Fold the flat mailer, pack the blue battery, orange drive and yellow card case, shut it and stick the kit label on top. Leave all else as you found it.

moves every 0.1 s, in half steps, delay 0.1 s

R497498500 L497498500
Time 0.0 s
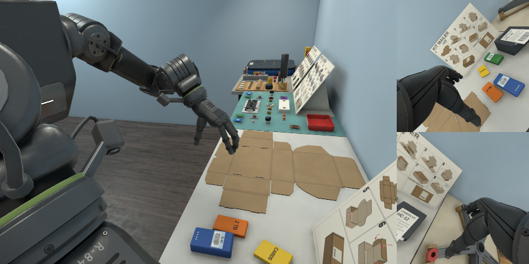C524 R490553271500600500586500450081t513490603i518589604m503590605r489590602l476588586e405498243 L504572383500600500414500550081t513510603i518411604m503410605r489410602l476412586e456548463

B499502501
B498507502
B496515504
B494523506
B492531509
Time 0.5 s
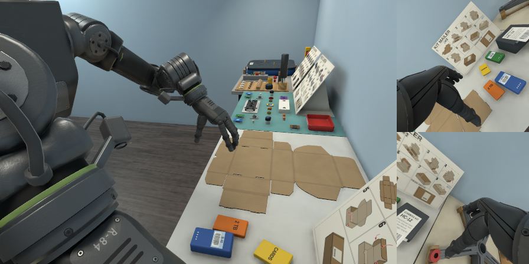C524 R492554277500600500587500451081t513490603i518589604m503590605r489590602l476588586e408498249 L505572389500600500413500549081t513510603i518411604m503410605r489410602l476412586e457548469

B490538511
B487544512
B486549513
B485553515
B484557517
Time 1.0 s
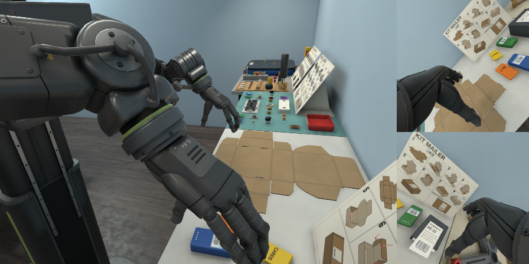C524 R501553303500600500589500454081t513490603i518589604m503590605r489590602l476588586e417498269 L509572416500600500411500546081t513510603i518411604m503410605r489410602l476412586e458548490

B482561518
B481564518
B481566518
B481567519
B481566519
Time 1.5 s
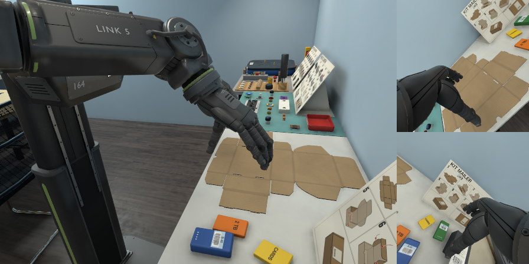C524 R515553350500600500592500461081t513490603i518589604m503590605r489590602l476588586e434498312 L514572464500600500408500539081t513510603i518411604m503410605r489410602l476412586e457548536

R498500499 B481565518
B482563518
B483561517
B484557516
B485552515
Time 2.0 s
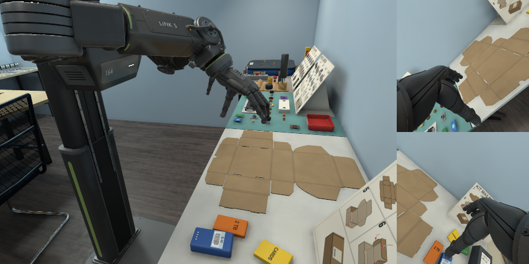C524 R524553393500600500594500467081t513490603i518589604m503590605r489590602l476588586e446498349 L516572506500600500406500533081t513510603i518411604m503410605r489410602l476412586e454548575

B487547514
B488541512
B490535509
B492528508
B494521506
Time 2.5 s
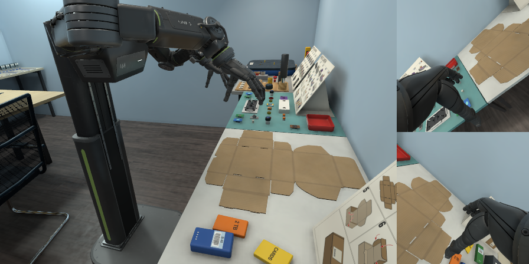C524 R528553420500600500596500471081t513490603i518589604m503590605r489590602l476588586e451498373 L515572532500600500404500529081t513510603i518411604m503410605r489410602l476412586e451548598

B496513504
B499506501
hold
hold
hold
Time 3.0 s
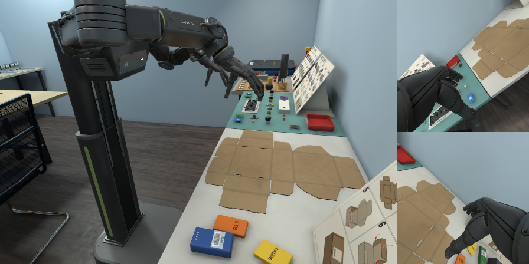C524 R529554423500600500596500472081t513490603i518589604m503590605r489590602l476588586e452498377 L515572536500600500404500528081t513510603i518411604m503410605r489410602l476412586e450548602

hold
hold
hold
hold
hold
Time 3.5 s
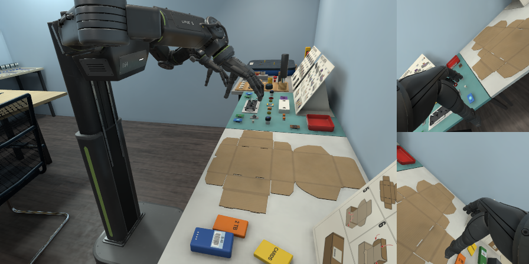C524 R529553424500600500596500472081t513490603i518589604m503590605r489590602l476588586e452498377 L515572536500600500404500528081t513510603i518411604m503410605r489410602l476412586e450548602

R498502499 L498502499
R497512500e502514501 L497512500e503514500
R497524500e502526501 L497524500e503526500
R497530500e500532500 L497530500e503532500
R498520499e500524500 L498520499e503522500
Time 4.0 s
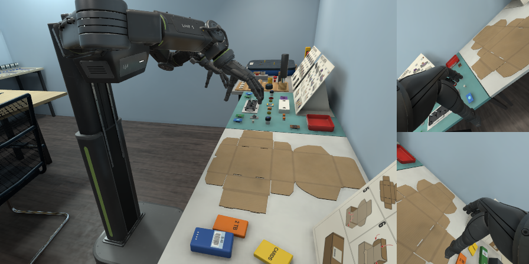C524 R529557424500600500596500472081t513490603i518589604m503590605r489590602l476588586e453501377 L515575536500600500404500528081t513510603i518411604m503410605r489410602l476412586e450552602

Le503512500
hold
hold
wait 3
R502500504500496500500
R509502511500490500500e508522503
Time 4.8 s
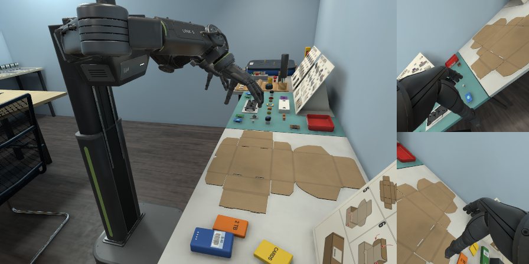C524 R529558424500600500596500472081t513490603i518589604m503590605r489590602l476588586e453503377 L515577536500600500404500528081t513510603i518411604m503410605r489410602l476412586e450553602

R520506517501482498500e513544507
R529512518501474498500e511570505 Le504506498
R538518515501468496500e510592510
R541524505501466496500e505610513
R540538485502468494500e494622515
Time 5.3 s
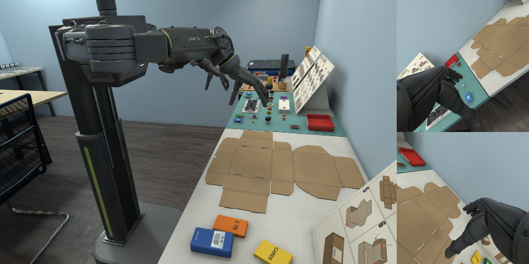C524 R534560427500600500599500486081t513490603i518589604m503590605r489590602l476588586e455512378 L515577536500600500404500528081t513510603i518411604m503410605r489410602l476412586e450554602

R533556457501472496500e480634518
R524576429500478497500e466636520
R509596405497484500500e454632524 L497498500
R489614389495490504500e444622524
R469622382494494508500e438608525
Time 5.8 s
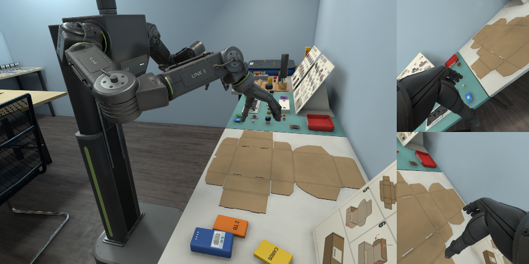C524 R541572418502600501600498506081t513490603i518589604m503590605r489590602l476588586e450539382 L515577536500600500404500528081t513510603i518411604m503410605r489410602l476412586e450553602

R454622386493498510500e437592524
R446608400493500510500e443572521
R450586422493500510500e456552517
R463556452e472530512
Re488514506
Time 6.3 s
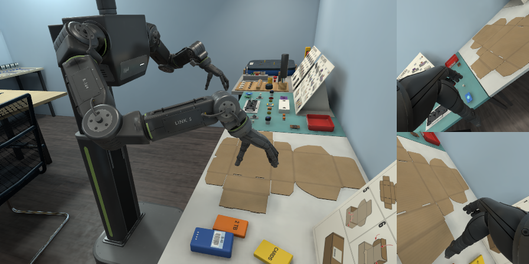C524 R532597394494600497599506509081t513490603i518589604m503590605r489590602l476588586e436559387 L515577536500600500404500528081t513510603i518411604m503410605r489410602l476412586e450553602

hold
R498500499
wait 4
R497498500
hold
R496496499
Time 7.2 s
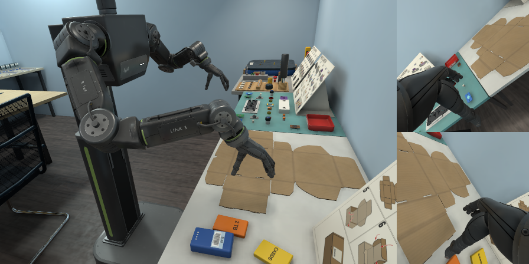C524 R530600393494600496599507509081t513490603i518589604m503590605r489590602l476588586e436560387 L515577536500600500404500528081t513510603i518411604m503410605r489410602l476412586e450553602

hold
R497498500
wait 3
L502500501
L518506506e507514490
L545516513501498498500e513530475
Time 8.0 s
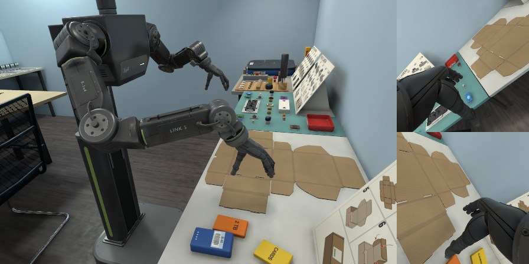C524 R530599393494600496599507509081t513490603i518589604m503590605r489590602l476588586e436560387 L515577536500600500404500528081t513510603i518411604m503410605r489410602l476412586e450553602

L576528517e523552455
L603542517e538566433
L623558507502504501500e554576411
L634568485502510501500e572576389
L635574456502520504500e586566370
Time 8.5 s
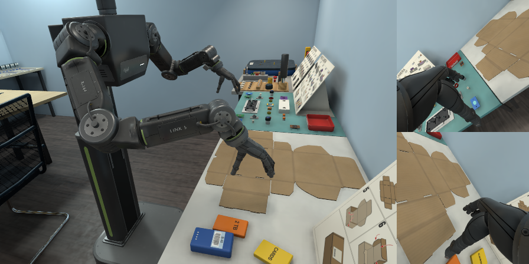C524 R530599393494600496599507509081t513490603i518589604m503590605r489590602l476588586e436560387 L535585539499600500404499528081t513510603i518411604m503410605r489410602l476412586e459567588

L627570421502530504500e597548358
L614558395505538503500e600528353
L595542376506544502500e595508359
L574526376507542500500e584492376
L553512391506538499500e565484399
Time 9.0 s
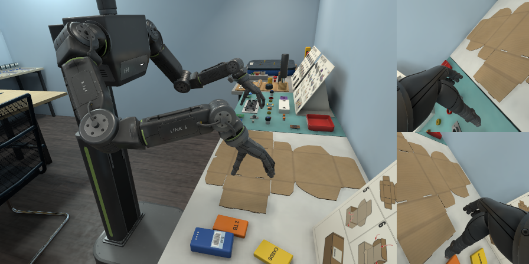C524 R530599393494600496599507508081t513490603i518589604m503590605r489590602l476588586e436560387 L558598523495600503412494548081t513510603i518411604m503410605r489410602l476412586e475573564

L531504422504528498500e543484430
L514500456
hold
hold
hold
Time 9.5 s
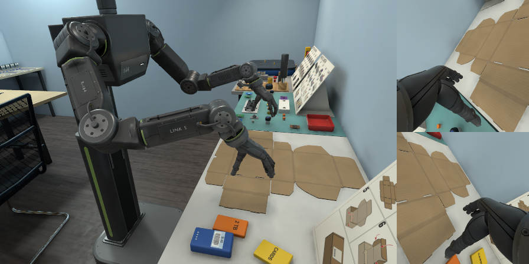C524 R530599392494600496599507509081t513490603i518589604m503590605r489590602l476588586e435560387 L566599508496600507423493563081t513510603i518411604m503410605r489410602l476412586e484571550

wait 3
L497498500
hold
hold
R508534496 L508532496e510492507
R516568492 L519566491501502498500e513492499
R516590492 L520590492
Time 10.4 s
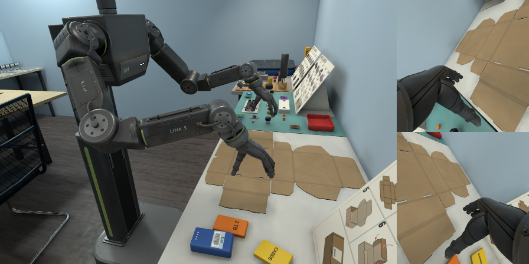C524 R531602392494600496599507509081t513490603i518589604m503590605r489590602l476588586e437561388 L566602507496600507423493563081t513510603i518411604m503410605r489410602l476412586e485570550

R511590495499502502500 L512590497
R501576498 L503578500
R496562502 L497562500
R494544501498500499500 L494544501
R496530502 L497530500
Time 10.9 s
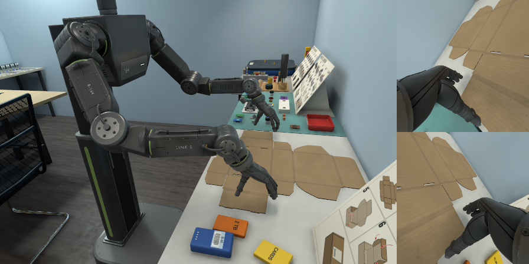C524 R533618391492600496599508508081t513490603i518589604m503590605r489590602l476588586e439564393 L569618506497600507423493564081t513510603i518411604m503410605r489410602l476412586e484571548

R499516502 L497516500
L499506502
hold
hold
R497498500
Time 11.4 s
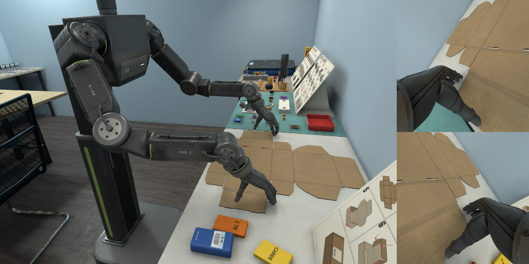C524 R533623391493600496599508508081t513490603i518589604m503590605r489590602l476588586e439565394 L568623506497600507423493564081t513510603i518411604m503410605r489410602l476412586e484571547

hold
R498500499 L498500499
R500504500 L498504499
R499506502 L498508499
R499508502 L499508502
R497508500 L499508502
R497508500 L497508500
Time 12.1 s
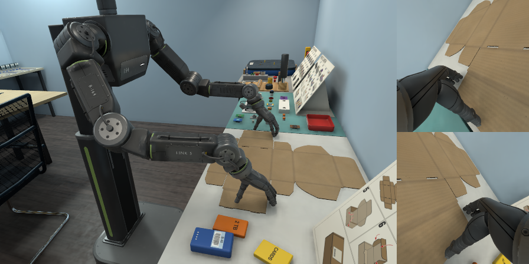C524 R533624391493600496599508508081t513490603i518589604m503590605r489590602l476588586e440565395 L569624506497600507423493564081t513510603i518411604m503410605r489410602l476412586e484571546

R497506500 L497508500
hold
R499498502 L499498502
hold
hold
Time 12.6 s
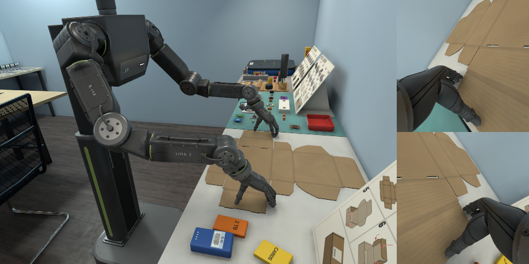C524 R532625391493600496599507508081t513490603i518589604m503590605r489590602l476588586e440565395 L568625506498600507423494563081t513510603i518411604m503410605r489410602l476412586e484571546

L497498500
hold
hold
R477500508 L478500507
R457500516501498498500 L456500513499498502500
R434500524 L430500522
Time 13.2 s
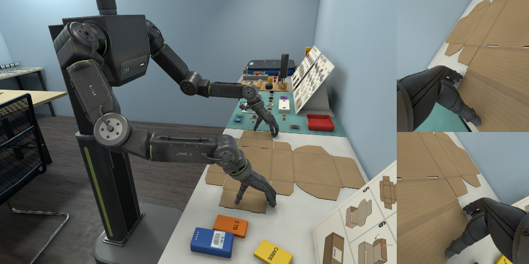C524 R531625392493600496599507508081t513490603i518589604m503590605r489590602l476588586e436566394 L567625507497600507423493564081t513510603i518411604m503410605r489410602l476412586e482573548

R419498528 L414500527
R410498529 L407500530
R409500528 L406500531
R410500527 L406500529
R414500524 L409500528
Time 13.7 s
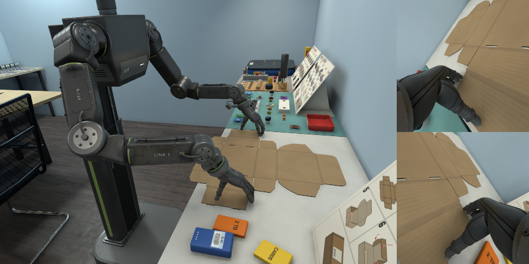C524 R516624397494600496599506508081t513490603i518590604m503590605r489590602l476588586e422568390 L551624512497600507422494563081t513510603i518410604m503410605r489410602l476412586e469578557

R426500521 L422500523500498503500
R447500516 L443500518
R469500510 L467500511i500501501
R487496505m500499500 L485496507
R494474501 L495472504
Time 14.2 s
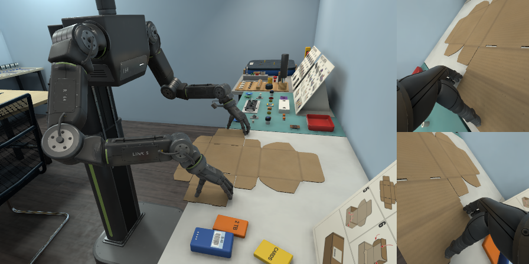C524 R502624401494600496599506509081t513490603i518590604m503590605r489590602l476588586e409568387 L537624516497600507422493562081t513510603i518410604m503410605r489410602l476412586e457580565

R496450502502496501500 L494448501500502500500t500498501i500502501m500503500r500503500l500502501
R492446511500488500500 L480442500497512498500t500493502i500503501
R486456527501476498500 L462454498491524496500t500484504i500507502m500505501r500505500l500503502
R490476549504466498500 L444472492487534493500t500497500i500502500m500504500
R499488570504460498500 L431484483485538494500t500494501i500503501m500503500r500505500l500504502
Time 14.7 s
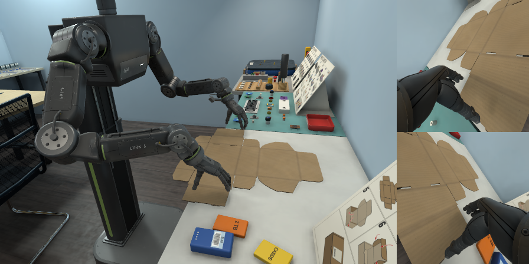C524 R500616404495600496598506517081t513490603i518589604m503590605r489590602l476588586e408564383 L533616516498600504427496569073t513501606i518417606m503414606r490414602l476415587e454579571

R514498591504456498500 L420492470485542494500t500505499i500497499m500501500r500502500l501500500
R523500605505456496500 L413496463485542494500t500499499i500499499m500505500r500505500l500503501e455492529
R529500614505454496500 L405498454483542493500t500500499i500499499r500505500e454494524
R531500618505456496500 L401498449483542493500t500496499i500502499r500505500l500504502e455494522
R531502618505456496500 L398498447483544493500i500504499m500505500r500505500l500505502e462492522
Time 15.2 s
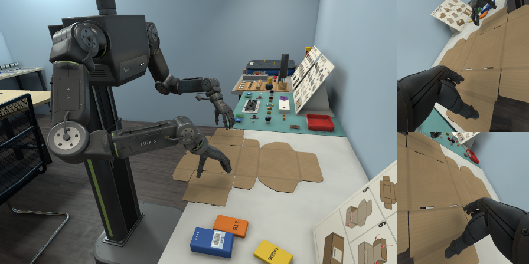C524 R505616424498600498588503548081t513490603i518589604m503590605r489590602l476588586e418568388 L515614509503600493451508587068t513501605i517421607m503420605r490421602l476419589e445577578

R531504611505456496500 L400498448482542494500t500496500i500503498m500505500r500505500l500507503e467492518
R526512597504464498500 L404500451480540493500t500495500i500494498m500505500r500505500
R522522580504472498500 L407502455476532493500t500495500i500488498m500505500r500504500l500504501
R513536554501484498500 L407506458469522492500t500496500m500504500
R508546530 L404510459461512492500t500494500i500506500m500501500
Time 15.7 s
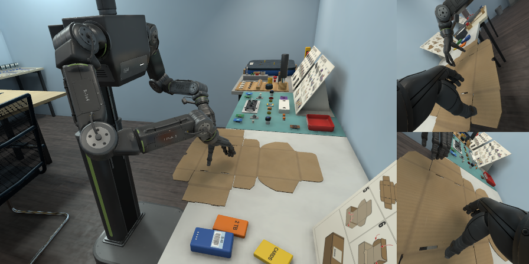C524 R511619445499600500572501570081t513490603i518589604m503590605r489590602l476588586e429572397 L495614498505597478478523595061t513494605i517415605m503427605r490428602l477427592e436575583

R502548514 L406514460457504491500t501483499i500517501m500503499r500501500
R499544504 L409518462454502492500t500498500i500505500m500503500r500503500l500502500e435484508
R497530500 L426526469454500492500i500503499e447490502
Rm500501501 L448536480459498493500i500502499r500502500e453502484
L482558487470498494500t500503500i500503500e468520462
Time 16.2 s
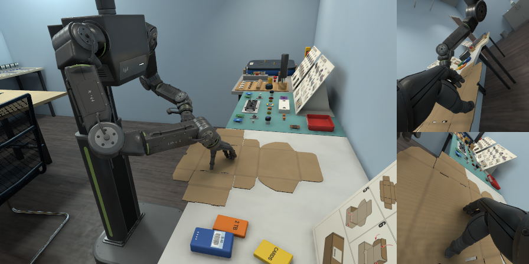C524 R512625448502600501570498571081t512490603i518589604m503589604r489590602l476588586e430573400 L477616489509586450484550585048t513487605i517424606m504431605r490430602l477429592e425572584

L513572489i500505500e488532447
Rm500501502 L542558486t500496500i500502501m500501500e520534451
L559534483t500500499i500502500m500500499e542528466
Rt501501500m500502503 L549512486t500501500i500502500m500499500
Lt500502500m500499500
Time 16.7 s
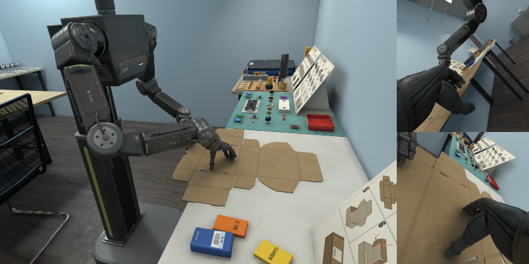C524 R512625448502600501570497571081t512489603i518589604m503589604r489590602l476588586e429573400 L481628486512579439485562577046t513489604i517430606m504432605r490431602l477429592e426578575

hold
hold
Rt501501501 L503500500
hold
Rm500503502
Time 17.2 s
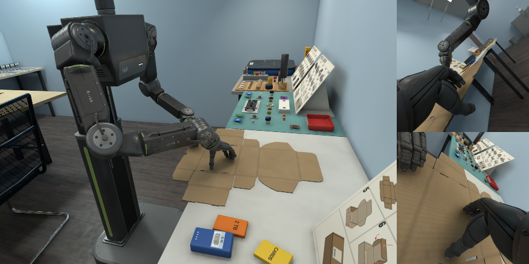C524 R512625448503600502570496571081t512489603i518589604m503589605r489590602l476588586e429573400 L483628485512579440485561578047t513490604i517431605m504431605r490431602l477429592e427578575

hold
L506502499
Rt502501500 L507502500
L507502500
Rm500504500
hold
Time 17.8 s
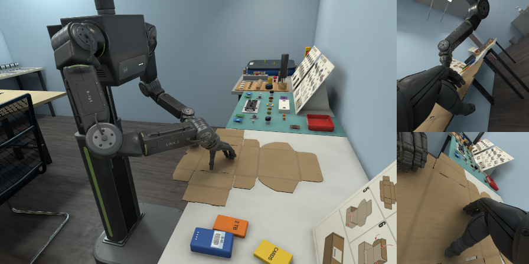C524 R512625448503600502570496571081t513489603i518589604m503589606r489590602l476588586e429573400 L483628485512579440485561578047t513490604i517431605m504431605r490431602l477429592e427579574

hold
Rt501502500
hold
Rt502503501
Rt502504501
Rt502506502
Rt502505501
Rt502504501
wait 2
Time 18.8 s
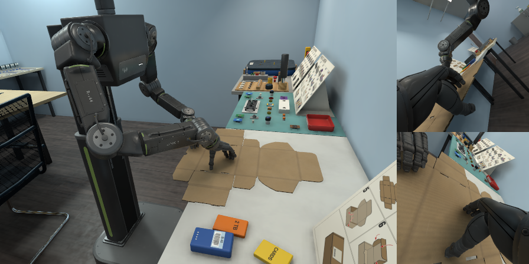C524 R512625448503600501570497571081t513490603i518589604m503590605r489590602l476588586e429573400 L483628485512579440485561578047t513490604i517431605m504431605r490431602l477429592e427579574

hold
hold
hold
hold
Rt501503500
hold
Rt501504501
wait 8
L503498500500498500500
L505478493502494501500
L505456486506490502500
L510438485514488505500
L519428484518486506500e533482536
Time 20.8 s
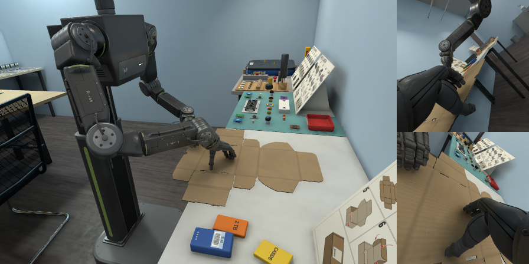C524 R512625448503600501570497571081t513490603i518589604m503590605r489590602l476588586e429573400 L483625484513580441483560578048t513491604i517431605m504431605r490431602l477429592e428578576

L533428482524484507500e510504497
L547434479529482508500t498496500e486528448
L560448479533480512500t497493500
L570460478537480514500t497491500
Rm502502501 L577476479536480516500t497490500
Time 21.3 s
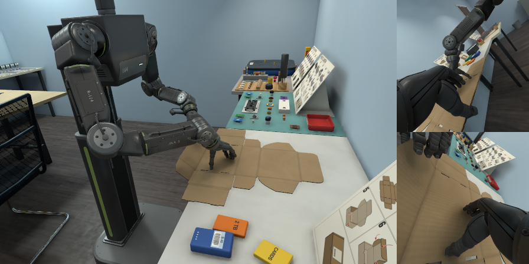C524 R512625448502600501571498571081t513491603i518589604m502591605r489590602l476588586e429573400 L491611480514591461470542586053t514496604i517431605m504431605r490431602l477429592e430581570

Rm502501501 L581488476534482514500t496489500
L581502476531484515500t496489500
L578514477528488513500
Rt500503500m502500501 L574528479523490512500t496492499
L566536480519492508500e573498463
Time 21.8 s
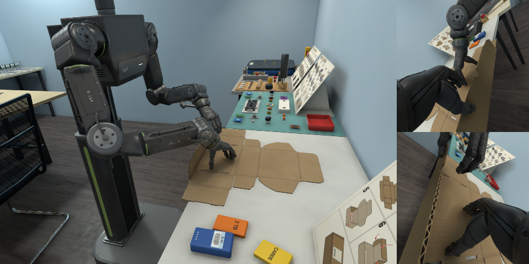C524 R512625448502600501571498571081t514491603i518589604m503591605r489590602l476588586e429573400 L506610476508598484456518588045t513488605i517431605m504431605r490431602l477429592e444586553

L546530486513494507500e555496485
Rm502499502 L526518494t498497500
Rt499503501
hold
Rm502498502
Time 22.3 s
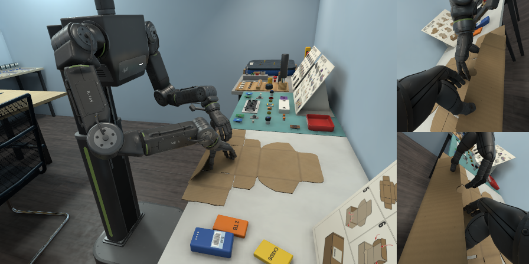C524 R512625448502600501571497571081t514491603i518589604m503591605r489590602l476588586e430573400 L513613474504600492452509587046t514490605i517431605m504431605r490431602l477429592e451586551

Rt498503501 Lt495495499
Lt495496499
hold
Rm502498501 Lt494496499
Rm502497501
Rt497503500 L502504501498502499500t495496500i500501500m500502500r500501500l500501500
Rt497503500 L486490512492508497500t496497500
L464474526486514492500t497497500
L444470541478516489500t499499500i500501500r500501500l500501500
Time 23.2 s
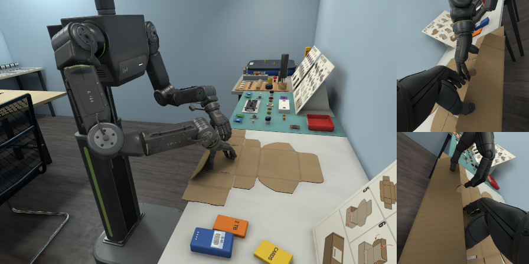C524 R512625448502600501571498571081t514491603i518589604m503591604r489590602l476588586e430573400 L511612476506599488455513588044t513488604i517432605m504432605r490432602l477430592e449585554

Rm502496502 L431480552474514489500t499500500
Rt496503500 L431496562472510487500
Rm502496503 L437510571469506488500
L457524577471504489500
L477538584474502489500i500501500m500501500r500501500l500501500e469438606
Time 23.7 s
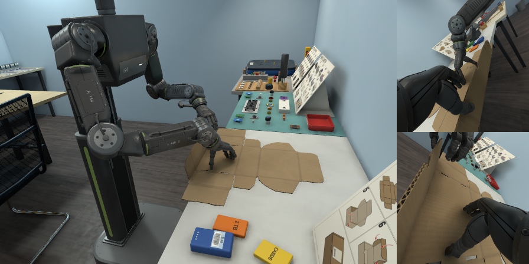C524 R512625448502600501571497571081t513491603i518589604m503591605r489590602l476588586e429573400 L498610488514594468463534586043t512488604i517432605m504432605r490432602l477431592e435579576

Rm503495502 L502550587481500492500
Rm503495502 L522556587488498496500t501501500l501500500
L542536565497500500500l500499500
L557506533503504502500i501499500m500499500r500499500l500498500
Rm503495502 L564482499508508503500t500501500
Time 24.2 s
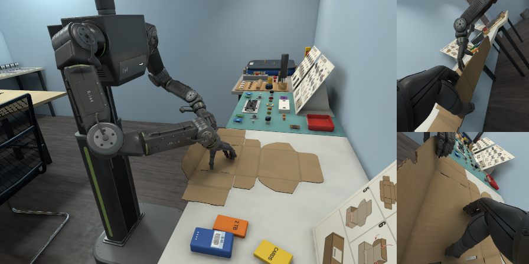C524 R512625448503600501571497570081t513491602i518589604m503590605r489590602l476588586e429573400 L503618503516590461465543584043t513489604i517433605m504433605r490433602l477431592e440568591

L565474475512512504500t500501500i500498500m500498500r500498500
L557476457514514505500t500502500i500498500m500498500r500498500l500499500
L550480447518516506500
L537482438518518506500t499502500i500498500m500497500r500497500l500498500
L524484429518518506500i500498500m500498500
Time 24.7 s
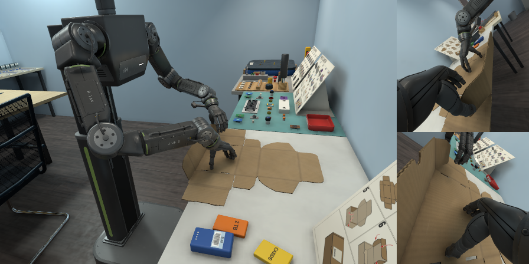C524 R512625448503600501571497570081t513491602i518589604m503590605r489590602l476588586e429573400 L514614495509595469473532591050t513493604i518431605m504431605r490430602l476429592e455572583

L505488427518518506500t499501500i500497500m500497500r500497500l500497500
Rm503495502 L488492427518520506500t500501500
L473496431517520507500i500497500m500497500r500497500l501498500
L466500434516520509500t502501501l501499500
L456506441515518510500t502501501i500498500m500498500r500498500l500498499
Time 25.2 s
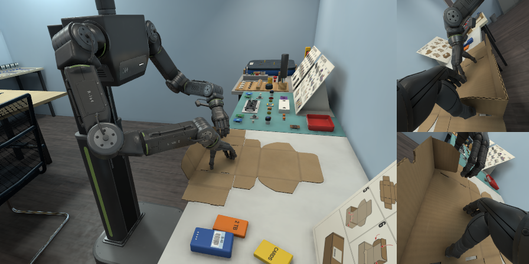C524 R512625448502600501571497570081t513491602i518589604m503590605r489590602l476588586e429573400 L512612481502598480485520597056t511496604i518427606m503427605r490427602l477425592e464575572

L450514450513518509500t502501501i500498500m500498500r500498500
Rm503494503 L443522462510516510500t502501500i500498500m500497500r500498500l500497499
L441528473507514510500i500498500m500498500r500498500l500499500
L456524483t503500500
L476514493l501500500
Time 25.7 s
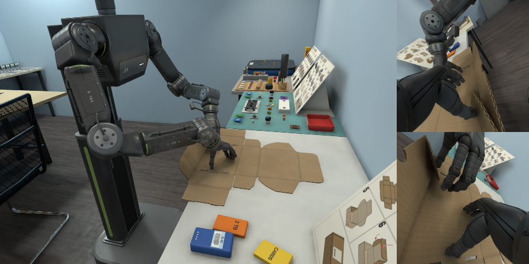C524 R512625448503600501571497570081t513491602i518589604m504590605r489590602l476588586e429573400 L499616472493599489496511599063t512499605i518424606m503424605r490424602l477423591e466578563

L491506499499502502500t503499500l500499500
hold
Rt496503500 Lt503498500
hold
Lt502497500
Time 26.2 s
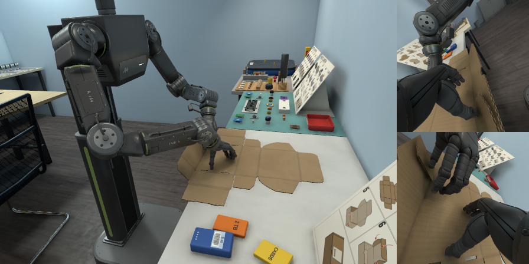C524 R512625448503600502571497570081t513491602i518589604m504590605r489590602l476588586e429573400 L498617472492599489497511599062t513499604i518424606m503424605r490424602l477423591e466578563

hold
hold
Rm502494502 Lt502498500
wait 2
L510504500503484500500t502500501
L520508500507468497500t502502501i500498500m500498500r500498500l500498499
L526510499508456496500t501507500i500494500m500494500r500494500l500495498e467518484
L527512500509454494500t501505500i500497500m500497500r500497500l500497499e462520478
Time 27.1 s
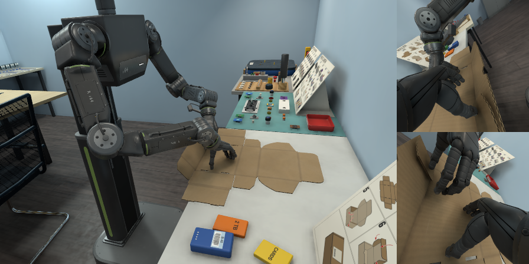C524 R512625448503600501571497570081t513491602i518589604m503590605r489590602l476588586e429573400 L500618472494599491486509599062t514497605i518423606m503423605r490423602l477423591e463579562

L528512503509452494500t500509499i500494500m500494500r500494500l499494497
Rt497503501 L530512506508452496500i500497500m500497500r500497500
L532512510508452496500t500509498i500495500m500494500r500494500l500495498
L537510514508452499500t500506498m500497500r500497500
L537510517507452500500t500507497i500496499m500495500r500496500l500495497
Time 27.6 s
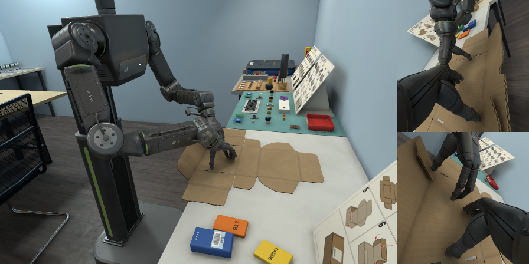C524 R512625448503600501571497570081t513491603i518589604m503590605r489590602l476588586e429573400 L506620473499600495457504590078t514507604i518416606m503416605r490416602l477418589e457582558

L534512517507452500500t500504498i500498500m500498500l500498499
L527518514506454499500t500505498i500497499m500496500r500496500l500497498
R498516496t498510503i500497501m501494501r500497500l500498501 L519522508506460499500t501502499l500498499
R518492488t500508502i500495501m500494500r500495500l500497502 L511530505503474500500t501500500m500498500
R543466477t500510502i500493501m500492500r500493500l500495503 L505534503503486500500t501496502
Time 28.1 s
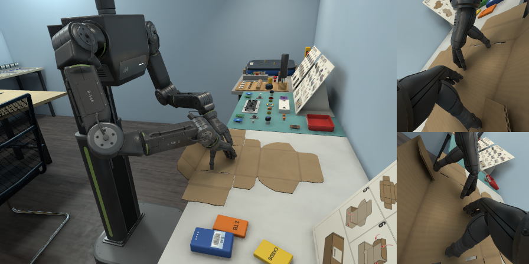C524 R512625448502600501571498571081t513492604i518588605m504590605r490588602l476587586e430573400 L512623476499600499428500569081t513514601i518412605m503410605r489410602l477413586e450586551

R575452460t500507500i500494500m499488500r500490500l500493503 L502528501t502494502
R589450451500500500500t500504500i500495500m500495500r500495500l501493503 Lt504493503
R581458445507502493500t500503500i500495500m500495500r500495500l500498501 Lt504494502
R562466441516502484500t500505500m500498500r500497500l500498501 L498518503t503495502
R537470431523504475500t501519499i500491501m500494500 Lt503496501m499499502
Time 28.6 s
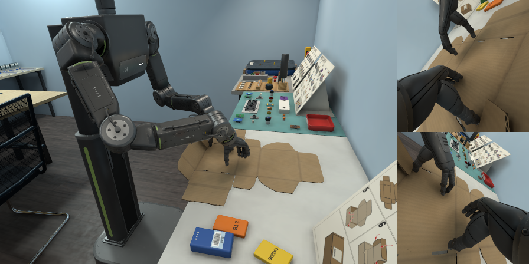C524 R527617439502600503571497571064t513502605i518578605m504578605r490579602l477580590e441567400 L513625476501600499425502566081t513509603i518411604m504411604r489409602l477412586e449586550

R515472417528504471500t500503500i500498500m500498500
R499476406530506468500t500496500 Lt503497500m498499502
R491480403530506468500t499490500 L497518500503500502500t503498500m498499502
R486484406530508468500 L496516502499500494500t503499500
R487490415528506468500 L496514502496500485500
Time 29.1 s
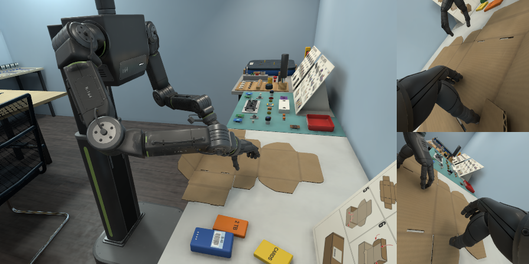C524 R530611421524594523569467565059t513504605i518575605m504576605r490576602l477578591e431568394 L513625476502600499425502567081t512508603i518411604m504410605r489409602l477412586e448586551

R492506435524506473500 L495512504495500477500
R498524454520504480500 L494512505493500473500
R503546475511502488500 L494512505493500478500m499498500
R504560488
R502548497 Lt504498500
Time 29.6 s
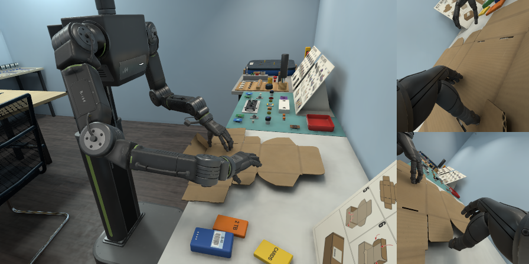C524 R529614410540585535564447556060t512503605i518576605m504576605r490576602l477578591e431571398 L512624476517598495427516566081t512509603i518411604m503410606r489409602l477412586e443586553

R503526500
hold
hold
hold
hold
Lm500500499
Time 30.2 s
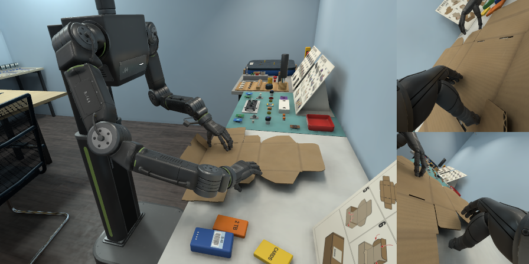C524 R530619410540585535564447556060t512503605i518576605m504576605r490576602l477578591e433572400 L512624476517598495427516566081t513508603i518411604m503409606r489409602l477412586e443586553

R502502501
hold
Lm500501501
Lm500501501
hold
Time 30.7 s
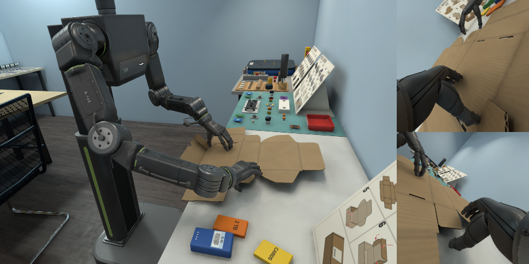C524 R530619410540585535564447556060t512503605i518576605m504576605r490576602l477578591e433572400 L512624476517598495427516566081t513509603i518411604m503409605r489409602l477412586e443586553

hold
R502500504 Lm500502501
R507500517
R511500533
R510496541499500494500
R502488538497500488500
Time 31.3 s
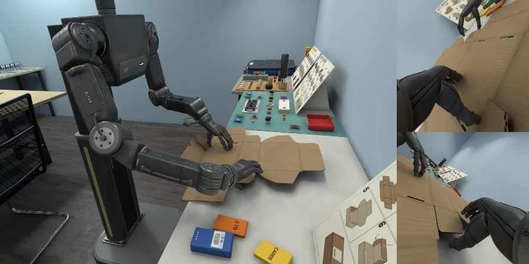C524 R531619414540585535563447556060t512503605i518576605m504576605r490576602l477578591e434572401 L512624476517598495427516566081t513509602i518411604m503410605r489409602l477412586e443586553

R495470528493500475500 Lm500502500
R489452519490498469500t501501500r500498500l500498501 L499516502500500500500
R494444525488492482500t503509501i500497500m500498500r500494500l500494501 L502516501501500506500
R503444537486488502500t503517500i500493500m500496500 L502518501503500512500m500503501
R514460552483482520500t504525499i500489500m500494500 L503520502504500518500
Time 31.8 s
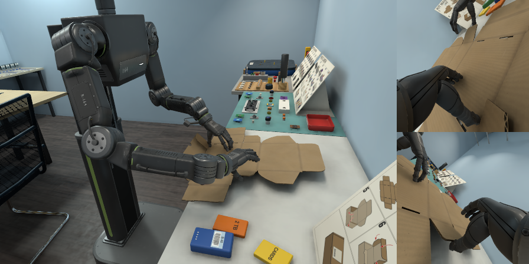C524 R531610419550581530554444562055t511505605i518573605m504574605r490572602l477572592e427574400 L513624476514599496426513566081t513509602i518411604m503409605r489409602l477412586e444586553

R525478562482480529500t503521498i500491500 L502520501503500520500
R528494567478480531500t501492500i500504500m500501500r500503500l500504500e567466489 L502520501504500518500
R529506570477482528500t500487500i500504500m500499500r500499500l501500500e572468502 L500520503504500515500
R524516569475484524500t500480500i500507500m500503500r500502500l500502500e567474516 L499518502502500511500
R521526567474484519500t501490499i500501500m500499500r500499500l500499500 L498518503501500508500m501504502
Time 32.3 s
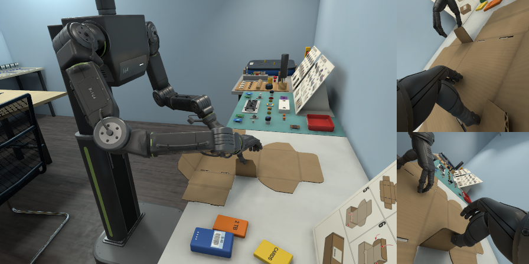C524 R535609431529593524554464576050t512508604i518570606m504571605r490572602l477573592e437569398 L513625476502600500426502567081t513509602i518411604m503410604r489409602l477412586e449586551

R518534564475484511500t501493500i500502500m500501500r500501500l500501500
R514544559477486508500r500501500
R511552550479488505500t501500500
R508556540483490503500t501503500 Lm500505503
R504542525489492502500t501504500
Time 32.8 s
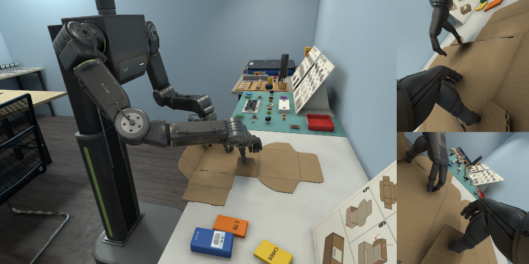C524 R538618443520598510548482586060t512500604i518572606m504572605r490573602l477574592e449566406 L513625476502600499425502567081t514508603i518411604m504409604r489409602l477412586e449586551

R501524513t501505501
Rt501505501 Lm500506503
Rt501505501
Rt500505500 Lt502499500
Rt500506500
hold
Rt501505500
Rt501505500 Lm500506502
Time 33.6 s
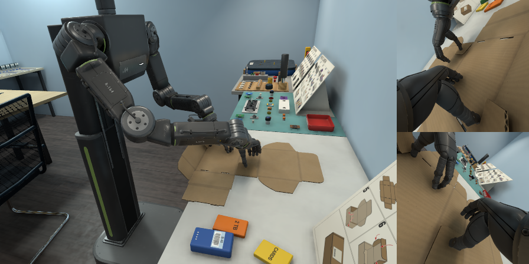C524 R539622446519598506546486588054t513506604i518572606m504572605r490573602l477574592e451566409 L513625476502600498426503567081t514508602i518411604m503410605r489409602l477412586e449586551

Rt501505500
R501500498 Lt501499500m500507502
R497468490t501505500
R489428477503500500500t500505500i500499500m500498500r500498500l500499500
R475414453508506499500m500499500r500497500l500497500
R458426431515512496500t500509500i500495500m500497500r500494500l500494500
R440454413523518495500t501518497i500490499m500495499r500494500l500495500
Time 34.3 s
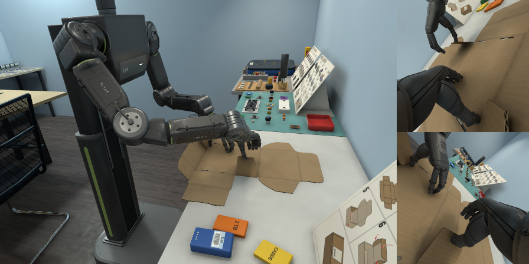C524 R535610439520598509548482586046t513512604i518571606m504571605r490570602l477571592e445565400 L513625476502600498426503567081t514509602i518411604m503410605r489409602l477412586e449586551

R425474402529522494500t502525495i500486499m500492499r500495500l500496500
R412488403528524495500t500497500i500499500m500497500
R403496409524524497500t499491502i500501501m500501501
R391500425518524498500m500502501
R383502441513522499500t499494501i500501500e364480450
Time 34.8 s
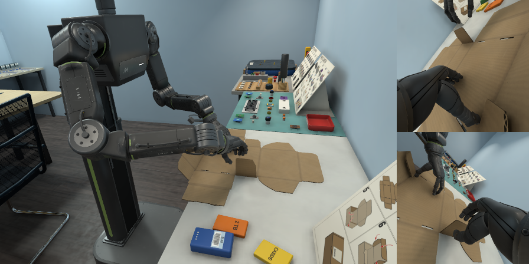C524 R519606422526594522559467573033t513519604i518564606m504566605r490565602l477567592e426567390 L513625476502600498426503567081t513508602i518411604m503410605r489409602l477412586e449586551

R374502459510520500500t500496500m500499500r500501500 Lm501507503
R371504477509520501500
R370508503510520500500t500497500i500501500l500501500
R375512527511520498500i500502500m500501500r500501500
R381526546511520495500t500498500m500501500r500501500l500502500
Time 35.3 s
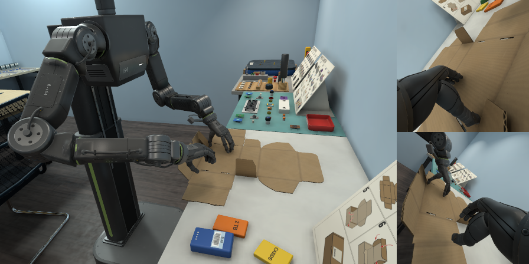C524 R490607417531592525570460559039t513514604i518565605m504566605r490566602l477567592e391559381 L513625476502600498425503567081t513508602i518411604m503410605r489409602l477412586e449586551

R392542555509520494500
R434560566505516496500 Lm501508502
R485570576501512498500t500499500r500501500
R531546556499504502500
R554512524498498503500t500498500i500501500m500501500r500502500l500501500
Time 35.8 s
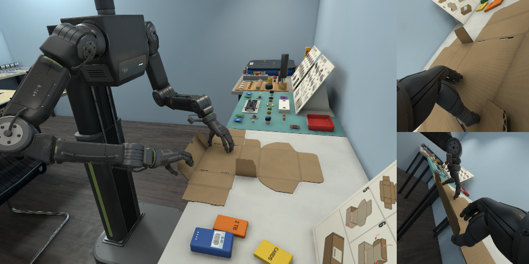C524 R479618430536590524575456550042t512512604i518566605m504567605r490567602l477569592e380563389 L513625476502600499425503567081t513508602i518411604m503410605r489409602l477412586e449586551

R564484496495492507500i500502500
R569474490493488510500m500502500l500501500
R569474503491484513500t500498500i500502500m500502500r500502500l500502500 Lm501509502
R568478519490484515500
R563482535487482515500t500498500i500503500m500503500r500503500l500503500 Lm502509502
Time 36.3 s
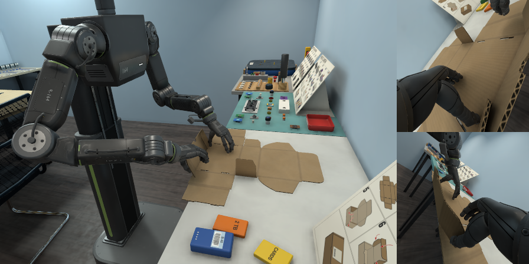C524 R492615431528593522573465558049t513508604i518569605m504569605r490569602l477571592e394568388 L513625476502600499425503567081t513508602i518411604m503410605r489409602l477412586e449586551

R557484548487482515500i500502500r500502500
R546488560488480513500t500499500i500503500m500503500r500503500l500502500
R533492568490480515500l500502500
R518494572490480515500t501499501i500503500m500502500r500503500
R504498574490480515500m500502500l500501500
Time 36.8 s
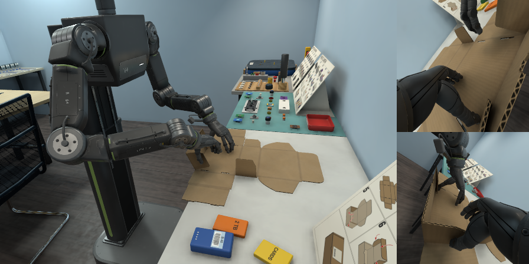C524 R500612441516597517568477570055t512504604i518572605m504572605r489573602l476575592e409572392 L513625476502600499425503566081t514508602i518411604m504410605r489409602l477412586e449586551

R492506573491482516500t502499501i500502500m500503500r500502500l500502499 Lm501509503
R482514570494482515500t502498500i500503500m500503500r500503500l500503499
R472524563497484515500
R466528554501486513500
R472524539m500501500
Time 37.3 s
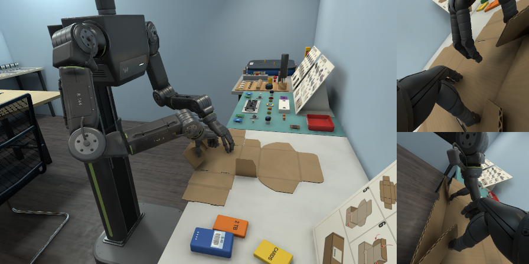C524 R496616457502599514559488580063t512500605i518576605m504576605r489577602l476577591e418575398 L513625476502600498425503566081t514508602i518411604m504410605r489409602l477412586e449586551

Rt502502500
hold
Rt503502500
Rt503502500
Rt503502500
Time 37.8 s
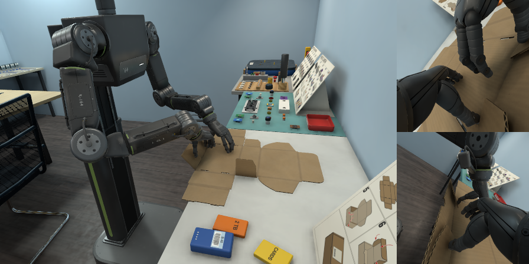C524 R494617460500599514558489581062t512501604i518576605m504576605r489577602l476578591e418576399 L513625476502600498425503566081t514508602i518411604m504410605r489409602l477412586e449586551

Rt503502500
Rt503502500
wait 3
R509504501497514500500t502498501i500503500m500503500r500503500l500502499 Lm500510503
R519508504492530501500t502499501i500502500m500502500r500502500
R525510503490542500500t502495501i500505500m500505500r500505500l500504498
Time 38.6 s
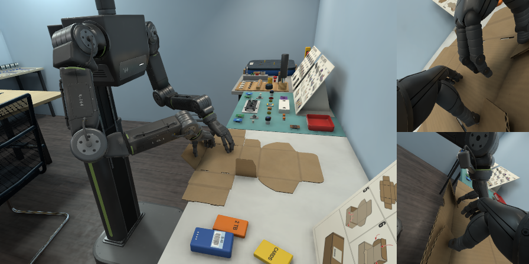C524 R495617460500599513561489579063t513502605i518577606m504577605r489578602l477578591e417577401 L513625476502600498425503566081t514508602i518411604m503410605r489409602l477412586e449586551

R527512500490548500500i500503500m500503500r500502500
R527512497490548500500t501493499i500505500m500506500r500505500l500506497 Lt500498501
R526512494492550501500t501495499i500504500m500504500r500504500
R525512489492548501500t501494499i500505500m500505500r500505500l500505498
R526512484493550503500t501495499l499505497 Lt500499500
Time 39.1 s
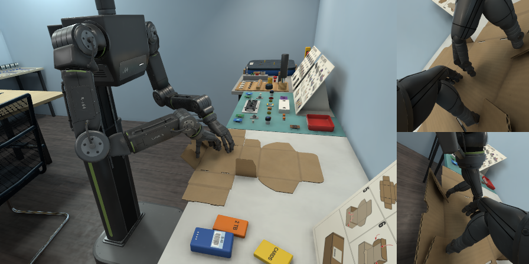C524 R500619459502600506582495557077t513494604i518584606m503583605r489583602l477580590e416581408 L513625476502600498425503567081t513508603i518411604m503410605r489409602l477412586e449586551

R527512483493550503500t501495498i500503499m500504500r500504500l499506497
R526514481495548504500 Lm501510502
R520518485495544504500t500497499i500504499m500503500r500503500l499505497
R514522490496540502500r500502500 L502514501t499492503i500503501m501508501r500503500l500502501
R506530495496528502500t501500500l500502499 L525488496t499493502i500505501m500507500r500505500l500503502
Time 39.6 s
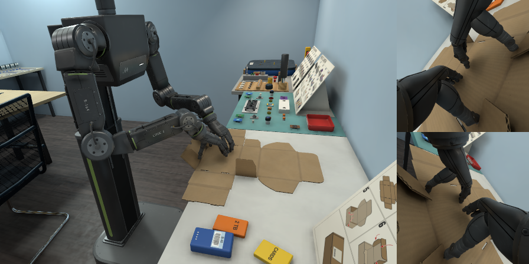C524 R506622455500600502597499523081t513486602i518587605m503589605r489589602l476586587e415585421 L513625476502600498425503567081t513508602i518411604m503410605r489410602l477412586e449586551

R501536498497514500500t502502500 L556460491t499491502i500507501m500508500r500508500l500505503
R498532499t503505502 L593446490t500493501i500510500m499511500r500511500l500507504
Rt504508503 L611448493499502502500t500496500i500506499m500505500r500505500l500507503
Rt504511505 L600462508491510496500m500505500r500504500l500503502
Rt505513506m500502501 L581472521481520489500t500488500i500497500m500503500r500503500l500502501
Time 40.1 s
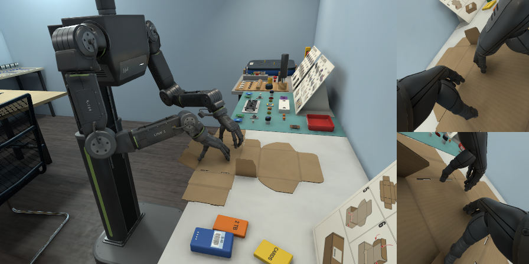C524 R507625455500600500599500515081t511480598i518589604m504589605r489590602l476588586e415586423 L526618474500600500426500567063t513499605i518424607m503421605r490421602l477420590e461584546

Rt505515507 L563476535474528484500t500499500i500499500m500502500r500501500
Rt505517507 L556478545471532482500t500491500i500506500m500503500r500502500
Rt505519507 L556480549471534482500t500505499i500502499m500501500
Rt506521507m499501501 L556484552471534482500m499500500
Rt506523507 L555486554471534482500t500506500m500499500
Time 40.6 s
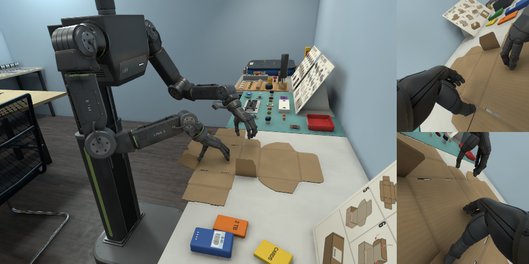C524 R506625455499600500599501515081t511480599i518589604m503590605r489590602l476588586e415586423 L542612481509598480444521580054t513493605i518426606m504425605r490423602l477422591e471577559

R500522497500502497500t506525508 L550486553470532481500t500503500
R498520499498502489500t506526508 L546490550470532481500
R496518499495500477500t507528508 L541494542471532482500
R496516499492500470500t507529507 L536506533474528484500
R496514499493500468500t508529507 L528520523478524487500
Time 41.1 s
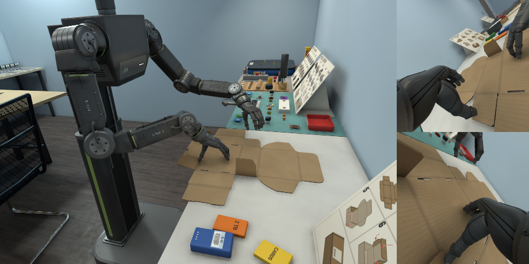C524 R506624455504600498599497515081t511483600i518589604m504590605r489590602l476588586e413586423 L551610491513591460466542584060t513497604i518424605m503424605r490424602l477422591e476573564

R496516499495502477500 L521544512
L515560506493508495500
Rt509523504 L509552501
R502516497501500496500t504509502
Rt504508501
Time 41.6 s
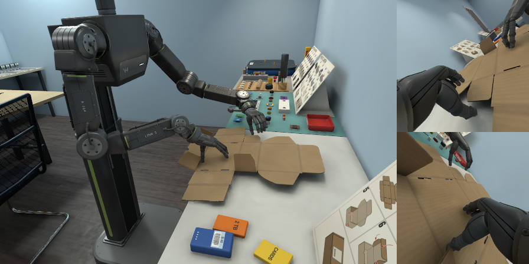C524 R506624455517598494598484515081t514496605i518589604m503590606r489590602l476588586e407586424 L556619494513585449478553582061t513497604i518424605m504424605r490424602l477422591e480572555

Rt504507501
R501516498t504506501
Rt504505501m500501499
Rt503505501
Rt503504501
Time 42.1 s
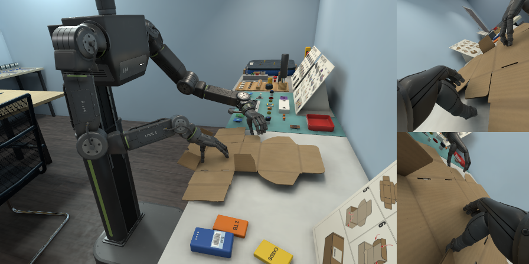C524 R506624455517598495597484515081t514494605i518589604m503589605r489590602l476588586e407586424 L556619494514585449478553582061t513497604i518424605m504424605r490424602l477422591e480572555

Rt503503501m500502500 L498500499
Rt503502501
hold
Rt503501500
Rt503500500
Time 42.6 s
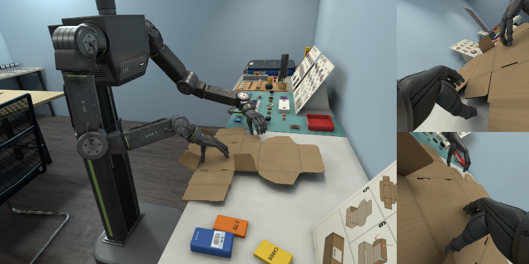C524 R506624455517598495597484515081t513494605i518589604m503589605r489590602l476588586e407586424 L556619494513585449478552582061t513497604i518424605m504424605r490424602l477422591e480573555

Rt503499500
Rm501502500
Rt503499499
Rt502498499 L495500487
Rm500502501 L490500469
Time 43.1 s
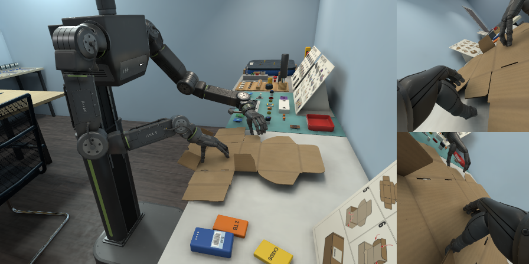C524 R506624455517598495597483515081t513492604i518589604m503589605r489590602l476588586e407586425 L556619494513585449478552582061t513497604i518424605m504424605r490424602l477422591e480573555

Rt502497499 L486496461498500496500
L483490461495500489500
Rm500502500 L481474474493500478500
Rt502497499 L480458486490500469500i500501500m500501500l500501500
R496516495500500503500t502497499 L480446486499504474500t502493501i500503500r500506500l500506501
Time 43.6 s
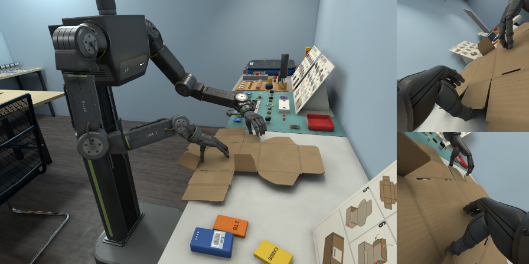C524 R506624455518598495597483515081t513490603i518589604m503590606r489590602l476588586e407586425 L553617488520583447482556581063t510500604i518424605m504424605r490424602l477422591e475576555

R498518496503500510500 L481442474511512491500t503487501i500505500m500503500
R499520494506500516500t504497499m501501500 L484454454523518506500t503481500i500508500m500504500
R501520496508500520500t505497498 L486470436530520514500t503483499
R499520494506500519500 L488490427534518514500t501504500i500497500m500499500r500497500l501498500
R498520496506500516500t503498499 L487502425535518513500t501507500i500498500m500502500r500501500l500499500
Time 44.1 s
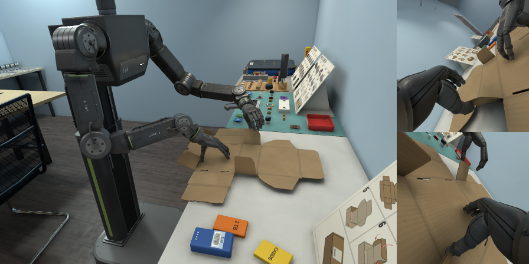C524 R507625455508600498599492514081t513490603i518589604m504590605r489590602l476588586e412586424 L549608480517588455492547588042t512484604i518432605m504428605r490429602l477428592e480572555

R495518497503500512500t503500500m500501500 L483514427534518507500t501513500i500495500m500499500r500497500l500497500
R494516498504500508500t503501500 L481522430532518503500i500499500m500501500r500499500l500499500
R494516498503500507500t502501500 L479532436528516498500m500499500
Rm499499501 L480540442525514496500
Rt501500500m499498502 L482552450519512494500t501499500
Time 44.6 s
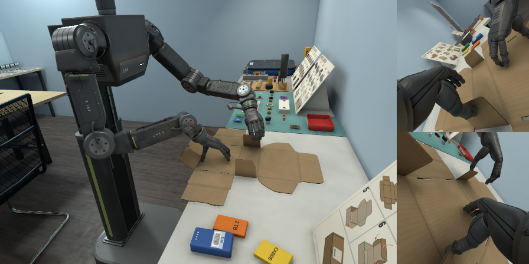C524 R507625455502600500599498515081t514492602i518589604m504592604r489590602l476588586e413586423 L546611467510596474502526597058t513498604i518428605m504428605r490427602l477425592e487568546

Rt499501500m499497502 L484558457516512494500t501498500
Rt503501500 L488548472511508495500t500497500
Rt502501500m499496502 L493528485t500497500
Rt504501500 L496510495502502497500
Rt503501501m499495503 Lt500496500
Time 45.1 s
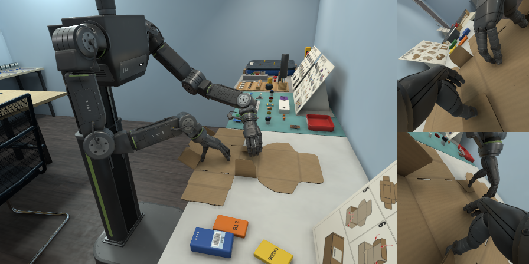C524 R507625455503600500599497515081t513492602i518589604m504592604r489590602l476588586e413586423 L543622459512598484510515598057t513497604i518428605m504427605r490427602l477425592e489568536

hold
Rt500502501 Lt500496501
R497518498t503501500m500494502 Lt501496501
hold
Rt501502500m500493502 Lt501496500
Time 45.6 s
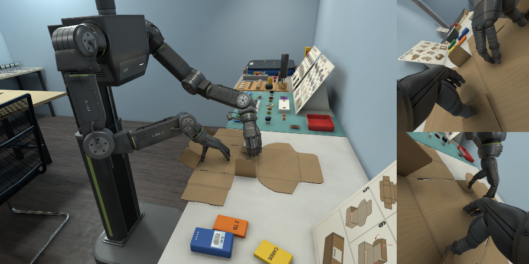C524 R507625455503600500599497515081t513492603i518589604m503592605r489590602l476588586e413586423 L543622459512598485510514598055t512495605i518428605m504427605r490427602l477425592e489568536

Rt499502500 Lt501496500
Rt503502500 Lt501495500
Rm499493502 L498494503500502503500
Rt502502501 L495476511507510507500
Rt499502501 L493462524513516509500
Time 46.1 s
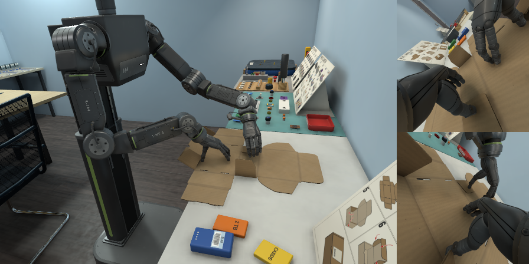C524 R507625455503600500599497515081t513491602i518589604m504591605r489590602l476588586e413586423 L543621459511598485511514598052t513492605i518428605m504427605r490427602l477425592e489567537

Rt503502501m499493503 L490458537517520510500t500499500
Rt502502501m499492503 L492464546517518510500t500495500i500505500m500505500r500505500l500505500
Rt501502501 L496476554519518511500t500496500
Rt499502500 L500486552517514510500i500505500m500505500l500504500
Rt503501500 L502494538513510507500t500497500i500505500m500505500r500505500l500504500
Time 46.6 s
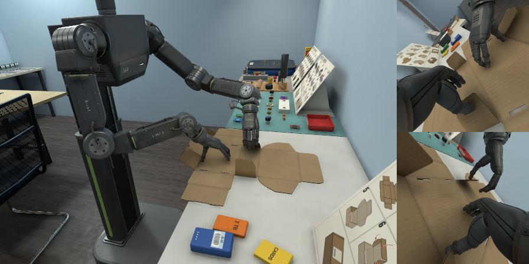C524 R507625455504600500599496515081t513492603i518589604m503591605r489590602l476588586e413586423 L541614467504600495522504597044t513488605i518431605m504431605r490431602l477430592e493563540

Rm499491502 L503498524t500496500i500505500m500505500r500505500l500505500
Rt502502500 L503500517i500505500m500505500r500505500e509490511
Rt503501501 L503500512503502500500t500496500i500505500m500505500r500506500l500504500e511488513
L502500511t500496500i500505500m500505500r500506500l500504500e511486513
Rm499491502 L502502511502502501500t499496500i500505500m500505500r500506500l500505500e509490509
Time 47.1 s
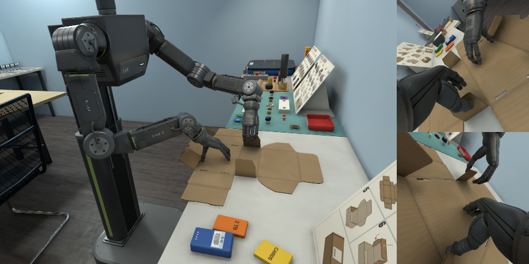C524 R507625455504600500599496515081t513491602i518589604m503590605r489590602l476588586e413586423 L542614474501600501527499596032t513483605i518439605m504439605r490439603l477436592e495560543

Rt502502500 L503500512502502501500t500495500i500505500m500505500r500506500l500505500
Rt499502500 L503502512t500495500i500505500m500505500r500506500l500505500
Rt503502500 L503500512503502500500t500495500i500505500m500505500r500506500l500505500
Rt502502500 L503502512t500495500i500505500m500505500r500506500l500505500
Rt501502500m499490502 L503500512t500494500i500505500m500505500r500506500l500505500
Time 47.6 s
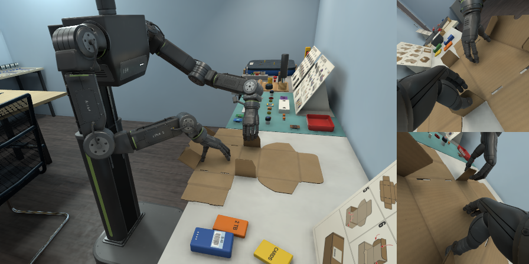C524 R507625455503600500599497515081t513491602i518589604m503591605r489590602l476588586e413586423 L542614476501600502528498596019t513477605i518446605m504446605r490447603l477443592e496559545

Rt501502501m499490503 L503502512502502501500t500494500i500505500m500505500r500506500l500505500
Rt500502501 L501500513t500494500i500506500m500505500r500506499l500505500
Rt502502501 L500500510502502501500t500494500i500506500m500505500r500506499l500506500e505490506
L501500506t500494500i500506500m500505500l500506500
Rt500502500 Lt500499500m500505500r500501500l500505500
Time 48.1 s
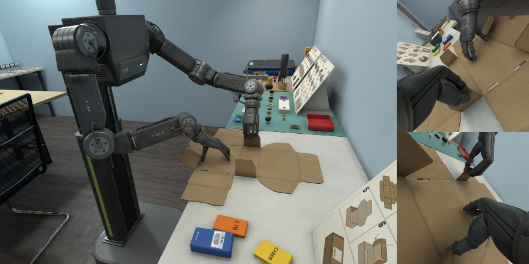C524 R507625455504600500599496515081t513491602i518589604m503591605r489590602l476588586e413586423 L543614479501600503529497596003t513469605i518454606m504453605r489455602l477451592e497559546

Rt503502500m500489502 Lt501489496i499505498m500502499r500502499l500505500
Lt502478490i499510495m500503497r501503499
Rt501502501 Lt504469483i499514492m500505495r501504498
Rt503502501 Lt503471484m500506496l501502499
Rt502502501 Lt503471485i499515493m500507497l502503499
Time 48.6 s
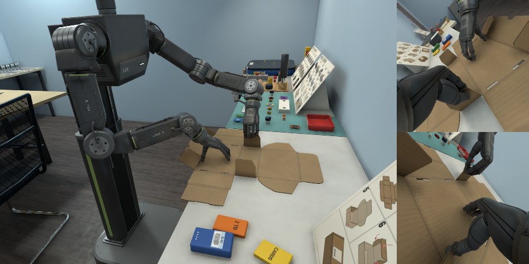C524 R507625455504600500599496515081t513491602i518589604m503590605r489590602l476588586e413586423 L543614479501600504530496595000t513466604i516457605m503456604r490456602l476456592e497558546

Rt501502500
Rt499502500
Rt503502500 L489498502498498486500l501503499
Rt503502501m499489503 L475494507495498472500
L461494509493496461500
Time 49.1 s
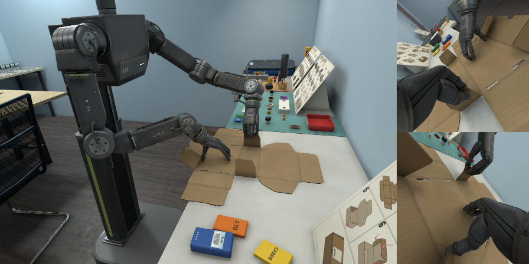C524 R507625455504600501599496515081t513491602i518589604m504590605r489590602l476588586e413586423 L543614479505600503529496596000t513467604i518457605m502456605r490456602l476457592e495559550

Rt502502501m499489503 L451498510496492458500
Rt501502500 L445504505499486460500
Rt499502500 L441510500502480462500
Rt502502500 L446518496501470471500
Rm499495502 L453526494498462482500
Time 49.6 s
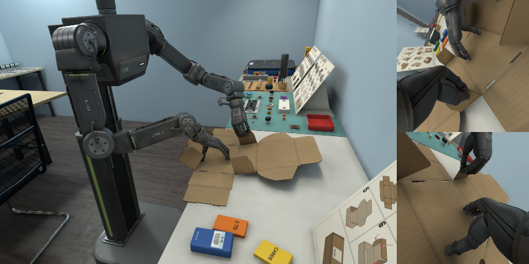C524 R507625455504600501599496515081t514492602i518589604m504584606r489590602l476588586e413586423 L534614481534594504519489598000t512467604i518457605m502457605r490456602l475457592e486565564

Rt502501501m498497502 L461534492490458493500
Rm498498502 L469540495483458503500
Rt500501501m498499502 L477544498474462509500
Rt498501500m498499502 L483546500467468511500
Rt501500499m497500501 L489552505467476511500
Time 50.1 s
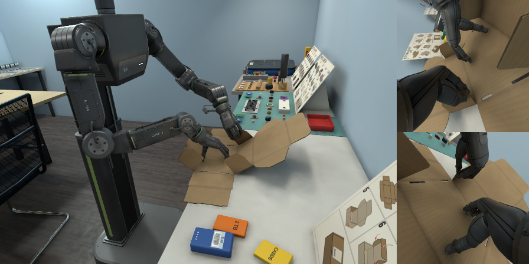C524 R506625455504600501599496515081t515494603i518589604m504586606r489590602l476588586e413586423 L527617479537593503491500600000t502468603i518460604m502457604r490455602l474451594e475572566

Rm497500501 L497558508470484511500
Rm497500501 L503564510476490510500
Rt500498500m497500501 L506572509482494512500r500504498l502509498
R510506500499500502500t498498500 L510506500499500502500t516469486l503509498
Rt502498500 Ll504509498
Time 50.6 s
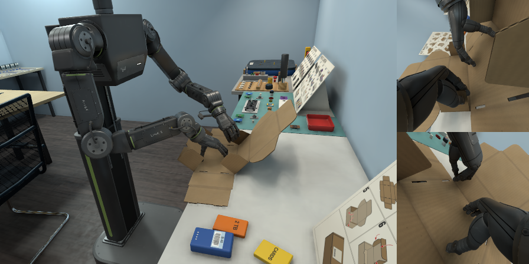C524 R505625455503600500599497515081t514496603i518589604m503589606r489590602l476588586e414586423 L525620479537592491484516597000t498471603i517466602m503460603r490457601l474449594e470574568

Rt502498500 Ll502507498
Rt502500500m500501500 L505498493r501503499
Lm501503498
R494506498500500503500t498500500m501502500
Rt502499500m501502500 Lr501504498
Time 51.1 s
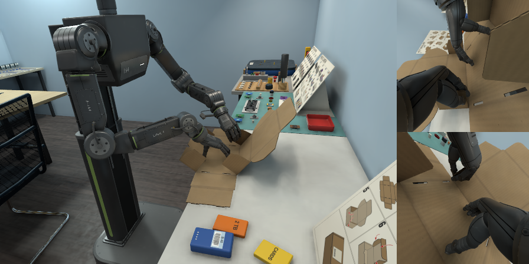C524 R507625455504600500599496515081t514494603i518589604m500588606r489590602l476588586e413586423 L527619479536593494484513598000t499470603i517466602m503460603r490456602l475451593e471573568

hold
Rt502500500m502502500
Rt498500500 Lr500504498
Rt502500500m503502500
R497504500t502500500m503501500
Rt499500500m504501500 Lt515468486
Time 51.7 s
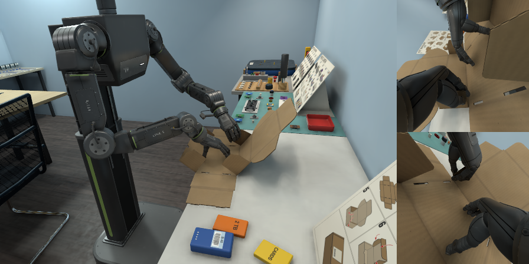C524 R507625455503600500599497515081t514493603i518589604m502590605r489590602l476588586e413586423 L527619478536593493485513598000t499470603i517466602m504460603r490456602l475451593e471573568

Rt502499500
hold
Rt501500500m501499500
Rt502499499
Rm501498500 Li499505497
Rt501500500 Lr501505498
Rt499501500m500498500
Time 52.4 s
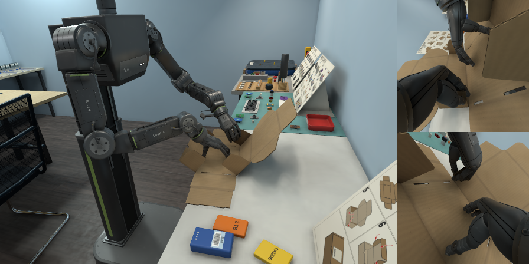C524 R507625455503600500599497515081t514492602i518589604m504591605r489590602l476588586e413586423 L527619478536593493485513598000t499470603i517466601m504460603r490456602l476451593e471573568

Rt503501501m500498500 Li499504498
Rt503501500m500498500 Li499503498l501506498
Rt503501500 Li499504497
Rt499502500m500498501 Li500506496
Rt502501500 Li499504498l501506499
Rm500497501 Li499505498
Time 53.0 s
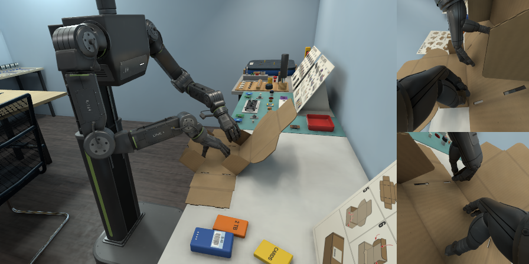C524 R507625455503600500599497515081t514492602i518589604m504590605r489590602l476588586e413586423 L527619478536593493485513598000t499469603i517465601m504460603r490456602l476451593e471573568

Rt502501501m500497501 Li500506497r500506497
Rt500501501 Lt514469487
Rt498501500m500497501 L498502499i499504498l502507498
Rt502501500 Lr501506497
Rt502501500 Li499505497
Rt501501500 Li500506496l501506498
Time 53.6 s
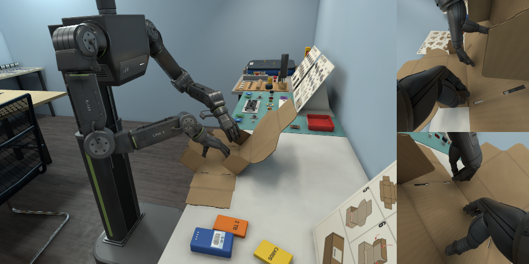C524 R507625455503600500599497515081t515492602i518589604m503590605r489590602l476588586e413586423 L527619478536593493485514598000t499470603i517466602m504460603r489456602l476451593e471573568

hold
Rt498501500 Li499504498
Rt502501501
Lr501507497l502505499
Rt502501501
Rt501501500 Li499503498
Rt498501500 Lr502508496l501506498
Rt502501500
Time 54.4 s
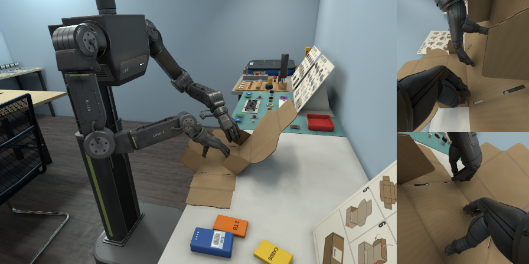C524 R507625455503600500599497515081t514492603i518589604m503590605r489590602l476588586e413586423 L527619478536593493485514598000t499469603i518466601m504459603r490456602l476450593e471573568

Rt501501500 Li498502499
Rt501501500 Lr501507496l501505499
Rt498501500 Li498503498m500505497
Rt502501500 Li499506496
Lr500506497
Rt501501500 Li500507496m501504498
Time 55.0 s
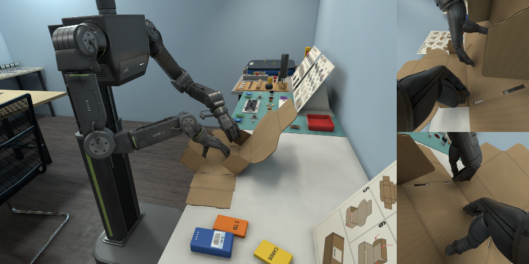C524 R507625455503600500599497515081t514492602i518589604m503590605r489590602l476588586e413586423 L527619478536593493485514598000t499469603i516465602m503459603r490456602l476450593e471573568

Rt498501500
Rt502501501 Li500506497r501507496
hold
Rt502501501m501497501 Lm500505497
Rt501501500 Li500507496r501506497l501506499
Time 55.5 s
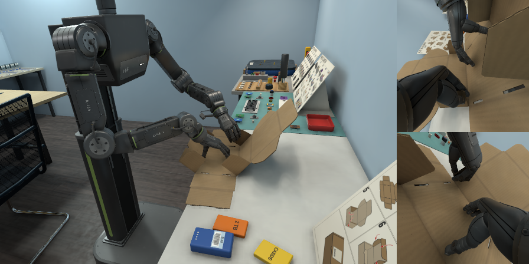C524 R507625455503600500599497515081t515492603i518589604m503590605r489590602l476588586e413586423 L527619478536593493484514598000t499469603i516465602m504459603r490455602l476450593e471573568

Rt498501500
Rt501501500
Rt501501500m502497500 Li499505497
Rt501501500 Li499504498
Rt498501500 Li499503498
Rt502501500m501498501 Li499502499
hold
Rt502501500 Li499504497
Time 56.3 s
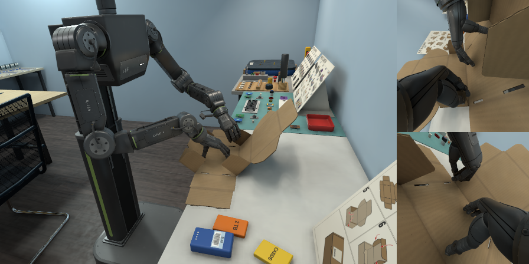C524 R507625455503600500599497515081t514492602i518589604m504589605r489590602l476588586e413586423 L527619478536593493485514598000t499469603i518465602m504459603r490455602l476450593e471573568

Rt500501500 Li499504497
hold
Rt498501500 Li499504498
Rt502501501
Rm500499500
Rt501501500 Li499505497
Rt500501500
hold
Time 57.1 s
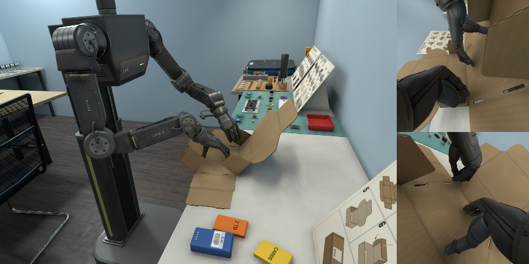C524 R507625455503600500599497515081t515492603i518589604m504589605r489590602l476588586e413586423 L527619478536593493485514598000t499469603i518466601m504459603r490455602l476450593e471573568

Rt498501500 Li499502499
Rt502501500
Rt501501500m500499501
Li499504498
Rt500501500
Rt498501501 Lt513470487
Rt502500501m501500501 Li498501499r501507496
Rt502500500 Li498500500
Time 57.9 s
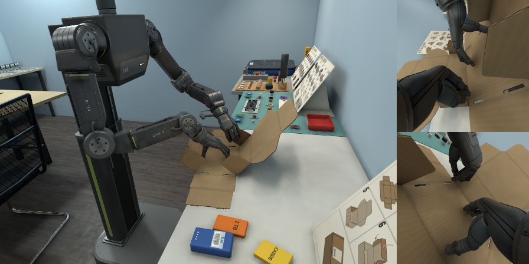C524 R507625455503600500599497515081t514493603i518589604m503589605r489590602l476588586e413586423 L527619478536593493485514598000t499469603i518466601m504459603r490455602l476450593e471573568

Rt502500500 Li499502499
Rt499501500 Li499506496r500506497
Rt497501500
Rt501500500m501500500 Li499504498
Li499502499
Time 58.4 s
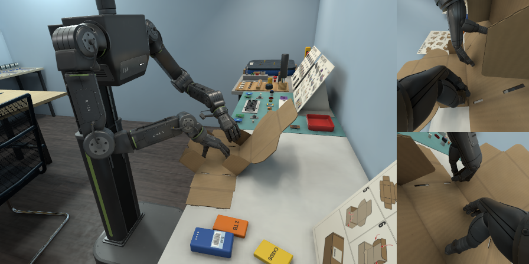C524 R507625455504600500599496515081t515493603i518589604m503589606r489590602l476588586e413586423 L527619478536593493485514598000t499469603i518466601m504459603r490455601l476450593e471573568

Rt501500500m500500499
hold
Rt499500500 Li499504498
Rt498501500
Rt501500500 Li499505497
hold
Rt501501500m501500501
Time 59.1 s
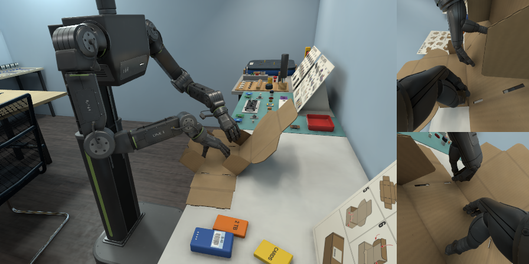C524 R507625455503600500599497515081t515493602i518589604m503590605r489590602l476588586e413586423 L527619478536593493485514598000t499469603i518466601m504459603r490455601l476450593e471573568

Rt500501500 Li499502499
Rt498501500
Rt502500500
Rt502500500 L501500498499502502500i499504497
L506498499502512504500i499505497
Rt500501500 L512494501505522506500l501506498
L516492499509528509500
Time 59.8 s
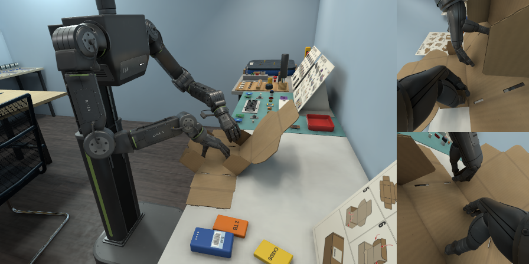C524 R507625455503600500599497515081t515493602i518589604m503590605r489590602l476588586e413586423 L527619478534594493488512599000t500469603i518465602m504459603r490455601l475451593e473572568

Rt498501500 L518492498510530510500i498503499
Rt501500500 L518492498511530508500t512471488i498502499m500507496r501507496
L518492498511532508500t512472488i498505498l502504499
Rt501500500 L520494497511532508500t511473488i499510494l502503499
Rt500500501m501498500 L521494495511532508500i500511493
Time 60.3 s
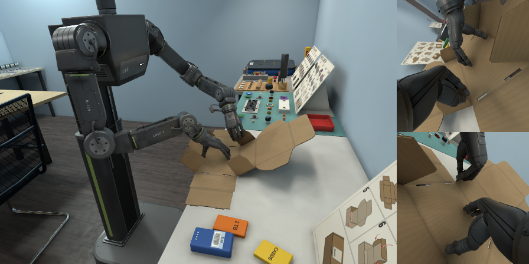C524 R507625455503600500599497515081t515493602i518589604m503591605r489590602l476588586e413586423 L531617478526596495512502599000t501467603i516463603m504457604r490456601l476453592e486564565

Rt498500500 L521496495511532508500
Rt502500500 L518498496510528507500t505483494i500505498m500505497r500503499l500500501
Rt501500500 L511498495505518506500t500497499i500498502m500501499r500501500l499499500
L504498498t499502500i500494503m500500499r500499500l500499500
Lt500502500i500494502m500500499r500498500l500498500
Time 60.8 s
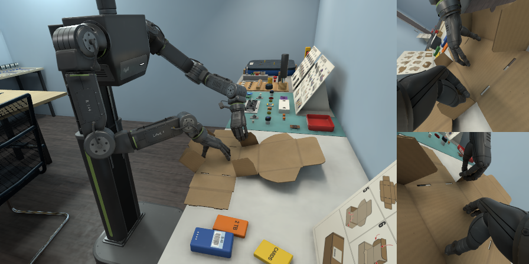C524 R507625455503600500599497515081t515493603i518589604m504590605r489590602l476588586e413586423 L534617477520598497529497596000t502468603i516466602m504455604r490456601l476454592e491561559

Rt499501500m500498501 Lt500502500i500495501m500499500r500497500l500497500
Rt498501500 Lt500503500i500495501m500498500r500497500l500496500
Rt501500500 Lt503507501i500488502m500492501r500492500l500493500
Rm500498501 Lt507509501i501484502m500488501r500490501l499490500
Rt501500500 Lt508507501i501482502m500491501l500492500
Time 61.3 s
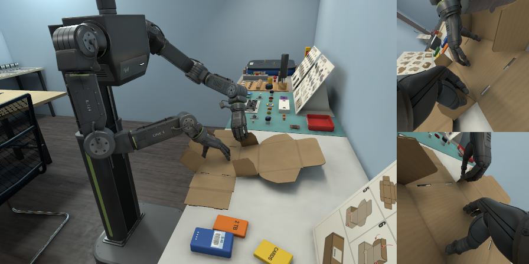C524 R507625455503600500599497515081t515493603i518589604m504590605r489590602l476588586e413586423 L534617477520598496529498596012t504475604i516453604m504448605r490448601l476446592e491561559

Rt500501500 Lt507503500i501490501
Rt498501500
Rt502500500 Lt503500500
Rt501500500
hold
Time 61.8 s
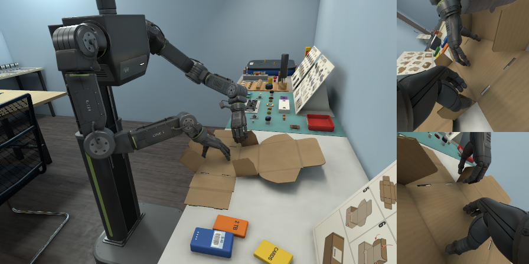C524 R507625455503600500599497515081t515493602i518589604m504590605r489590602l476588586e413586423 L534617477520598496529498596022t512478604i517443605m504444605r490443602l476441592e491561559

Rm500497500
Rt500501500
Rt498501500
Rt501501501
Rm499497501
Rt501501501
Rt500501500
Rt498501500 L496498499
Rt502500500
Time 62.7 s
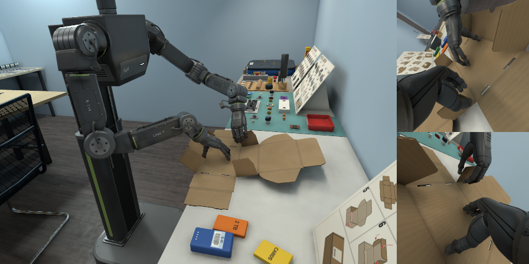C524 R507625455503600500599497515081t514493603i518589604m503590605r489590602l476588586e413586423 L534617477520598496529498596023t512478604i517443605m504444605r490443602l476441592e491561559

Rt502500500
Rt501500500
Rt500501500m500498501
Rt498501500
Rt502500500
Rt502500500
hold
Rt500501500
hold
Rt498501500
Rt502500500m500497500
Rt501500500
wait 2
Rt500501501
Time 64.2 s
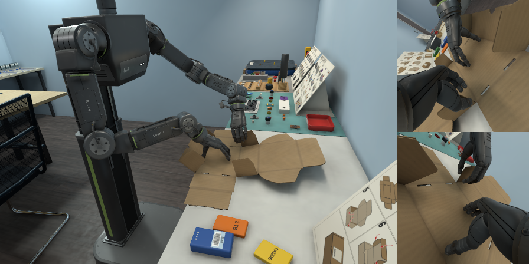C524 R507625455503600500599497515081t515493602i518589604m503590605r489590602l476588586e413586423 L534617477520598496529498596023t512478604i517443605m504444605r490443602l476441592e491561559

Rt498501500
Rt502501500
Rt501501500
hold
Rt500501500
Rt498501500m500498501
Rt502501500
Rt501501500
Rt501500501
hold
Rt499501500m500497501
Rt501501500
hold
Rt500501500
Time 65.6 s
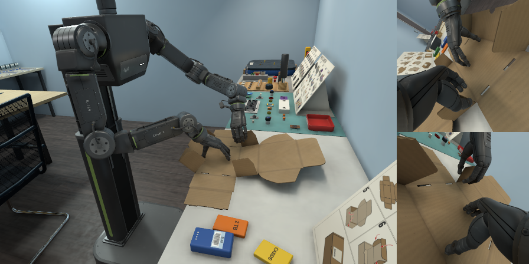C524 R507625455503600500599497515081t515493602i518589604m503590605r489590602l476588586e413586423 L534617477520598496529498596023t512478604i517443605m504444605r490443602l476441592e491561559

Rt498501500
Rt501500500
Rm500498501
hold
Rt500501500
Rt499501500
Rt498501500
Rt501500500m500498500
hold
Rt501500500
Rt500501500
Rt498501500
Rt502501500
Rt501501501
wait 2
Rt499501500
Rt501500500
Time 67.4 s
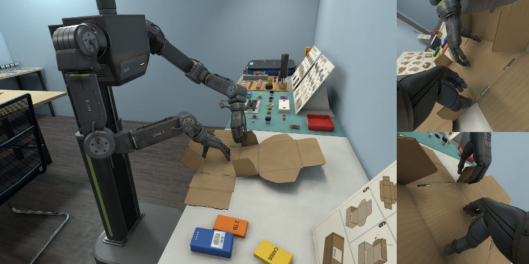C524 R507625455503600500599497515081t515493603i518589604m503590605r489590602l476588586e413586423 L534617477520598496529498596023t512478604i517443605m504444605r490443602l476441592e491561559

hold
hold
Rt500501500
Rt499501500
Rt497501500
Rt501500500
hold
Rt501500500
Rt500501500m500498501
Rt497501500
Rt501500500
Rt501500500
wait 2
Rt499501500
Rt498501500
Rt501501500
hold
Rt501500500
Rt500501500
Rt498501500
Rt502500501m500498500
Rt501500501
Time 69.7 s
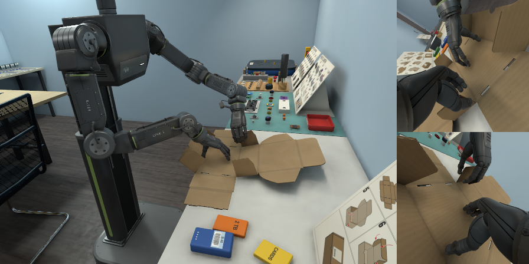C524 R507625455504600500599496515081t515493602i518589604m503590605r489590602l476588586e413586423 L534617477520598496529498596023t512478604i517443605m504444605r490443602l476441592e491561559

R497502498 L502496501
R492494494501496498500 L508490503498498503500
R485488490502494497500t497501500 L517482504494494505500
R477488484502494497500t501500500m500500501 L521478505493492507500
R476490483502494497500t498498500m500501500 L520478507493492507500
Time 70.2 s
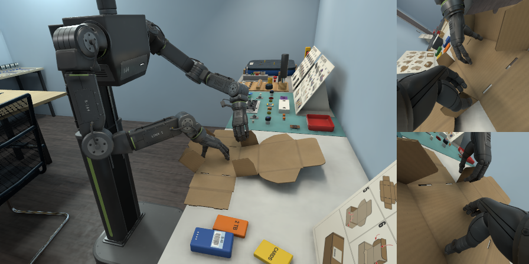C524 R505624454504600501598495517081t514493603i518589604m503588606r489590602l476588586e411585421 L536614478518598494526501596023t512478604i517443605m504444605r490443602l476441592e492560560

R482496487t497497500 L514484505494494505500
R490498493t494497500m500501499
Rt497498500
Rt500498500 Lt500496500i500502500m500503500r500504500l500505500
Rt503498499 Lt500495500i500503500m500504500r500505500l500506500
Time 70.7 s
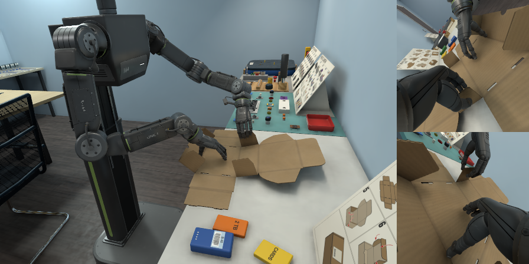C524 R503623452505600502598495519081t510491603i518589604m503590605r489590602l476588586e409585419 L538613478515599492524504597022t512478604i517443605m504444605r490444602l476442592e492560560

Rt504498499 Lm500505500r500505500l500506499
Lt500496500i500503500m500505500r500505500l501507499
Lt500496500i500503500m500505500r500505500l500506500
Rt502499500 Lt500496500m500505500r500505500l500505500
Rt501500500 Lt500496500i500503500m500505500r500505500l500505500
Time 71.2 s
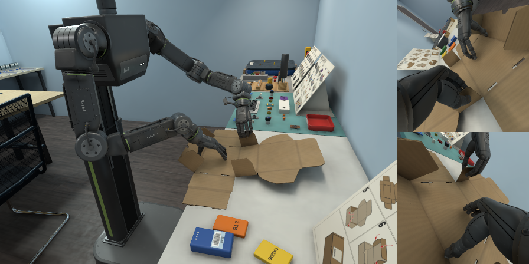C524 R503623452505600502598495519081t514489602i518589604m503590605r489590602l476588586e409585418 L538613478515599492524504597009t513471604i517448605m504452605r490452602l477452592e492560560

Lt500496500i500503500m500505500r500505500l500504500
Lt500496500i500503501m500505500r500505500
Rt499501500 Lt500501500i500503501
Li500504500m499500500r500501499
Li500506500
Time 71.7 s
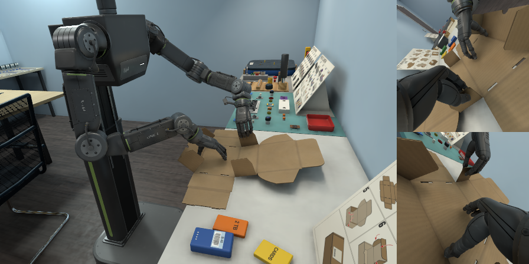C524 R503623452505600502598495519081t514490603i518589604m503590605r489590602l476588586e409585419 L538613478515599492524504597004t512471605i517452606m503457606r490457603l476456592e492560560

Lt500496499m500501499r500501499l500502500
Lt501485495i500506497m501505498l500503500
Lt503475490i499510494m501508497r500503499
Rt500500501 Lt504470486i499512493m501509496r501504498l501502499
Lt504472486l502503499
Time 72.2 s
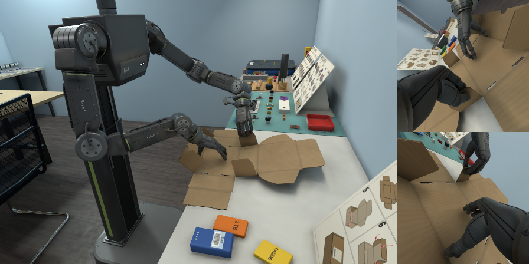C524 R503623452505600502598495519081t513490603i518589604m503590605r489590602l476588586e409585419 L538613478515599492524504597000t513468604i516457604m504457606r489457602l476457592e492560560

R495500504500504500500 L500498497501504498500m500509495r501505498
R494500505500506500500t500499500 L501498496501506498500r501504498
R491500509501508498500 L501498496503508500500t503473486
R493500507500510497500 L501498496
R491500509500510500500t502497499 L503498495502506501500
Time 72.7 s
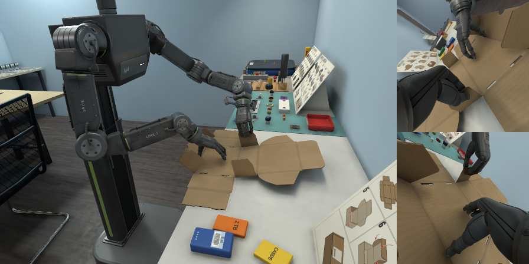C524 R503623453506600502599494515081t511491604i518589604m503590605r489590602l476588586e408585421 L538613478515599493528502596000t512467604i514457604m501458605r490457602l476458592e493559558

R493502507499508502500 L503498495500506500500
R497512505499506509500t504497499
R500520503498502513500t504496499
R500526503499502512500
R499528502
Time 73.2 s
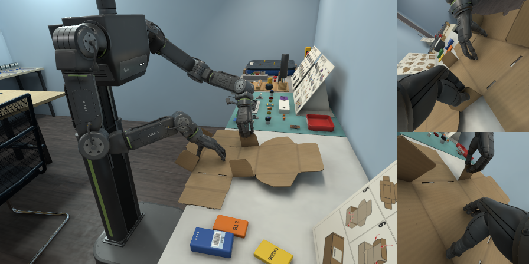C524 R503625454500600501599500512081t511488603i518589604m503589604r489590602l476588586e410586423 L539613477515599493531502595000t512467604i514457604m501458605r490457602l476458592e494559557

Rt505499500m500501501 Lm503510495l501503499
R496524499t506501500
hold
Rt507502501m500501503
Rt507504501
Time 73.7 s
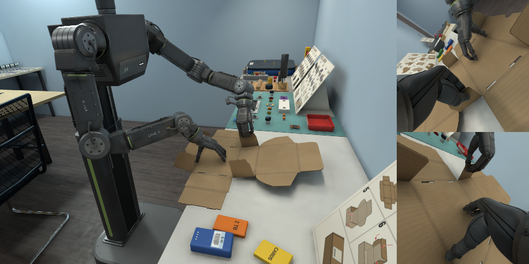C524 R503625454501600501599499511081t511487602i518589604m503589604r489590602l476588586e410586424 L539613477515599493531502595000t512468604i514458604m501458605r490457602l475459592e494559556

Rt507505502m500502503
Rt508506502
Rt508506502
R497524500500500507500t508507502 Li502510495m503510493r500503499
Rt509508502m500503502
hold
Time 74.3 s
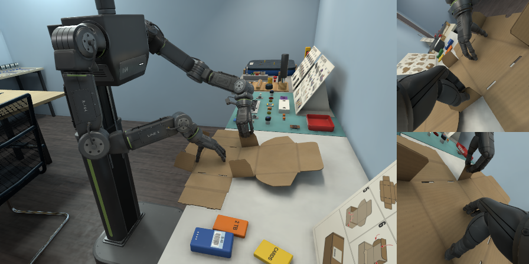C524 R503625454502600500599498511081t512488602i518589604m504589605r489590602l476588586e410586424 L539613477515599493531502595000t512468604i515458604m502458605r490457602l475459592e494559556

Rt507506501
Rt506504500 Lt502472486i501509496m502510494
R497526500t505502500
Rt504502500
Rm500504501 Li500508497
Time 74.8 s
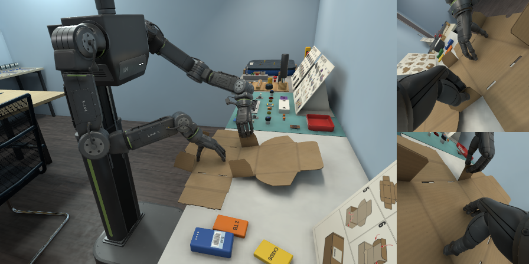C524 R503625454502600500599498512081t517491603i518589604m503589606r489590602l476588586e409586424 L539613477515599493531502595000t512468604i517457604m505458605r490457602l476458592e494559556

Rt502502500
hold
Rt501502500
hold
Rt502503501m500504501
Rt501503501m501505501 L494500498503496495500
Rt500503501m501505500 L476500493510490485500i499507496l502503499
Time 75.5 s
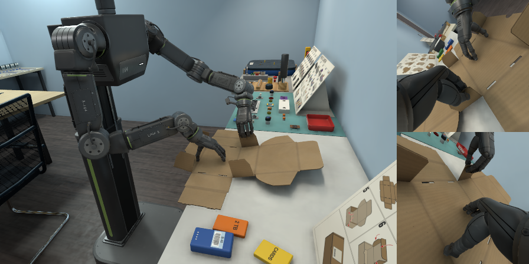C524 R503625454502600500599498511081t516491602i518589604m503589606r489590602l476588586e410586424 L539613477515599493531502595000t512468604i518457605m505458605r490457602l476458592e494559557

L459502493512484477500
L449508496509482470500
Rt499503500 L447514499504478471500
L452520498500470476500t504472486i500506498
L459522495496464485500t506471485
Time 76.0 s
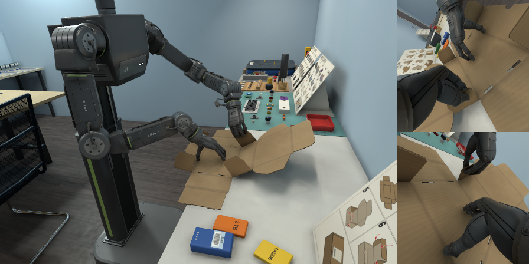C524 R503625454501600500599499511081t516491603i518589604m503589605r489590602l476588586e410586424 L532613477532595501522492597000t510468604i517458604m505458605r490457602l477458592e490561562

Rt498503501m501505501 L466526496491460496500
L473528496483460503500
L478532499477462508500t509470484i500504498m499509495
L483534500472466512500i500503499l500506498
Rt497503500 L489536502468472514500t511470485i500502499m499508496
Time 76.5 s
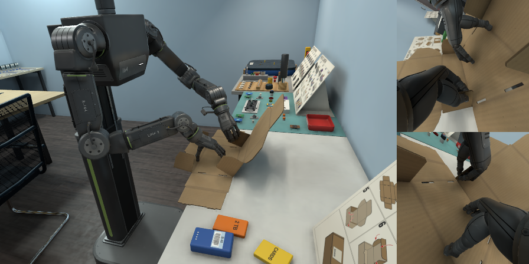C524 R502625454502600501599498511081t516491603i518589604m503590605r489590602l476588586e410586424 L525617475538593503496499600000t508469604i517459604m505458604r489457602l478456593e481569565

Rt497503500 L494532505471478514500t512470484l498507498
L500526507480486510500l497506498
Rm501504500 Lt513470484m500508496l496506498
Rt496502500 Lr501505498l495506498
Rm501503500 Lm501507497l494507498
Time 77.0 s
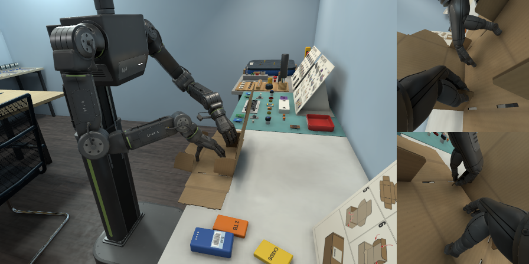C524 R502625454501600501599499511081t516493603i518589604m503591605r489590602l476588586e410586424 L523620474533594492483514598000t508468604i518458604m502458605r489456602l479455593e474572567

Lt514470485l494507498
Rt495502501m501502501 Ll493507498
Lm502508496l492507498
Rm501501501
hold
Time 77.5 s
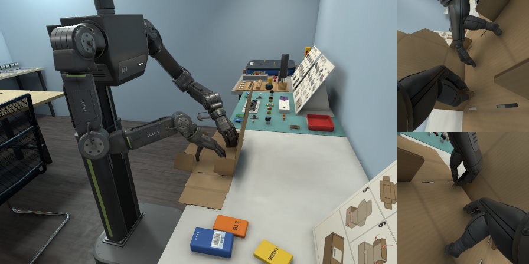C524 R502625454501600501599499511081t516492603i518589604m503591605r489590602l476588586e410586424 L523620475533594492483515597000t510467604i518457604m502457605r490456603l478454593e474572567

Rt494503500 Lt514471484i500505498m502509495r500506497l491507498
hold
Ll490507498
Rt494503500m502501502 Li499504498m499511494
hold
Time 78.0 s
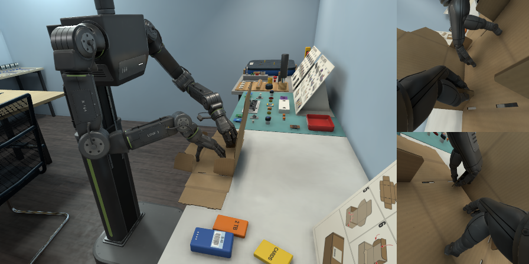C524 R502625454501600501599499510081t515492603i518589604m503591605r489590602l476588586e410586424 L523620475532594492483515597000t511467604i518457605m506457605r488456602l478454593e474572567

Rt493503500m502500502 Lt513472485l489507498
hold
hold
L504510505
Rt494503500
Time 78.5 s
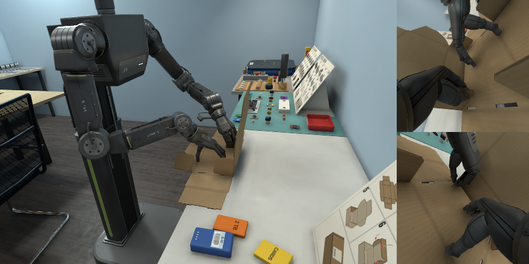C524 R502625454502600501599498510081t513493603i518589604m503590605r489590602l476588586e409586424 L523621475532594491483515597000t512467604i518456604m506457605r488455602l476453593e474572567

Rm502500501 L504512505498496503500t513473485i499506498l492507498
L503518507496496502500
L501526508492498501500
L501532508490498500500m499512493r502507497l494507498
L500532510492498501500
Rm502499502 L503528510t510474486i500507497m499512494l497507498
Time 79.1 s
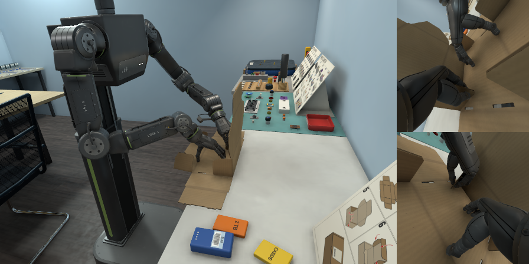C524 R502625454502600501599498510081t512493603i518589604m503590605r489590602l476588586e410586424 L523622475533594488483519597000t514466604i517456605m505457605r489456602l474454593e473572567

Rt496502500 L503526510t502474486i499513493m502509495r501504498l504506498
L503524510499496504500
hold
Rt497502500 L504524508
hold
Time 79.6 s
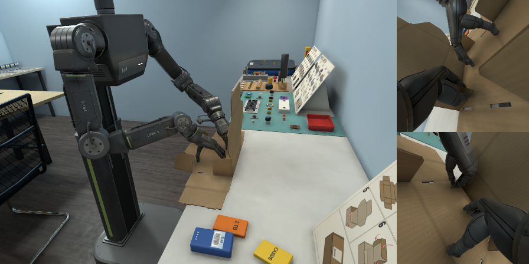C524 R502625454502600501599498510081t512494603i518589604m503591605r489590602l476588586e410586424 L523623475533593485483521596000t511466603i516456604m505456605r489455602l473453593e472572568

Rm502498501
hold
Rm502497502
hold
Rt498501500
Rt498501501m502496502
hold
hold
hold
hold
Rt498501500
hold
Rt499501500
Rm501496502
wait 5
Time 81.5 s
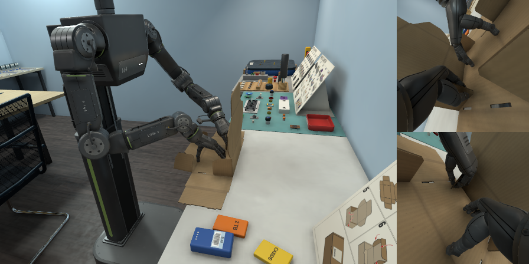C524 R502625454501600501599499511081t513493603i518589604m503590605r489590602l476588586e410586424 L523623475533593485483521596000t511465603i516456604m505456605r489455602l473454593e472573568

hold
Rm501495502
hold
Rt500501500
L504526508t505475488m499510496r501504498l504506498
L504532508
L504536508
L504540508t505476488i501512494r501503499l504505498
L506540509
hold
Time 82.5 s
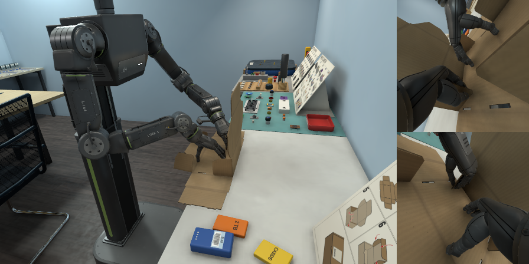C524 R502625454501600500599499511081t513494603i518589604m503591605r489590602l476588586e410586424 L523623475534593485483522596000t511464603i520455604m501455606r490454602l473453593e472573568

hold
Rm502494502 Lt505478489i496512495m503510495l504505499
hold
hold
Rm501493502
Rt500501501m501493503
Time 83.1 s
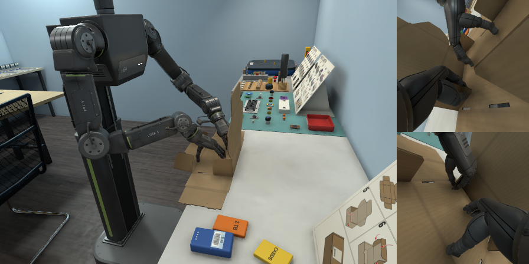C524 R502625454501600500599498511081t513493603i518589604m503590605r489590602l476588586e410586424 L523624475534593485483522596000t511463602i518454605m503454606r490454602l473453593e472573568

hold
hold
Rt501501500
hold
Rm501493502
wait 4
Rm501492501
hold
hold
Rm501492502
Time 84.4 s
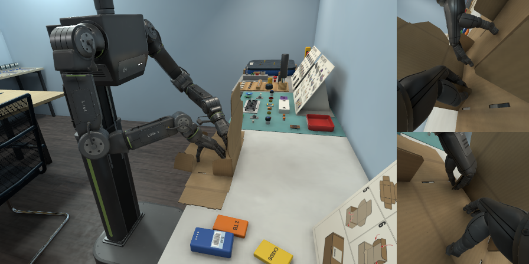C524 R502625454501600500599499511081t513493603i518589604m503590605r489590602l476588586e410586424 L523624475534593485483522596000t511463602i518454605m503454606r490454602l473453593e472573568

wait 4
Rm501491503
hold
hold
hold
Lt505481491m501510495
Rt501501500 Lt504482492i499512495
Lt504484493m501509496
L504536508502498504500t504485494i499511496m502509496r500503499
Rm501490503 L504536508510498503500
Rt502501501 L504534505519498501500t504486494i499510496
L505532503526496499500
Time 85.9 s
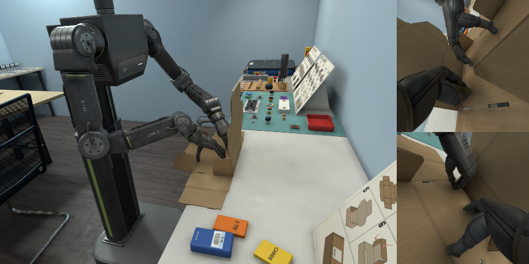C524 R502625454502600500599498511081t513493603i518589604m503590605r489590602l476588586e410586424 L523624475534593489483518597000t510464602i517454605m503454606r489453603l473453593e472573567

L503528502527496497500i500510496
L503528502530496496500
L503528502531496495500
Rt502501500 L503528502532498496500
Rm501491502 L502528504532498496500
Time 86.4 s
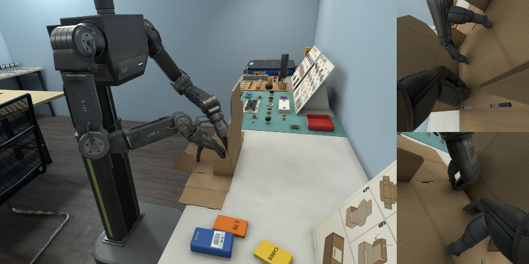C524 R502625454502600500599498511081t513493603i518589604m503590606r489590602l476588586e410586424 L523624474539592505482502598000t511465603i517454605m503455606r489455602l475456592e472575562

L504528505532498496500
L503528507531498495500
hold
L503528510516500499500t503484494i500509497r500501500
L503528512509500501500
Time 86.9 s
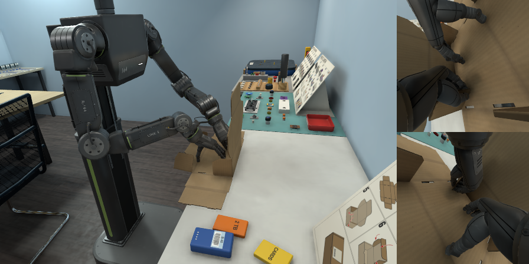C524 R502625454502600501599498511081t514493603i518589604m504590605r489590602l476588586e410586424 L523624473543588522480486597000t511466604i517455605m503456606r490457602l477458592e474576555

hold
Lm500506497r500501500
hold
Rt501502500
hold
Rm500491502
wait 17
Rm500490503
hold
hold
hold
hold
hold
hold
hold
hold
hold
Rm500490502
hold
Rt502501501
hold
hold
hold
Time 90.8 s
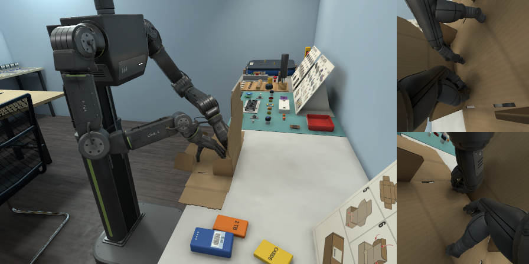C524 R503625454502600501599498511081t513492603i518589604m503589605r489590602l476588586e410586424 L523624473543587522481485597000t511467604i517455605m502457606r490458602l477458592e474576555

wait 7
R505484493t500505502i500493501m500492501r500495500l500496502 Lt504480491i499511496m502507496r500502499l500501500
R509442487t499507501i500492501m500491500r500492500l500494503 Lt504479490i499511495m502508496
R511406474506504502500t499507501i500493501m500488500r500489500l500492504 Lt504478490
R504394463514506498500i500494500m500496499r500496500
R486406441522510493500t500505501i500496501m500499500r500496500 L503526512
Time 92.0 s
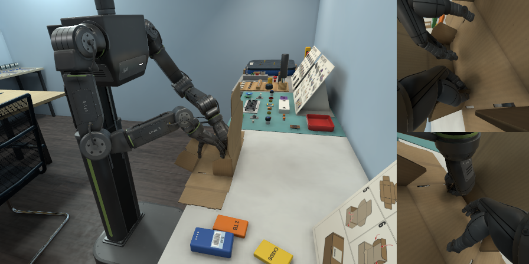C524 R503617452500600501599500511070t513499604i518582605m503580605r489582602l476583588e412586422 L523624473543588522481485597000t511467604i516456604m504457606r490459601l477459592e474576555

R469422419529514491500t500514500i500492500m500497500
R456440403530514489500t500502500i500499500m500499500 L503526510510500500500
R449452392530514489500t500508500i500496500m500496500 L503526510516500499500
R444464389530514489500t500493499i500503499m500501500 L503526510520500500500
R443476388530514489500m500501500 L503524510523500499500
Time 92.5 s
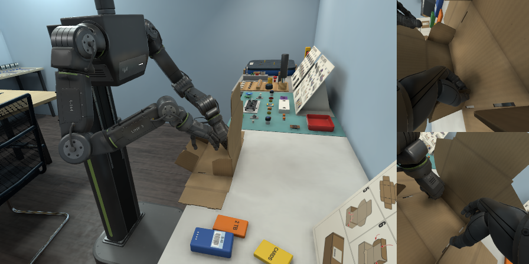C524 R495600434509597522600491500055t513508605i518575606m503576605r489579602l476579590e397580408 L523624473544586526481481596000t511467604i516456604m504457606r490459601l477459592e474576553

R439492390530514489500i500503500 L503524510523500499500
R433508394531512488500 L503524510523502499500
R427524399531510488500e394438473 L500524510523502499500
R423538405529510486500e403442488 L500524510523502499500
R422552410528510488500e420456505 L500522510523500499500
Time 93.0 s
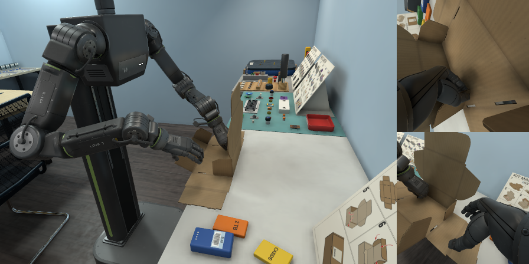C524 R481600411520588543598484489063t513502604i518578606m503578605r489578602l476579590e374568399 L523624473546580537481468593000t512468604i516457604m504458605r490460601l477459592e476576548

R423562415528510488500e442476523 L500522510520500500500
R429576424529510486500e469506540 L502522511516500499500
R439588434530510485500e497530549 L501520513
R454596450526508487500
R473600466523506489500
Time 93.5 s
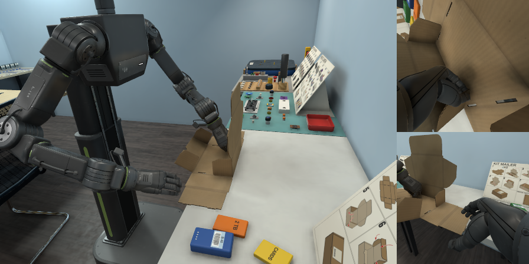C524 R466614395532574559595477478063t513502604i518578606m503578605r489578602l476579590e368569407 L523624473548576544481460590000t512469604i516457603m504458605r490460601l477459592e477576545

R485604480516504492500 L501520513
R494600488512502494500
R498570496
hold
R500512503
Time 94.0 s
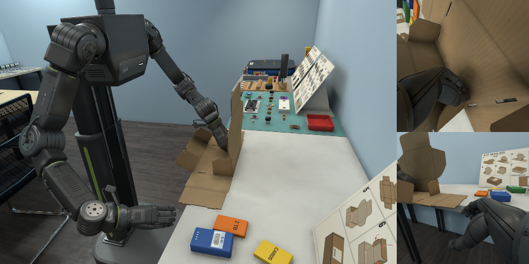C524 R463633391537565566593474473063t513502604i518578606m503578605r489578602l476579590e378576411 L523624473548576544481460590000t512469604i516457603m504458605r490460601l477459592e477576545

hold
hold
hold
hold
L501520516494498505500
L503520517481498509500t503479491i501507498m499505497l500501500
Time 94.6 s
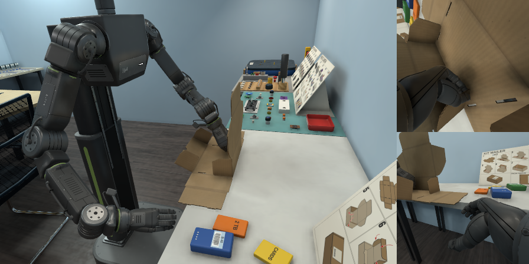C524 R463634391537566566593475473063t513502604i518578606m503578605r489578602l476579590e379577411 L523624473547577543481461590000t512469604i516457603m504459605r490460601l477459592e477576545

L502520518473498510500t503480492i501506498
L502522518470496511500t502481493m500504498
L502524518467496511500t502482493i500505498
L502524518467496511500r500499501
L502524518467496511500t502483493i500504499m500503498
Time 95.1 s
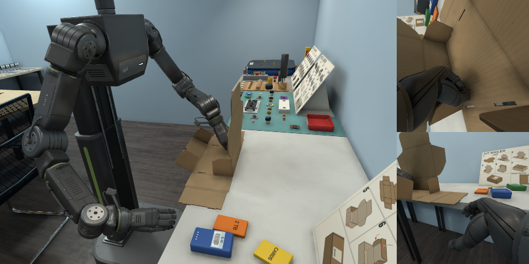C524 R463634391537566566593475473063t513502604i518578606m503578605r489578602l476579590e379577411 L523624473541588524481482597000t512469605i517458603m504459605r490459601l477460592e474576554

L502524518470496511500
L501526516480498508500t502484494r500501500
hold
L502526511i500504499m500504499
hold
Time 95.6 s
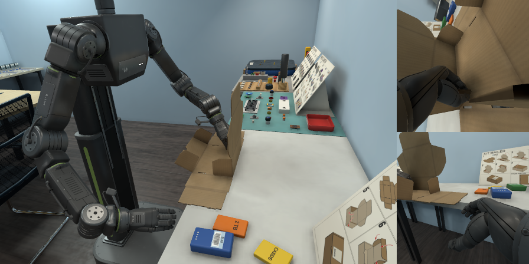C524 R462634391537566566593475473063t513502604i518578606m503578605r489578602l476579590e379577411 L523624474538592511480496598000t512469604i517458603m503458605r489458602l477460592e472576559

hold
Lt504477490i500507497m501506497r501503499
Lt505472486i500510495m501507496
L501526508513500499500t505471486l501501499
L501526506522502496500
L501524506532502493500r500503498
L502524504535502493500
L501522506536502491500
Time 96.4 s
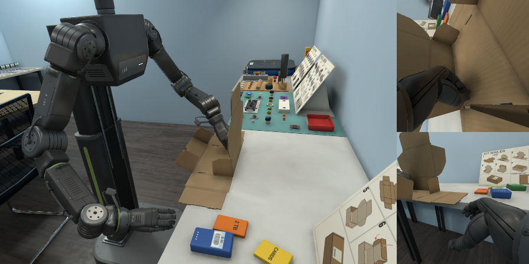C524 R462634391537566566593475473063t513502604i518578606m503578605r489578602l476579590e379577411 L523625474541589521481486597000t511468604i516458603m504458605r490459602l478460591e474576554

L501522506534504490500
L501520506534504490500
L501520506533502492500
L501518506525502496500
hold
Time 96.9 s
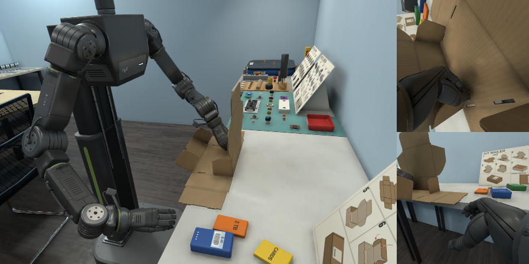C524 R463634391537566566593475473063t513502604i518578606m503578605r489578602l476579590e379577411 L523625473548579538481467592000t512469604i515459603m504459604r490461600l478460591e475577548

L500516510507500500500
L500516510
hold
hold
R482490536506494499500 L501516508504498505500t503474488i501508497r500500501l500499500
R466482572511488498500 L503516510502494511500t503477490i501507498m500505498r500499501
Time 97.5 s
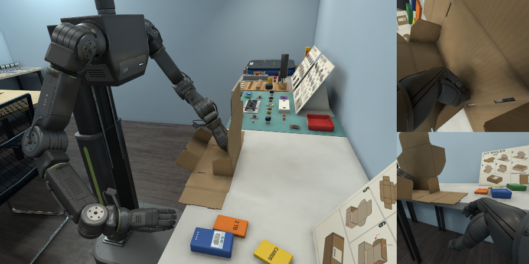C524 R462634392537565566593475474063t513502604i518578606m503578605r489578602l476579590e378576411 L523625473549577542481463591000t513469605i516459603m504459604r490461600l478460591e476576546

R457478602517482497500 L503516510501492516500t502479491i501506499m500504498
R463480614517478497500 L502518511500492517500t502480492i501505499
R477488619517480497500 L502518511500492517500t501481492m500503498l500499501
R490496621515482496500 L502520511500492517500t501481493i501504499
R503502623514484498500e492506539 L502520511499492519500t501481493
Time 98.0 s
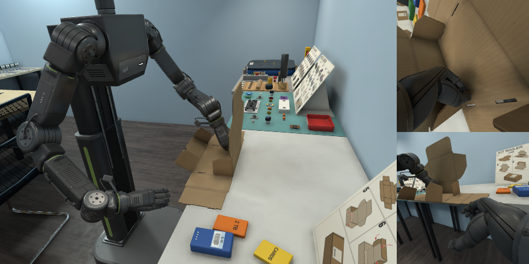C524 R455630413529557577595475483063t513502604i518578606m503578605r489578602l476579590e370575418 L523625473540582542481463591000t514470605i517459603m504460604r490460601l477459591e477576545

R514502621512484497500e500508534 L502520511500492517500t501482493i500503499m500502499
R519500607508488499500 L502520511501494513500
R521500591506492499500
R521494574 L500520510503498507500t500482494i500502500l500501500
R519488560
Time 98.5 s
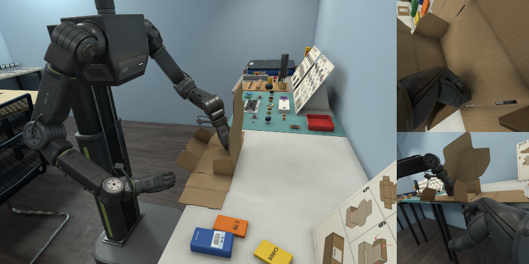C524 R458630438522551583596475490063t513502604i518578606m503578605r489578602l476579590e370577428 L523625473532585542480463591000t515471604i517460603m503460604r490460601l477459592e477576544

R519472538
R520458517
R524450500
R533448492
R540454489
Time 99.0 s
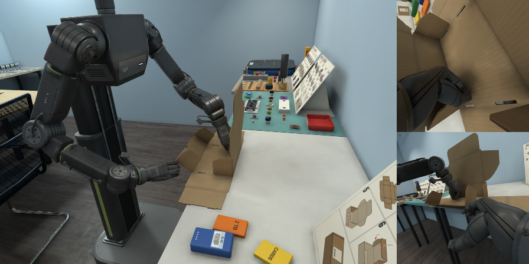C524 R462623442522551583596475490063t513502604i518578606m503578605r489578602l476579590e368576428 L523625473532585542480463591000t515471605i516460603m503460604r490460601l477460592e478575544

R540458485
R515466469
R483474448500502500500i500501499
R460486425497506500500
R452498409494508501500
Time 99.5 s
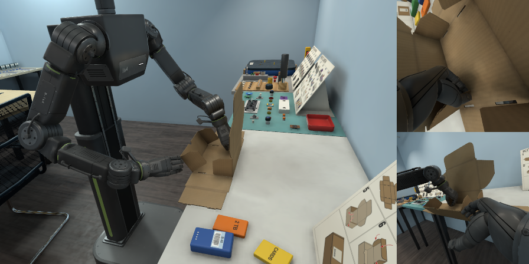C524 R463615433523552583596475489063t513502604i518577605m503578605r489578602l476579590e367574422 L523625473532585542480463591000t515471605i516460603m503460604r490460601l477460592e478575544

R458510397490512503500
R467520388488514503500
R481530386486518502500
R491538388486518502500
R507548397485518504500
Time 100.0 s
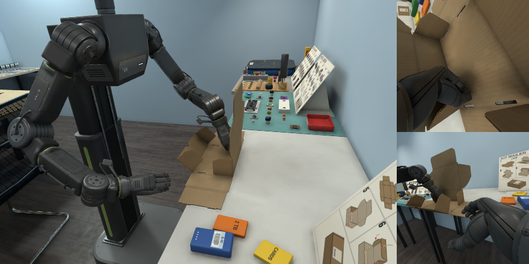C524 R457620409531558575595475481063t513502604i517578605m503578605r489578602l476579590e366572417 L523625473532585542480463591000t515471605i516460603m503460604r490460601l477460592e478575544

R519560408485516504500
R533568420488514503500
R540570430489512502500
R531550453
R518528478493506503500
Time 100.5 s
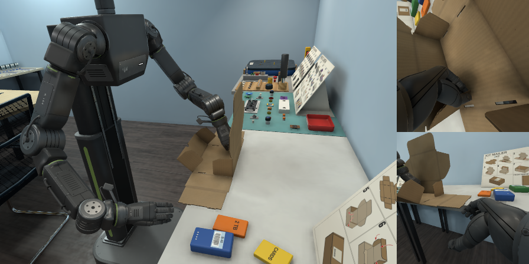C524 R462633392537564567593474473063t513502604i517578605m503578605r489578602l476579590e379577412 L523625473532585542480463591000t515471605i516460603m503460604r490460601l477460592e478575544

hold
R502502501
hold
hold
R509498519e496498502 Lt501475490i500505498m501504499r500501500l500501500
R517498534e493500510 Lt502469486i500508496m501505498r500502499
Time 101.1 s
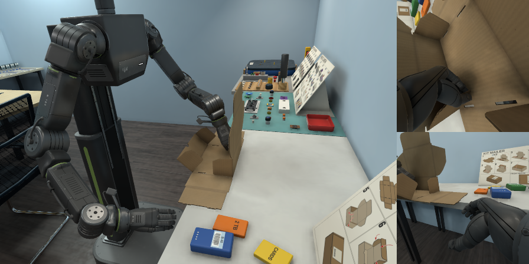C524 R463634391537566565593475473063t513502604i517578605m503578605r489578602l476579590e379577412 L523625473532585542480463591000t515471605i516460603m503460604r490460601l477460592e478575544

R522498548 Lt502469485i500509496
R522496548 Lm500506497
R517478542
R512456531t500499500
R507432527501502498500
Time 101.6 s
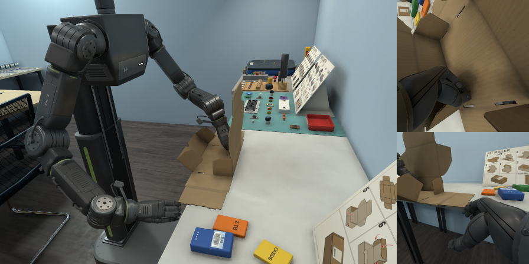C524 R466632399537566565593475472063t513502604i517578605m503578605r489578602l476579590e376577415 L523625473531585541480463591000t514470604i515460603m504459605r490462600l477461592e477575544

R506418529498502496500t500498500i501501501m500501500r500501500l500501500
R508416540493508490500t500498500i501502501m500502500r500502500l500502499
R509424553487514484500i501501501m500501500r500501500l500501500
R510438566482520477500t500496500i501505500m500504500r500504500l500503499
R511454571478524472500t500498500i501503500m500502500r500502500l500502499e464498602
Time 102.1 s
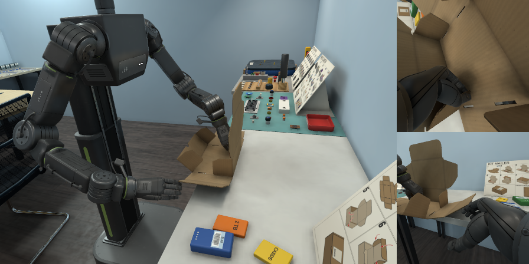C524 R468617406543567561590470470067t513500604i517579606m503579605r489580603l477580590e368573419 L523625473531586541481463591000t514470604i515460603m504459605r490462600l477461592e477575544

R515470575477526471500t500494500i501508499m500506500r500506500l500505498e473500606
R519482577477526471500t500498500i501504499m500502500r500502500l500502499e485500607
R520492578478526472500t500495500i501508498m500506500r500506500l500506497e500500610
R523500578479524475500t500498500i501504499m500502500r500502499l500503498e514500615
R524506573482520477500t500496499i501506498m500505500r500505499l500505497e524500611
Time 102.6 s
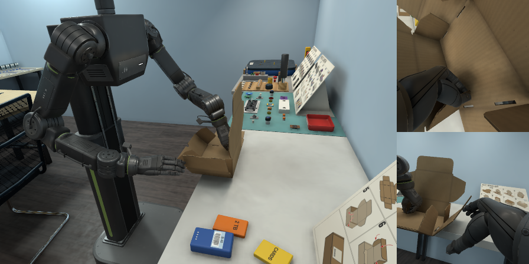C524 R471610421566564539575446461079t512494604i518587605m503584605r489585603l477583588e362573441 L523625473531586541481463591000t514470604i515460603m504459605r490462600l477461592e477576544

R523510571484516481500t500499500i501501499m500502500r500501500l500502499e531498598
R524508566489510487500t500497499i501501499m500503500r500503500e524496573
R521504560493506493500i501499500l500501500e517494549
R515502540i501498501e507496525
R509502521i500496502e503498510
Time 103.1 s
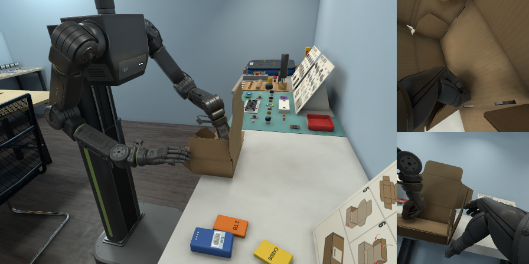C524 R476611436578558524562433459081t512490603i518594602m503589605r489590602l477587586e368572462 L523625473531586541481463591000t514470604i515460603m504459605r490462600l477461592e477575544

R504502508499500502500i500494502
R503502502i500492502
Ri500492502
Ri500493502
Ri500493502
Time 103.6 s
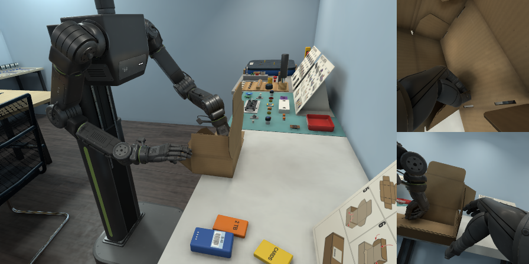C524 R477611437578558524562433459081t512489603i518587604m503589605r489590602l477587586e368572463 L523625473531586541481463591000t514470604i515460603m504459605r490462600l477461592e477575544

Ri500493502
R504502501i500494502
R504504501i500494501
hold
Ri500496501
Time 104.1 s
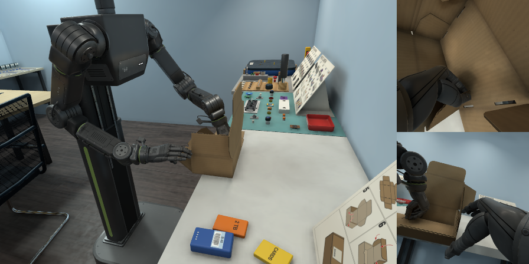C524 R477611437578558524562433459081t512489603i517580606m503589605r489590602l477587586e368572463 L523625473531586541481463591000t514470604i515460603m504459605r490462600l477461592e477575544

Ri500505500
Ri500510498
Ri500511497
hold
R503500500
R501500496498488503500m501500500e480506442
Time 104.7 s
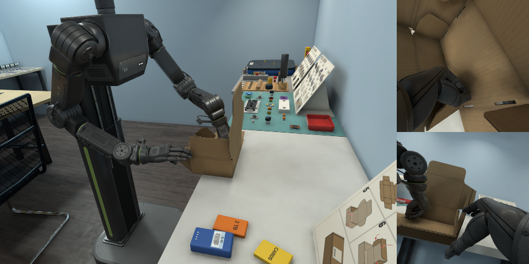C524 R477612437578558524562433459081t513489603i517586605m503590605r489590602l477587586e368572463 L523625473531586541481463591000t514470604i515460603m504459605r490462600l477461592e477575544

R497498488495472507500e466510380
R494498484493460510500e464506337
R493498478492454511500e478500334
R495496479492452511500i500504499m501500500
R498496479492452511500i500503499
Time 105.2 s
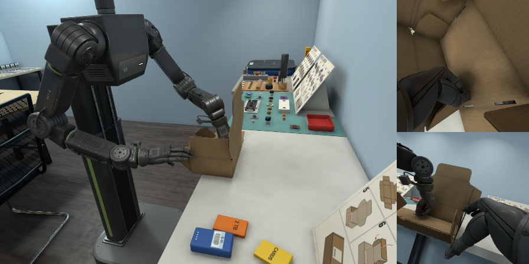C524 R475611435570562536571435475081t512489603i518586605m503590605r489590602l477587586e363573440 L523625473531586541481463591000t514470604i515460603m504459605r490462600l477461592e477575544

R501496478492454511500i500503499
R502496477492454511500
R505496476492454511500
R509496477492452511500
R513496478492452511500i499502499
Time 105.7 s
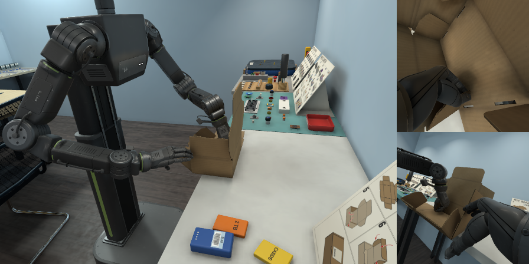C524 R474611431549570553580440505081t512489603i518589604m503590605r489590602l477587586e367570411 L523625473531586541481463591000t514470604i515460603m504459605r490462600l477461592e477575544

R516496477492454511500m501499500
R521496478493454513500m501499500
R525496476492454514500m501499501e580484429
R531496478492460511500m501500501e581488442
R534498480493470510500i497503499e573492459
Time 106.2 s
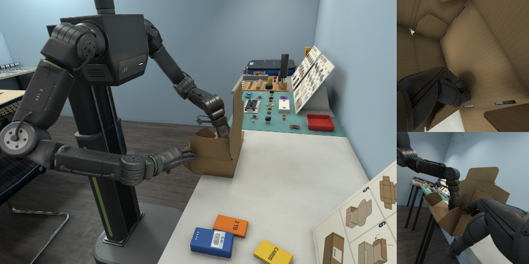C524 R476610426522576562577448536081t512489603i520588605m503588605r489590602l477587586e381567393 L523625473531586541480463591000t514470604i515460603m504459605r490462600l477461592e477575544

R529500486495482507500i496504498m501502500
hold
Ri495503498
Rm501502499
Ri494504498m501503499
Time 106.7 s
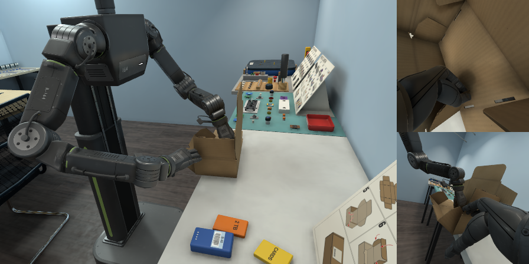C524 R480609423510578561573452549081t512489603i520588605m504588606r489590602l477587586e390565388 L523625473531585541480463591000t514470604i515460603m504460604r490462600l477461592e478575544

hold
Ri494505498m501503500
R506500502497496498500
R508500499488486489500i495505497m500503500
R511500495482478484500
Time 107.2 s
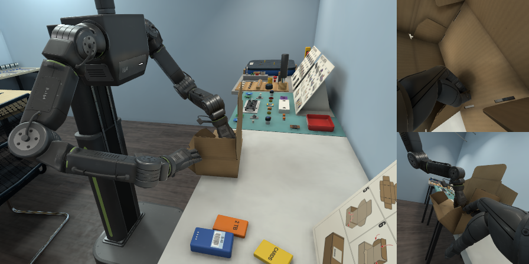C524 R480610422510579561573452550081t512489603i518588605m503590605r489590602l477587586e391565387 L523625473531585542480463591000t514470604i515460603m504460604r490462600l477461592e478575544

R512500494477474481500m501502500
R512498494475472480500i496503499
R513498495475470480500i497501500
R515498496475470480500i497501500
R515496496475470480500
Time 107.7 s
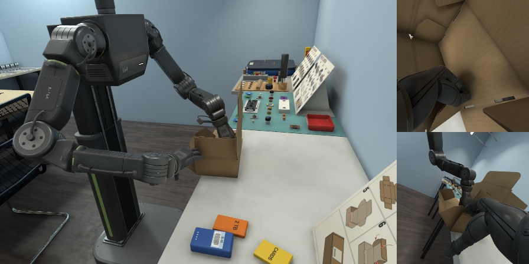C524 R481610420510586550555454570081t512489603i516591603m503591605r489590602l477587586e396565385 L523625473531585542480463591000t514470604i515460603m504460604r490462600l477461592e478575544

R515496496473472479500i499500500
R515494496475472480500i499499500m501501499
R518494496476474483500i499498500
R519494494480478486500i500498501
R523496495487486491500i500498501m501501500
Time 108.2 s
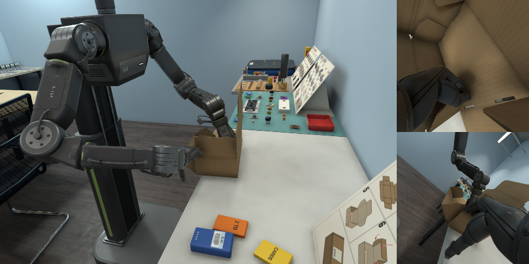C524 R484609418514592535532462587081t512489603i515591603m504590605r489590602l477587586e402564383 L523625473531585542480463591000t514470604i515460603m504460604r490462600l477461592e478575544

R526498499i500497501
R529498501i500497501m499500500
R529500504i499497501
R525500503i498497501
R517500504m499500500
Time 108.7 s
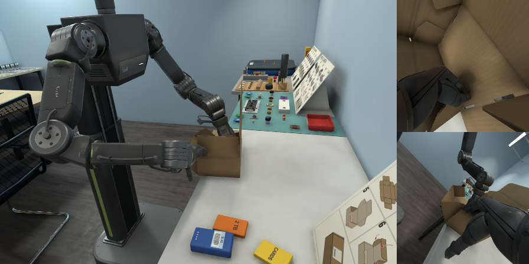C524 R489608417515594531524466591081t512489603i520590604m504590605r489590602l477587586e408564383 L523625473531585542480463591000t514470604i515460603m504460604r490462600l477461592e478575544

Ri496498500
hold
Ri495498500
hold
Ri494496501
Ri494494501 L496522509
Ri494493501 L496526509
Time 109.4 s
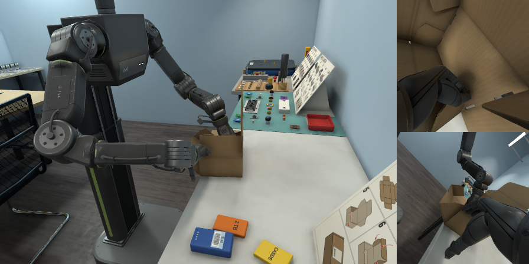C524 R491608417516594531524466591081t512489603i519588604m503588605r489590602l477587586e409564384 L524625473531585542480463591000t514470604i515460603m504461604r490462600l477461592e478575544

Ri494493502m501502500 L496528509
Ri494492502m501503500 L496530509
R511502498i494491502e506496495
R518504496i495491501m502504499e515492493 L496530512
R525504493m502505499e520490492
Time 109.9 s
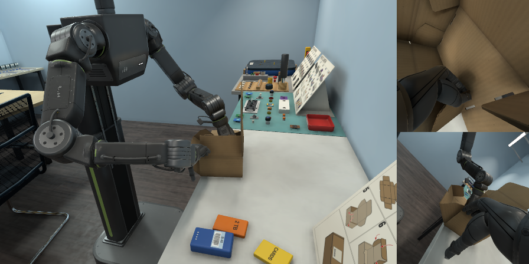C524 R491608417516594531524466591081t512489603i516583606m503588606r489590602l477587586e410564383 L524625473532585542480463591000t515470605i515460602m504461604r490462600l477461592e478575544

R526504494i498499500e522492493
R523500495i503507499
R521500495i504509499
R515500496i503507499
Ri502504499m499498500
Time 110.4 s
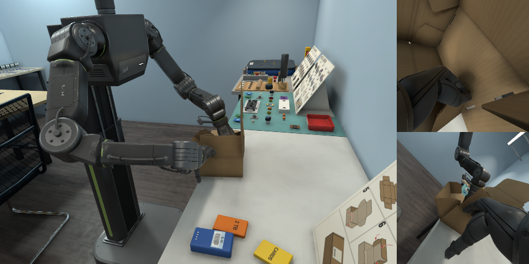C524 R496609415516594531525466591081t512489603i517588605m504592605r489590602l477587586e414563383 L524625473531585542480463591000t515470605i515461602m504462604r490462600l477461592e478575544

R504500501
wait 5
R500498503
hold
hold
hold
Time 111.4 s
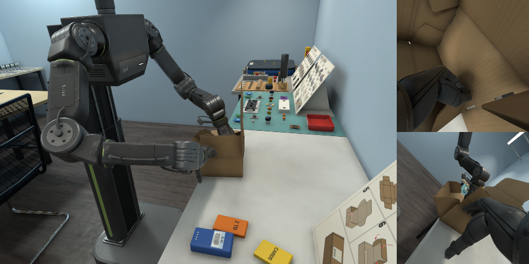C524 R496608415516594531525466591081t512489603i518588605m504590605r489590602l477587586e415563383 L524625473531585542480463591000t515470605i515461602m504462604r490462600l477461592e478575544

R494498501498514506500
R488494503495528514500
R482492504494538518500
R481492506495542521500
R481494509497544518500
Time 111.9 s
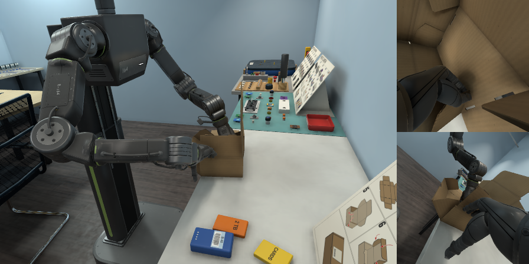C524 R493607415512596526544472585081t512489603i518588605m503590605r489590602l477587586e408561380 L524625473531585542480463591000t515470605i515461602m504462604r490462600l477461592e478575544

R483496510497546515500
R484496513497548510500
R482496514497548508500
R481496516498548506500
R482498519498548503500
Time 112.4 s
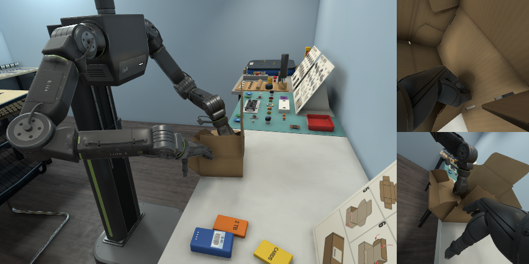C524 R489607417512597519573478564081t512489603i518588605m503590605r489590602l477587586e398556377 L524625473531585542480463591000t515470605i515461602m504462604r490462600l477461592e478575544

R483498520500548500500
R485500521502546497500
R487500522503546495500
R488502523503548492500
R489504522504548491500
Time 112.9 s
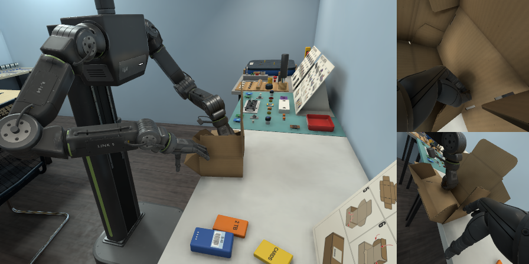C524 R486606421520597515590476535081t512489603i518588605m503590605r489590602l477587586e387560383 L524625473531585542480463591000t515470605i515461602m504462604r490462600l477461592e478575544

R490506520504548488500
R490510517507544483500
R490514517508540479500
R492516519510538475500
R493518520511538474500
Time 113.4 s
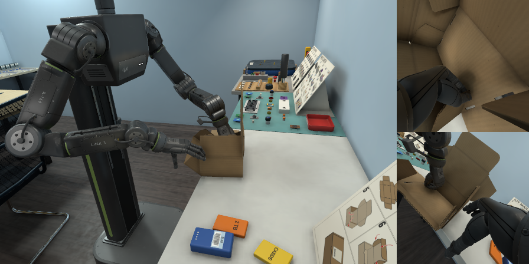C524 R484608425537592512593462504081t512489603i518588605m503590605r489590602l477587586e373572407 L524625473531585542480463591000t515470605i515461602m504462604r490462600l477461592e478575544

R495516521513540475500
R495516524513540478500
R497514525514540480500
R503510524516540482500
R514504518518530488500
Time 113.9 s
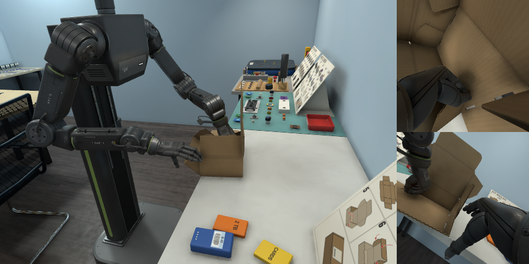C524 R483611429555583508581449473081t512489603i518588605m503590605r489590602l477587586e367576439 L524625473532585542480463591000t515470605i515461602m504462604r490462600l477461592e478575544

R529496508521516495500
R541488497520502500500
R550484492519494504500
R554482490517490504500t500501500
R556480491511490505500
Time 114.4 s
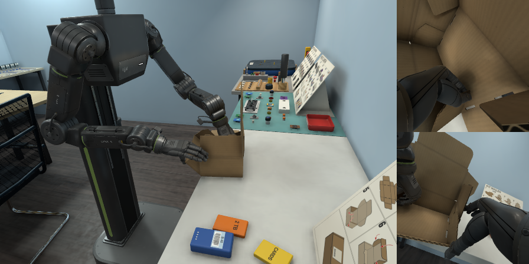C524 R490609430557581516579452462081t512487602i518588605m503590605r489590602l477587586e373579443 L524625473532585542480463591000t515470605i515460602m504462604r490462600l477461592e478575544

R554482497500492503500e547518455
R547484504489492502500t500503501e542514461
R533488512477488501500e528508461
R519492518468482500500t501504501e515502462
R511496523466474500500e511496444
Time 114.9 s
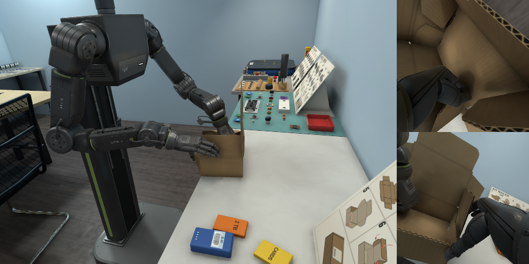C524 R499605430553583516583452471081t512487602i517588605m503590605r489590602l477587586e382583433 L524625473532585542480463591000t515470605i515461602m504462604r490462600l477461592e478575544

R509500526470468501500i501502499
R508500520482474502500t501504501i503503499
R505502513t501503501i503503499
Ri504504499
Ri504504499
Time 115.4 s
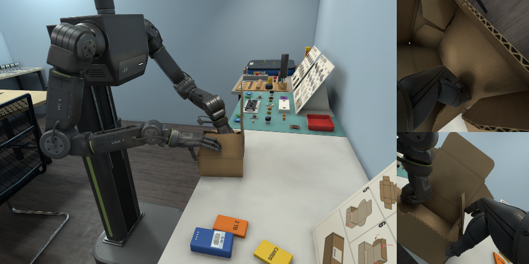C524 R500605433551585511586450492081t512490603i514588604m503590605r489590602l477587586e384582421 L524625473532585542480463591000t515470605i515461602m504462604r490462600l477461592e478575544

Rt502503501
Ri505502499
Rt502504501i505501500
Rt502504500i506501500
Rt502503500
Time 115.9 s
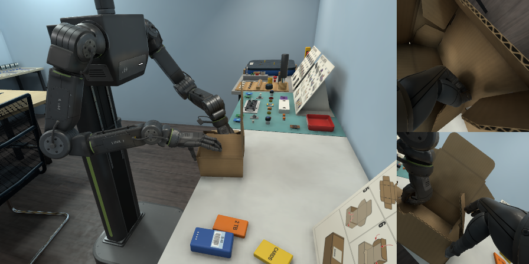C524 R500605433551585511586450492081t513490603i516590604m503590605r489590602l477587586e384582421 L524625473532585542480463591000t515470605i515461602m504462604r490462600l477461592e478575544

hold
Ri505500500
Ri505499500
hold
R503500507i504499501
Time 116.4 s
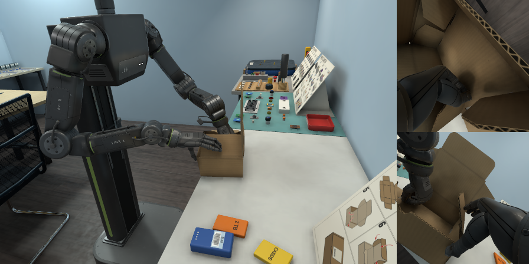C524 R500605433551585511586450492081t513491603i519591603m503590605r489590602l477587586e384582421 L524625473531585542480463591000t515470605i515461602m504462604r490462600l477461592e478575544

Ri503498501
hold
Rt500502500i502498501
Ri502498501
Ri502497501
Ri502497501
hold
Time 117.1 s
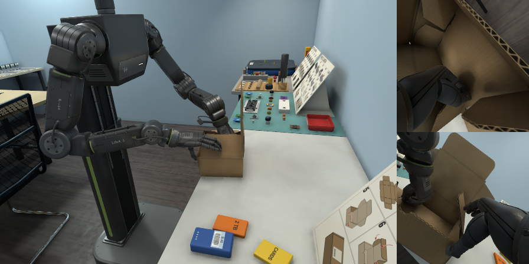C524 R500605433551585511586450492081t513491603i518590604m503590605r489590602l477587586e384582421 L524625473531585542480463591000t515470605i515461602m504462604r490462600l477461592e478575544

Rt501502501
Ri502497501
Ri501497501
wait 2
R506504512493486507500i502497501
R510508520486472512500
R513512524481464516500i502496501
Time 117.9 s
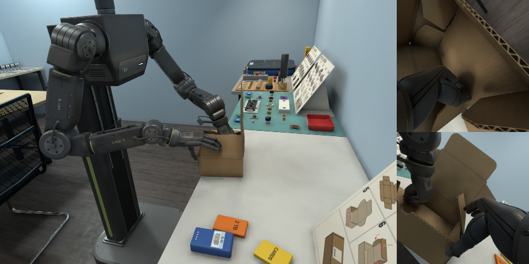C524 R500605434549586511587451496081t513491603i517589604m503590605r489590602l477587586e384582420 L524625473532585542480463591000t515470605i515461602m504462604r490462600l477461592e478575544

R510514527480460518500
R507518527477460518500i502496501
R504520525476462520500i502495501
R501526523477466523500i502494502
R499530519477470525500i502493502
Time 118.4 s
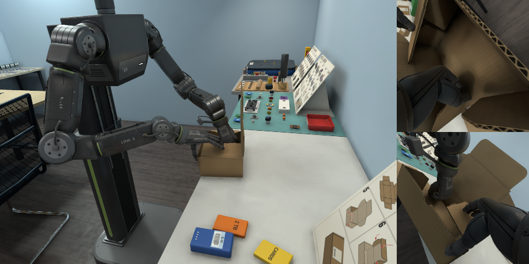C524 R501609439533594507589466530081t514491603i518586605m503590605r489590602l477587586e397577401 L524625473531585542480463591000t515470605i515461602m504462604r490462600l477461592e478575544

R496540517480476532500i501492502
R493546510483480534500t499502500i501494501
R485544497487480532500t499499500i500495501
R477534484493478527500t499497500m500498501
R473522473498470520500i499505499r501497501
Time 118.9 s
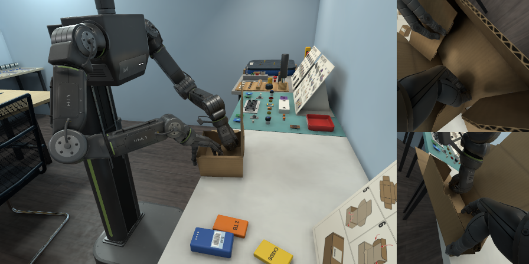C524 R497617439512599500587490548080t513492603i519579607m503590605r489594601l477587586e406574395 L524625473531585541480463591000t515470605i515461602m504462604r490462600l477461592e478575544

R475512470501462516500t499500501i499507499m500497500r501492502l500499501
R486506471499458509500t499500500i499509498m500498500l499500500
R499506474496456502500t500501500i499504499m500497500r500490503l500498501
R512508477493456495500t500501500m500497500r500488503
R520508480490456493500t500503501i500498500m500498500r500493503l500499501
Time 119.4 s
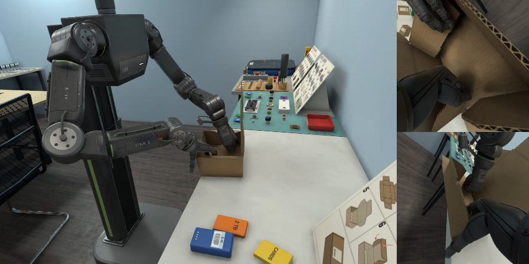C524 R495618435507600500572495570081t512491603i517586605m503590605r489594601l476588586e410567386 L524625473531585541480463591000t515470605i515461602m504462604r490462600l477461592e478575544

R527508483489456492500t500505502m500497501r500495502
R533508484487456491500t500508502i500498500
R538510488487458488500r499498501
R543512489483460486500
R544514490480462483500
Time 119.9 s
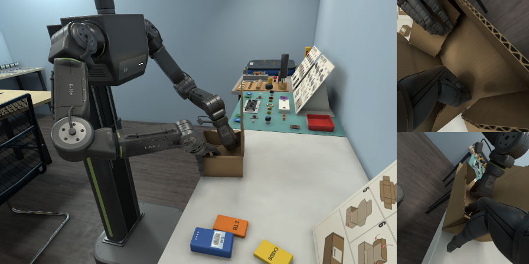C524 R500619432515599496545497589075t512499606i519584606m504588605r490590602l476587586e418563383 L524625473532585541480463591000t515470605i515460602m504462604r490462600l477461592e478575544

R544514487477464481500
R544516487474466481500
R540516485476468483500
R531514488482478487500i499496501
R521510488489488492500
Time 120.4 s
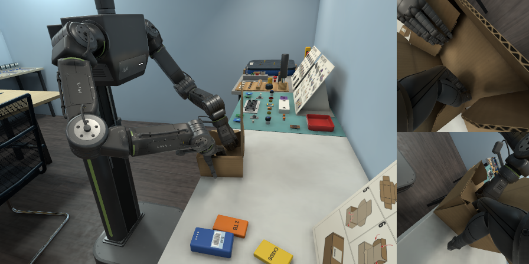C524 R508621430531594487518508598077t513500606i519589604m504589605r489589603l476587586e427562386 L524625473532585541480463591000t515470605i515460602m504462604r490462600l477461592e478575544

hold
R509508491
hold
hold
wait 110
R502506501503516502500
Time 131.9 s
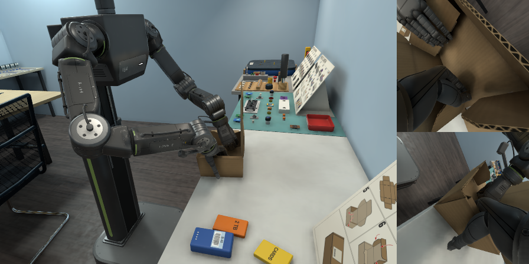C524 R509622429532594486515509598077t513500606i519591604m504589605r489589603l476587586e428562386 L524625473531585541480463591000t515470605i515460602m504462604r490462600l477461592e478575544

R496504509509528504500t500498500i498493502r500499500
R490502515515540506500t500495499i498495502
R487500515519542508500t500492499i499498501m499500500l500499500
R486494510520540514500t501494498i499499500
R488488503518534520500i499498501m500497500r500498500l500499501
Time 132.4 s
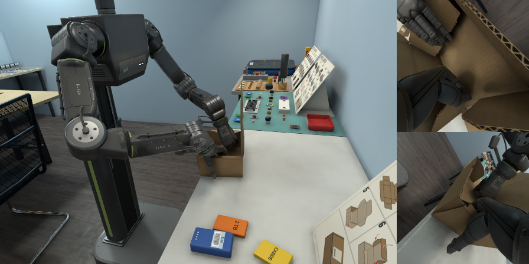C524 R507622431525596490535501594081t511492604i519588605m504589605r489589602l477586586e423564386 L524625473531585542480463591000t515470605i515461602m504462604r490462600l477461592e478575544

R493484500512520518500t502503501i499498500m500498500r500499500
R501486496504502515500t501512503i499496501m500496500l500497502
R507488493499486509500t500509503r500499500
R514492490495476504500t500507502i500496502l500497502
R519492491493470503500t500504501m500496501r500499500l500497501 L496530512
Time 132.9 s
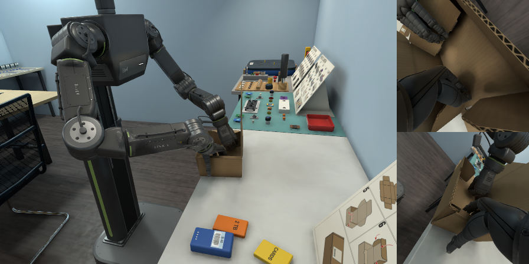C524 R505619430513599494540500592075t513499606i518586605m504588605r489589602l477584588e426563385 L524625473531585541480463591000t515470605i515461602m504462604r490462600l477461592e478575544

R516496492493472503500i500496501r500499500
Rr500499500
Rr500499500
R503500500r500499500
Rr500499500
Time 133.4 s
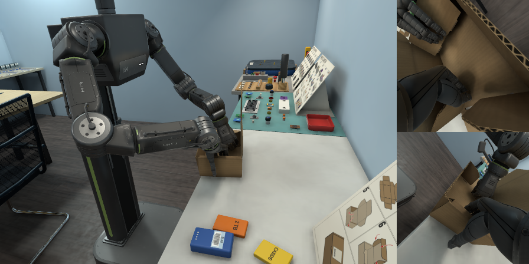C524 R507618429513599493527503596071t513502606i518585605m504586606r489587602l477579590e430562386 L524625473531585541480463591000t515470605i515461602m504462604r490462600l477461592e478575544

R502500501500500500500r500499500 L502500501500500500500
Rr500499500
Rr500499500
Rr500499500
Rr500499500 Li502511494m500505496
Rr500499500
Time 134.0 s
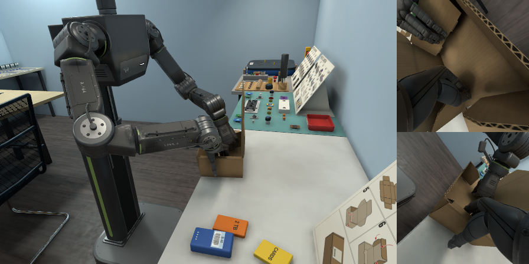C524 R508618429513599493526503596070t513502606i518584606m504585606r489586602l477579590e430562386 L524624473532586541480464591000t515468604i515458604m504460604r490462600l477461592e478575544

Rr500499500 L498512506503500502500t502470484i502514493m501507496
R498502499500498500500r500498500 L498526513508500503500i502515492m502507496
R500502497499494502500 L497536518511500505500t502470483r500501500
R501500496496488502500 L496538519t501468482i501512494m501506496
R504500498496484502500i500497501r500498500 L495536521
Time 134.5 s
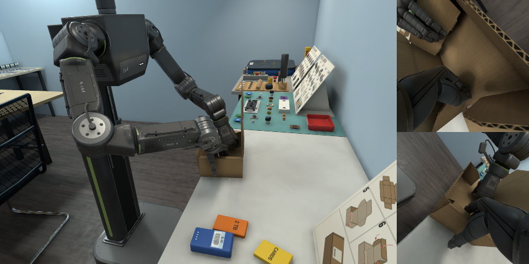C524 R508618428513599494525503597070t513502606i517584606m504585606r490584602l477579590e430561386 L524625473532585543481462590000t517469604i516460602m504461604r490463600l477461592e478575543

R504500501497486500500
hold
R502500504499496502500r500498500
R503500507
R503500507499498502500
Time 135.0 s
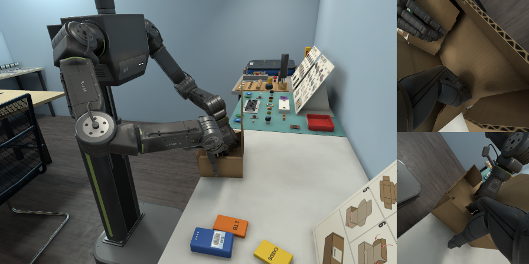C524 R508618428513599493517504598070t513502606i517584606m504585606r490581602l477580590e432561387 L524625473532585543481462590000t516469604i516460602m506460604r490463600l477461592e478575543

R504500508
R503500510498498499500
R503500510498498499500
R502500511
R503500512499498502500
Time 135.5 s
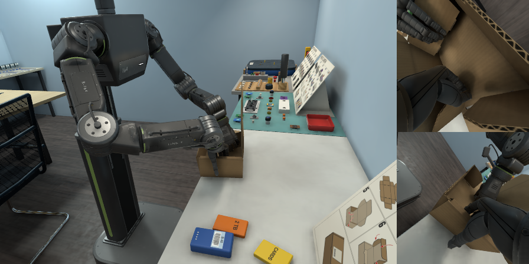C524 R508618429513599493516505599069t513502606i517582606m504585606r490580602l477580590e433561387 L524625473532585543481462590000t516469604i516460602m506460604r490463600l477461592e478575543

R503500512
R503500512500498500500
R503500512500498500500
hold
R503500507
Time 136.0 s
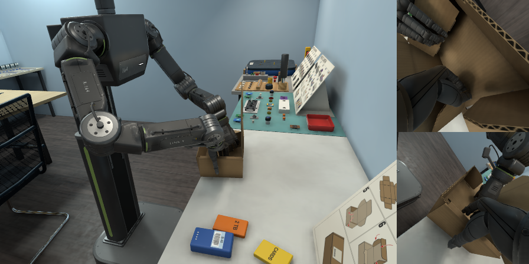C524 R509618431513599493515505599068t513502606i517582606m504585606r490580602l477580590e434562388 L524625473532585543481462590000t516469604i516460602m506460604r490463600l477461592e478575543

hold
Rt500501500
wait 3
R500502500
R499502494497500500500l500501500 L495532521
R499504492496502499500i500501500 L495530521
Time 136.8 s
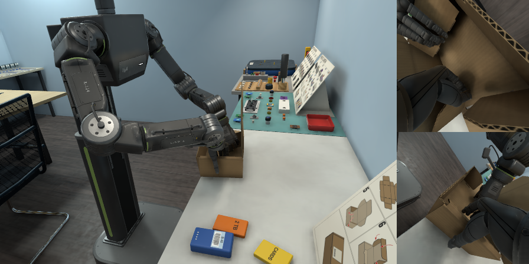C524 R509618432513599493515505599068t513503606i517582606m504585606r490580602l477580590e434562388 L524625473532585543481462590000t516469604i516460602m506460604r490463600l477461592e478575543

R498504489494502498500t500499500r500501500 L495528521
R497508488487504498500 L495526521
R494510484482504497500 L496524519
R494512481480504493500
R494514481484502491500t500494498i500502499m500502499r500497500
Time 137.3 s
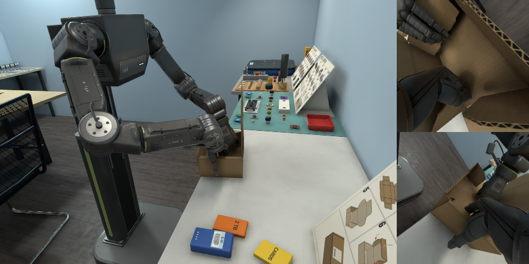C524 R508619429514598487517511598071t513502606i517585606m504585606r490581602l477581589e433561387 L524625473532585543481461590000t516469604i516459602m506459604r490463600l477461592e478575543

R498512486489500487500t500497498r500499500l500498501 L497524518
R500510493493500485500
R504510498496500485500t500502499i501499500l500497501
R504512501498500486500t500504500r500498501l500496502
R506512502499500484500t500505500i501499501
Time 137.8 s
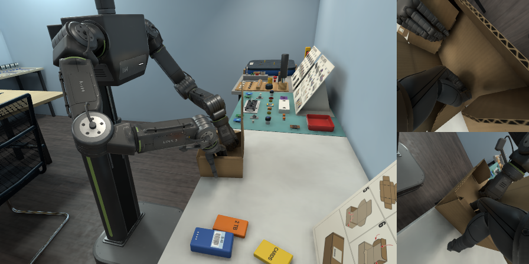C524 R508620427524595481518515597076t513500604i517589604m504588604r490583601l477578590e429561385 L524625473532585543481462590000t516469604i516459602m506459604r490463600l477461592e478575543

R506512502499500484500t500505500l500494501
R503512502t500505500l500493501
R503510502501500496500t500506500i500499500r500499500
R502508501501500498500t500506500l500501500
R503506500503500500500t500506500
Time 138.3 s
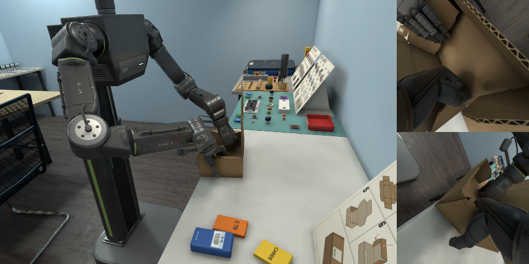C524 R509621428532593482519512597068t513507605i518589604m504588605r489583602l477572592e427562385 L524625473532585543481462590000t516469604i516459602m506459604r490463600l477461592e478575543

R500506500t500506500l500501500
R502506501502500501500t500505500
R502506501502500501500t500504500
Rt500503500
Rt500503500
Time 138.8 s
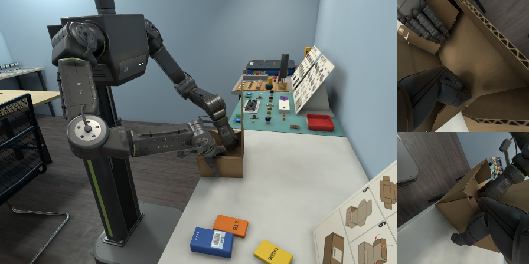C524 R509622428532593484519510598062t513514605i518589604m504588605r489584601l477574592e426563385 L524625473532585543481462590000t516469604i516459602m506459604r490463600l477461592e478575543

hold
Rt499503500
hold
hold
Rt500502500
hold
Rt500502500
hold
Rt500502500
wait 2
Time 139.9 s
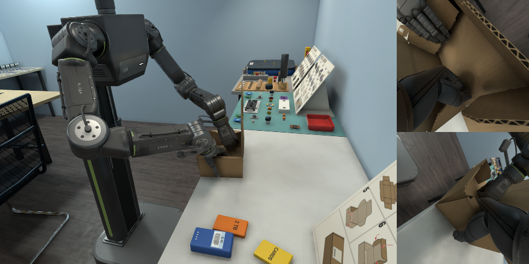C524 R509622428533593484519510598053t513522605i518589604m504588605r489584601l477574592e426563386 L524625473532585543481462590000t516469604i516459602m506459604r490463600l477461592e478575543

Rt500501500
Rt500501500
Rt500501500
Rt500501500
Rt500502500
hold
hold
Rt500502500
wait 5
R502502501t500502499i499492502m500497501r500497501l500507498
R502500501500500500500t501514494i499485503m500493501r500496501
R502500501502500501500t503525488i499479503m500489501r500494501
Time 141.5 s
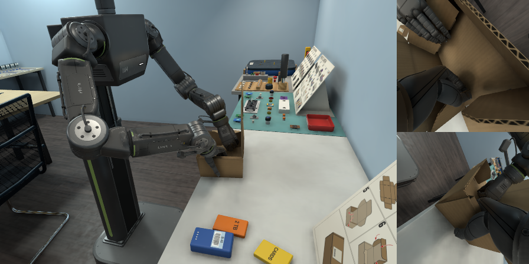C524 R509622428532593484519510598047t513527604i518587605m504587605r489583602l477577591e426563386 L524625473532585543481462590000t516469604i516459602m506459604r490463600l477461592e478575543

R500498500t503525488i499479503m500489501r500494501l500499500
R500496500502500501500t503522489i499480502m500490500r500494501l500498501
Rr500494500l500499500
R502496501503498500500t503522489i499481501m500490500
R502494501l500499501
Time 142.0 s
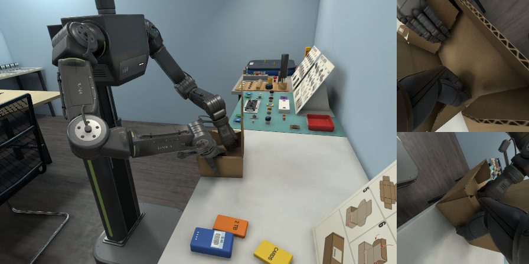C524 R509622428532594485518509598038t513532602i518582606m504583606r489580602l477579590e426563385 L524625473532585543481461590000t516469604i516459602m506459604r490463600l477461592e478575544

Rr501495500l500502499
hold
R499492502503500500500
hold
hold
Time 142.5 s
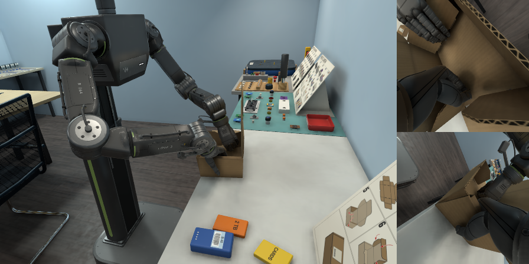C524 R509622428532594486517508598038t513532602i518582606m504583606r490579602l477579590e426563385 L524625473532585543481462590000t516469604i516459602m506459604r490463600l477461592e478575544

hold
R499496502506504502500t501511496i500491501m500496500r500497500
R498498503512508504500t501500500i500499500m500499500r500500501
R495498504515512506500t500499500i500501500m500501500r500501500l500501500
R495498504517512507500t500499500i500501500m500501500r500501500l500502499
R496500502516512509500t501499499i500501500m500502500r500502500l500503499
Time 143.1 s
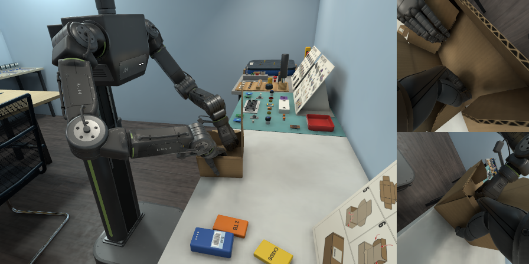C524 R508622428529595491522502597043t513529603i518585605m504585606r490582602l477581589e425563385 L524625473532585543481462590000t516469604i516459602m506459604r490463600l477461592e478575544

R498502503516512509500t501499499i500501500m500502500r500502500l500502499
R498500503514510508500t500486501i500503499m500503500r500506500l500504498
R499500502514508508500t500476502i499504499m500503500l499500500
R503498500513500507500t500473501r500504500l500498501
R506494499511490505500t500483501r500501500l499497501
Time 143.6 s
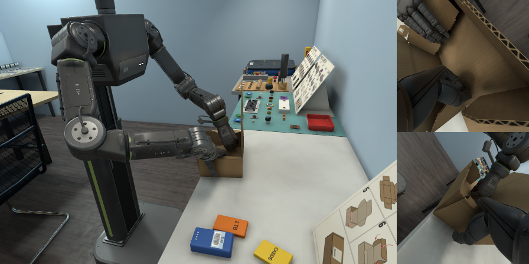C524 R507622429523597500529493596069t513508605i518590604m504590606r489588602l477581589e425564386 L524625473532585543481461590000t516469604i516459602m506459604r490463600l477461592e478575544

R510488497511484505500t500493500m499500500r500499500
R511486495509484504500t500504500i500497501r500497500l500498501
R508488496505486503500t500504500i500495502m500499500r500494500l500495502
Rt500504500i500499500l500490502
R502498501497494500500t500505500r500494500l500492501
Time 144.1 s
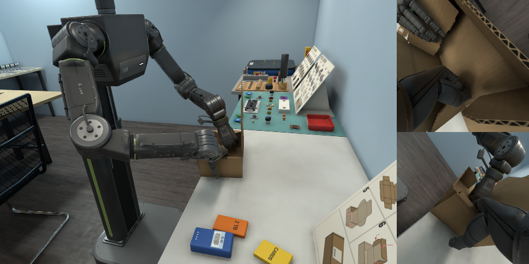C524 R509620428520598508519488597071t513505605i517587605m503590605r489584602l477575591e429563387 L524625473532585543481462590000t516469604i516459602m506459604r490463600l477461592e478575544

R502500501497496498500t500506500r500494500l500499500
R502500501497496498500t500506500r500494500
R502500501497496498500t500507500r500499500
R502502501496496499500t500506500
R500502503496496499500
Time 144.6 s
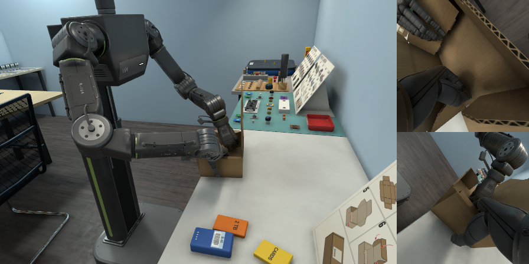C524 R509620428521598507515490598061t513514605i517586605m504590605r489580602l477574591e429563387 L524625473532585543481461590000t516469604i516459602m506459604r490463600l477461592e478575544

R500502503496496499500t500503500
R500502503497496498500
R500502503497498498500t500502500
Rt500502500
R499502502496500499500
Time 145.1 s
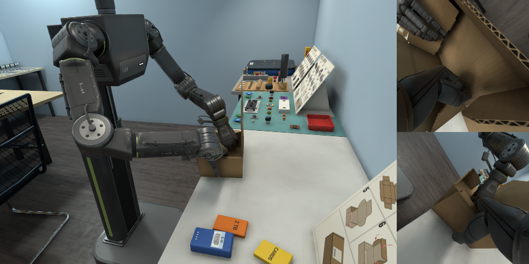C524 R509620428522597505513492599058t513518605i517586605m504590605r489580602l477574591e429563387 L524625473532585543481461590000t516469604i516459602m506459604r490463600l477461592e478575544

Rt500502500
R500502503496500499500t500502500
hold
R500502503497502498500t500502500
R500502503
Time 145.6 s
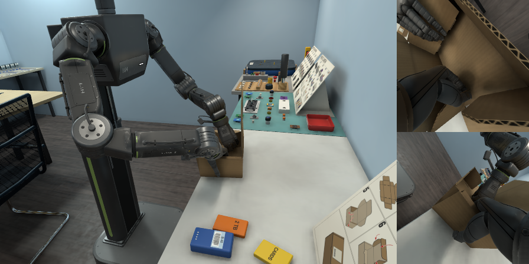C524 R509621428523597503513494599055t513520605i517586605m504590605r489580602l477574591e429562386 L524625473532585543481461590000t516469604i516459602m506459604r490463600l477461592e478575544

R500502503496500499500t500502500
R500502503496500499500
Rt499502500
R500502503
R500502503497500498500t500502500
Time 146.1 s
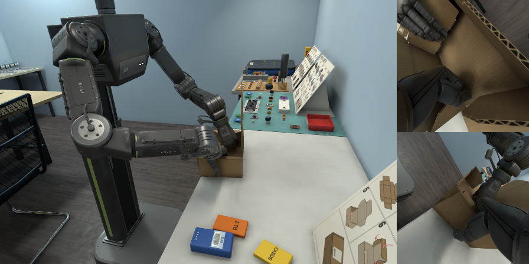C524 R509621428524597501514496599053t513523605i517586605m504590605r489580602l477574591e429562386 L524625473532585543481461590000t516469604i516459602m506459604r490463600l477461592e478575544

Rt500502500
Rt500502500
Rt500502500
hold
hold
Rt500501500
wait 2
Rt500498500
Rt500503498i500497501m500498500r500503500l500509497
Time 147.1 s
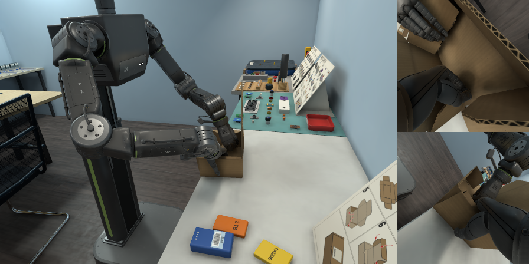C524 R509621428525597500514497599050t513526605i517587605m504590605r489580602l477574591e428562386 L524625473532585543481461590000t516469604i516459602m506459604r490463600l477461592e478575544

Rt500504498
Rm500498500
hold
Rr500499500
hold
hold
hold
Rr500501500
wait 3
Rr500499500
R502500504497502500500
R502500504497502498500
hold
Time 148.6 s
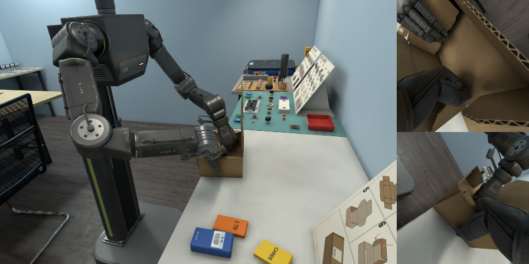C524 R509621428525597499514497599045t513529603i517586605m504588605r489583602l477583588e429562386 L524625473532585543481461590000t516469604i516459602m506459604r490463600l477461592e478575544

R500500503497500498500t500501500i500497501r500501500
R500500503495500497500t500503499m500499500
R500502503t501504499i500496501
R500502503495502497500t501505498i500496501m500498500r500499500l500499500
Rt501506498i500495501
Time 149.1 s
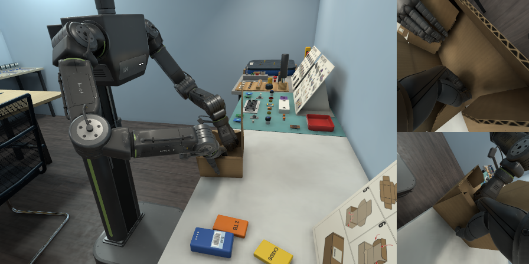C524 R509621428527596497514499599043t513530603i517584606m504587605r489583602l477583588e428562386 L524625473532585543481461590000t516469604i516459602m506459604r490463600l477461592e478575544

R500502503495502497500t501507498m500498501r500498501l500501500
Rt501508497i500494501m500498500l500501500
R500502503495500497500t501509497i500494501m500498500
R500502503t501510497i500493502m500498500r500498500l500501499
R500502503497500498500t501511496i499492501m500498500l500499500
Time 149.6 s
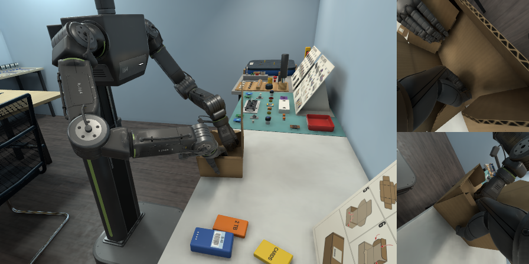C524 R509621428529595494515502599039t513532602i518583606m504584606r489581603l477583588e427562386 L524625473532585543481461590000t516469604i516459602m506459604r490463600l477461592e478575544

Rt501512496i499491502l500499501
Rt501513495i499491501m500498500r500498500l499499501
Rt502514494i500490501m500497500l499500500
Rt502515493i500489501r500498500
Rt502516493i500488501m500497500l500499501
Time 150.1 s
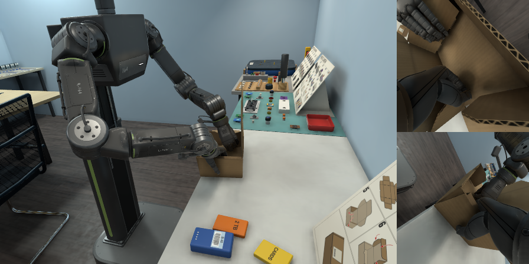C524 R509621428530595493515502599036t513533602i517582606m504581606r489578602l477580590e427562385 L524625473532585543481461590000t516469604i516459602m506459604r490463600l477461592e478575544

Rt501510496i500493501m500499500
R500498503499500502500t500501500i500499500m500501500r500501500l500501500
R500498500498502503500t500499500i500501500r500502500l500502499
R501496498498502506500t500498500i500502500m500502500r500503500l500502499
R501496496497502508500t500498500m500503500r500503500l500503499
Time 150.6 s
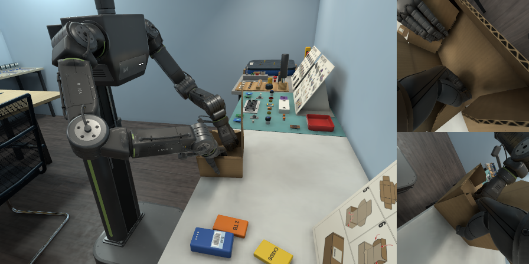C524 R509621428529595493516503599038t513532603i518583606m504582606r489578602l477580590e427562385 L524625473532585543481461590000t516469604i516459602m506459604r490463600l477461592e478575544

R500496493497500508500t500497500i500501500m500503500r500503500l499504498
R500496493497500508500t500487502i500502500m500506500r500507500l499507497
R502498494498500506500t500473502i500502499m500506499l499506497
R501498496498502506500t500466501i500502499r500506500
R501498496497502505500t500471500m500501500r500504500l500502499
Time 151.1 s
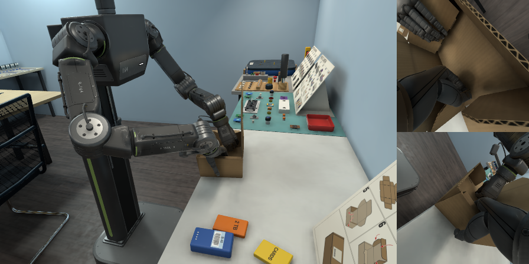C524 R509620426524597491516505599057t513519604i518588604m504589605r489586603l476586587e428561385 L524625473532585543481461590000t516469604i516459602m506459604r490463600l477461592e478575544

R501498496497502505500t500482498
R501498496497500505500
R501500496497500505500m500499500
R501500496497500505500
R501500496
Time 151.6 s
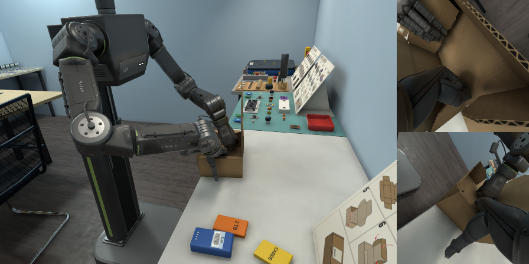C524 R508620425520597489516508598081t513490603i518590604m504590605r489590603l476588586e430561385 L524625473532585543481462590000t516469604i516459602m506459604r490463600l477461592e478575544

hold
Ri500498501
hold
Rm500498500
Ri500497501
Ri500496502m499497501
R500498497497500500500m499496501
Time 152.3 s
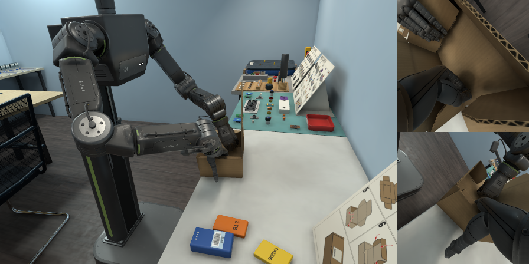C524 R508620424520597488516509598081t513490603i518592603m504591605r489590603l476588586e430561385 L524625473532585543481462590000t516469604i516459602m506459604r490463600l477461592e478575544

R498498496i500495502
R499498494494502501500i500495502m500496501
R499500492i500494502
R499500492494502501500
R500500490m500495501
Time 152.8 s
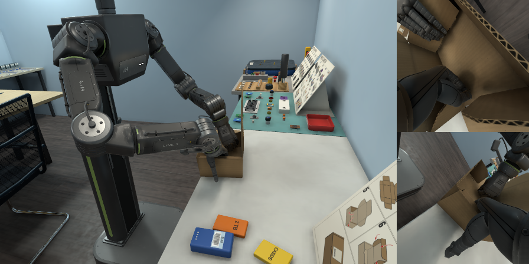C524 R508620424519597486517511598081t513490603i518592603m503592605r489590602l476588586e430560385 L524625473532585543481462590000t516469604i516459602m506459604r490463600l477461592e478575543

R499500492i500492503m500494501
Rm500493501r500499500
Ri499490503
Rm500492501
Ri500489504m500491501
hold
Ri500488504m501491501
Ri500487504m501490501r501498500
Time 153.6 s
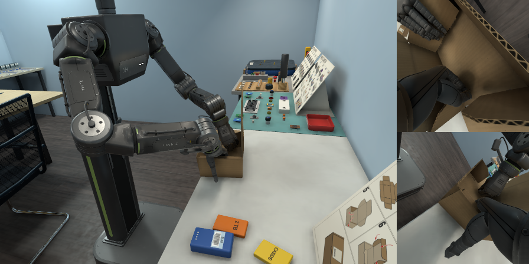C524 R508620423519597485517512598081t513490603i518592603m503591605r489590602l476588586e430560385 L524625473531585543481462590000t516469604i516459602m506459604r490463600l477461592e478575543

R501500498r501499500
R503496507502502501500i500487504
R503494517504504501500m500490501
R501492523509504501500i499488503r499501500
R493494527510512503500m500494501
R479496527512524504500i499494501m500498501
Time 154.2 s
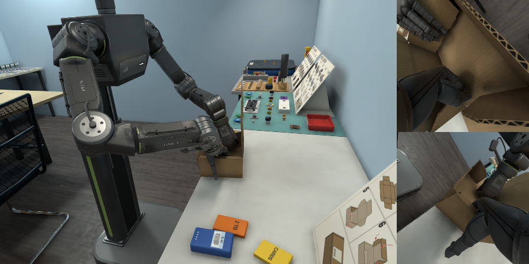C524 R508619426518598488519509598080t513490603i518583606m504583606r490590602l476588586e430561385 L524625473532585543481461590000t516469604i516459602m506459604r490463600l477461592e478575543

R465498524513536507500i500499500m500505500
R457500523511542508500i500502500m500507499
R451498524510544510500i501504499m500507499
R451496524506544512500i501504499
R454494526505544513500i501503499
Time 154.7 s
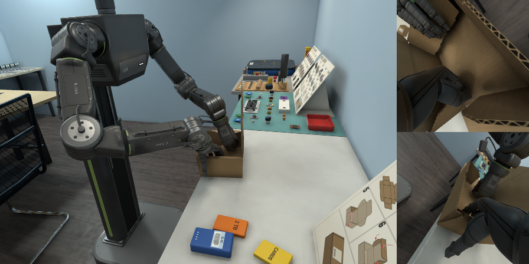C524 R500619431510599492545503589081t513490603i517583606m504589605r489591602l476588586e420562383 L524625473532585543481461590000t516469604i516459602m506459604r490463600l477461592e478575544

R457494526505544513500i501505499
R461494527503546512500i500505498
R468496524503546510500i500505498
R477498525501546508500r501498500
R484498526503546507500
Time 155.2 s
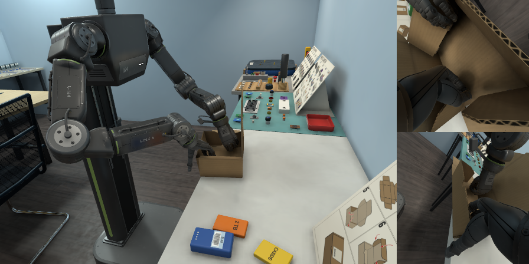C524 R491618436499600494571505570081t513490603i518588604m504590605r489592602l476588586e412566385 L524625473532585543481461590000t516469604i516459602m506459604r490463600l477461592e478575544

R491498526503548507500r501497501
R496500527501548506500
R500500527499548504500
R505500528498546506500
R512500528495546507500
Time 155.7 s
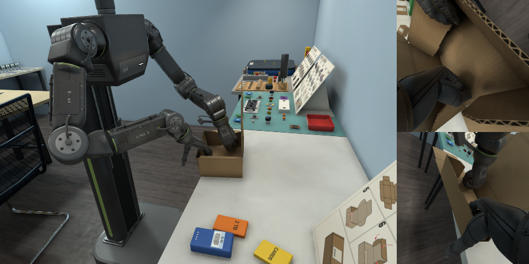C524 R489617441493600496589508544081t513490603i518589604m504590605r490590602l476588586e409571391 L524625473532585543481461590000t516469604i516459602m506459604r490463600l477461592e478575544

R516504529493546507500
R518504530491546506500r499499500
R517506527490544507500
R519502528491536506500e545510530
R520500524494526505500e583470466
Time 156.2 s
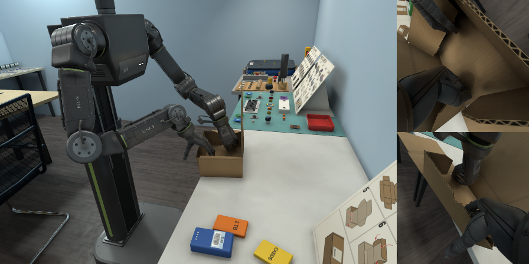C524 R492618446487599495599513511081t513490603i518589604m504590605r490589602l476588586e412579405 L524625473532585543481461590000t516469604i516459602m506459604r490463600l477461592e478575544

R520504507492520504500r499501500e602436426
R516506494494516505500e595430425
R515508489495514504500e580436446
R515504493497512505500r499502500e574440462
R515504493495512504500e573440471
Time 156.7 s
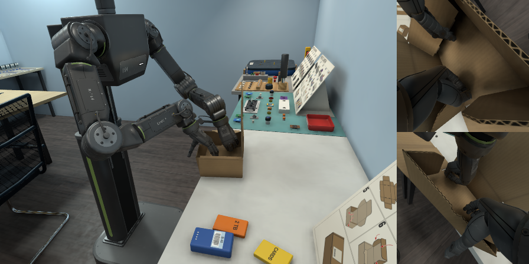C524 R495619448483598492598516494081t513490603i518589604m504590605r490588603l476588586e433568394 L524625473532585543481461590000t516469604i516459602m506459604r490463600l477461592e478575544

R511506491492510504500e571440477
R507508487490508503500r498503499e560446481
R502508484490506503500e545454485
R499506484493506503500e530466489
Rr496505498
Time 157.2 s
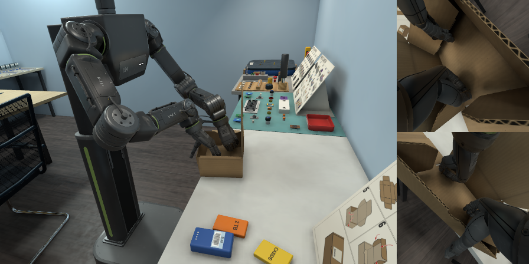C524 R497620447481597488598517487081t513490603i518589604m504590605r493588603l477588585e445557391 L524625473532585543481462590000t516469604i516459602m506459604r490463600l477461592e478575543

R499504487r494505499
R500504490r492505499
Rr491505499l497499501
Rr491505498l496499501
Rr490506498
Rr490506498l496498501
Rr489506498
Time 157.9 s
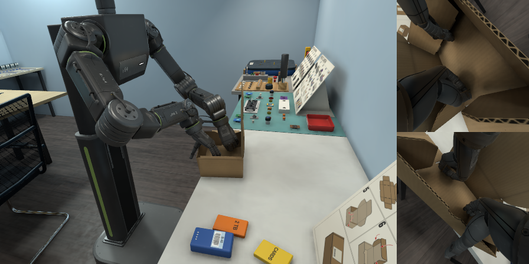C524 R497620446481597487598517487081t513490603i518589604m504590605r493589602l478589585e445556390 L524625473531585543481462590000t516469604i516459602m506459604r490463600l477461592e478575543

R500502490499504502500l496497502
Rr488506498
Rr489505499l496496503
Rl496497502
Rr489505499l496495503
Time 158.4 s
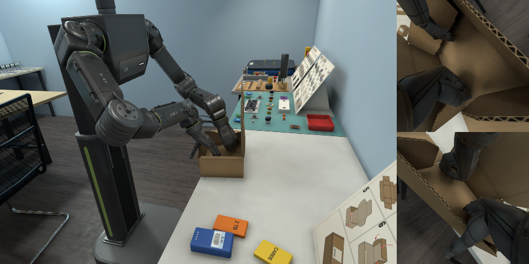C524 R497620446481597487598518488081t513490603i518589604m504590605r492590602l477590585e445556390 L524625473531585543481462590000t516469604i516459602m506459604r490463600l477461592e478575543

Rr488505498
hold
Rr487504498
Rr487504498
Rr486504498
hold
Rr486504498l496499501
hold
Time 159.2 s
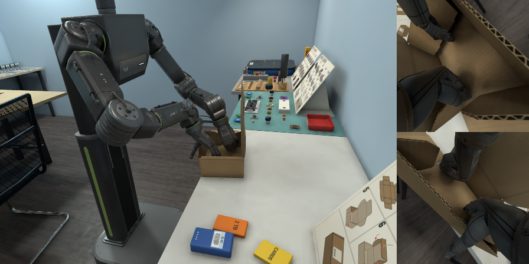C524 R497620446481597487598518488081t513490603i518589604m504590605r491591602l476587586e446556390 L524625473531585543481462590000t516469604i516459602m506459604r490463600l477461592e478575543

Rr486503498
Rl497498501
Rr486501499
hold
Rr487498500l498497502
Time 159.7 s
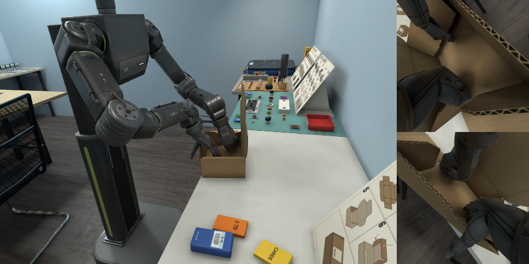C524 R497620446481597487598518488081t513490603i518589604m504590605r489594601l475588586e445556390 L524625473531585543481462590000t516469604i516459602m506459604r490463600l477461592e478575543

Rl498497502
Rr488496501
Rr489495501l498499500
Rr489494501
Rr490493501l499500499
Rr490493502l499500499
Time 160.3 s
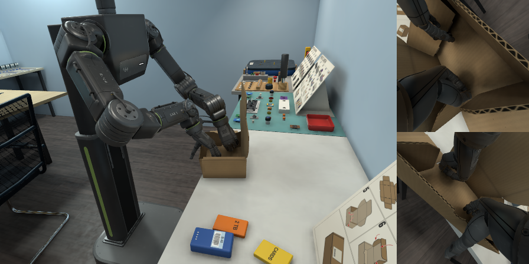C524 R497620446481597487598518488081t513490603i518589604m504590605r488594601l475585588e445556390 L524625473531585543481462590000t516469604i516459602m506459604r490463600l477461592e478575543

Rr491492502
Rl499501499
hold
Rl500503498
hold
Rr492497501l501506496
Rl501505497
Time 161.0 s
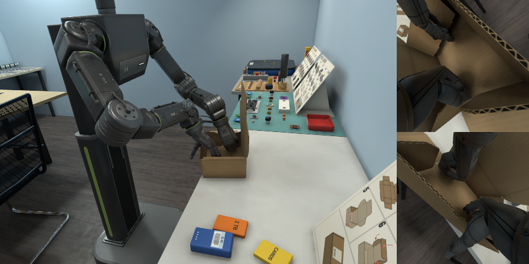C524 R497620446481597487598518487081t513490603i518589604m504590605r488589602l476584588e445556390 L524625473531585543481461590000t516469604i516459602m506459604r490463600l477461592e478575543

hold
hold
Rr492498500
hold
Rr493498500
hold
Rr493499500
hold
hold
hold
Rr493499500
hold
Rr493500500
hold
hold
Rr493500500
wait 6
Rr493501500
hold
hold
hold
hold
hold
Rr494501499
hold
hold
hold
hold
Rr493501500
hold
hold
hold
Rr493502500
hold
hold
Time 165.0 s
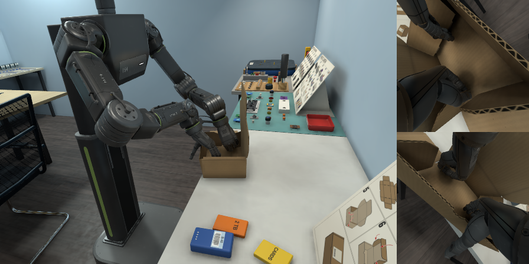C524 R497620446481597487597518486081t513490603i518589604m504590605r490590603l477587586e445556390 L524625473531585543481461590000t516469604i516459602m506459604r490463600l477461592e478575543

hold
hold
Rr492502499
hold
hold
Rr492502499
hold
hold
Rr492502499
hold
hold
Rr492502499
hold
hold
Rr492502499
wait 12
Rr492502500
hold
hold
hold
hold
hold
hold
hold
Rr492502499
R502500497500508500500
R506500499502512497500e504498501
R506500502505516496500
R507500500506516495500e507496500
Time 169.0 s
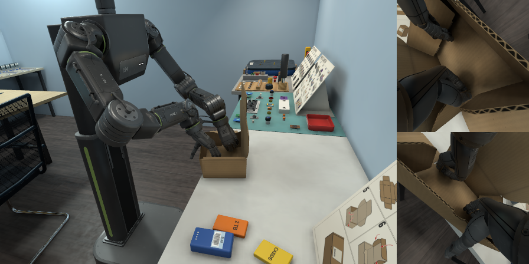C524 R497620446482598490597517483081t513490603i518589604m504590605r489589602l477587586e446556390 L524625473531585543481461590000t516469604i516459602m506459604r490463600l477461592e478575543

R507500500503516495500
R508500499503516495500r492503498e512490501
R507500497501516496500e516486502
R507500497501516496500r492505498e519482501
R507500497499514494500e520482502
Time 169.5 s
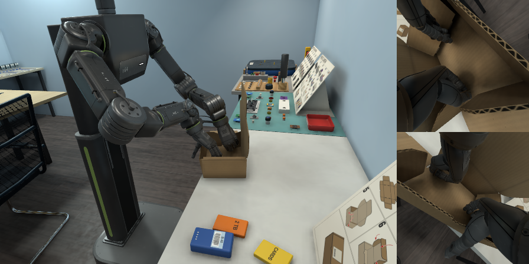C524 R499620447484599494595514473081t513490603i518589604m504590605r489588602l477587586e448554391 L524625473531585543481461590000t516469604i516459602m506459604r490463600l477461592e478575543

R506500495499514494500r492506498e519482501
Rr492507498e517484500
R504502491498508499500
R503504490497506500500r493507498
R504504488496506502500r493507498e506492499
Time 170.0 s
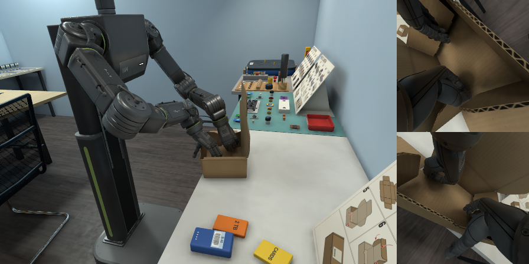C524 R499620447488599495594510468081t512489603i518589604m504590605r489588602l477587586e451551391 L524625473531585543481461590000t516469604i516459602m506459604r490463600l477461592e478575543

R502504487e506490499
R502504484r492508498
R500506486498504503500t501501500
R499506487
Rr490507497l498501500
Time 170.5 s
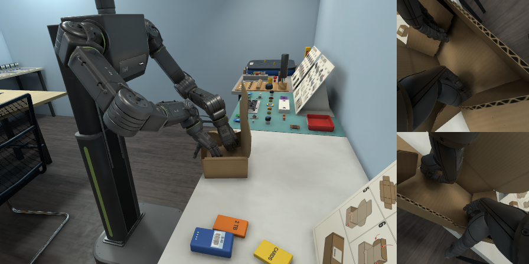C524 R500620446488599494594510468081t513490603i518589604m504590605r492590603l478587586e452550391 L524625473531585543481462590000t516469604i516459602m506459604r490463600l477461592e478575543

Rr489507497
hold
Rr488506497l497501500
hold
Rt499499500
Rr488506498l496500500
Rr487505498
hold
Rr487505498
Rt501501501l496501499
hold
Rr487504499l496502499
R500504490500504503500t501503501
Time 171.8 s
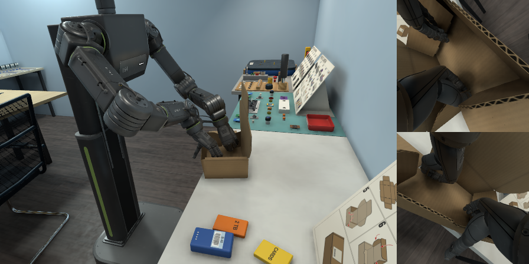C524 R500620446488599493594510468081t513488603i518589604m504590605r490592601l476587586e452550391 L524625473531585543481462590000t516469604i516459602m506459604r490463600l477461592e478575543

R493502493502494504500 L500526514
R489500495505482503500r488502499
R485496497505474503500r489501499 L501528516
R485494497506470502500t499499500r491500499l501500500
R490494497506468502500r492499500l503499500 L501530516
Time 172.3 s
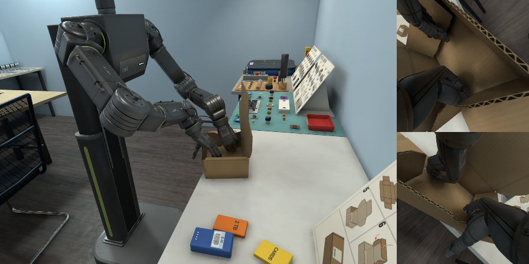C524 R498619446488599494597511480081t513491604i518589604m504590605r484594601l473589585e450548387 L524625473531585543481461590000t516469604i516460602m506459604r490463600l477461592e478575543

R492496497506466502500r496498500
R498496496506468502500r499497501e490476476
R503496492506470502500r500497501l502502499
R508496489506470502500r501497501l502503498
R512498487506470502500r502497501l502502499
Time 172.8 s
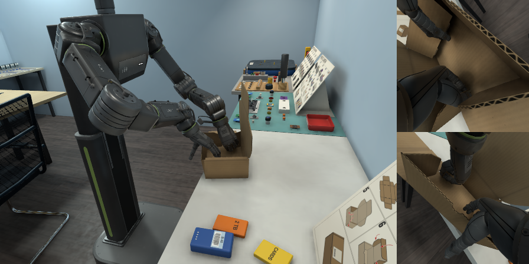C524 R497618444489599495599511504081t513490603i518589604m504590605r482592602l474588585e447543382 L524625473532585543481461590000t516469604i516460602m506459604r490463600l477461592e478575543

R513498485504470501500l503499501 L500530517
R514498488504472501500r502498500
R511498491r502498500
R510500497l501500500
R507502500500504500500
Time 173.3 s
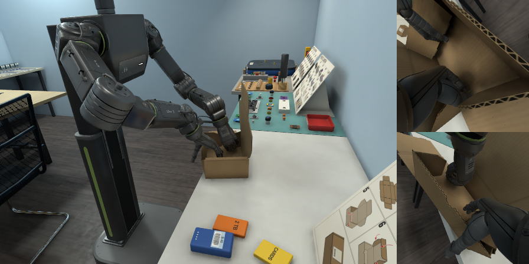C524 R499618441490599496597511523081t512490603i518589604m504590605r487589602l476588586e446539379 L524625473532585543481461590000t516469604i516460602m506459604r490463600l477461592e478575543

R508504503500514500500r501501500
R508506506500520500500
R507506507497522500500r501501500
R507506507497522500500r501501500e512510514
R508504506497522500500e512510514
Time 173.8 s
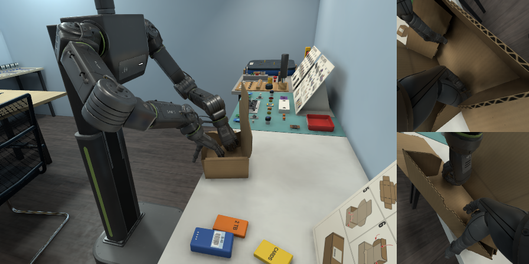C524 R500618442489599497599511513081t512490603i518589604m504590605r489589602l476588586e447542381 L524625473532585543481461590000t516469604i516460602m506459604r490463600l477461592e478575543

R508504506497520500500
R508504506497520500500r500501500
R507504505497520500500
R507504505497518500500r499501500
hold
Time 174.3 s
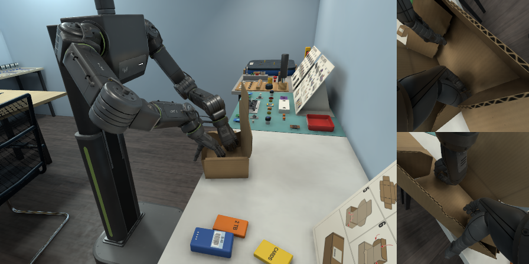C524 R501619443489599497599511497081t512489603i518589604m504590605r491590602l477588586e449544383 L524625473532585543481462590000t516469604i516460602m506459604r490463600l477461592e478575543

Rt501500500l499500500
Rr498501500
hold
Rt502501501r497501499
Rl499499501
hold
R504502501t501503501l499499501
R506504502499506502500
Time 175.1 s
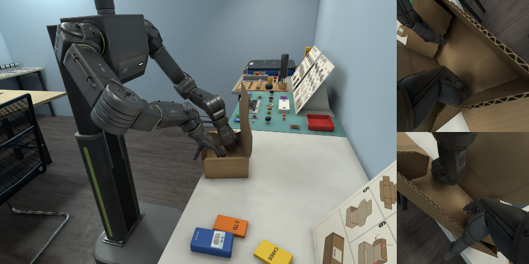C524 R501619443489599497599511494081t513488603i518589604m504590605r490591602l477588586e449545384 L524625473532585543481462590000t516469604i516460602m506459604r490463600l477461592e478575543

R508504503499510502500t500503501
R508504503499512502500
R509504501497512500500r498500501l498500500
R509506501496512502500
R510506500496510502500t502503501
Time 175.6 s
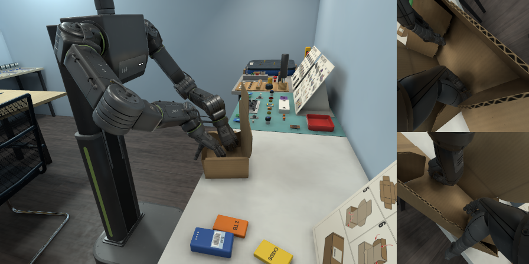C524 R502619443489599497599510489081t512488603i518589604m504590605r489590602l477587586e450546385 L524625473532585543481461590000t516469604i516460602m506459604r490463600l477461592e478575543

R510508497495508504500
R509510494493506503500t503505502
R509512491493506503500l497502499
R507512487t503506502
Rt504508503
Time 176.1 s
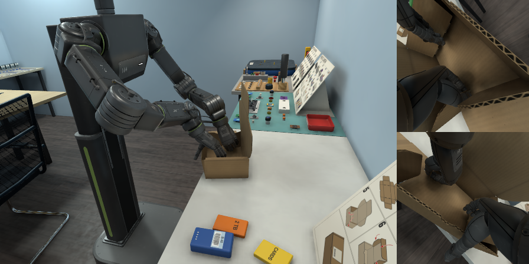C524 R502619443489599495598510486081t511485602i518589604m504590605r490590603l478587586e450546386 L524625473532585543481462590000t516469604i516459602m506459604r490463600l477461592e478575543

R507514490t504509503l495502499
Rt503509502r496500499
Rt502510503l494502499
Rt502509502r495500500
R507512493498506503500t501507502r495500500l493502499
hold
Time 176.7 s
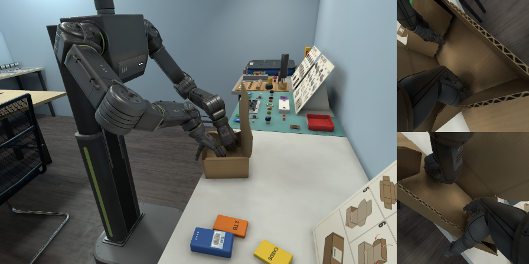C524 R502619443489599494598510485081t514491603i518589604m504590605r491590602l479587586e450546386 L524625473532585543481462590000t516469604i516459602m506459604r490463600l477461592e478575543

Rt501504501l492503498
Rt501503500
Rt501502500r495500501
R507510490r495500501l492503498
Rl492503498
Rr495500500
hold
Rl492504497
Rt501501500
Rr494500500
Rl491504497
hold
hold
hold
Rl491505496
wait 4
R507510493498502503500
R508510496499496502500
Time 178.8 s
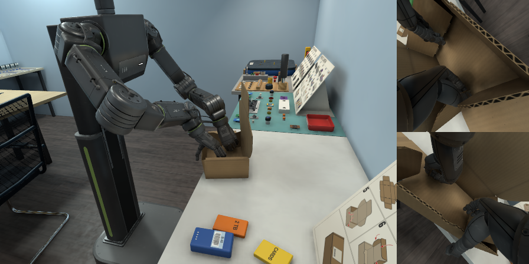C524 R502619443489599494598510485081t513493603i518589604m504590605r490590602l477588586e451546386 L524625473532585543481462590000t516469604i516459602m506459604r490463600l477461592e478575543

R510510497499494502500
R508510499499492502500
R508508499498492503500l493503497
R509508501499490504500l494502497
R509508504500490503500l496501498e507492500
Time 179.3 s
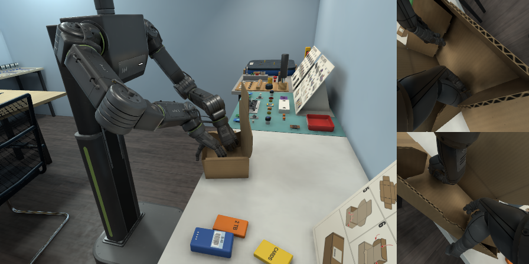C524 R502619443489599492599510493081t513493603i518589604m504590605r486588603l472590585e451545386 L524625473532585543481462590000t516469604i516460602m506459604r490463600l477461592e478575543

R509508504500490503500l498501498
Rr500502500l499501499
R505506503499496502500r500501500l500500499
Rr501501500l504500500
Rr502500500l505500500
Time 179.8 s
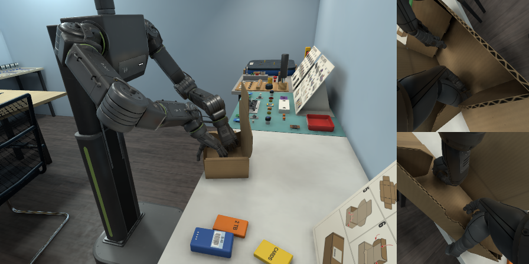C524 R503619443489599491599511498081t514493603i518589604m504590605r485591602l471588586e452544386 L524625473532585543481461590000t516469604i516460602m506459604r490463600l477461592e478575543

Rr502500500
Rr503500500
Rt499500500r503499500l501500500
Rr504499499
hold
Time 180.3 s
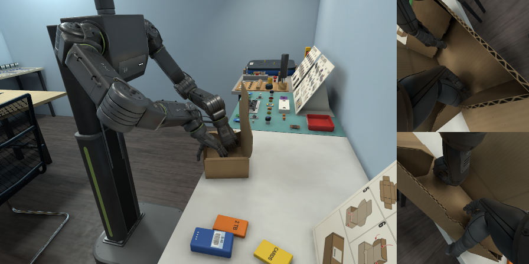C524 R503619443489599491599511499081t513493603i518589604m504590605r489591602l476588586e452544386 L524625473532585543481461590000t516469604i516460602m506459604r490463600l477461592e478575543

hold
hold
Rr499500501
hold
hold
Rt501500500r498499500
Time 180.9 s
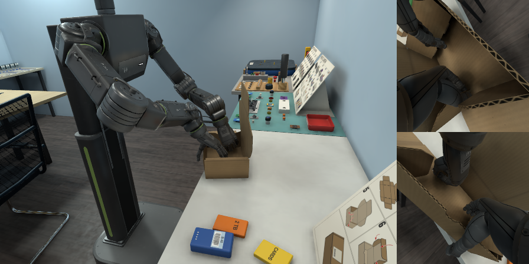C524 R503620443489599491599511499081t513493603i518589604m504590605r492590602l476588586e452544386 L524625473532585543481461590000t516469604i516460602m506459604r490463600l477461592e478575543

hold
Rr497499500
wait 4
Rr497499501
R503504500499504502500
R502504497500510503500
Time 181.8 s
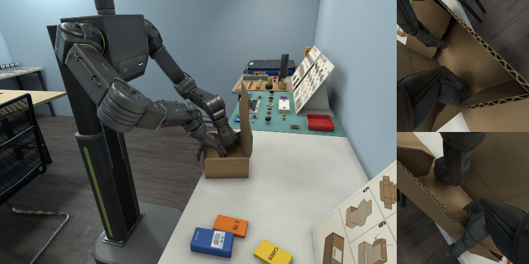C524 R503620444489599492599511499081t513493603i518589604m504590605r490590602l476588586e452544386 L524625473532585543481461590000t516469604i516460602m506459604r490463600l477461592e478575543

R501504496500516503500
R499506494500520503500r498500500
R499506494500522503500r499500500
R501506496502520504500
R501504496502518504500
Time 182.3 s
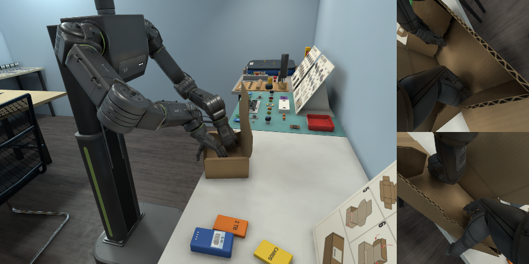C524 R502620443487599494598513487081t514493603i518589604m504590605r488590602l477588586e451546386 L524625473532585543481462590000t516469604i516460602m506459604r490463600l477461592e478575543

R499506494499516504500
R499506494499516504500r501500500
R501504496500514503500
R501504496502514504500t499501500
R501504496502514504500l498499501
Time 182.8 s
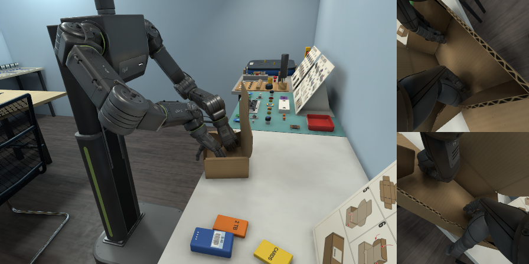C524 R502620442484599496596515477081t514493603i518589604m504590605r489590602l478588585e451547387 L524625473532585543481462590000t516469604i516460602m506459604r490463600l477461592e478575543

R501504496500512503500l497499501
hold
hold
Rt498500500l497500500
hold
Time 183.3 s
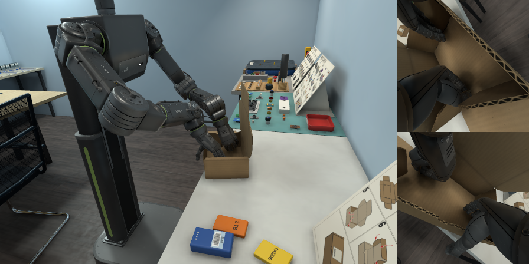C524 R502620441483598497594516471081t514494603i518589604m504590605r489590602l477588586e451547387 L524625473532585543481462590000t516469604i516460602m506459604r490463600l477461592e478575543

Rl496500500
hold
hold
hold
Rl497502499
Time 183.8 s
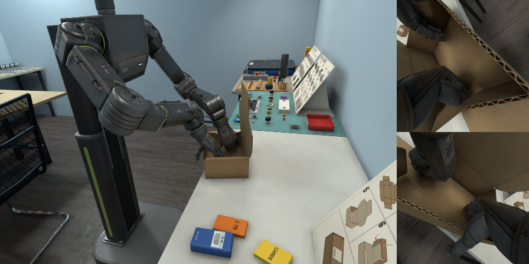C524 R502620441483598497594516471081t513493603i518589604m504590605r489590602l477586587e451547387 L524625473532585543481462590000t516469604i516460602m506459604r490463600l477461592e478575543

hold
Rl497503498
hold
Rt500501500
Rt501500500l497503498
hold
hold
Rl497504497
Rl498504497
Rt499500500
hold
hold
Rl498504497
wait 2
R502502497500504500500l497505497
R502502494499506502500
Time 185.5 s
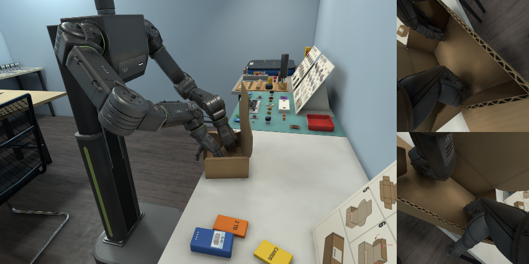C524 R501620441482598498594516471081t513493603i518589604m504590605r489590602l477588586e451547387 L524625473532585543481462590000t516469604i516460602m506459604r490463600l477461592e478575543

R503502492499508502500l497504497
R503502492499508502500
R503502492499506502500l496502498
R503504492501506506500t499501500l495505496
R502504494503504507500l495502499
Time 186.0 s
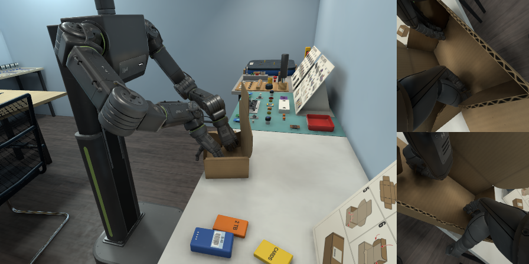C524 R501620440482598498593517467081t513493603i518589604m504590605r489590602l478589584e451548387 L524625473532585543481462590000t516469604i516460602m506459604r490463600l477461592e478575543

R500504493504504508500l494502500
R500504493504504508500l494501501
R500506493506504509500l493500501e501492496
Rl492499501
hold
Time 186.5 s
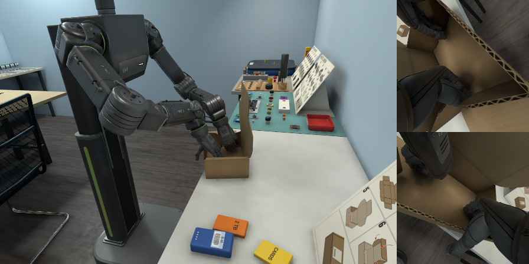C524 R501620440477597500592521467081t513494603i518589604m504590605r490590602l479591583e451547387 L524625473531585543481462590000t516469604i516460602m506459604r490463600l477461592e478575543

Rl491498501
Rl490499501
Rl490498501
Rl490501499
Rt501500500l490500500
Rl490502499
Rl491498501
Rl491497501
hold
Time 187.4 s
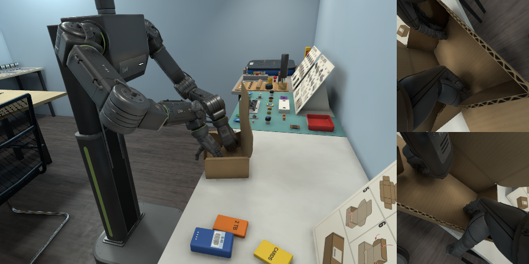C524 R501620441476597500592523468081t513494603i518589604m504590605r489590602l477586586e452546387 L524625473531585543481462590000t516469604i516460602m506459604r490463600l477461592e478575543

hold
R501504491l490503498
Rl491499500
Rl491498501
Rl491497502
Rl491496502
Rl491495503
hold
Rl491494503
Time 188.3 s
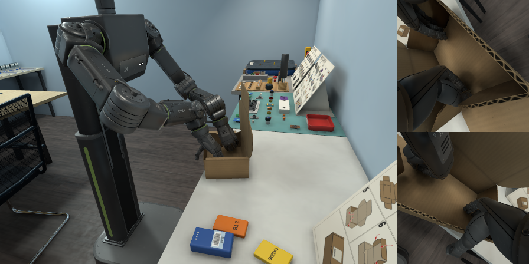C524 R501620441476597500592523468081t513494603i518589604m504590605r489590602l476582588e452546387 L524625473531585543481462590000t516469604i516460602m506459604r490463600l477461592e478575543

Rl491494502
Rl492494502
hold
Rl494497501
Rl494499500
Rl495499500
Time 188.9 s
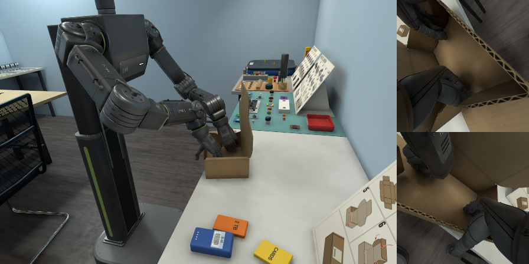C524 R501620441476597500592523468081t513494603i518589604m504590605r489590602l476576591e452546387 L524625473531585543481462590000t516469604i516460602m506459604r490463600l477461592e478575543

R502504494501504498500l496500500
R502504497499498494500l496501500
R503502500499492492500l497501499
R506500502497486490500l497503499
R507500505496488492500l499504498
hold
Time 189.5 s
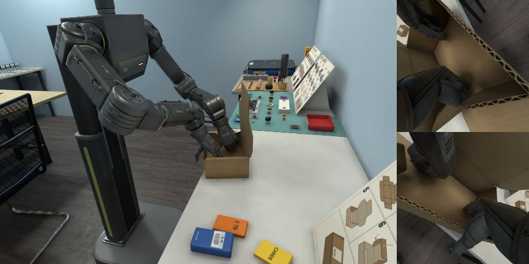C524 R501620440481598496595517473081t513493603i518589604m504590605r489590602l475577590e451547387 L524625473532585543481461590000t516469604i516460602m506459604r490463600l477461592e478575543

R505500503500496497500l499501499
R503500502500498500500l499500500
Rt499507503i500490502m500495500r500495500l499489503
Rt499506502i500484501m500489500r500489500l500490503
R503502502i500484501m500488500r500489500l500492502
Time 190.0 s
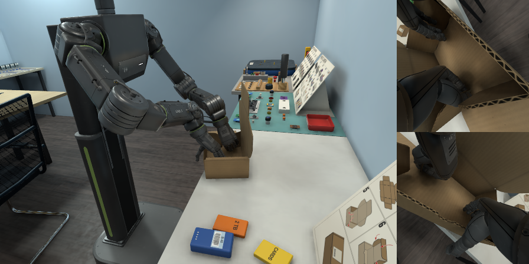C524 R501620441482598496595516475074t512496604i518581605m504585605r489585603l477571592e451546387 L524625473532585543481461590000t516469604i516460602m506459604r490463600l477461592e478575543

Rt500501500i500488500m500488500r500489500l500498500
Ri500494500m500488500r500489500
Ri500495500m500489500r500489500
Rt500505501i500499500m500501500r500493500l499501500
Rt501513501i500496500m500503500
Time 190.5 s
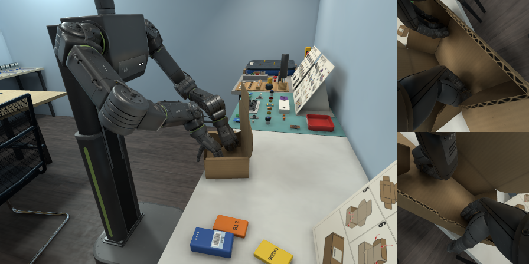C524 R501620441482598495595516475058t512498604i518568605m504569605r489568602l478568592e451546387 L524625473532585543481461590000t516469604i516460602m506459604r490463600l477461592e478575543

Rt501520501i500494500m500502500
Rt501518500i500493499l499501500
Rt501516498i500491499m500494499r500499500l499499500
Rt501515497i500488498m500489499r500493500l499494500
Rt500508498i500491499r500489500l499489500
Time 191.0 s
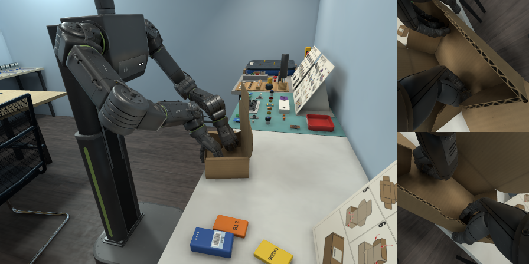C524 R501620441482598495595516475030t514520604i518557604m504567605r489566603l478567592e451546387 L524625473532585543481461590000t516469604i516460602m506459604r490463600l477461592e478575543

Rt500503499i500495500m500493500r500488500l499489500
Rt499500500i500500501l499492500
Rt500498500
Rt500497501i500502501m500500501
Rt500497500i500502500m500501500e483520500
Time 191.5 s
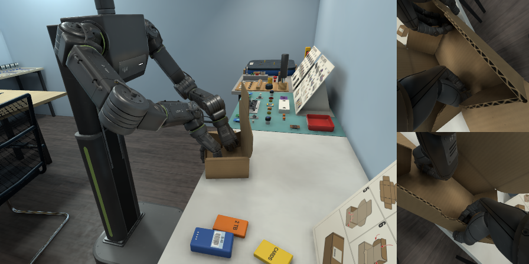C524 R502620441482598495595516475026t513518604i518554605m504560605r489554603l478556592e452546387 L524625473532585543481461590000t516469604i516460602m506459604r490463600l477461592e478575543

Rt500497500e463544503
Ri500502500e449562510
Rt500498500e442568515
Re440570521
R500502500500496500500t500502500i500499500e446562520
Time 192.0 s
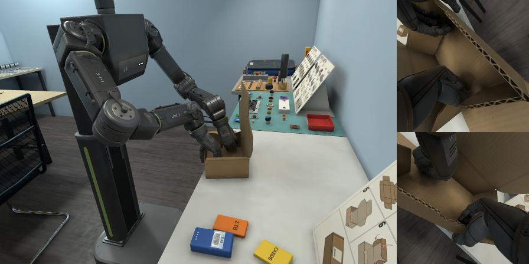C524 R502620441482598495595516475032t513514604i518556605m504561605r489554603l478555592e445555389 L524625473532585543481461590000t516469604i516460602m506459604r490463600l477461592e478575543

R500498500500484497500t500503500e459534505
R498496499501472496500t500505500i500497500m500499500r500499500l498499500
R500492497502464494500m500498500r500498500
R498492496502460494500i500498500l498499500
R498492496502460494500m500498500r500498500l499499500
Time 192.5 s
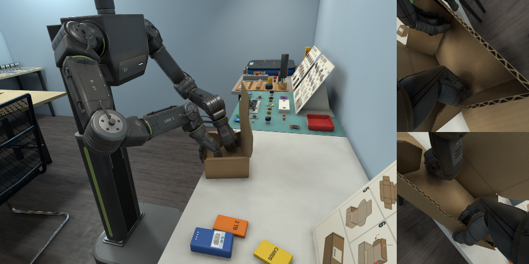C524 R501619440485599493599514491026t513518604i518553605m504560605r489553603l478554591e436561389 L524625473532585543481461590000t516469604i516460602m506459604r490463600l477461592e478575543

R498494496502460497500i500499500r500498500l499498500
R498496496503460495500i500506500m500501500r500509500l499509500
R499498494503458495500t500500501i500507501r500509500l497509500
R499498492503460495500l497510500
R500498493504468498500i500503500l498506500
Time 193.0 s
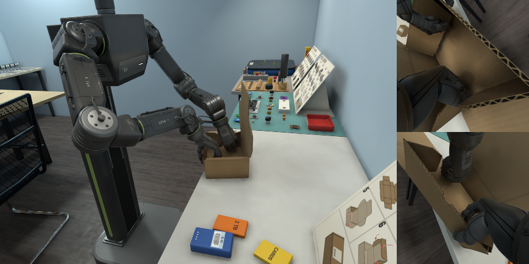C524 R500618439492599491597510521028t513519604i518558605m504560605r489559603l478560591e433557383 L524625473532585543481461590000t516469604i516460602m506459604r490463600l477461592e478575543

Rl499505500
Rl499503500
hold
Rl498501501
L503502502500500500500
Rl498499501
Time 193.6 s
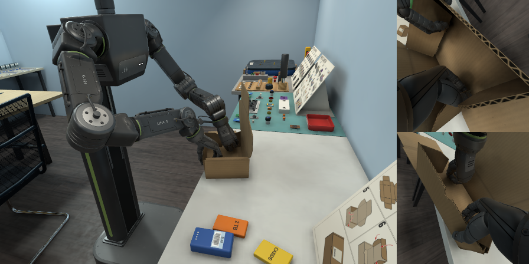C524 R500618438494599492595509531029t513519605i518560605m504560605r489561603l477566592e432554380 L524625473532585543481462590000t516469604i516459602m506459604r490463600l477461592e478575543

Rl498499500
Rl498498500 L500504503
Rl498497500
L497508505
L497512505t501469483i500513494m498509496r501501500
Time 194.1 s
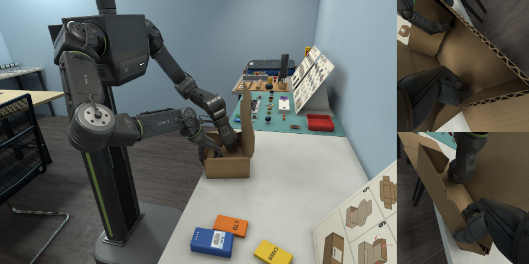C524 R501618438493599492595509531029t513518605i518560605m504560605r489561603l476565592e432554380 L524624473532585542481462591000t516468604i516458603m506458604r490463600l477461592e478575544

R499500502t500496499i500505500m500505500r500505500l499502500 L498516506
R502500501498502499500t500494499i500506500m500506500r500506500l499503500 L498520506
R504500501498504499500l499504500 L498524506
R507500500500506497500i500503500l499504500 L497528508
R510500500500506497500l499504500 L497530508
R510500500500506497500 Lt501466482i499510495m498506496
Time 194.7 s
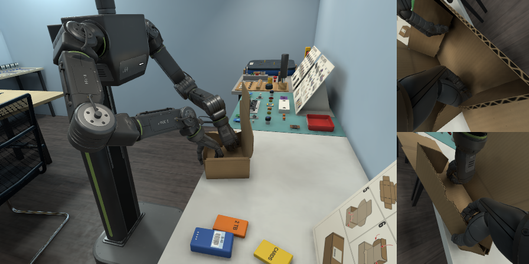C524 R501617438494599491595508529040t513513604i518566605m504566605r489566603l476568592e432554381 L525625472533585541481463591000t517470604i517461602m506461604r491464600l477461592e478575543

R510502500498506499500l500502500
R510500500500506500500
R507500500500506500500
Rl499499499
hold
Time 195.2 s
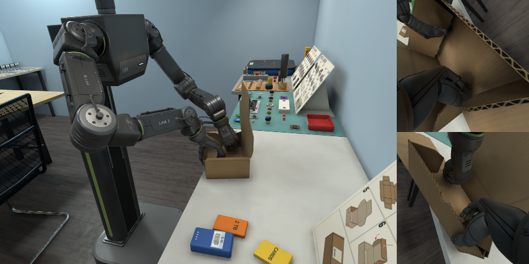C524 R503618438495599491596507525042t513511604i518566605m504566605r489566603l478571592e433555382 L525625472533585541480463591000t518470605i519461602m504463602r491464600l477461592e478575543

Rl498499500
Rt499502500l498499500
hold
R504500501500502500500t499502501l498498500
R507500505500510500500t500503501
R510500510500520500500l497498501
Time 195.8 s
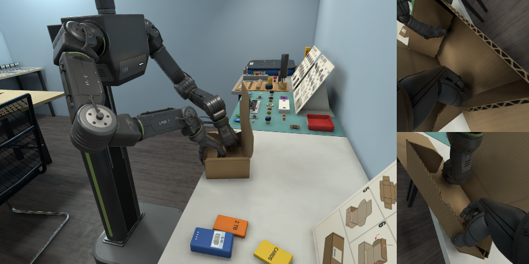C524 R503617438495600491597507523043t512510605i518566605m504566605r489566603l477569591e433556382 L525625472533585541480463591000t518470605i519461602m504463602r491464600l477461592e478575543

R512502511500530500500l498498501
R510502510500532500500i500498500r500497500l499496501
R509502504499530502500t501506499r500495500l500494500
R507504500499526502500
R506506495498520503500t502506499
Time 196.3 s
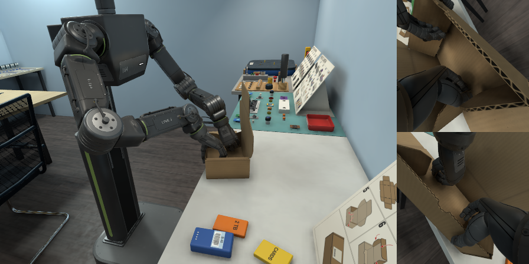C524 R505618439493599493600507505043t511510605i518565605m504566605r489563603l478565592e434559386 L525625472533585541480463591000t518470605i519461602m504463602r491464600l477461592e478575543

R506508492497516505500
R505510486495510507500l499499500
R505510486495506507500
R503510482497504505500
R503510482498502503500
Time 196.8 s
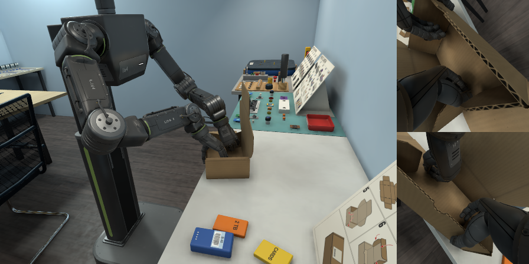C524 R505618438489599491599510496044t514509604i518565605m504566605r489562603l479564591e435560388 L525625472533585541480464591000t518470605i519461602m504463602r491464600l477461592e478575543

R502508484498502503500
R502508487
hold
hold
R498506489502492501500
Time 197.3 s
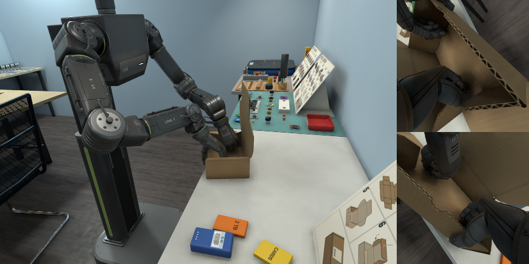C524 R505619437488599489599512495043t515509604i518565605m504566605r489562603l480564591e436560388 L525625472533585541480464591000t518470605i519461602m504463603r491464600l477461592e478575543

R497506488500484500500t498505500r500501500l497501501
R493506485500476500500t498502500i500503500m500502500r500505500l497504501
R492506484502470501500t498500500i500504500m500503500r500505500l497506500
R491506481502464501500t498499500i500504500r500505500l496506500
R491504481504458501500r500504499l495506500
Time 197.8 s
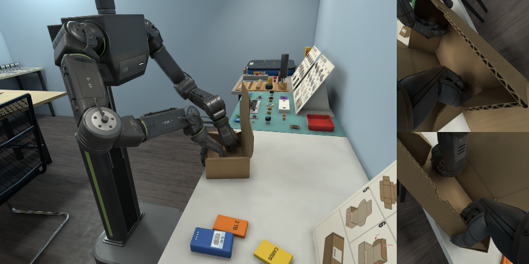C524 R503619435490599487598511513045t513511604i518568605m504568605r490567603l481567592e433558384 L525625472533585541480464591000t518470605i519461602m504463602r491464600l477461592e478575543

R491504479504456501500l494506500e490462466
R491504479503454502500
R492504480503454502500l494503500
R492504480502454504500l494502500
R495504479502454504500l494501500
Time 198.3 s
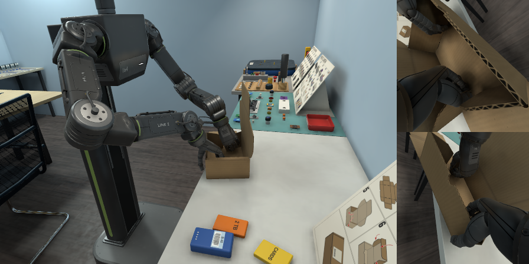C524 R501619432495599485588511546046t513510604i518569605m504569605r490569602l479573592e432550378 L525625472533585541480464591000t518470605i519461602m504463602r491464600l477461592e478575543

R495504479502454504500l494501500
R498502479501454506500l494500500
R499502477501456506500l495499500
R502502477501456506500
R502502477501456506500l496497500
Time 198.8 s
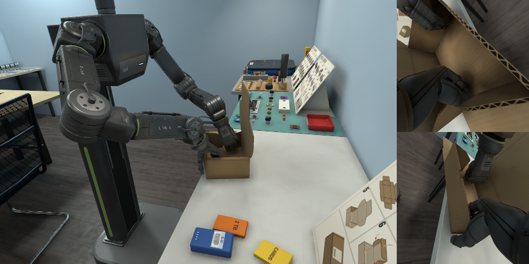C524 R500620428498599484570513570046t513510604i518569605m504569605r490569602l476574591e433545375 L525625472533585541480463591000t518470605i519461602m504463602r491464600l477461592e478575543

R503502478501454506500
R503502478502458504500l496496501
R504502483502470504500l496497501
Rr500500501
Rl497496501
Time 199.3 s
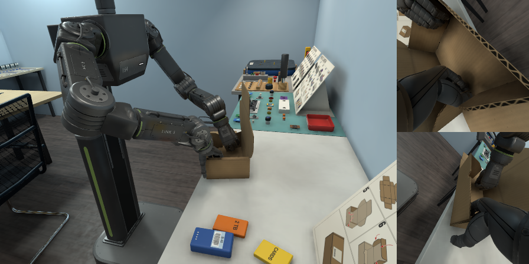C524 R500620425500599484545514588046t513510604i518569605m504569605r490570602l474573591e437540374 L525625472533585541480464591000t518470605i519461602m504463602r491464600l477461592e478575543

Rr500499501
Rl498496501
Rl498495501
R502502494502502501500
R501504491504502501500r500499499
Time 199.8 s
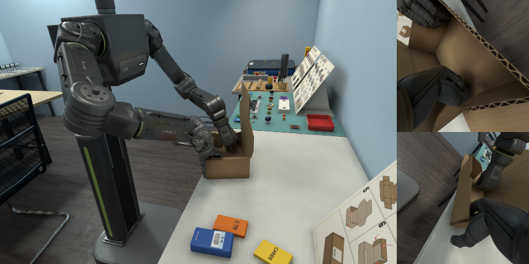C524 R500619425500599484544514589046t513510604i518569605m504569605r490570603l475571592e437540374 L525625472533585541480464591000t518470605i519461602m504463602r491464600l477461592e478575543

R503504490507502500500l498495501
R501504488507502500500
R501508488507504500500l499495501
R501516488
R501524488503504502500l499494501
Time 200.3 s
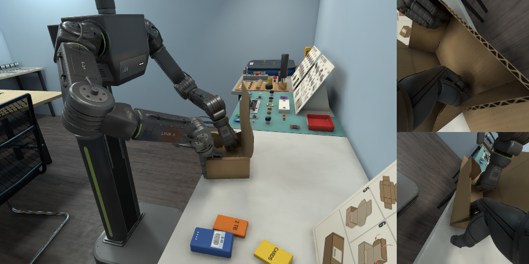C524 R501620425501599488543511589046t513510604i518569605m504569605r490569602l476571592e436541374 L525625472533585541480464591000t518470605i519461602m504463602r491464600l477461592e478575543

R501528488r500500501
R499532487l498494501
R499536487
R498534489
R498530489r500500499
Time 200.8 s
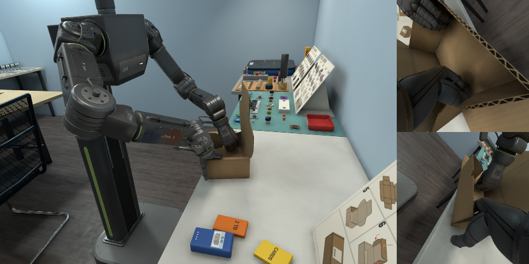C524 R501622425503599487543510590046t513510604i518569605m504569605r490569603l475570592e436542375 L525625472533585541480464591000t518470604i519461602m504463603r491464600l477461592e478575543

R497524490l500496500
R497520490
R496520492l501498500e503502502
Rl502498500
R497518490l502499500
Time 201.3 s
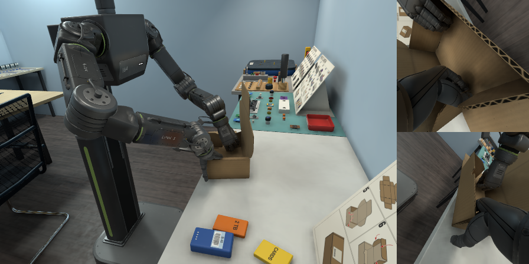C524 R501623426503599487543510589046t513510604i518569605m504569605r490569602l474567592e437542375 L525625472533585541480464591000t518470605i519461602m504463603r491464600l477461592e478575543

Rl502499500
Rl502500500
Rl502501500
R497518490l502501500
Rl503500500
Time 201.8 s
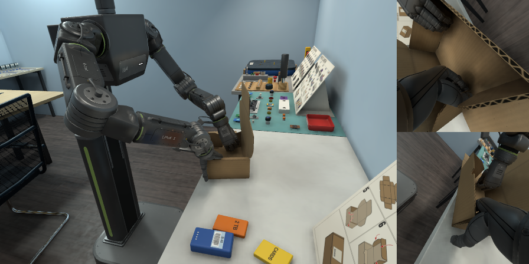C524 R501623426503599487544510589046t513510604i518569605m504569605r490569602l476569592e437542375 L525625472533585541480464591000t518470605i519461602m504463603r491464600l477461592e478575543

Rl503500500
Rl502500500
Rl502500500
Rl501500500
R496520492504504508500
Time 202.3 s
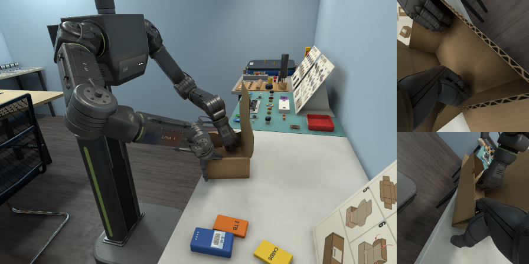C524 R501623426503599487544510589046t513510604i518569605m504569605r490569602l478571592e437542375 L525625472533585541480464591000t518470605i519461602m504463603r491464600l477461592e478575543

R497522493507504507500
R498524496510504507500
R497528498510502507500
R497530498511502508500l500501500
R497532500511502508500
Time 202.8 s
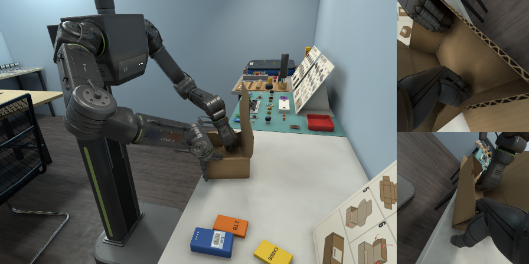C524 R501624426504600491544506590046t513510604i518569605m504569605r490569602l478571592e437543376 L525625472533585541480464591000t518470605i519461602m504463603r491464600l477461592e478575543

hold
R495530497507502510500
R496530495
hold
hold
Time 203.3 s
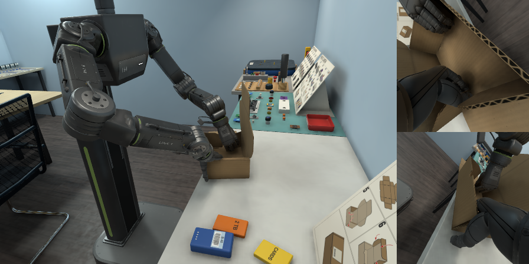C524 R501624427505600496544502590047t513510604i518569605m504569605r490569602l476571592e436544376 L525625472533585541480464591000t518470605i519461602m504463603r491464600l477461592e478575543

hold
R496516495
R496502495499500512500
R498488496499498512500
R500478497499494509500
R508476499498486499500l501499500
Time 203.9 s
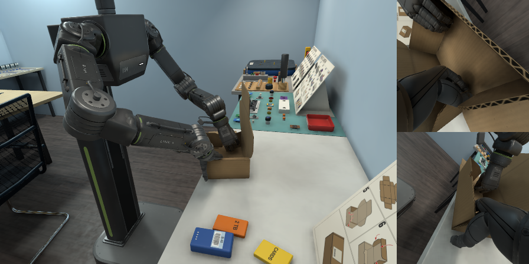C524 R501622427501600495542504591046t513510604i518569605m504569605r490570602l477572592e436543375 L525625472533585541481463591000t518471605i519461601m504463602r491464600l477461592e478575543

R521480498498474489500 Li498508497
R532490496497468483500r499499501l499499500
R541496495498464479500l499500500
R542500496496468475500
R542502496495470469500r500498500
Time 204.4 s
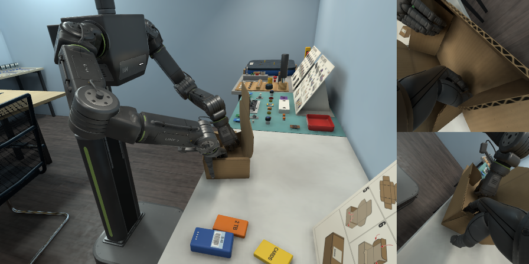C524 R506620426513599494524502597046t513510604i518569605m504569605r489570603l477571592e438543376 L525625472533585541480463591000t518471605i519461602m504463602r491464600l477461592e478575543

R540504496493472468500
R535508496495474469500m499500501r500500499
R526506499496482478500
Rr500501500
R506502499
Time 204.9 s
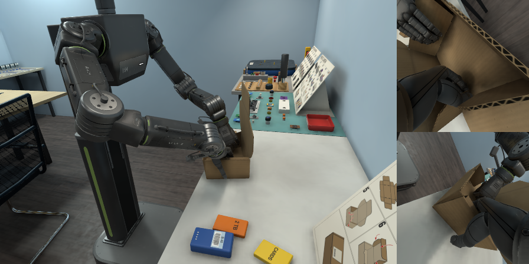C524 R514620425534594495506503600047t513510604i518570605m503569606r489569602l477571592e439546379 L525625472533585541480463591000t518471605i519461602m504463602r491464600l477461592e478575543

Rt500503500m500497499r500497500l500497500
Rt500505500m500494499r500495500l500495500
Rt500505500r500495500l500495500
Rt500504500m501500500r500495500l500495500
Rt500504500r500495500l500495500
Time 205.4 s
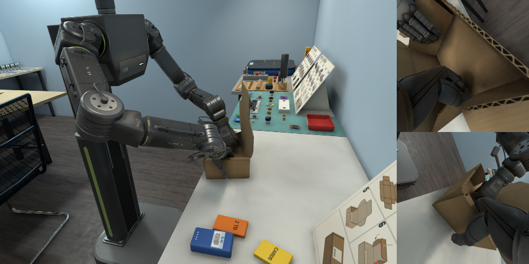C524 R515620425534594495506503600041t513515604i518569605m503566605r489564602l477565592e439547379 L525625472533585541480463591000t518471605i519461602m504463602r491464600l477461592e478575543

Rt500504500r500495500l500495500
Rt500504500m500501500r501500500l500495500
Rt500504500l500495500
Rt500504500l500495500
Rl500495500
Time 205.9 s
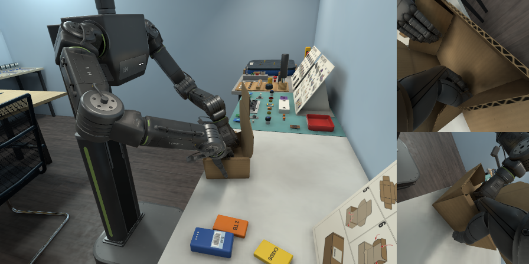C524 R515620425534594495506503600036t513520604i518569605m504568605r490564602l476558592e439547379 L525625472533585541480463591000t518471605i519461602m504463602r491464600l477461592e478575543

Rt500503500r500499500l501500500
Rt500503500
Rt500503500
Rt499503500
Rt499503500
Rt500503500
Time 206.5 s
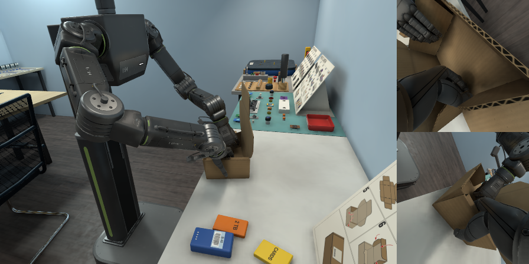C524 R515620425534594495506503600031t513525604i518569605m504568605r490564602l477559592e439547379 L525625472533585541480463591000t518471605i519461602m504463602r491464600l477461592e478575543

Rt500503500
Rt500503500
Rt500503500
Rt500503500
Rt500503500
Rt500503500
Rt500502500
Rt501510496i500493500m500497500r500498499l500506500
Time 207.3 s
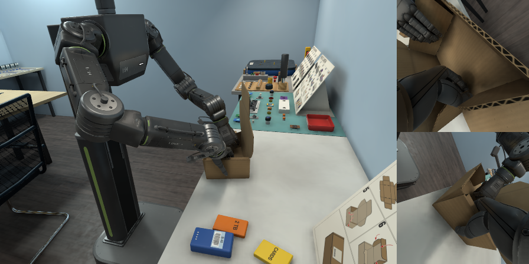C524 R515620425534594495506503600025t513531605i518569605m504568605r490564603l477559592e439547379 L525625472533585541480463591000t518471605i519461602m504463602r491464600l477461592e478575543

Rt503522490i499487499m500493499r500496499
Rt504530483i499482497m500490498r500495499
Rm500493498l500501500
R500498507503498500500t504527484i500486496m500493498r500496500l500499500
Rt504526486i500487497r500496499
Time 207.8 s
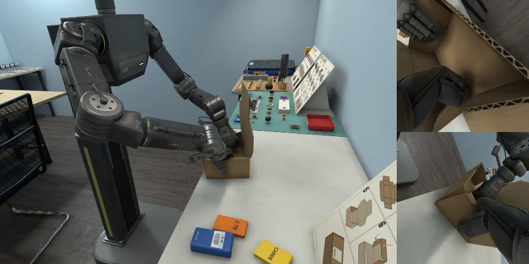C524 R515621424534594495506503600011t513537602i517560605m504561604r490560602l477564592e439547379 L525625472533585541481463591000t518471605i519462601m504464602r491464600l477461592e478575543

R501496508506498499500t504525486m500495499
R501496508506498499500r500496499l500499500
R501496508507498500500
R501496508507498500500l500498500
R501496508507498500500
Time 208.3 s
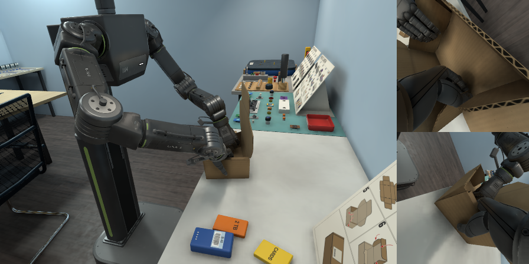C524 R515621424534594499505499600010t513537603i518559605m504560604r490559602l477563592e438548379 L525625472533585541481463591000t518471605i519462601m504464602r491464600l477461592e478575543

R501498508506496499500
R501496508506496499500l500498500e502500501
R501496508506498499500
hold
Rl500501500
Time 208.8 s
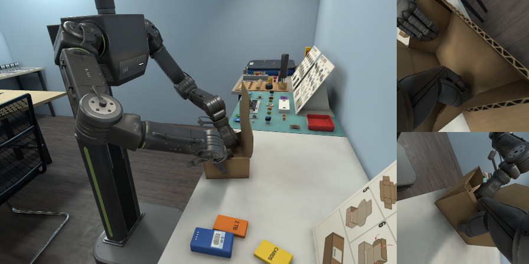C524 R515621424535594502504496600009t513537603i518559605m503560604r490559602l477560592e438548379 L525625472533585541481463591000t518471605i519462602m504464602r491464600l477461592e478575543

hold
hold
R502496504503498500500l500499500
R501496498504498501500t504525486
R501496496506498499500r500496499
R500496493506498499500t504525486i499488496m500495498l500498500
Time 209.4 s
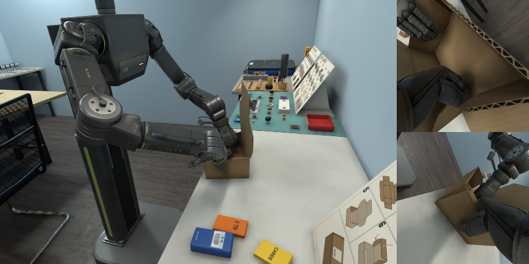C524 R515621423534594504503495600006t513540602i518558605m504559604r490559602l477560592e438548379 L525625472533585541481463591000t518471605i519462602m504464602r491464600l477461592e478575543

R501494496t503523487i499487496m500494498r500495499
R501494496t503521488l500498500
R501494496t503521488
R501494496498502499500i500486496m500493498r501494498l501498500
R501496498493504500500
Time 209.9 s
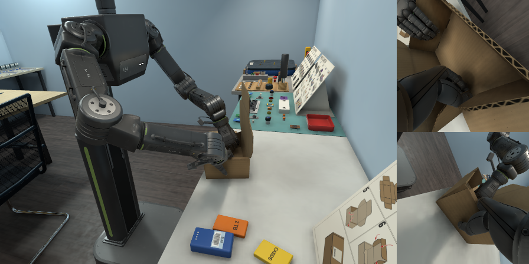C524 R515621423534594505502494600004t513542602i517558605m503559604r489559602l477559592e438549379 L525625472533585541480464591000t518471605i519462602m504463602r491464600l477461592e478575543

R501496498490504500500
R501498498488506499500t503521489
R501498498488506499500
hold
R501500498t503521488i499484495m500491498l500498500
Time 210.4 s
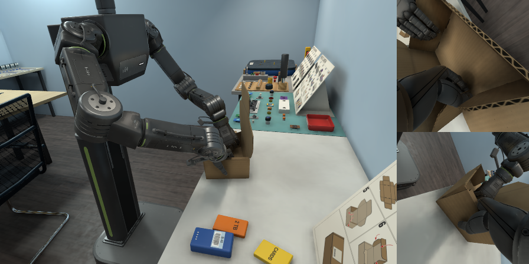C524 R515621422534594496505502600004t513542602i518559605m503559604r490559602l477559592e439546379 L525625472533585541480464591000t518471605i519462602m504463602r491464600l477461592e478575543

hold
hold
R502508497t502519489i499485495r500494499
R501514498t502515493i500487496m501493498r500495499
R501522498502500501500t501512495i500489497m501494498
R501528498503500500500t501510496i500491498
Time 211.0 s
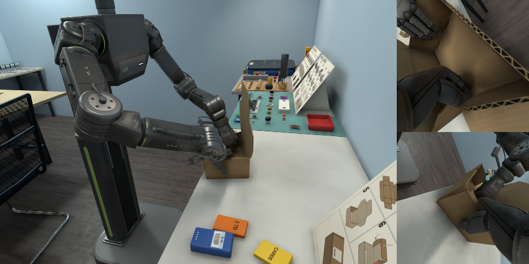C524 R515621423535594496505502600004t512541603i518558605m504558604r490558602l477559592e439547379 L525625472533585541480464591000t518471605i519462602m504463602r491464600l477461592e478575543

R501534496504500501500t502515492i499493498m500496499r500499500
R501538496t502514493m500497500r500499500
R501538496i500495499m500498500l500498500
R502538497500498500500t503514494
R501534498
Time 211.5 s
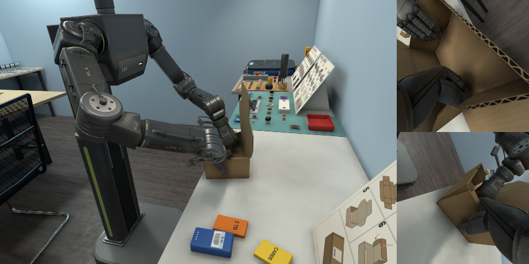C524 R514622423534594497506501600005t511539603i517556604m504557604r490558602l477557592e439548380 L524625472533585541480464591000t518471605i519461602m504463602r491464600l477461592e478575543

R503534500t503513495
Ri500497499
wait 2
R502526497t502508497i500499500
R502520497t500501500i500500501m500501500
R502516497t500499500i500501500r500501500l500501500
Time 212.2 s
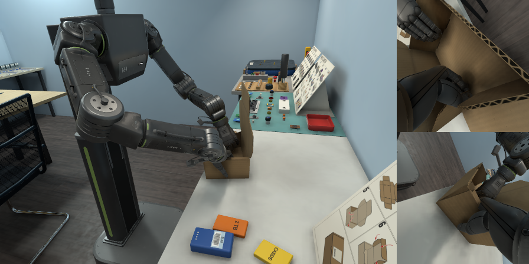C524 R514622424533594497506501600007t510537604i517556604m504556604r490557602l477556592e439548380 L524625472533585541480464591000t518471605i519462602m504463602r491464600l477461592e478575543

R502510497t500499500i500502500m500502500r500502500l500502500e500500500
R502504497500498497500t500498499m500503500r500503500l500503500
R502500497t500498499i500502500m500503500r500504500l500504500
R503496500497500498500t501486499i500510500m500509500r500509500l500508500
R503492500496502499500t502480500i500515500m500511501r500510500l500509500
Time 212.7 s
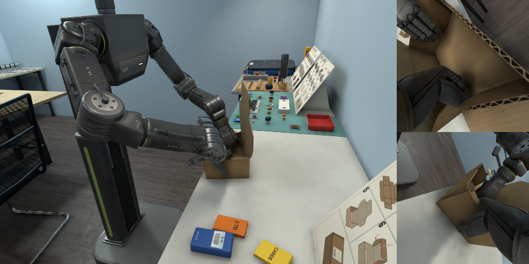C524 R514622424534594496505502600017t510532604i518561605m504562604r490562602l477561592e440547379 L524625472533585541481464591000t518471605i519462602m504463602r491464600l477461592e478575543

Ri500516500m500510501r500507500l500505500
Rr500502500
Ri500500501m500503500r500498501
Ri500494500
Ri500492500m499500500r500497500
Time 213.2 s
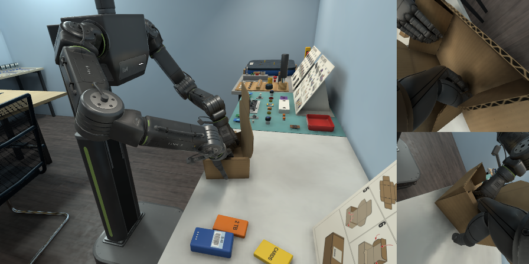C524 R515621423534594495506503600046t512515604i518575605m504572605r490569602l477566592e440546379 L524625472533585541481464591000t518471605i519462602m504463602r491464600l477461592e478575543

Ri500494500m500498500r500497500
Ri500495500m500496500
Rm500496500r500498500
Ri500496500m500495500
Rm500495500
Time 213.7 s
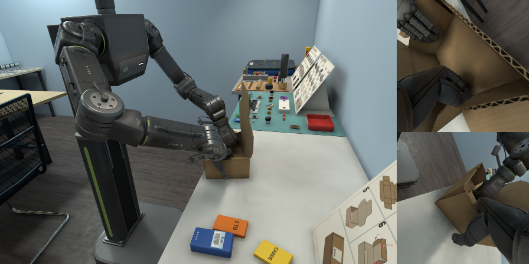C524 R515621423534594495506503600041t512515604i518568605m503569605r490566602l477566592e440546379 L524625472533585541481464591000t518471605i519462602m504463602r491464600l477461592e478575543

Rm500496500r500501500
Rm500497500r500501500
Rr500499500
Rm500497500r500498500
hold
R495500504501506506500t500498501i500502501m500501500r500502500l500502500
R483500507502518511500i500503500r500502500
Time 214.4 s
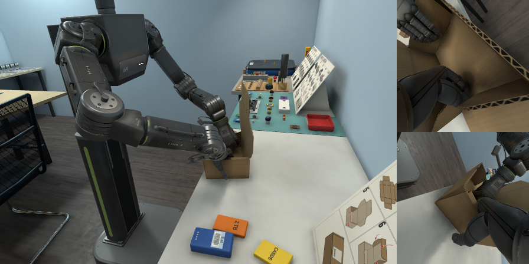C524 R515621423534594495506503600038t512515604i518566605m503565606r490565602l477566592e440546379 L524625472533585541481464591000t518471605i519462602m504463602r491464600l477461592e478575543

R471498514503528520500i500503500
R466496517503534524500i500500499
R464494519504538525500i500498500
R464494519504540522500m500499499
R465494522505540521500
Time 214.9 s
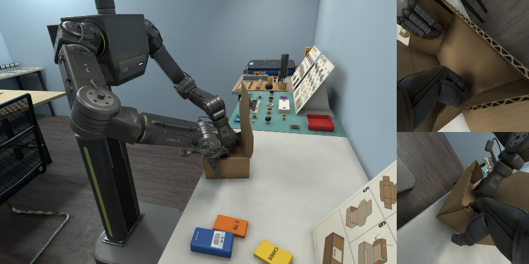C524 R508620426519598491527504596042t512513605i518567605m503567606r490567602l477568592e438543376 L524625472533585541481464591000t518471605i519462602m504463602r491464600l477461592e478575543

R464496523504542518500
R465496522504542515500
R468496521504542515500m500501501e484498491
R473496520503544512500
R484496518503544510500
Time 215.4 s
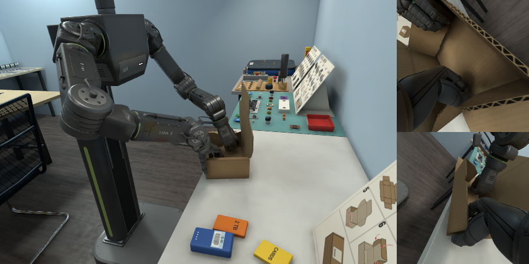C524 R500619430504599491555506584043t511511605i518566605m503566605r490567602l477568592e434542374 L524625472533585541481463591000t518471605i519462602m504463602r491464600l477461592e478575543

R496496517503546507500t502501499
R503498517502546504500t501500500
R507498517502546501500
R510498520502546501500
R513498519502546501500
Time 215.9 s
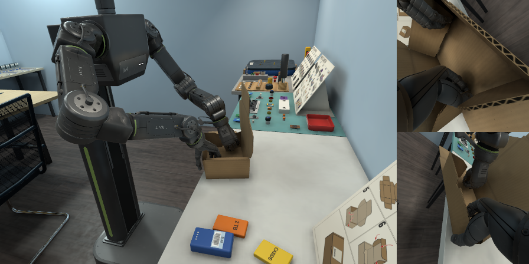C524 R498618434497600492577507564042t513512605i518566605m503567606r490567602l477569592e432546375 L524625472533585541481464591000t518471605i519462602m504463602r491464600l477461592e478575543

R516498516500546500500l500499499
R518498516499546502500
R521500512497546500500
R519500511499538502500
Rl499501500
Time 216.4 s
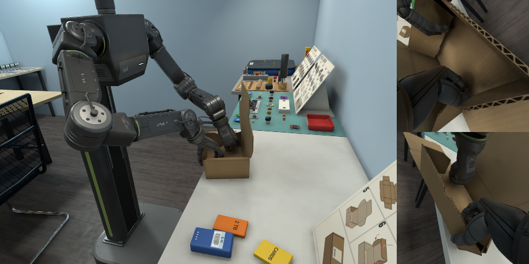C524 R501618437494600493595508531042t513512605i518566605m503567606r490567602l478568591e432555381 L524625472533585541481464591000t518471605i519462602m504463602r491464600l477461592e478575543

hold
Rl498501501
Rt500502500l498500501
hold
Rt500502499l498500500
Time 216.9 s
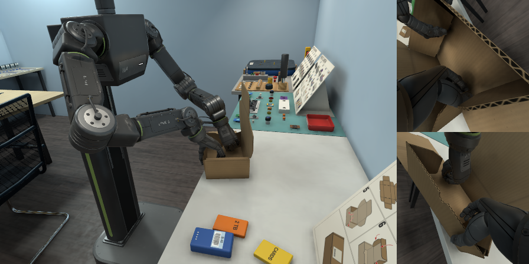C524 R502618438493600494596508525043t513511605i518566605m503567606r490567602l477568592e432555381 L524625472533585541481464591000t518471605i519462602m504463602r491464600l477461592e478575543

R505502503499504502500
R510502507497514500500t500502499
R513502512498526499500
R515500510497532498500t500503500e514518522
R514502508497532498500l499501500
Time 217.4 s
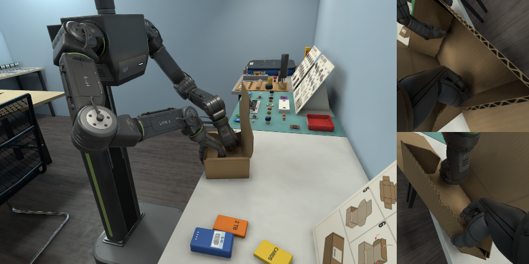C524 R503618439493600493598508519044t512510604i518566605m503567606r490567602l476568592e433557383 L524625472533585541481464591000t518471605i519462602m504463602r491464600l477461592e478575543

R512502501494526501500t501505501
R510504497492520501500
R507506490490512503500t503507500
R503510485490506503500t503505500i500499500m500499500r500497500l499497500
R503510482490502503500t502506500i500497500m500498500r500494500l500494500
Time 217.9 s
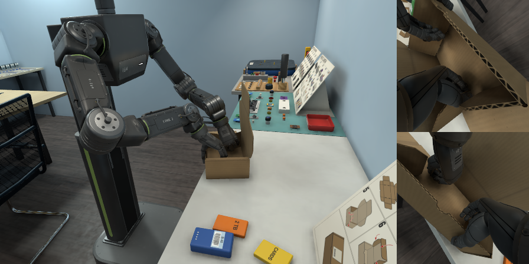C524 R505618438492599490600508500045t512509605i518566605m503567606r490567602l477569592e436560387 L524625472533585541481464591000t518471605i519462602m504463602r491464600l477461592e478575543

R501510481490500500500
R502508480490498500500l499495500
R501508478492496501500
R500512483494494501500t498504500i500501500
R499516484499492502500t498503500
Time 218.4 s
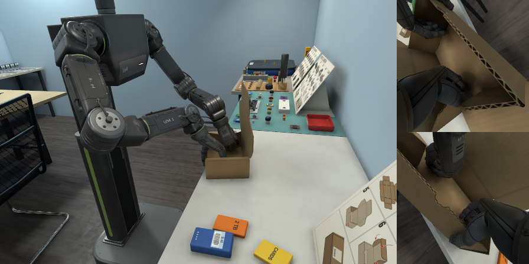C524 R504619436491598484600509501042t515510605i518564605m503565606r490561602l480564591e436559387 L524625472533585541480464591000t518471605i519462602m504463602r491464600l477461592e478575543

R499520487502490501500t498502500m500501500
R498522486502490501500i500501500
R498524486503490502500t499501500
R499524487503492502500
R499522487
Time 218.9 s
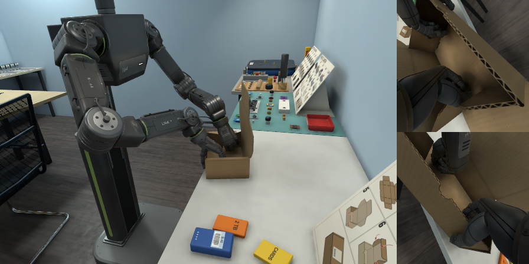C524 R504621435493598482599508510043t514510605i518565605m503566606r490561602l480563591e434558385 L524625472533585541480464591000t518471605i519462602m504463602r491464600l477461592e478575543

R501520488503498502500
hold
Rt499503500
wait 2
R503518490503502502500t499502500
R503518490508502503500
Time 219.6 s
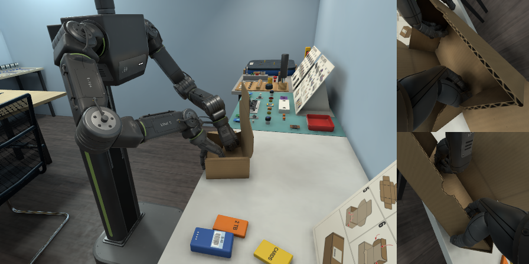C524 R504621435494598483599508512043t513510605i518565605m503566606r490561602l480563591e434558385 L524625472533585541480464591000t518471605i519462602m504463602r491464600l477461592e478575543

R503516490510502503500
R503516490510502503500t499501500
R501516488510502503500
R501516488510502503500
R501516488512502504500
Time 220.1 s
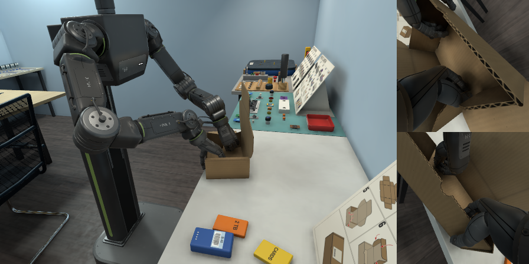C524 R504621435494599488599507513043t513510605i518565605m503566606r490561602l480563591e433558384 L524625472533585541480464591000t518471605i519462602m504463602r491464600l477461592e478575543

R501516488512502504500i500501500
R501516488512502504500
hold
hold
Rt499502500
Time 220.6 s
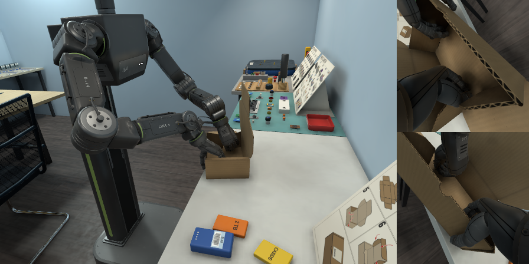C524 R504622435494600492599507514043t513510605i518565605m503566606r490561602l480563591e432558383 L524625472533585541480464591000t518471605i519462602m504463602r491464600l477461592e478575543

R502516487505502503500i500499500
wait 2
R500518486505500506500
R499520484504498508500t499501500
R499522484506498509500i500501500
R499522484506498509500
R498524482505498511500
R498524482505498511500
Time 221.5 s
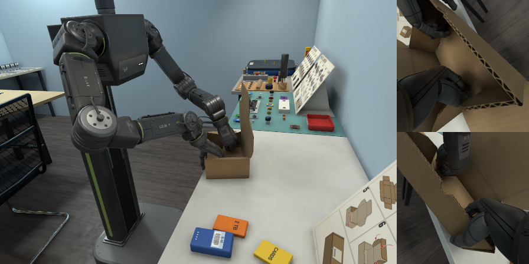C524 R503622435492599492598509516043t514510605i518566605m503566606r490561602l480563591e433557383 L524625472533585541480464591000t518471605i519461602m504463602r491464600l477461592e478575543

R498526482505498511500
R498526482505500511500t499502500i500499500
R500526483506500509500t499503500
R500524483
hold
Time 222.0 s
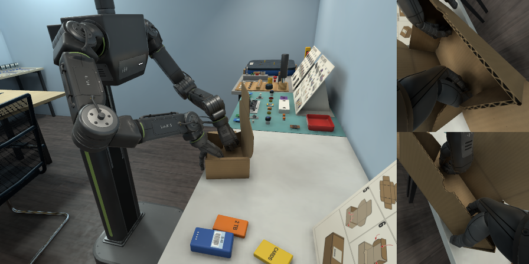C524 R502623435489599491597513519043t514510605i518565605m503566606r490561602l479563591e433556383 L524625472533585541480464591000t518471605i519461602m504463602r491464600l477461592e478575543

Rt499502500
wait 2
R503516485504506505500t499501500i500501500r500501500l498500501
R507506487500508503500i500502500m500502500r500504500l498501500
R507500490498512499500t499500500i500503500m500503500r500507500l498504500
R509494491497512498500i500503500r500507500l497506500
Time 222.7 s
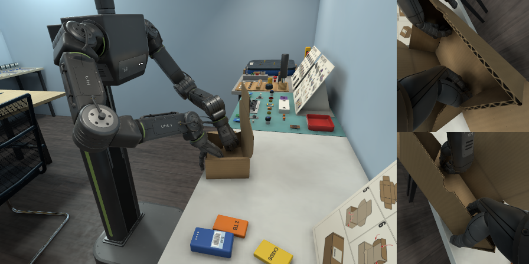C524 R503622435489599489598513518045t513509604i518567605m503567606r490564602l480565591e434557383 L524625472533585541480464591000t518471605i519462602m504463602r491464600l477461592e478575543

R504492491500498497500l496507500
R500492490501480498500t499501500
R493494485503464500500l495502500
R490496480503458500500l495502501e492462467
R488496479504454501500l495501501
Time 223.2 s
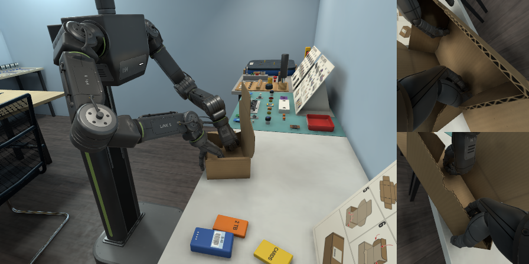C524 R502621433492599487594512533046t512510604i518568605m503569606r490569602l478573591e433553380 L524625472533585541480464591000t518471605i519462602m504463602r491464600l477461592e478575543

R489496477503454502500l495500501
R492496477504454505500l495500500
R495494477506454509500l495499500
R497494476506454512500
R500492476506454512500l497497501
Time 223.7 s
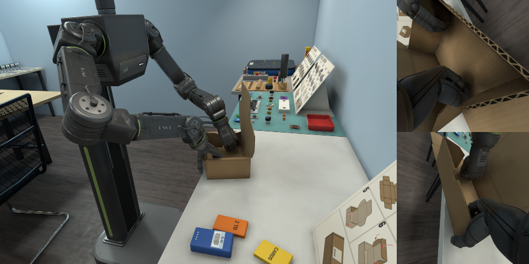C524 R500620429492599487576515564046t512510604i518568605m503569606r490569602l475575591e434545375 L524625472533585541480464591000t518471605i519462602m504463602r491464600l477461592e478575543

R503494475507456515500l497495501
R505494476508456516500t501500500
R507494476508458520500l497494501
R509496477508460523500l498494501
R508500481508468520500l499494501
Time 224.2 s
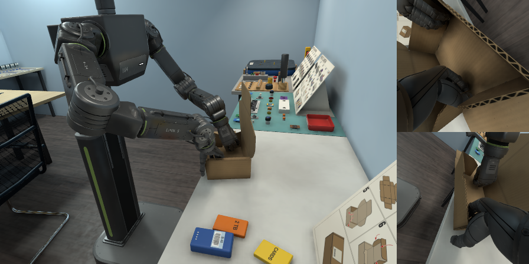C524 R500619425485598486548519585046t513510604i518568605m503569606r490569602l475573592e440541376 L524625472533585541480464591000t518471605i519462602m504463602r491464600l477461592e478575543

R507506487508480516500l499494501
R504516491506490509500l499494501
R503524492
R501526491499500504500
R501524491497502505500l499497500
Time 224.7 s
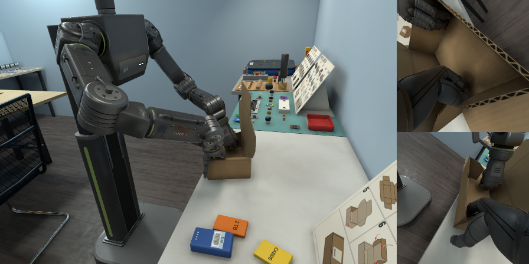C524 R500620425482597487537519591046t513510604i518568605m503569606r490569602l475568592e443542378 L524625472533585541480464591000t518471605i519462602m504463602r491464600l477461592e478575543

R501520488495504507500
R499518487495504507500l500499500
R499520487
R498522489l501499500
R499524492504504508500l501500500
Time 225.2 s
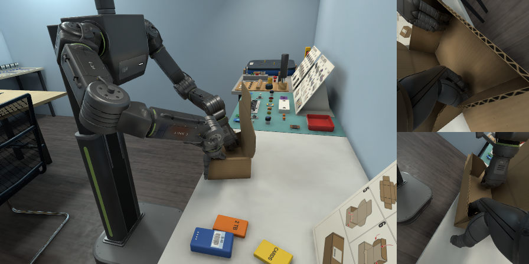C524 R501621424483597483537522590046t513510604i518568605m503569606r490569602l475568592e444542379 L524625472533585541480464591000t518471605i519461602m504463602r491464600l477461592e478575543

R499526492
R499526492l500501500
R497526490503506510500l501501500
R497524490l501502500
Rl502502500
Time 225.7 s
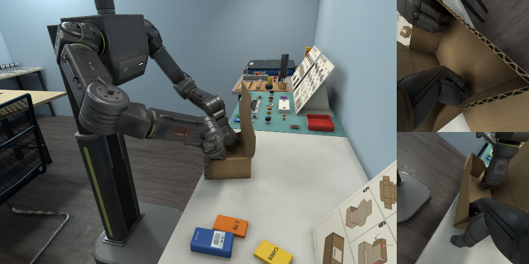C524 R501622425484598485537520590046t513510604i518568605m503569606r490569602l476570592e443543379 L524625472533585541480464591000t518471605i519461602m504463602r491464600l477461592e478575543

hold
hold
hold
R495520487501502513500
R496518485498500516500l501500499
R494516484496498517500
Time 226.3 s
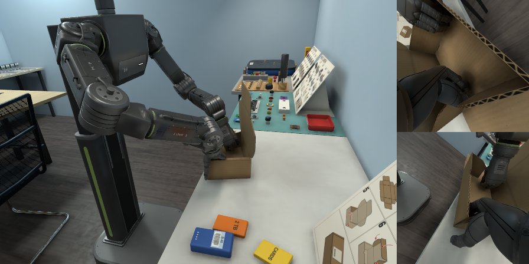C524 R501622424484597484537521591046t513510604i518568605m503569606r490570602l477571592e443543379 L524625472533585541480464591000t518471605i519461602m504463602r491464600l477461592e478575543

R494514484496498517500
R496514482496498517500
R497514483496500517500r500498499
R496514485l501498501
Rr500496499
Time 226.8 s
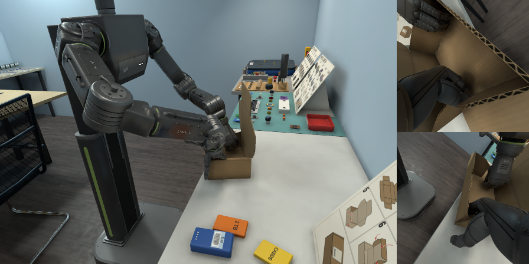C524 R501621423480596479532527591046t513510604i518568605m503569606r489572602l477573591e446542380 L524625472533585541480464591000t518471605i519461602m504463602r491464600l477461592e478575543

hold
R497516488500504510500r500495500l501496501
Rm500499499r500494500
Rl501496501
R497518488r501494500l501496501
R497520488r501493500l501496501
R495522487501504513500l501495501
R495524487
Rr500493500
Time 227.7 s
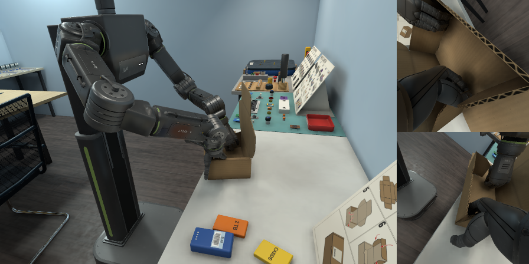C524 R501621423480596479531527591046t513510604i518568605m503569605r490571602l477572592e446542380 L524625472533585541480464591000t518471605i519461602m504463602r491464600l477461592e478575543

R494526484500506514500l501496500
R494528484
R493530483500506514500
hold
hold
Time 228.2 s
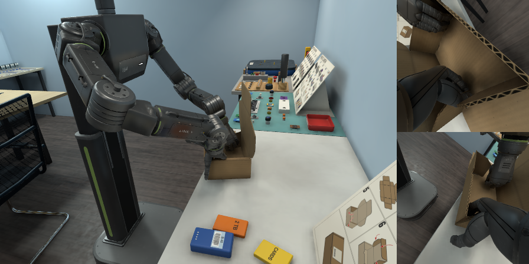C524 R501622424479595478531528591046t513510604i518568605m503569605r489569602l477570592e447542381 L524625472533585541480464591000t518471605i519461602m504463602r491464600l477461592e478575543

hold
R495520487501504516500l501498500e512502511
R499510492
R501502498500504514500r501495500l501499501
R502494504
R500490510503510502500
R495488514506516492500l501500500
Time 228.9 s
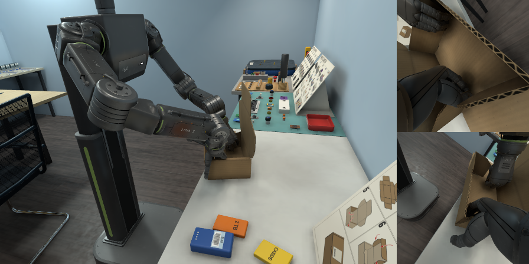C524 R501621424476594478531529591046t513510604i518568605m503569605r490567602l477570592e448541381 L524625472533585541481464591000t518471605i519462602m504463602r491464600l477461592e478575543

R488488516507522480500r500498499l500502499
R483488517507524476500r500500499l499502499
R483492520507528476500
R485496521507530480500r499501500
R488498521506534485500r499501500
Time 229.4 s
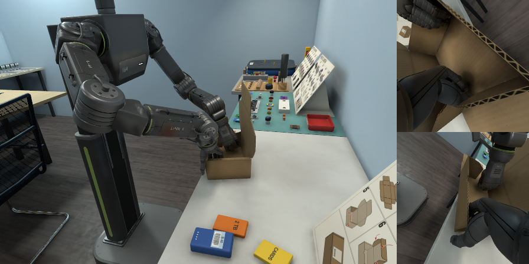C524 R498618428487598485549519585046t513510604i518569605m503569605r490567602l477571592e439540375 L524625472533585541481464591000t518471605i519462602m504463602r491464600l477461592e478575543

R492500521505536489500
R496502519503538495500r500501500
R500502520502538501500
R503502520498538506500
R506502519496538509500r500501500
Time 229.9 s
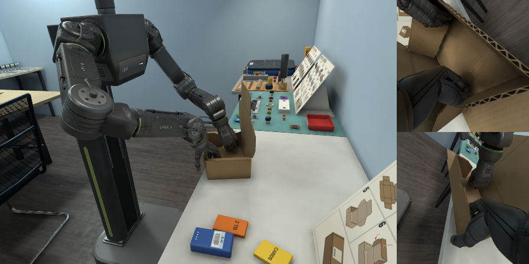C524 R497618432489599491571514569046t513510604i518569605m503569605r489568602l477571591e435543375 L524625472533585541481464591000t518471605i519462602m504463602r491464600l477461592e478575543

R508502516494534515500
R510502514493530520500e532506518
R510502510490524527500
R511504508490516532500
R512504504490508537500
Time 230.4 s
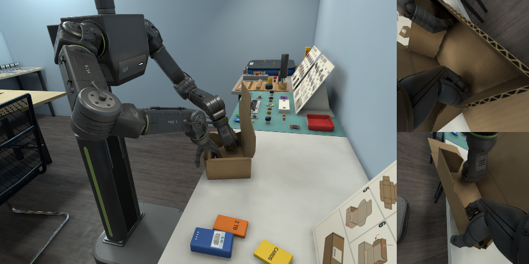C524 R498618435473596490582528550046t513510604i518569605m503569605r489569602l477571591e442545379 L524625472533585541481464591000t518471605i519462602m504463602r491464600l477461592e478575543

R512504501493504537500l500499501
R510502500496500527500
Rl499499501
R503502500499500504500
Rt499500500l498500500
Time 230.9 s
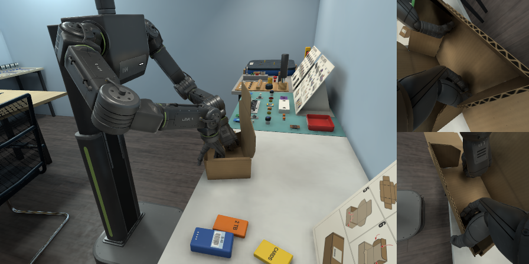C524 R499618435455588487576545547046t513510604i518569605m503569605r489569602l478571592e448544383 L524625472533585541481464591000t518471605i519462602m504463602r491464600l477461592e478575543

hold
hold
R507502500l498501499
R510502500
R509502494499500502500
R508502489
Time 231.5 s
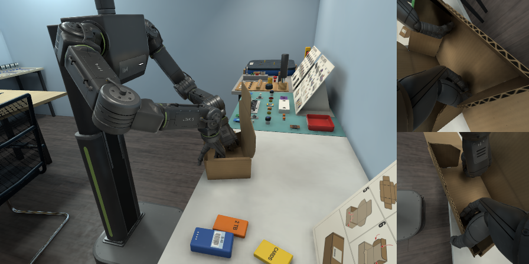C524 R499618435455588487576545547048t513508604i518569605m503569605r489569602l477571591e449544384 L524625472533585541481464591000t518471605i519462602m504463602r491464600l477461592e478575543

R506502485497498500500t498503501
R504502483l498500500
R503502482t497503500
R502502480t498501500i500499500r500499500l498497501
Rt499504499i500498499r500494500l498492501
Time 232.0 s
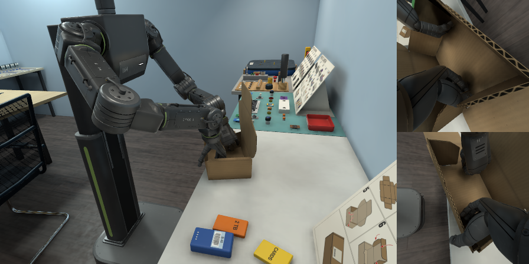C524 R499618433455588486575546547047t514509605i518569605m503569605r489569602l479573591e448544383 L524625472533585541480464591000t518471605i519462602m504464602r491464600l477461592e478575543

Ri500498500l498492501
hold
Rt498501500
Rt498500500
Rt498499500i500501500
Rt498499500
R500504493t498499500
R500506493
R499508492
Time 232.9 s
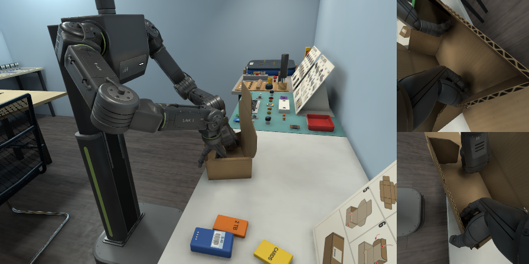C524 R500619432456588486575545548047t515509604i518567605m503569605r490565602l480571591e448544383 L524625472533585541480464591000t518471605i519462602m504464602r491464600l477461592e478575543

R499508492t498500500
R497510493i500501500
R497510493
hold
Rt499504500i500499500
Rt499505500i500498500
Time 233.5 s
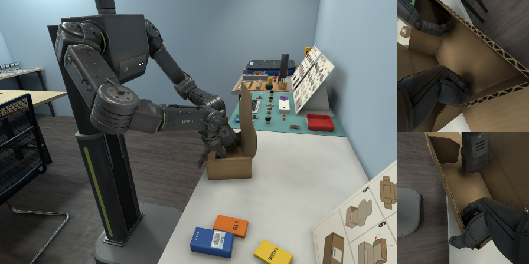C524 R499619432456589486575545548046t514509604i518567605m503569605r490564602l480571591e448544383 L524625472533585541480464591000t518471605i519462602m504464602r491464600l477461592e478575543

hold
Rt499503500
Rl498495501
R498506496t499501500i500501500m500501500r500501501l498497501
R498502499t499499500i500504500m500502500r500505501l498499501
R495502504500502493500t499498500i500505500m500503500r499507500l497503501
R493502510500500483500t499498500r499506500l496502501
R491506516501498474500t499498500
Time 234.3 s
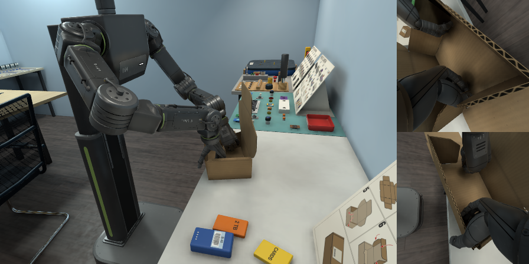C524 R499619432460590485577542548051t513508604i518571605m503571605r490571602l479574591e446544382 L524625472533585541480464591000t518471605i519462602m504464602r491464600l477461592e478575543

R494510518502498470500t499499500l496500501
R497514515503498475500
R499518512503500482500
R501520506501500491500l498500500
R500520503l499499500
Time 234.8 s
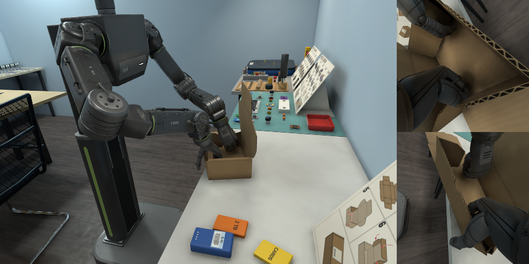C524 R499622435475596486582528549052t512507604i518571605m503571605r489572602l476574592e442546380 L524625472533585541480464591000t518471605i519462602m504464602r491464600l477461592e478575543

R504512501500500507500l499500500
R506508499500500514500i500502500l500500499
R506506499499500522500l499502499
R506506499498500523500i500503500m500501501
R506504499499500526500t500501500i500504500l499503498e533492519
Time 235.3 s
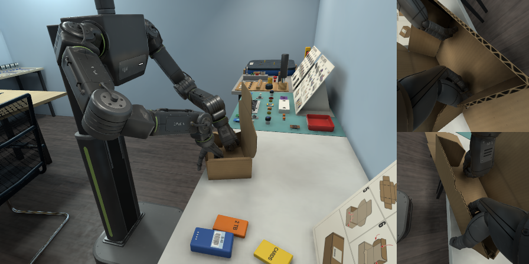C524 R499622435468594487580534550051t513506604i517569605m503571604r489572602l477572593e444547382 L524625472533585541480464591000t518471605i519462602m504464602r491464600l477461592e478575543

R506504499499500526500i500505500l499504498
R506504499499500526500l499504498
R506504499500500524500m501502502l499504497
R504506498499500519500i501504501l499504497
Rm501503502l499505497
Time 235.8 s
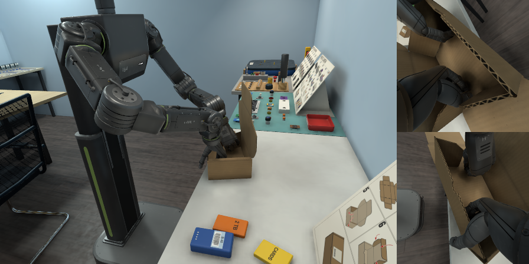C524 R500621435455588487574545550052t513507604i518572605m504570605r490571602l477574591e450545385 L524625472533585541480464591000t518471605i519462602m504464602r491464600l477461592e478575543

Rr500502500l499504498
Rm500504501l499501499
hold
Rl500499501
R500506500t499502501i500504500m500505501l500499501
R502500501i500504499l500498501
R504494501t498502501m499505501l499497501
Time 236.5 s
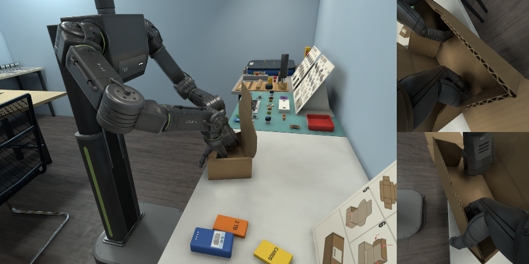C524 R500621435454588487574546549052t513506605i518572606m504571605r490572602l477577590e450545385 L524625472533585541480464591000t518471605i519462602m504464602r491464600l477461592e478575543

R508490499t499501500i500504499m500502500r500498500l500496502
R511488495499500502500t500504499i500499500m500498499r500494500l500493502
R511488488498500499500i500497500
R506492485
R504496483497498500500t499503500i500497500m500497500r500497500l500496500
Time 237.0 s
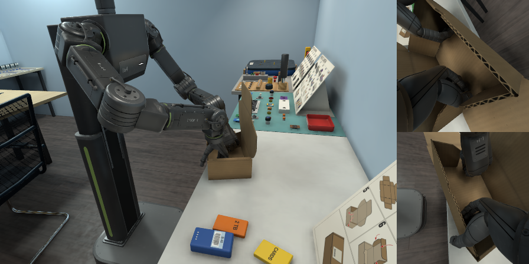C524 R501619434454587486573547549050t513509604i518574605m504571605r490568602l477571592e451544385 L524625472533585541480464591000t518471605i519462602m504464602r491464600l477461592e478575543

R503500482t499502500m500497500r500497500l499496500
R503500482t499501500l499496500
R502500484t499500500
hold
Rt499499500
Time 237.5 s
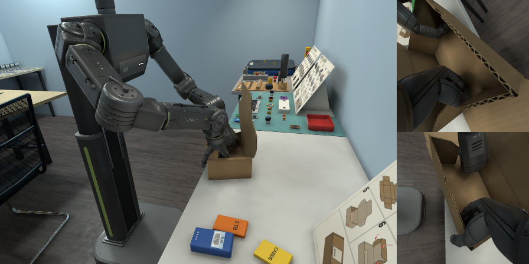C524 R502619431454587484573547550046t514511604i518571605m504567605r490565602l478568591e450543384 L524625472533585541480464591000t518471605i519462602m504464602r491464600l477461592e478575543

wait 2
R501502496
R499502494
R497502493
R497502493
R497504493
R496504492
R495508494
R495510494
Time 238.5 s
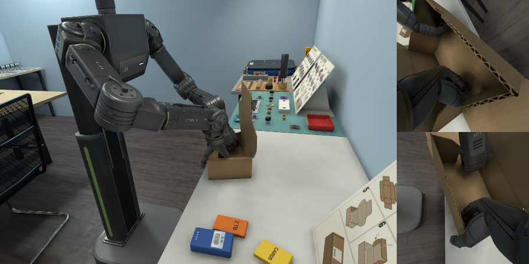C524 R501619430454587483572548550047t513510604i518571605m504567605r490565602l478569591e450543384 L524625472533585541480464591000t518471605i519462602m504464602r491464600l477461592e478575543

R495510494
Ri500501500
hold
hold
R495510494
R495512494502504504500
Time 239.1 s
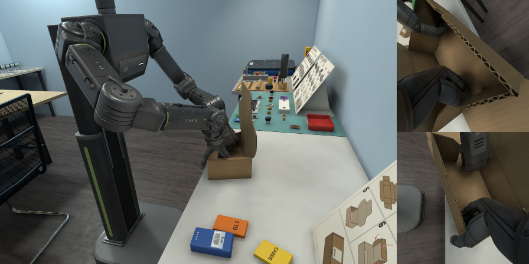C524 R501619430455588483572547550047t513510604i518572605m504567605r490565602l478568591e449543384 L524625472533585541480464591000t518471605i519462602m504464602r491464600l477461592e478575543

R495514494
R495516494503504507500
R495518494
R495520494503504510500
R495520494
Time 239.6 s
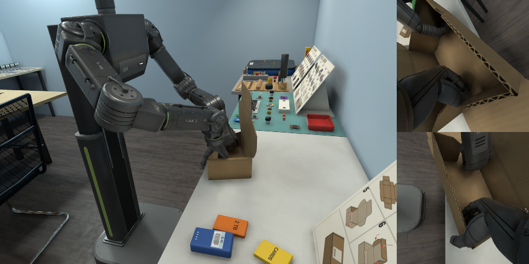C524 R501620431454587482572548550048t513509604i518572605m504567605r490565602l477567591e450544384 L524625472533585541480464591000t518471605i519462602m504463602r491464600l477461592e478575543

R493520493503506510500
R493522493502506511500
R494522491
R494522491505504511500
hold
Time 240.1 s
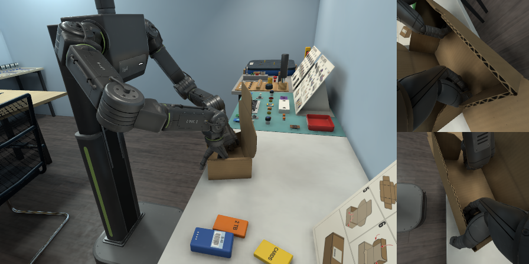C524 R501621431453586482571550549050t513507604i518572605m504567605r490565602l477566592e450544385 L524625472533585541480464591000t518471605i519462602m504463602r491464600l477461592e478575543

hold
hold
R493512490504504515500
R491508489505502521500
R491506489504502525500
R489506487504500525500
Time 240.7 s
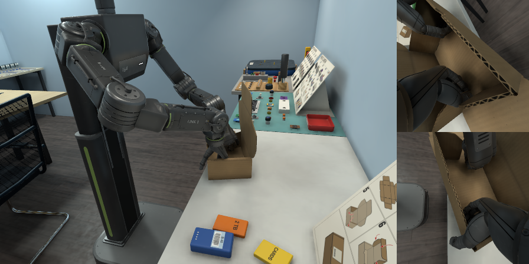C524 R500620431449584481568553550049t513508604i518572605m504567605r490565602l476566592e452544386 L524625472533585541480464591000t518471605i519462602m504463602r491464600l477461592e478575543

R492506487505498521500
R493508485507496515500
R494510484507494510500
R494510481508494506500t499498500i500499500m500504500r500508500l500507500
R494510481508494506500
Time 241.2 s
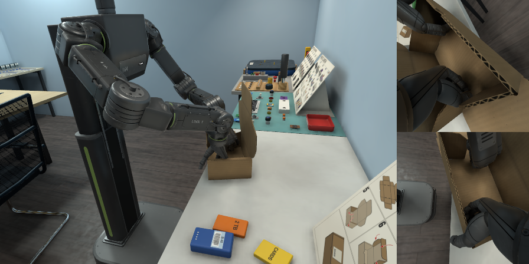C524 R499620430444580478561557555048t513509604i518572605m504567605r490565602l477567592e453544387 L524625472533585541480464591000t518471605i519462602m504463602r491464600l477461592e478575543

R494510481510494507500
R496512482m500502500r500502500
R496512485507502507500t500499500
R496512485
hold
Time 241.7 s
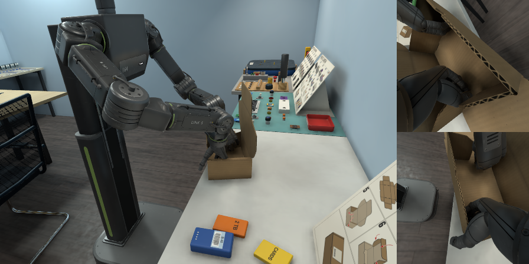C524 R499620429446581476557556560051t512507604i518571605m504571605r489572602l476574592e453544387 L524625472533585541480464591000t518471605i519461602m504463602r491464600l477461592e478575543

hold
R498510489514508508500
R499508492523508509500i500500501e490504493
R499508494529508508500
R498508496531508508500
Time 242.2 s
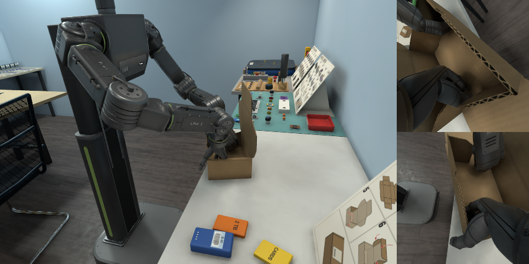C524 R499619429446582480556553564052t512507604i518572606m504572605r489572602l476574592e452544387 L524625472533585541480464591000t518471605i519462602m504463602r491464600l477461592e478575542

R498508496533508509500
R498506499533506509500i500501499
R498506499533506509500
R498508499533506509500i500500499
R498510499531506508500
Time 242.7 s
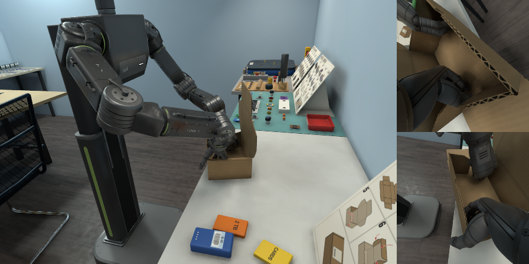C524 R499618432446584496556539573052t513507604i517573605m504572605r489572602l476574592e450546385 L524625472533585541480464591000t518471605i519462602m504463602r491464600l477461592e478575543

R498510499529506508500i500499500
R498514496520506510500
hold
R497520493
R497522493
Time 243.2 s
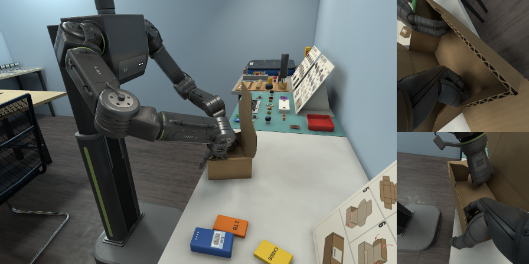C524 R499618433447584507557530577052t513507604i517572605m504572605r489572602l476574592e448548385 L524625472533585541480464591000t518471605i519461602m504463602r491464600l477461592e478575543

R497524493
R496526492
hold
R496524492
hold
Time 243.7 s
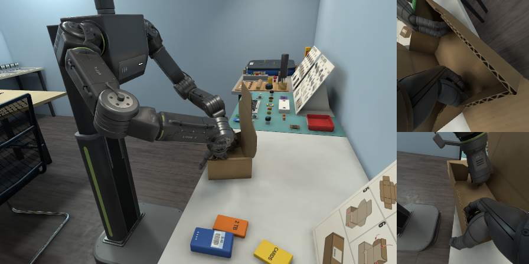C524 R499619433448585506557529577053t513506604i517572605m504572605r489572602l476574592e447548385 L524625472533585541480464591000t518471605i519461602m504463602r491464600l477461592e478575543

Rt499502500
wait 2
R494520491506504516500i500495500m500495500r500495500l501494500
R495520489503504517500t499501500
R495520489502504518500i500495500r500495500l501495500
R495518489500504517500i500495500m500495500r500495500l501495500
R495518489500504517500i501500500r500495500l501495500
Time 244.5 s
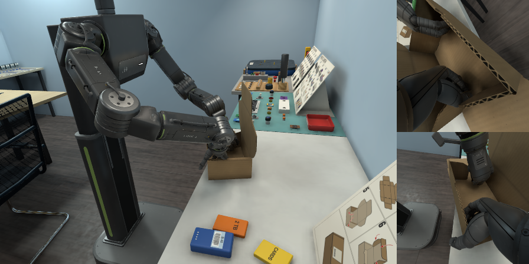C524 R499619433447585504557532576048t513506604i517568605m504566605r490566602l476567592e448548385 L524625472533585541480464591000t518471605i519461602m504463602r491464600l477461592e478575543

R495518489500504517500m500495500r500495500l501495500
R495518489m500496500r500495500l500495500
R495518489m500496500r500495500l500495500
R495518489504504515500m500496500r500495500l500495500
Ri500499500m500496500r500495500l501495500
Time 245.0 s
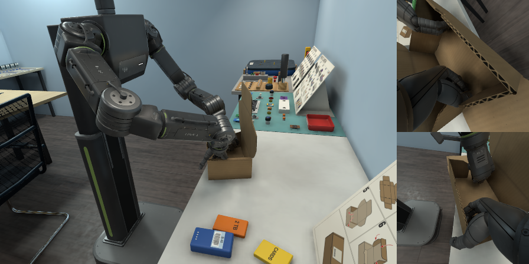C524 R499619433446584502557535575046t513506604i518569605m504560605r490559602l476559592e449548386 L524625472533585541480464591000t518471605i519461602m504463602r491464600l477461592e478575543

Rm500496500r500495500l501495500
Ri500499500m500496500r500495500l501495500
Rt500504500m500501500r500502500l501502500
Rt500507500i499497500m500499500r500504500l501507500
Rl501507500
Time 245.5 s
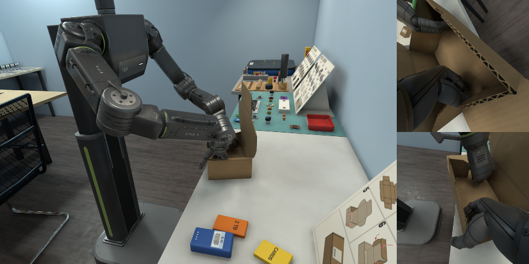C524 R499619432446584501556536574042t513509604i518570605m503558605r490556602l476556592e449547386 L524625472533585541480464591000t518471605i519461602m504463602r491464600l477461592e478575543

Rm500499500
hold
hold
R497518488498506513500
R496520485491506513500
R497520483485506514500
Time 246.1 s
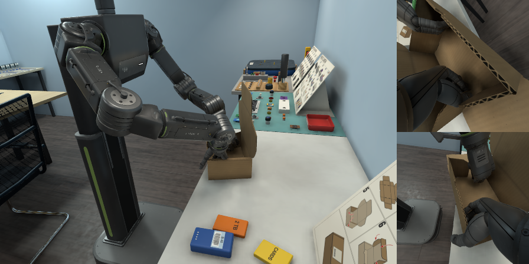C524 R499619432446584499557537574039t513512604i517569605m503558605r490558602l477560592e449547386 L524625472533585541480464591000t518471605i519461602m504463602r491464600l477461592e478575543

R496520482484506513500
R497520480484506513500
R497518480485506511500
R497518480489506512500
R497516480492506511500
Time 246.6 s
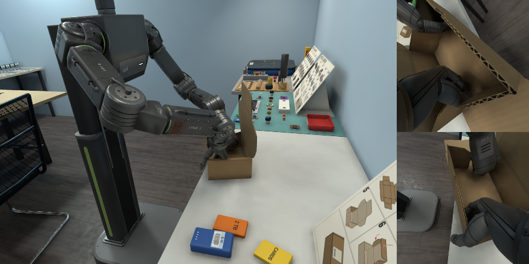C524 R499620431445582486557549566039t513512604i517569605m503558605r490558602l477560592e452545386 L524625472533585541480464591000t518471605i519461602m504463602r491464600l477461592e478575543

R497516480495506511500
R497516480495506511500
R495516479496508512500
R495516479497508510500
hold
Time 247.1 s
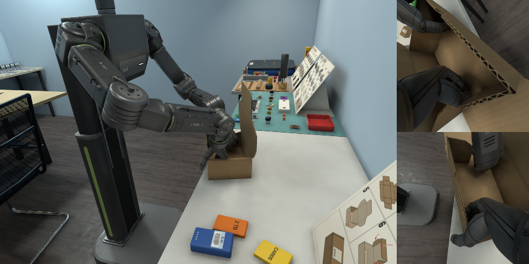C524 R499620430445581480556554563039t513512604i517569605m503558605r490558602l478561592e453545387 L524625472533585541480464591000t518471605i519461602m504463602r491464600l477461592e478575543

hold
hold
R497514480500508510500
R497514480497508510500e505498503
R495516479495510511500
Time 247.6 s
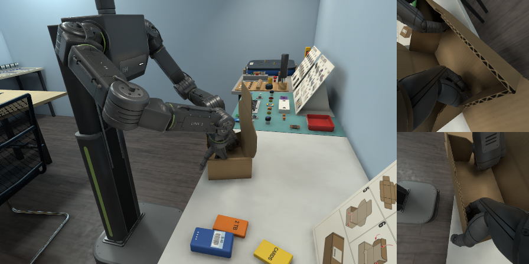C524 R499620429445580477556556561039t513512604i517569605m503558605r490558602l478561592e453544387 L524625472533585541480464591000t518471605i519461602m504463602r491464600l477461592e478575543

R495516479496510509500
R496516478496508509500l498500500
R496514478496508509500
hold
hold
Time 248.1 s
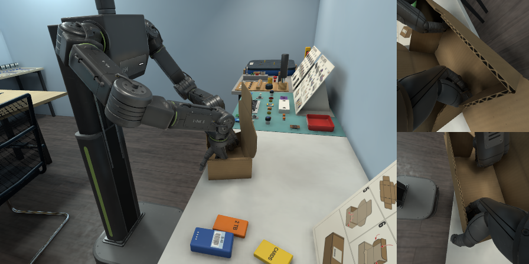C524 R499620429445579473556559558039t514512604i517569605m503558605r490559602l480563591e455543388 L524625472533585541480464591000t518471605i519461602m504463602r491464600l477461592e478575543

hold
R495516479503510510500
R495518479502510511500
hold
R495520477503508512500
R495522477503508512500
R493524475
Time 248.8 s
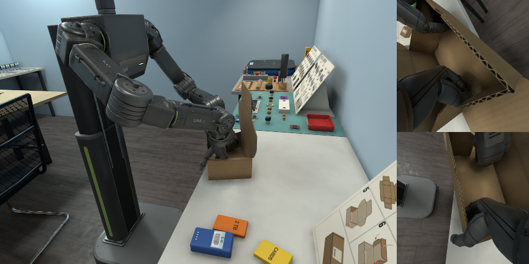C524 R499620428444578472556560557040t514511604i517569605m503558605r490559602l480563591e455543388 L524625472533585541480464591000t518471605i519461602m504463602r491464600l477461592e478575543

R493524475504510515500
R493526475
hold
hold
hold
R492522480513510516500
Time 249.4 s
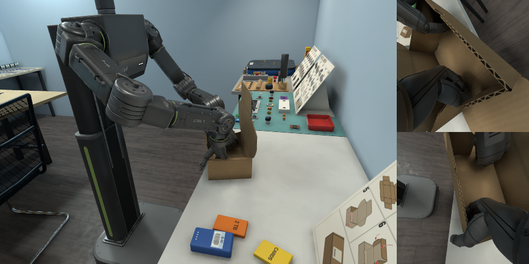C524 R499620428445578472556560557040t514511604i517569605m503558605r490558602l480563591e455543388 L524625472533585541480464591000t518471605i519461602m504463602r491464600l477461592e478575542

R492520484522508518500
R494516488530508516500
R493514493534510517500
R493512495539510518500
R494510498540508519500
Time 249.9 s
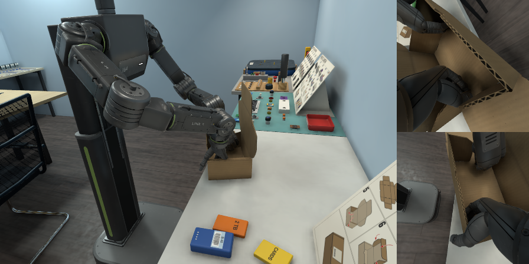C524 R499620430444581482555553565040t514511604i516569605m503558605r490558602l477562592e453545387 L524625472533585541480464591000t518471605i519462602m504463602r491464600l477461592e478575543

R494508498542508517500
R494508498542506517500
R494508498543506519500
R493510495540506519500
R492514494532506518500
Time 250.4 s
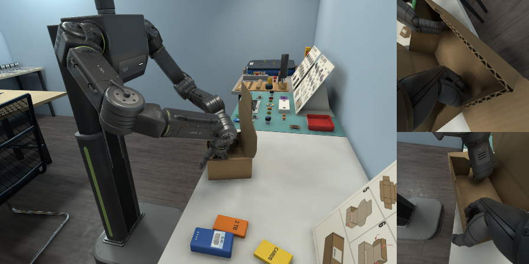C524 R499618432443582501554536576040t514512604i516570605m502559606r490558602l476562592e450548387 L524625472533585541481464591000t518471605i519462602m504463602r491464600l477461592e478575543

R493518490520504520500
R493522490
R493524490
R491526489510504520500
R492528487509504521500
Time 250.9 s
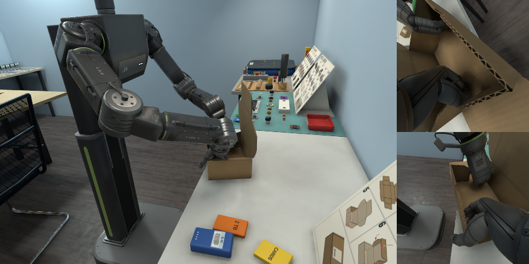C524 R499618433443582507553530579040t515512604i515570605m502559606r490558602l476562592e449549387 L524625472533585541480464591000t518471605i519461602m504463602r491464600l477461592e478575543

hold
R492528487
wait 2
R491530489
R491532489
R491534489
R491536489
R491538489
R491540489
hold
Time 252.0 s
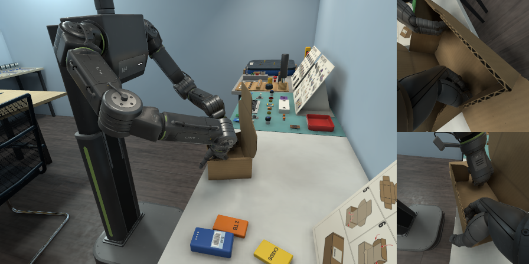C524 R499618433444583507554530578040t515510604i516568605m503557605r490558602l476561592e449549387 L524625472533585541480464591000t518471605i519461602m504463602r491464600l477461592e478575543

R506506495502500501500 L506506495502500501500
hold
hold
hold
R499504502
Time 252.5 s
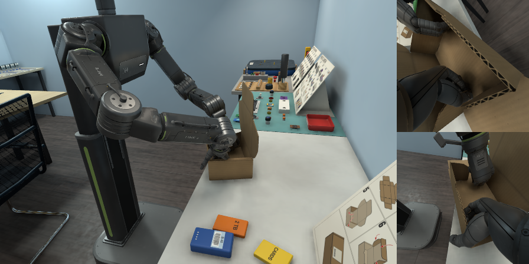C524 R500618432447584505555530578039t515510604i517567605m503557605r490558602l476562592e448549386 L525625471534585540480464591000t519470604i520460603m504463602r491464600l477461592e478576543

R500500500500500500500 L499508504t498466482i497510495
R500500500
hold
Rt500502500 Lt499469484i500514493m500506497
Lt500470484i502515492
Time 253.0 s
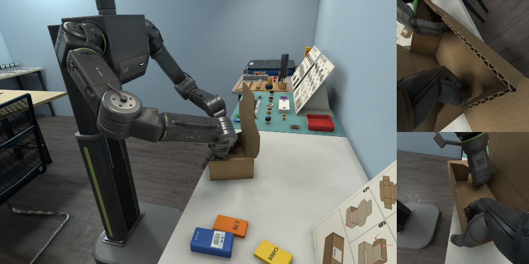C524 R500618432447585505555530578038t514511604i517568605m503557605r490558602l476562592e448549386 L525625471533585541481464591000t517468604i515458603m504461603r491464600l477461592e478575543

R499498502500500500500 Li501514493m500507496
hold
Rt500505500i501496500m500498500r500499500
R499500502
Rt500503500
R496504502501500506500t499500500i500499500m500500499
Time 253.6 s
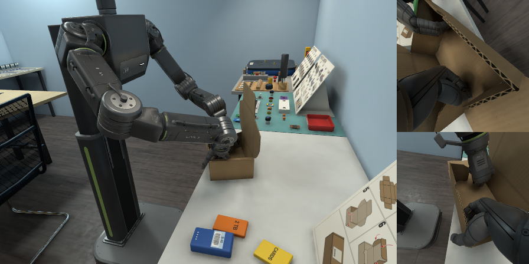C524 R500618432447585505555530578035t514513604i517567605m503555605r490557602l476562592e448548385 L525624471534585540480464591000t518468604i517458603m505462603r491464600l477461592e478575543

R496508502505502511500t500498500i500501500m500501500r500501500
R494508501505502513500t500497500i500502500m500502500r500502500l500501500 L498508506
R494508501t500497500i500503500m500503501r500503500l500503500
R493508500501500508500t499497500i500503500m500504500r500504500l500504500 L498506506
R494508498501500508500t499496500i500505500m500506500r500506500l500506500
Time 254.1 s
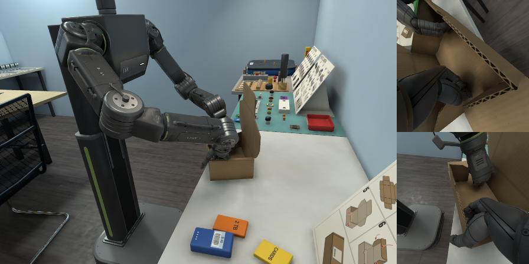C524 R500618433444583506554531578043t515509604i517570605m503559605r490560602l476564592e449549387 L525624471534585540480464591000t518468604i518458604m505461603r491464600l477461592e478575543

R494508498t498495500i501507500m500513500r500511500l501507500 Lt498470484i499515492
Rt498496500i501507500m500512500r500510500
Rt498497500i501503500
Ri500498500m500503500l501502500
Rt498500500i500495500l500502500 Li499516491
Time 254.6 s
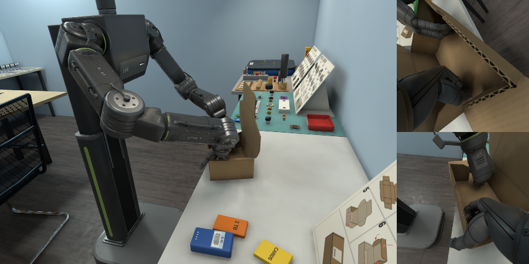C524 R500618433443582506553532578058t513503604i518577605m503572605r490571602l477571592e449549387 L525624471534585540481464591000t518468604i517458604m505461603r491464600l477461592e478575543

Ri500495500l500502500
R496506499503502507500t499494500i500503500m500506500r500507500l501505499
R494506498503502510500t499490500i500508500m500509500r500510500l501507498
Rt499489499i500509500 Lt497470485i498514493
R495504497503502512500i500505500l500505498
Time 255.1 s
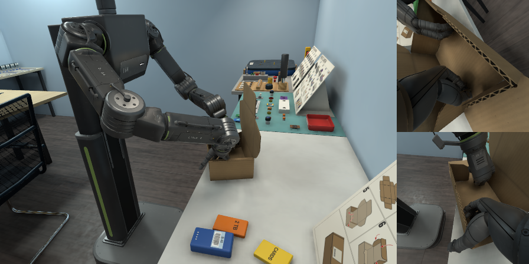C524 R500618433442581506553532578073t512494604i518581605m503579605r489580602l477579590e450549387 L525624471534585540481464591000t518468604i518458604m505461603r491464600l477461592e478575543

R495504497503502512500t500497499i500501500
R493504495502502514500t501500500i500499500
Rt501502501e511498508 L498506503502500501500
Rt501504501
Rt500504501 Li498515491
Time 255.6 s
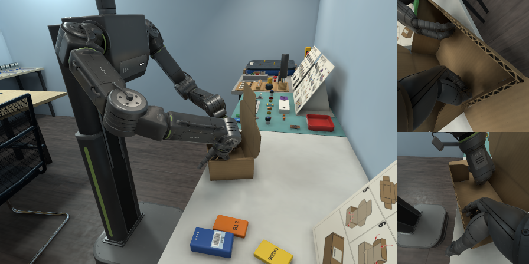C524 R499617433438579505551535578076t513492604i518581605m503581605r489581602l477581589e451548388 L525624472534585540480465591000t518468605i518458604m505461603r491464600l477461592e478575543

Rt500504501
Rt500503501
Rt500503501
R495508497503502507500
Rt499503500
R495510497504502508500t499503500
R495512497503502510500
R493514495e510502510
R495516494503502510500t498502500e513498509
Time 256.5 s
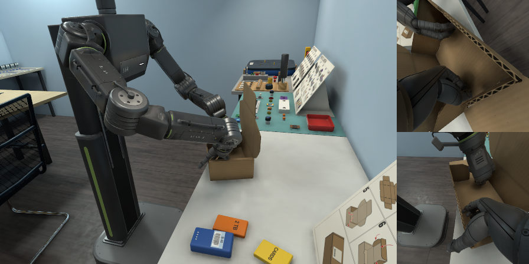C524 R499617433438578505551535579072t513497605i518581605m503581605r489581602l477581589e452548388 L525624472534585540481465592000t518468605i517458603m505461603r491464600l477461592e478575543

R495516494e513498509
R495518494503504512500
R493518493 Lt497471485i498516491m500508495
R493520493
R493520493505502513500t498501501 L502506501
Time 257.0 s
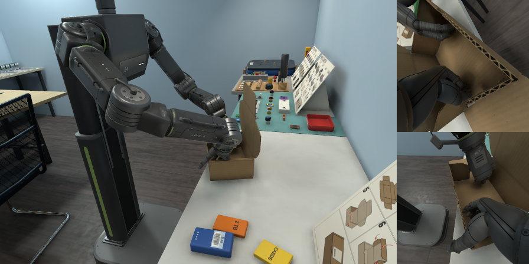C524 R499618433438578504551536578072t513497604i518581605m503581605r489581602l477581589e453546389 L525624472534585540481465592000t517468605i518458603m504461603r491464600l477461592e478575543

R493520493 Lt497471485m501505498
hold
hold
R492506497506502512500t499505501 Li498515492m501506496
R493492500506502509500
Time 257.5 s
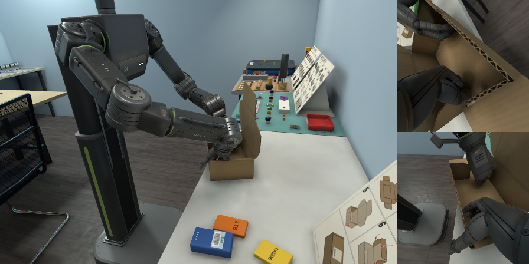C524 R499618432438578504551537578075t512493604i518581605m503581605r489581602l477581589e453546389 L525624472534585540481465592000t517468605i518458603m504461604r491464600l477461592e478575543

R497480498510506497500t499505500
R497472493513508482500t500506501i500496501m500498500r500496500l500497502 Li498517491m501504498
R500472486515510469500t501512501i500492501m500496500r500500499l500501500 Li499515492m501503498
R503476482513510460500t501512501i500492501r500500499l500501500
R507486483509498460500t501496499i500503499m500501500r500502500
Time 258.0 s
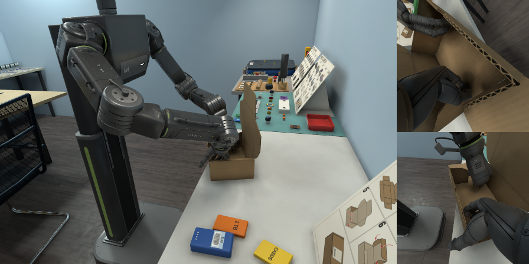C524 R500614431447584511557526578060t512504606i517576606m503578605r490580602l477580590e445545381 L525624471534585540481464591000t517468605i517458603m503462603r491464600l477461592e478575543

R510492485503486461500t500492498i500505499r500500501l500501500 Lt496472485i499517490
R511498488500474463500
R510502490497470463500r500499500l500499501
R510504490494470464500t500499500e493496493
R510504490494470464500t500501500i500499500m500499500r500499500l500499500
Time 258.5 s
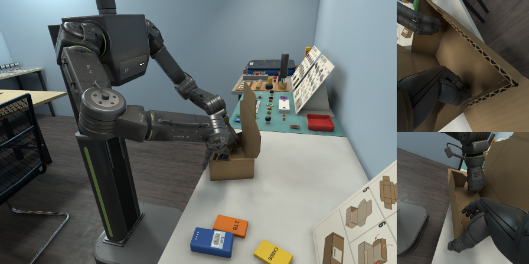C524 R503613428470595508553509584068t513499604i517579605m503580605r489580602l477581589e441544378 L525624471533585540481464591000t517468604i517458603m503462603r491464600l477461592e478575543

R513504489494468464500r500499500
R514506490494468464500t500503500i500497500m500497500r500497500
R517510493491466464500t500507500i500497500m500498500l500499501
R521512495490466466500t500503500m500498500l500497502
R524514497489466467500t500505500i500497500m500498500r500498500
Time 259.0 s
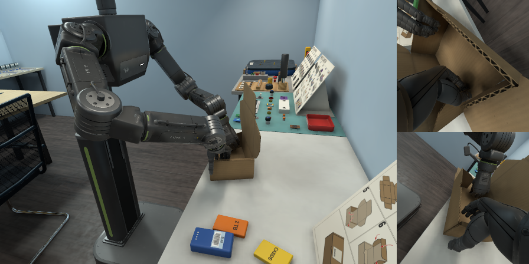C524 R507615425498600498531502595061t513503604i517577605m503577605r490577602l477580590e439545377 L525624471534585540480464591000t517468604i517458603m503462603r491464600l477461592e478576543

R527516497489468467500i500497500m500497500r500497500
R527520497490468469500i500496500m500495500r500495500l500496501
R528522498492470470500t500507500i500496500m500498500r500493500l500494501
R528526498494474474500t500502500i500498500m500498500r500498500l500497500
R529526501496480478500t500504500i500495500m500495500r500495500l500496500
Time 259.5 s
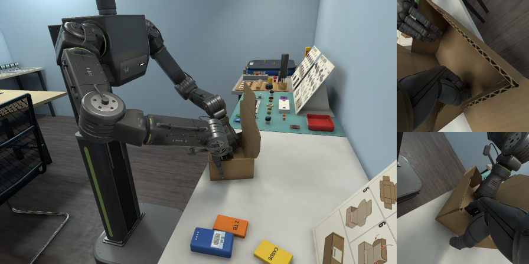C524 R514619424522597494508504600051t513509604i517572605m503573605r490571602l477572592e440548380 L525624471534585540480464591000t517468604i517458603m503462603r491464600l477461592e478576543

R520520500498488486500
R509510501497494493500m500495500
Rt500510499i500495500m500498500
Rt500501500i500498500m500498500r500498500l500498500
Rt500504500i500495500m500495500r500495500l500495500
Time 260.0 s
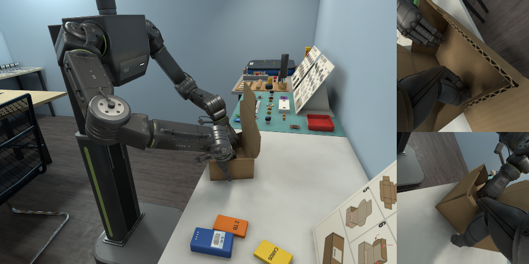C524 R517622424530595494501506600039t513515604i517566605m503568605r490568602l477570592e442550382 L525624471534585540480464591000t517468604i517458603m503462603r491464600l477461592e478576543

Rt500503501i500495500 Lt496472486i499518490
Rt500503500m500495500r500495500l500495500
Rt500504500i500495500m500495500r500495500l500495500
Rt500504500i500495500m500495500r500495500l500495500
Ri500495500m500495500r500495500l500495500
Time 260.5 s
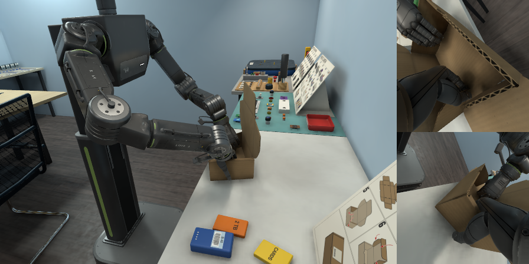C524 R517622424530595494501506600029t513519604i517559605m503561605r490560602l477562592e442550382 L525624471534585540480464591000t517468605i517458603m503462603r491464600l477461592e478576543

Rt500504500i500495500m500495500r500495500l500495500
Rt500504500i500495500m500495500r500495500l500495500
Rt500504500i500495500m500495500r500495500l500495500
Rt500504500i500495500m500495500r500495500l500495500
Rt500504500i500495500m500495500r500495500l500494500
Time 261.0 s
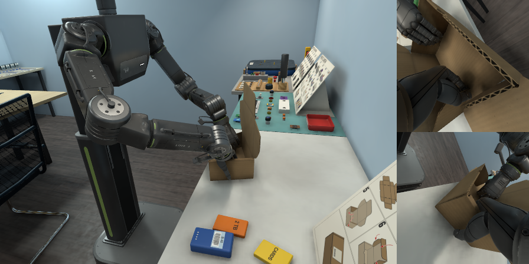C524 R517622423530595494501506600015t513524605i517552605m503553605r490553602l476555592e442550382 L525624471534585540480464591000t517468605i517458603m503462603r491464600l477461592e478576543

Rt500505500i500495500m500495500r500495500l501494500
Rt499505500i500499500m500495500r500495500l501494500
Rt499505500m500494500r500495500l500494500
Rt500505499i500495499m500498499r500499499l500495500
Rt502516493i500489496m500496497r500496499l500499499 Lt495473487m501503499
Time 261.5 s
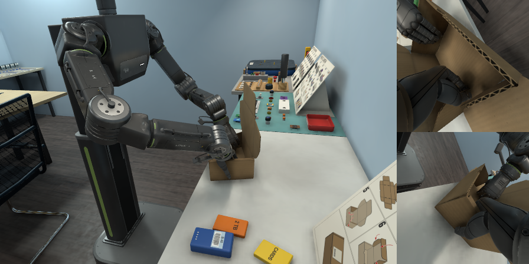C524 R517622424530595494501506600007t512528605i517549606m503548606r489547603l476546592e442550382 L525624471534585540480465591000t517468605i517458603m503462603r491464600l477461592e478576543

Rt504526488i499485494m501494496r501495498l501497499
Rt504529485i499485493m501492496
Ri499484493r501495498l501498499
Rl501497499 Lt495472486m501504497
hold
Rl501498499
hold
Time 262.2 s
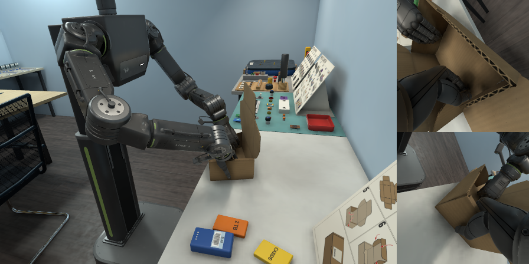C524 R517622424530595494500506600004t513530604i515546605m504547605r490547603l476546592e442550382 L525624471534585540481465591000t516469605i517458603m504461603r491464600l477461592e478576543

Lm500506497
hold
hold
R499494502 Lt496472486m501502499
hold
hold
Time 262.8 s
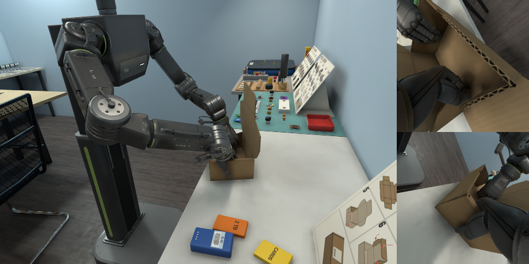C524 R517622424530595494500506600004t513530604i515546605m504547605r490547603l477546592e442550382 L525624471534585540481465591000t516469605i517459603m503462603r491464600l477461592e478576543

Li499517490m501503498
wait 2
R495498504501504498500 L500506507502502501500m501505497
R490498507501506498500 L499506509502506501500
R486498510500510500500 L501506513502508501500
R484498513500512500500 L501506513502512501500m500508495
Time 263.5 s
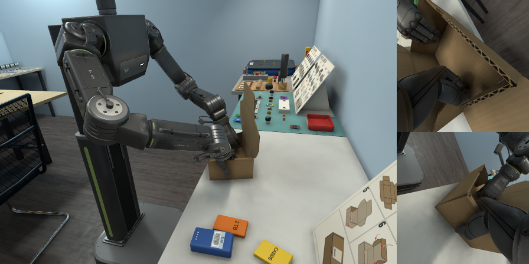C524 R516622424530595494503506600004t513530604i515546605m504547605r490547603l477546592e440550381 L525624472535585539483465592000t516469605i517459603m505461604r491464600l477461592e478575544

R482498514500514500500 L502506514502512501500
R478498517500516500500e487492488 L504504515502514501500
R480498518500516500500e489490487 L504504515502514501500i499516491m501504498
R480498518500514500500 L502504514502514501500i499517490m501503499
R482496514501512498500 L501504513502512501500
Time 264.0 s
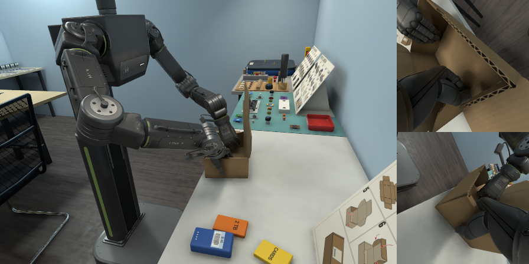C524 R512622427529595490513506599004t513530604i515546605m504547605r490547603l477546592e438548379 L526624473538585535492465593000t516469605i517459603m504461604r491464600l477461592e479574547

R486496512501510498500 L502504511502510501500m500506496
hold
R497498505500504500500
Lt497472486i499516491m501502499
hold
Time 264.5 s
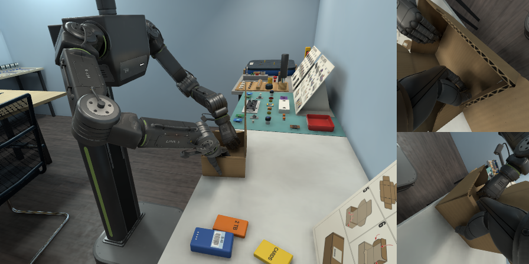C524 R510622429529595489517506598004t513530604i515546605m504547605r490547603l477546592e437548378 L527624474540585534496465594000t516469605i517459603m503462603r491464600l477461592e480574549

hold
R499504502 L498502506494496501500t498479491i499513493
R499512502 L498500506484492501500t499493498i500505498m500501500
R499516502 L498496506477488501500t500501500i500499500m499500500
R497520500 L498492506473486500500l500499500
R497520500t504528486m500494497r500495498l501499500 L497482505471484499500m500499500r500499500l500498500
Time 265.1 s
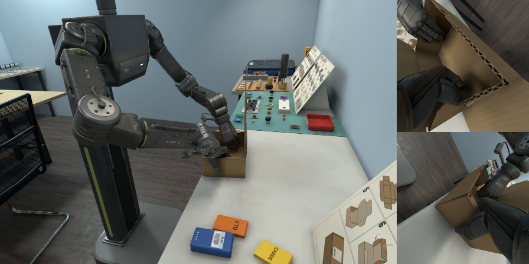C524 R511623429530595489517506598004t512530604i515546605m504546605r490546602l476546591e437549379 L526624475538588528492474596000t516471605i517458603m503461604r491464600l477461592e477575552

L495470507471484499500m500500499l500499500
L487450511470484498500t500501499i500497500m500497499r500497499l500497500
L478428517471486499500t500500499m500496499r500497499l500497500
L473404525478490499500t498505499i500490501m500488500r500485501l499488500
L471394531486492502500t498501499i500494501m500492501r500488500l500492500
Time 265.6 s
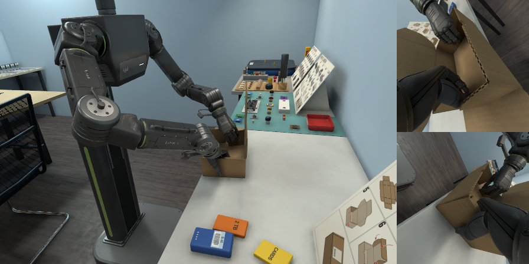C524 R510623429530595490518505598004t512529604i515545605m503546604r489546602l477545592e436549379 L524616476536592513482493598005t516474605i517456603m502457603r490458601l477458592e473576559

L470414535489492509500t497506499i500489502m500491501r500487500l500488500
L471446541483488517500t498502500i500493501m500495501r500494500l501493500
L475474546477484525500t499507500i500489501m500491501r499492501l500492500
L478486551474482530500t499502500i500495500m501495501r499497501l500495500
L481492555471482531500t500507500i500492500m501492500r500493500l499491500
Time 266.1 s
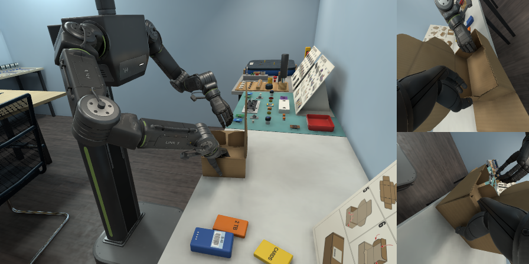C524 R510623429530595489518506598004t511529604i515545605m503546604r489546602l477546592e437549379 L517600484526597502473506596026t513480604i517441605m502443605r490441602l477442592e468573573

L483494559471482531500t500502500i500497500m501497500r500498500l500496500
L483494562471482531500t500507500i500493500m500493500r500493500l500492500
L484496564471482531500t500503500i500497500m500497500r500497500l500497500
L484496564471482531500t500508500i500492500m500492500r500492500l500494500
L484498564470480532500t500503500i500497500m500497500r500498500l500498500
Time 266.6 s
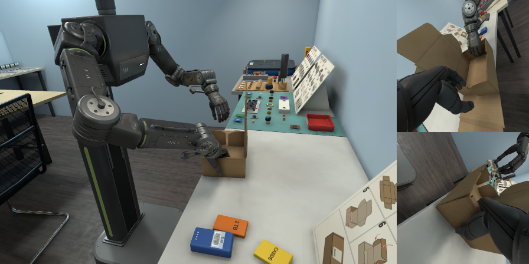C524 R510623429530595489518506598004t511529604i515545605m503546604r489546602l477546592e437549379 L512599497504598482458518589039t513486604i517433605m503435605r490435602l477433592e460566588

L485498566470480532500t500508500i500493500m500493500r500493500l500493500
L486500564471480531500t500503500i500498500m500498500r500498500l500497500
L489502561472480529500t500508500i500493500m500493500r500493500l500495499
L490504559473478527500t500506500i500494500m500493500r500493500l500494498
L489510561474474523500i500496500
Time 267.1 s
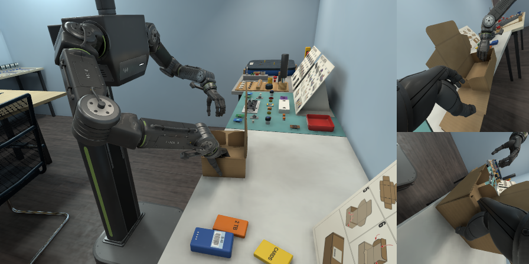C524 R510623429530595489518506598004t511529604i515545605m503546604r489546602l477546592e437549379 L509599509488592462442524578053t513493604i517427605m503429605r490429602l477427592e453557599

L488518565476468517500e428478525
L486530568477462511500e412494513
L486542571479460509500t500501500
L487554570479458509500
L489562563479458509500
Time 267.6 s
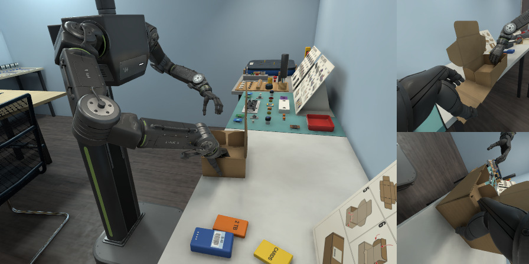C524 R510623429530595489518506598004t511529604i515545605m503546604r489546602l477546592e437549379 L506602522488581443423529557063t513498604i517423605m503423605r489422602l477421590e438553604

L492568553479458509500
L494572543479462509500
L498582530481468509500
L503594520486476510500
L505604511489484509500
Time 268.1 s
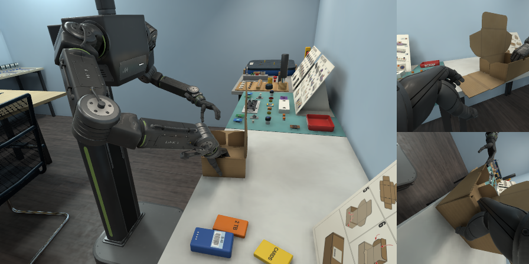C524 R510623429530595489518506598004t511529604i515545605m503546604r489546602l477546592e437549379 L505618534503570428408529525064t512499604i517423605m503423605r489422602l477421590e418568588

L504604505489490509500
L502574501
L501538498498496503500
hold
hold
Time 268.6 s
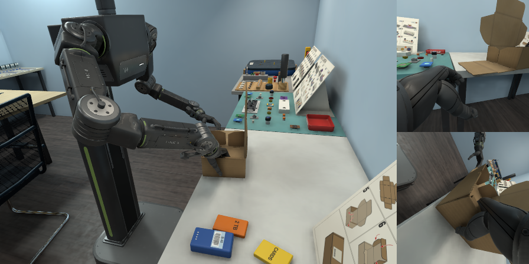C524 R510623429530595489518506598004t511529604i515545605m503546604r489546602l477546592e437549379 L506634535504565424405526517064t512499604i517423605m503423605r489422602l477421590e420575578

hold
hold
hold
L503502500
L506502499
hold
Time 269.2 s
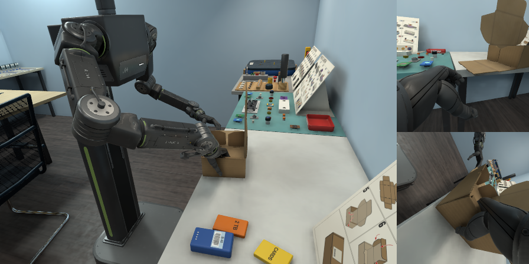C524 R510623429530595489518506598004t511529604i515545605m503546604r489546602l477546592e437549379 L506634535505566425405526517064t512499604i517423605m503423605r489422602l477421590e420575578

hold
hold
R498520499 L500500480
R501524498 L498500462e498500496
L497500446
R501524498 L495496445500498500500
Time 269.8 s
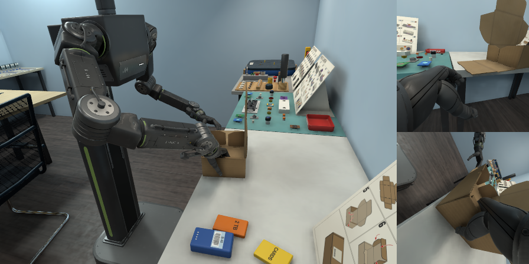C524 R511623429530595489518506598004t511529604i515545605m503546604r489546602l477546592e437549379 L506634531505566425405526517064t512499604i517423605m503423605r489422602l477421590e420576577

L498478454
L500458468
L501434474501502498500
L501418474502506494500
L500420473505516486500
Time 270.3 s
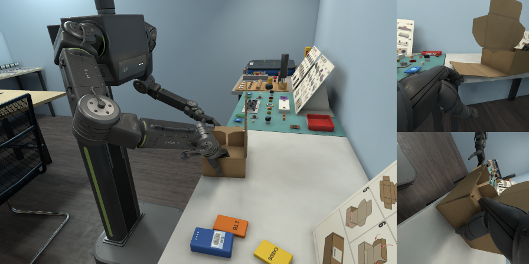C524 R511623429530595489518506598004t511529604i515545605m503546604r489545602l477545592e437549379 L505626524505566425405527517064t512499604i517423605m503423605r489422602l477421590e419572582

L503430472508524479500i501500500e517476539
L507446476511530474500e521488522
L511456478512532469500i501500500e523498512
L512464477512534469500
L513470475512534469500
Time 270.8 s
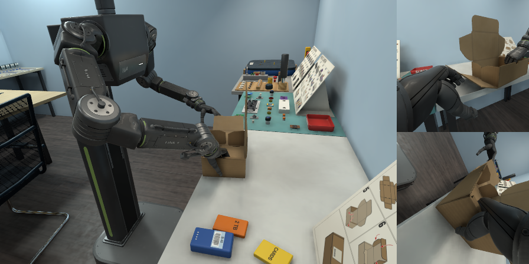C524 R511623429530595489518506598004t511529604i515545605m503545604r489545602l477545592e437549379 L505613519504570429416541536064t512499604i517423605m503423605r489422602l477421590e423569588

L516472474512532469500
L517476473512532469500i501499500
L518476471512532469500
L519480470512532469500
L519482467512532469500
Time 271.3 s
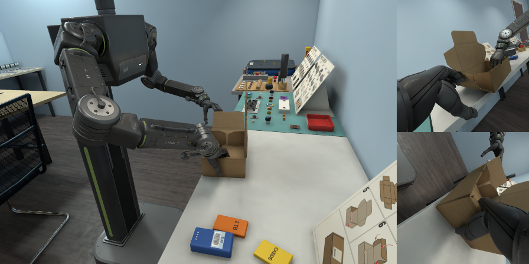C524 R511623429530595489518506598004t511529604i515545605m503546604r489545602l477545592e437549379 L508608514504575434436553556064t512499604i518423605m503423605r489422602l477421590e429570587

L521482463512532469500
L522482462512532469500
L523484460514532470500i500498500
L523486457514532470500
L525488454513532468500
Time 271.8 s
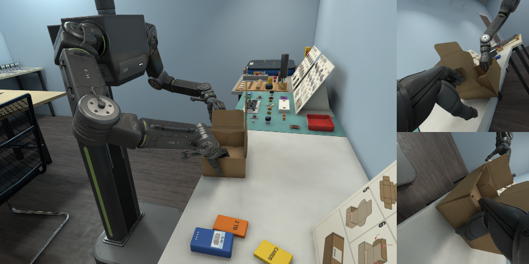C524 R511623429530595489518506598004t511529604i515545605m503546604r489545602l477545592e437549379 L512604506507580440468559574064t512499604i518423605m503423605r489422602l477421590e442573585

L524492446512532469500
L523494443511530471500
L516496457510522480500i499498500
L509498477
L504500491
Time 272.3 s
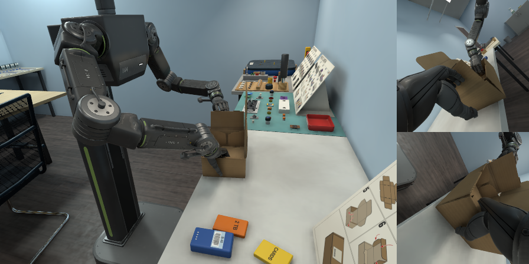C524 R511623429530595489518506598004t511529604i515545605m503546604r489545602l477545592e437549379 L516602497512583445496556583064t512499604i518422606m503423605r489422602l477421590e452574580

hold
hold
Li500499499
hold
hold
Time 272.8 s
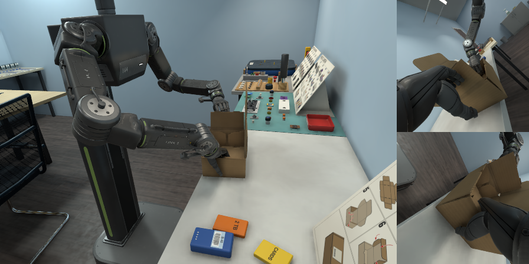C524 R511623429530595489518506598004t511529604i515545605m503546604r489545602l477545592e437549379 L516602496512583445497556583064t512499604i517422605m503423605r489422602l477421590e452574580

L502502497
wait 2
R497522498 L504508471500508497500i501499500
R494522498 L503514444502516494500
L511526427504522491500
R494524498 L515536427508522486500
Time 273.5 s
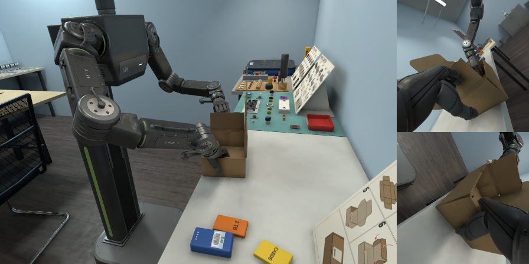C524 R510623429530595489518506598004t511529604i515545605m503546604r489545602l477545592e437549379 L516603491511582444503556583064t512499604i518423605m503423605r489422602l477421590e456576575

L516544436516520482500
L515546444526518477500
L511544461536512477500i499500501
L507542476542506479500t500499500i499502501m500501500r500501500l500501500
L504536488544498480500
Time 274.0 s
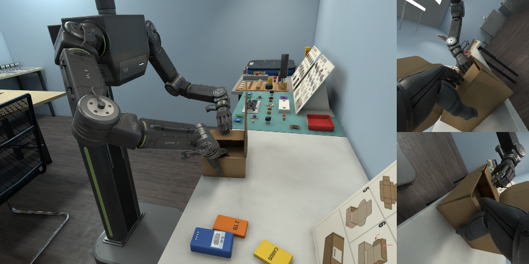C524 R510623429530595489518506598004t511529604i515545605m503546604r489545602l477545592e436549379 L519611480515587454520543588065t512499604i518421605m503423605r489422602l477421590e464577567

L501532496546494481500t500497500i500501500m500503500r500502500l500502501
L500530503544488483500t500492500i500503500m500502500r500504500l500504501
L503530507543486484500t500491500i500504500r500504500
L505530511543484484500t500491500i500506500m500503500r500505500l500504501
L508528513541486487500t500493500i500506500m500504500r500505500l500503500
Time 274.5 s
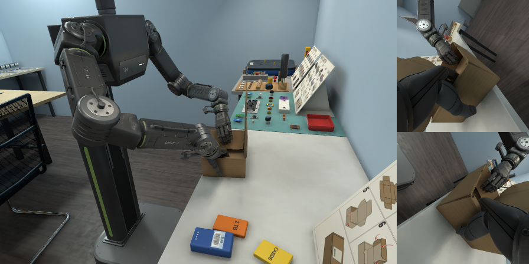C524 R510623429530595489518506598004t511529604i515545605m503546604r489545602l477545592e436549379 L520619480530595488519507598055t513491604i517423605m503425605r490427602l477426591e467577564

L507520510530490492500t500494500i501507500m500505500r500505500l500504500
L505512506518494496500t500495500i501506500m500505500r500505500l500505500
Lt500505500i501504500m500502500r500498500l499498500
Lt500507500l500498500
hold
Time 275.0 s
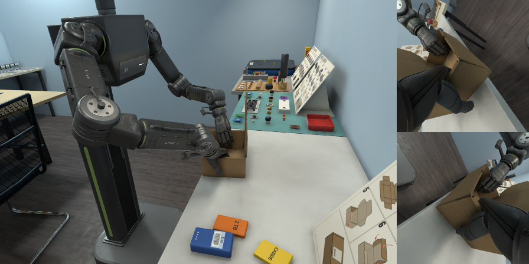C524 R510623429530595489518505598004t511529604i515545605m503546604r489546602l477545592e436549379 L521622482535594505513490599046t513487604i518428605m503429605r490431602l477429592e468577562

Li500503501m500501501l500499500
L503502502t500495500i500501500m500500501r500505500l500505500
L502500504
Li500501500
Lt500496500i500501500r500500499l500505500
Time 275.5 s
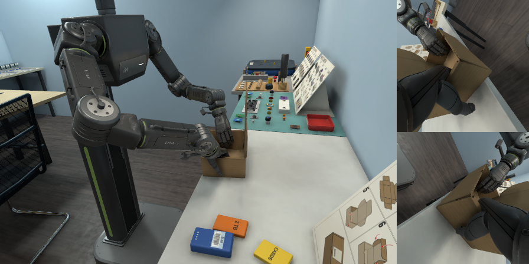C524 R510623429530595489518505598004t511529604i515545605m503546604r489546602l477545592e436549379 L521622482535593505513490599048t513488604i518427605m503428606r490431602l477432592e468577562

Lt500496500m500501499l500505500
Ll500505500
Lt500497500m500501499l500505500
Lt500497500m500501500l499500500
Lt500497500m500500501r500500501l500499500
Lt500497500l500499500
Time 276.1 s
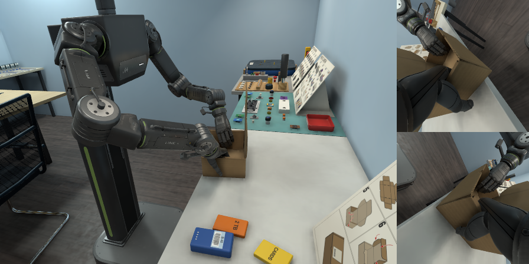C524 R510623429530595489518505598004t511529604i515545605m503546604r489546602l477545592e436549379 L521622483535593506513489599042t513481604i518426605m503427606r489430602l477437592e468577562

Lt500497500
Lt500497500m500501499
R496522499 Lt500497500
Lt500497500
Lt500497500
hold
Lt499498500
Lt499498500
hold
Lt500498500
Lt500497500
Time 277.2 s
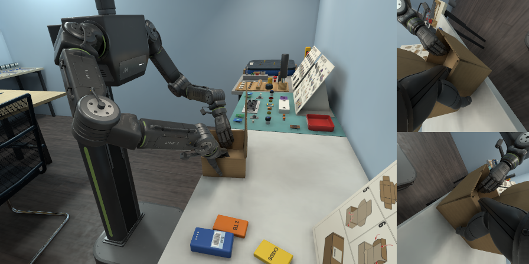C524 R510623429530595489518505598004t511529604i515545605m503546604r489546602l477545592e436549379 L521622483535593506513489599034t512473604i518426605m503427605r489430603l477437592e468577562

hold
Lt500497500
Lt500497500
Lt500497500
Lt500497500
Lt500497500
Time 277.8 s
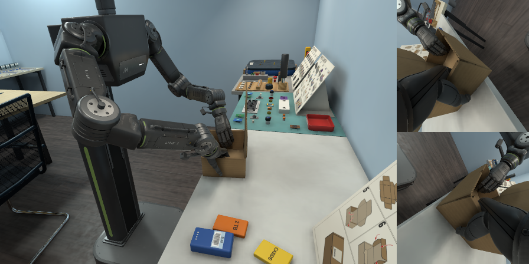C524 R510623429530595489518505598004t511529604i515545605m503546604r489545602l477545592e436549379 L521622483535593506513489599029t513468605i518426605m503427605r489430603l477437592e468577562

Lt500497500
Lt500497500
Lt501490496i499508500m500503500r500502499l500495500
Lt503479489i499515499m500507499r500504499
Lt504471482i499521498m500510499r500505499
Lt504472483r500505500
Lm500509499r500505500l500502500
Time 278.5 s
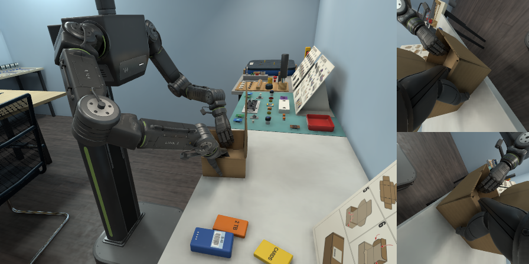C524 R510623429530595489518506598004t511529604i515545605m503546604r489545602l477545592e436549379 L521622483535594505513489599023t513465603i517428605m503429605r489432602l477432592e468577562

Lr500505500l500502500
Lt504474485
Li500514498m501504499r500501500l500499500
Lr500499500
Li500512498r500498500
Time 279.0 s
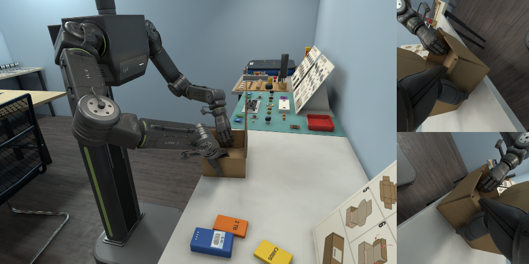C524 R510623429530595489518506598004t511529604i515545605m503546604r489545602l477545592e436549379 L521622484535594506513489599015t513462603i518434605m503434604r489436602l477433592e468577563

Lr500499500l500501500
Lr500501500
Lr500502500
L499500494497502500500t503476486l500499500
L499498494492504501500r501500500
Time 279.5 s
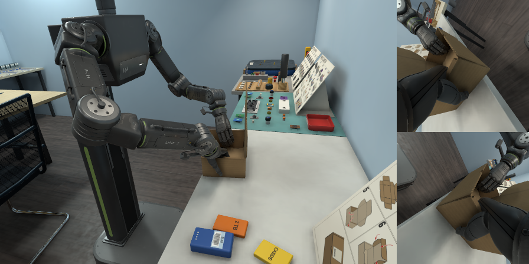C524 R510623429530595489518506598004t511529604i515545605m503546604r489545602l477545592e436549379 L521622484535594506513489599015t513462602i518435605m504434604r489435602l477433592e468577563

L500498497486506502500r500498500
L498498499483506503500r500499500l500501500
L500498500483506503500r500501500
L500496500480506503500t504474486i500514497m500505499r500504500
L502494501482506502500l499501500
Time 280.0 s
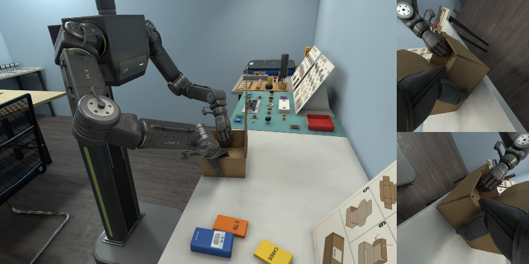C524 R510623429530595489518506598004t511529604i515545605m503546604r489545602l477545592e436549379 L521622484533594496516499599014t513462603i518435605m504435604r490435602l477433592e467576566

L500494503486506502500t504473485r500504499
Lt503472484i499511498m499502500r500501500l500502500
hold
hold
Lt503473484
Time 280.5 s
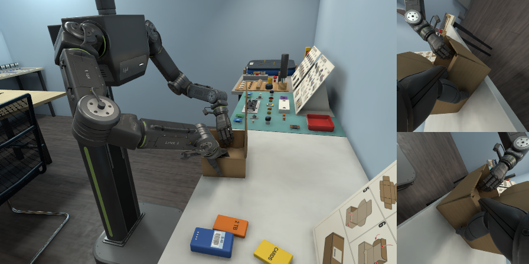C524 R510623429530595489518505598004t511529604i515545605m503546604r489545602l477545592e436549379 L521621484532594490518504598013t514462604i518436605m503436604r489437602l477435592e467576567

Lt503471484i500514497m500505499r500505499l500502500
hold
hold
L499500502494502498500t502471483i499514497l500502500
L499500504491502499500
L500500507488504499500
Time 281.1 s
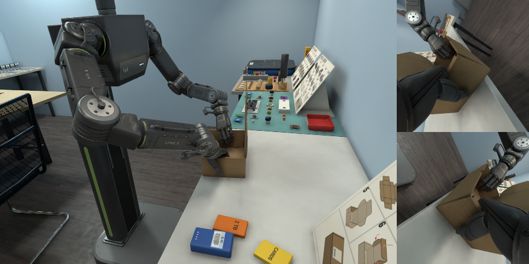C524 R510623429530595489518505598004t511529604i515545605m503546604r489545602l477545592e436549379 L521621484532594489519505598012t514462604i518437605m503437604r489438602l477437592e467576567

L501498508488504499500m500505499l499500500
L502498511487504501500
L501498513487504501500
Lt502470483i499516496m501507498l500502500
L502498511t502471484r501505499
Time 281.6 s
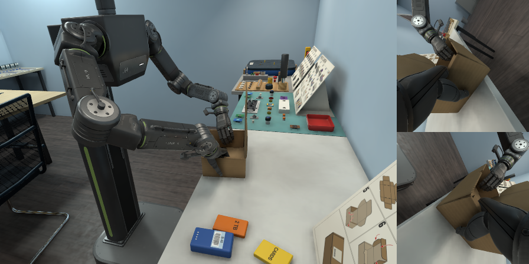C524 R510623429530595489518505598003t511529604i515545605m503546604r489546602l477546592e436549379 L521621484530594483520511597011t513460604i518437605m503436605r489437602l477438592e467575569

hold
Lm500507498l501502500
hold
hold
L500498507502500497500
L499496504511498495500
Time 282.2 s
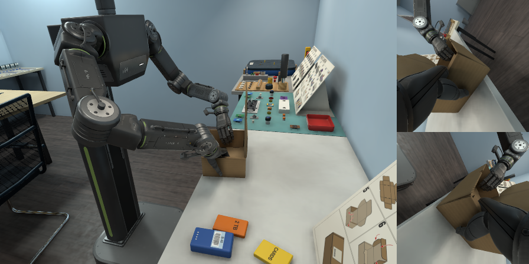C524 R510623429530595490518505598004t511530604i515545605m503546604r489546602l477546592e437549379 L521621485530594483520511597011t513460604i518437605m503437605r490437602l477438592e467575569

L498496503518494496500
L499494502521492495500
L499494502522492493500t501473485i500517496m500508498
L498496499522492493500
L500496497516494494500t501476486i499518495m500509497r500506499l500502500
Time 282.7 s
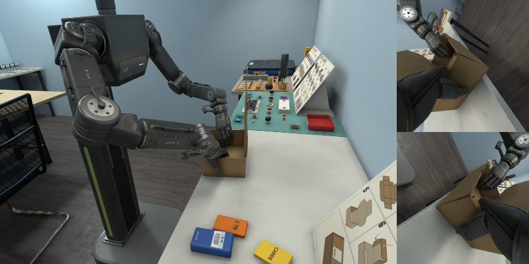C524 R510623429530595489518505598004t511529604i515545605m503546604r489546602l477546592e437549379 L521620486533594499515495599004t513455603i519439605m503438605r490438602l477438592e468575567

L500498497
hold
Lt502475486m500508498r500506499l500503500
hold
hold
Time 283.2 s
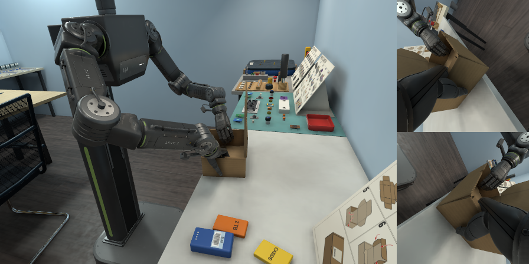C524 R510623429530595489518505598004t511529604i515545605m503546604r489546602l477546592e436549379 L521620485534594503514492599004t513456603i518439605m503439604r489439602l477440592e468576566

L501502498496500499500t502478488i500515496m501507498
L501506498493502500500t501480490i500513497m501506499
L501510498490502500500t501481491i500512497m500505499
L501512498492502501500t500482491i499511497m500504499
L501516496493502500500t500482492i499510498r500504499
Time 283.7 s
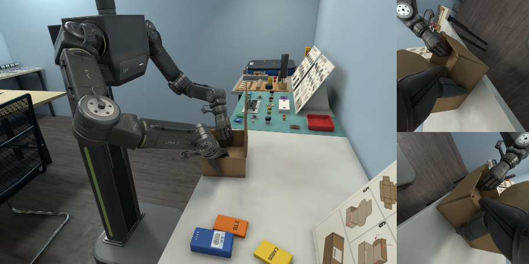C524 R510623429530595489518505598004t511529604i515545605m503546604r489546602l477546592e436549379 L521621485534594499515496599005t513457604i518440605m503440605r490440602l477441592e468576567

L499520494t500482492i499509498m500503499
L499526494t501483492i500508498
L499532494t503478490i500508498r500502500
L501534496
L501532496t504478490
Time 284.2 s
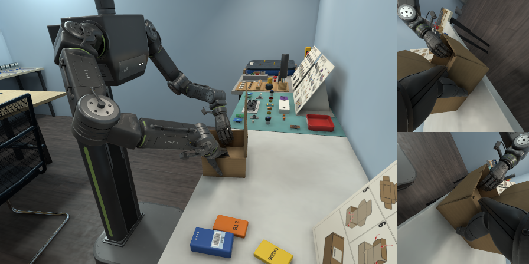C524 R510623429531595489518506598004t510529604i515545605m503546604r489546602l477546592e437549379 L521622485533594496515499599005t511459604i518442605m503441604r489442602l477442592e468576567

Lr500502500
hold
Lt504478490r501503499
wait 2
R495526497t506531484i501484492m501492497 L501524498t502488496i500503499m500501500r500501500
R495528497t507532484i501483492 L501520498t500499500i500499500m500499500r499500500
L503516500502502501500t500501500r499498500l500499500
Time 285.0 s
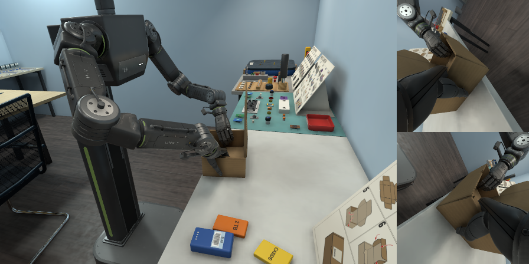C524 R510623429531595489518505598003t510529604i517545605m504546604r489546602l477546592e437549379 L521622485533594496515498599006t511461605i518443604m503442604r490443602l477442592e468576566

L503512500i500498500m500497500r500497500l500498500
L503502502t501500500i500497500m500497500r500496500l500497500
L502496501498500499500t501497499i500499500m500500501r500500501l500499500
L492476497498500496500t501503500i500495501m500495501r500496500l500495500
L476450495495500494500t501504499i500497500m500498500r500499500l500498500
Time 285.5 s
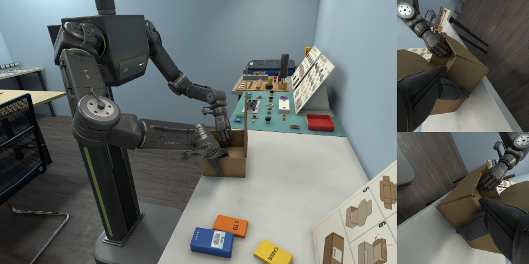C524 R510623429531595489518505598003t511529604i518545605m504546604r489546602l477546592e436550379 L521622484532595497515498599011t511463605i518440604m503439604r489440602l477440592e468576566

L453422496t501514498i500492500m500492500r500493500l500493500
L437406502t501512499i500497500m500497500r500498500l500498500e477494533
L441412507494496505500t500515500i500492501m500492501r500493500l500494500
L459428510490490515500t500511501i500493501m500493501r500494500l500495500
L484450513484484523500t500513500i500488500m500488500r500489500l500492500
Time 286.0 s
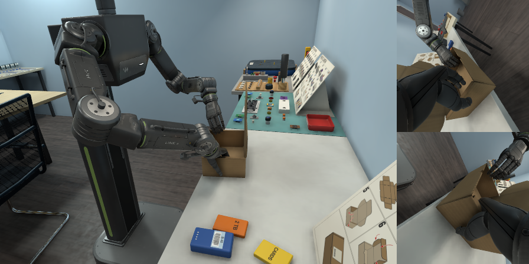C524 R510623429531595489518505598003t511529604i518545605m504546604r489546602l477546592e436549379 L510604485532594493513503599039t512481604i518430606m503429605r489432602l477431592e464575573

L501468516479480529500t500507500i500493500m500493500r500494500l500494500
L515478520475476531500t500508500i500494500m500493500r500494500l500496499
L520482527474474533500t500506500i500496500r500496500l500496499
L526486533474474533500i500499500m500498500r500498500l500498499
L529488535474474533500t500505500l500497499
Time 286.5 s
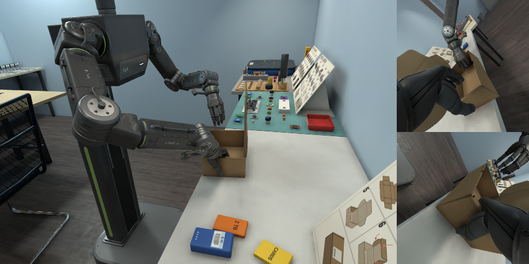C524 R511623429531595489518505598003t511529604i518545605m504546604r489546602l477546592e436549379 L511599489515597482496519598059t512491605i518420606m503420606r489423602l477425592e462573576

L529490538475474531500i500502500m500502500r500502500l500499500
L529492538475474531500t500504500i500501500m500501500r500501500l499498499
L528494537475474531500i500502500m500502500
L529496535474476533500i500502500m500502500e479504505
L527500534474476533500t501498500i500501500m500501500l500499500
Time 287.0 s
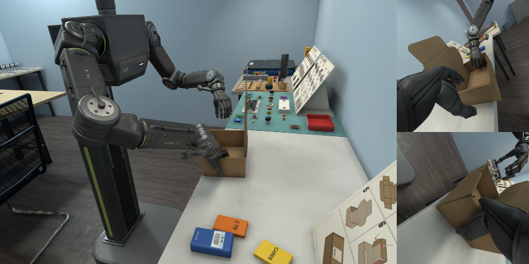C524 R511623429531595489518505598003t511529604i518545605m504545604r489546602l477546592e436549379 L517597498495593463469534589061t512496605i518423605m503422605r489424602l477423591e458572581

L528500533475474531500t501492500i500503500m500501500
L530502531475474531500t500501500i500501500m500502500l501501500
L534502532475474531500t500503500l501500500
L540502531475474531500l500499500
L542502530475474531500l500499500
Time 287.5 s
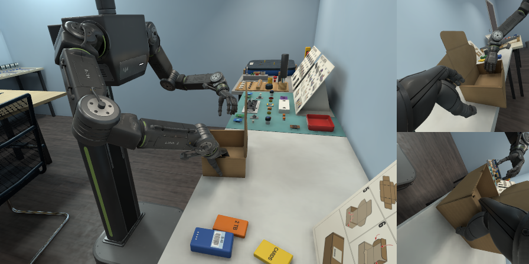C524 R511623429531595489518505598003t511529604i518545605m504545604r489546602l477546592e436549379 L522596504483582445447539575059t513496605i518425605m503424605r489424602l477423591e455573581

L545502530475474531500
L545504527475474531500
L545504523475474531500
L544504517475474531500
L542504510475474531500
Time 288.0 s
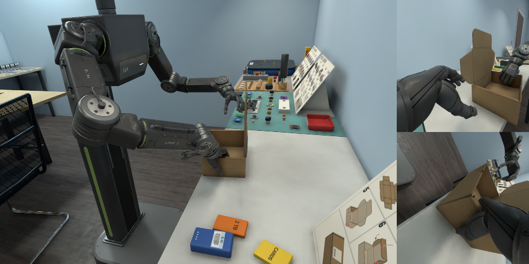C524 R511623429531595489518505598003t511529604i518545605m504545604r489546602l477546592e436549379 L533596510477563426423535554060t513497605i518425605m503424605r489424602l477422591e456575577

L539504503475474531500
L542504493475474531500
L544504483475474531500
L553506471475474531500
L564508462475472531500
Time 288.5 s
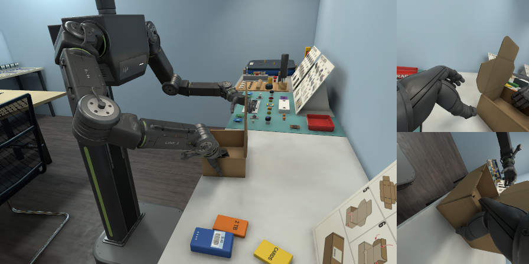C524 R511623429531595489518505598003t511529604i518545605m504545604r489546602l477546592e436549379 L541596509480545413409525534060t513497605i518425605m503424605r489424602l477422591e458577572

L571510455474472530500
L572508451474472530500
L564508448475474529500
L550506447480478525500
L524504439487486518500
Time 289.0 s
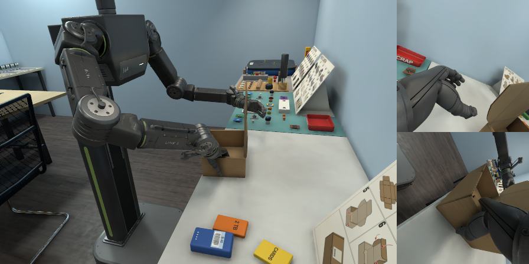C524 R511624429531595489518505598003t511529604i518545605m504545604r489546602l477546592e436549379 L556597498491521403401506511060t513497605i518425605m503424605r489424602l477422591e466579557

L502502432494492508500
L491500447
L493500468
hold
hold
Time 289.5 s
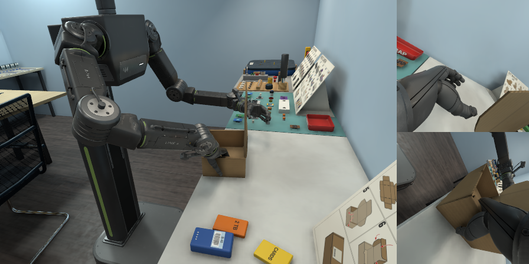C524 R511624429531595489518505598003t511529604i518545605m504545604r489546602l477546592e436549379 L556597489493518402400502507060t513497605i518425605m503424605r489424602l477422591e466581553

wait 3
L498500499
hold
L498500499
hold
hold
L475504507500496500500
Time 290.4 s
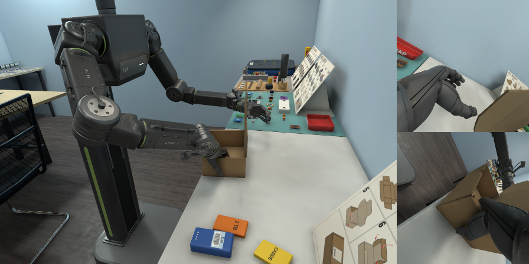C524 R511624429531595489518505598003t511529604i518545605m504545604r489546602l477546592e436549379 L556597489493518402400503507060t513497605i518425605m503424605r489424602l477422591e465581553

L451506514500490500500t500501500i500499500
L436506521500478500500
L436504521499466502500t500502500i500499500m500499500r500499500l500499500
L440502519499458502500e397514524
L442500515497456500500t500506500i500498500m500498500r500498500l500498499
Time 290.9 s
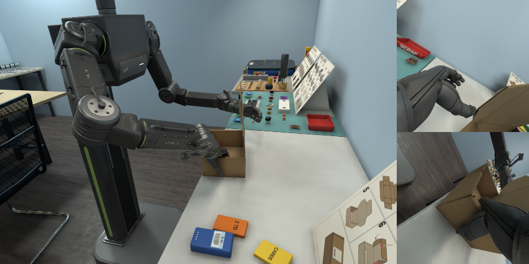C524 R511624429531595489518505598003t511529604i518545605m504545604r489546602l477546592e436549379 L547598493507519402400502493058t513495605i518424605m503424605r489423602l477422591e448584558

L444498499498464499500t500507499
L444496482498476499500t500509499r500498500e425508481
L452492461498492499500t500509499m500499500e455504487
L461488445500508500500i500501500m500501500r501500500l499498499e487500498
L476480437500522500500t500507499e520498507
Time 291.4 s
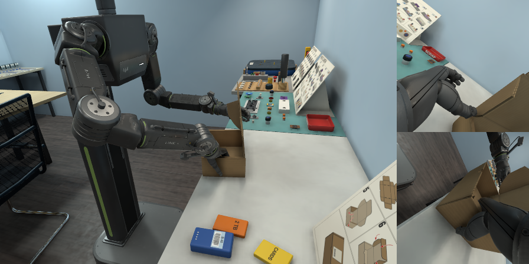C524 R510624429531595489518505598003t511529604i518545605m504545604r489546602l477546592e436549379 L536597491527518405404502473063t512498605i518422606m503422605r489421602l478423591e435586557

L489474433500530500500t500501499i500502500m500502500r500502500l499502501
L504470432500536500500t501497500i500504500m500504500r500505500
L514472432500538500500t501493500i500507500m500507500r500507500l500504500
L521480436502536501500t502489501i500510500m500511500r500511500l500504500
L522488445502530501500t502494501i500501500m500501500r500505500
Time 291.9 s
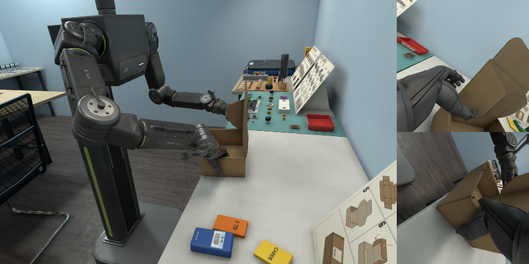C524 R510623429531595490518505598003t511529604i518545605m504545604r489546602l477546592e436549379 L534592478507518402400502494059t511498604i518426605m503426605r490426602l477426592e445585559

L517494463500520500500t503485500i500504500m500501500r500503500l500502500
Lt503472494i499512498m500505498r500502500l500504500
Lt503477496i499511499m500506499r500503500l500504500
Lt502487497i500509499m500508499r500505500l500505500
Li500508499m500507500r500510500l500509500
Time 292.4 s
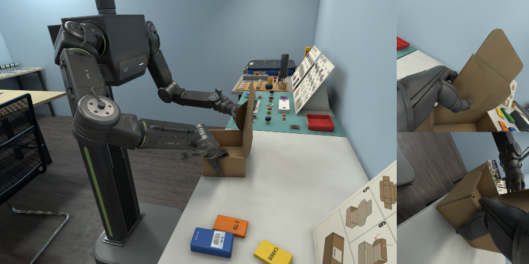C524 R510624429531595490518505598003t511529604i518544605m504545604r489546602l477546592e436549379 L536591471493518402400502508026t513475602i517438605m503435604r490433602l477432592e455583558

Lt500495499i500510498m500507499r500509500l500509500
Lt500492498i500510498m500506499r500508500l500507500
Lt501489497m500505499l500504500
Lt501488497i500507499m500504500r500503500l500503500
Lt501489497i500508498m500504500r500503500l500503500
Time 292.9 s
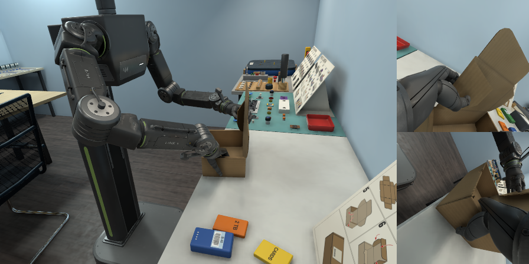C524 R510624429531595489518505598003t511529604i518544605m504545604r489546602l477546592e436549379 L536591471493518402400502508015t512472602i517445604m503444603r490444602l477442592e455583557

Lt501489497i500509498m500505500r500503500l500503500
Lt501489496i500511497m501506499r500504500l500504500
Lt501489496i500511497m501506498r500504500l500504500
Lt501488495i499511497m500506498r500504500l500504500
Lt501494498i499505499m500502500r500501500l500501500
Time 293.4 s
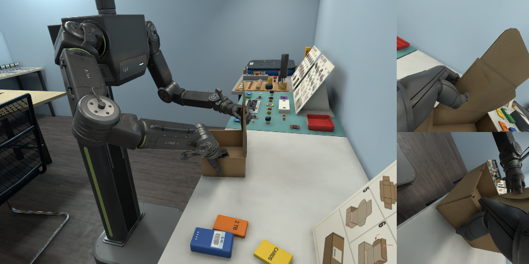C524 R510624429531595489518505598003t511529604i518544605m504545604r489546602l477546592e436549379 L536591471493518402400502508003t513466601i518450604m504449603r490449603l477448592e455583557

Lt500499500i500499500m500499501r500499500l500498500
Lt500500499i501498499m500498500r500497500
Lt500501500i501497500m500497500r500497500l500496500
Lt500502500i500497500m500497500r500496500l500496500
Lt500502500i500497500m500497500r500496500l500496500
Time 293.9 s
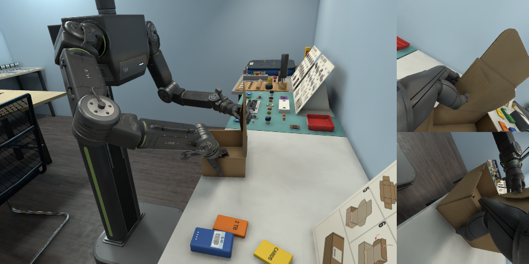C524 R510624429531595489518505598003t511529604i518544605m504545604r489546602l477546592e436549379 L536591471493518402400502508009t512468602i518447604m503446604r489446603l477445592e455583558

Lt500513501i500490500m500491500r500489499l500490500
Lt500523502i500482501m500487501l500488500
Lt501525502i500486501m500488501r500491500
Lt501522500i500494500r500493500l500493500
Lt501514499
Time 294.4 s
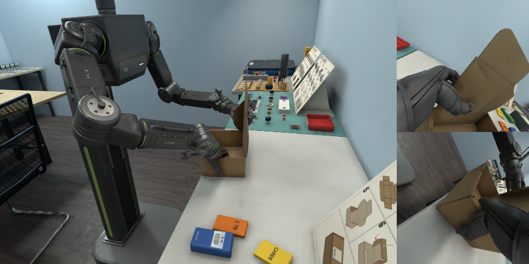C524 R510624429531595489518505598003t511529604i518544605m504545604r489546602l477546592e436549379 L536591471493518402400502508050t513494604i518430605m503432605r489433602l477431592e455583558

Li500501500
L500500497t500502500m500499500
Lt500498501
L496502502t500496501
L493502507t500494501
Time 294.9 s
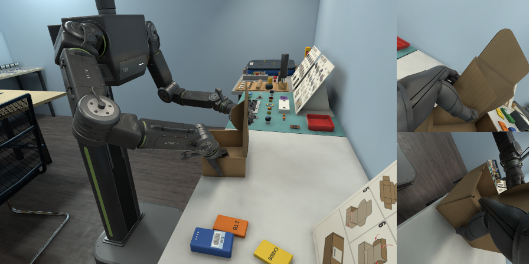C524 R510624429531595489518505598003t511529604i518544605m504545604r489546602l477546592e436549379 L536591471493518402400502508056t513500604i518431605m503431605r489431602l477429592e454583558

L492502521t500493500
L493500537t500493500
R494518498 L498500565t500493500
R496502502500500507500 L501502594t500494500
R496494492499502509500 L503500603506506495500t500497500i500501500r500501500
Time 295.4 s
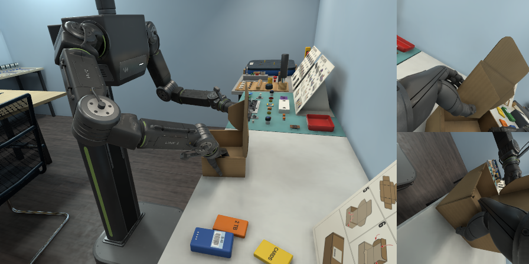C524 R510623429530595489518505598003t511529604i518545605m504546604r489546602l477546592e436549379 L535591479493518402400502507048t513491604i518431605m503431605r489431602l477429592e452583562

R493496473500506507500 L496496588514512483500m500501500
R489498453500510503500 L486494568520520475500t500497500i500502500r500502500l500501500
R489498443502512501500 L476494554524524470500t499499500i500501500r500501500
R490498439500514500500 L472496549526524470500t500498500i500501500r500501500l500502500
R491500440500514500500 L472496549528524468500t500493500i500504500m500502500r500501500
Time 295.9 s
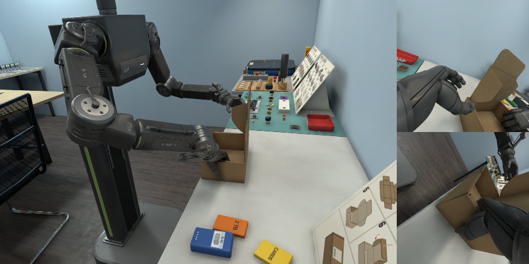C524 R509623420526596488524506597004t513530604i519546605m505546605r489546602l478545592e433547376 L532591497485533407404516522043t513488604i518433605m503432605r489432602l477431592e449578575

R491500440500514500500 L471498548528524468500t500498500i500501500m500501500
R491500440500512500500t503532484i497482491m499492496l500499500 L469498547526526470500t500491499i500505500m500503500r500501500
R490500451500510500500t501517494i498490496m500496498r501498499 L470496542526526470500t500501500i500501500m500501500r500502500l500501500
R495498469t501500500i499500500m501500500r500500501l500501500 L472498539526526470500t500503500i499500500m500502500
Rt500499500i500501500m501501500r500501500 L476498537525526469500t500504501i500499500r500502500l500502500
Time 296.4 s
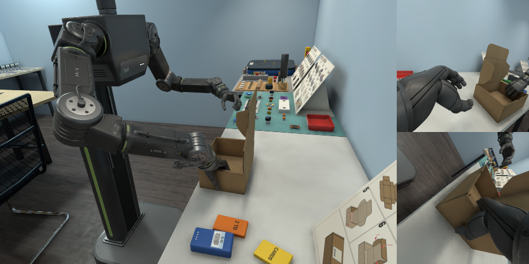C524 R507623409525596486531506595005t512528604i518546606m504546605r489546602l478545592e428546373 L526591507479555419415531543036t513484604i518436605m503434605r489434602l477432592e448573583

R500496497t500499500i501502500m500502500r500502500l500502500 L481498533525526469500
R498494499t500499500i501502500m500502500r500503500l500503500 L486500530526524470500t500498500i500501500r500501500
R497490498501498498500t500498499i500503500m500503500r500503500l500503500 L493500524526524470500t500499500m500501500
R493488495502496497500t500493499i500510499m500508500r500507499l499510500 L496500519526526470500
R492488494503496495500t500493500m499509500r500507499l500508500 L501498513525528469500
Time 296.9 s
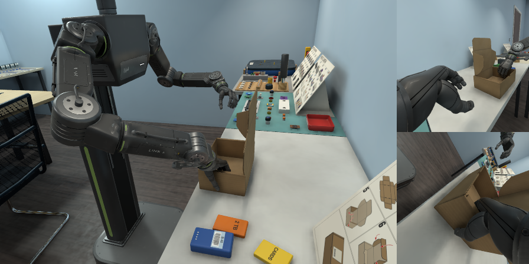C524 R507622408526596486531505595011t512526604i519550606m505550605r489549602l478549592e428545373 L524592513481572434431538562036t513485604i517436605m504436605r490435602l477433592e450569587

R484474498503496495500t500497500i499505500m499505500r500506500 L501498508524530470500
R473450503505494493500t500498500i499503500m499504500r500506500l500506500 L503500507522530469500
R457424509505494493500t500497500i499504500m499505500r500507500l499508500e454452467 L501500506521530471500
R444408517t500493500i500507500m500508500r500509500l499510500 L501500506522530469500
R448400507502498501500t500496500i500504500m500504500r500504500l500505500 L501500506524530470500
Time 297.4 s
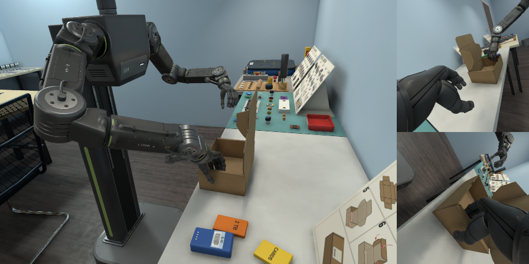C524 R501610409531595490528501596030t512518604i518560605m503561605r489561602l477563592e420538368 L525592516487587453458539582036t513485605i517437605m504436605r490435602l477433592e457566590

R467396484504500508500t500492500i500508500m500507500r500507500l500507500 L501502506524530470500
R486412471505502511500t500489500i500511500m500511500r500511500l500511500 L504502505523530472500
R496446478t500484500i500516500m500516500r500515500l500514498 L504502505521530471500
R498476489r500512500 L502504504522528469500
Rl500505498 L499504504522528469500
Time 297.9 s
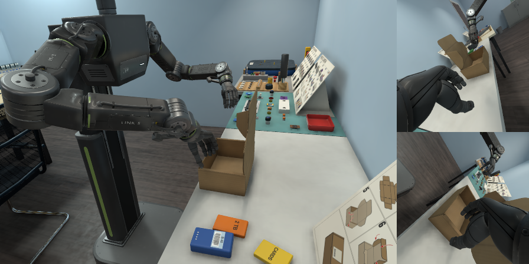C524 R497595406526596492528500596063t512502604i518577605m503577605r489577602l477579590e414530365 L526593517499595470486530594036t513485605i517437605m504436605r490435602l477433592e462563590

L501504506524530470500
L501504506524530470500
L502504504523530472500
L502504504521530471500
L502504504521530471500
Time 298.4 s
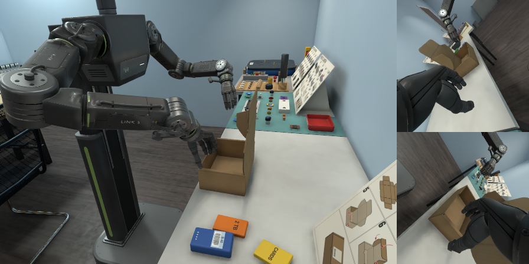C524 R497594406526596492528500596067t512499604i518579605m503579605r489579602l477578590e414530365 L527595519516598484513514598036t513485605i517437605m504436605r490435602l477433592e466560591

L502506504522530469500
L500504503519524474500
hold
L499500502505506493500
hold
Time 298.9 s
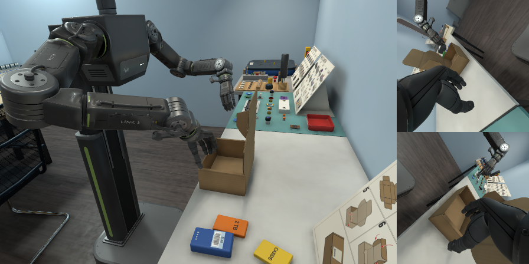C524 R497594406526596492528500596067t512499604i518579605m503579605r489579602l477578590e414530365 L528595519529595492528499596036t513485605i517437605m504436605r490435602l477433592e468558591

hold
hold
hold
L497498500
R497500500 L496498502
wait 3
B500499500
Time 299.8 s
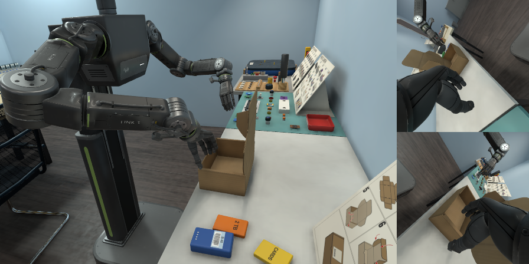C524 R497595406526596492528500596067t512499604i518579605m503579605r489579602l477578590e414530365 L528595520529595492529499596036t513485605i517437605m504436605r490435602l477433592e468558592

B502491499
B504477497
B507462495
B509452493
B510448493
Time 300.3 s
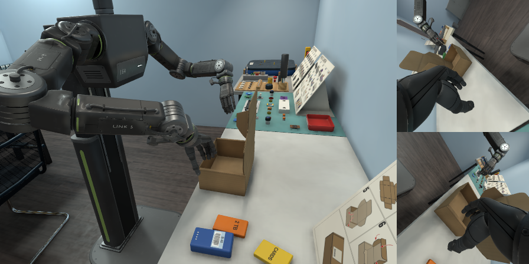C524 R495594394526596491529501596067t512499604i518579605m503579605r489580602l477578590e412530356 L527596508529595491530500596036t513485605i517437605m504436605r490435602l477433592e467558582

B509451493
B507460495
B505474497
hold
hold
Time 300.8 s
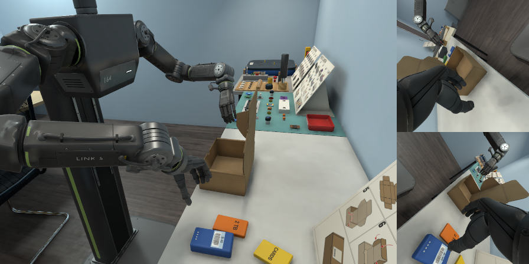C524 R490595369526596492531500595067t512499604i518579605m503579605r489580602l477578590e407530332 L524595482529595491531499595036t513485605i517437605m504436605r490435602l477433592e466558558

hold
hold
R497502493500500500500
hold
hold
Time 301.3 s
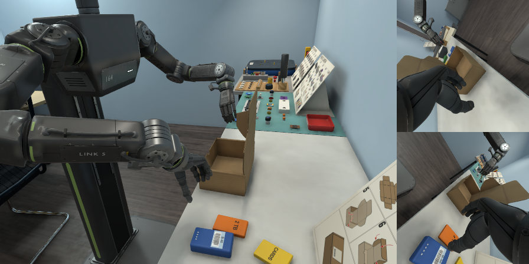C524 R491595371526596491531501595067t512499604i518579605m503579605r489580602l477578590e407530332 L525595484529595491531499595036t513485605i517437605m504436605r490435602l477433592e467558558

hold
hold
hold
hold
R500500493t500501500m500499500l499502499
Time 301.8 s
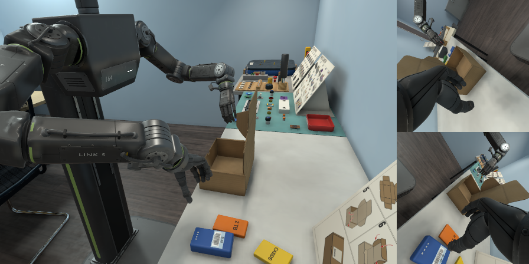C524 R491595371526596491531501595067t512499604i518579605m503579605r489580602l477578590e407530332 L525595484529595491531499595036t513485605i517437605m504436605r490435602l477433592e467558558

R505502459499496492500t500498500i500503500m500503500r500503500l499504498
R512510425496492485500i500502500m500502500r500502500
R513530413495490479500t500495500i500505500m500505500r500505500l500506498
R509554425495490477500
R505582455l499505498
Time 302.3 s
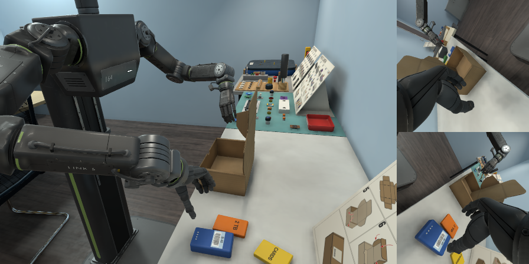C524 R493599358536593491526500597076t512495604i518584605m503583605r489584602l477582589e405532332 L525595484529595491531499595036t513485605i517437605m504436605r490435602l477433592e467558558

R501598478
R499576494
R497542500
hold
hold
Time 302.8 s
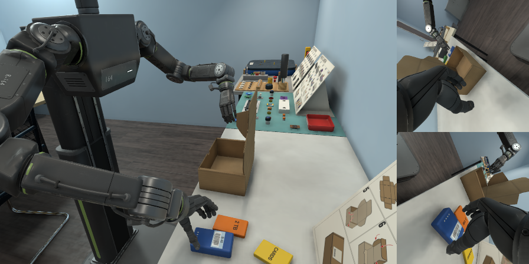C524 R494613355539591490525500597078t512494604i518585605m503584605r489585602l476585588e407539335 L525595484529595491531499595036t513485605i517437605m504436605r490435602l477433592e467558558

hold
hold
R499520504
R500542507
R500554507
R499550504e518526513
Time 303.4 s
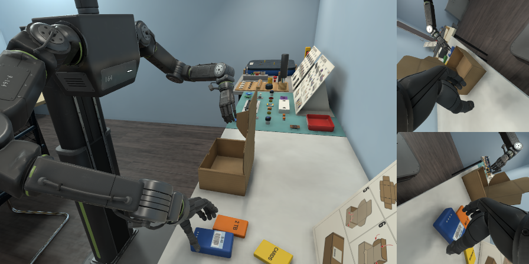C524 R494617356539592490525500597078t512494604i518585605m503584605r489585602l476585588e409542336 L525595484529595491531499595036t513485605i517437605m504436605r490435602l477433592e467558558

R499532502
R497516500
hold
R497500500t500505500i500496500m500497500r500497500l500498501
Rt500507500i500494500m500495500r500495500l500496502
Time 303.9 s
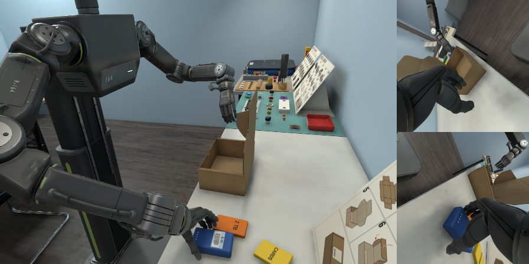C524 R494623356539591490525500597077t512494604i518585605m503584605r489585602l476584588e410544337 L525595484529595491531499595036t513485605i517437605m504436605r490435602l477433592e467558558

Rr500495500l500496502
Rt500506500i500495500m500495500r500495500l500496502
Rt500507500i500499500m500495500r500495500l500496502
Rt500507500m500495500r500495500l500496502
Rt500506500m500495500r500495500l500496501
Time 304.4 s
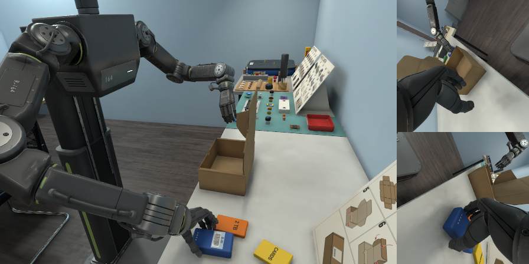C524 R494623356539591490525500597060t512505604i518578605m504577605r489577602l477578591e410544337 L525595484529595491531499595036t513485605i517437605m504436605r490435602l477433592e467558558

Rt500505500m500501500r500495500l500495501
Ri500497500m500499500
Rt501513500i499492501m500496500
Rt501521497i499488500m500493499
Rt501523496i499489500m500493499
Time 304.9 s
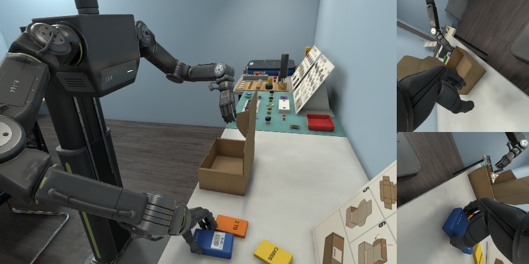C524 R494623356539591490525500597054t513509604i518576606m503576605r489573602l477570593e410544337 L525595484529595491531499595036t513485605i517437605m504436605r490435602l477433592e467558558

Rt501523496i500488500m500492499r501497500
Ri500487500m500491499l500502499
hold
Rl499502499
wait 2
R499466502
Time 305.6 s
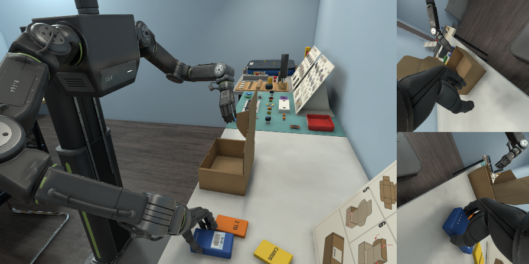C524 R494622356539591490525500597053t513510605i518576605m503576605r489572602l478569593e410544337 L525595484529595491531499595036t513485605i517437605m504436605r490435602l477433592e467558558

R499432502
R500396500t500522496r500496500l499503498
R498380503
R498386520500502500500
R499406543500504500500
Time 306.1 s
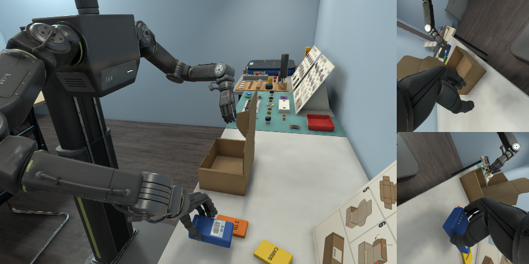C524 R494606356539592490525500597053t513510605i518576605m503576605r489571602l477569593e405534333 L525595484529595491531499595036t513485605i517437605m504436605r490435602l477433592e467558558

R499442578501506498500e500474493
R501474606501508498500
R505494627501506498500
R511500633501504498500
R517498635501504498500
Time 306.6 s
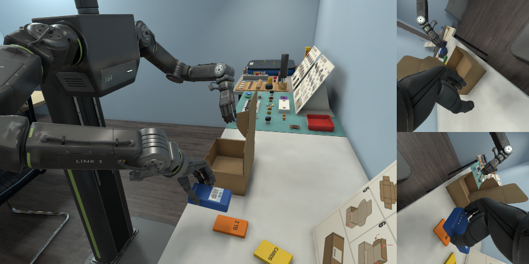C524 R495597375539591488529500596053t513510605i518576605m503576605r489571602l477569593e409533333 L525595484529595491531499595036t513485605i517437605m504436605r490435602l477433592e467558558

R521498633
R524498632
R525498631t499522496l500502499
R530498630
R534498628500502500500
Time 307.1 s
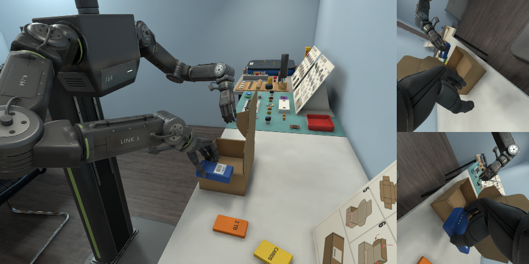C524 R499597401538591487531500595053t513510605i518576605m503576605r489571602l477569593e420542338 L525595484529595491531499595036t513485605i517437605m504436605r490435602l477433592e467558558

R538500626
R544506620501502498500
R549530604
R551562580
R540594551
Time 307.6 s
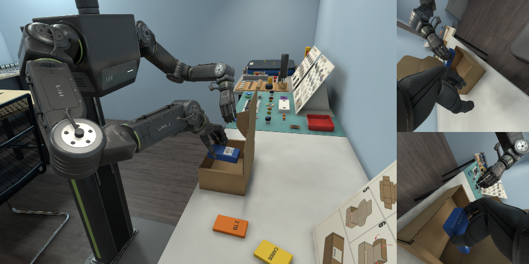C524 R510601428538592487532500595053t513510605i518576605m503576605r489571602l478569593e440556357 L525595484529595491531499595036t513485605i517437605m504436605r490435602l477433592e467558558

R527610524
R514600508
R507576497t498517497i500491500m501493499r500498500l500499500
R502544494t499506500i500497500m500498500r500499500l500501500
R499520494t500499500i500501500m500501500r500501500l500501500
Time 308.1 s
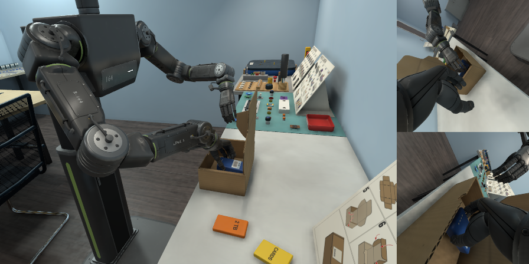C524 R516620433538591487532500595053t512510604i518576605m504576605r489571602l478567594e442562366 L525595484529595491531499595036t513485605i517437605m504436605r490435602l477433592e467558558

Rt501499500i500502500r500501500l499504499
Rt501499500i500502500m500502500r500503500l500503499
Rt500498500i500502500m500503500r500504500l500503499
Rt500493500i500505500m500506500r500507500l499507498
Rt500491500i500505500r500508500l499509497
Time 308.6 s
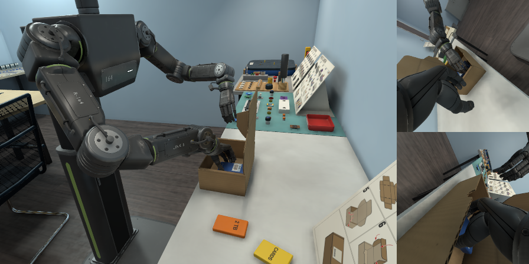C524 R516622433539591487532500595059t513507605i518578605m503579605r489574602l479568593e442563366 L525595484529595491531499595036t513485605i517437605m504436605r490435602l477433592e467558558

Ri500503500m500502500r500505500l499507498
Ri500499500m500498500l499506498
Rt500499500i500497500m500497500l499506498
hold
Rl499505498
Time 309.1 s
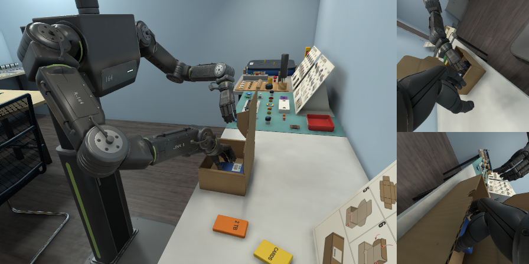C524 R516622433539591487532500595069t513499605i518580605m503581605r489580602l478576591e442563366 L525595484529595491531499595036t513485605i517437605m504436605r490435602l477433592e467558558

Rl499503499
hold
hold
R496466499
R491430499e507474476
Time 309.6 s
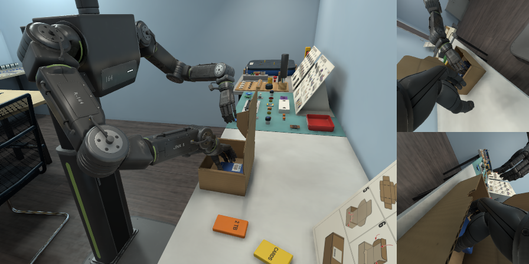C524 R516622433539591487532500595068t513499605i518580605m503580605r489580602l477580590e442563366 L525595484529595491531499595036t513485605i517437605m504436605r490435602l477433592e467558558

R483398493
R473386483
R448400463
R429424442500500503500t500499500i500501500m500501500r500501500l500501499
R422456413
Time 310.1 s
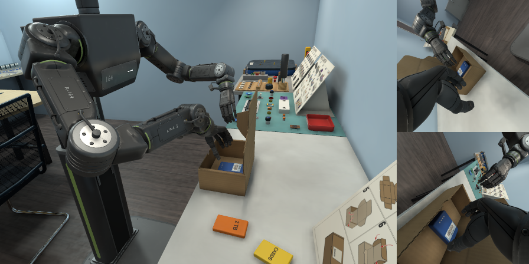C524 R510602429539591487532500595068t513499605i518580605m503580605r489580602l477580590e441556358 L525596484529595491531500595036t513485605i517437605m504436605r490435602l477433592e467558558

R431476390501500506500t500498500i500502500m500502500r500502500l500502499
R443490373501500506500m500501500
R450494366503502507500t500498500i500502500m500502500l499504498
R457496364t500499500m500501500
R464496364501502506500t500498500i500502500m500502500r500502500l499503498
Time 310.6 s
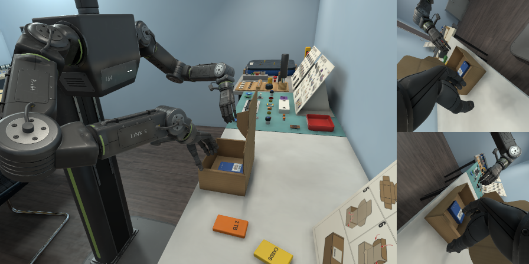C524 R497597405536593488532500595074t513496605i518583605m503582605r489582602l477581589e423545341 L525595484529595491531499595036t513485605i517437605m504436605r490435602l477433592e467558558

R478498362501500506500
R499498367501500508500
R541502384503502510500
R579506409503502512500
R598522435505502513500
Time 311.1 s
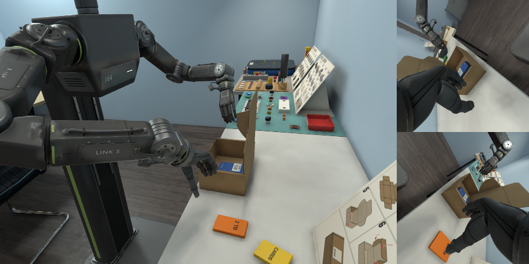C524 R497597378531595489533500594077t513494605i518584605m503584605r489584602l477581589e411534334 L525595484529595491531499595036t513485605i517437605m504436605r490435602l477433592e467558558

R596542451503500512500
R564576472e574544541
R531600488500500503500e548548539
R506582499
R498548503
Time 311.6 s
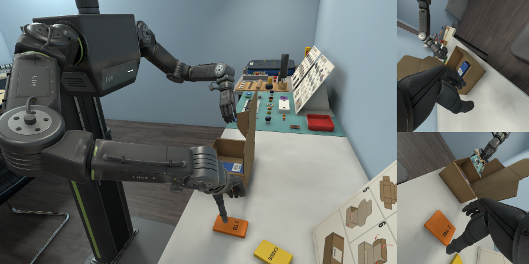C524 R512613369524597492533499594077t513495605i518584605m503584605r489584602l477581589e427544342 L525595484529595491531499595036t513485605i517437605m504436605r490435602l477433592e467558558

hold
hold
hold
hold
R496522502500502500500
R498542503
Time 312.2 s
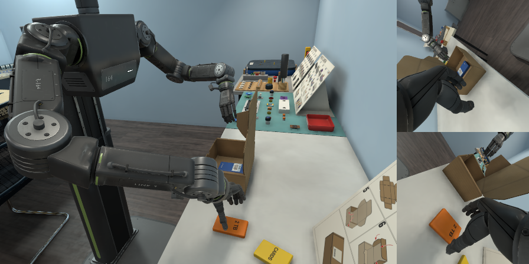C524 R512615370524597492533500594077t513494605i518584605m503584605r489584602l477581589e428545343 L525595484529595491531499595036t513485605i517437605m504436605r490435602l477433592e467558558

R498554503500502500500
R499550502
R497532500
R497516500
hold
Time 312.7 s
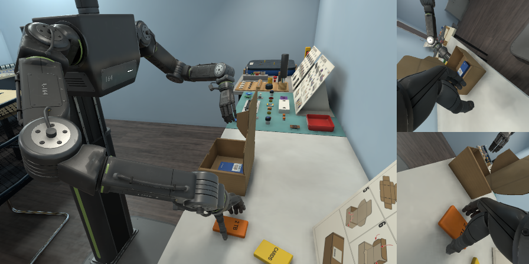C524 R512624370524597492534500594077t513495605i518584605m503584605r489584602l477581589e429550346 L525595484529595491531499595036t513485605i517437605m504436605r490435602l477433592e467558558

Rt500502500i500497500m500498500r500497500l500497502
Rt500505500i500495500m500496500r500495500l500495502
Rm500496500
Rt500504500i500496500m500495500r500495500l500497501
Rt500504500i500495500m500495500r500495500l500493501
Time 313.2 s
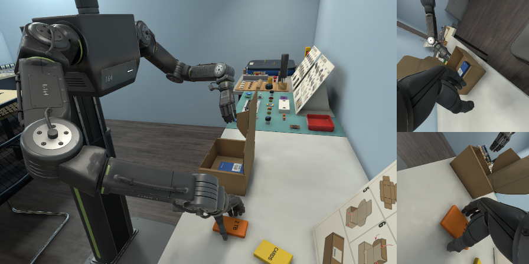C524 R512625370524597491534500594069t513499605i518580605m503580605r489580602l477577591e429550346 L525595484529595491531499595036t513485605i517437605m504436605r490435602l477433592e467558558

Rt500504500i500495500m500495500r500495500
Rt500504500i500495500m500495500r500495500l500495500
Rt500504500i500495500m500495500r500495500l500496500
Rt500504500i500495500m500495500r500495500l500496500
Rt500504500i500495500m500495500r500495500l500496500
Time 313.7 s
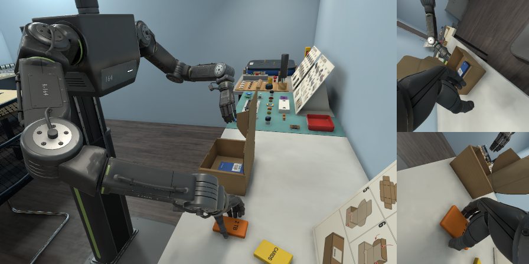C524 R512625370524597491534500594055t513505605i518572605m503572605r489572602l477568592e429550346 L525595484529595491531499595036t513485605i517437605m504436605r490435602l477433592e467558558

Rt500501500i500495500m500495500r500495500l500496500
Rt500503500i500498500m500499500r500496500l500501500
Rt500513499i500495499m500498499
Rt501523498i499491499m500497499
Rt501524497i499489499m500494499
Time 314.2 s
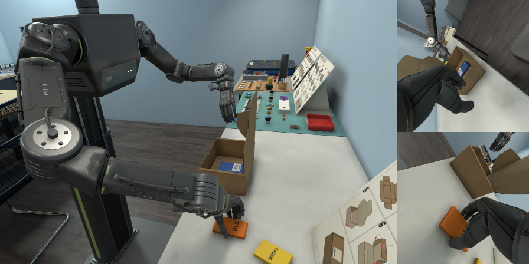C524 R512625370524597491534500594051t513506604i518570605m503570605r489566602l477567592e429550346 L525595484529595491531499595036t513485605i517437605m504436605r490435602l477433592e467558558

Rt501524497i499486499m500491499r500497500l500499500
Rl499498500
hold
Ri500486498r501496499
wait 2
R497466500
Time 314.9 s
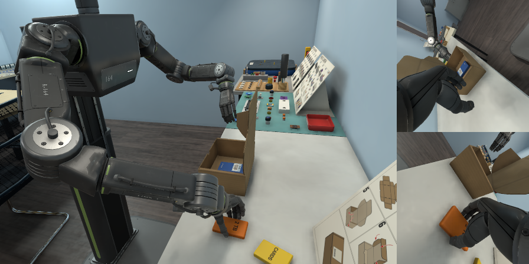C524 R512625370524597491534500594050t513507605i517569605m503570606r490566602l476565592e429550346 L525595484529595491531499595036t513485605i517437605m504436605r490435602l477433592e467558558

R497432500
R499398502e488448465
R496384502
R484386506
R466400513
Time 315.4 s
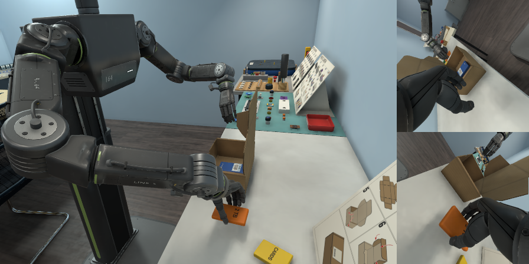C524 R512611370525597491534500594050t513507605i517569605m503569606r490565602l476565592e427543341 L525595484529595491531499595036t513485605i517437605m504436605r490435602l477433592e467558558

R436432528
R413462543500498500500
R410486564
R428496584
R466500603502498501500e514506505
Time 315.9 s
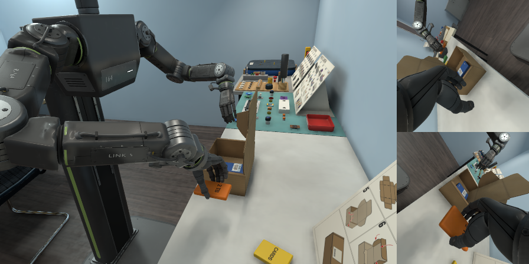C524 R498597378525596491534500594050t513507605i517569605m503569606r490565602l476565592e414534334 L525595484529595491531499595036t513485605i517437605m504436605r490435602l477433592e467558558

R501500616
R528500623
R539500624
R543500622
R547500620
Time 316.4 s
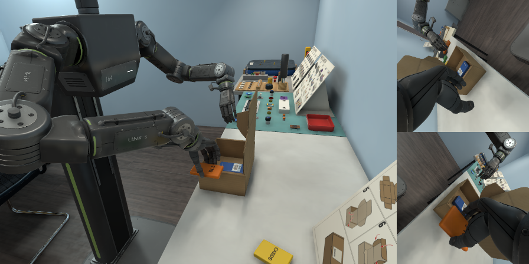C524 R500597403524597491533500594050t513507605i517569605m503569606r490565602l476565592e428541341 L525595484529595491531499595036t513485605i517437605m504436605r490435602l477433592e467558558

R550500619t499524496r500497500
R554504614
R554524603
R555548588
R547576561
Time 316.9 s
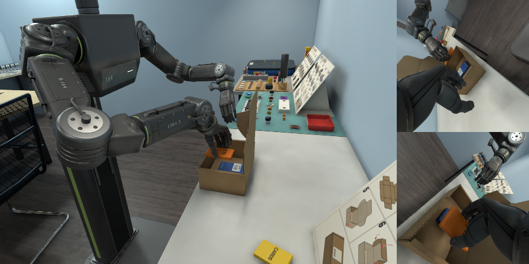C524 R511599425524597491533500594050t512507605i517569605m503569606r490566602l476565592e443548353 L525595484529595491531499595036t513485605i517437605m504436605r490435602l477433592e467558558

R537590534
R521584512
R509564501t501518498i500490499m500494499
R501538498t500506500i500497500m500498500r500499500
Rt500499500i500501500m500501500r500501500l500501500
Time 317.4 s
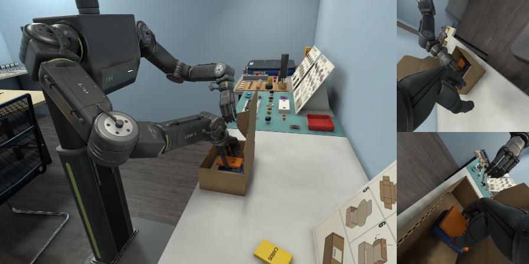C524 R518615433524597491533500594050t512507605i517569605m503570606r490566602l476565592e449555365 L525595484529595491531499595036t513485605i517437605m504436605r490435602l477433592e467558558

Rt500499500i500501500m500502500r500502500l500502500
R497500498t500499500i500502500m500502500r500503500l500503500
Rt500498500i500502500m500502500r500503500l500503500
Rt500495500i500507500m500506500r500508500l500507500
Rt500494500i500508500m500507500r500512500l500510498
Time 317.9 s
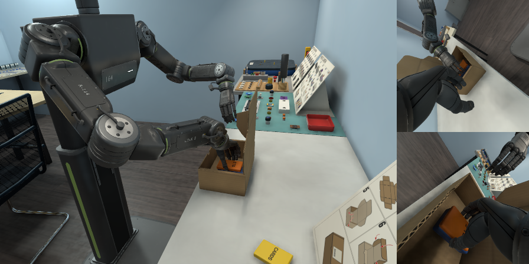C524 R518617433524597491533500594058t512503605i518573605m503573606r490570603l476570592e449556366 L525595484529595491531499595036t513485605i517437605m504436605r490435602l477433592e467558558

Rt500496500i500506500
Rl501505499
Rt501500500
hold
Rl500502499
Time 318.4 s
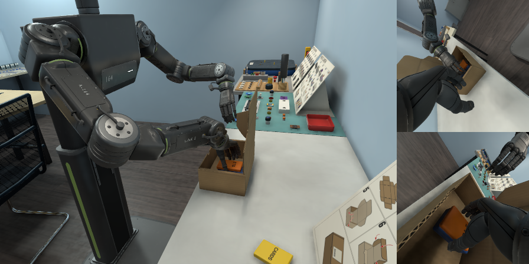C524 R518618433524597491533500594067t513499605i518579605m503579606r490580602l477579590e449556366 L525595484529595491531499595036t513485605i517437605m504436605r490435602l477433592e467558558

hold
hold
R493468500l499500500e505484489
R486436500e503472475
R465408494
R442404481
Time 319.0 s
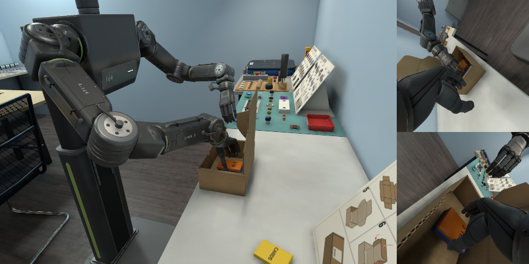C524 R518613433524597491533500594067t513499605i518579605m503579606r490580602l477580589e449554364 L525595484529595491531499595036t513485605i517437605m504436605r490435602l477433592e467558558

R427420455500502500500
R421442429498504499500t500499500i500501500m500501500r500501500l500501500
R426468403500508497500
R435484388498510496500i500501500m500502500
R445494377498510496500i500501500
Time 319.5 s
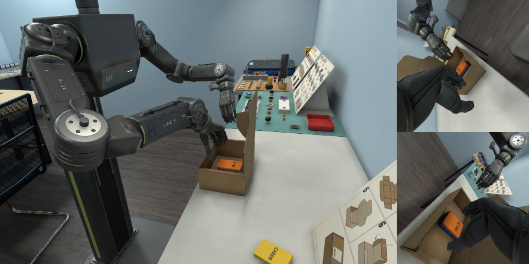C524 R504598423526596490535500594069t513498605i518580605m503579606r490580602l476581589e438547349 L525595484529595491531500595036t513485605i517437605m504436605r490435602l477433592e467558558

R451498372497510498500t500499500i500501500r500501500l500501500
R457498371497512498500i500501500
R465498370497512498500t500498500i500502500m500502500r500502500l500502499
R478498369498514496500t500499500
R497498373496514495500l500502499
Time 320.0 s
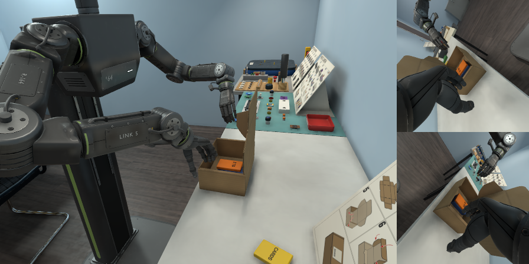C524 R494597396527595487543500590072t513497605i518581605m503581606r489582603l476581589e417538336 L525595484529595491531499595036t513485605i517437605m504436605r490435602l477433592e467558558

R535498390496514495500
R572498409498510496500
R601500424e558506512
R613498431498506499500e577512520
R613498431497508498500e579514524
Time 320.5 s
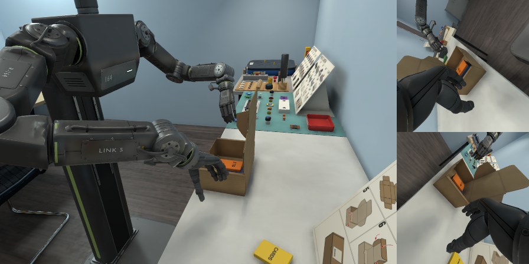C524 R505597372529594483550500587074t513496605i518583605m503582606r489583603l477582589e418534335 L525595484529595491531499595036t513485605i517437605m504436605r490435602l477433592e467558558

R608498427496512495500e575516529
R600502419496516492500e571518531
R592508413494518491500e567518533
R576526417494520491500
R561544428494520491500
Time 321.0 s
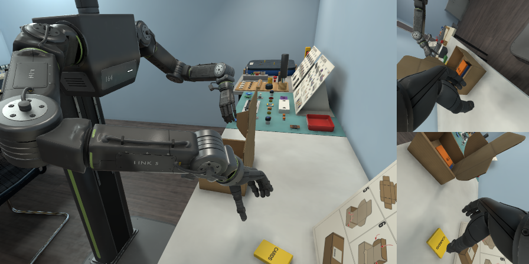C524 R527598354530593479558500581074t513496605i518583605m503582606r489583603l477582589e432538341 L525595484529595491531499595036t513485605i517437605m504436605r490435602l477433592e467558558

R537578455495516494500
R518598478
R502584497
hold
hold
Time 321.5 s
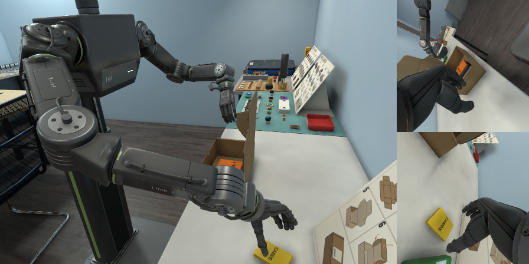C524 R534614346531591474565500576074t513496605i518583605m503582606r489583603l477582589e439546349 L525595484529595491531499595036t513485605i517437605m504436605r490435602l477433592e467558558

hold
hold
hold
hold
R497520505500498500500
R494542508
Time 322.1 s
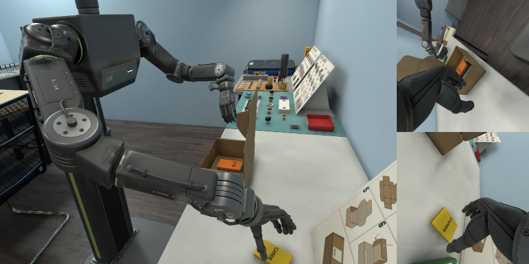C524 R534615346531591474565500576074t513496605i518583605m503582606r489583603l477582589e439547349 L525595484529595491531499595036t513485605i517437605m504436605r490435602l477433592e467558558

R494556508
R495552507500498500500
R496532502
hold
R497504500
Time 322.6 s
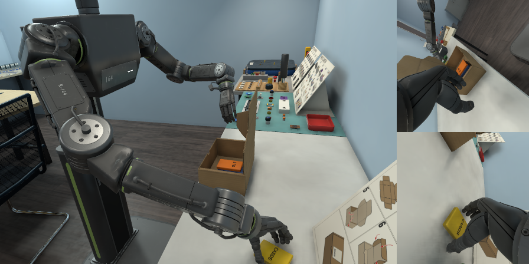C524 R533625347531591474564500577074t513496605i518583605m503582606r489583603l477582589e441552355 L525595484529595491531499595036t513485605i517437605m504436605r490435602l477433592e467558558

Rt500503500i500497500m500498500r500498500l500497501
Rt500505500i500495500m500496500r500496500l500495502
Rl500495502
Rt500505500i500495500m500496500r500496500l500495501
Rt500505500i500495500m500496500r500496500l500495500
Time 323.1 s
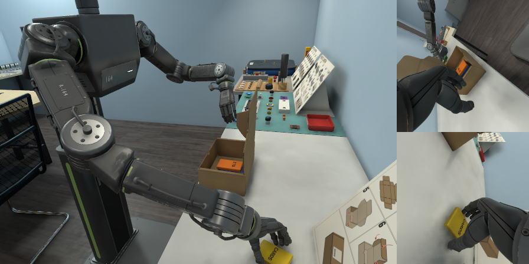C524 R533625347531591474564500577065t513501605i518578605m503579606r489579602l477575592e442552355 L525595484529595491531499595036t513485605i517437605m504436605r490435602l477433592e467558558

Rt500505500i500495500m500496500r500496500l499496500
Rt500504500i500495500m500495500r500496500l499500499
Rt500504500i500495500m500495500r500496500l499502498
Rt500504500i500495500m500495500r500496500l499503498
Rt500504500i500495500m500495500r500496500
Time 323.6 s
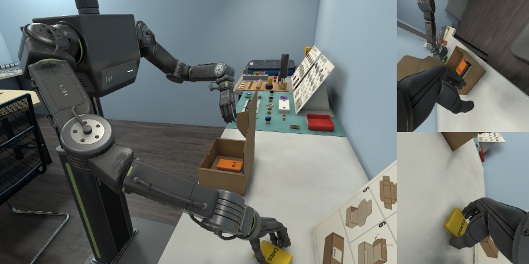C524 R533625347531591474564500577051t513507605i517571605m503571606r490572602l477569592e442552355 L525595484529595491531499595036t513485605i517437605m504436605r490435602l477433592e467558558

Rt500499500i501500500m500495500r500495500l500498499
Rt499500500m500499500r500495500l500496500
R497498500t500509499i500496500m500499499r500495500
Rt501520498i500491499m500497499
Rt502525496i499487499m500494499
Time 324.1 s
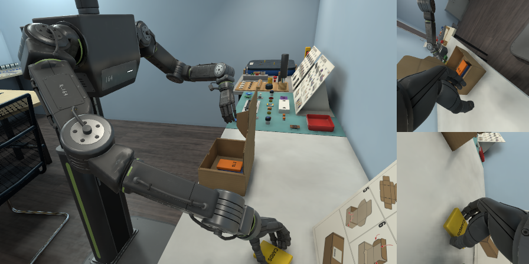C524 R533625347531591474564500577049t513509604i518570605m503570606r490566602l477567592e442552355 L525595484529595491531499595036t513485605i517437605m504436605r490435602l477433592e467558558

Rt501522497m501493499
Rt501522496i499485498m501490498r500498500l500498500
hold
Ri500485498
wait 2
R498464499
R498428499e483460458
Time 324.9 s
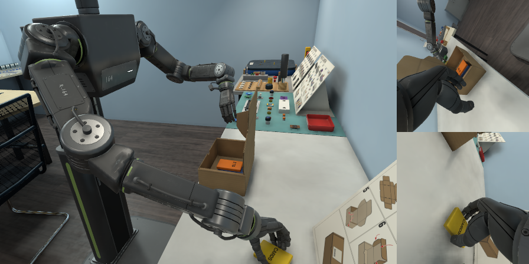C524 R533625347531591474564500577047t513511605i518570605m504570605r490563603l477565592e441552354 L525595484529595491531499595036t513485605i517437605m504436605r490435602l477433592e467558558

R497392500500498500500e475440443
R495380504500494500500e475436445
R486386512500488500500e474444454
R476404527500480500500e471456462
R453438552502474501500
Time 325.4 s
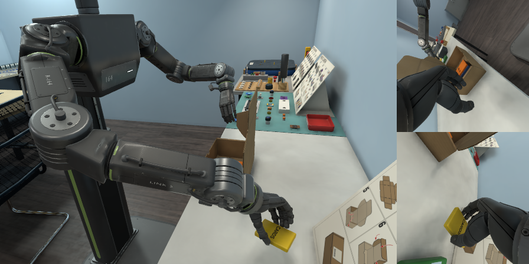C524 R533603348533591475561500580047t513511605i518570605m504570605r490563603l477565592e435539343 L525595484529595491531499595036t513485605i517437605m504436605r490435602l477433592e467558558

R430466578502470501500
R412486589502472501500
R399494590502474501500
R389498583502480501500t502522496m500491499
R382498576
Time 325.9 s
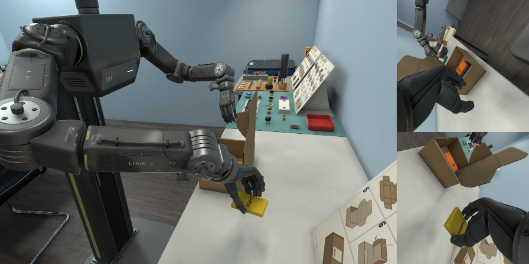C524 R517597364537591481544500590047t513511605i518570605m504570605r490563603l477565592e421536336 L525595484529595491531499595036t513485605i517437605m504436605r490435602l477433592e467558558

R378500571e424474475
R386500574
R419500590503494500500
R460500611502492501500
R501500626502490501500
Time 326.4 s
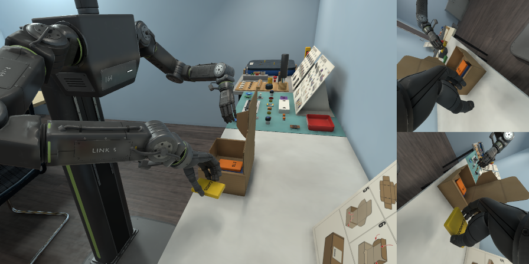C524 R496597379537591483541500591047t513510605i518570605m503570606r490563603l477565592e409533333 L525595484529595491531499595036t513485605i517437605m504436605r490435602l477433592e467558558

R525500631500492500500
R540500629500494500500
R544500627501494498500
R550500626501494498500
R552502623501494498500
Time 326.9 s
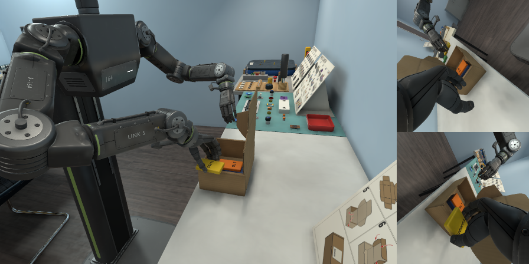C524 R501597406538591485536500593047t513510605i518570605m503570606r490563603l477565592e424544341 L525595484529595491531499595036t513485605i517437605m504436605r490435602l477433592e467558558

R557512617
R559528606500496500500
R557556582
R549578555
R532580528
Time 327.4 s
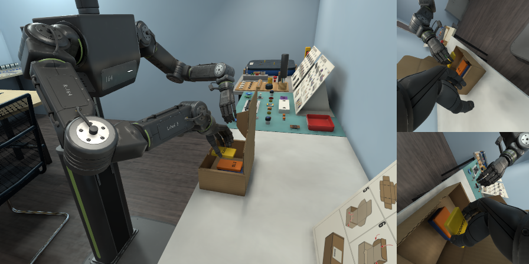C524 R515604431538592487532500595047t513510605i518570605m503570606r490563603l477565592e444556361 L525595484529595491531499595036t513485605i517437605m504436605r490435602l477433592e467558558

R514564508t501517497i499489499m500494499e509518529
R503540500t500506500i500496500m500498500
Rt500499500i500501500m500501500r500501500l500501500
Rt500499500i500501500m500501500r500502500l500502500
Rt500499500i500502500m500502500r500503500l500503500
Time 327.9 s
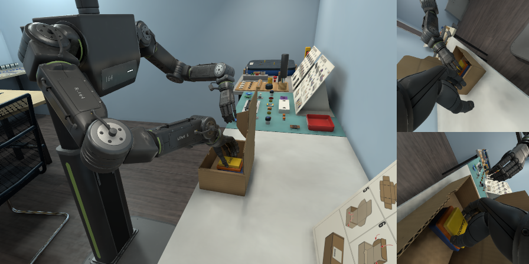C524 R518614433538592487532500595049t513509605i518570605m503570606r490563603l477565592e445558364 L525595484529595491531499595036t513485605i517437605m504436605r490435602l477433592e467558558

Rt500498500i500502500m500503500r500503500l500503500
Rt500494500i500506500m500506500r500507500l500507500
Rt500492500i500507500m500506500r500512500l500509499
Rt500494500i500504500
hold
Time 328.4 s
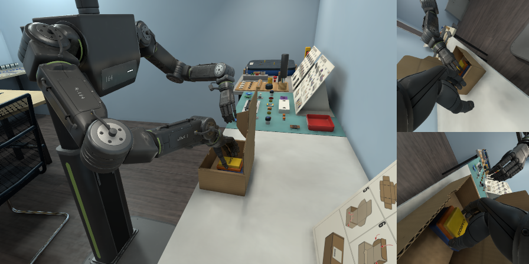C524 R518615433538591487532500595063t513502605i518577605m503577606r490574603l477574591e445558364 L525595484529595491531499595036t513485605i517437605m504436605r490435602l477433592e467558558

hold
Rt500501500
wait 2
R490468500 L475496460502498494500t500498500i500501500r500503500l500503500
R481438496t500499500l500502500 L453496422505498489500t500490498i500505499m500503499r500506500l500506500
R467422471508506503500t500505500i500497500m500499499 L438500394507498483500t500496500i500504500m500505500r500505500l500503500
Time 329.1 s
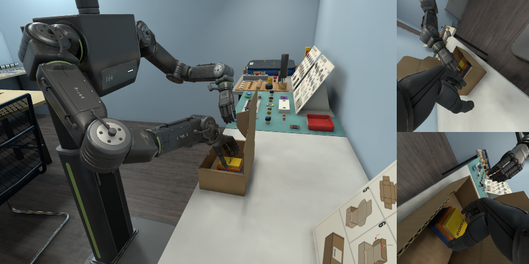C524 R517610433538591487532500595064t513501605i518577605m503578606r490578603l477577591e445557363 L522595479531595492531497595033t513482604i517438605m504437605r490438602l477436592e467560556

R451426441517510507500t499501500i500499500r500499500 L440508391507496480500t500497500i500504500r500504500l500503500
R442444409523514509500t500507500i500496500m500498499 L464532416i500502501m500504501l500502500
R439458393526516511500t500499500i499500500m500499500l500499500 L491556444t500495499i500502500m500501500r500502500l500503500
R440472388528518513500i500501500 L514574470t500499500i500501500m500502500l500501500
R448480394530518514500i500501500 L523578485t500495499i500503499m500502499r500502500l500502500
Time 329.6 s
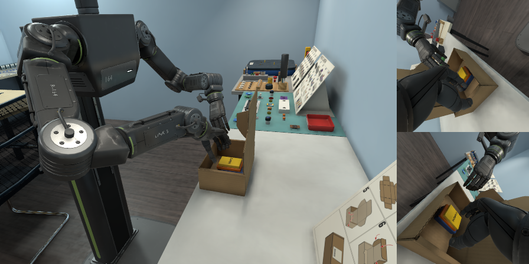C524 R506599416532595498541488590059t513504605i517575605m503576605r490577603l477577591e430549346 L516603463539592496528492596022t513477604i517442605m504442605r490442602l477440592e466568546

R462486412533520516500 L531576488t501487496i500508498m500505498e498524464
R474490430535522520500 L534572490t500500501i501500500m500501500r500502500l500502500
R483494444537524521500 L531568490t500494499i500503500m500502500r500501500
R490494451538524520500 L523562492t501489497i500505499m500503500r500504500l500505500
R495496452538524520500 L513546495t503477490i499513496m500507498r500505500l500506500
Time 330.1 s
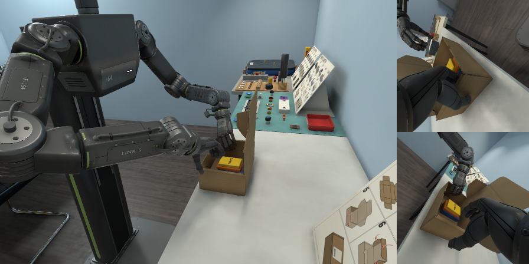C524 R500597402521596516556474579060t513503605i518576605m503576605r490577603l477577590e418543339 L523618460539592496529492596014t513472603i518446605m504445605r490444602l477442592e466572540

R495496455538522520500 L505530496t503475488i499513495m500508497
R499496457538522520500 L500520500t503477488i499513495m500507497r500504500l500504499
R502498460538522520500 L500522500m500506498r500505498
R506500460536524518500 L501526498r500505498
R511502461536524518500 L501530498r501505498
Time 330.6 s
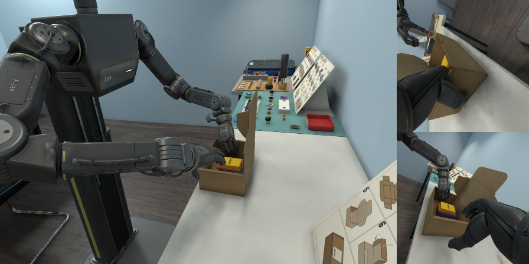C524 R499596393512590542573463557060t513503605i518576605m503576605r490577603l477577590e411544338 L524622460540591495529493596004t512467602i516451603m503450603r489450602l477449591e467573538

R515502462537526517500 L501532498
R518502461537526517500 L500532500
R522502459537526517500
R525504459537526517500
R529504459537526517500
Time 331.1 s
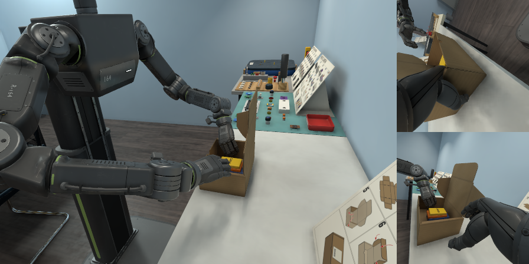C524 R502595385512577563587461531060t513503605i518576605m503576605r490577603l477577590e409549340 L524624459540591495528493596004t510468602i516452603m503451603r490451601l477449591e466573537

R530504462536526518500
R531502463534526517500
R533502464536526516500e508532523
R533504467536526516500e507538527
R536504470537526517500e511540530
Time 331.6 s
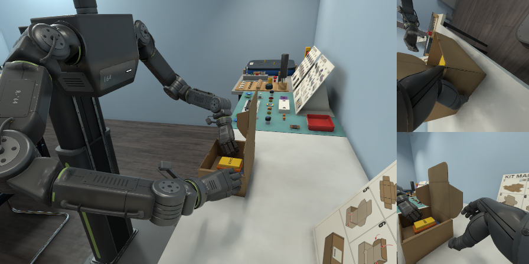C524 R508595378516561578594466507060t513503605i518576605m503576605r490577603l477577590e410553343 L524624459540591495528493596004t510468602i516452603m503451603r490451601l477449591e466573537

R541506473537526517500e520536531
R552506476537526517500e529536535
R566506480536526516500e544534541
R580506488536526516500
R586508500536526516500
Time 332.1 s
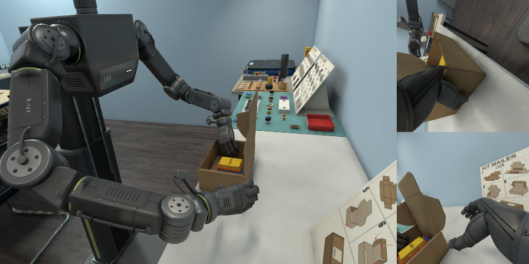C524 R518596372526540588596479481060t513503605i518576605m503576605r490577603l477577590e415561350 L524624459540591495528493596004t510468602i516452603m503451603r490451601l477449591e466573537

R587508513536526516500
R576508527533524516500
R563506543530522514500e536522543
R546502560520516510500e519524538
R532502569e508522530
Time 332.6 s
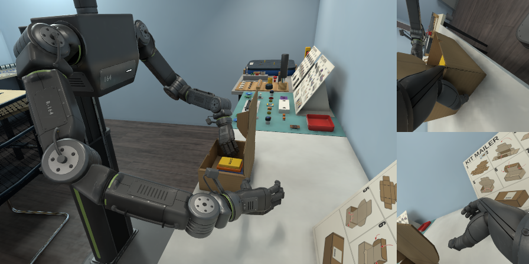C524 R535597377538521590592497462060t513503605i518576605m503576605r490577603l477577590e428566360 L524624459540592495528493596004t510468602i516452603m503451603r490451601l477449591e466573537

R518500554
hold
R503500510
hold
hold
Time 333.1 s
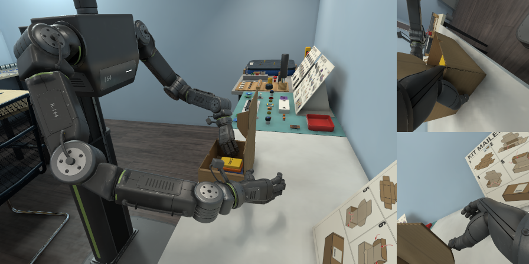C524 R538597385540519590591499459060t513503605i518576605m503576605r490577603l477577590e429568364 L524624459540592495528493596004t510468602i516452603m503451603r490451601l477449591e466574537

R502500501
hold
R503500502
R506502502
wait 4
R476502500499506502500
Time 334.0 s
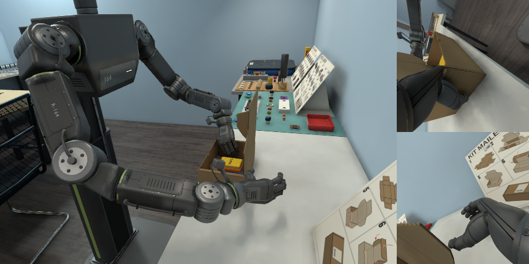C524 R538597385540519590591499459060t513503605i518576605m503576605r490577603l477577590e430568364 L524624459540592495528493596004t510468602i516452603m503451603r490451601l477449591e466574537

R451506500500512503500i500501500l500501500
R434506500502524501500
R433504501500532500500t500499500m500501500r500501500
R438502505500540500500i500501500
R443500511500544500500t499496499i500501500m500502500l500501500
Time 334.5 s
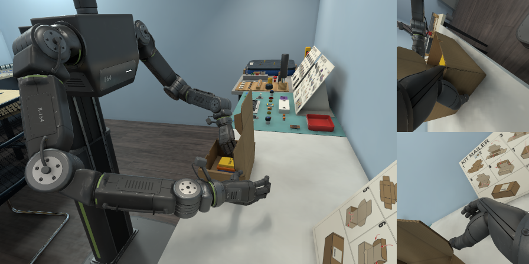C524 R527598384555520581583500444059t513505605i518577605m503577605r490578603l477579590e412572361 L524624459540592495528493596004t510468602i516452603m503451603r490451602l477449591e467574537

R448498524500538500500t500494499i500501500
R457498540501526498500t500493499i500502500r500501500
R471494555501510498500t501493499m500501500
R488490565501496498500t501493499i500501500
R506482568502482501500t501492499
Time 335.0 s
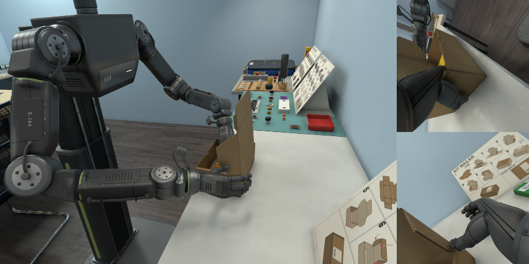C524 R519597390569519570572500430062t511503604i518579605m503578605r490578603l477578590e401575365 L524624459540591495529493596004t510468602i516452603m503451603r490450602l477449591e466574537

R520472566502474501500t502498500i500498500m500497500r500498500l500499501
R527462556500470500500t502505500m500499500r500497500
R532452548500470500500t502516500i500494500m500496500r500495500l500497501
R534446539499472502500t502526498i500488500m500494500r500496500l499497501
R534444532499474502500t503527496i500486499m500491499r500495500l499495501
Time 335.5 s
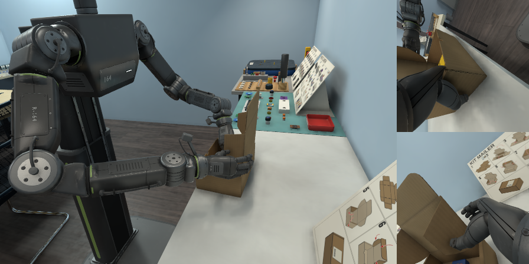C524 R523588404553519583584500446048t511513604i518572606m503574605r490574603l477576591e412568356 L524624459540591495529493596004t510468602i516452603m503451603r490450602l477449591e466574537

R535454527499476502500t503529493i500483498m500488499r500492500l500492500
R534468524500478500500i500486498m500489499r500491500l500491500
R526482519500484500500t501508499i500491499m500491500r500491500l500492500
Rt500497502m500494500r500490500l500491500 L499522504
Rt501494502i500498500r500491500l500492500
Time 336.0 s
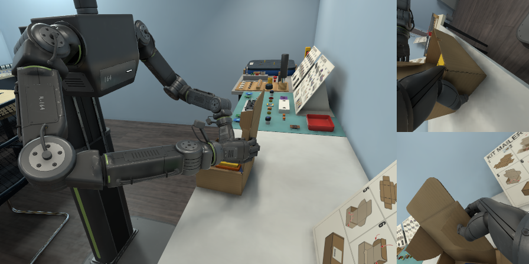C524 R528582408541519589591500458012t512534601i518558604m503560604r490564603l477565592e422561352 L524624459540591494529493595004t510468602i516452603m503451603r490450602l477449591e466574537

Rt501499501i500497500m500497500r500493500l500493500
Rt503512496i500493499m500495500
R502502504t503519493i500491498m500494499
Rt503520491i500489497m500494498r500498500l500498500
Ri500488496m501494498r500496500l500497500
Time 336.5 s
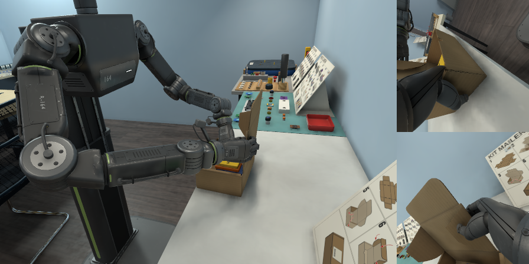C524 R529582409540519590591500459003t513538600i518553604m503554604r490555603l477556592e423560352 L524624459540591495529493596004t510468602i516452603m503451603r490450602l477449591e466574537

Rt502514493i499488496m501494498l500496500
Rt502514493i499487496
Rt502516492i499486496m500493499r500494498l500498500
Rt503518490m500493498
Rt503520490i500486495m500493498l500498500
Rt503521489i500485495m500492497l500498500
Rl500498500 L499516504502500501500t503487495i501505498m500502499r500502500
L499510502t499500500i500501500m500501500r500501500
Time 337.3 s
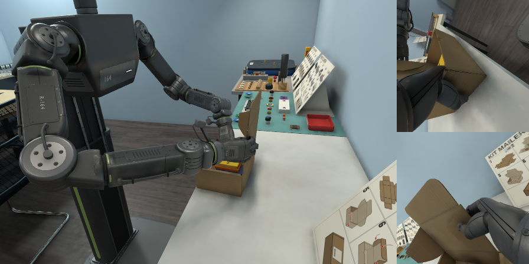C524 R528581408541519589591500459001t513538601i518552605m503551604r489551602l477551592e423561352 L524624459540591495529493596004t510468602i516452603m503451603r490450602l477449591e466574537

L500502500t500501500i500499500m500499500r500499500l500499500
R500502503i499485494l500498499 L500494500500500500500t500501500i499498500m500498500r500498500l500498500
L499486502497502500500t501501499i500497500m500497500r500497500l500497500
R496502502 L496482502496504502500t500501499i500497500m500497500r500496500l500496500
L495482504497506505500t500501499
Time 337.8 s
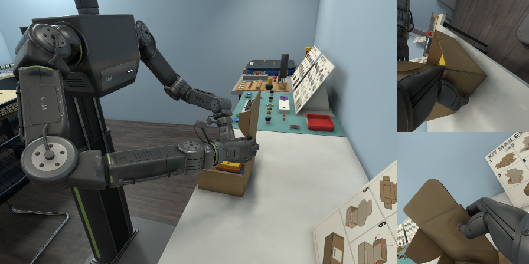C524 R529582408540519590591500459001t513537601i518551605m503551604r489551602l477551592e422561352 L524623459540592495529493595010t509471602i516450603m503449603r490448602l477447591e467574537

L495484504497506505500t500501500i499500500
R499500502 L487464508495508507500t501507501i500496501m500495501r500494500l500493500
L470430515493510507500t503510502i501494502m500494502r500494500l500493500
L458402521491508509500t503511502i502491502m500492502r500492500l500491500
L456390520491500509500t502509501i501490501m500491501r500492500l500492500
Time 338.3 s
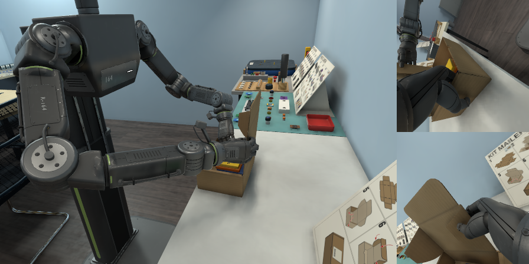C524 R529582408540519590591500459001t513537601i518551605m503551604r489551602l477551592e422561352 L521614460535593489535498594024t511480603i516444604m503442604r490441602l477439591e467570543

L467400518491488513500t501505501i501493501m500494501r500495500l500495500e494478535
Rt502521488m500492496l501499500 L484416518489476519500t500504501i500494501m500495501r500495500l500496500e493486524
L497432522487468522500t500504500i500496500m500496500l500497500
L506442526484464526500t500503500i500497500r500497500
L511446530484462526500t501503500i500497500m500497500r500497500l501498500
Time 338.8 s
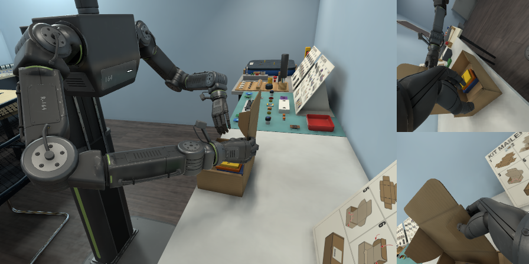C524 R529582408540519590591500459001t513537601i518551605m503551604r489551602l477551592e422561352 L516597464527595486525508597041t512487604i517434606m503434605r490433602l476431591e466566549

L513448534483462527500l500498500
L516450536483462527500t500503500i500497500m500497500r500498500l500497500
L516452536484462526500t500502500l500498500
L516454533484462526500t500502500i500498500m500498500r500498500l500498500
Rt501521489 L513456526484462526500
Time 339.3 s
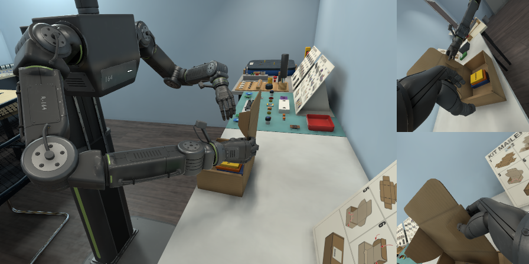C524 R529582408540519590591500459001t513537601i518551605m503551604r489551602l477551592e422561352 L519585471512597479491522597049t513491604i517430606m503429605r490430602l477427591e463563555

L512458521484462526500t500502500i500498500m500498500r500498500l501500501
L510460514481462526500
L515458503481462526500l500499500
L530452489479464527500
L553448474479466527500
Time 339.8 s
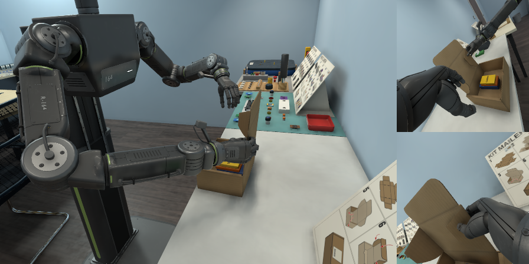C524 R529582408540519590591500459001t513537602i518551605m503551604r489551602l477551592e422561352 L522576474500595468459529587053t513493604i517428606m503427605r490428602l477427592e462563556

L576446459479466527500e561516438
L594448447479466527500e575514423
L605452439479466527500e582508413
L610456436480466525500e582500409
L612458433478466524500
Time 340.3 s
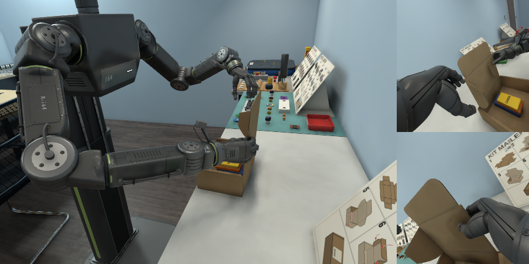C524 R529582408540519590591500459001t513537602i518551605m503551604r489551602l477551592e422561352 L540565464491588453433530568053t513493604i517428606m503427605r490428602l477427592e477565540

L606462433478466524500
Rm501491496 L599468438478466524500
L581474442478466524500
L557480445481468523500
L523488433486474517500
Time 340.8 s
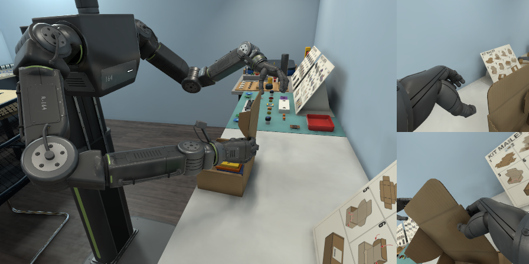C524 R529582408540519590591500459001t513537602i518551605m503551604r489551602l477551592e422561352 L559558451488578438416525548053t513493604i517428606m503427605r490428602l477427592e488562525

L486494409
L457494388
L442496378
L439500385
L445504402
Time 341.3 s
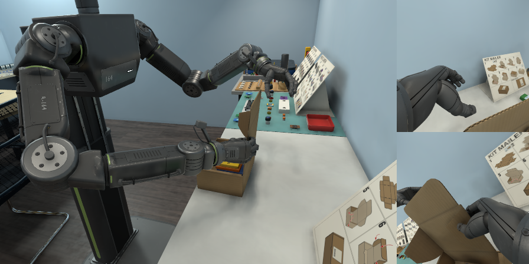C524 R529582408540519590591500459001t513537602i518551605m503551604r489551602l477551592e422561352 L556556429490573433409521536053t513493604i517428606m503427605r490428602l477427592e489565509

Rt500520489i499486494m501491495 L458506431
L475504463
hold
hold
hold
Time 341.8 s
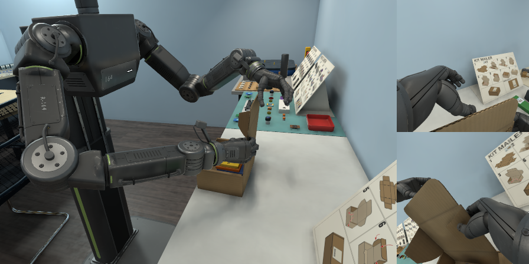C524 R529582408540519590591500459001t512537602i517551604m503551604r489551602l477551592e422561352 L550557417490573432409521536053t513493604i517428606m503427605r490428602l477427592e487566504

hold
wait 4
L478492514
L457488526
R496500502498500499500 L438492532
R496500502498500496500 L432502533502500501500
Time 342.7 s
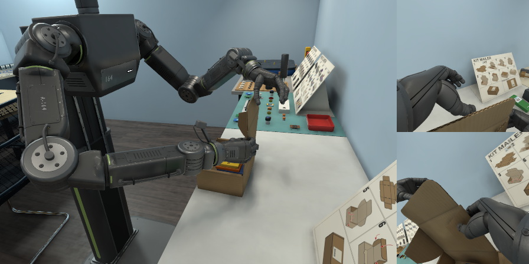C524 R529582409540519590591500459001t512536602i517550604m504550604r489551602l477551592e422561352 L544556420490573432409521536052t513492604i517428606m503427605r490428602l477427592e485569507

R493500503496502495500i500488496r501496499l500498500 L431514527t500503500
R493500503496502492500 L435526525503500502500
R490500503495502489500i501491496r501495498l500497499 L439536523503500502500t500506500
R488502503493500485500t503524487i501492496l500495499 L442544523503500502500
R484502506493500483500 L446552520503500502500t497507500
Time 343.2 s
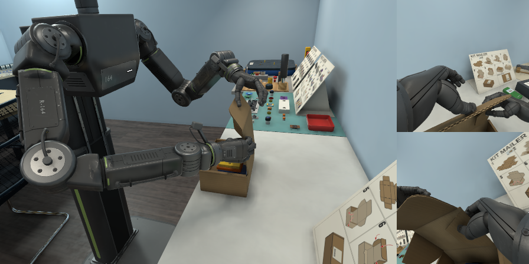C524 R527582410541518589591492460002t511535602i518548604m504550604r490551603l476553592e418566355 L531561426490574434409520536050t516490605i517428606m503427605r490428602l477427592e476575514

R481502506491502479500t503523488i499492497 L448558517505500503500
R477504508491502474500t503524488l501495499 L454564514508500503500t494509499
R476504510489502470500 L459566513509500504500t493509499
R473506510488502469500t504523488 L467570508509500504500t492510499
R473508510489502470500t504523488i500491496m500492496l502495499 L474568506508500503500t492509499
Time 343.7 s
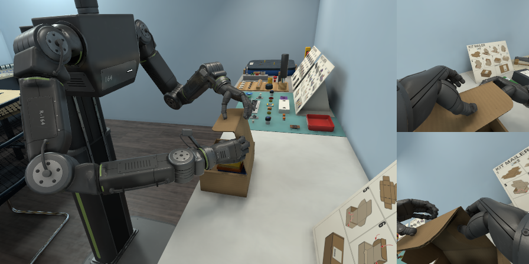C524 R523583411544517588588474461002t511536602i517549604m504550604r490551603l476552592e412575365 L523572428488576437408516536053t516493604i517428606m503427605r490428602l477427592e468579518

R480506508492502480500i500489496 L483550503t493506499
L492528501t494502499
Lt498498500i500501500m500501500l500498499
Lt501482501i500507500m501504500
Lt502469498i500514499m501508499l500499500
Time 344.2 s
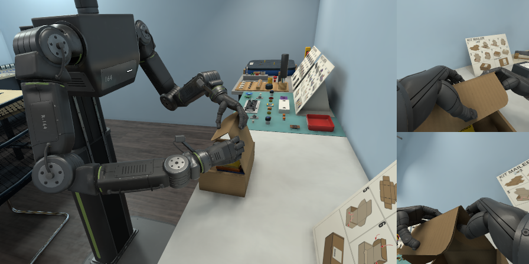C524 R520584412546516587585463462001t512536602i518550605m503550604r490551602l477551592e407581376 L520579429487578439408514536058t512499604i517429606m503428605r490428602l478427592e463580520

Lt503465495i500516498m500508499
Lt501478496i500510498m500506499r500508500
Lt499490497i500511498m500509499r500513500
R496498502 Lt497500500i500509499r500514500l500499500
Lt497502501i500507500m500507500r500499500
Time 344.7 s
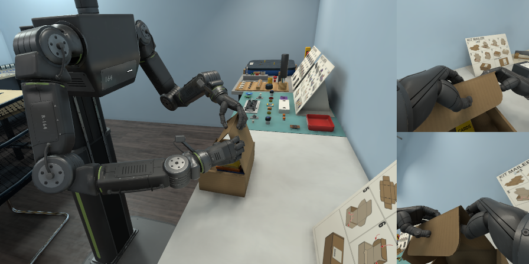C524 R520584412546516587585463462002t512536602i518550605m503550604r490551602l477551592e407581376 L520579429488578439408514536029t515478603i518437605m504436605r490435602l477426592e463580520

Lt497503501i500504500m500504500r500499500
Lt496503501i500502500r500499500
Lt497504500r500501500
Lt497504500i500501500
Lm500502500
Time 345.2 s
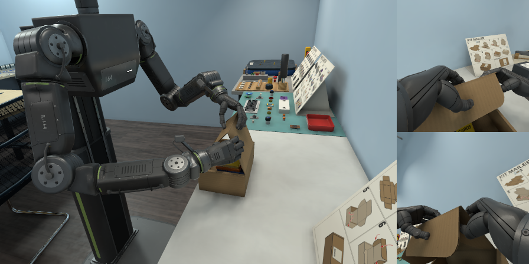C524 R519584412546516587585463462002t512536602i518550605m503550604r490551602l477551592e406581376 L520579429488578439408514536034t514483604i518437606m503436605r490434602l477426592e463581520

Lt498502500
hold
Lr500499500
hold
Rt503520489i499491496m501493496r500497499l501497499 Lt499501500
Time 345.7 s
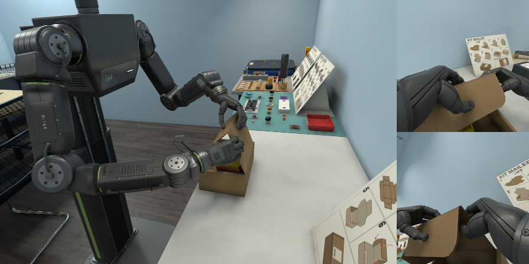C524 R519584412546516587585463462002t512536602i518550605m503550604r490551602l477551592e407581376 L520579429488578439408514536036t514485604i518437606m503436606r490434602l477425592e463581520

Rt501510496i500496498m500497498r500499499l501498499 L500504510501494498500i500501499r500501500
R496498502t500499500i501500500m500501500r500501500l500501500 L503506520502488497500
Rt500499500i501501500 L502506521503486495500i500501500
R496500502t500499500i500502500m500502500r500502500l500502500
R492502497t500499500i499503500m500502500r500503500l500503500 L501502508t497499500
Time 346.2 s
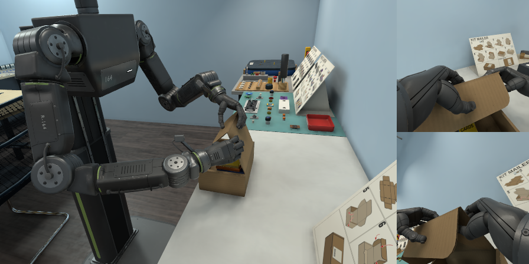C524 R519584412547516587585463462007t511532603i518551605m503552604r490552602l476552592e406581376 L520580431493579439406516531039t515488604i518437605m504435606r490434603l477425592e461581521

R488504489t500498499i500504500m500504500r500504500l501503500
R480504473t501487501i500510501m500510501r500509500l501511499
R471504457t501479501i500514501m500514501r500512500l500514499
R466504434t502475500i500514500m500514501l501514499
R464504413499498502500t501494500i500502500m500503500r500503500l500501500
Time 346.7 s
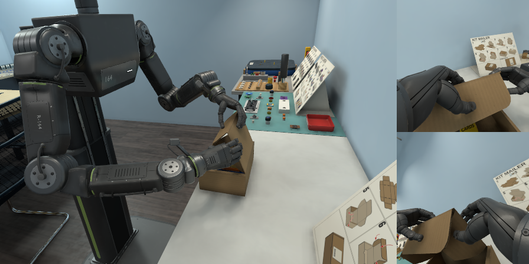C524 R515585405547516587585463461041t512513604i518566606m503566605r489565602l477567592e402580374 L521580431493579439406516530039t515488605i518437606m504436606r490434603l477425592e461581521

R495510418493492510500t501500500i500499500m501500500r500501500l500501500
R538522436488486521500t500502500i500501500m500501500r500504500l499502500
R582536458482482529500
R608550469480482532500t499499500i500502500m500501500r500502500l500502500
R613562480478482534500i500501500m500501500r500501500
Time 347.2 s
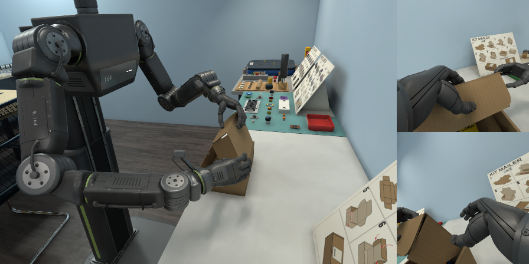C524 R523591392535529589592473473045t513511604i518568605m503568605r489569602l477570592e414573363 L521580431494579439406516530039t515489605i518437606m504436606r490434603l477425592e461581521

R609568492476482534500
R593574515474480536500
R575578536474480536500
R551572563478482531500m500499500
R531560584483486524500
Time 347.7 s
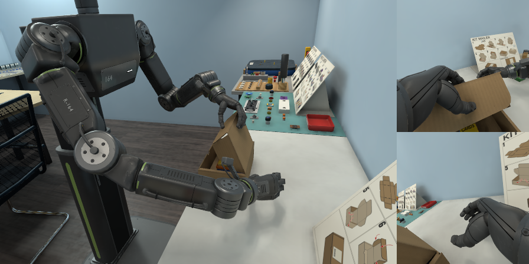C524 R542608395512548587599494490045t512511604i518568605m503569605r489569602l477570592e445563371 L521580431494579439406515530039t515489605i518437606m504436606r490434603l477425592e461581521

R506538581
R485520558
R477506533e473514483
R481500513e483506483
Re494500491
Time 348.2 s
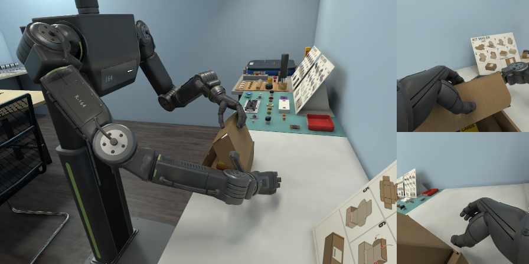C524 R540613406506553585600500493045t512511604i518568605m503568605r489569602l477570592e446564373 L521580432494579439406516530039t515489605i518437606m504436606r490434603l477425592e461582521

hold
hold
L487510505498500486500
L473518510498498472500
L464526513498498462500
L461530514496496458500
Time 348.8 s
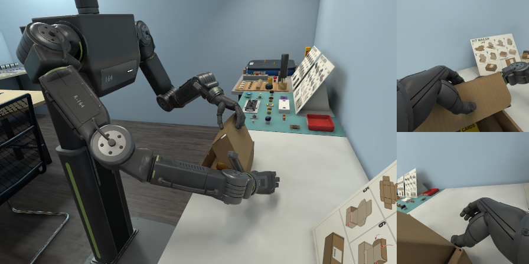C524 R540614406506553585600500493045t512511604i518568605m503568605r489569602l477570592e446564373 L519581432499579438407522530039t516489605i518437606m504436606r490434603l477425592e457582522

L462534512496496458500
L465536512496496458500
L467538511496496458500
L469540510496496458500
L470542511494494457500
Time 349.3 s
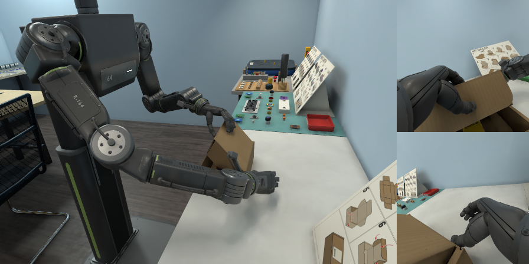C524 R540613407506553585600500493044t512511604i518568605m503568605r489569602l477570592e446564373 L512588435526572436418552526039t516489605i518437606m504436606r490434603l477425592e434585527

L471544509494494457500
L474546509494494457500
L477546505495494459500
Rt501499500 L483534503495496472500
hold
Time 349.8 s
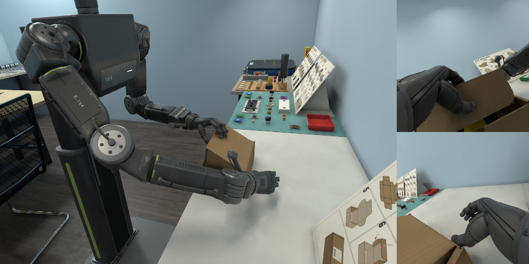C524 R540613407506553585600500493044t512511604i518568605m503568605r489569602l477570592e446564373 L507596436549558435437575520039t515489605i518437606m504436606r490434602l477425592e416584519

hold
L499502502
hold
hold
Rt500499501 L497498500507498515500t499499500m500501500
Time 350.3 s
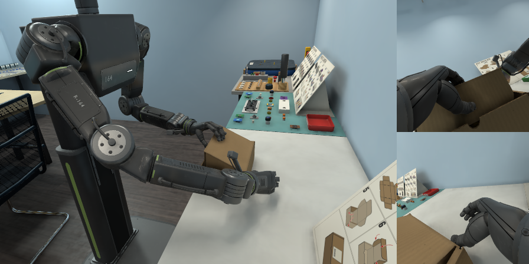C524 R540613407506553585600500493044t513511604i518568605m503568605r489569602l477570592e446564373 L507598436551556435440577519039t515489605i518437606m503436606r490434602l477425592e415584518

L496496502512498528500t501500500m500501500
L496496502518498537500t500501500i500499500m500499500r500499500l500499500
R499494494t500499500 L493498503519498538500t500501500i500498500m500498500r500498500l500498499
R500478463 L492498504522498538500t499501500i500497500m500498500r500498500l500497499
R495458428498500499500t500501499i500498500m500499500r500498500l500499500 L490498503524500539500t500502500i500496500m500498500r500497500l500497499
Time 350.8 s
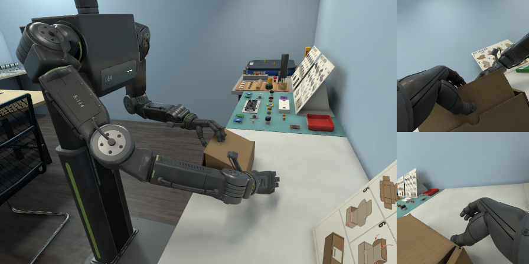C524 R540613406506553585600500493045t513510605i518568605m503568605r489569602l477570592e446564373 L506598437539572442425561525044t515491605i518436606m503433606r490432603l477425591e419584522

R476442407493502495500t500503499 L490500503525502537500t499508500i500489500m500490499r500492500l500493497
R450438408487506488500t501513498i500493499m500496499r500496500l500497500 L489502505525504537500t498506500m500490499r500492499
R421438429478510482500t500503500i500497500m500497500 L489504505524506535500t498503500m500491499r500492499l499497499
R396440450475514477500t500509499i500495499m500497499r500496500l500495500 L491506506523508529500m500495499l499499500
R381446467474514474500t499499501i500499501m500499501l500498500e353460403 L494512505523508523500m500498499r499499500l499501501
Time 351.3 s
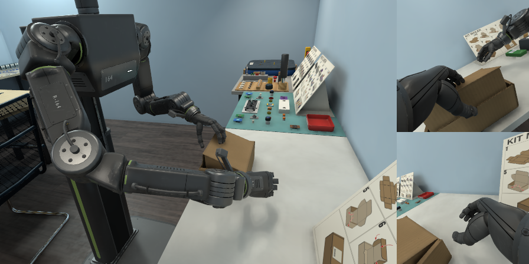C524 R530601387515561578599490488034t513517604i518563605m503564605r489565603l477566592e428560353 L503599438514589457412531536061t513497605i518425606m504421605r490421601l477419589e432586524

R376452471473514473500t500503500i500498500r500496500l500496500e360446415 L494518505520510517500m500501500l500503501
R387464461471516472500t501512498i500493499m500496500e374444435 L497522505516510509500m499503500r499502500l500503501
R403476446471516472500t500501500i500498500m500496500r500497500l500497500e385456458 L497526505513510502500m500504501r499503501l500502501
R417484426472516470500t500504500i500497500m500498500e390482485 L497524505508508499500m500505501r500503501
R428492412471514472500t499494501i500502501m500498500 L497522505507506497500r500503501
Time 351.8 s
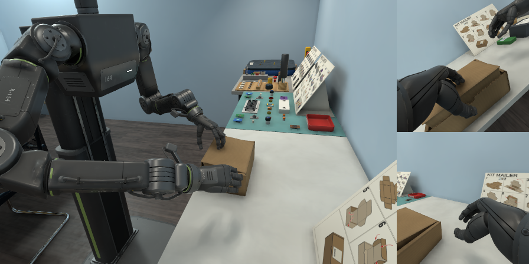C524 R509594378535570562593469481023t513524604i518558605m503561605r490560603l477562592e405551341 L502603439506594467413521545061t513496605i518425606m504421605r489422602l477424591e437585524

R432496400473514473500l500499500 L497516505505504496500m499505500r500503500
R432500392471516475500t500497500i500501500m500498500r500499500 L498512503504504498500
R428502387473516476500t500499500 L498508503m499504500
R429502386473516476500i500499500m500501500l500499500 L499506502503502500500m500504500
R429504383473516476500t500504500i500497500m500499500
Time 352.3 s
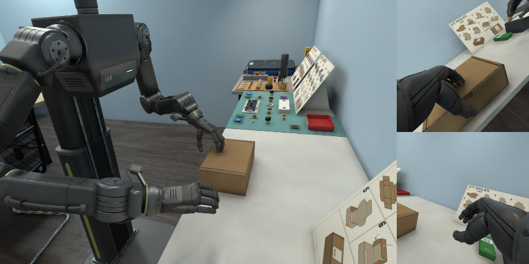C524 R494593353556572541582447481026t513520604i518559605m503559605r490559602l477561592e380559351 L502606439507595470415521548059t513496605i518425606m503425605r489425602l477423591e438585525

R430504384473516476500t500501500i500499500r500499500l500498500e459554574
R430506384473518476500t500506499i500497499m500498499e477548567
R431504387471518475500t500499500i500499500m500499500r500499500e493544559
R435504392470518474500t500503500i500498500e508544555
R440504398469518471500t500498501i500500501m500499501r500499500l500499500e524542546
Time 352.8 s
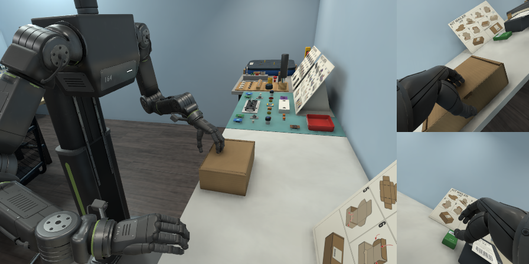C524 R481593328572566519569429485021t513523604i518556605m503558605r490558602l477559592e375570365 L502606439507595471415521548058t513496605i518425606m503426605r489425602l477423591e438585525

R451506411469520471500t500503500i500499500m500499500e534538539
R463508427469520471500t501508498i500496499m500497499r500499500
R483520448471518475500t500499500i500500499m500499500 Lm501501500
R504538466477514481500i500501500
R528566478485510487500
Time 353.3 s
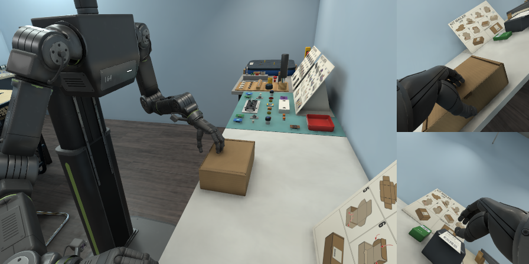C524 R475596312585552496552415494018t513525604i518555605m503556605r490557602l477559592e385577372 L502606439507595471415521548058t513496605i518425606m504426605r489425602l477423591e438585525

R543584484
R537568492
Lm499500500
hold
R498500503 Lm499498501
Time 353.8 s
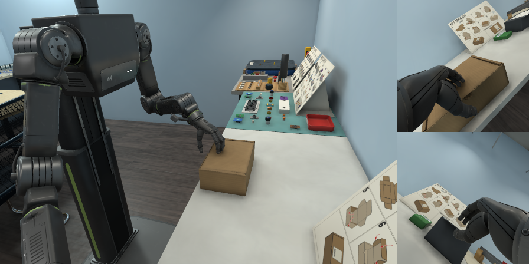C524 R481608310587550493549413496021t513523604i518556605m503556605r490557602l477559592e398578370 L502607439507595471415521548058t513496605i518425606m504427605r489425602l477423591e438585525

hold
hold
R513500495 L515474506504514498500i500499500m500501500r500501500l500501500
R525500489 L529450511507530493500t500495500i500502500m500502500r500505500l500505501
R538498485 L544440517513540489500t500490500i500504500m500503499
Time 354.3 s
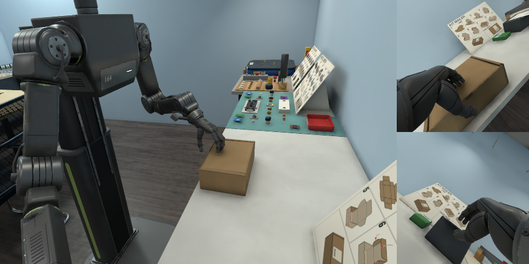C524 R482608309586550493549413496021t513523604i518556605m503556605r490557602l477559592e400578369 L504603440506596472419521554057t513496605i518425606m503427606r489426602l477425591e443584527

R539500486 L549448520513544489500t500492500r500504500l500504500
R539498486 L553456526513544489500t500499500m500504500r500503500l500504500
R535498486t500502500i500498500m500497500r500497500l500498500 L553462528513546489500t500497500i500506500m500507501r500508500l500506500
R523498489t500503500i500499500m500499500l500497500 L557466533513546489500t500491500i500511500m500512501r500512500l500511500
R509502494t501508498i500497499m500498499r500495500l500494500 L562470537513546489500t500489500i500511500m500512500r500512500l500511500
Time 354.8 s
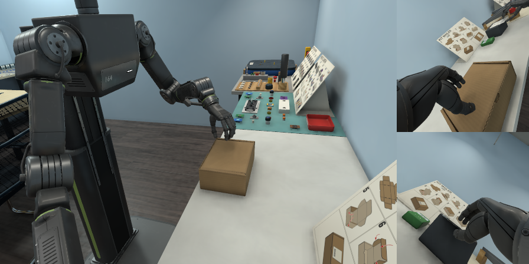C524 R490608306586550493550413496019t513523604i518555605m503555605r490556602l477558592e408575365 L514595444506598479440520578044t513488605i518431606m503433606r489434602l477433592e461577534

Rt500504500i500496500m500496500l500496500 L566474542513544489500t500489500i500512500m500513500r500512500l500511500
R496502502t500501500i500499500m500499500r500495500l500495500 L570478547513544489500t500496500i500507500m500506500r500505500l500505500
R493502503t500503499i500498500m500498500 L573482552513544489500t500496500i500507500m500506500r500505500l500505500
R493502503t500501500i500498500m500496500r500495500l500496500 L573486552513542489500t500496499i500507499m500506499r500505500l500506500
R493502503t500502501i500496501m500495500r500494500l500495500 L554490538509530491500t500495500i500507500m500506500r500505500
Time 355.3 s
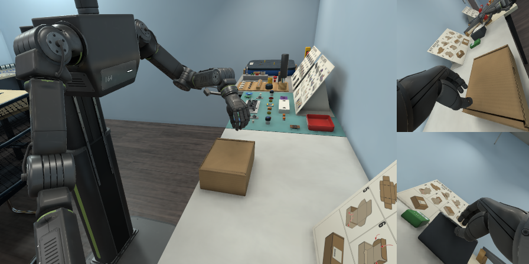C524 R490609305586550493550413496009t513529603i518551605m503551605r490549603l477551592e410574364 L531590455509599488474514596016t513476605i518447606m503448606r489448602l477446592e480562542

Rm500495500r500494500l500495500 Lt500495500i500506500m500506500r500506500l500506500
R496500502t500502501i500495500m500495500l500495500 L507498507t499496500i500505500m500505500r500506500l500506500
Rt500505500i500493500m500495500r500499499 Lt499495500i500507500m500506500r500506500l500506500
Rt500506500i500493500m500500499 Lt500495500i500506500
Rt500506500i500499499m500500499 Lt500495500
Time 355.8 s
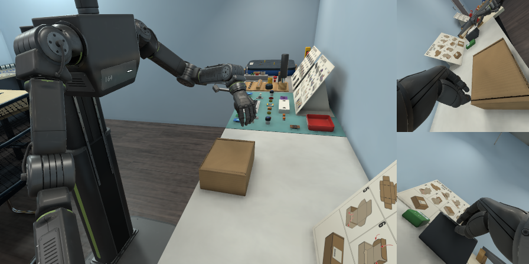C524 R490609305586550493550413496003t513532605i518547607m503547606r489545603l477545592e409574364 L535589457510599489481513597002t512470605i518454606m503456606r489456602l477455592e482560542

Rt500504498i499495498m500496498r500499499l500496500 Lt500494500i500503499m500502499
Rt500507497i499492497m500495499 Lt500496499i500503499m500502499
Rt501509496i499490497m501494499r500498499 Lt501492497i499505498m500503499
Rt501511496m501494498 Lt501495498i499504499m500501500
hold
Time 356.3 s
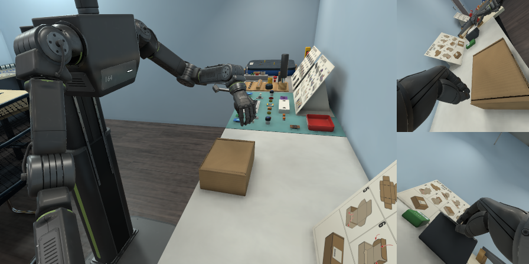C524 R490609305587550492549413496000t513534604i518545606m504546606r489544602l477541592e409574364 L535590457510599489481513597000t512465604i517458606m503459605r489457602l477456592e482560542

Rt501511496
L498500499m500501499
hold
hold
L497498500
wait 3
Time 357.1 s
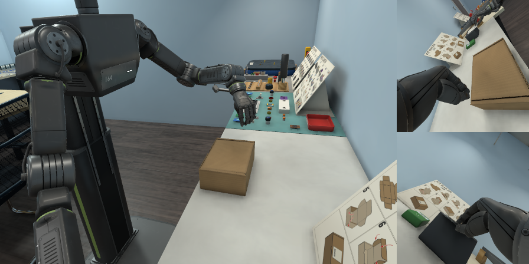C524 R490609305587549492549413496000t513534604i518546606m504547606r489544602l477541592e410574364 L534590457510599489481513597000t512465604i517457606m503459605r489457602l477456592e482560542

R496486502
R490466503
R478430507e431512514
R466398510t501509496i499491496m500497498 Lt501496499i500503499
R469374512
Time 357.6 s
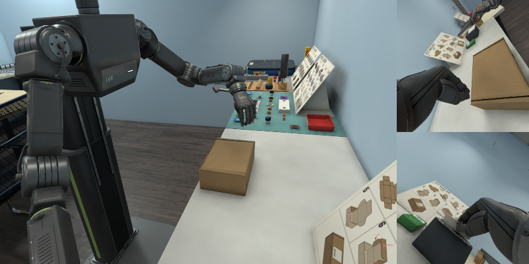C524 R487600305586550492550414496000t513536604i517544606m504545605r489544601l477540592e400576366 L534590457510599489481513597000t512465604i517457606m503459605r489457602l477456592e482560542

R478368517500498500500
R490384542501496506500 Li500503499
R497408576501492513500e409474489
R504434608500490514500e409470494
R510454627500490514500e420466492 Lt501497499
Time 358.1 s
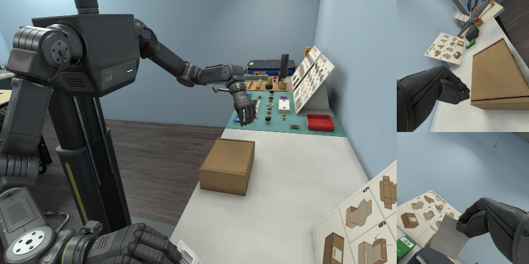C524 R485578316583556495556417497000t513536603i517544605m504545605r489544601l477540592e380572366 L534590457510599489481513597000t512465604i518457606m503459605r489457602l477456592e482560542

R514468633501492513500e434464490
R518476633502492511500e444454475
R521482633500492510500e457436450
R522486634500492510500 Lt501496499
R524490635500492507500
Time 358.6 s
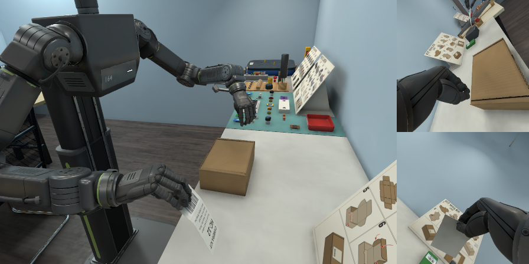C524 R489573344577564499564423500000t513536603i517544605m504545605r489544601l477540592e368560358 L534590457510599489481513597000t512466604i518458606m503459605r489457602l477456592e482560542

R521494636500492503500e535394400
R521500633501494496500t501507498i500492497e549452442
R520506630500498490500e546520491
R523510629499498484500e541572532
R525514631497498483500e537598558
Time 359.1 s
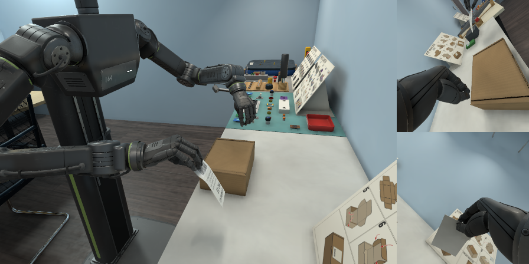C524 R494574372579561501561421502000t513536604i518544605m504545605r489544601l477540592e376552347 L534590457510599489481513597000t512465605i518458606m503459605r489457602l477456592e482560542

R528516630498498482500
R529520631498498482500
R532524631498498482500
R536528629498498482500
R537530627498498482500
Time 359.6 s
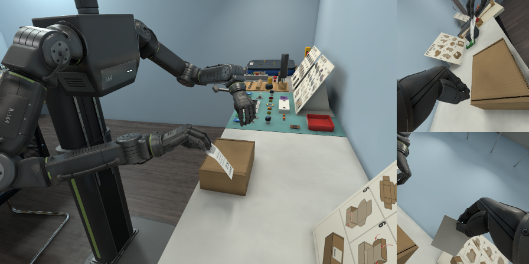C524 R501578400586550501550414503000t513536604i518544605m504545605r489544601l477540592e384574366 L534590457510599489481513597000t512465605i518458606m503459605r489457602l477456592e482560542

R539530624498498482500
R537530610499498484500
R533528592
R528526571499498494500
R523524558
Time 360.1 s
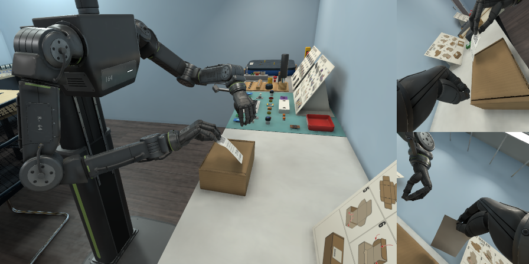C524 R509584422591541501541409504000t513536604i518544605m504545605r489544601l477540592e394584383 L534590457510599489481513597000t512465605i518458606m503459605r489457602l477456592e482560542

R520524548
R517524542
R512518528
hold
R499502504
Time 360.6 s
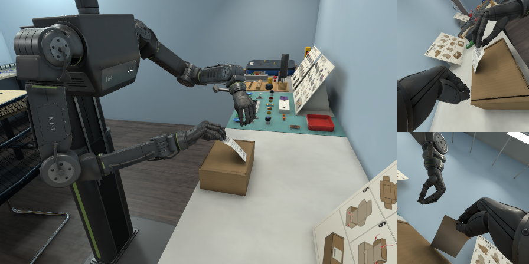C524 R513589430591541501541409505000t513536604i518544605m504545605r489544601l477540592e399586389 L534590457510599489481513597000t512465605i518458606m503459605r489457602l477456592e482560542

hold
hold
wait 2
R498500496
L498498499
hold
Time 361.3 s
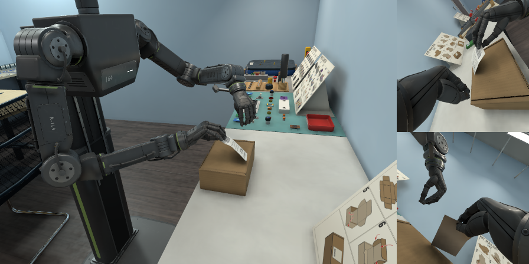C524 R513589430591541501541409505000t513536604i518544605m504545605r489544601l477540592e399585389 L534590457510599489481513597000t512465605i518458606m503459605r489457602l477456592e482560542

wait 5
Rt502508497m500497499
hold
hold
hold
hold
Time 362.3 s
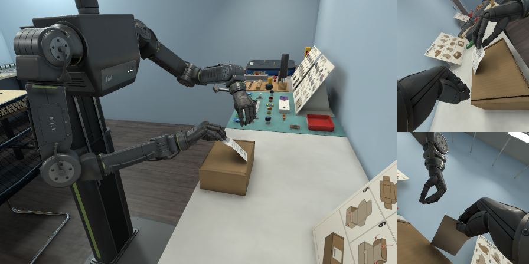C524 R513589429591541501541409505000t513536604i518544605m503545605r489544601l477540592e399585389 L535590457510599489481513597000t512465605i518458606m503459605r489457602l477456592e482560542

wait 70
R490510500511508495500
R480520503519514491500 L496498492
R477530505523514489500 L487500459
R475536507521510488500 L478502420
R477538505514502490500 L472506391
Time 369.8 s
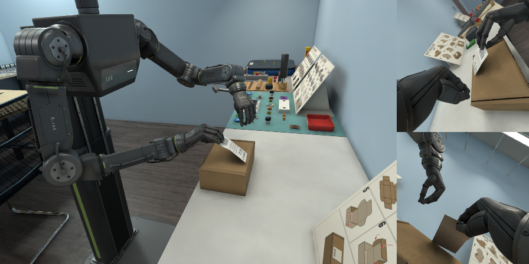C524 R510592430593537499537407493000t513536604i518544605m503545605r489544601l477540592e399586391 L534590454510599489481513597000t512465605i518458606m503459605r489457602l477456592e483562538

R478540504509496491500 L470508380
R482540502505494493500 L467518381
R487540501502494494500 L466528390
R492528501 L474544420
L482556453
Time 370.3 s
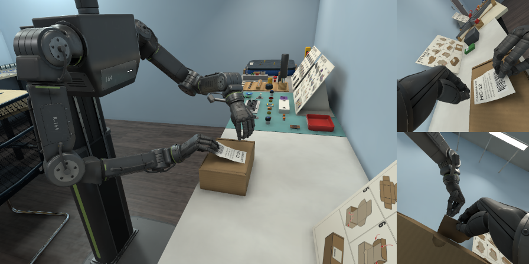C524 R507601431595531503531406489000t513536604i518544605m503545605r489544601l477540592e401586389 L527594430510599489481513597000t512465605i518458606m503459605r489457602l477456592e485567520

L491558481
L493552495
L494540501
L496530502
L497518500
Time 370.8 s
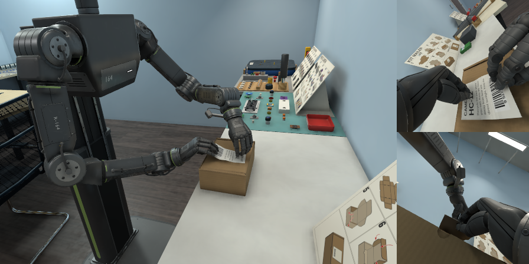C524 R507602431595531503531406489000t513536604i518544605m503545605r489544601l477540592e401586389 L526605426510599489481513597000t512465605i518458606m503459605r489457602l477456592e482570518

Lt501495498i499504499
Lt501491496i499507497m501502499
Lt502490496
Lt502489496i499507497m501503499
Lt502490496i500505498
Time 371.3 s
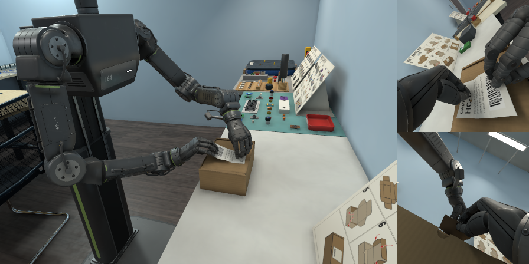C524 R507602431595531503531406489000t513536604i518544605m503545605r489544601l477540592e402586389 L526605426510599489481513597000t512464604i517459605m504459605r489457602l477456592e482570518

L500512500
L500514500
Rt501504499i500496499m500498499 L501518498t501491496i500504498
R500498500t501500500i500500501m500499500 L504522498i500503498
Rt500499500i500501500m500501500r500501500l500501500
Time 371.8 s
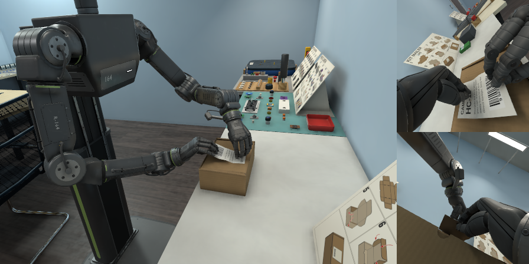C524 R507602431595531503531406489000t513535604i518544606m503545605r489544601l477540592e402586389 L526605426511599488481513597000t512464603i519460605m504459605r489457602l477456592e482570517

R501498498t500499500i500502500m500502500r500502500l500502500 Lm500502499
R501496498t501501500i500500499m500501500r500501500l500501500
R501496498t501501499i500501500m500501500r500501500l500501500
R498496499t501497499i500505500m500505500r500505500l500504500
R493496500t501490499i500510500m500509500r500508500l500512500 Lt502490497i499504498
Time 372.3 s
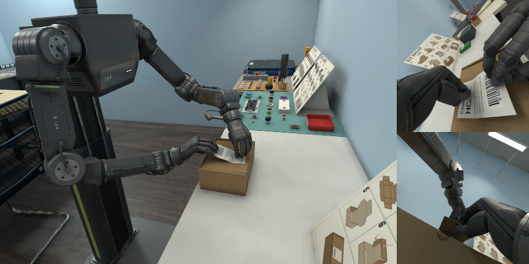C524 R506601431595531503531406489001t512532604i518545605m503546605r489545601l478542592e401586389 L526605426511599488481513597000t512464603i519460605m504460605r489457602l477456592e482570517

R486498502t502495500i500506500m500504500r500505500l500509500
R479498505t502493499i500506500m500505500r500506501l500507500 Li498504498
R470498508499496502500l500506500e479496488
R459498510498492506500t503498499e470494481 L501522498
R444496514495486514500t504502499r500502500l499504500e453488469 Li499505498m500502499
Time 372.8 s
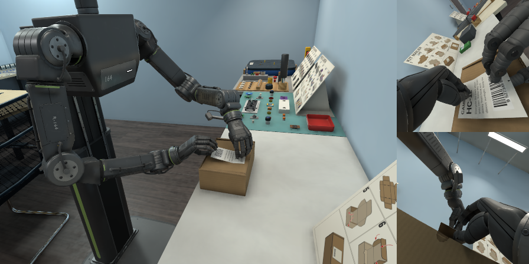C524 R504601432595531504531406490023t510519604i518554605m503554605r489554602l478554592e399585388 L526605425510599488481514597000t512463603i518459605m504460605r489457602l477456592e482570517

R430496519490480520500e439484461
R436494518490482520500t502504500e442484464
R466498510493488513500t499503501e467490477
R490500503498494506500t499503501e487494491
hold
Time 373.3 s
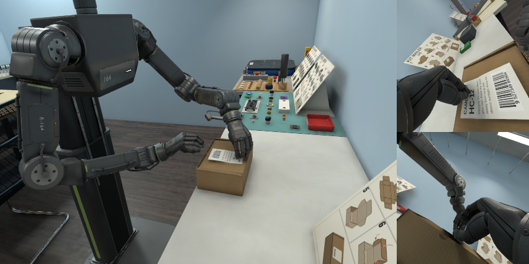C524 R493600436590542512542409499020t513522604i518555605m503555605r489556602l477557592e390583382 L526605425511599488481514597000t512462602i518459605m504459605r489457602l477456592e482570517

hold
hold
hold
hold
R504502501
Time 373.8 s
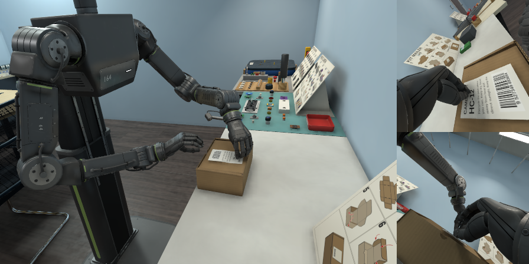C524 R493600436590542512543410499019t513524605i518555605m503555605r489556602l477557592e390583382 L526605425511599488481514597000t512462602i518459605m504459605r489457602l477456592e482570517

R507504500
hold
R506502499
hold
hold
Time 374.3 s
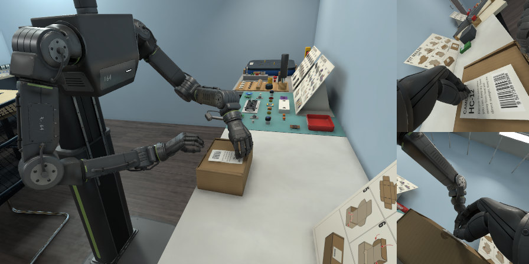C524 R493601436590542513543410499019t513524605i518555605m503555605r489556602l477557592e390583383 L526605425511599488481514597000t512462602i518459605m504459605r489457602l477456592e482570517

R490504515496492509500 L502518504
R476506530490482520500 L501514506502502501500
R469510540489476526500 L499510504
R472516539487472528500 L498508506502502501500
R481522530487472528500 L498506506
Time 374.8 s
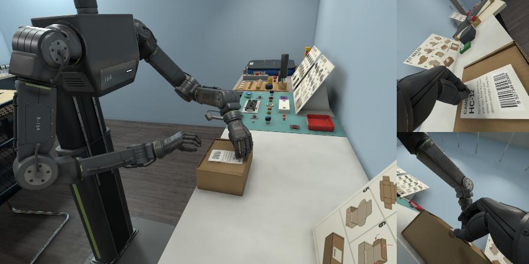C524 R489603441581555520554416510019t513524605i518555605m503555605r489556602l477557592e386582383 L526605425510599488482514597000t512462603i518458605m504459605r489457602l477456592e482570517

R489528522487474525500
R499546512490478520500
R509562504493486513500
R523562495
R530548489 L497508505
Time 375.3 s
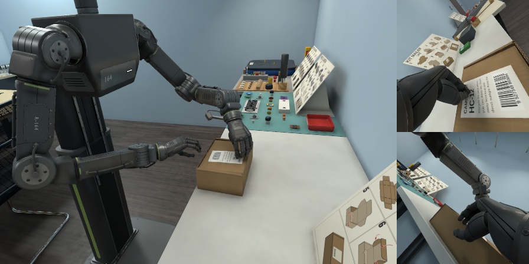C524 R489612444570566526562425523019t513524605i518555605m503555605r489556602l477557592e385582383 L526605425510599488482514597000t511462603i518459605m504459605r489457602l477456592e482570518

R524526490 L483508510
L467508516
R503502500 L452508520
L446508520
L444508519
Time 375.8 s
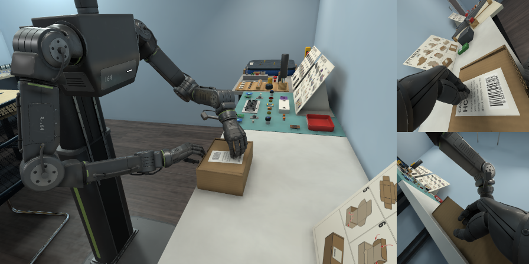C524 R492616443570566526562425523019t513524605i518555605m503555605r489556602l478556592e392582381 L520605428511599488482514597000t511462603i518459605m503459605r489457602l477456592e479571522

Rl498502500 L443508521
L443508521
L443508521
L442508520
Rl497503500 L444508519
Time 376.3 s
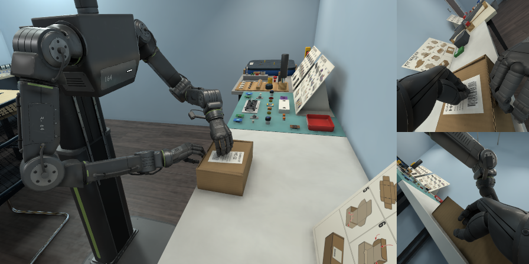C524 R492617443570566526562425523019t513524605i518555605m503555605r489556602l478556591e392583381 L508606432511599488482514597000t511462603i518459605m503459605r489457602l477456592e473574528

L460506515
Rl497503501 L477506508
hold
hold
hold
R476504468t499498500i500502500m500502500r500502500l497505500 L487478505
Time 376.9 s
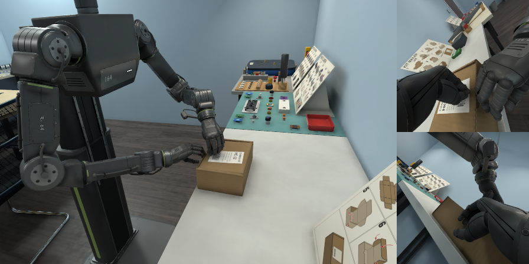C524 R492617443570566526562425523019t513524605i518555605m503555605r489556602l478557592e392583381 L503606434510599488482514597000t511462603i518459605m503459605r489457602l477456592e470574530

R452504436 L480452515t502495499i499503499m500501499l500499500
R443486408t500492500i500507500m500507500r500507500l497509500 L495436545t502504501i500494501m500494500r500494500l500496500
R448462397t500498500i500501500m500501500r500501500l501501500e464436398 L515440579i500496500m500496500r500497500
R461442393499498502500t500494500i500506500m500506500r500506500l502504500e466428400 L537454607t501510501i500491500m500490501r500492500l499492500
R472432394498498503500t500491500i499509500m500509500r500509500l502507500e472418401 L549464621t501503501i500494501m500498501r500499500l500498500
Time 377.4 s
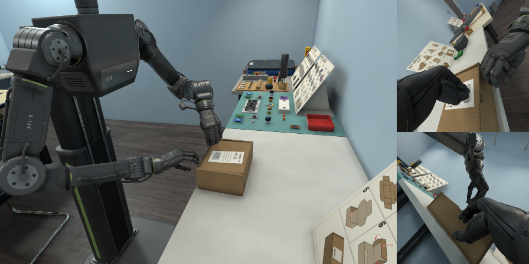C524 R484615430570567526562425523029t513519605i518560606m503560605r489560602l475564592e386575368 L503598440510599488482513597000t511465604i518457606m503455605r489454602l477453592e471571537

R482430391496496509500t500485500i500515500m500515500r500515500l501512499 L552466623t501507501i500492500m500494500r500494500l500494500
R489432389494494515500t500483500i500517500m500516500r500517500l500514498 L552464623t500509500i500490499m500491499r501492500l500492500
R495432386492492519500t500482500i500518500m500518500r500518500l500513496 L548464622t500515500i500487499m500489499r501487500l499487500
R502434386490490520500t500484498i500516498m500517499r500516500l500511495 L547466624t500518500i500483500m500486500r500484500l500485500
R514434387490490520500l500508496 L547468624t500519500i500481500m500483501r500482500l500482499
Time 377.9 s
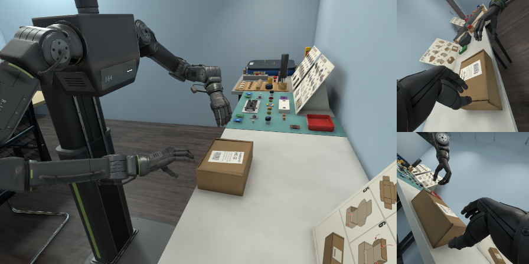C524 R480601406563573526568432528066t512500605i518580606m503578606r489580602l477580590e381556348 L514590466510599488482513597021t512477605i518444605m503444605r490444602l476442592e471554558

R519438394490492520500l500505497 L544472617t500519500i500481500m500481501r500485501l500485498
R516456426492496514500m500502500 L531480584t500517500i500481499m500479500r500482500l501486496
R508476461 Lt500516498m500482499r500482499l501489495
L502496514r500487499
R498498496500500500500 Li500495499r500493499
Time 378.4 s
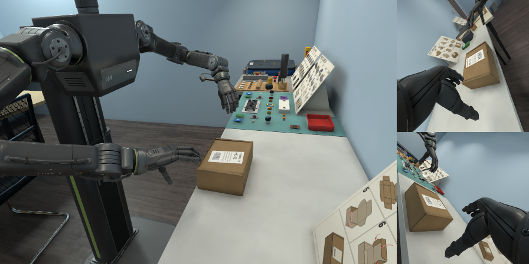C524 R483590387552582525574443535081t512490603i518586605m503590605r489590602l477586587e383537337 L522585486510599488482513597077t512505605i518416605m503416606r490417603l477419589e468538570

hold
Ll500499500
hold
hold
Ll500499500
Ll500498499
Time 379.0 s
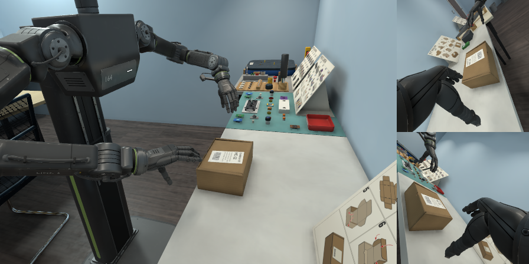C524 R483590386552582525574443535081t512490603i518586605m503590605r489590602l477587586e383537337 L522585487510599489482513597081t512510603i518411604m503411605r489410602l477413586e468537571

R494498501
R493498503
hold
R496498502
hold
hold
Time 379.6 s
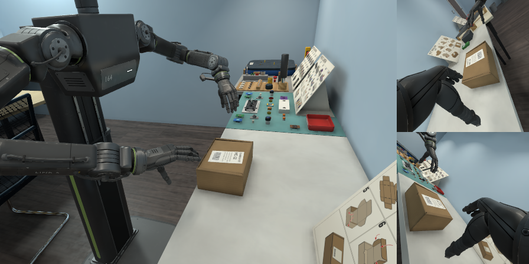C524 R482590387552582525574443535081t512490603i518586605m503590605r489590602l477587586e383536336 L522585487510599489482513597081t512510603i518411604m503411605r489410602l477412586e468537571

hold
hold
hold
hold
hold
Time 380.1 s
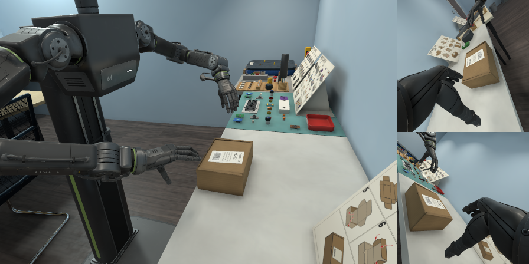C524 R482590387552582525574443535081t512490603i518586605m503590605r489590602l477587586e383536336 L522585487510599489482513597081t512510603i518411604m503411605r489410602l477412586e468537571

hold
hold
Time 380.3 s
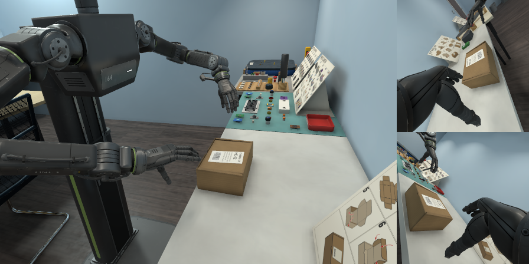C524 R482590387552582525574443535081t512490603i518587605m503590605r489590602l477587586e383536336 L522585487510599489482513597081t512510603i518411604m503411605r489410602l477412586e468537571

hold
hold
hold
hold
hold
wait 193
done
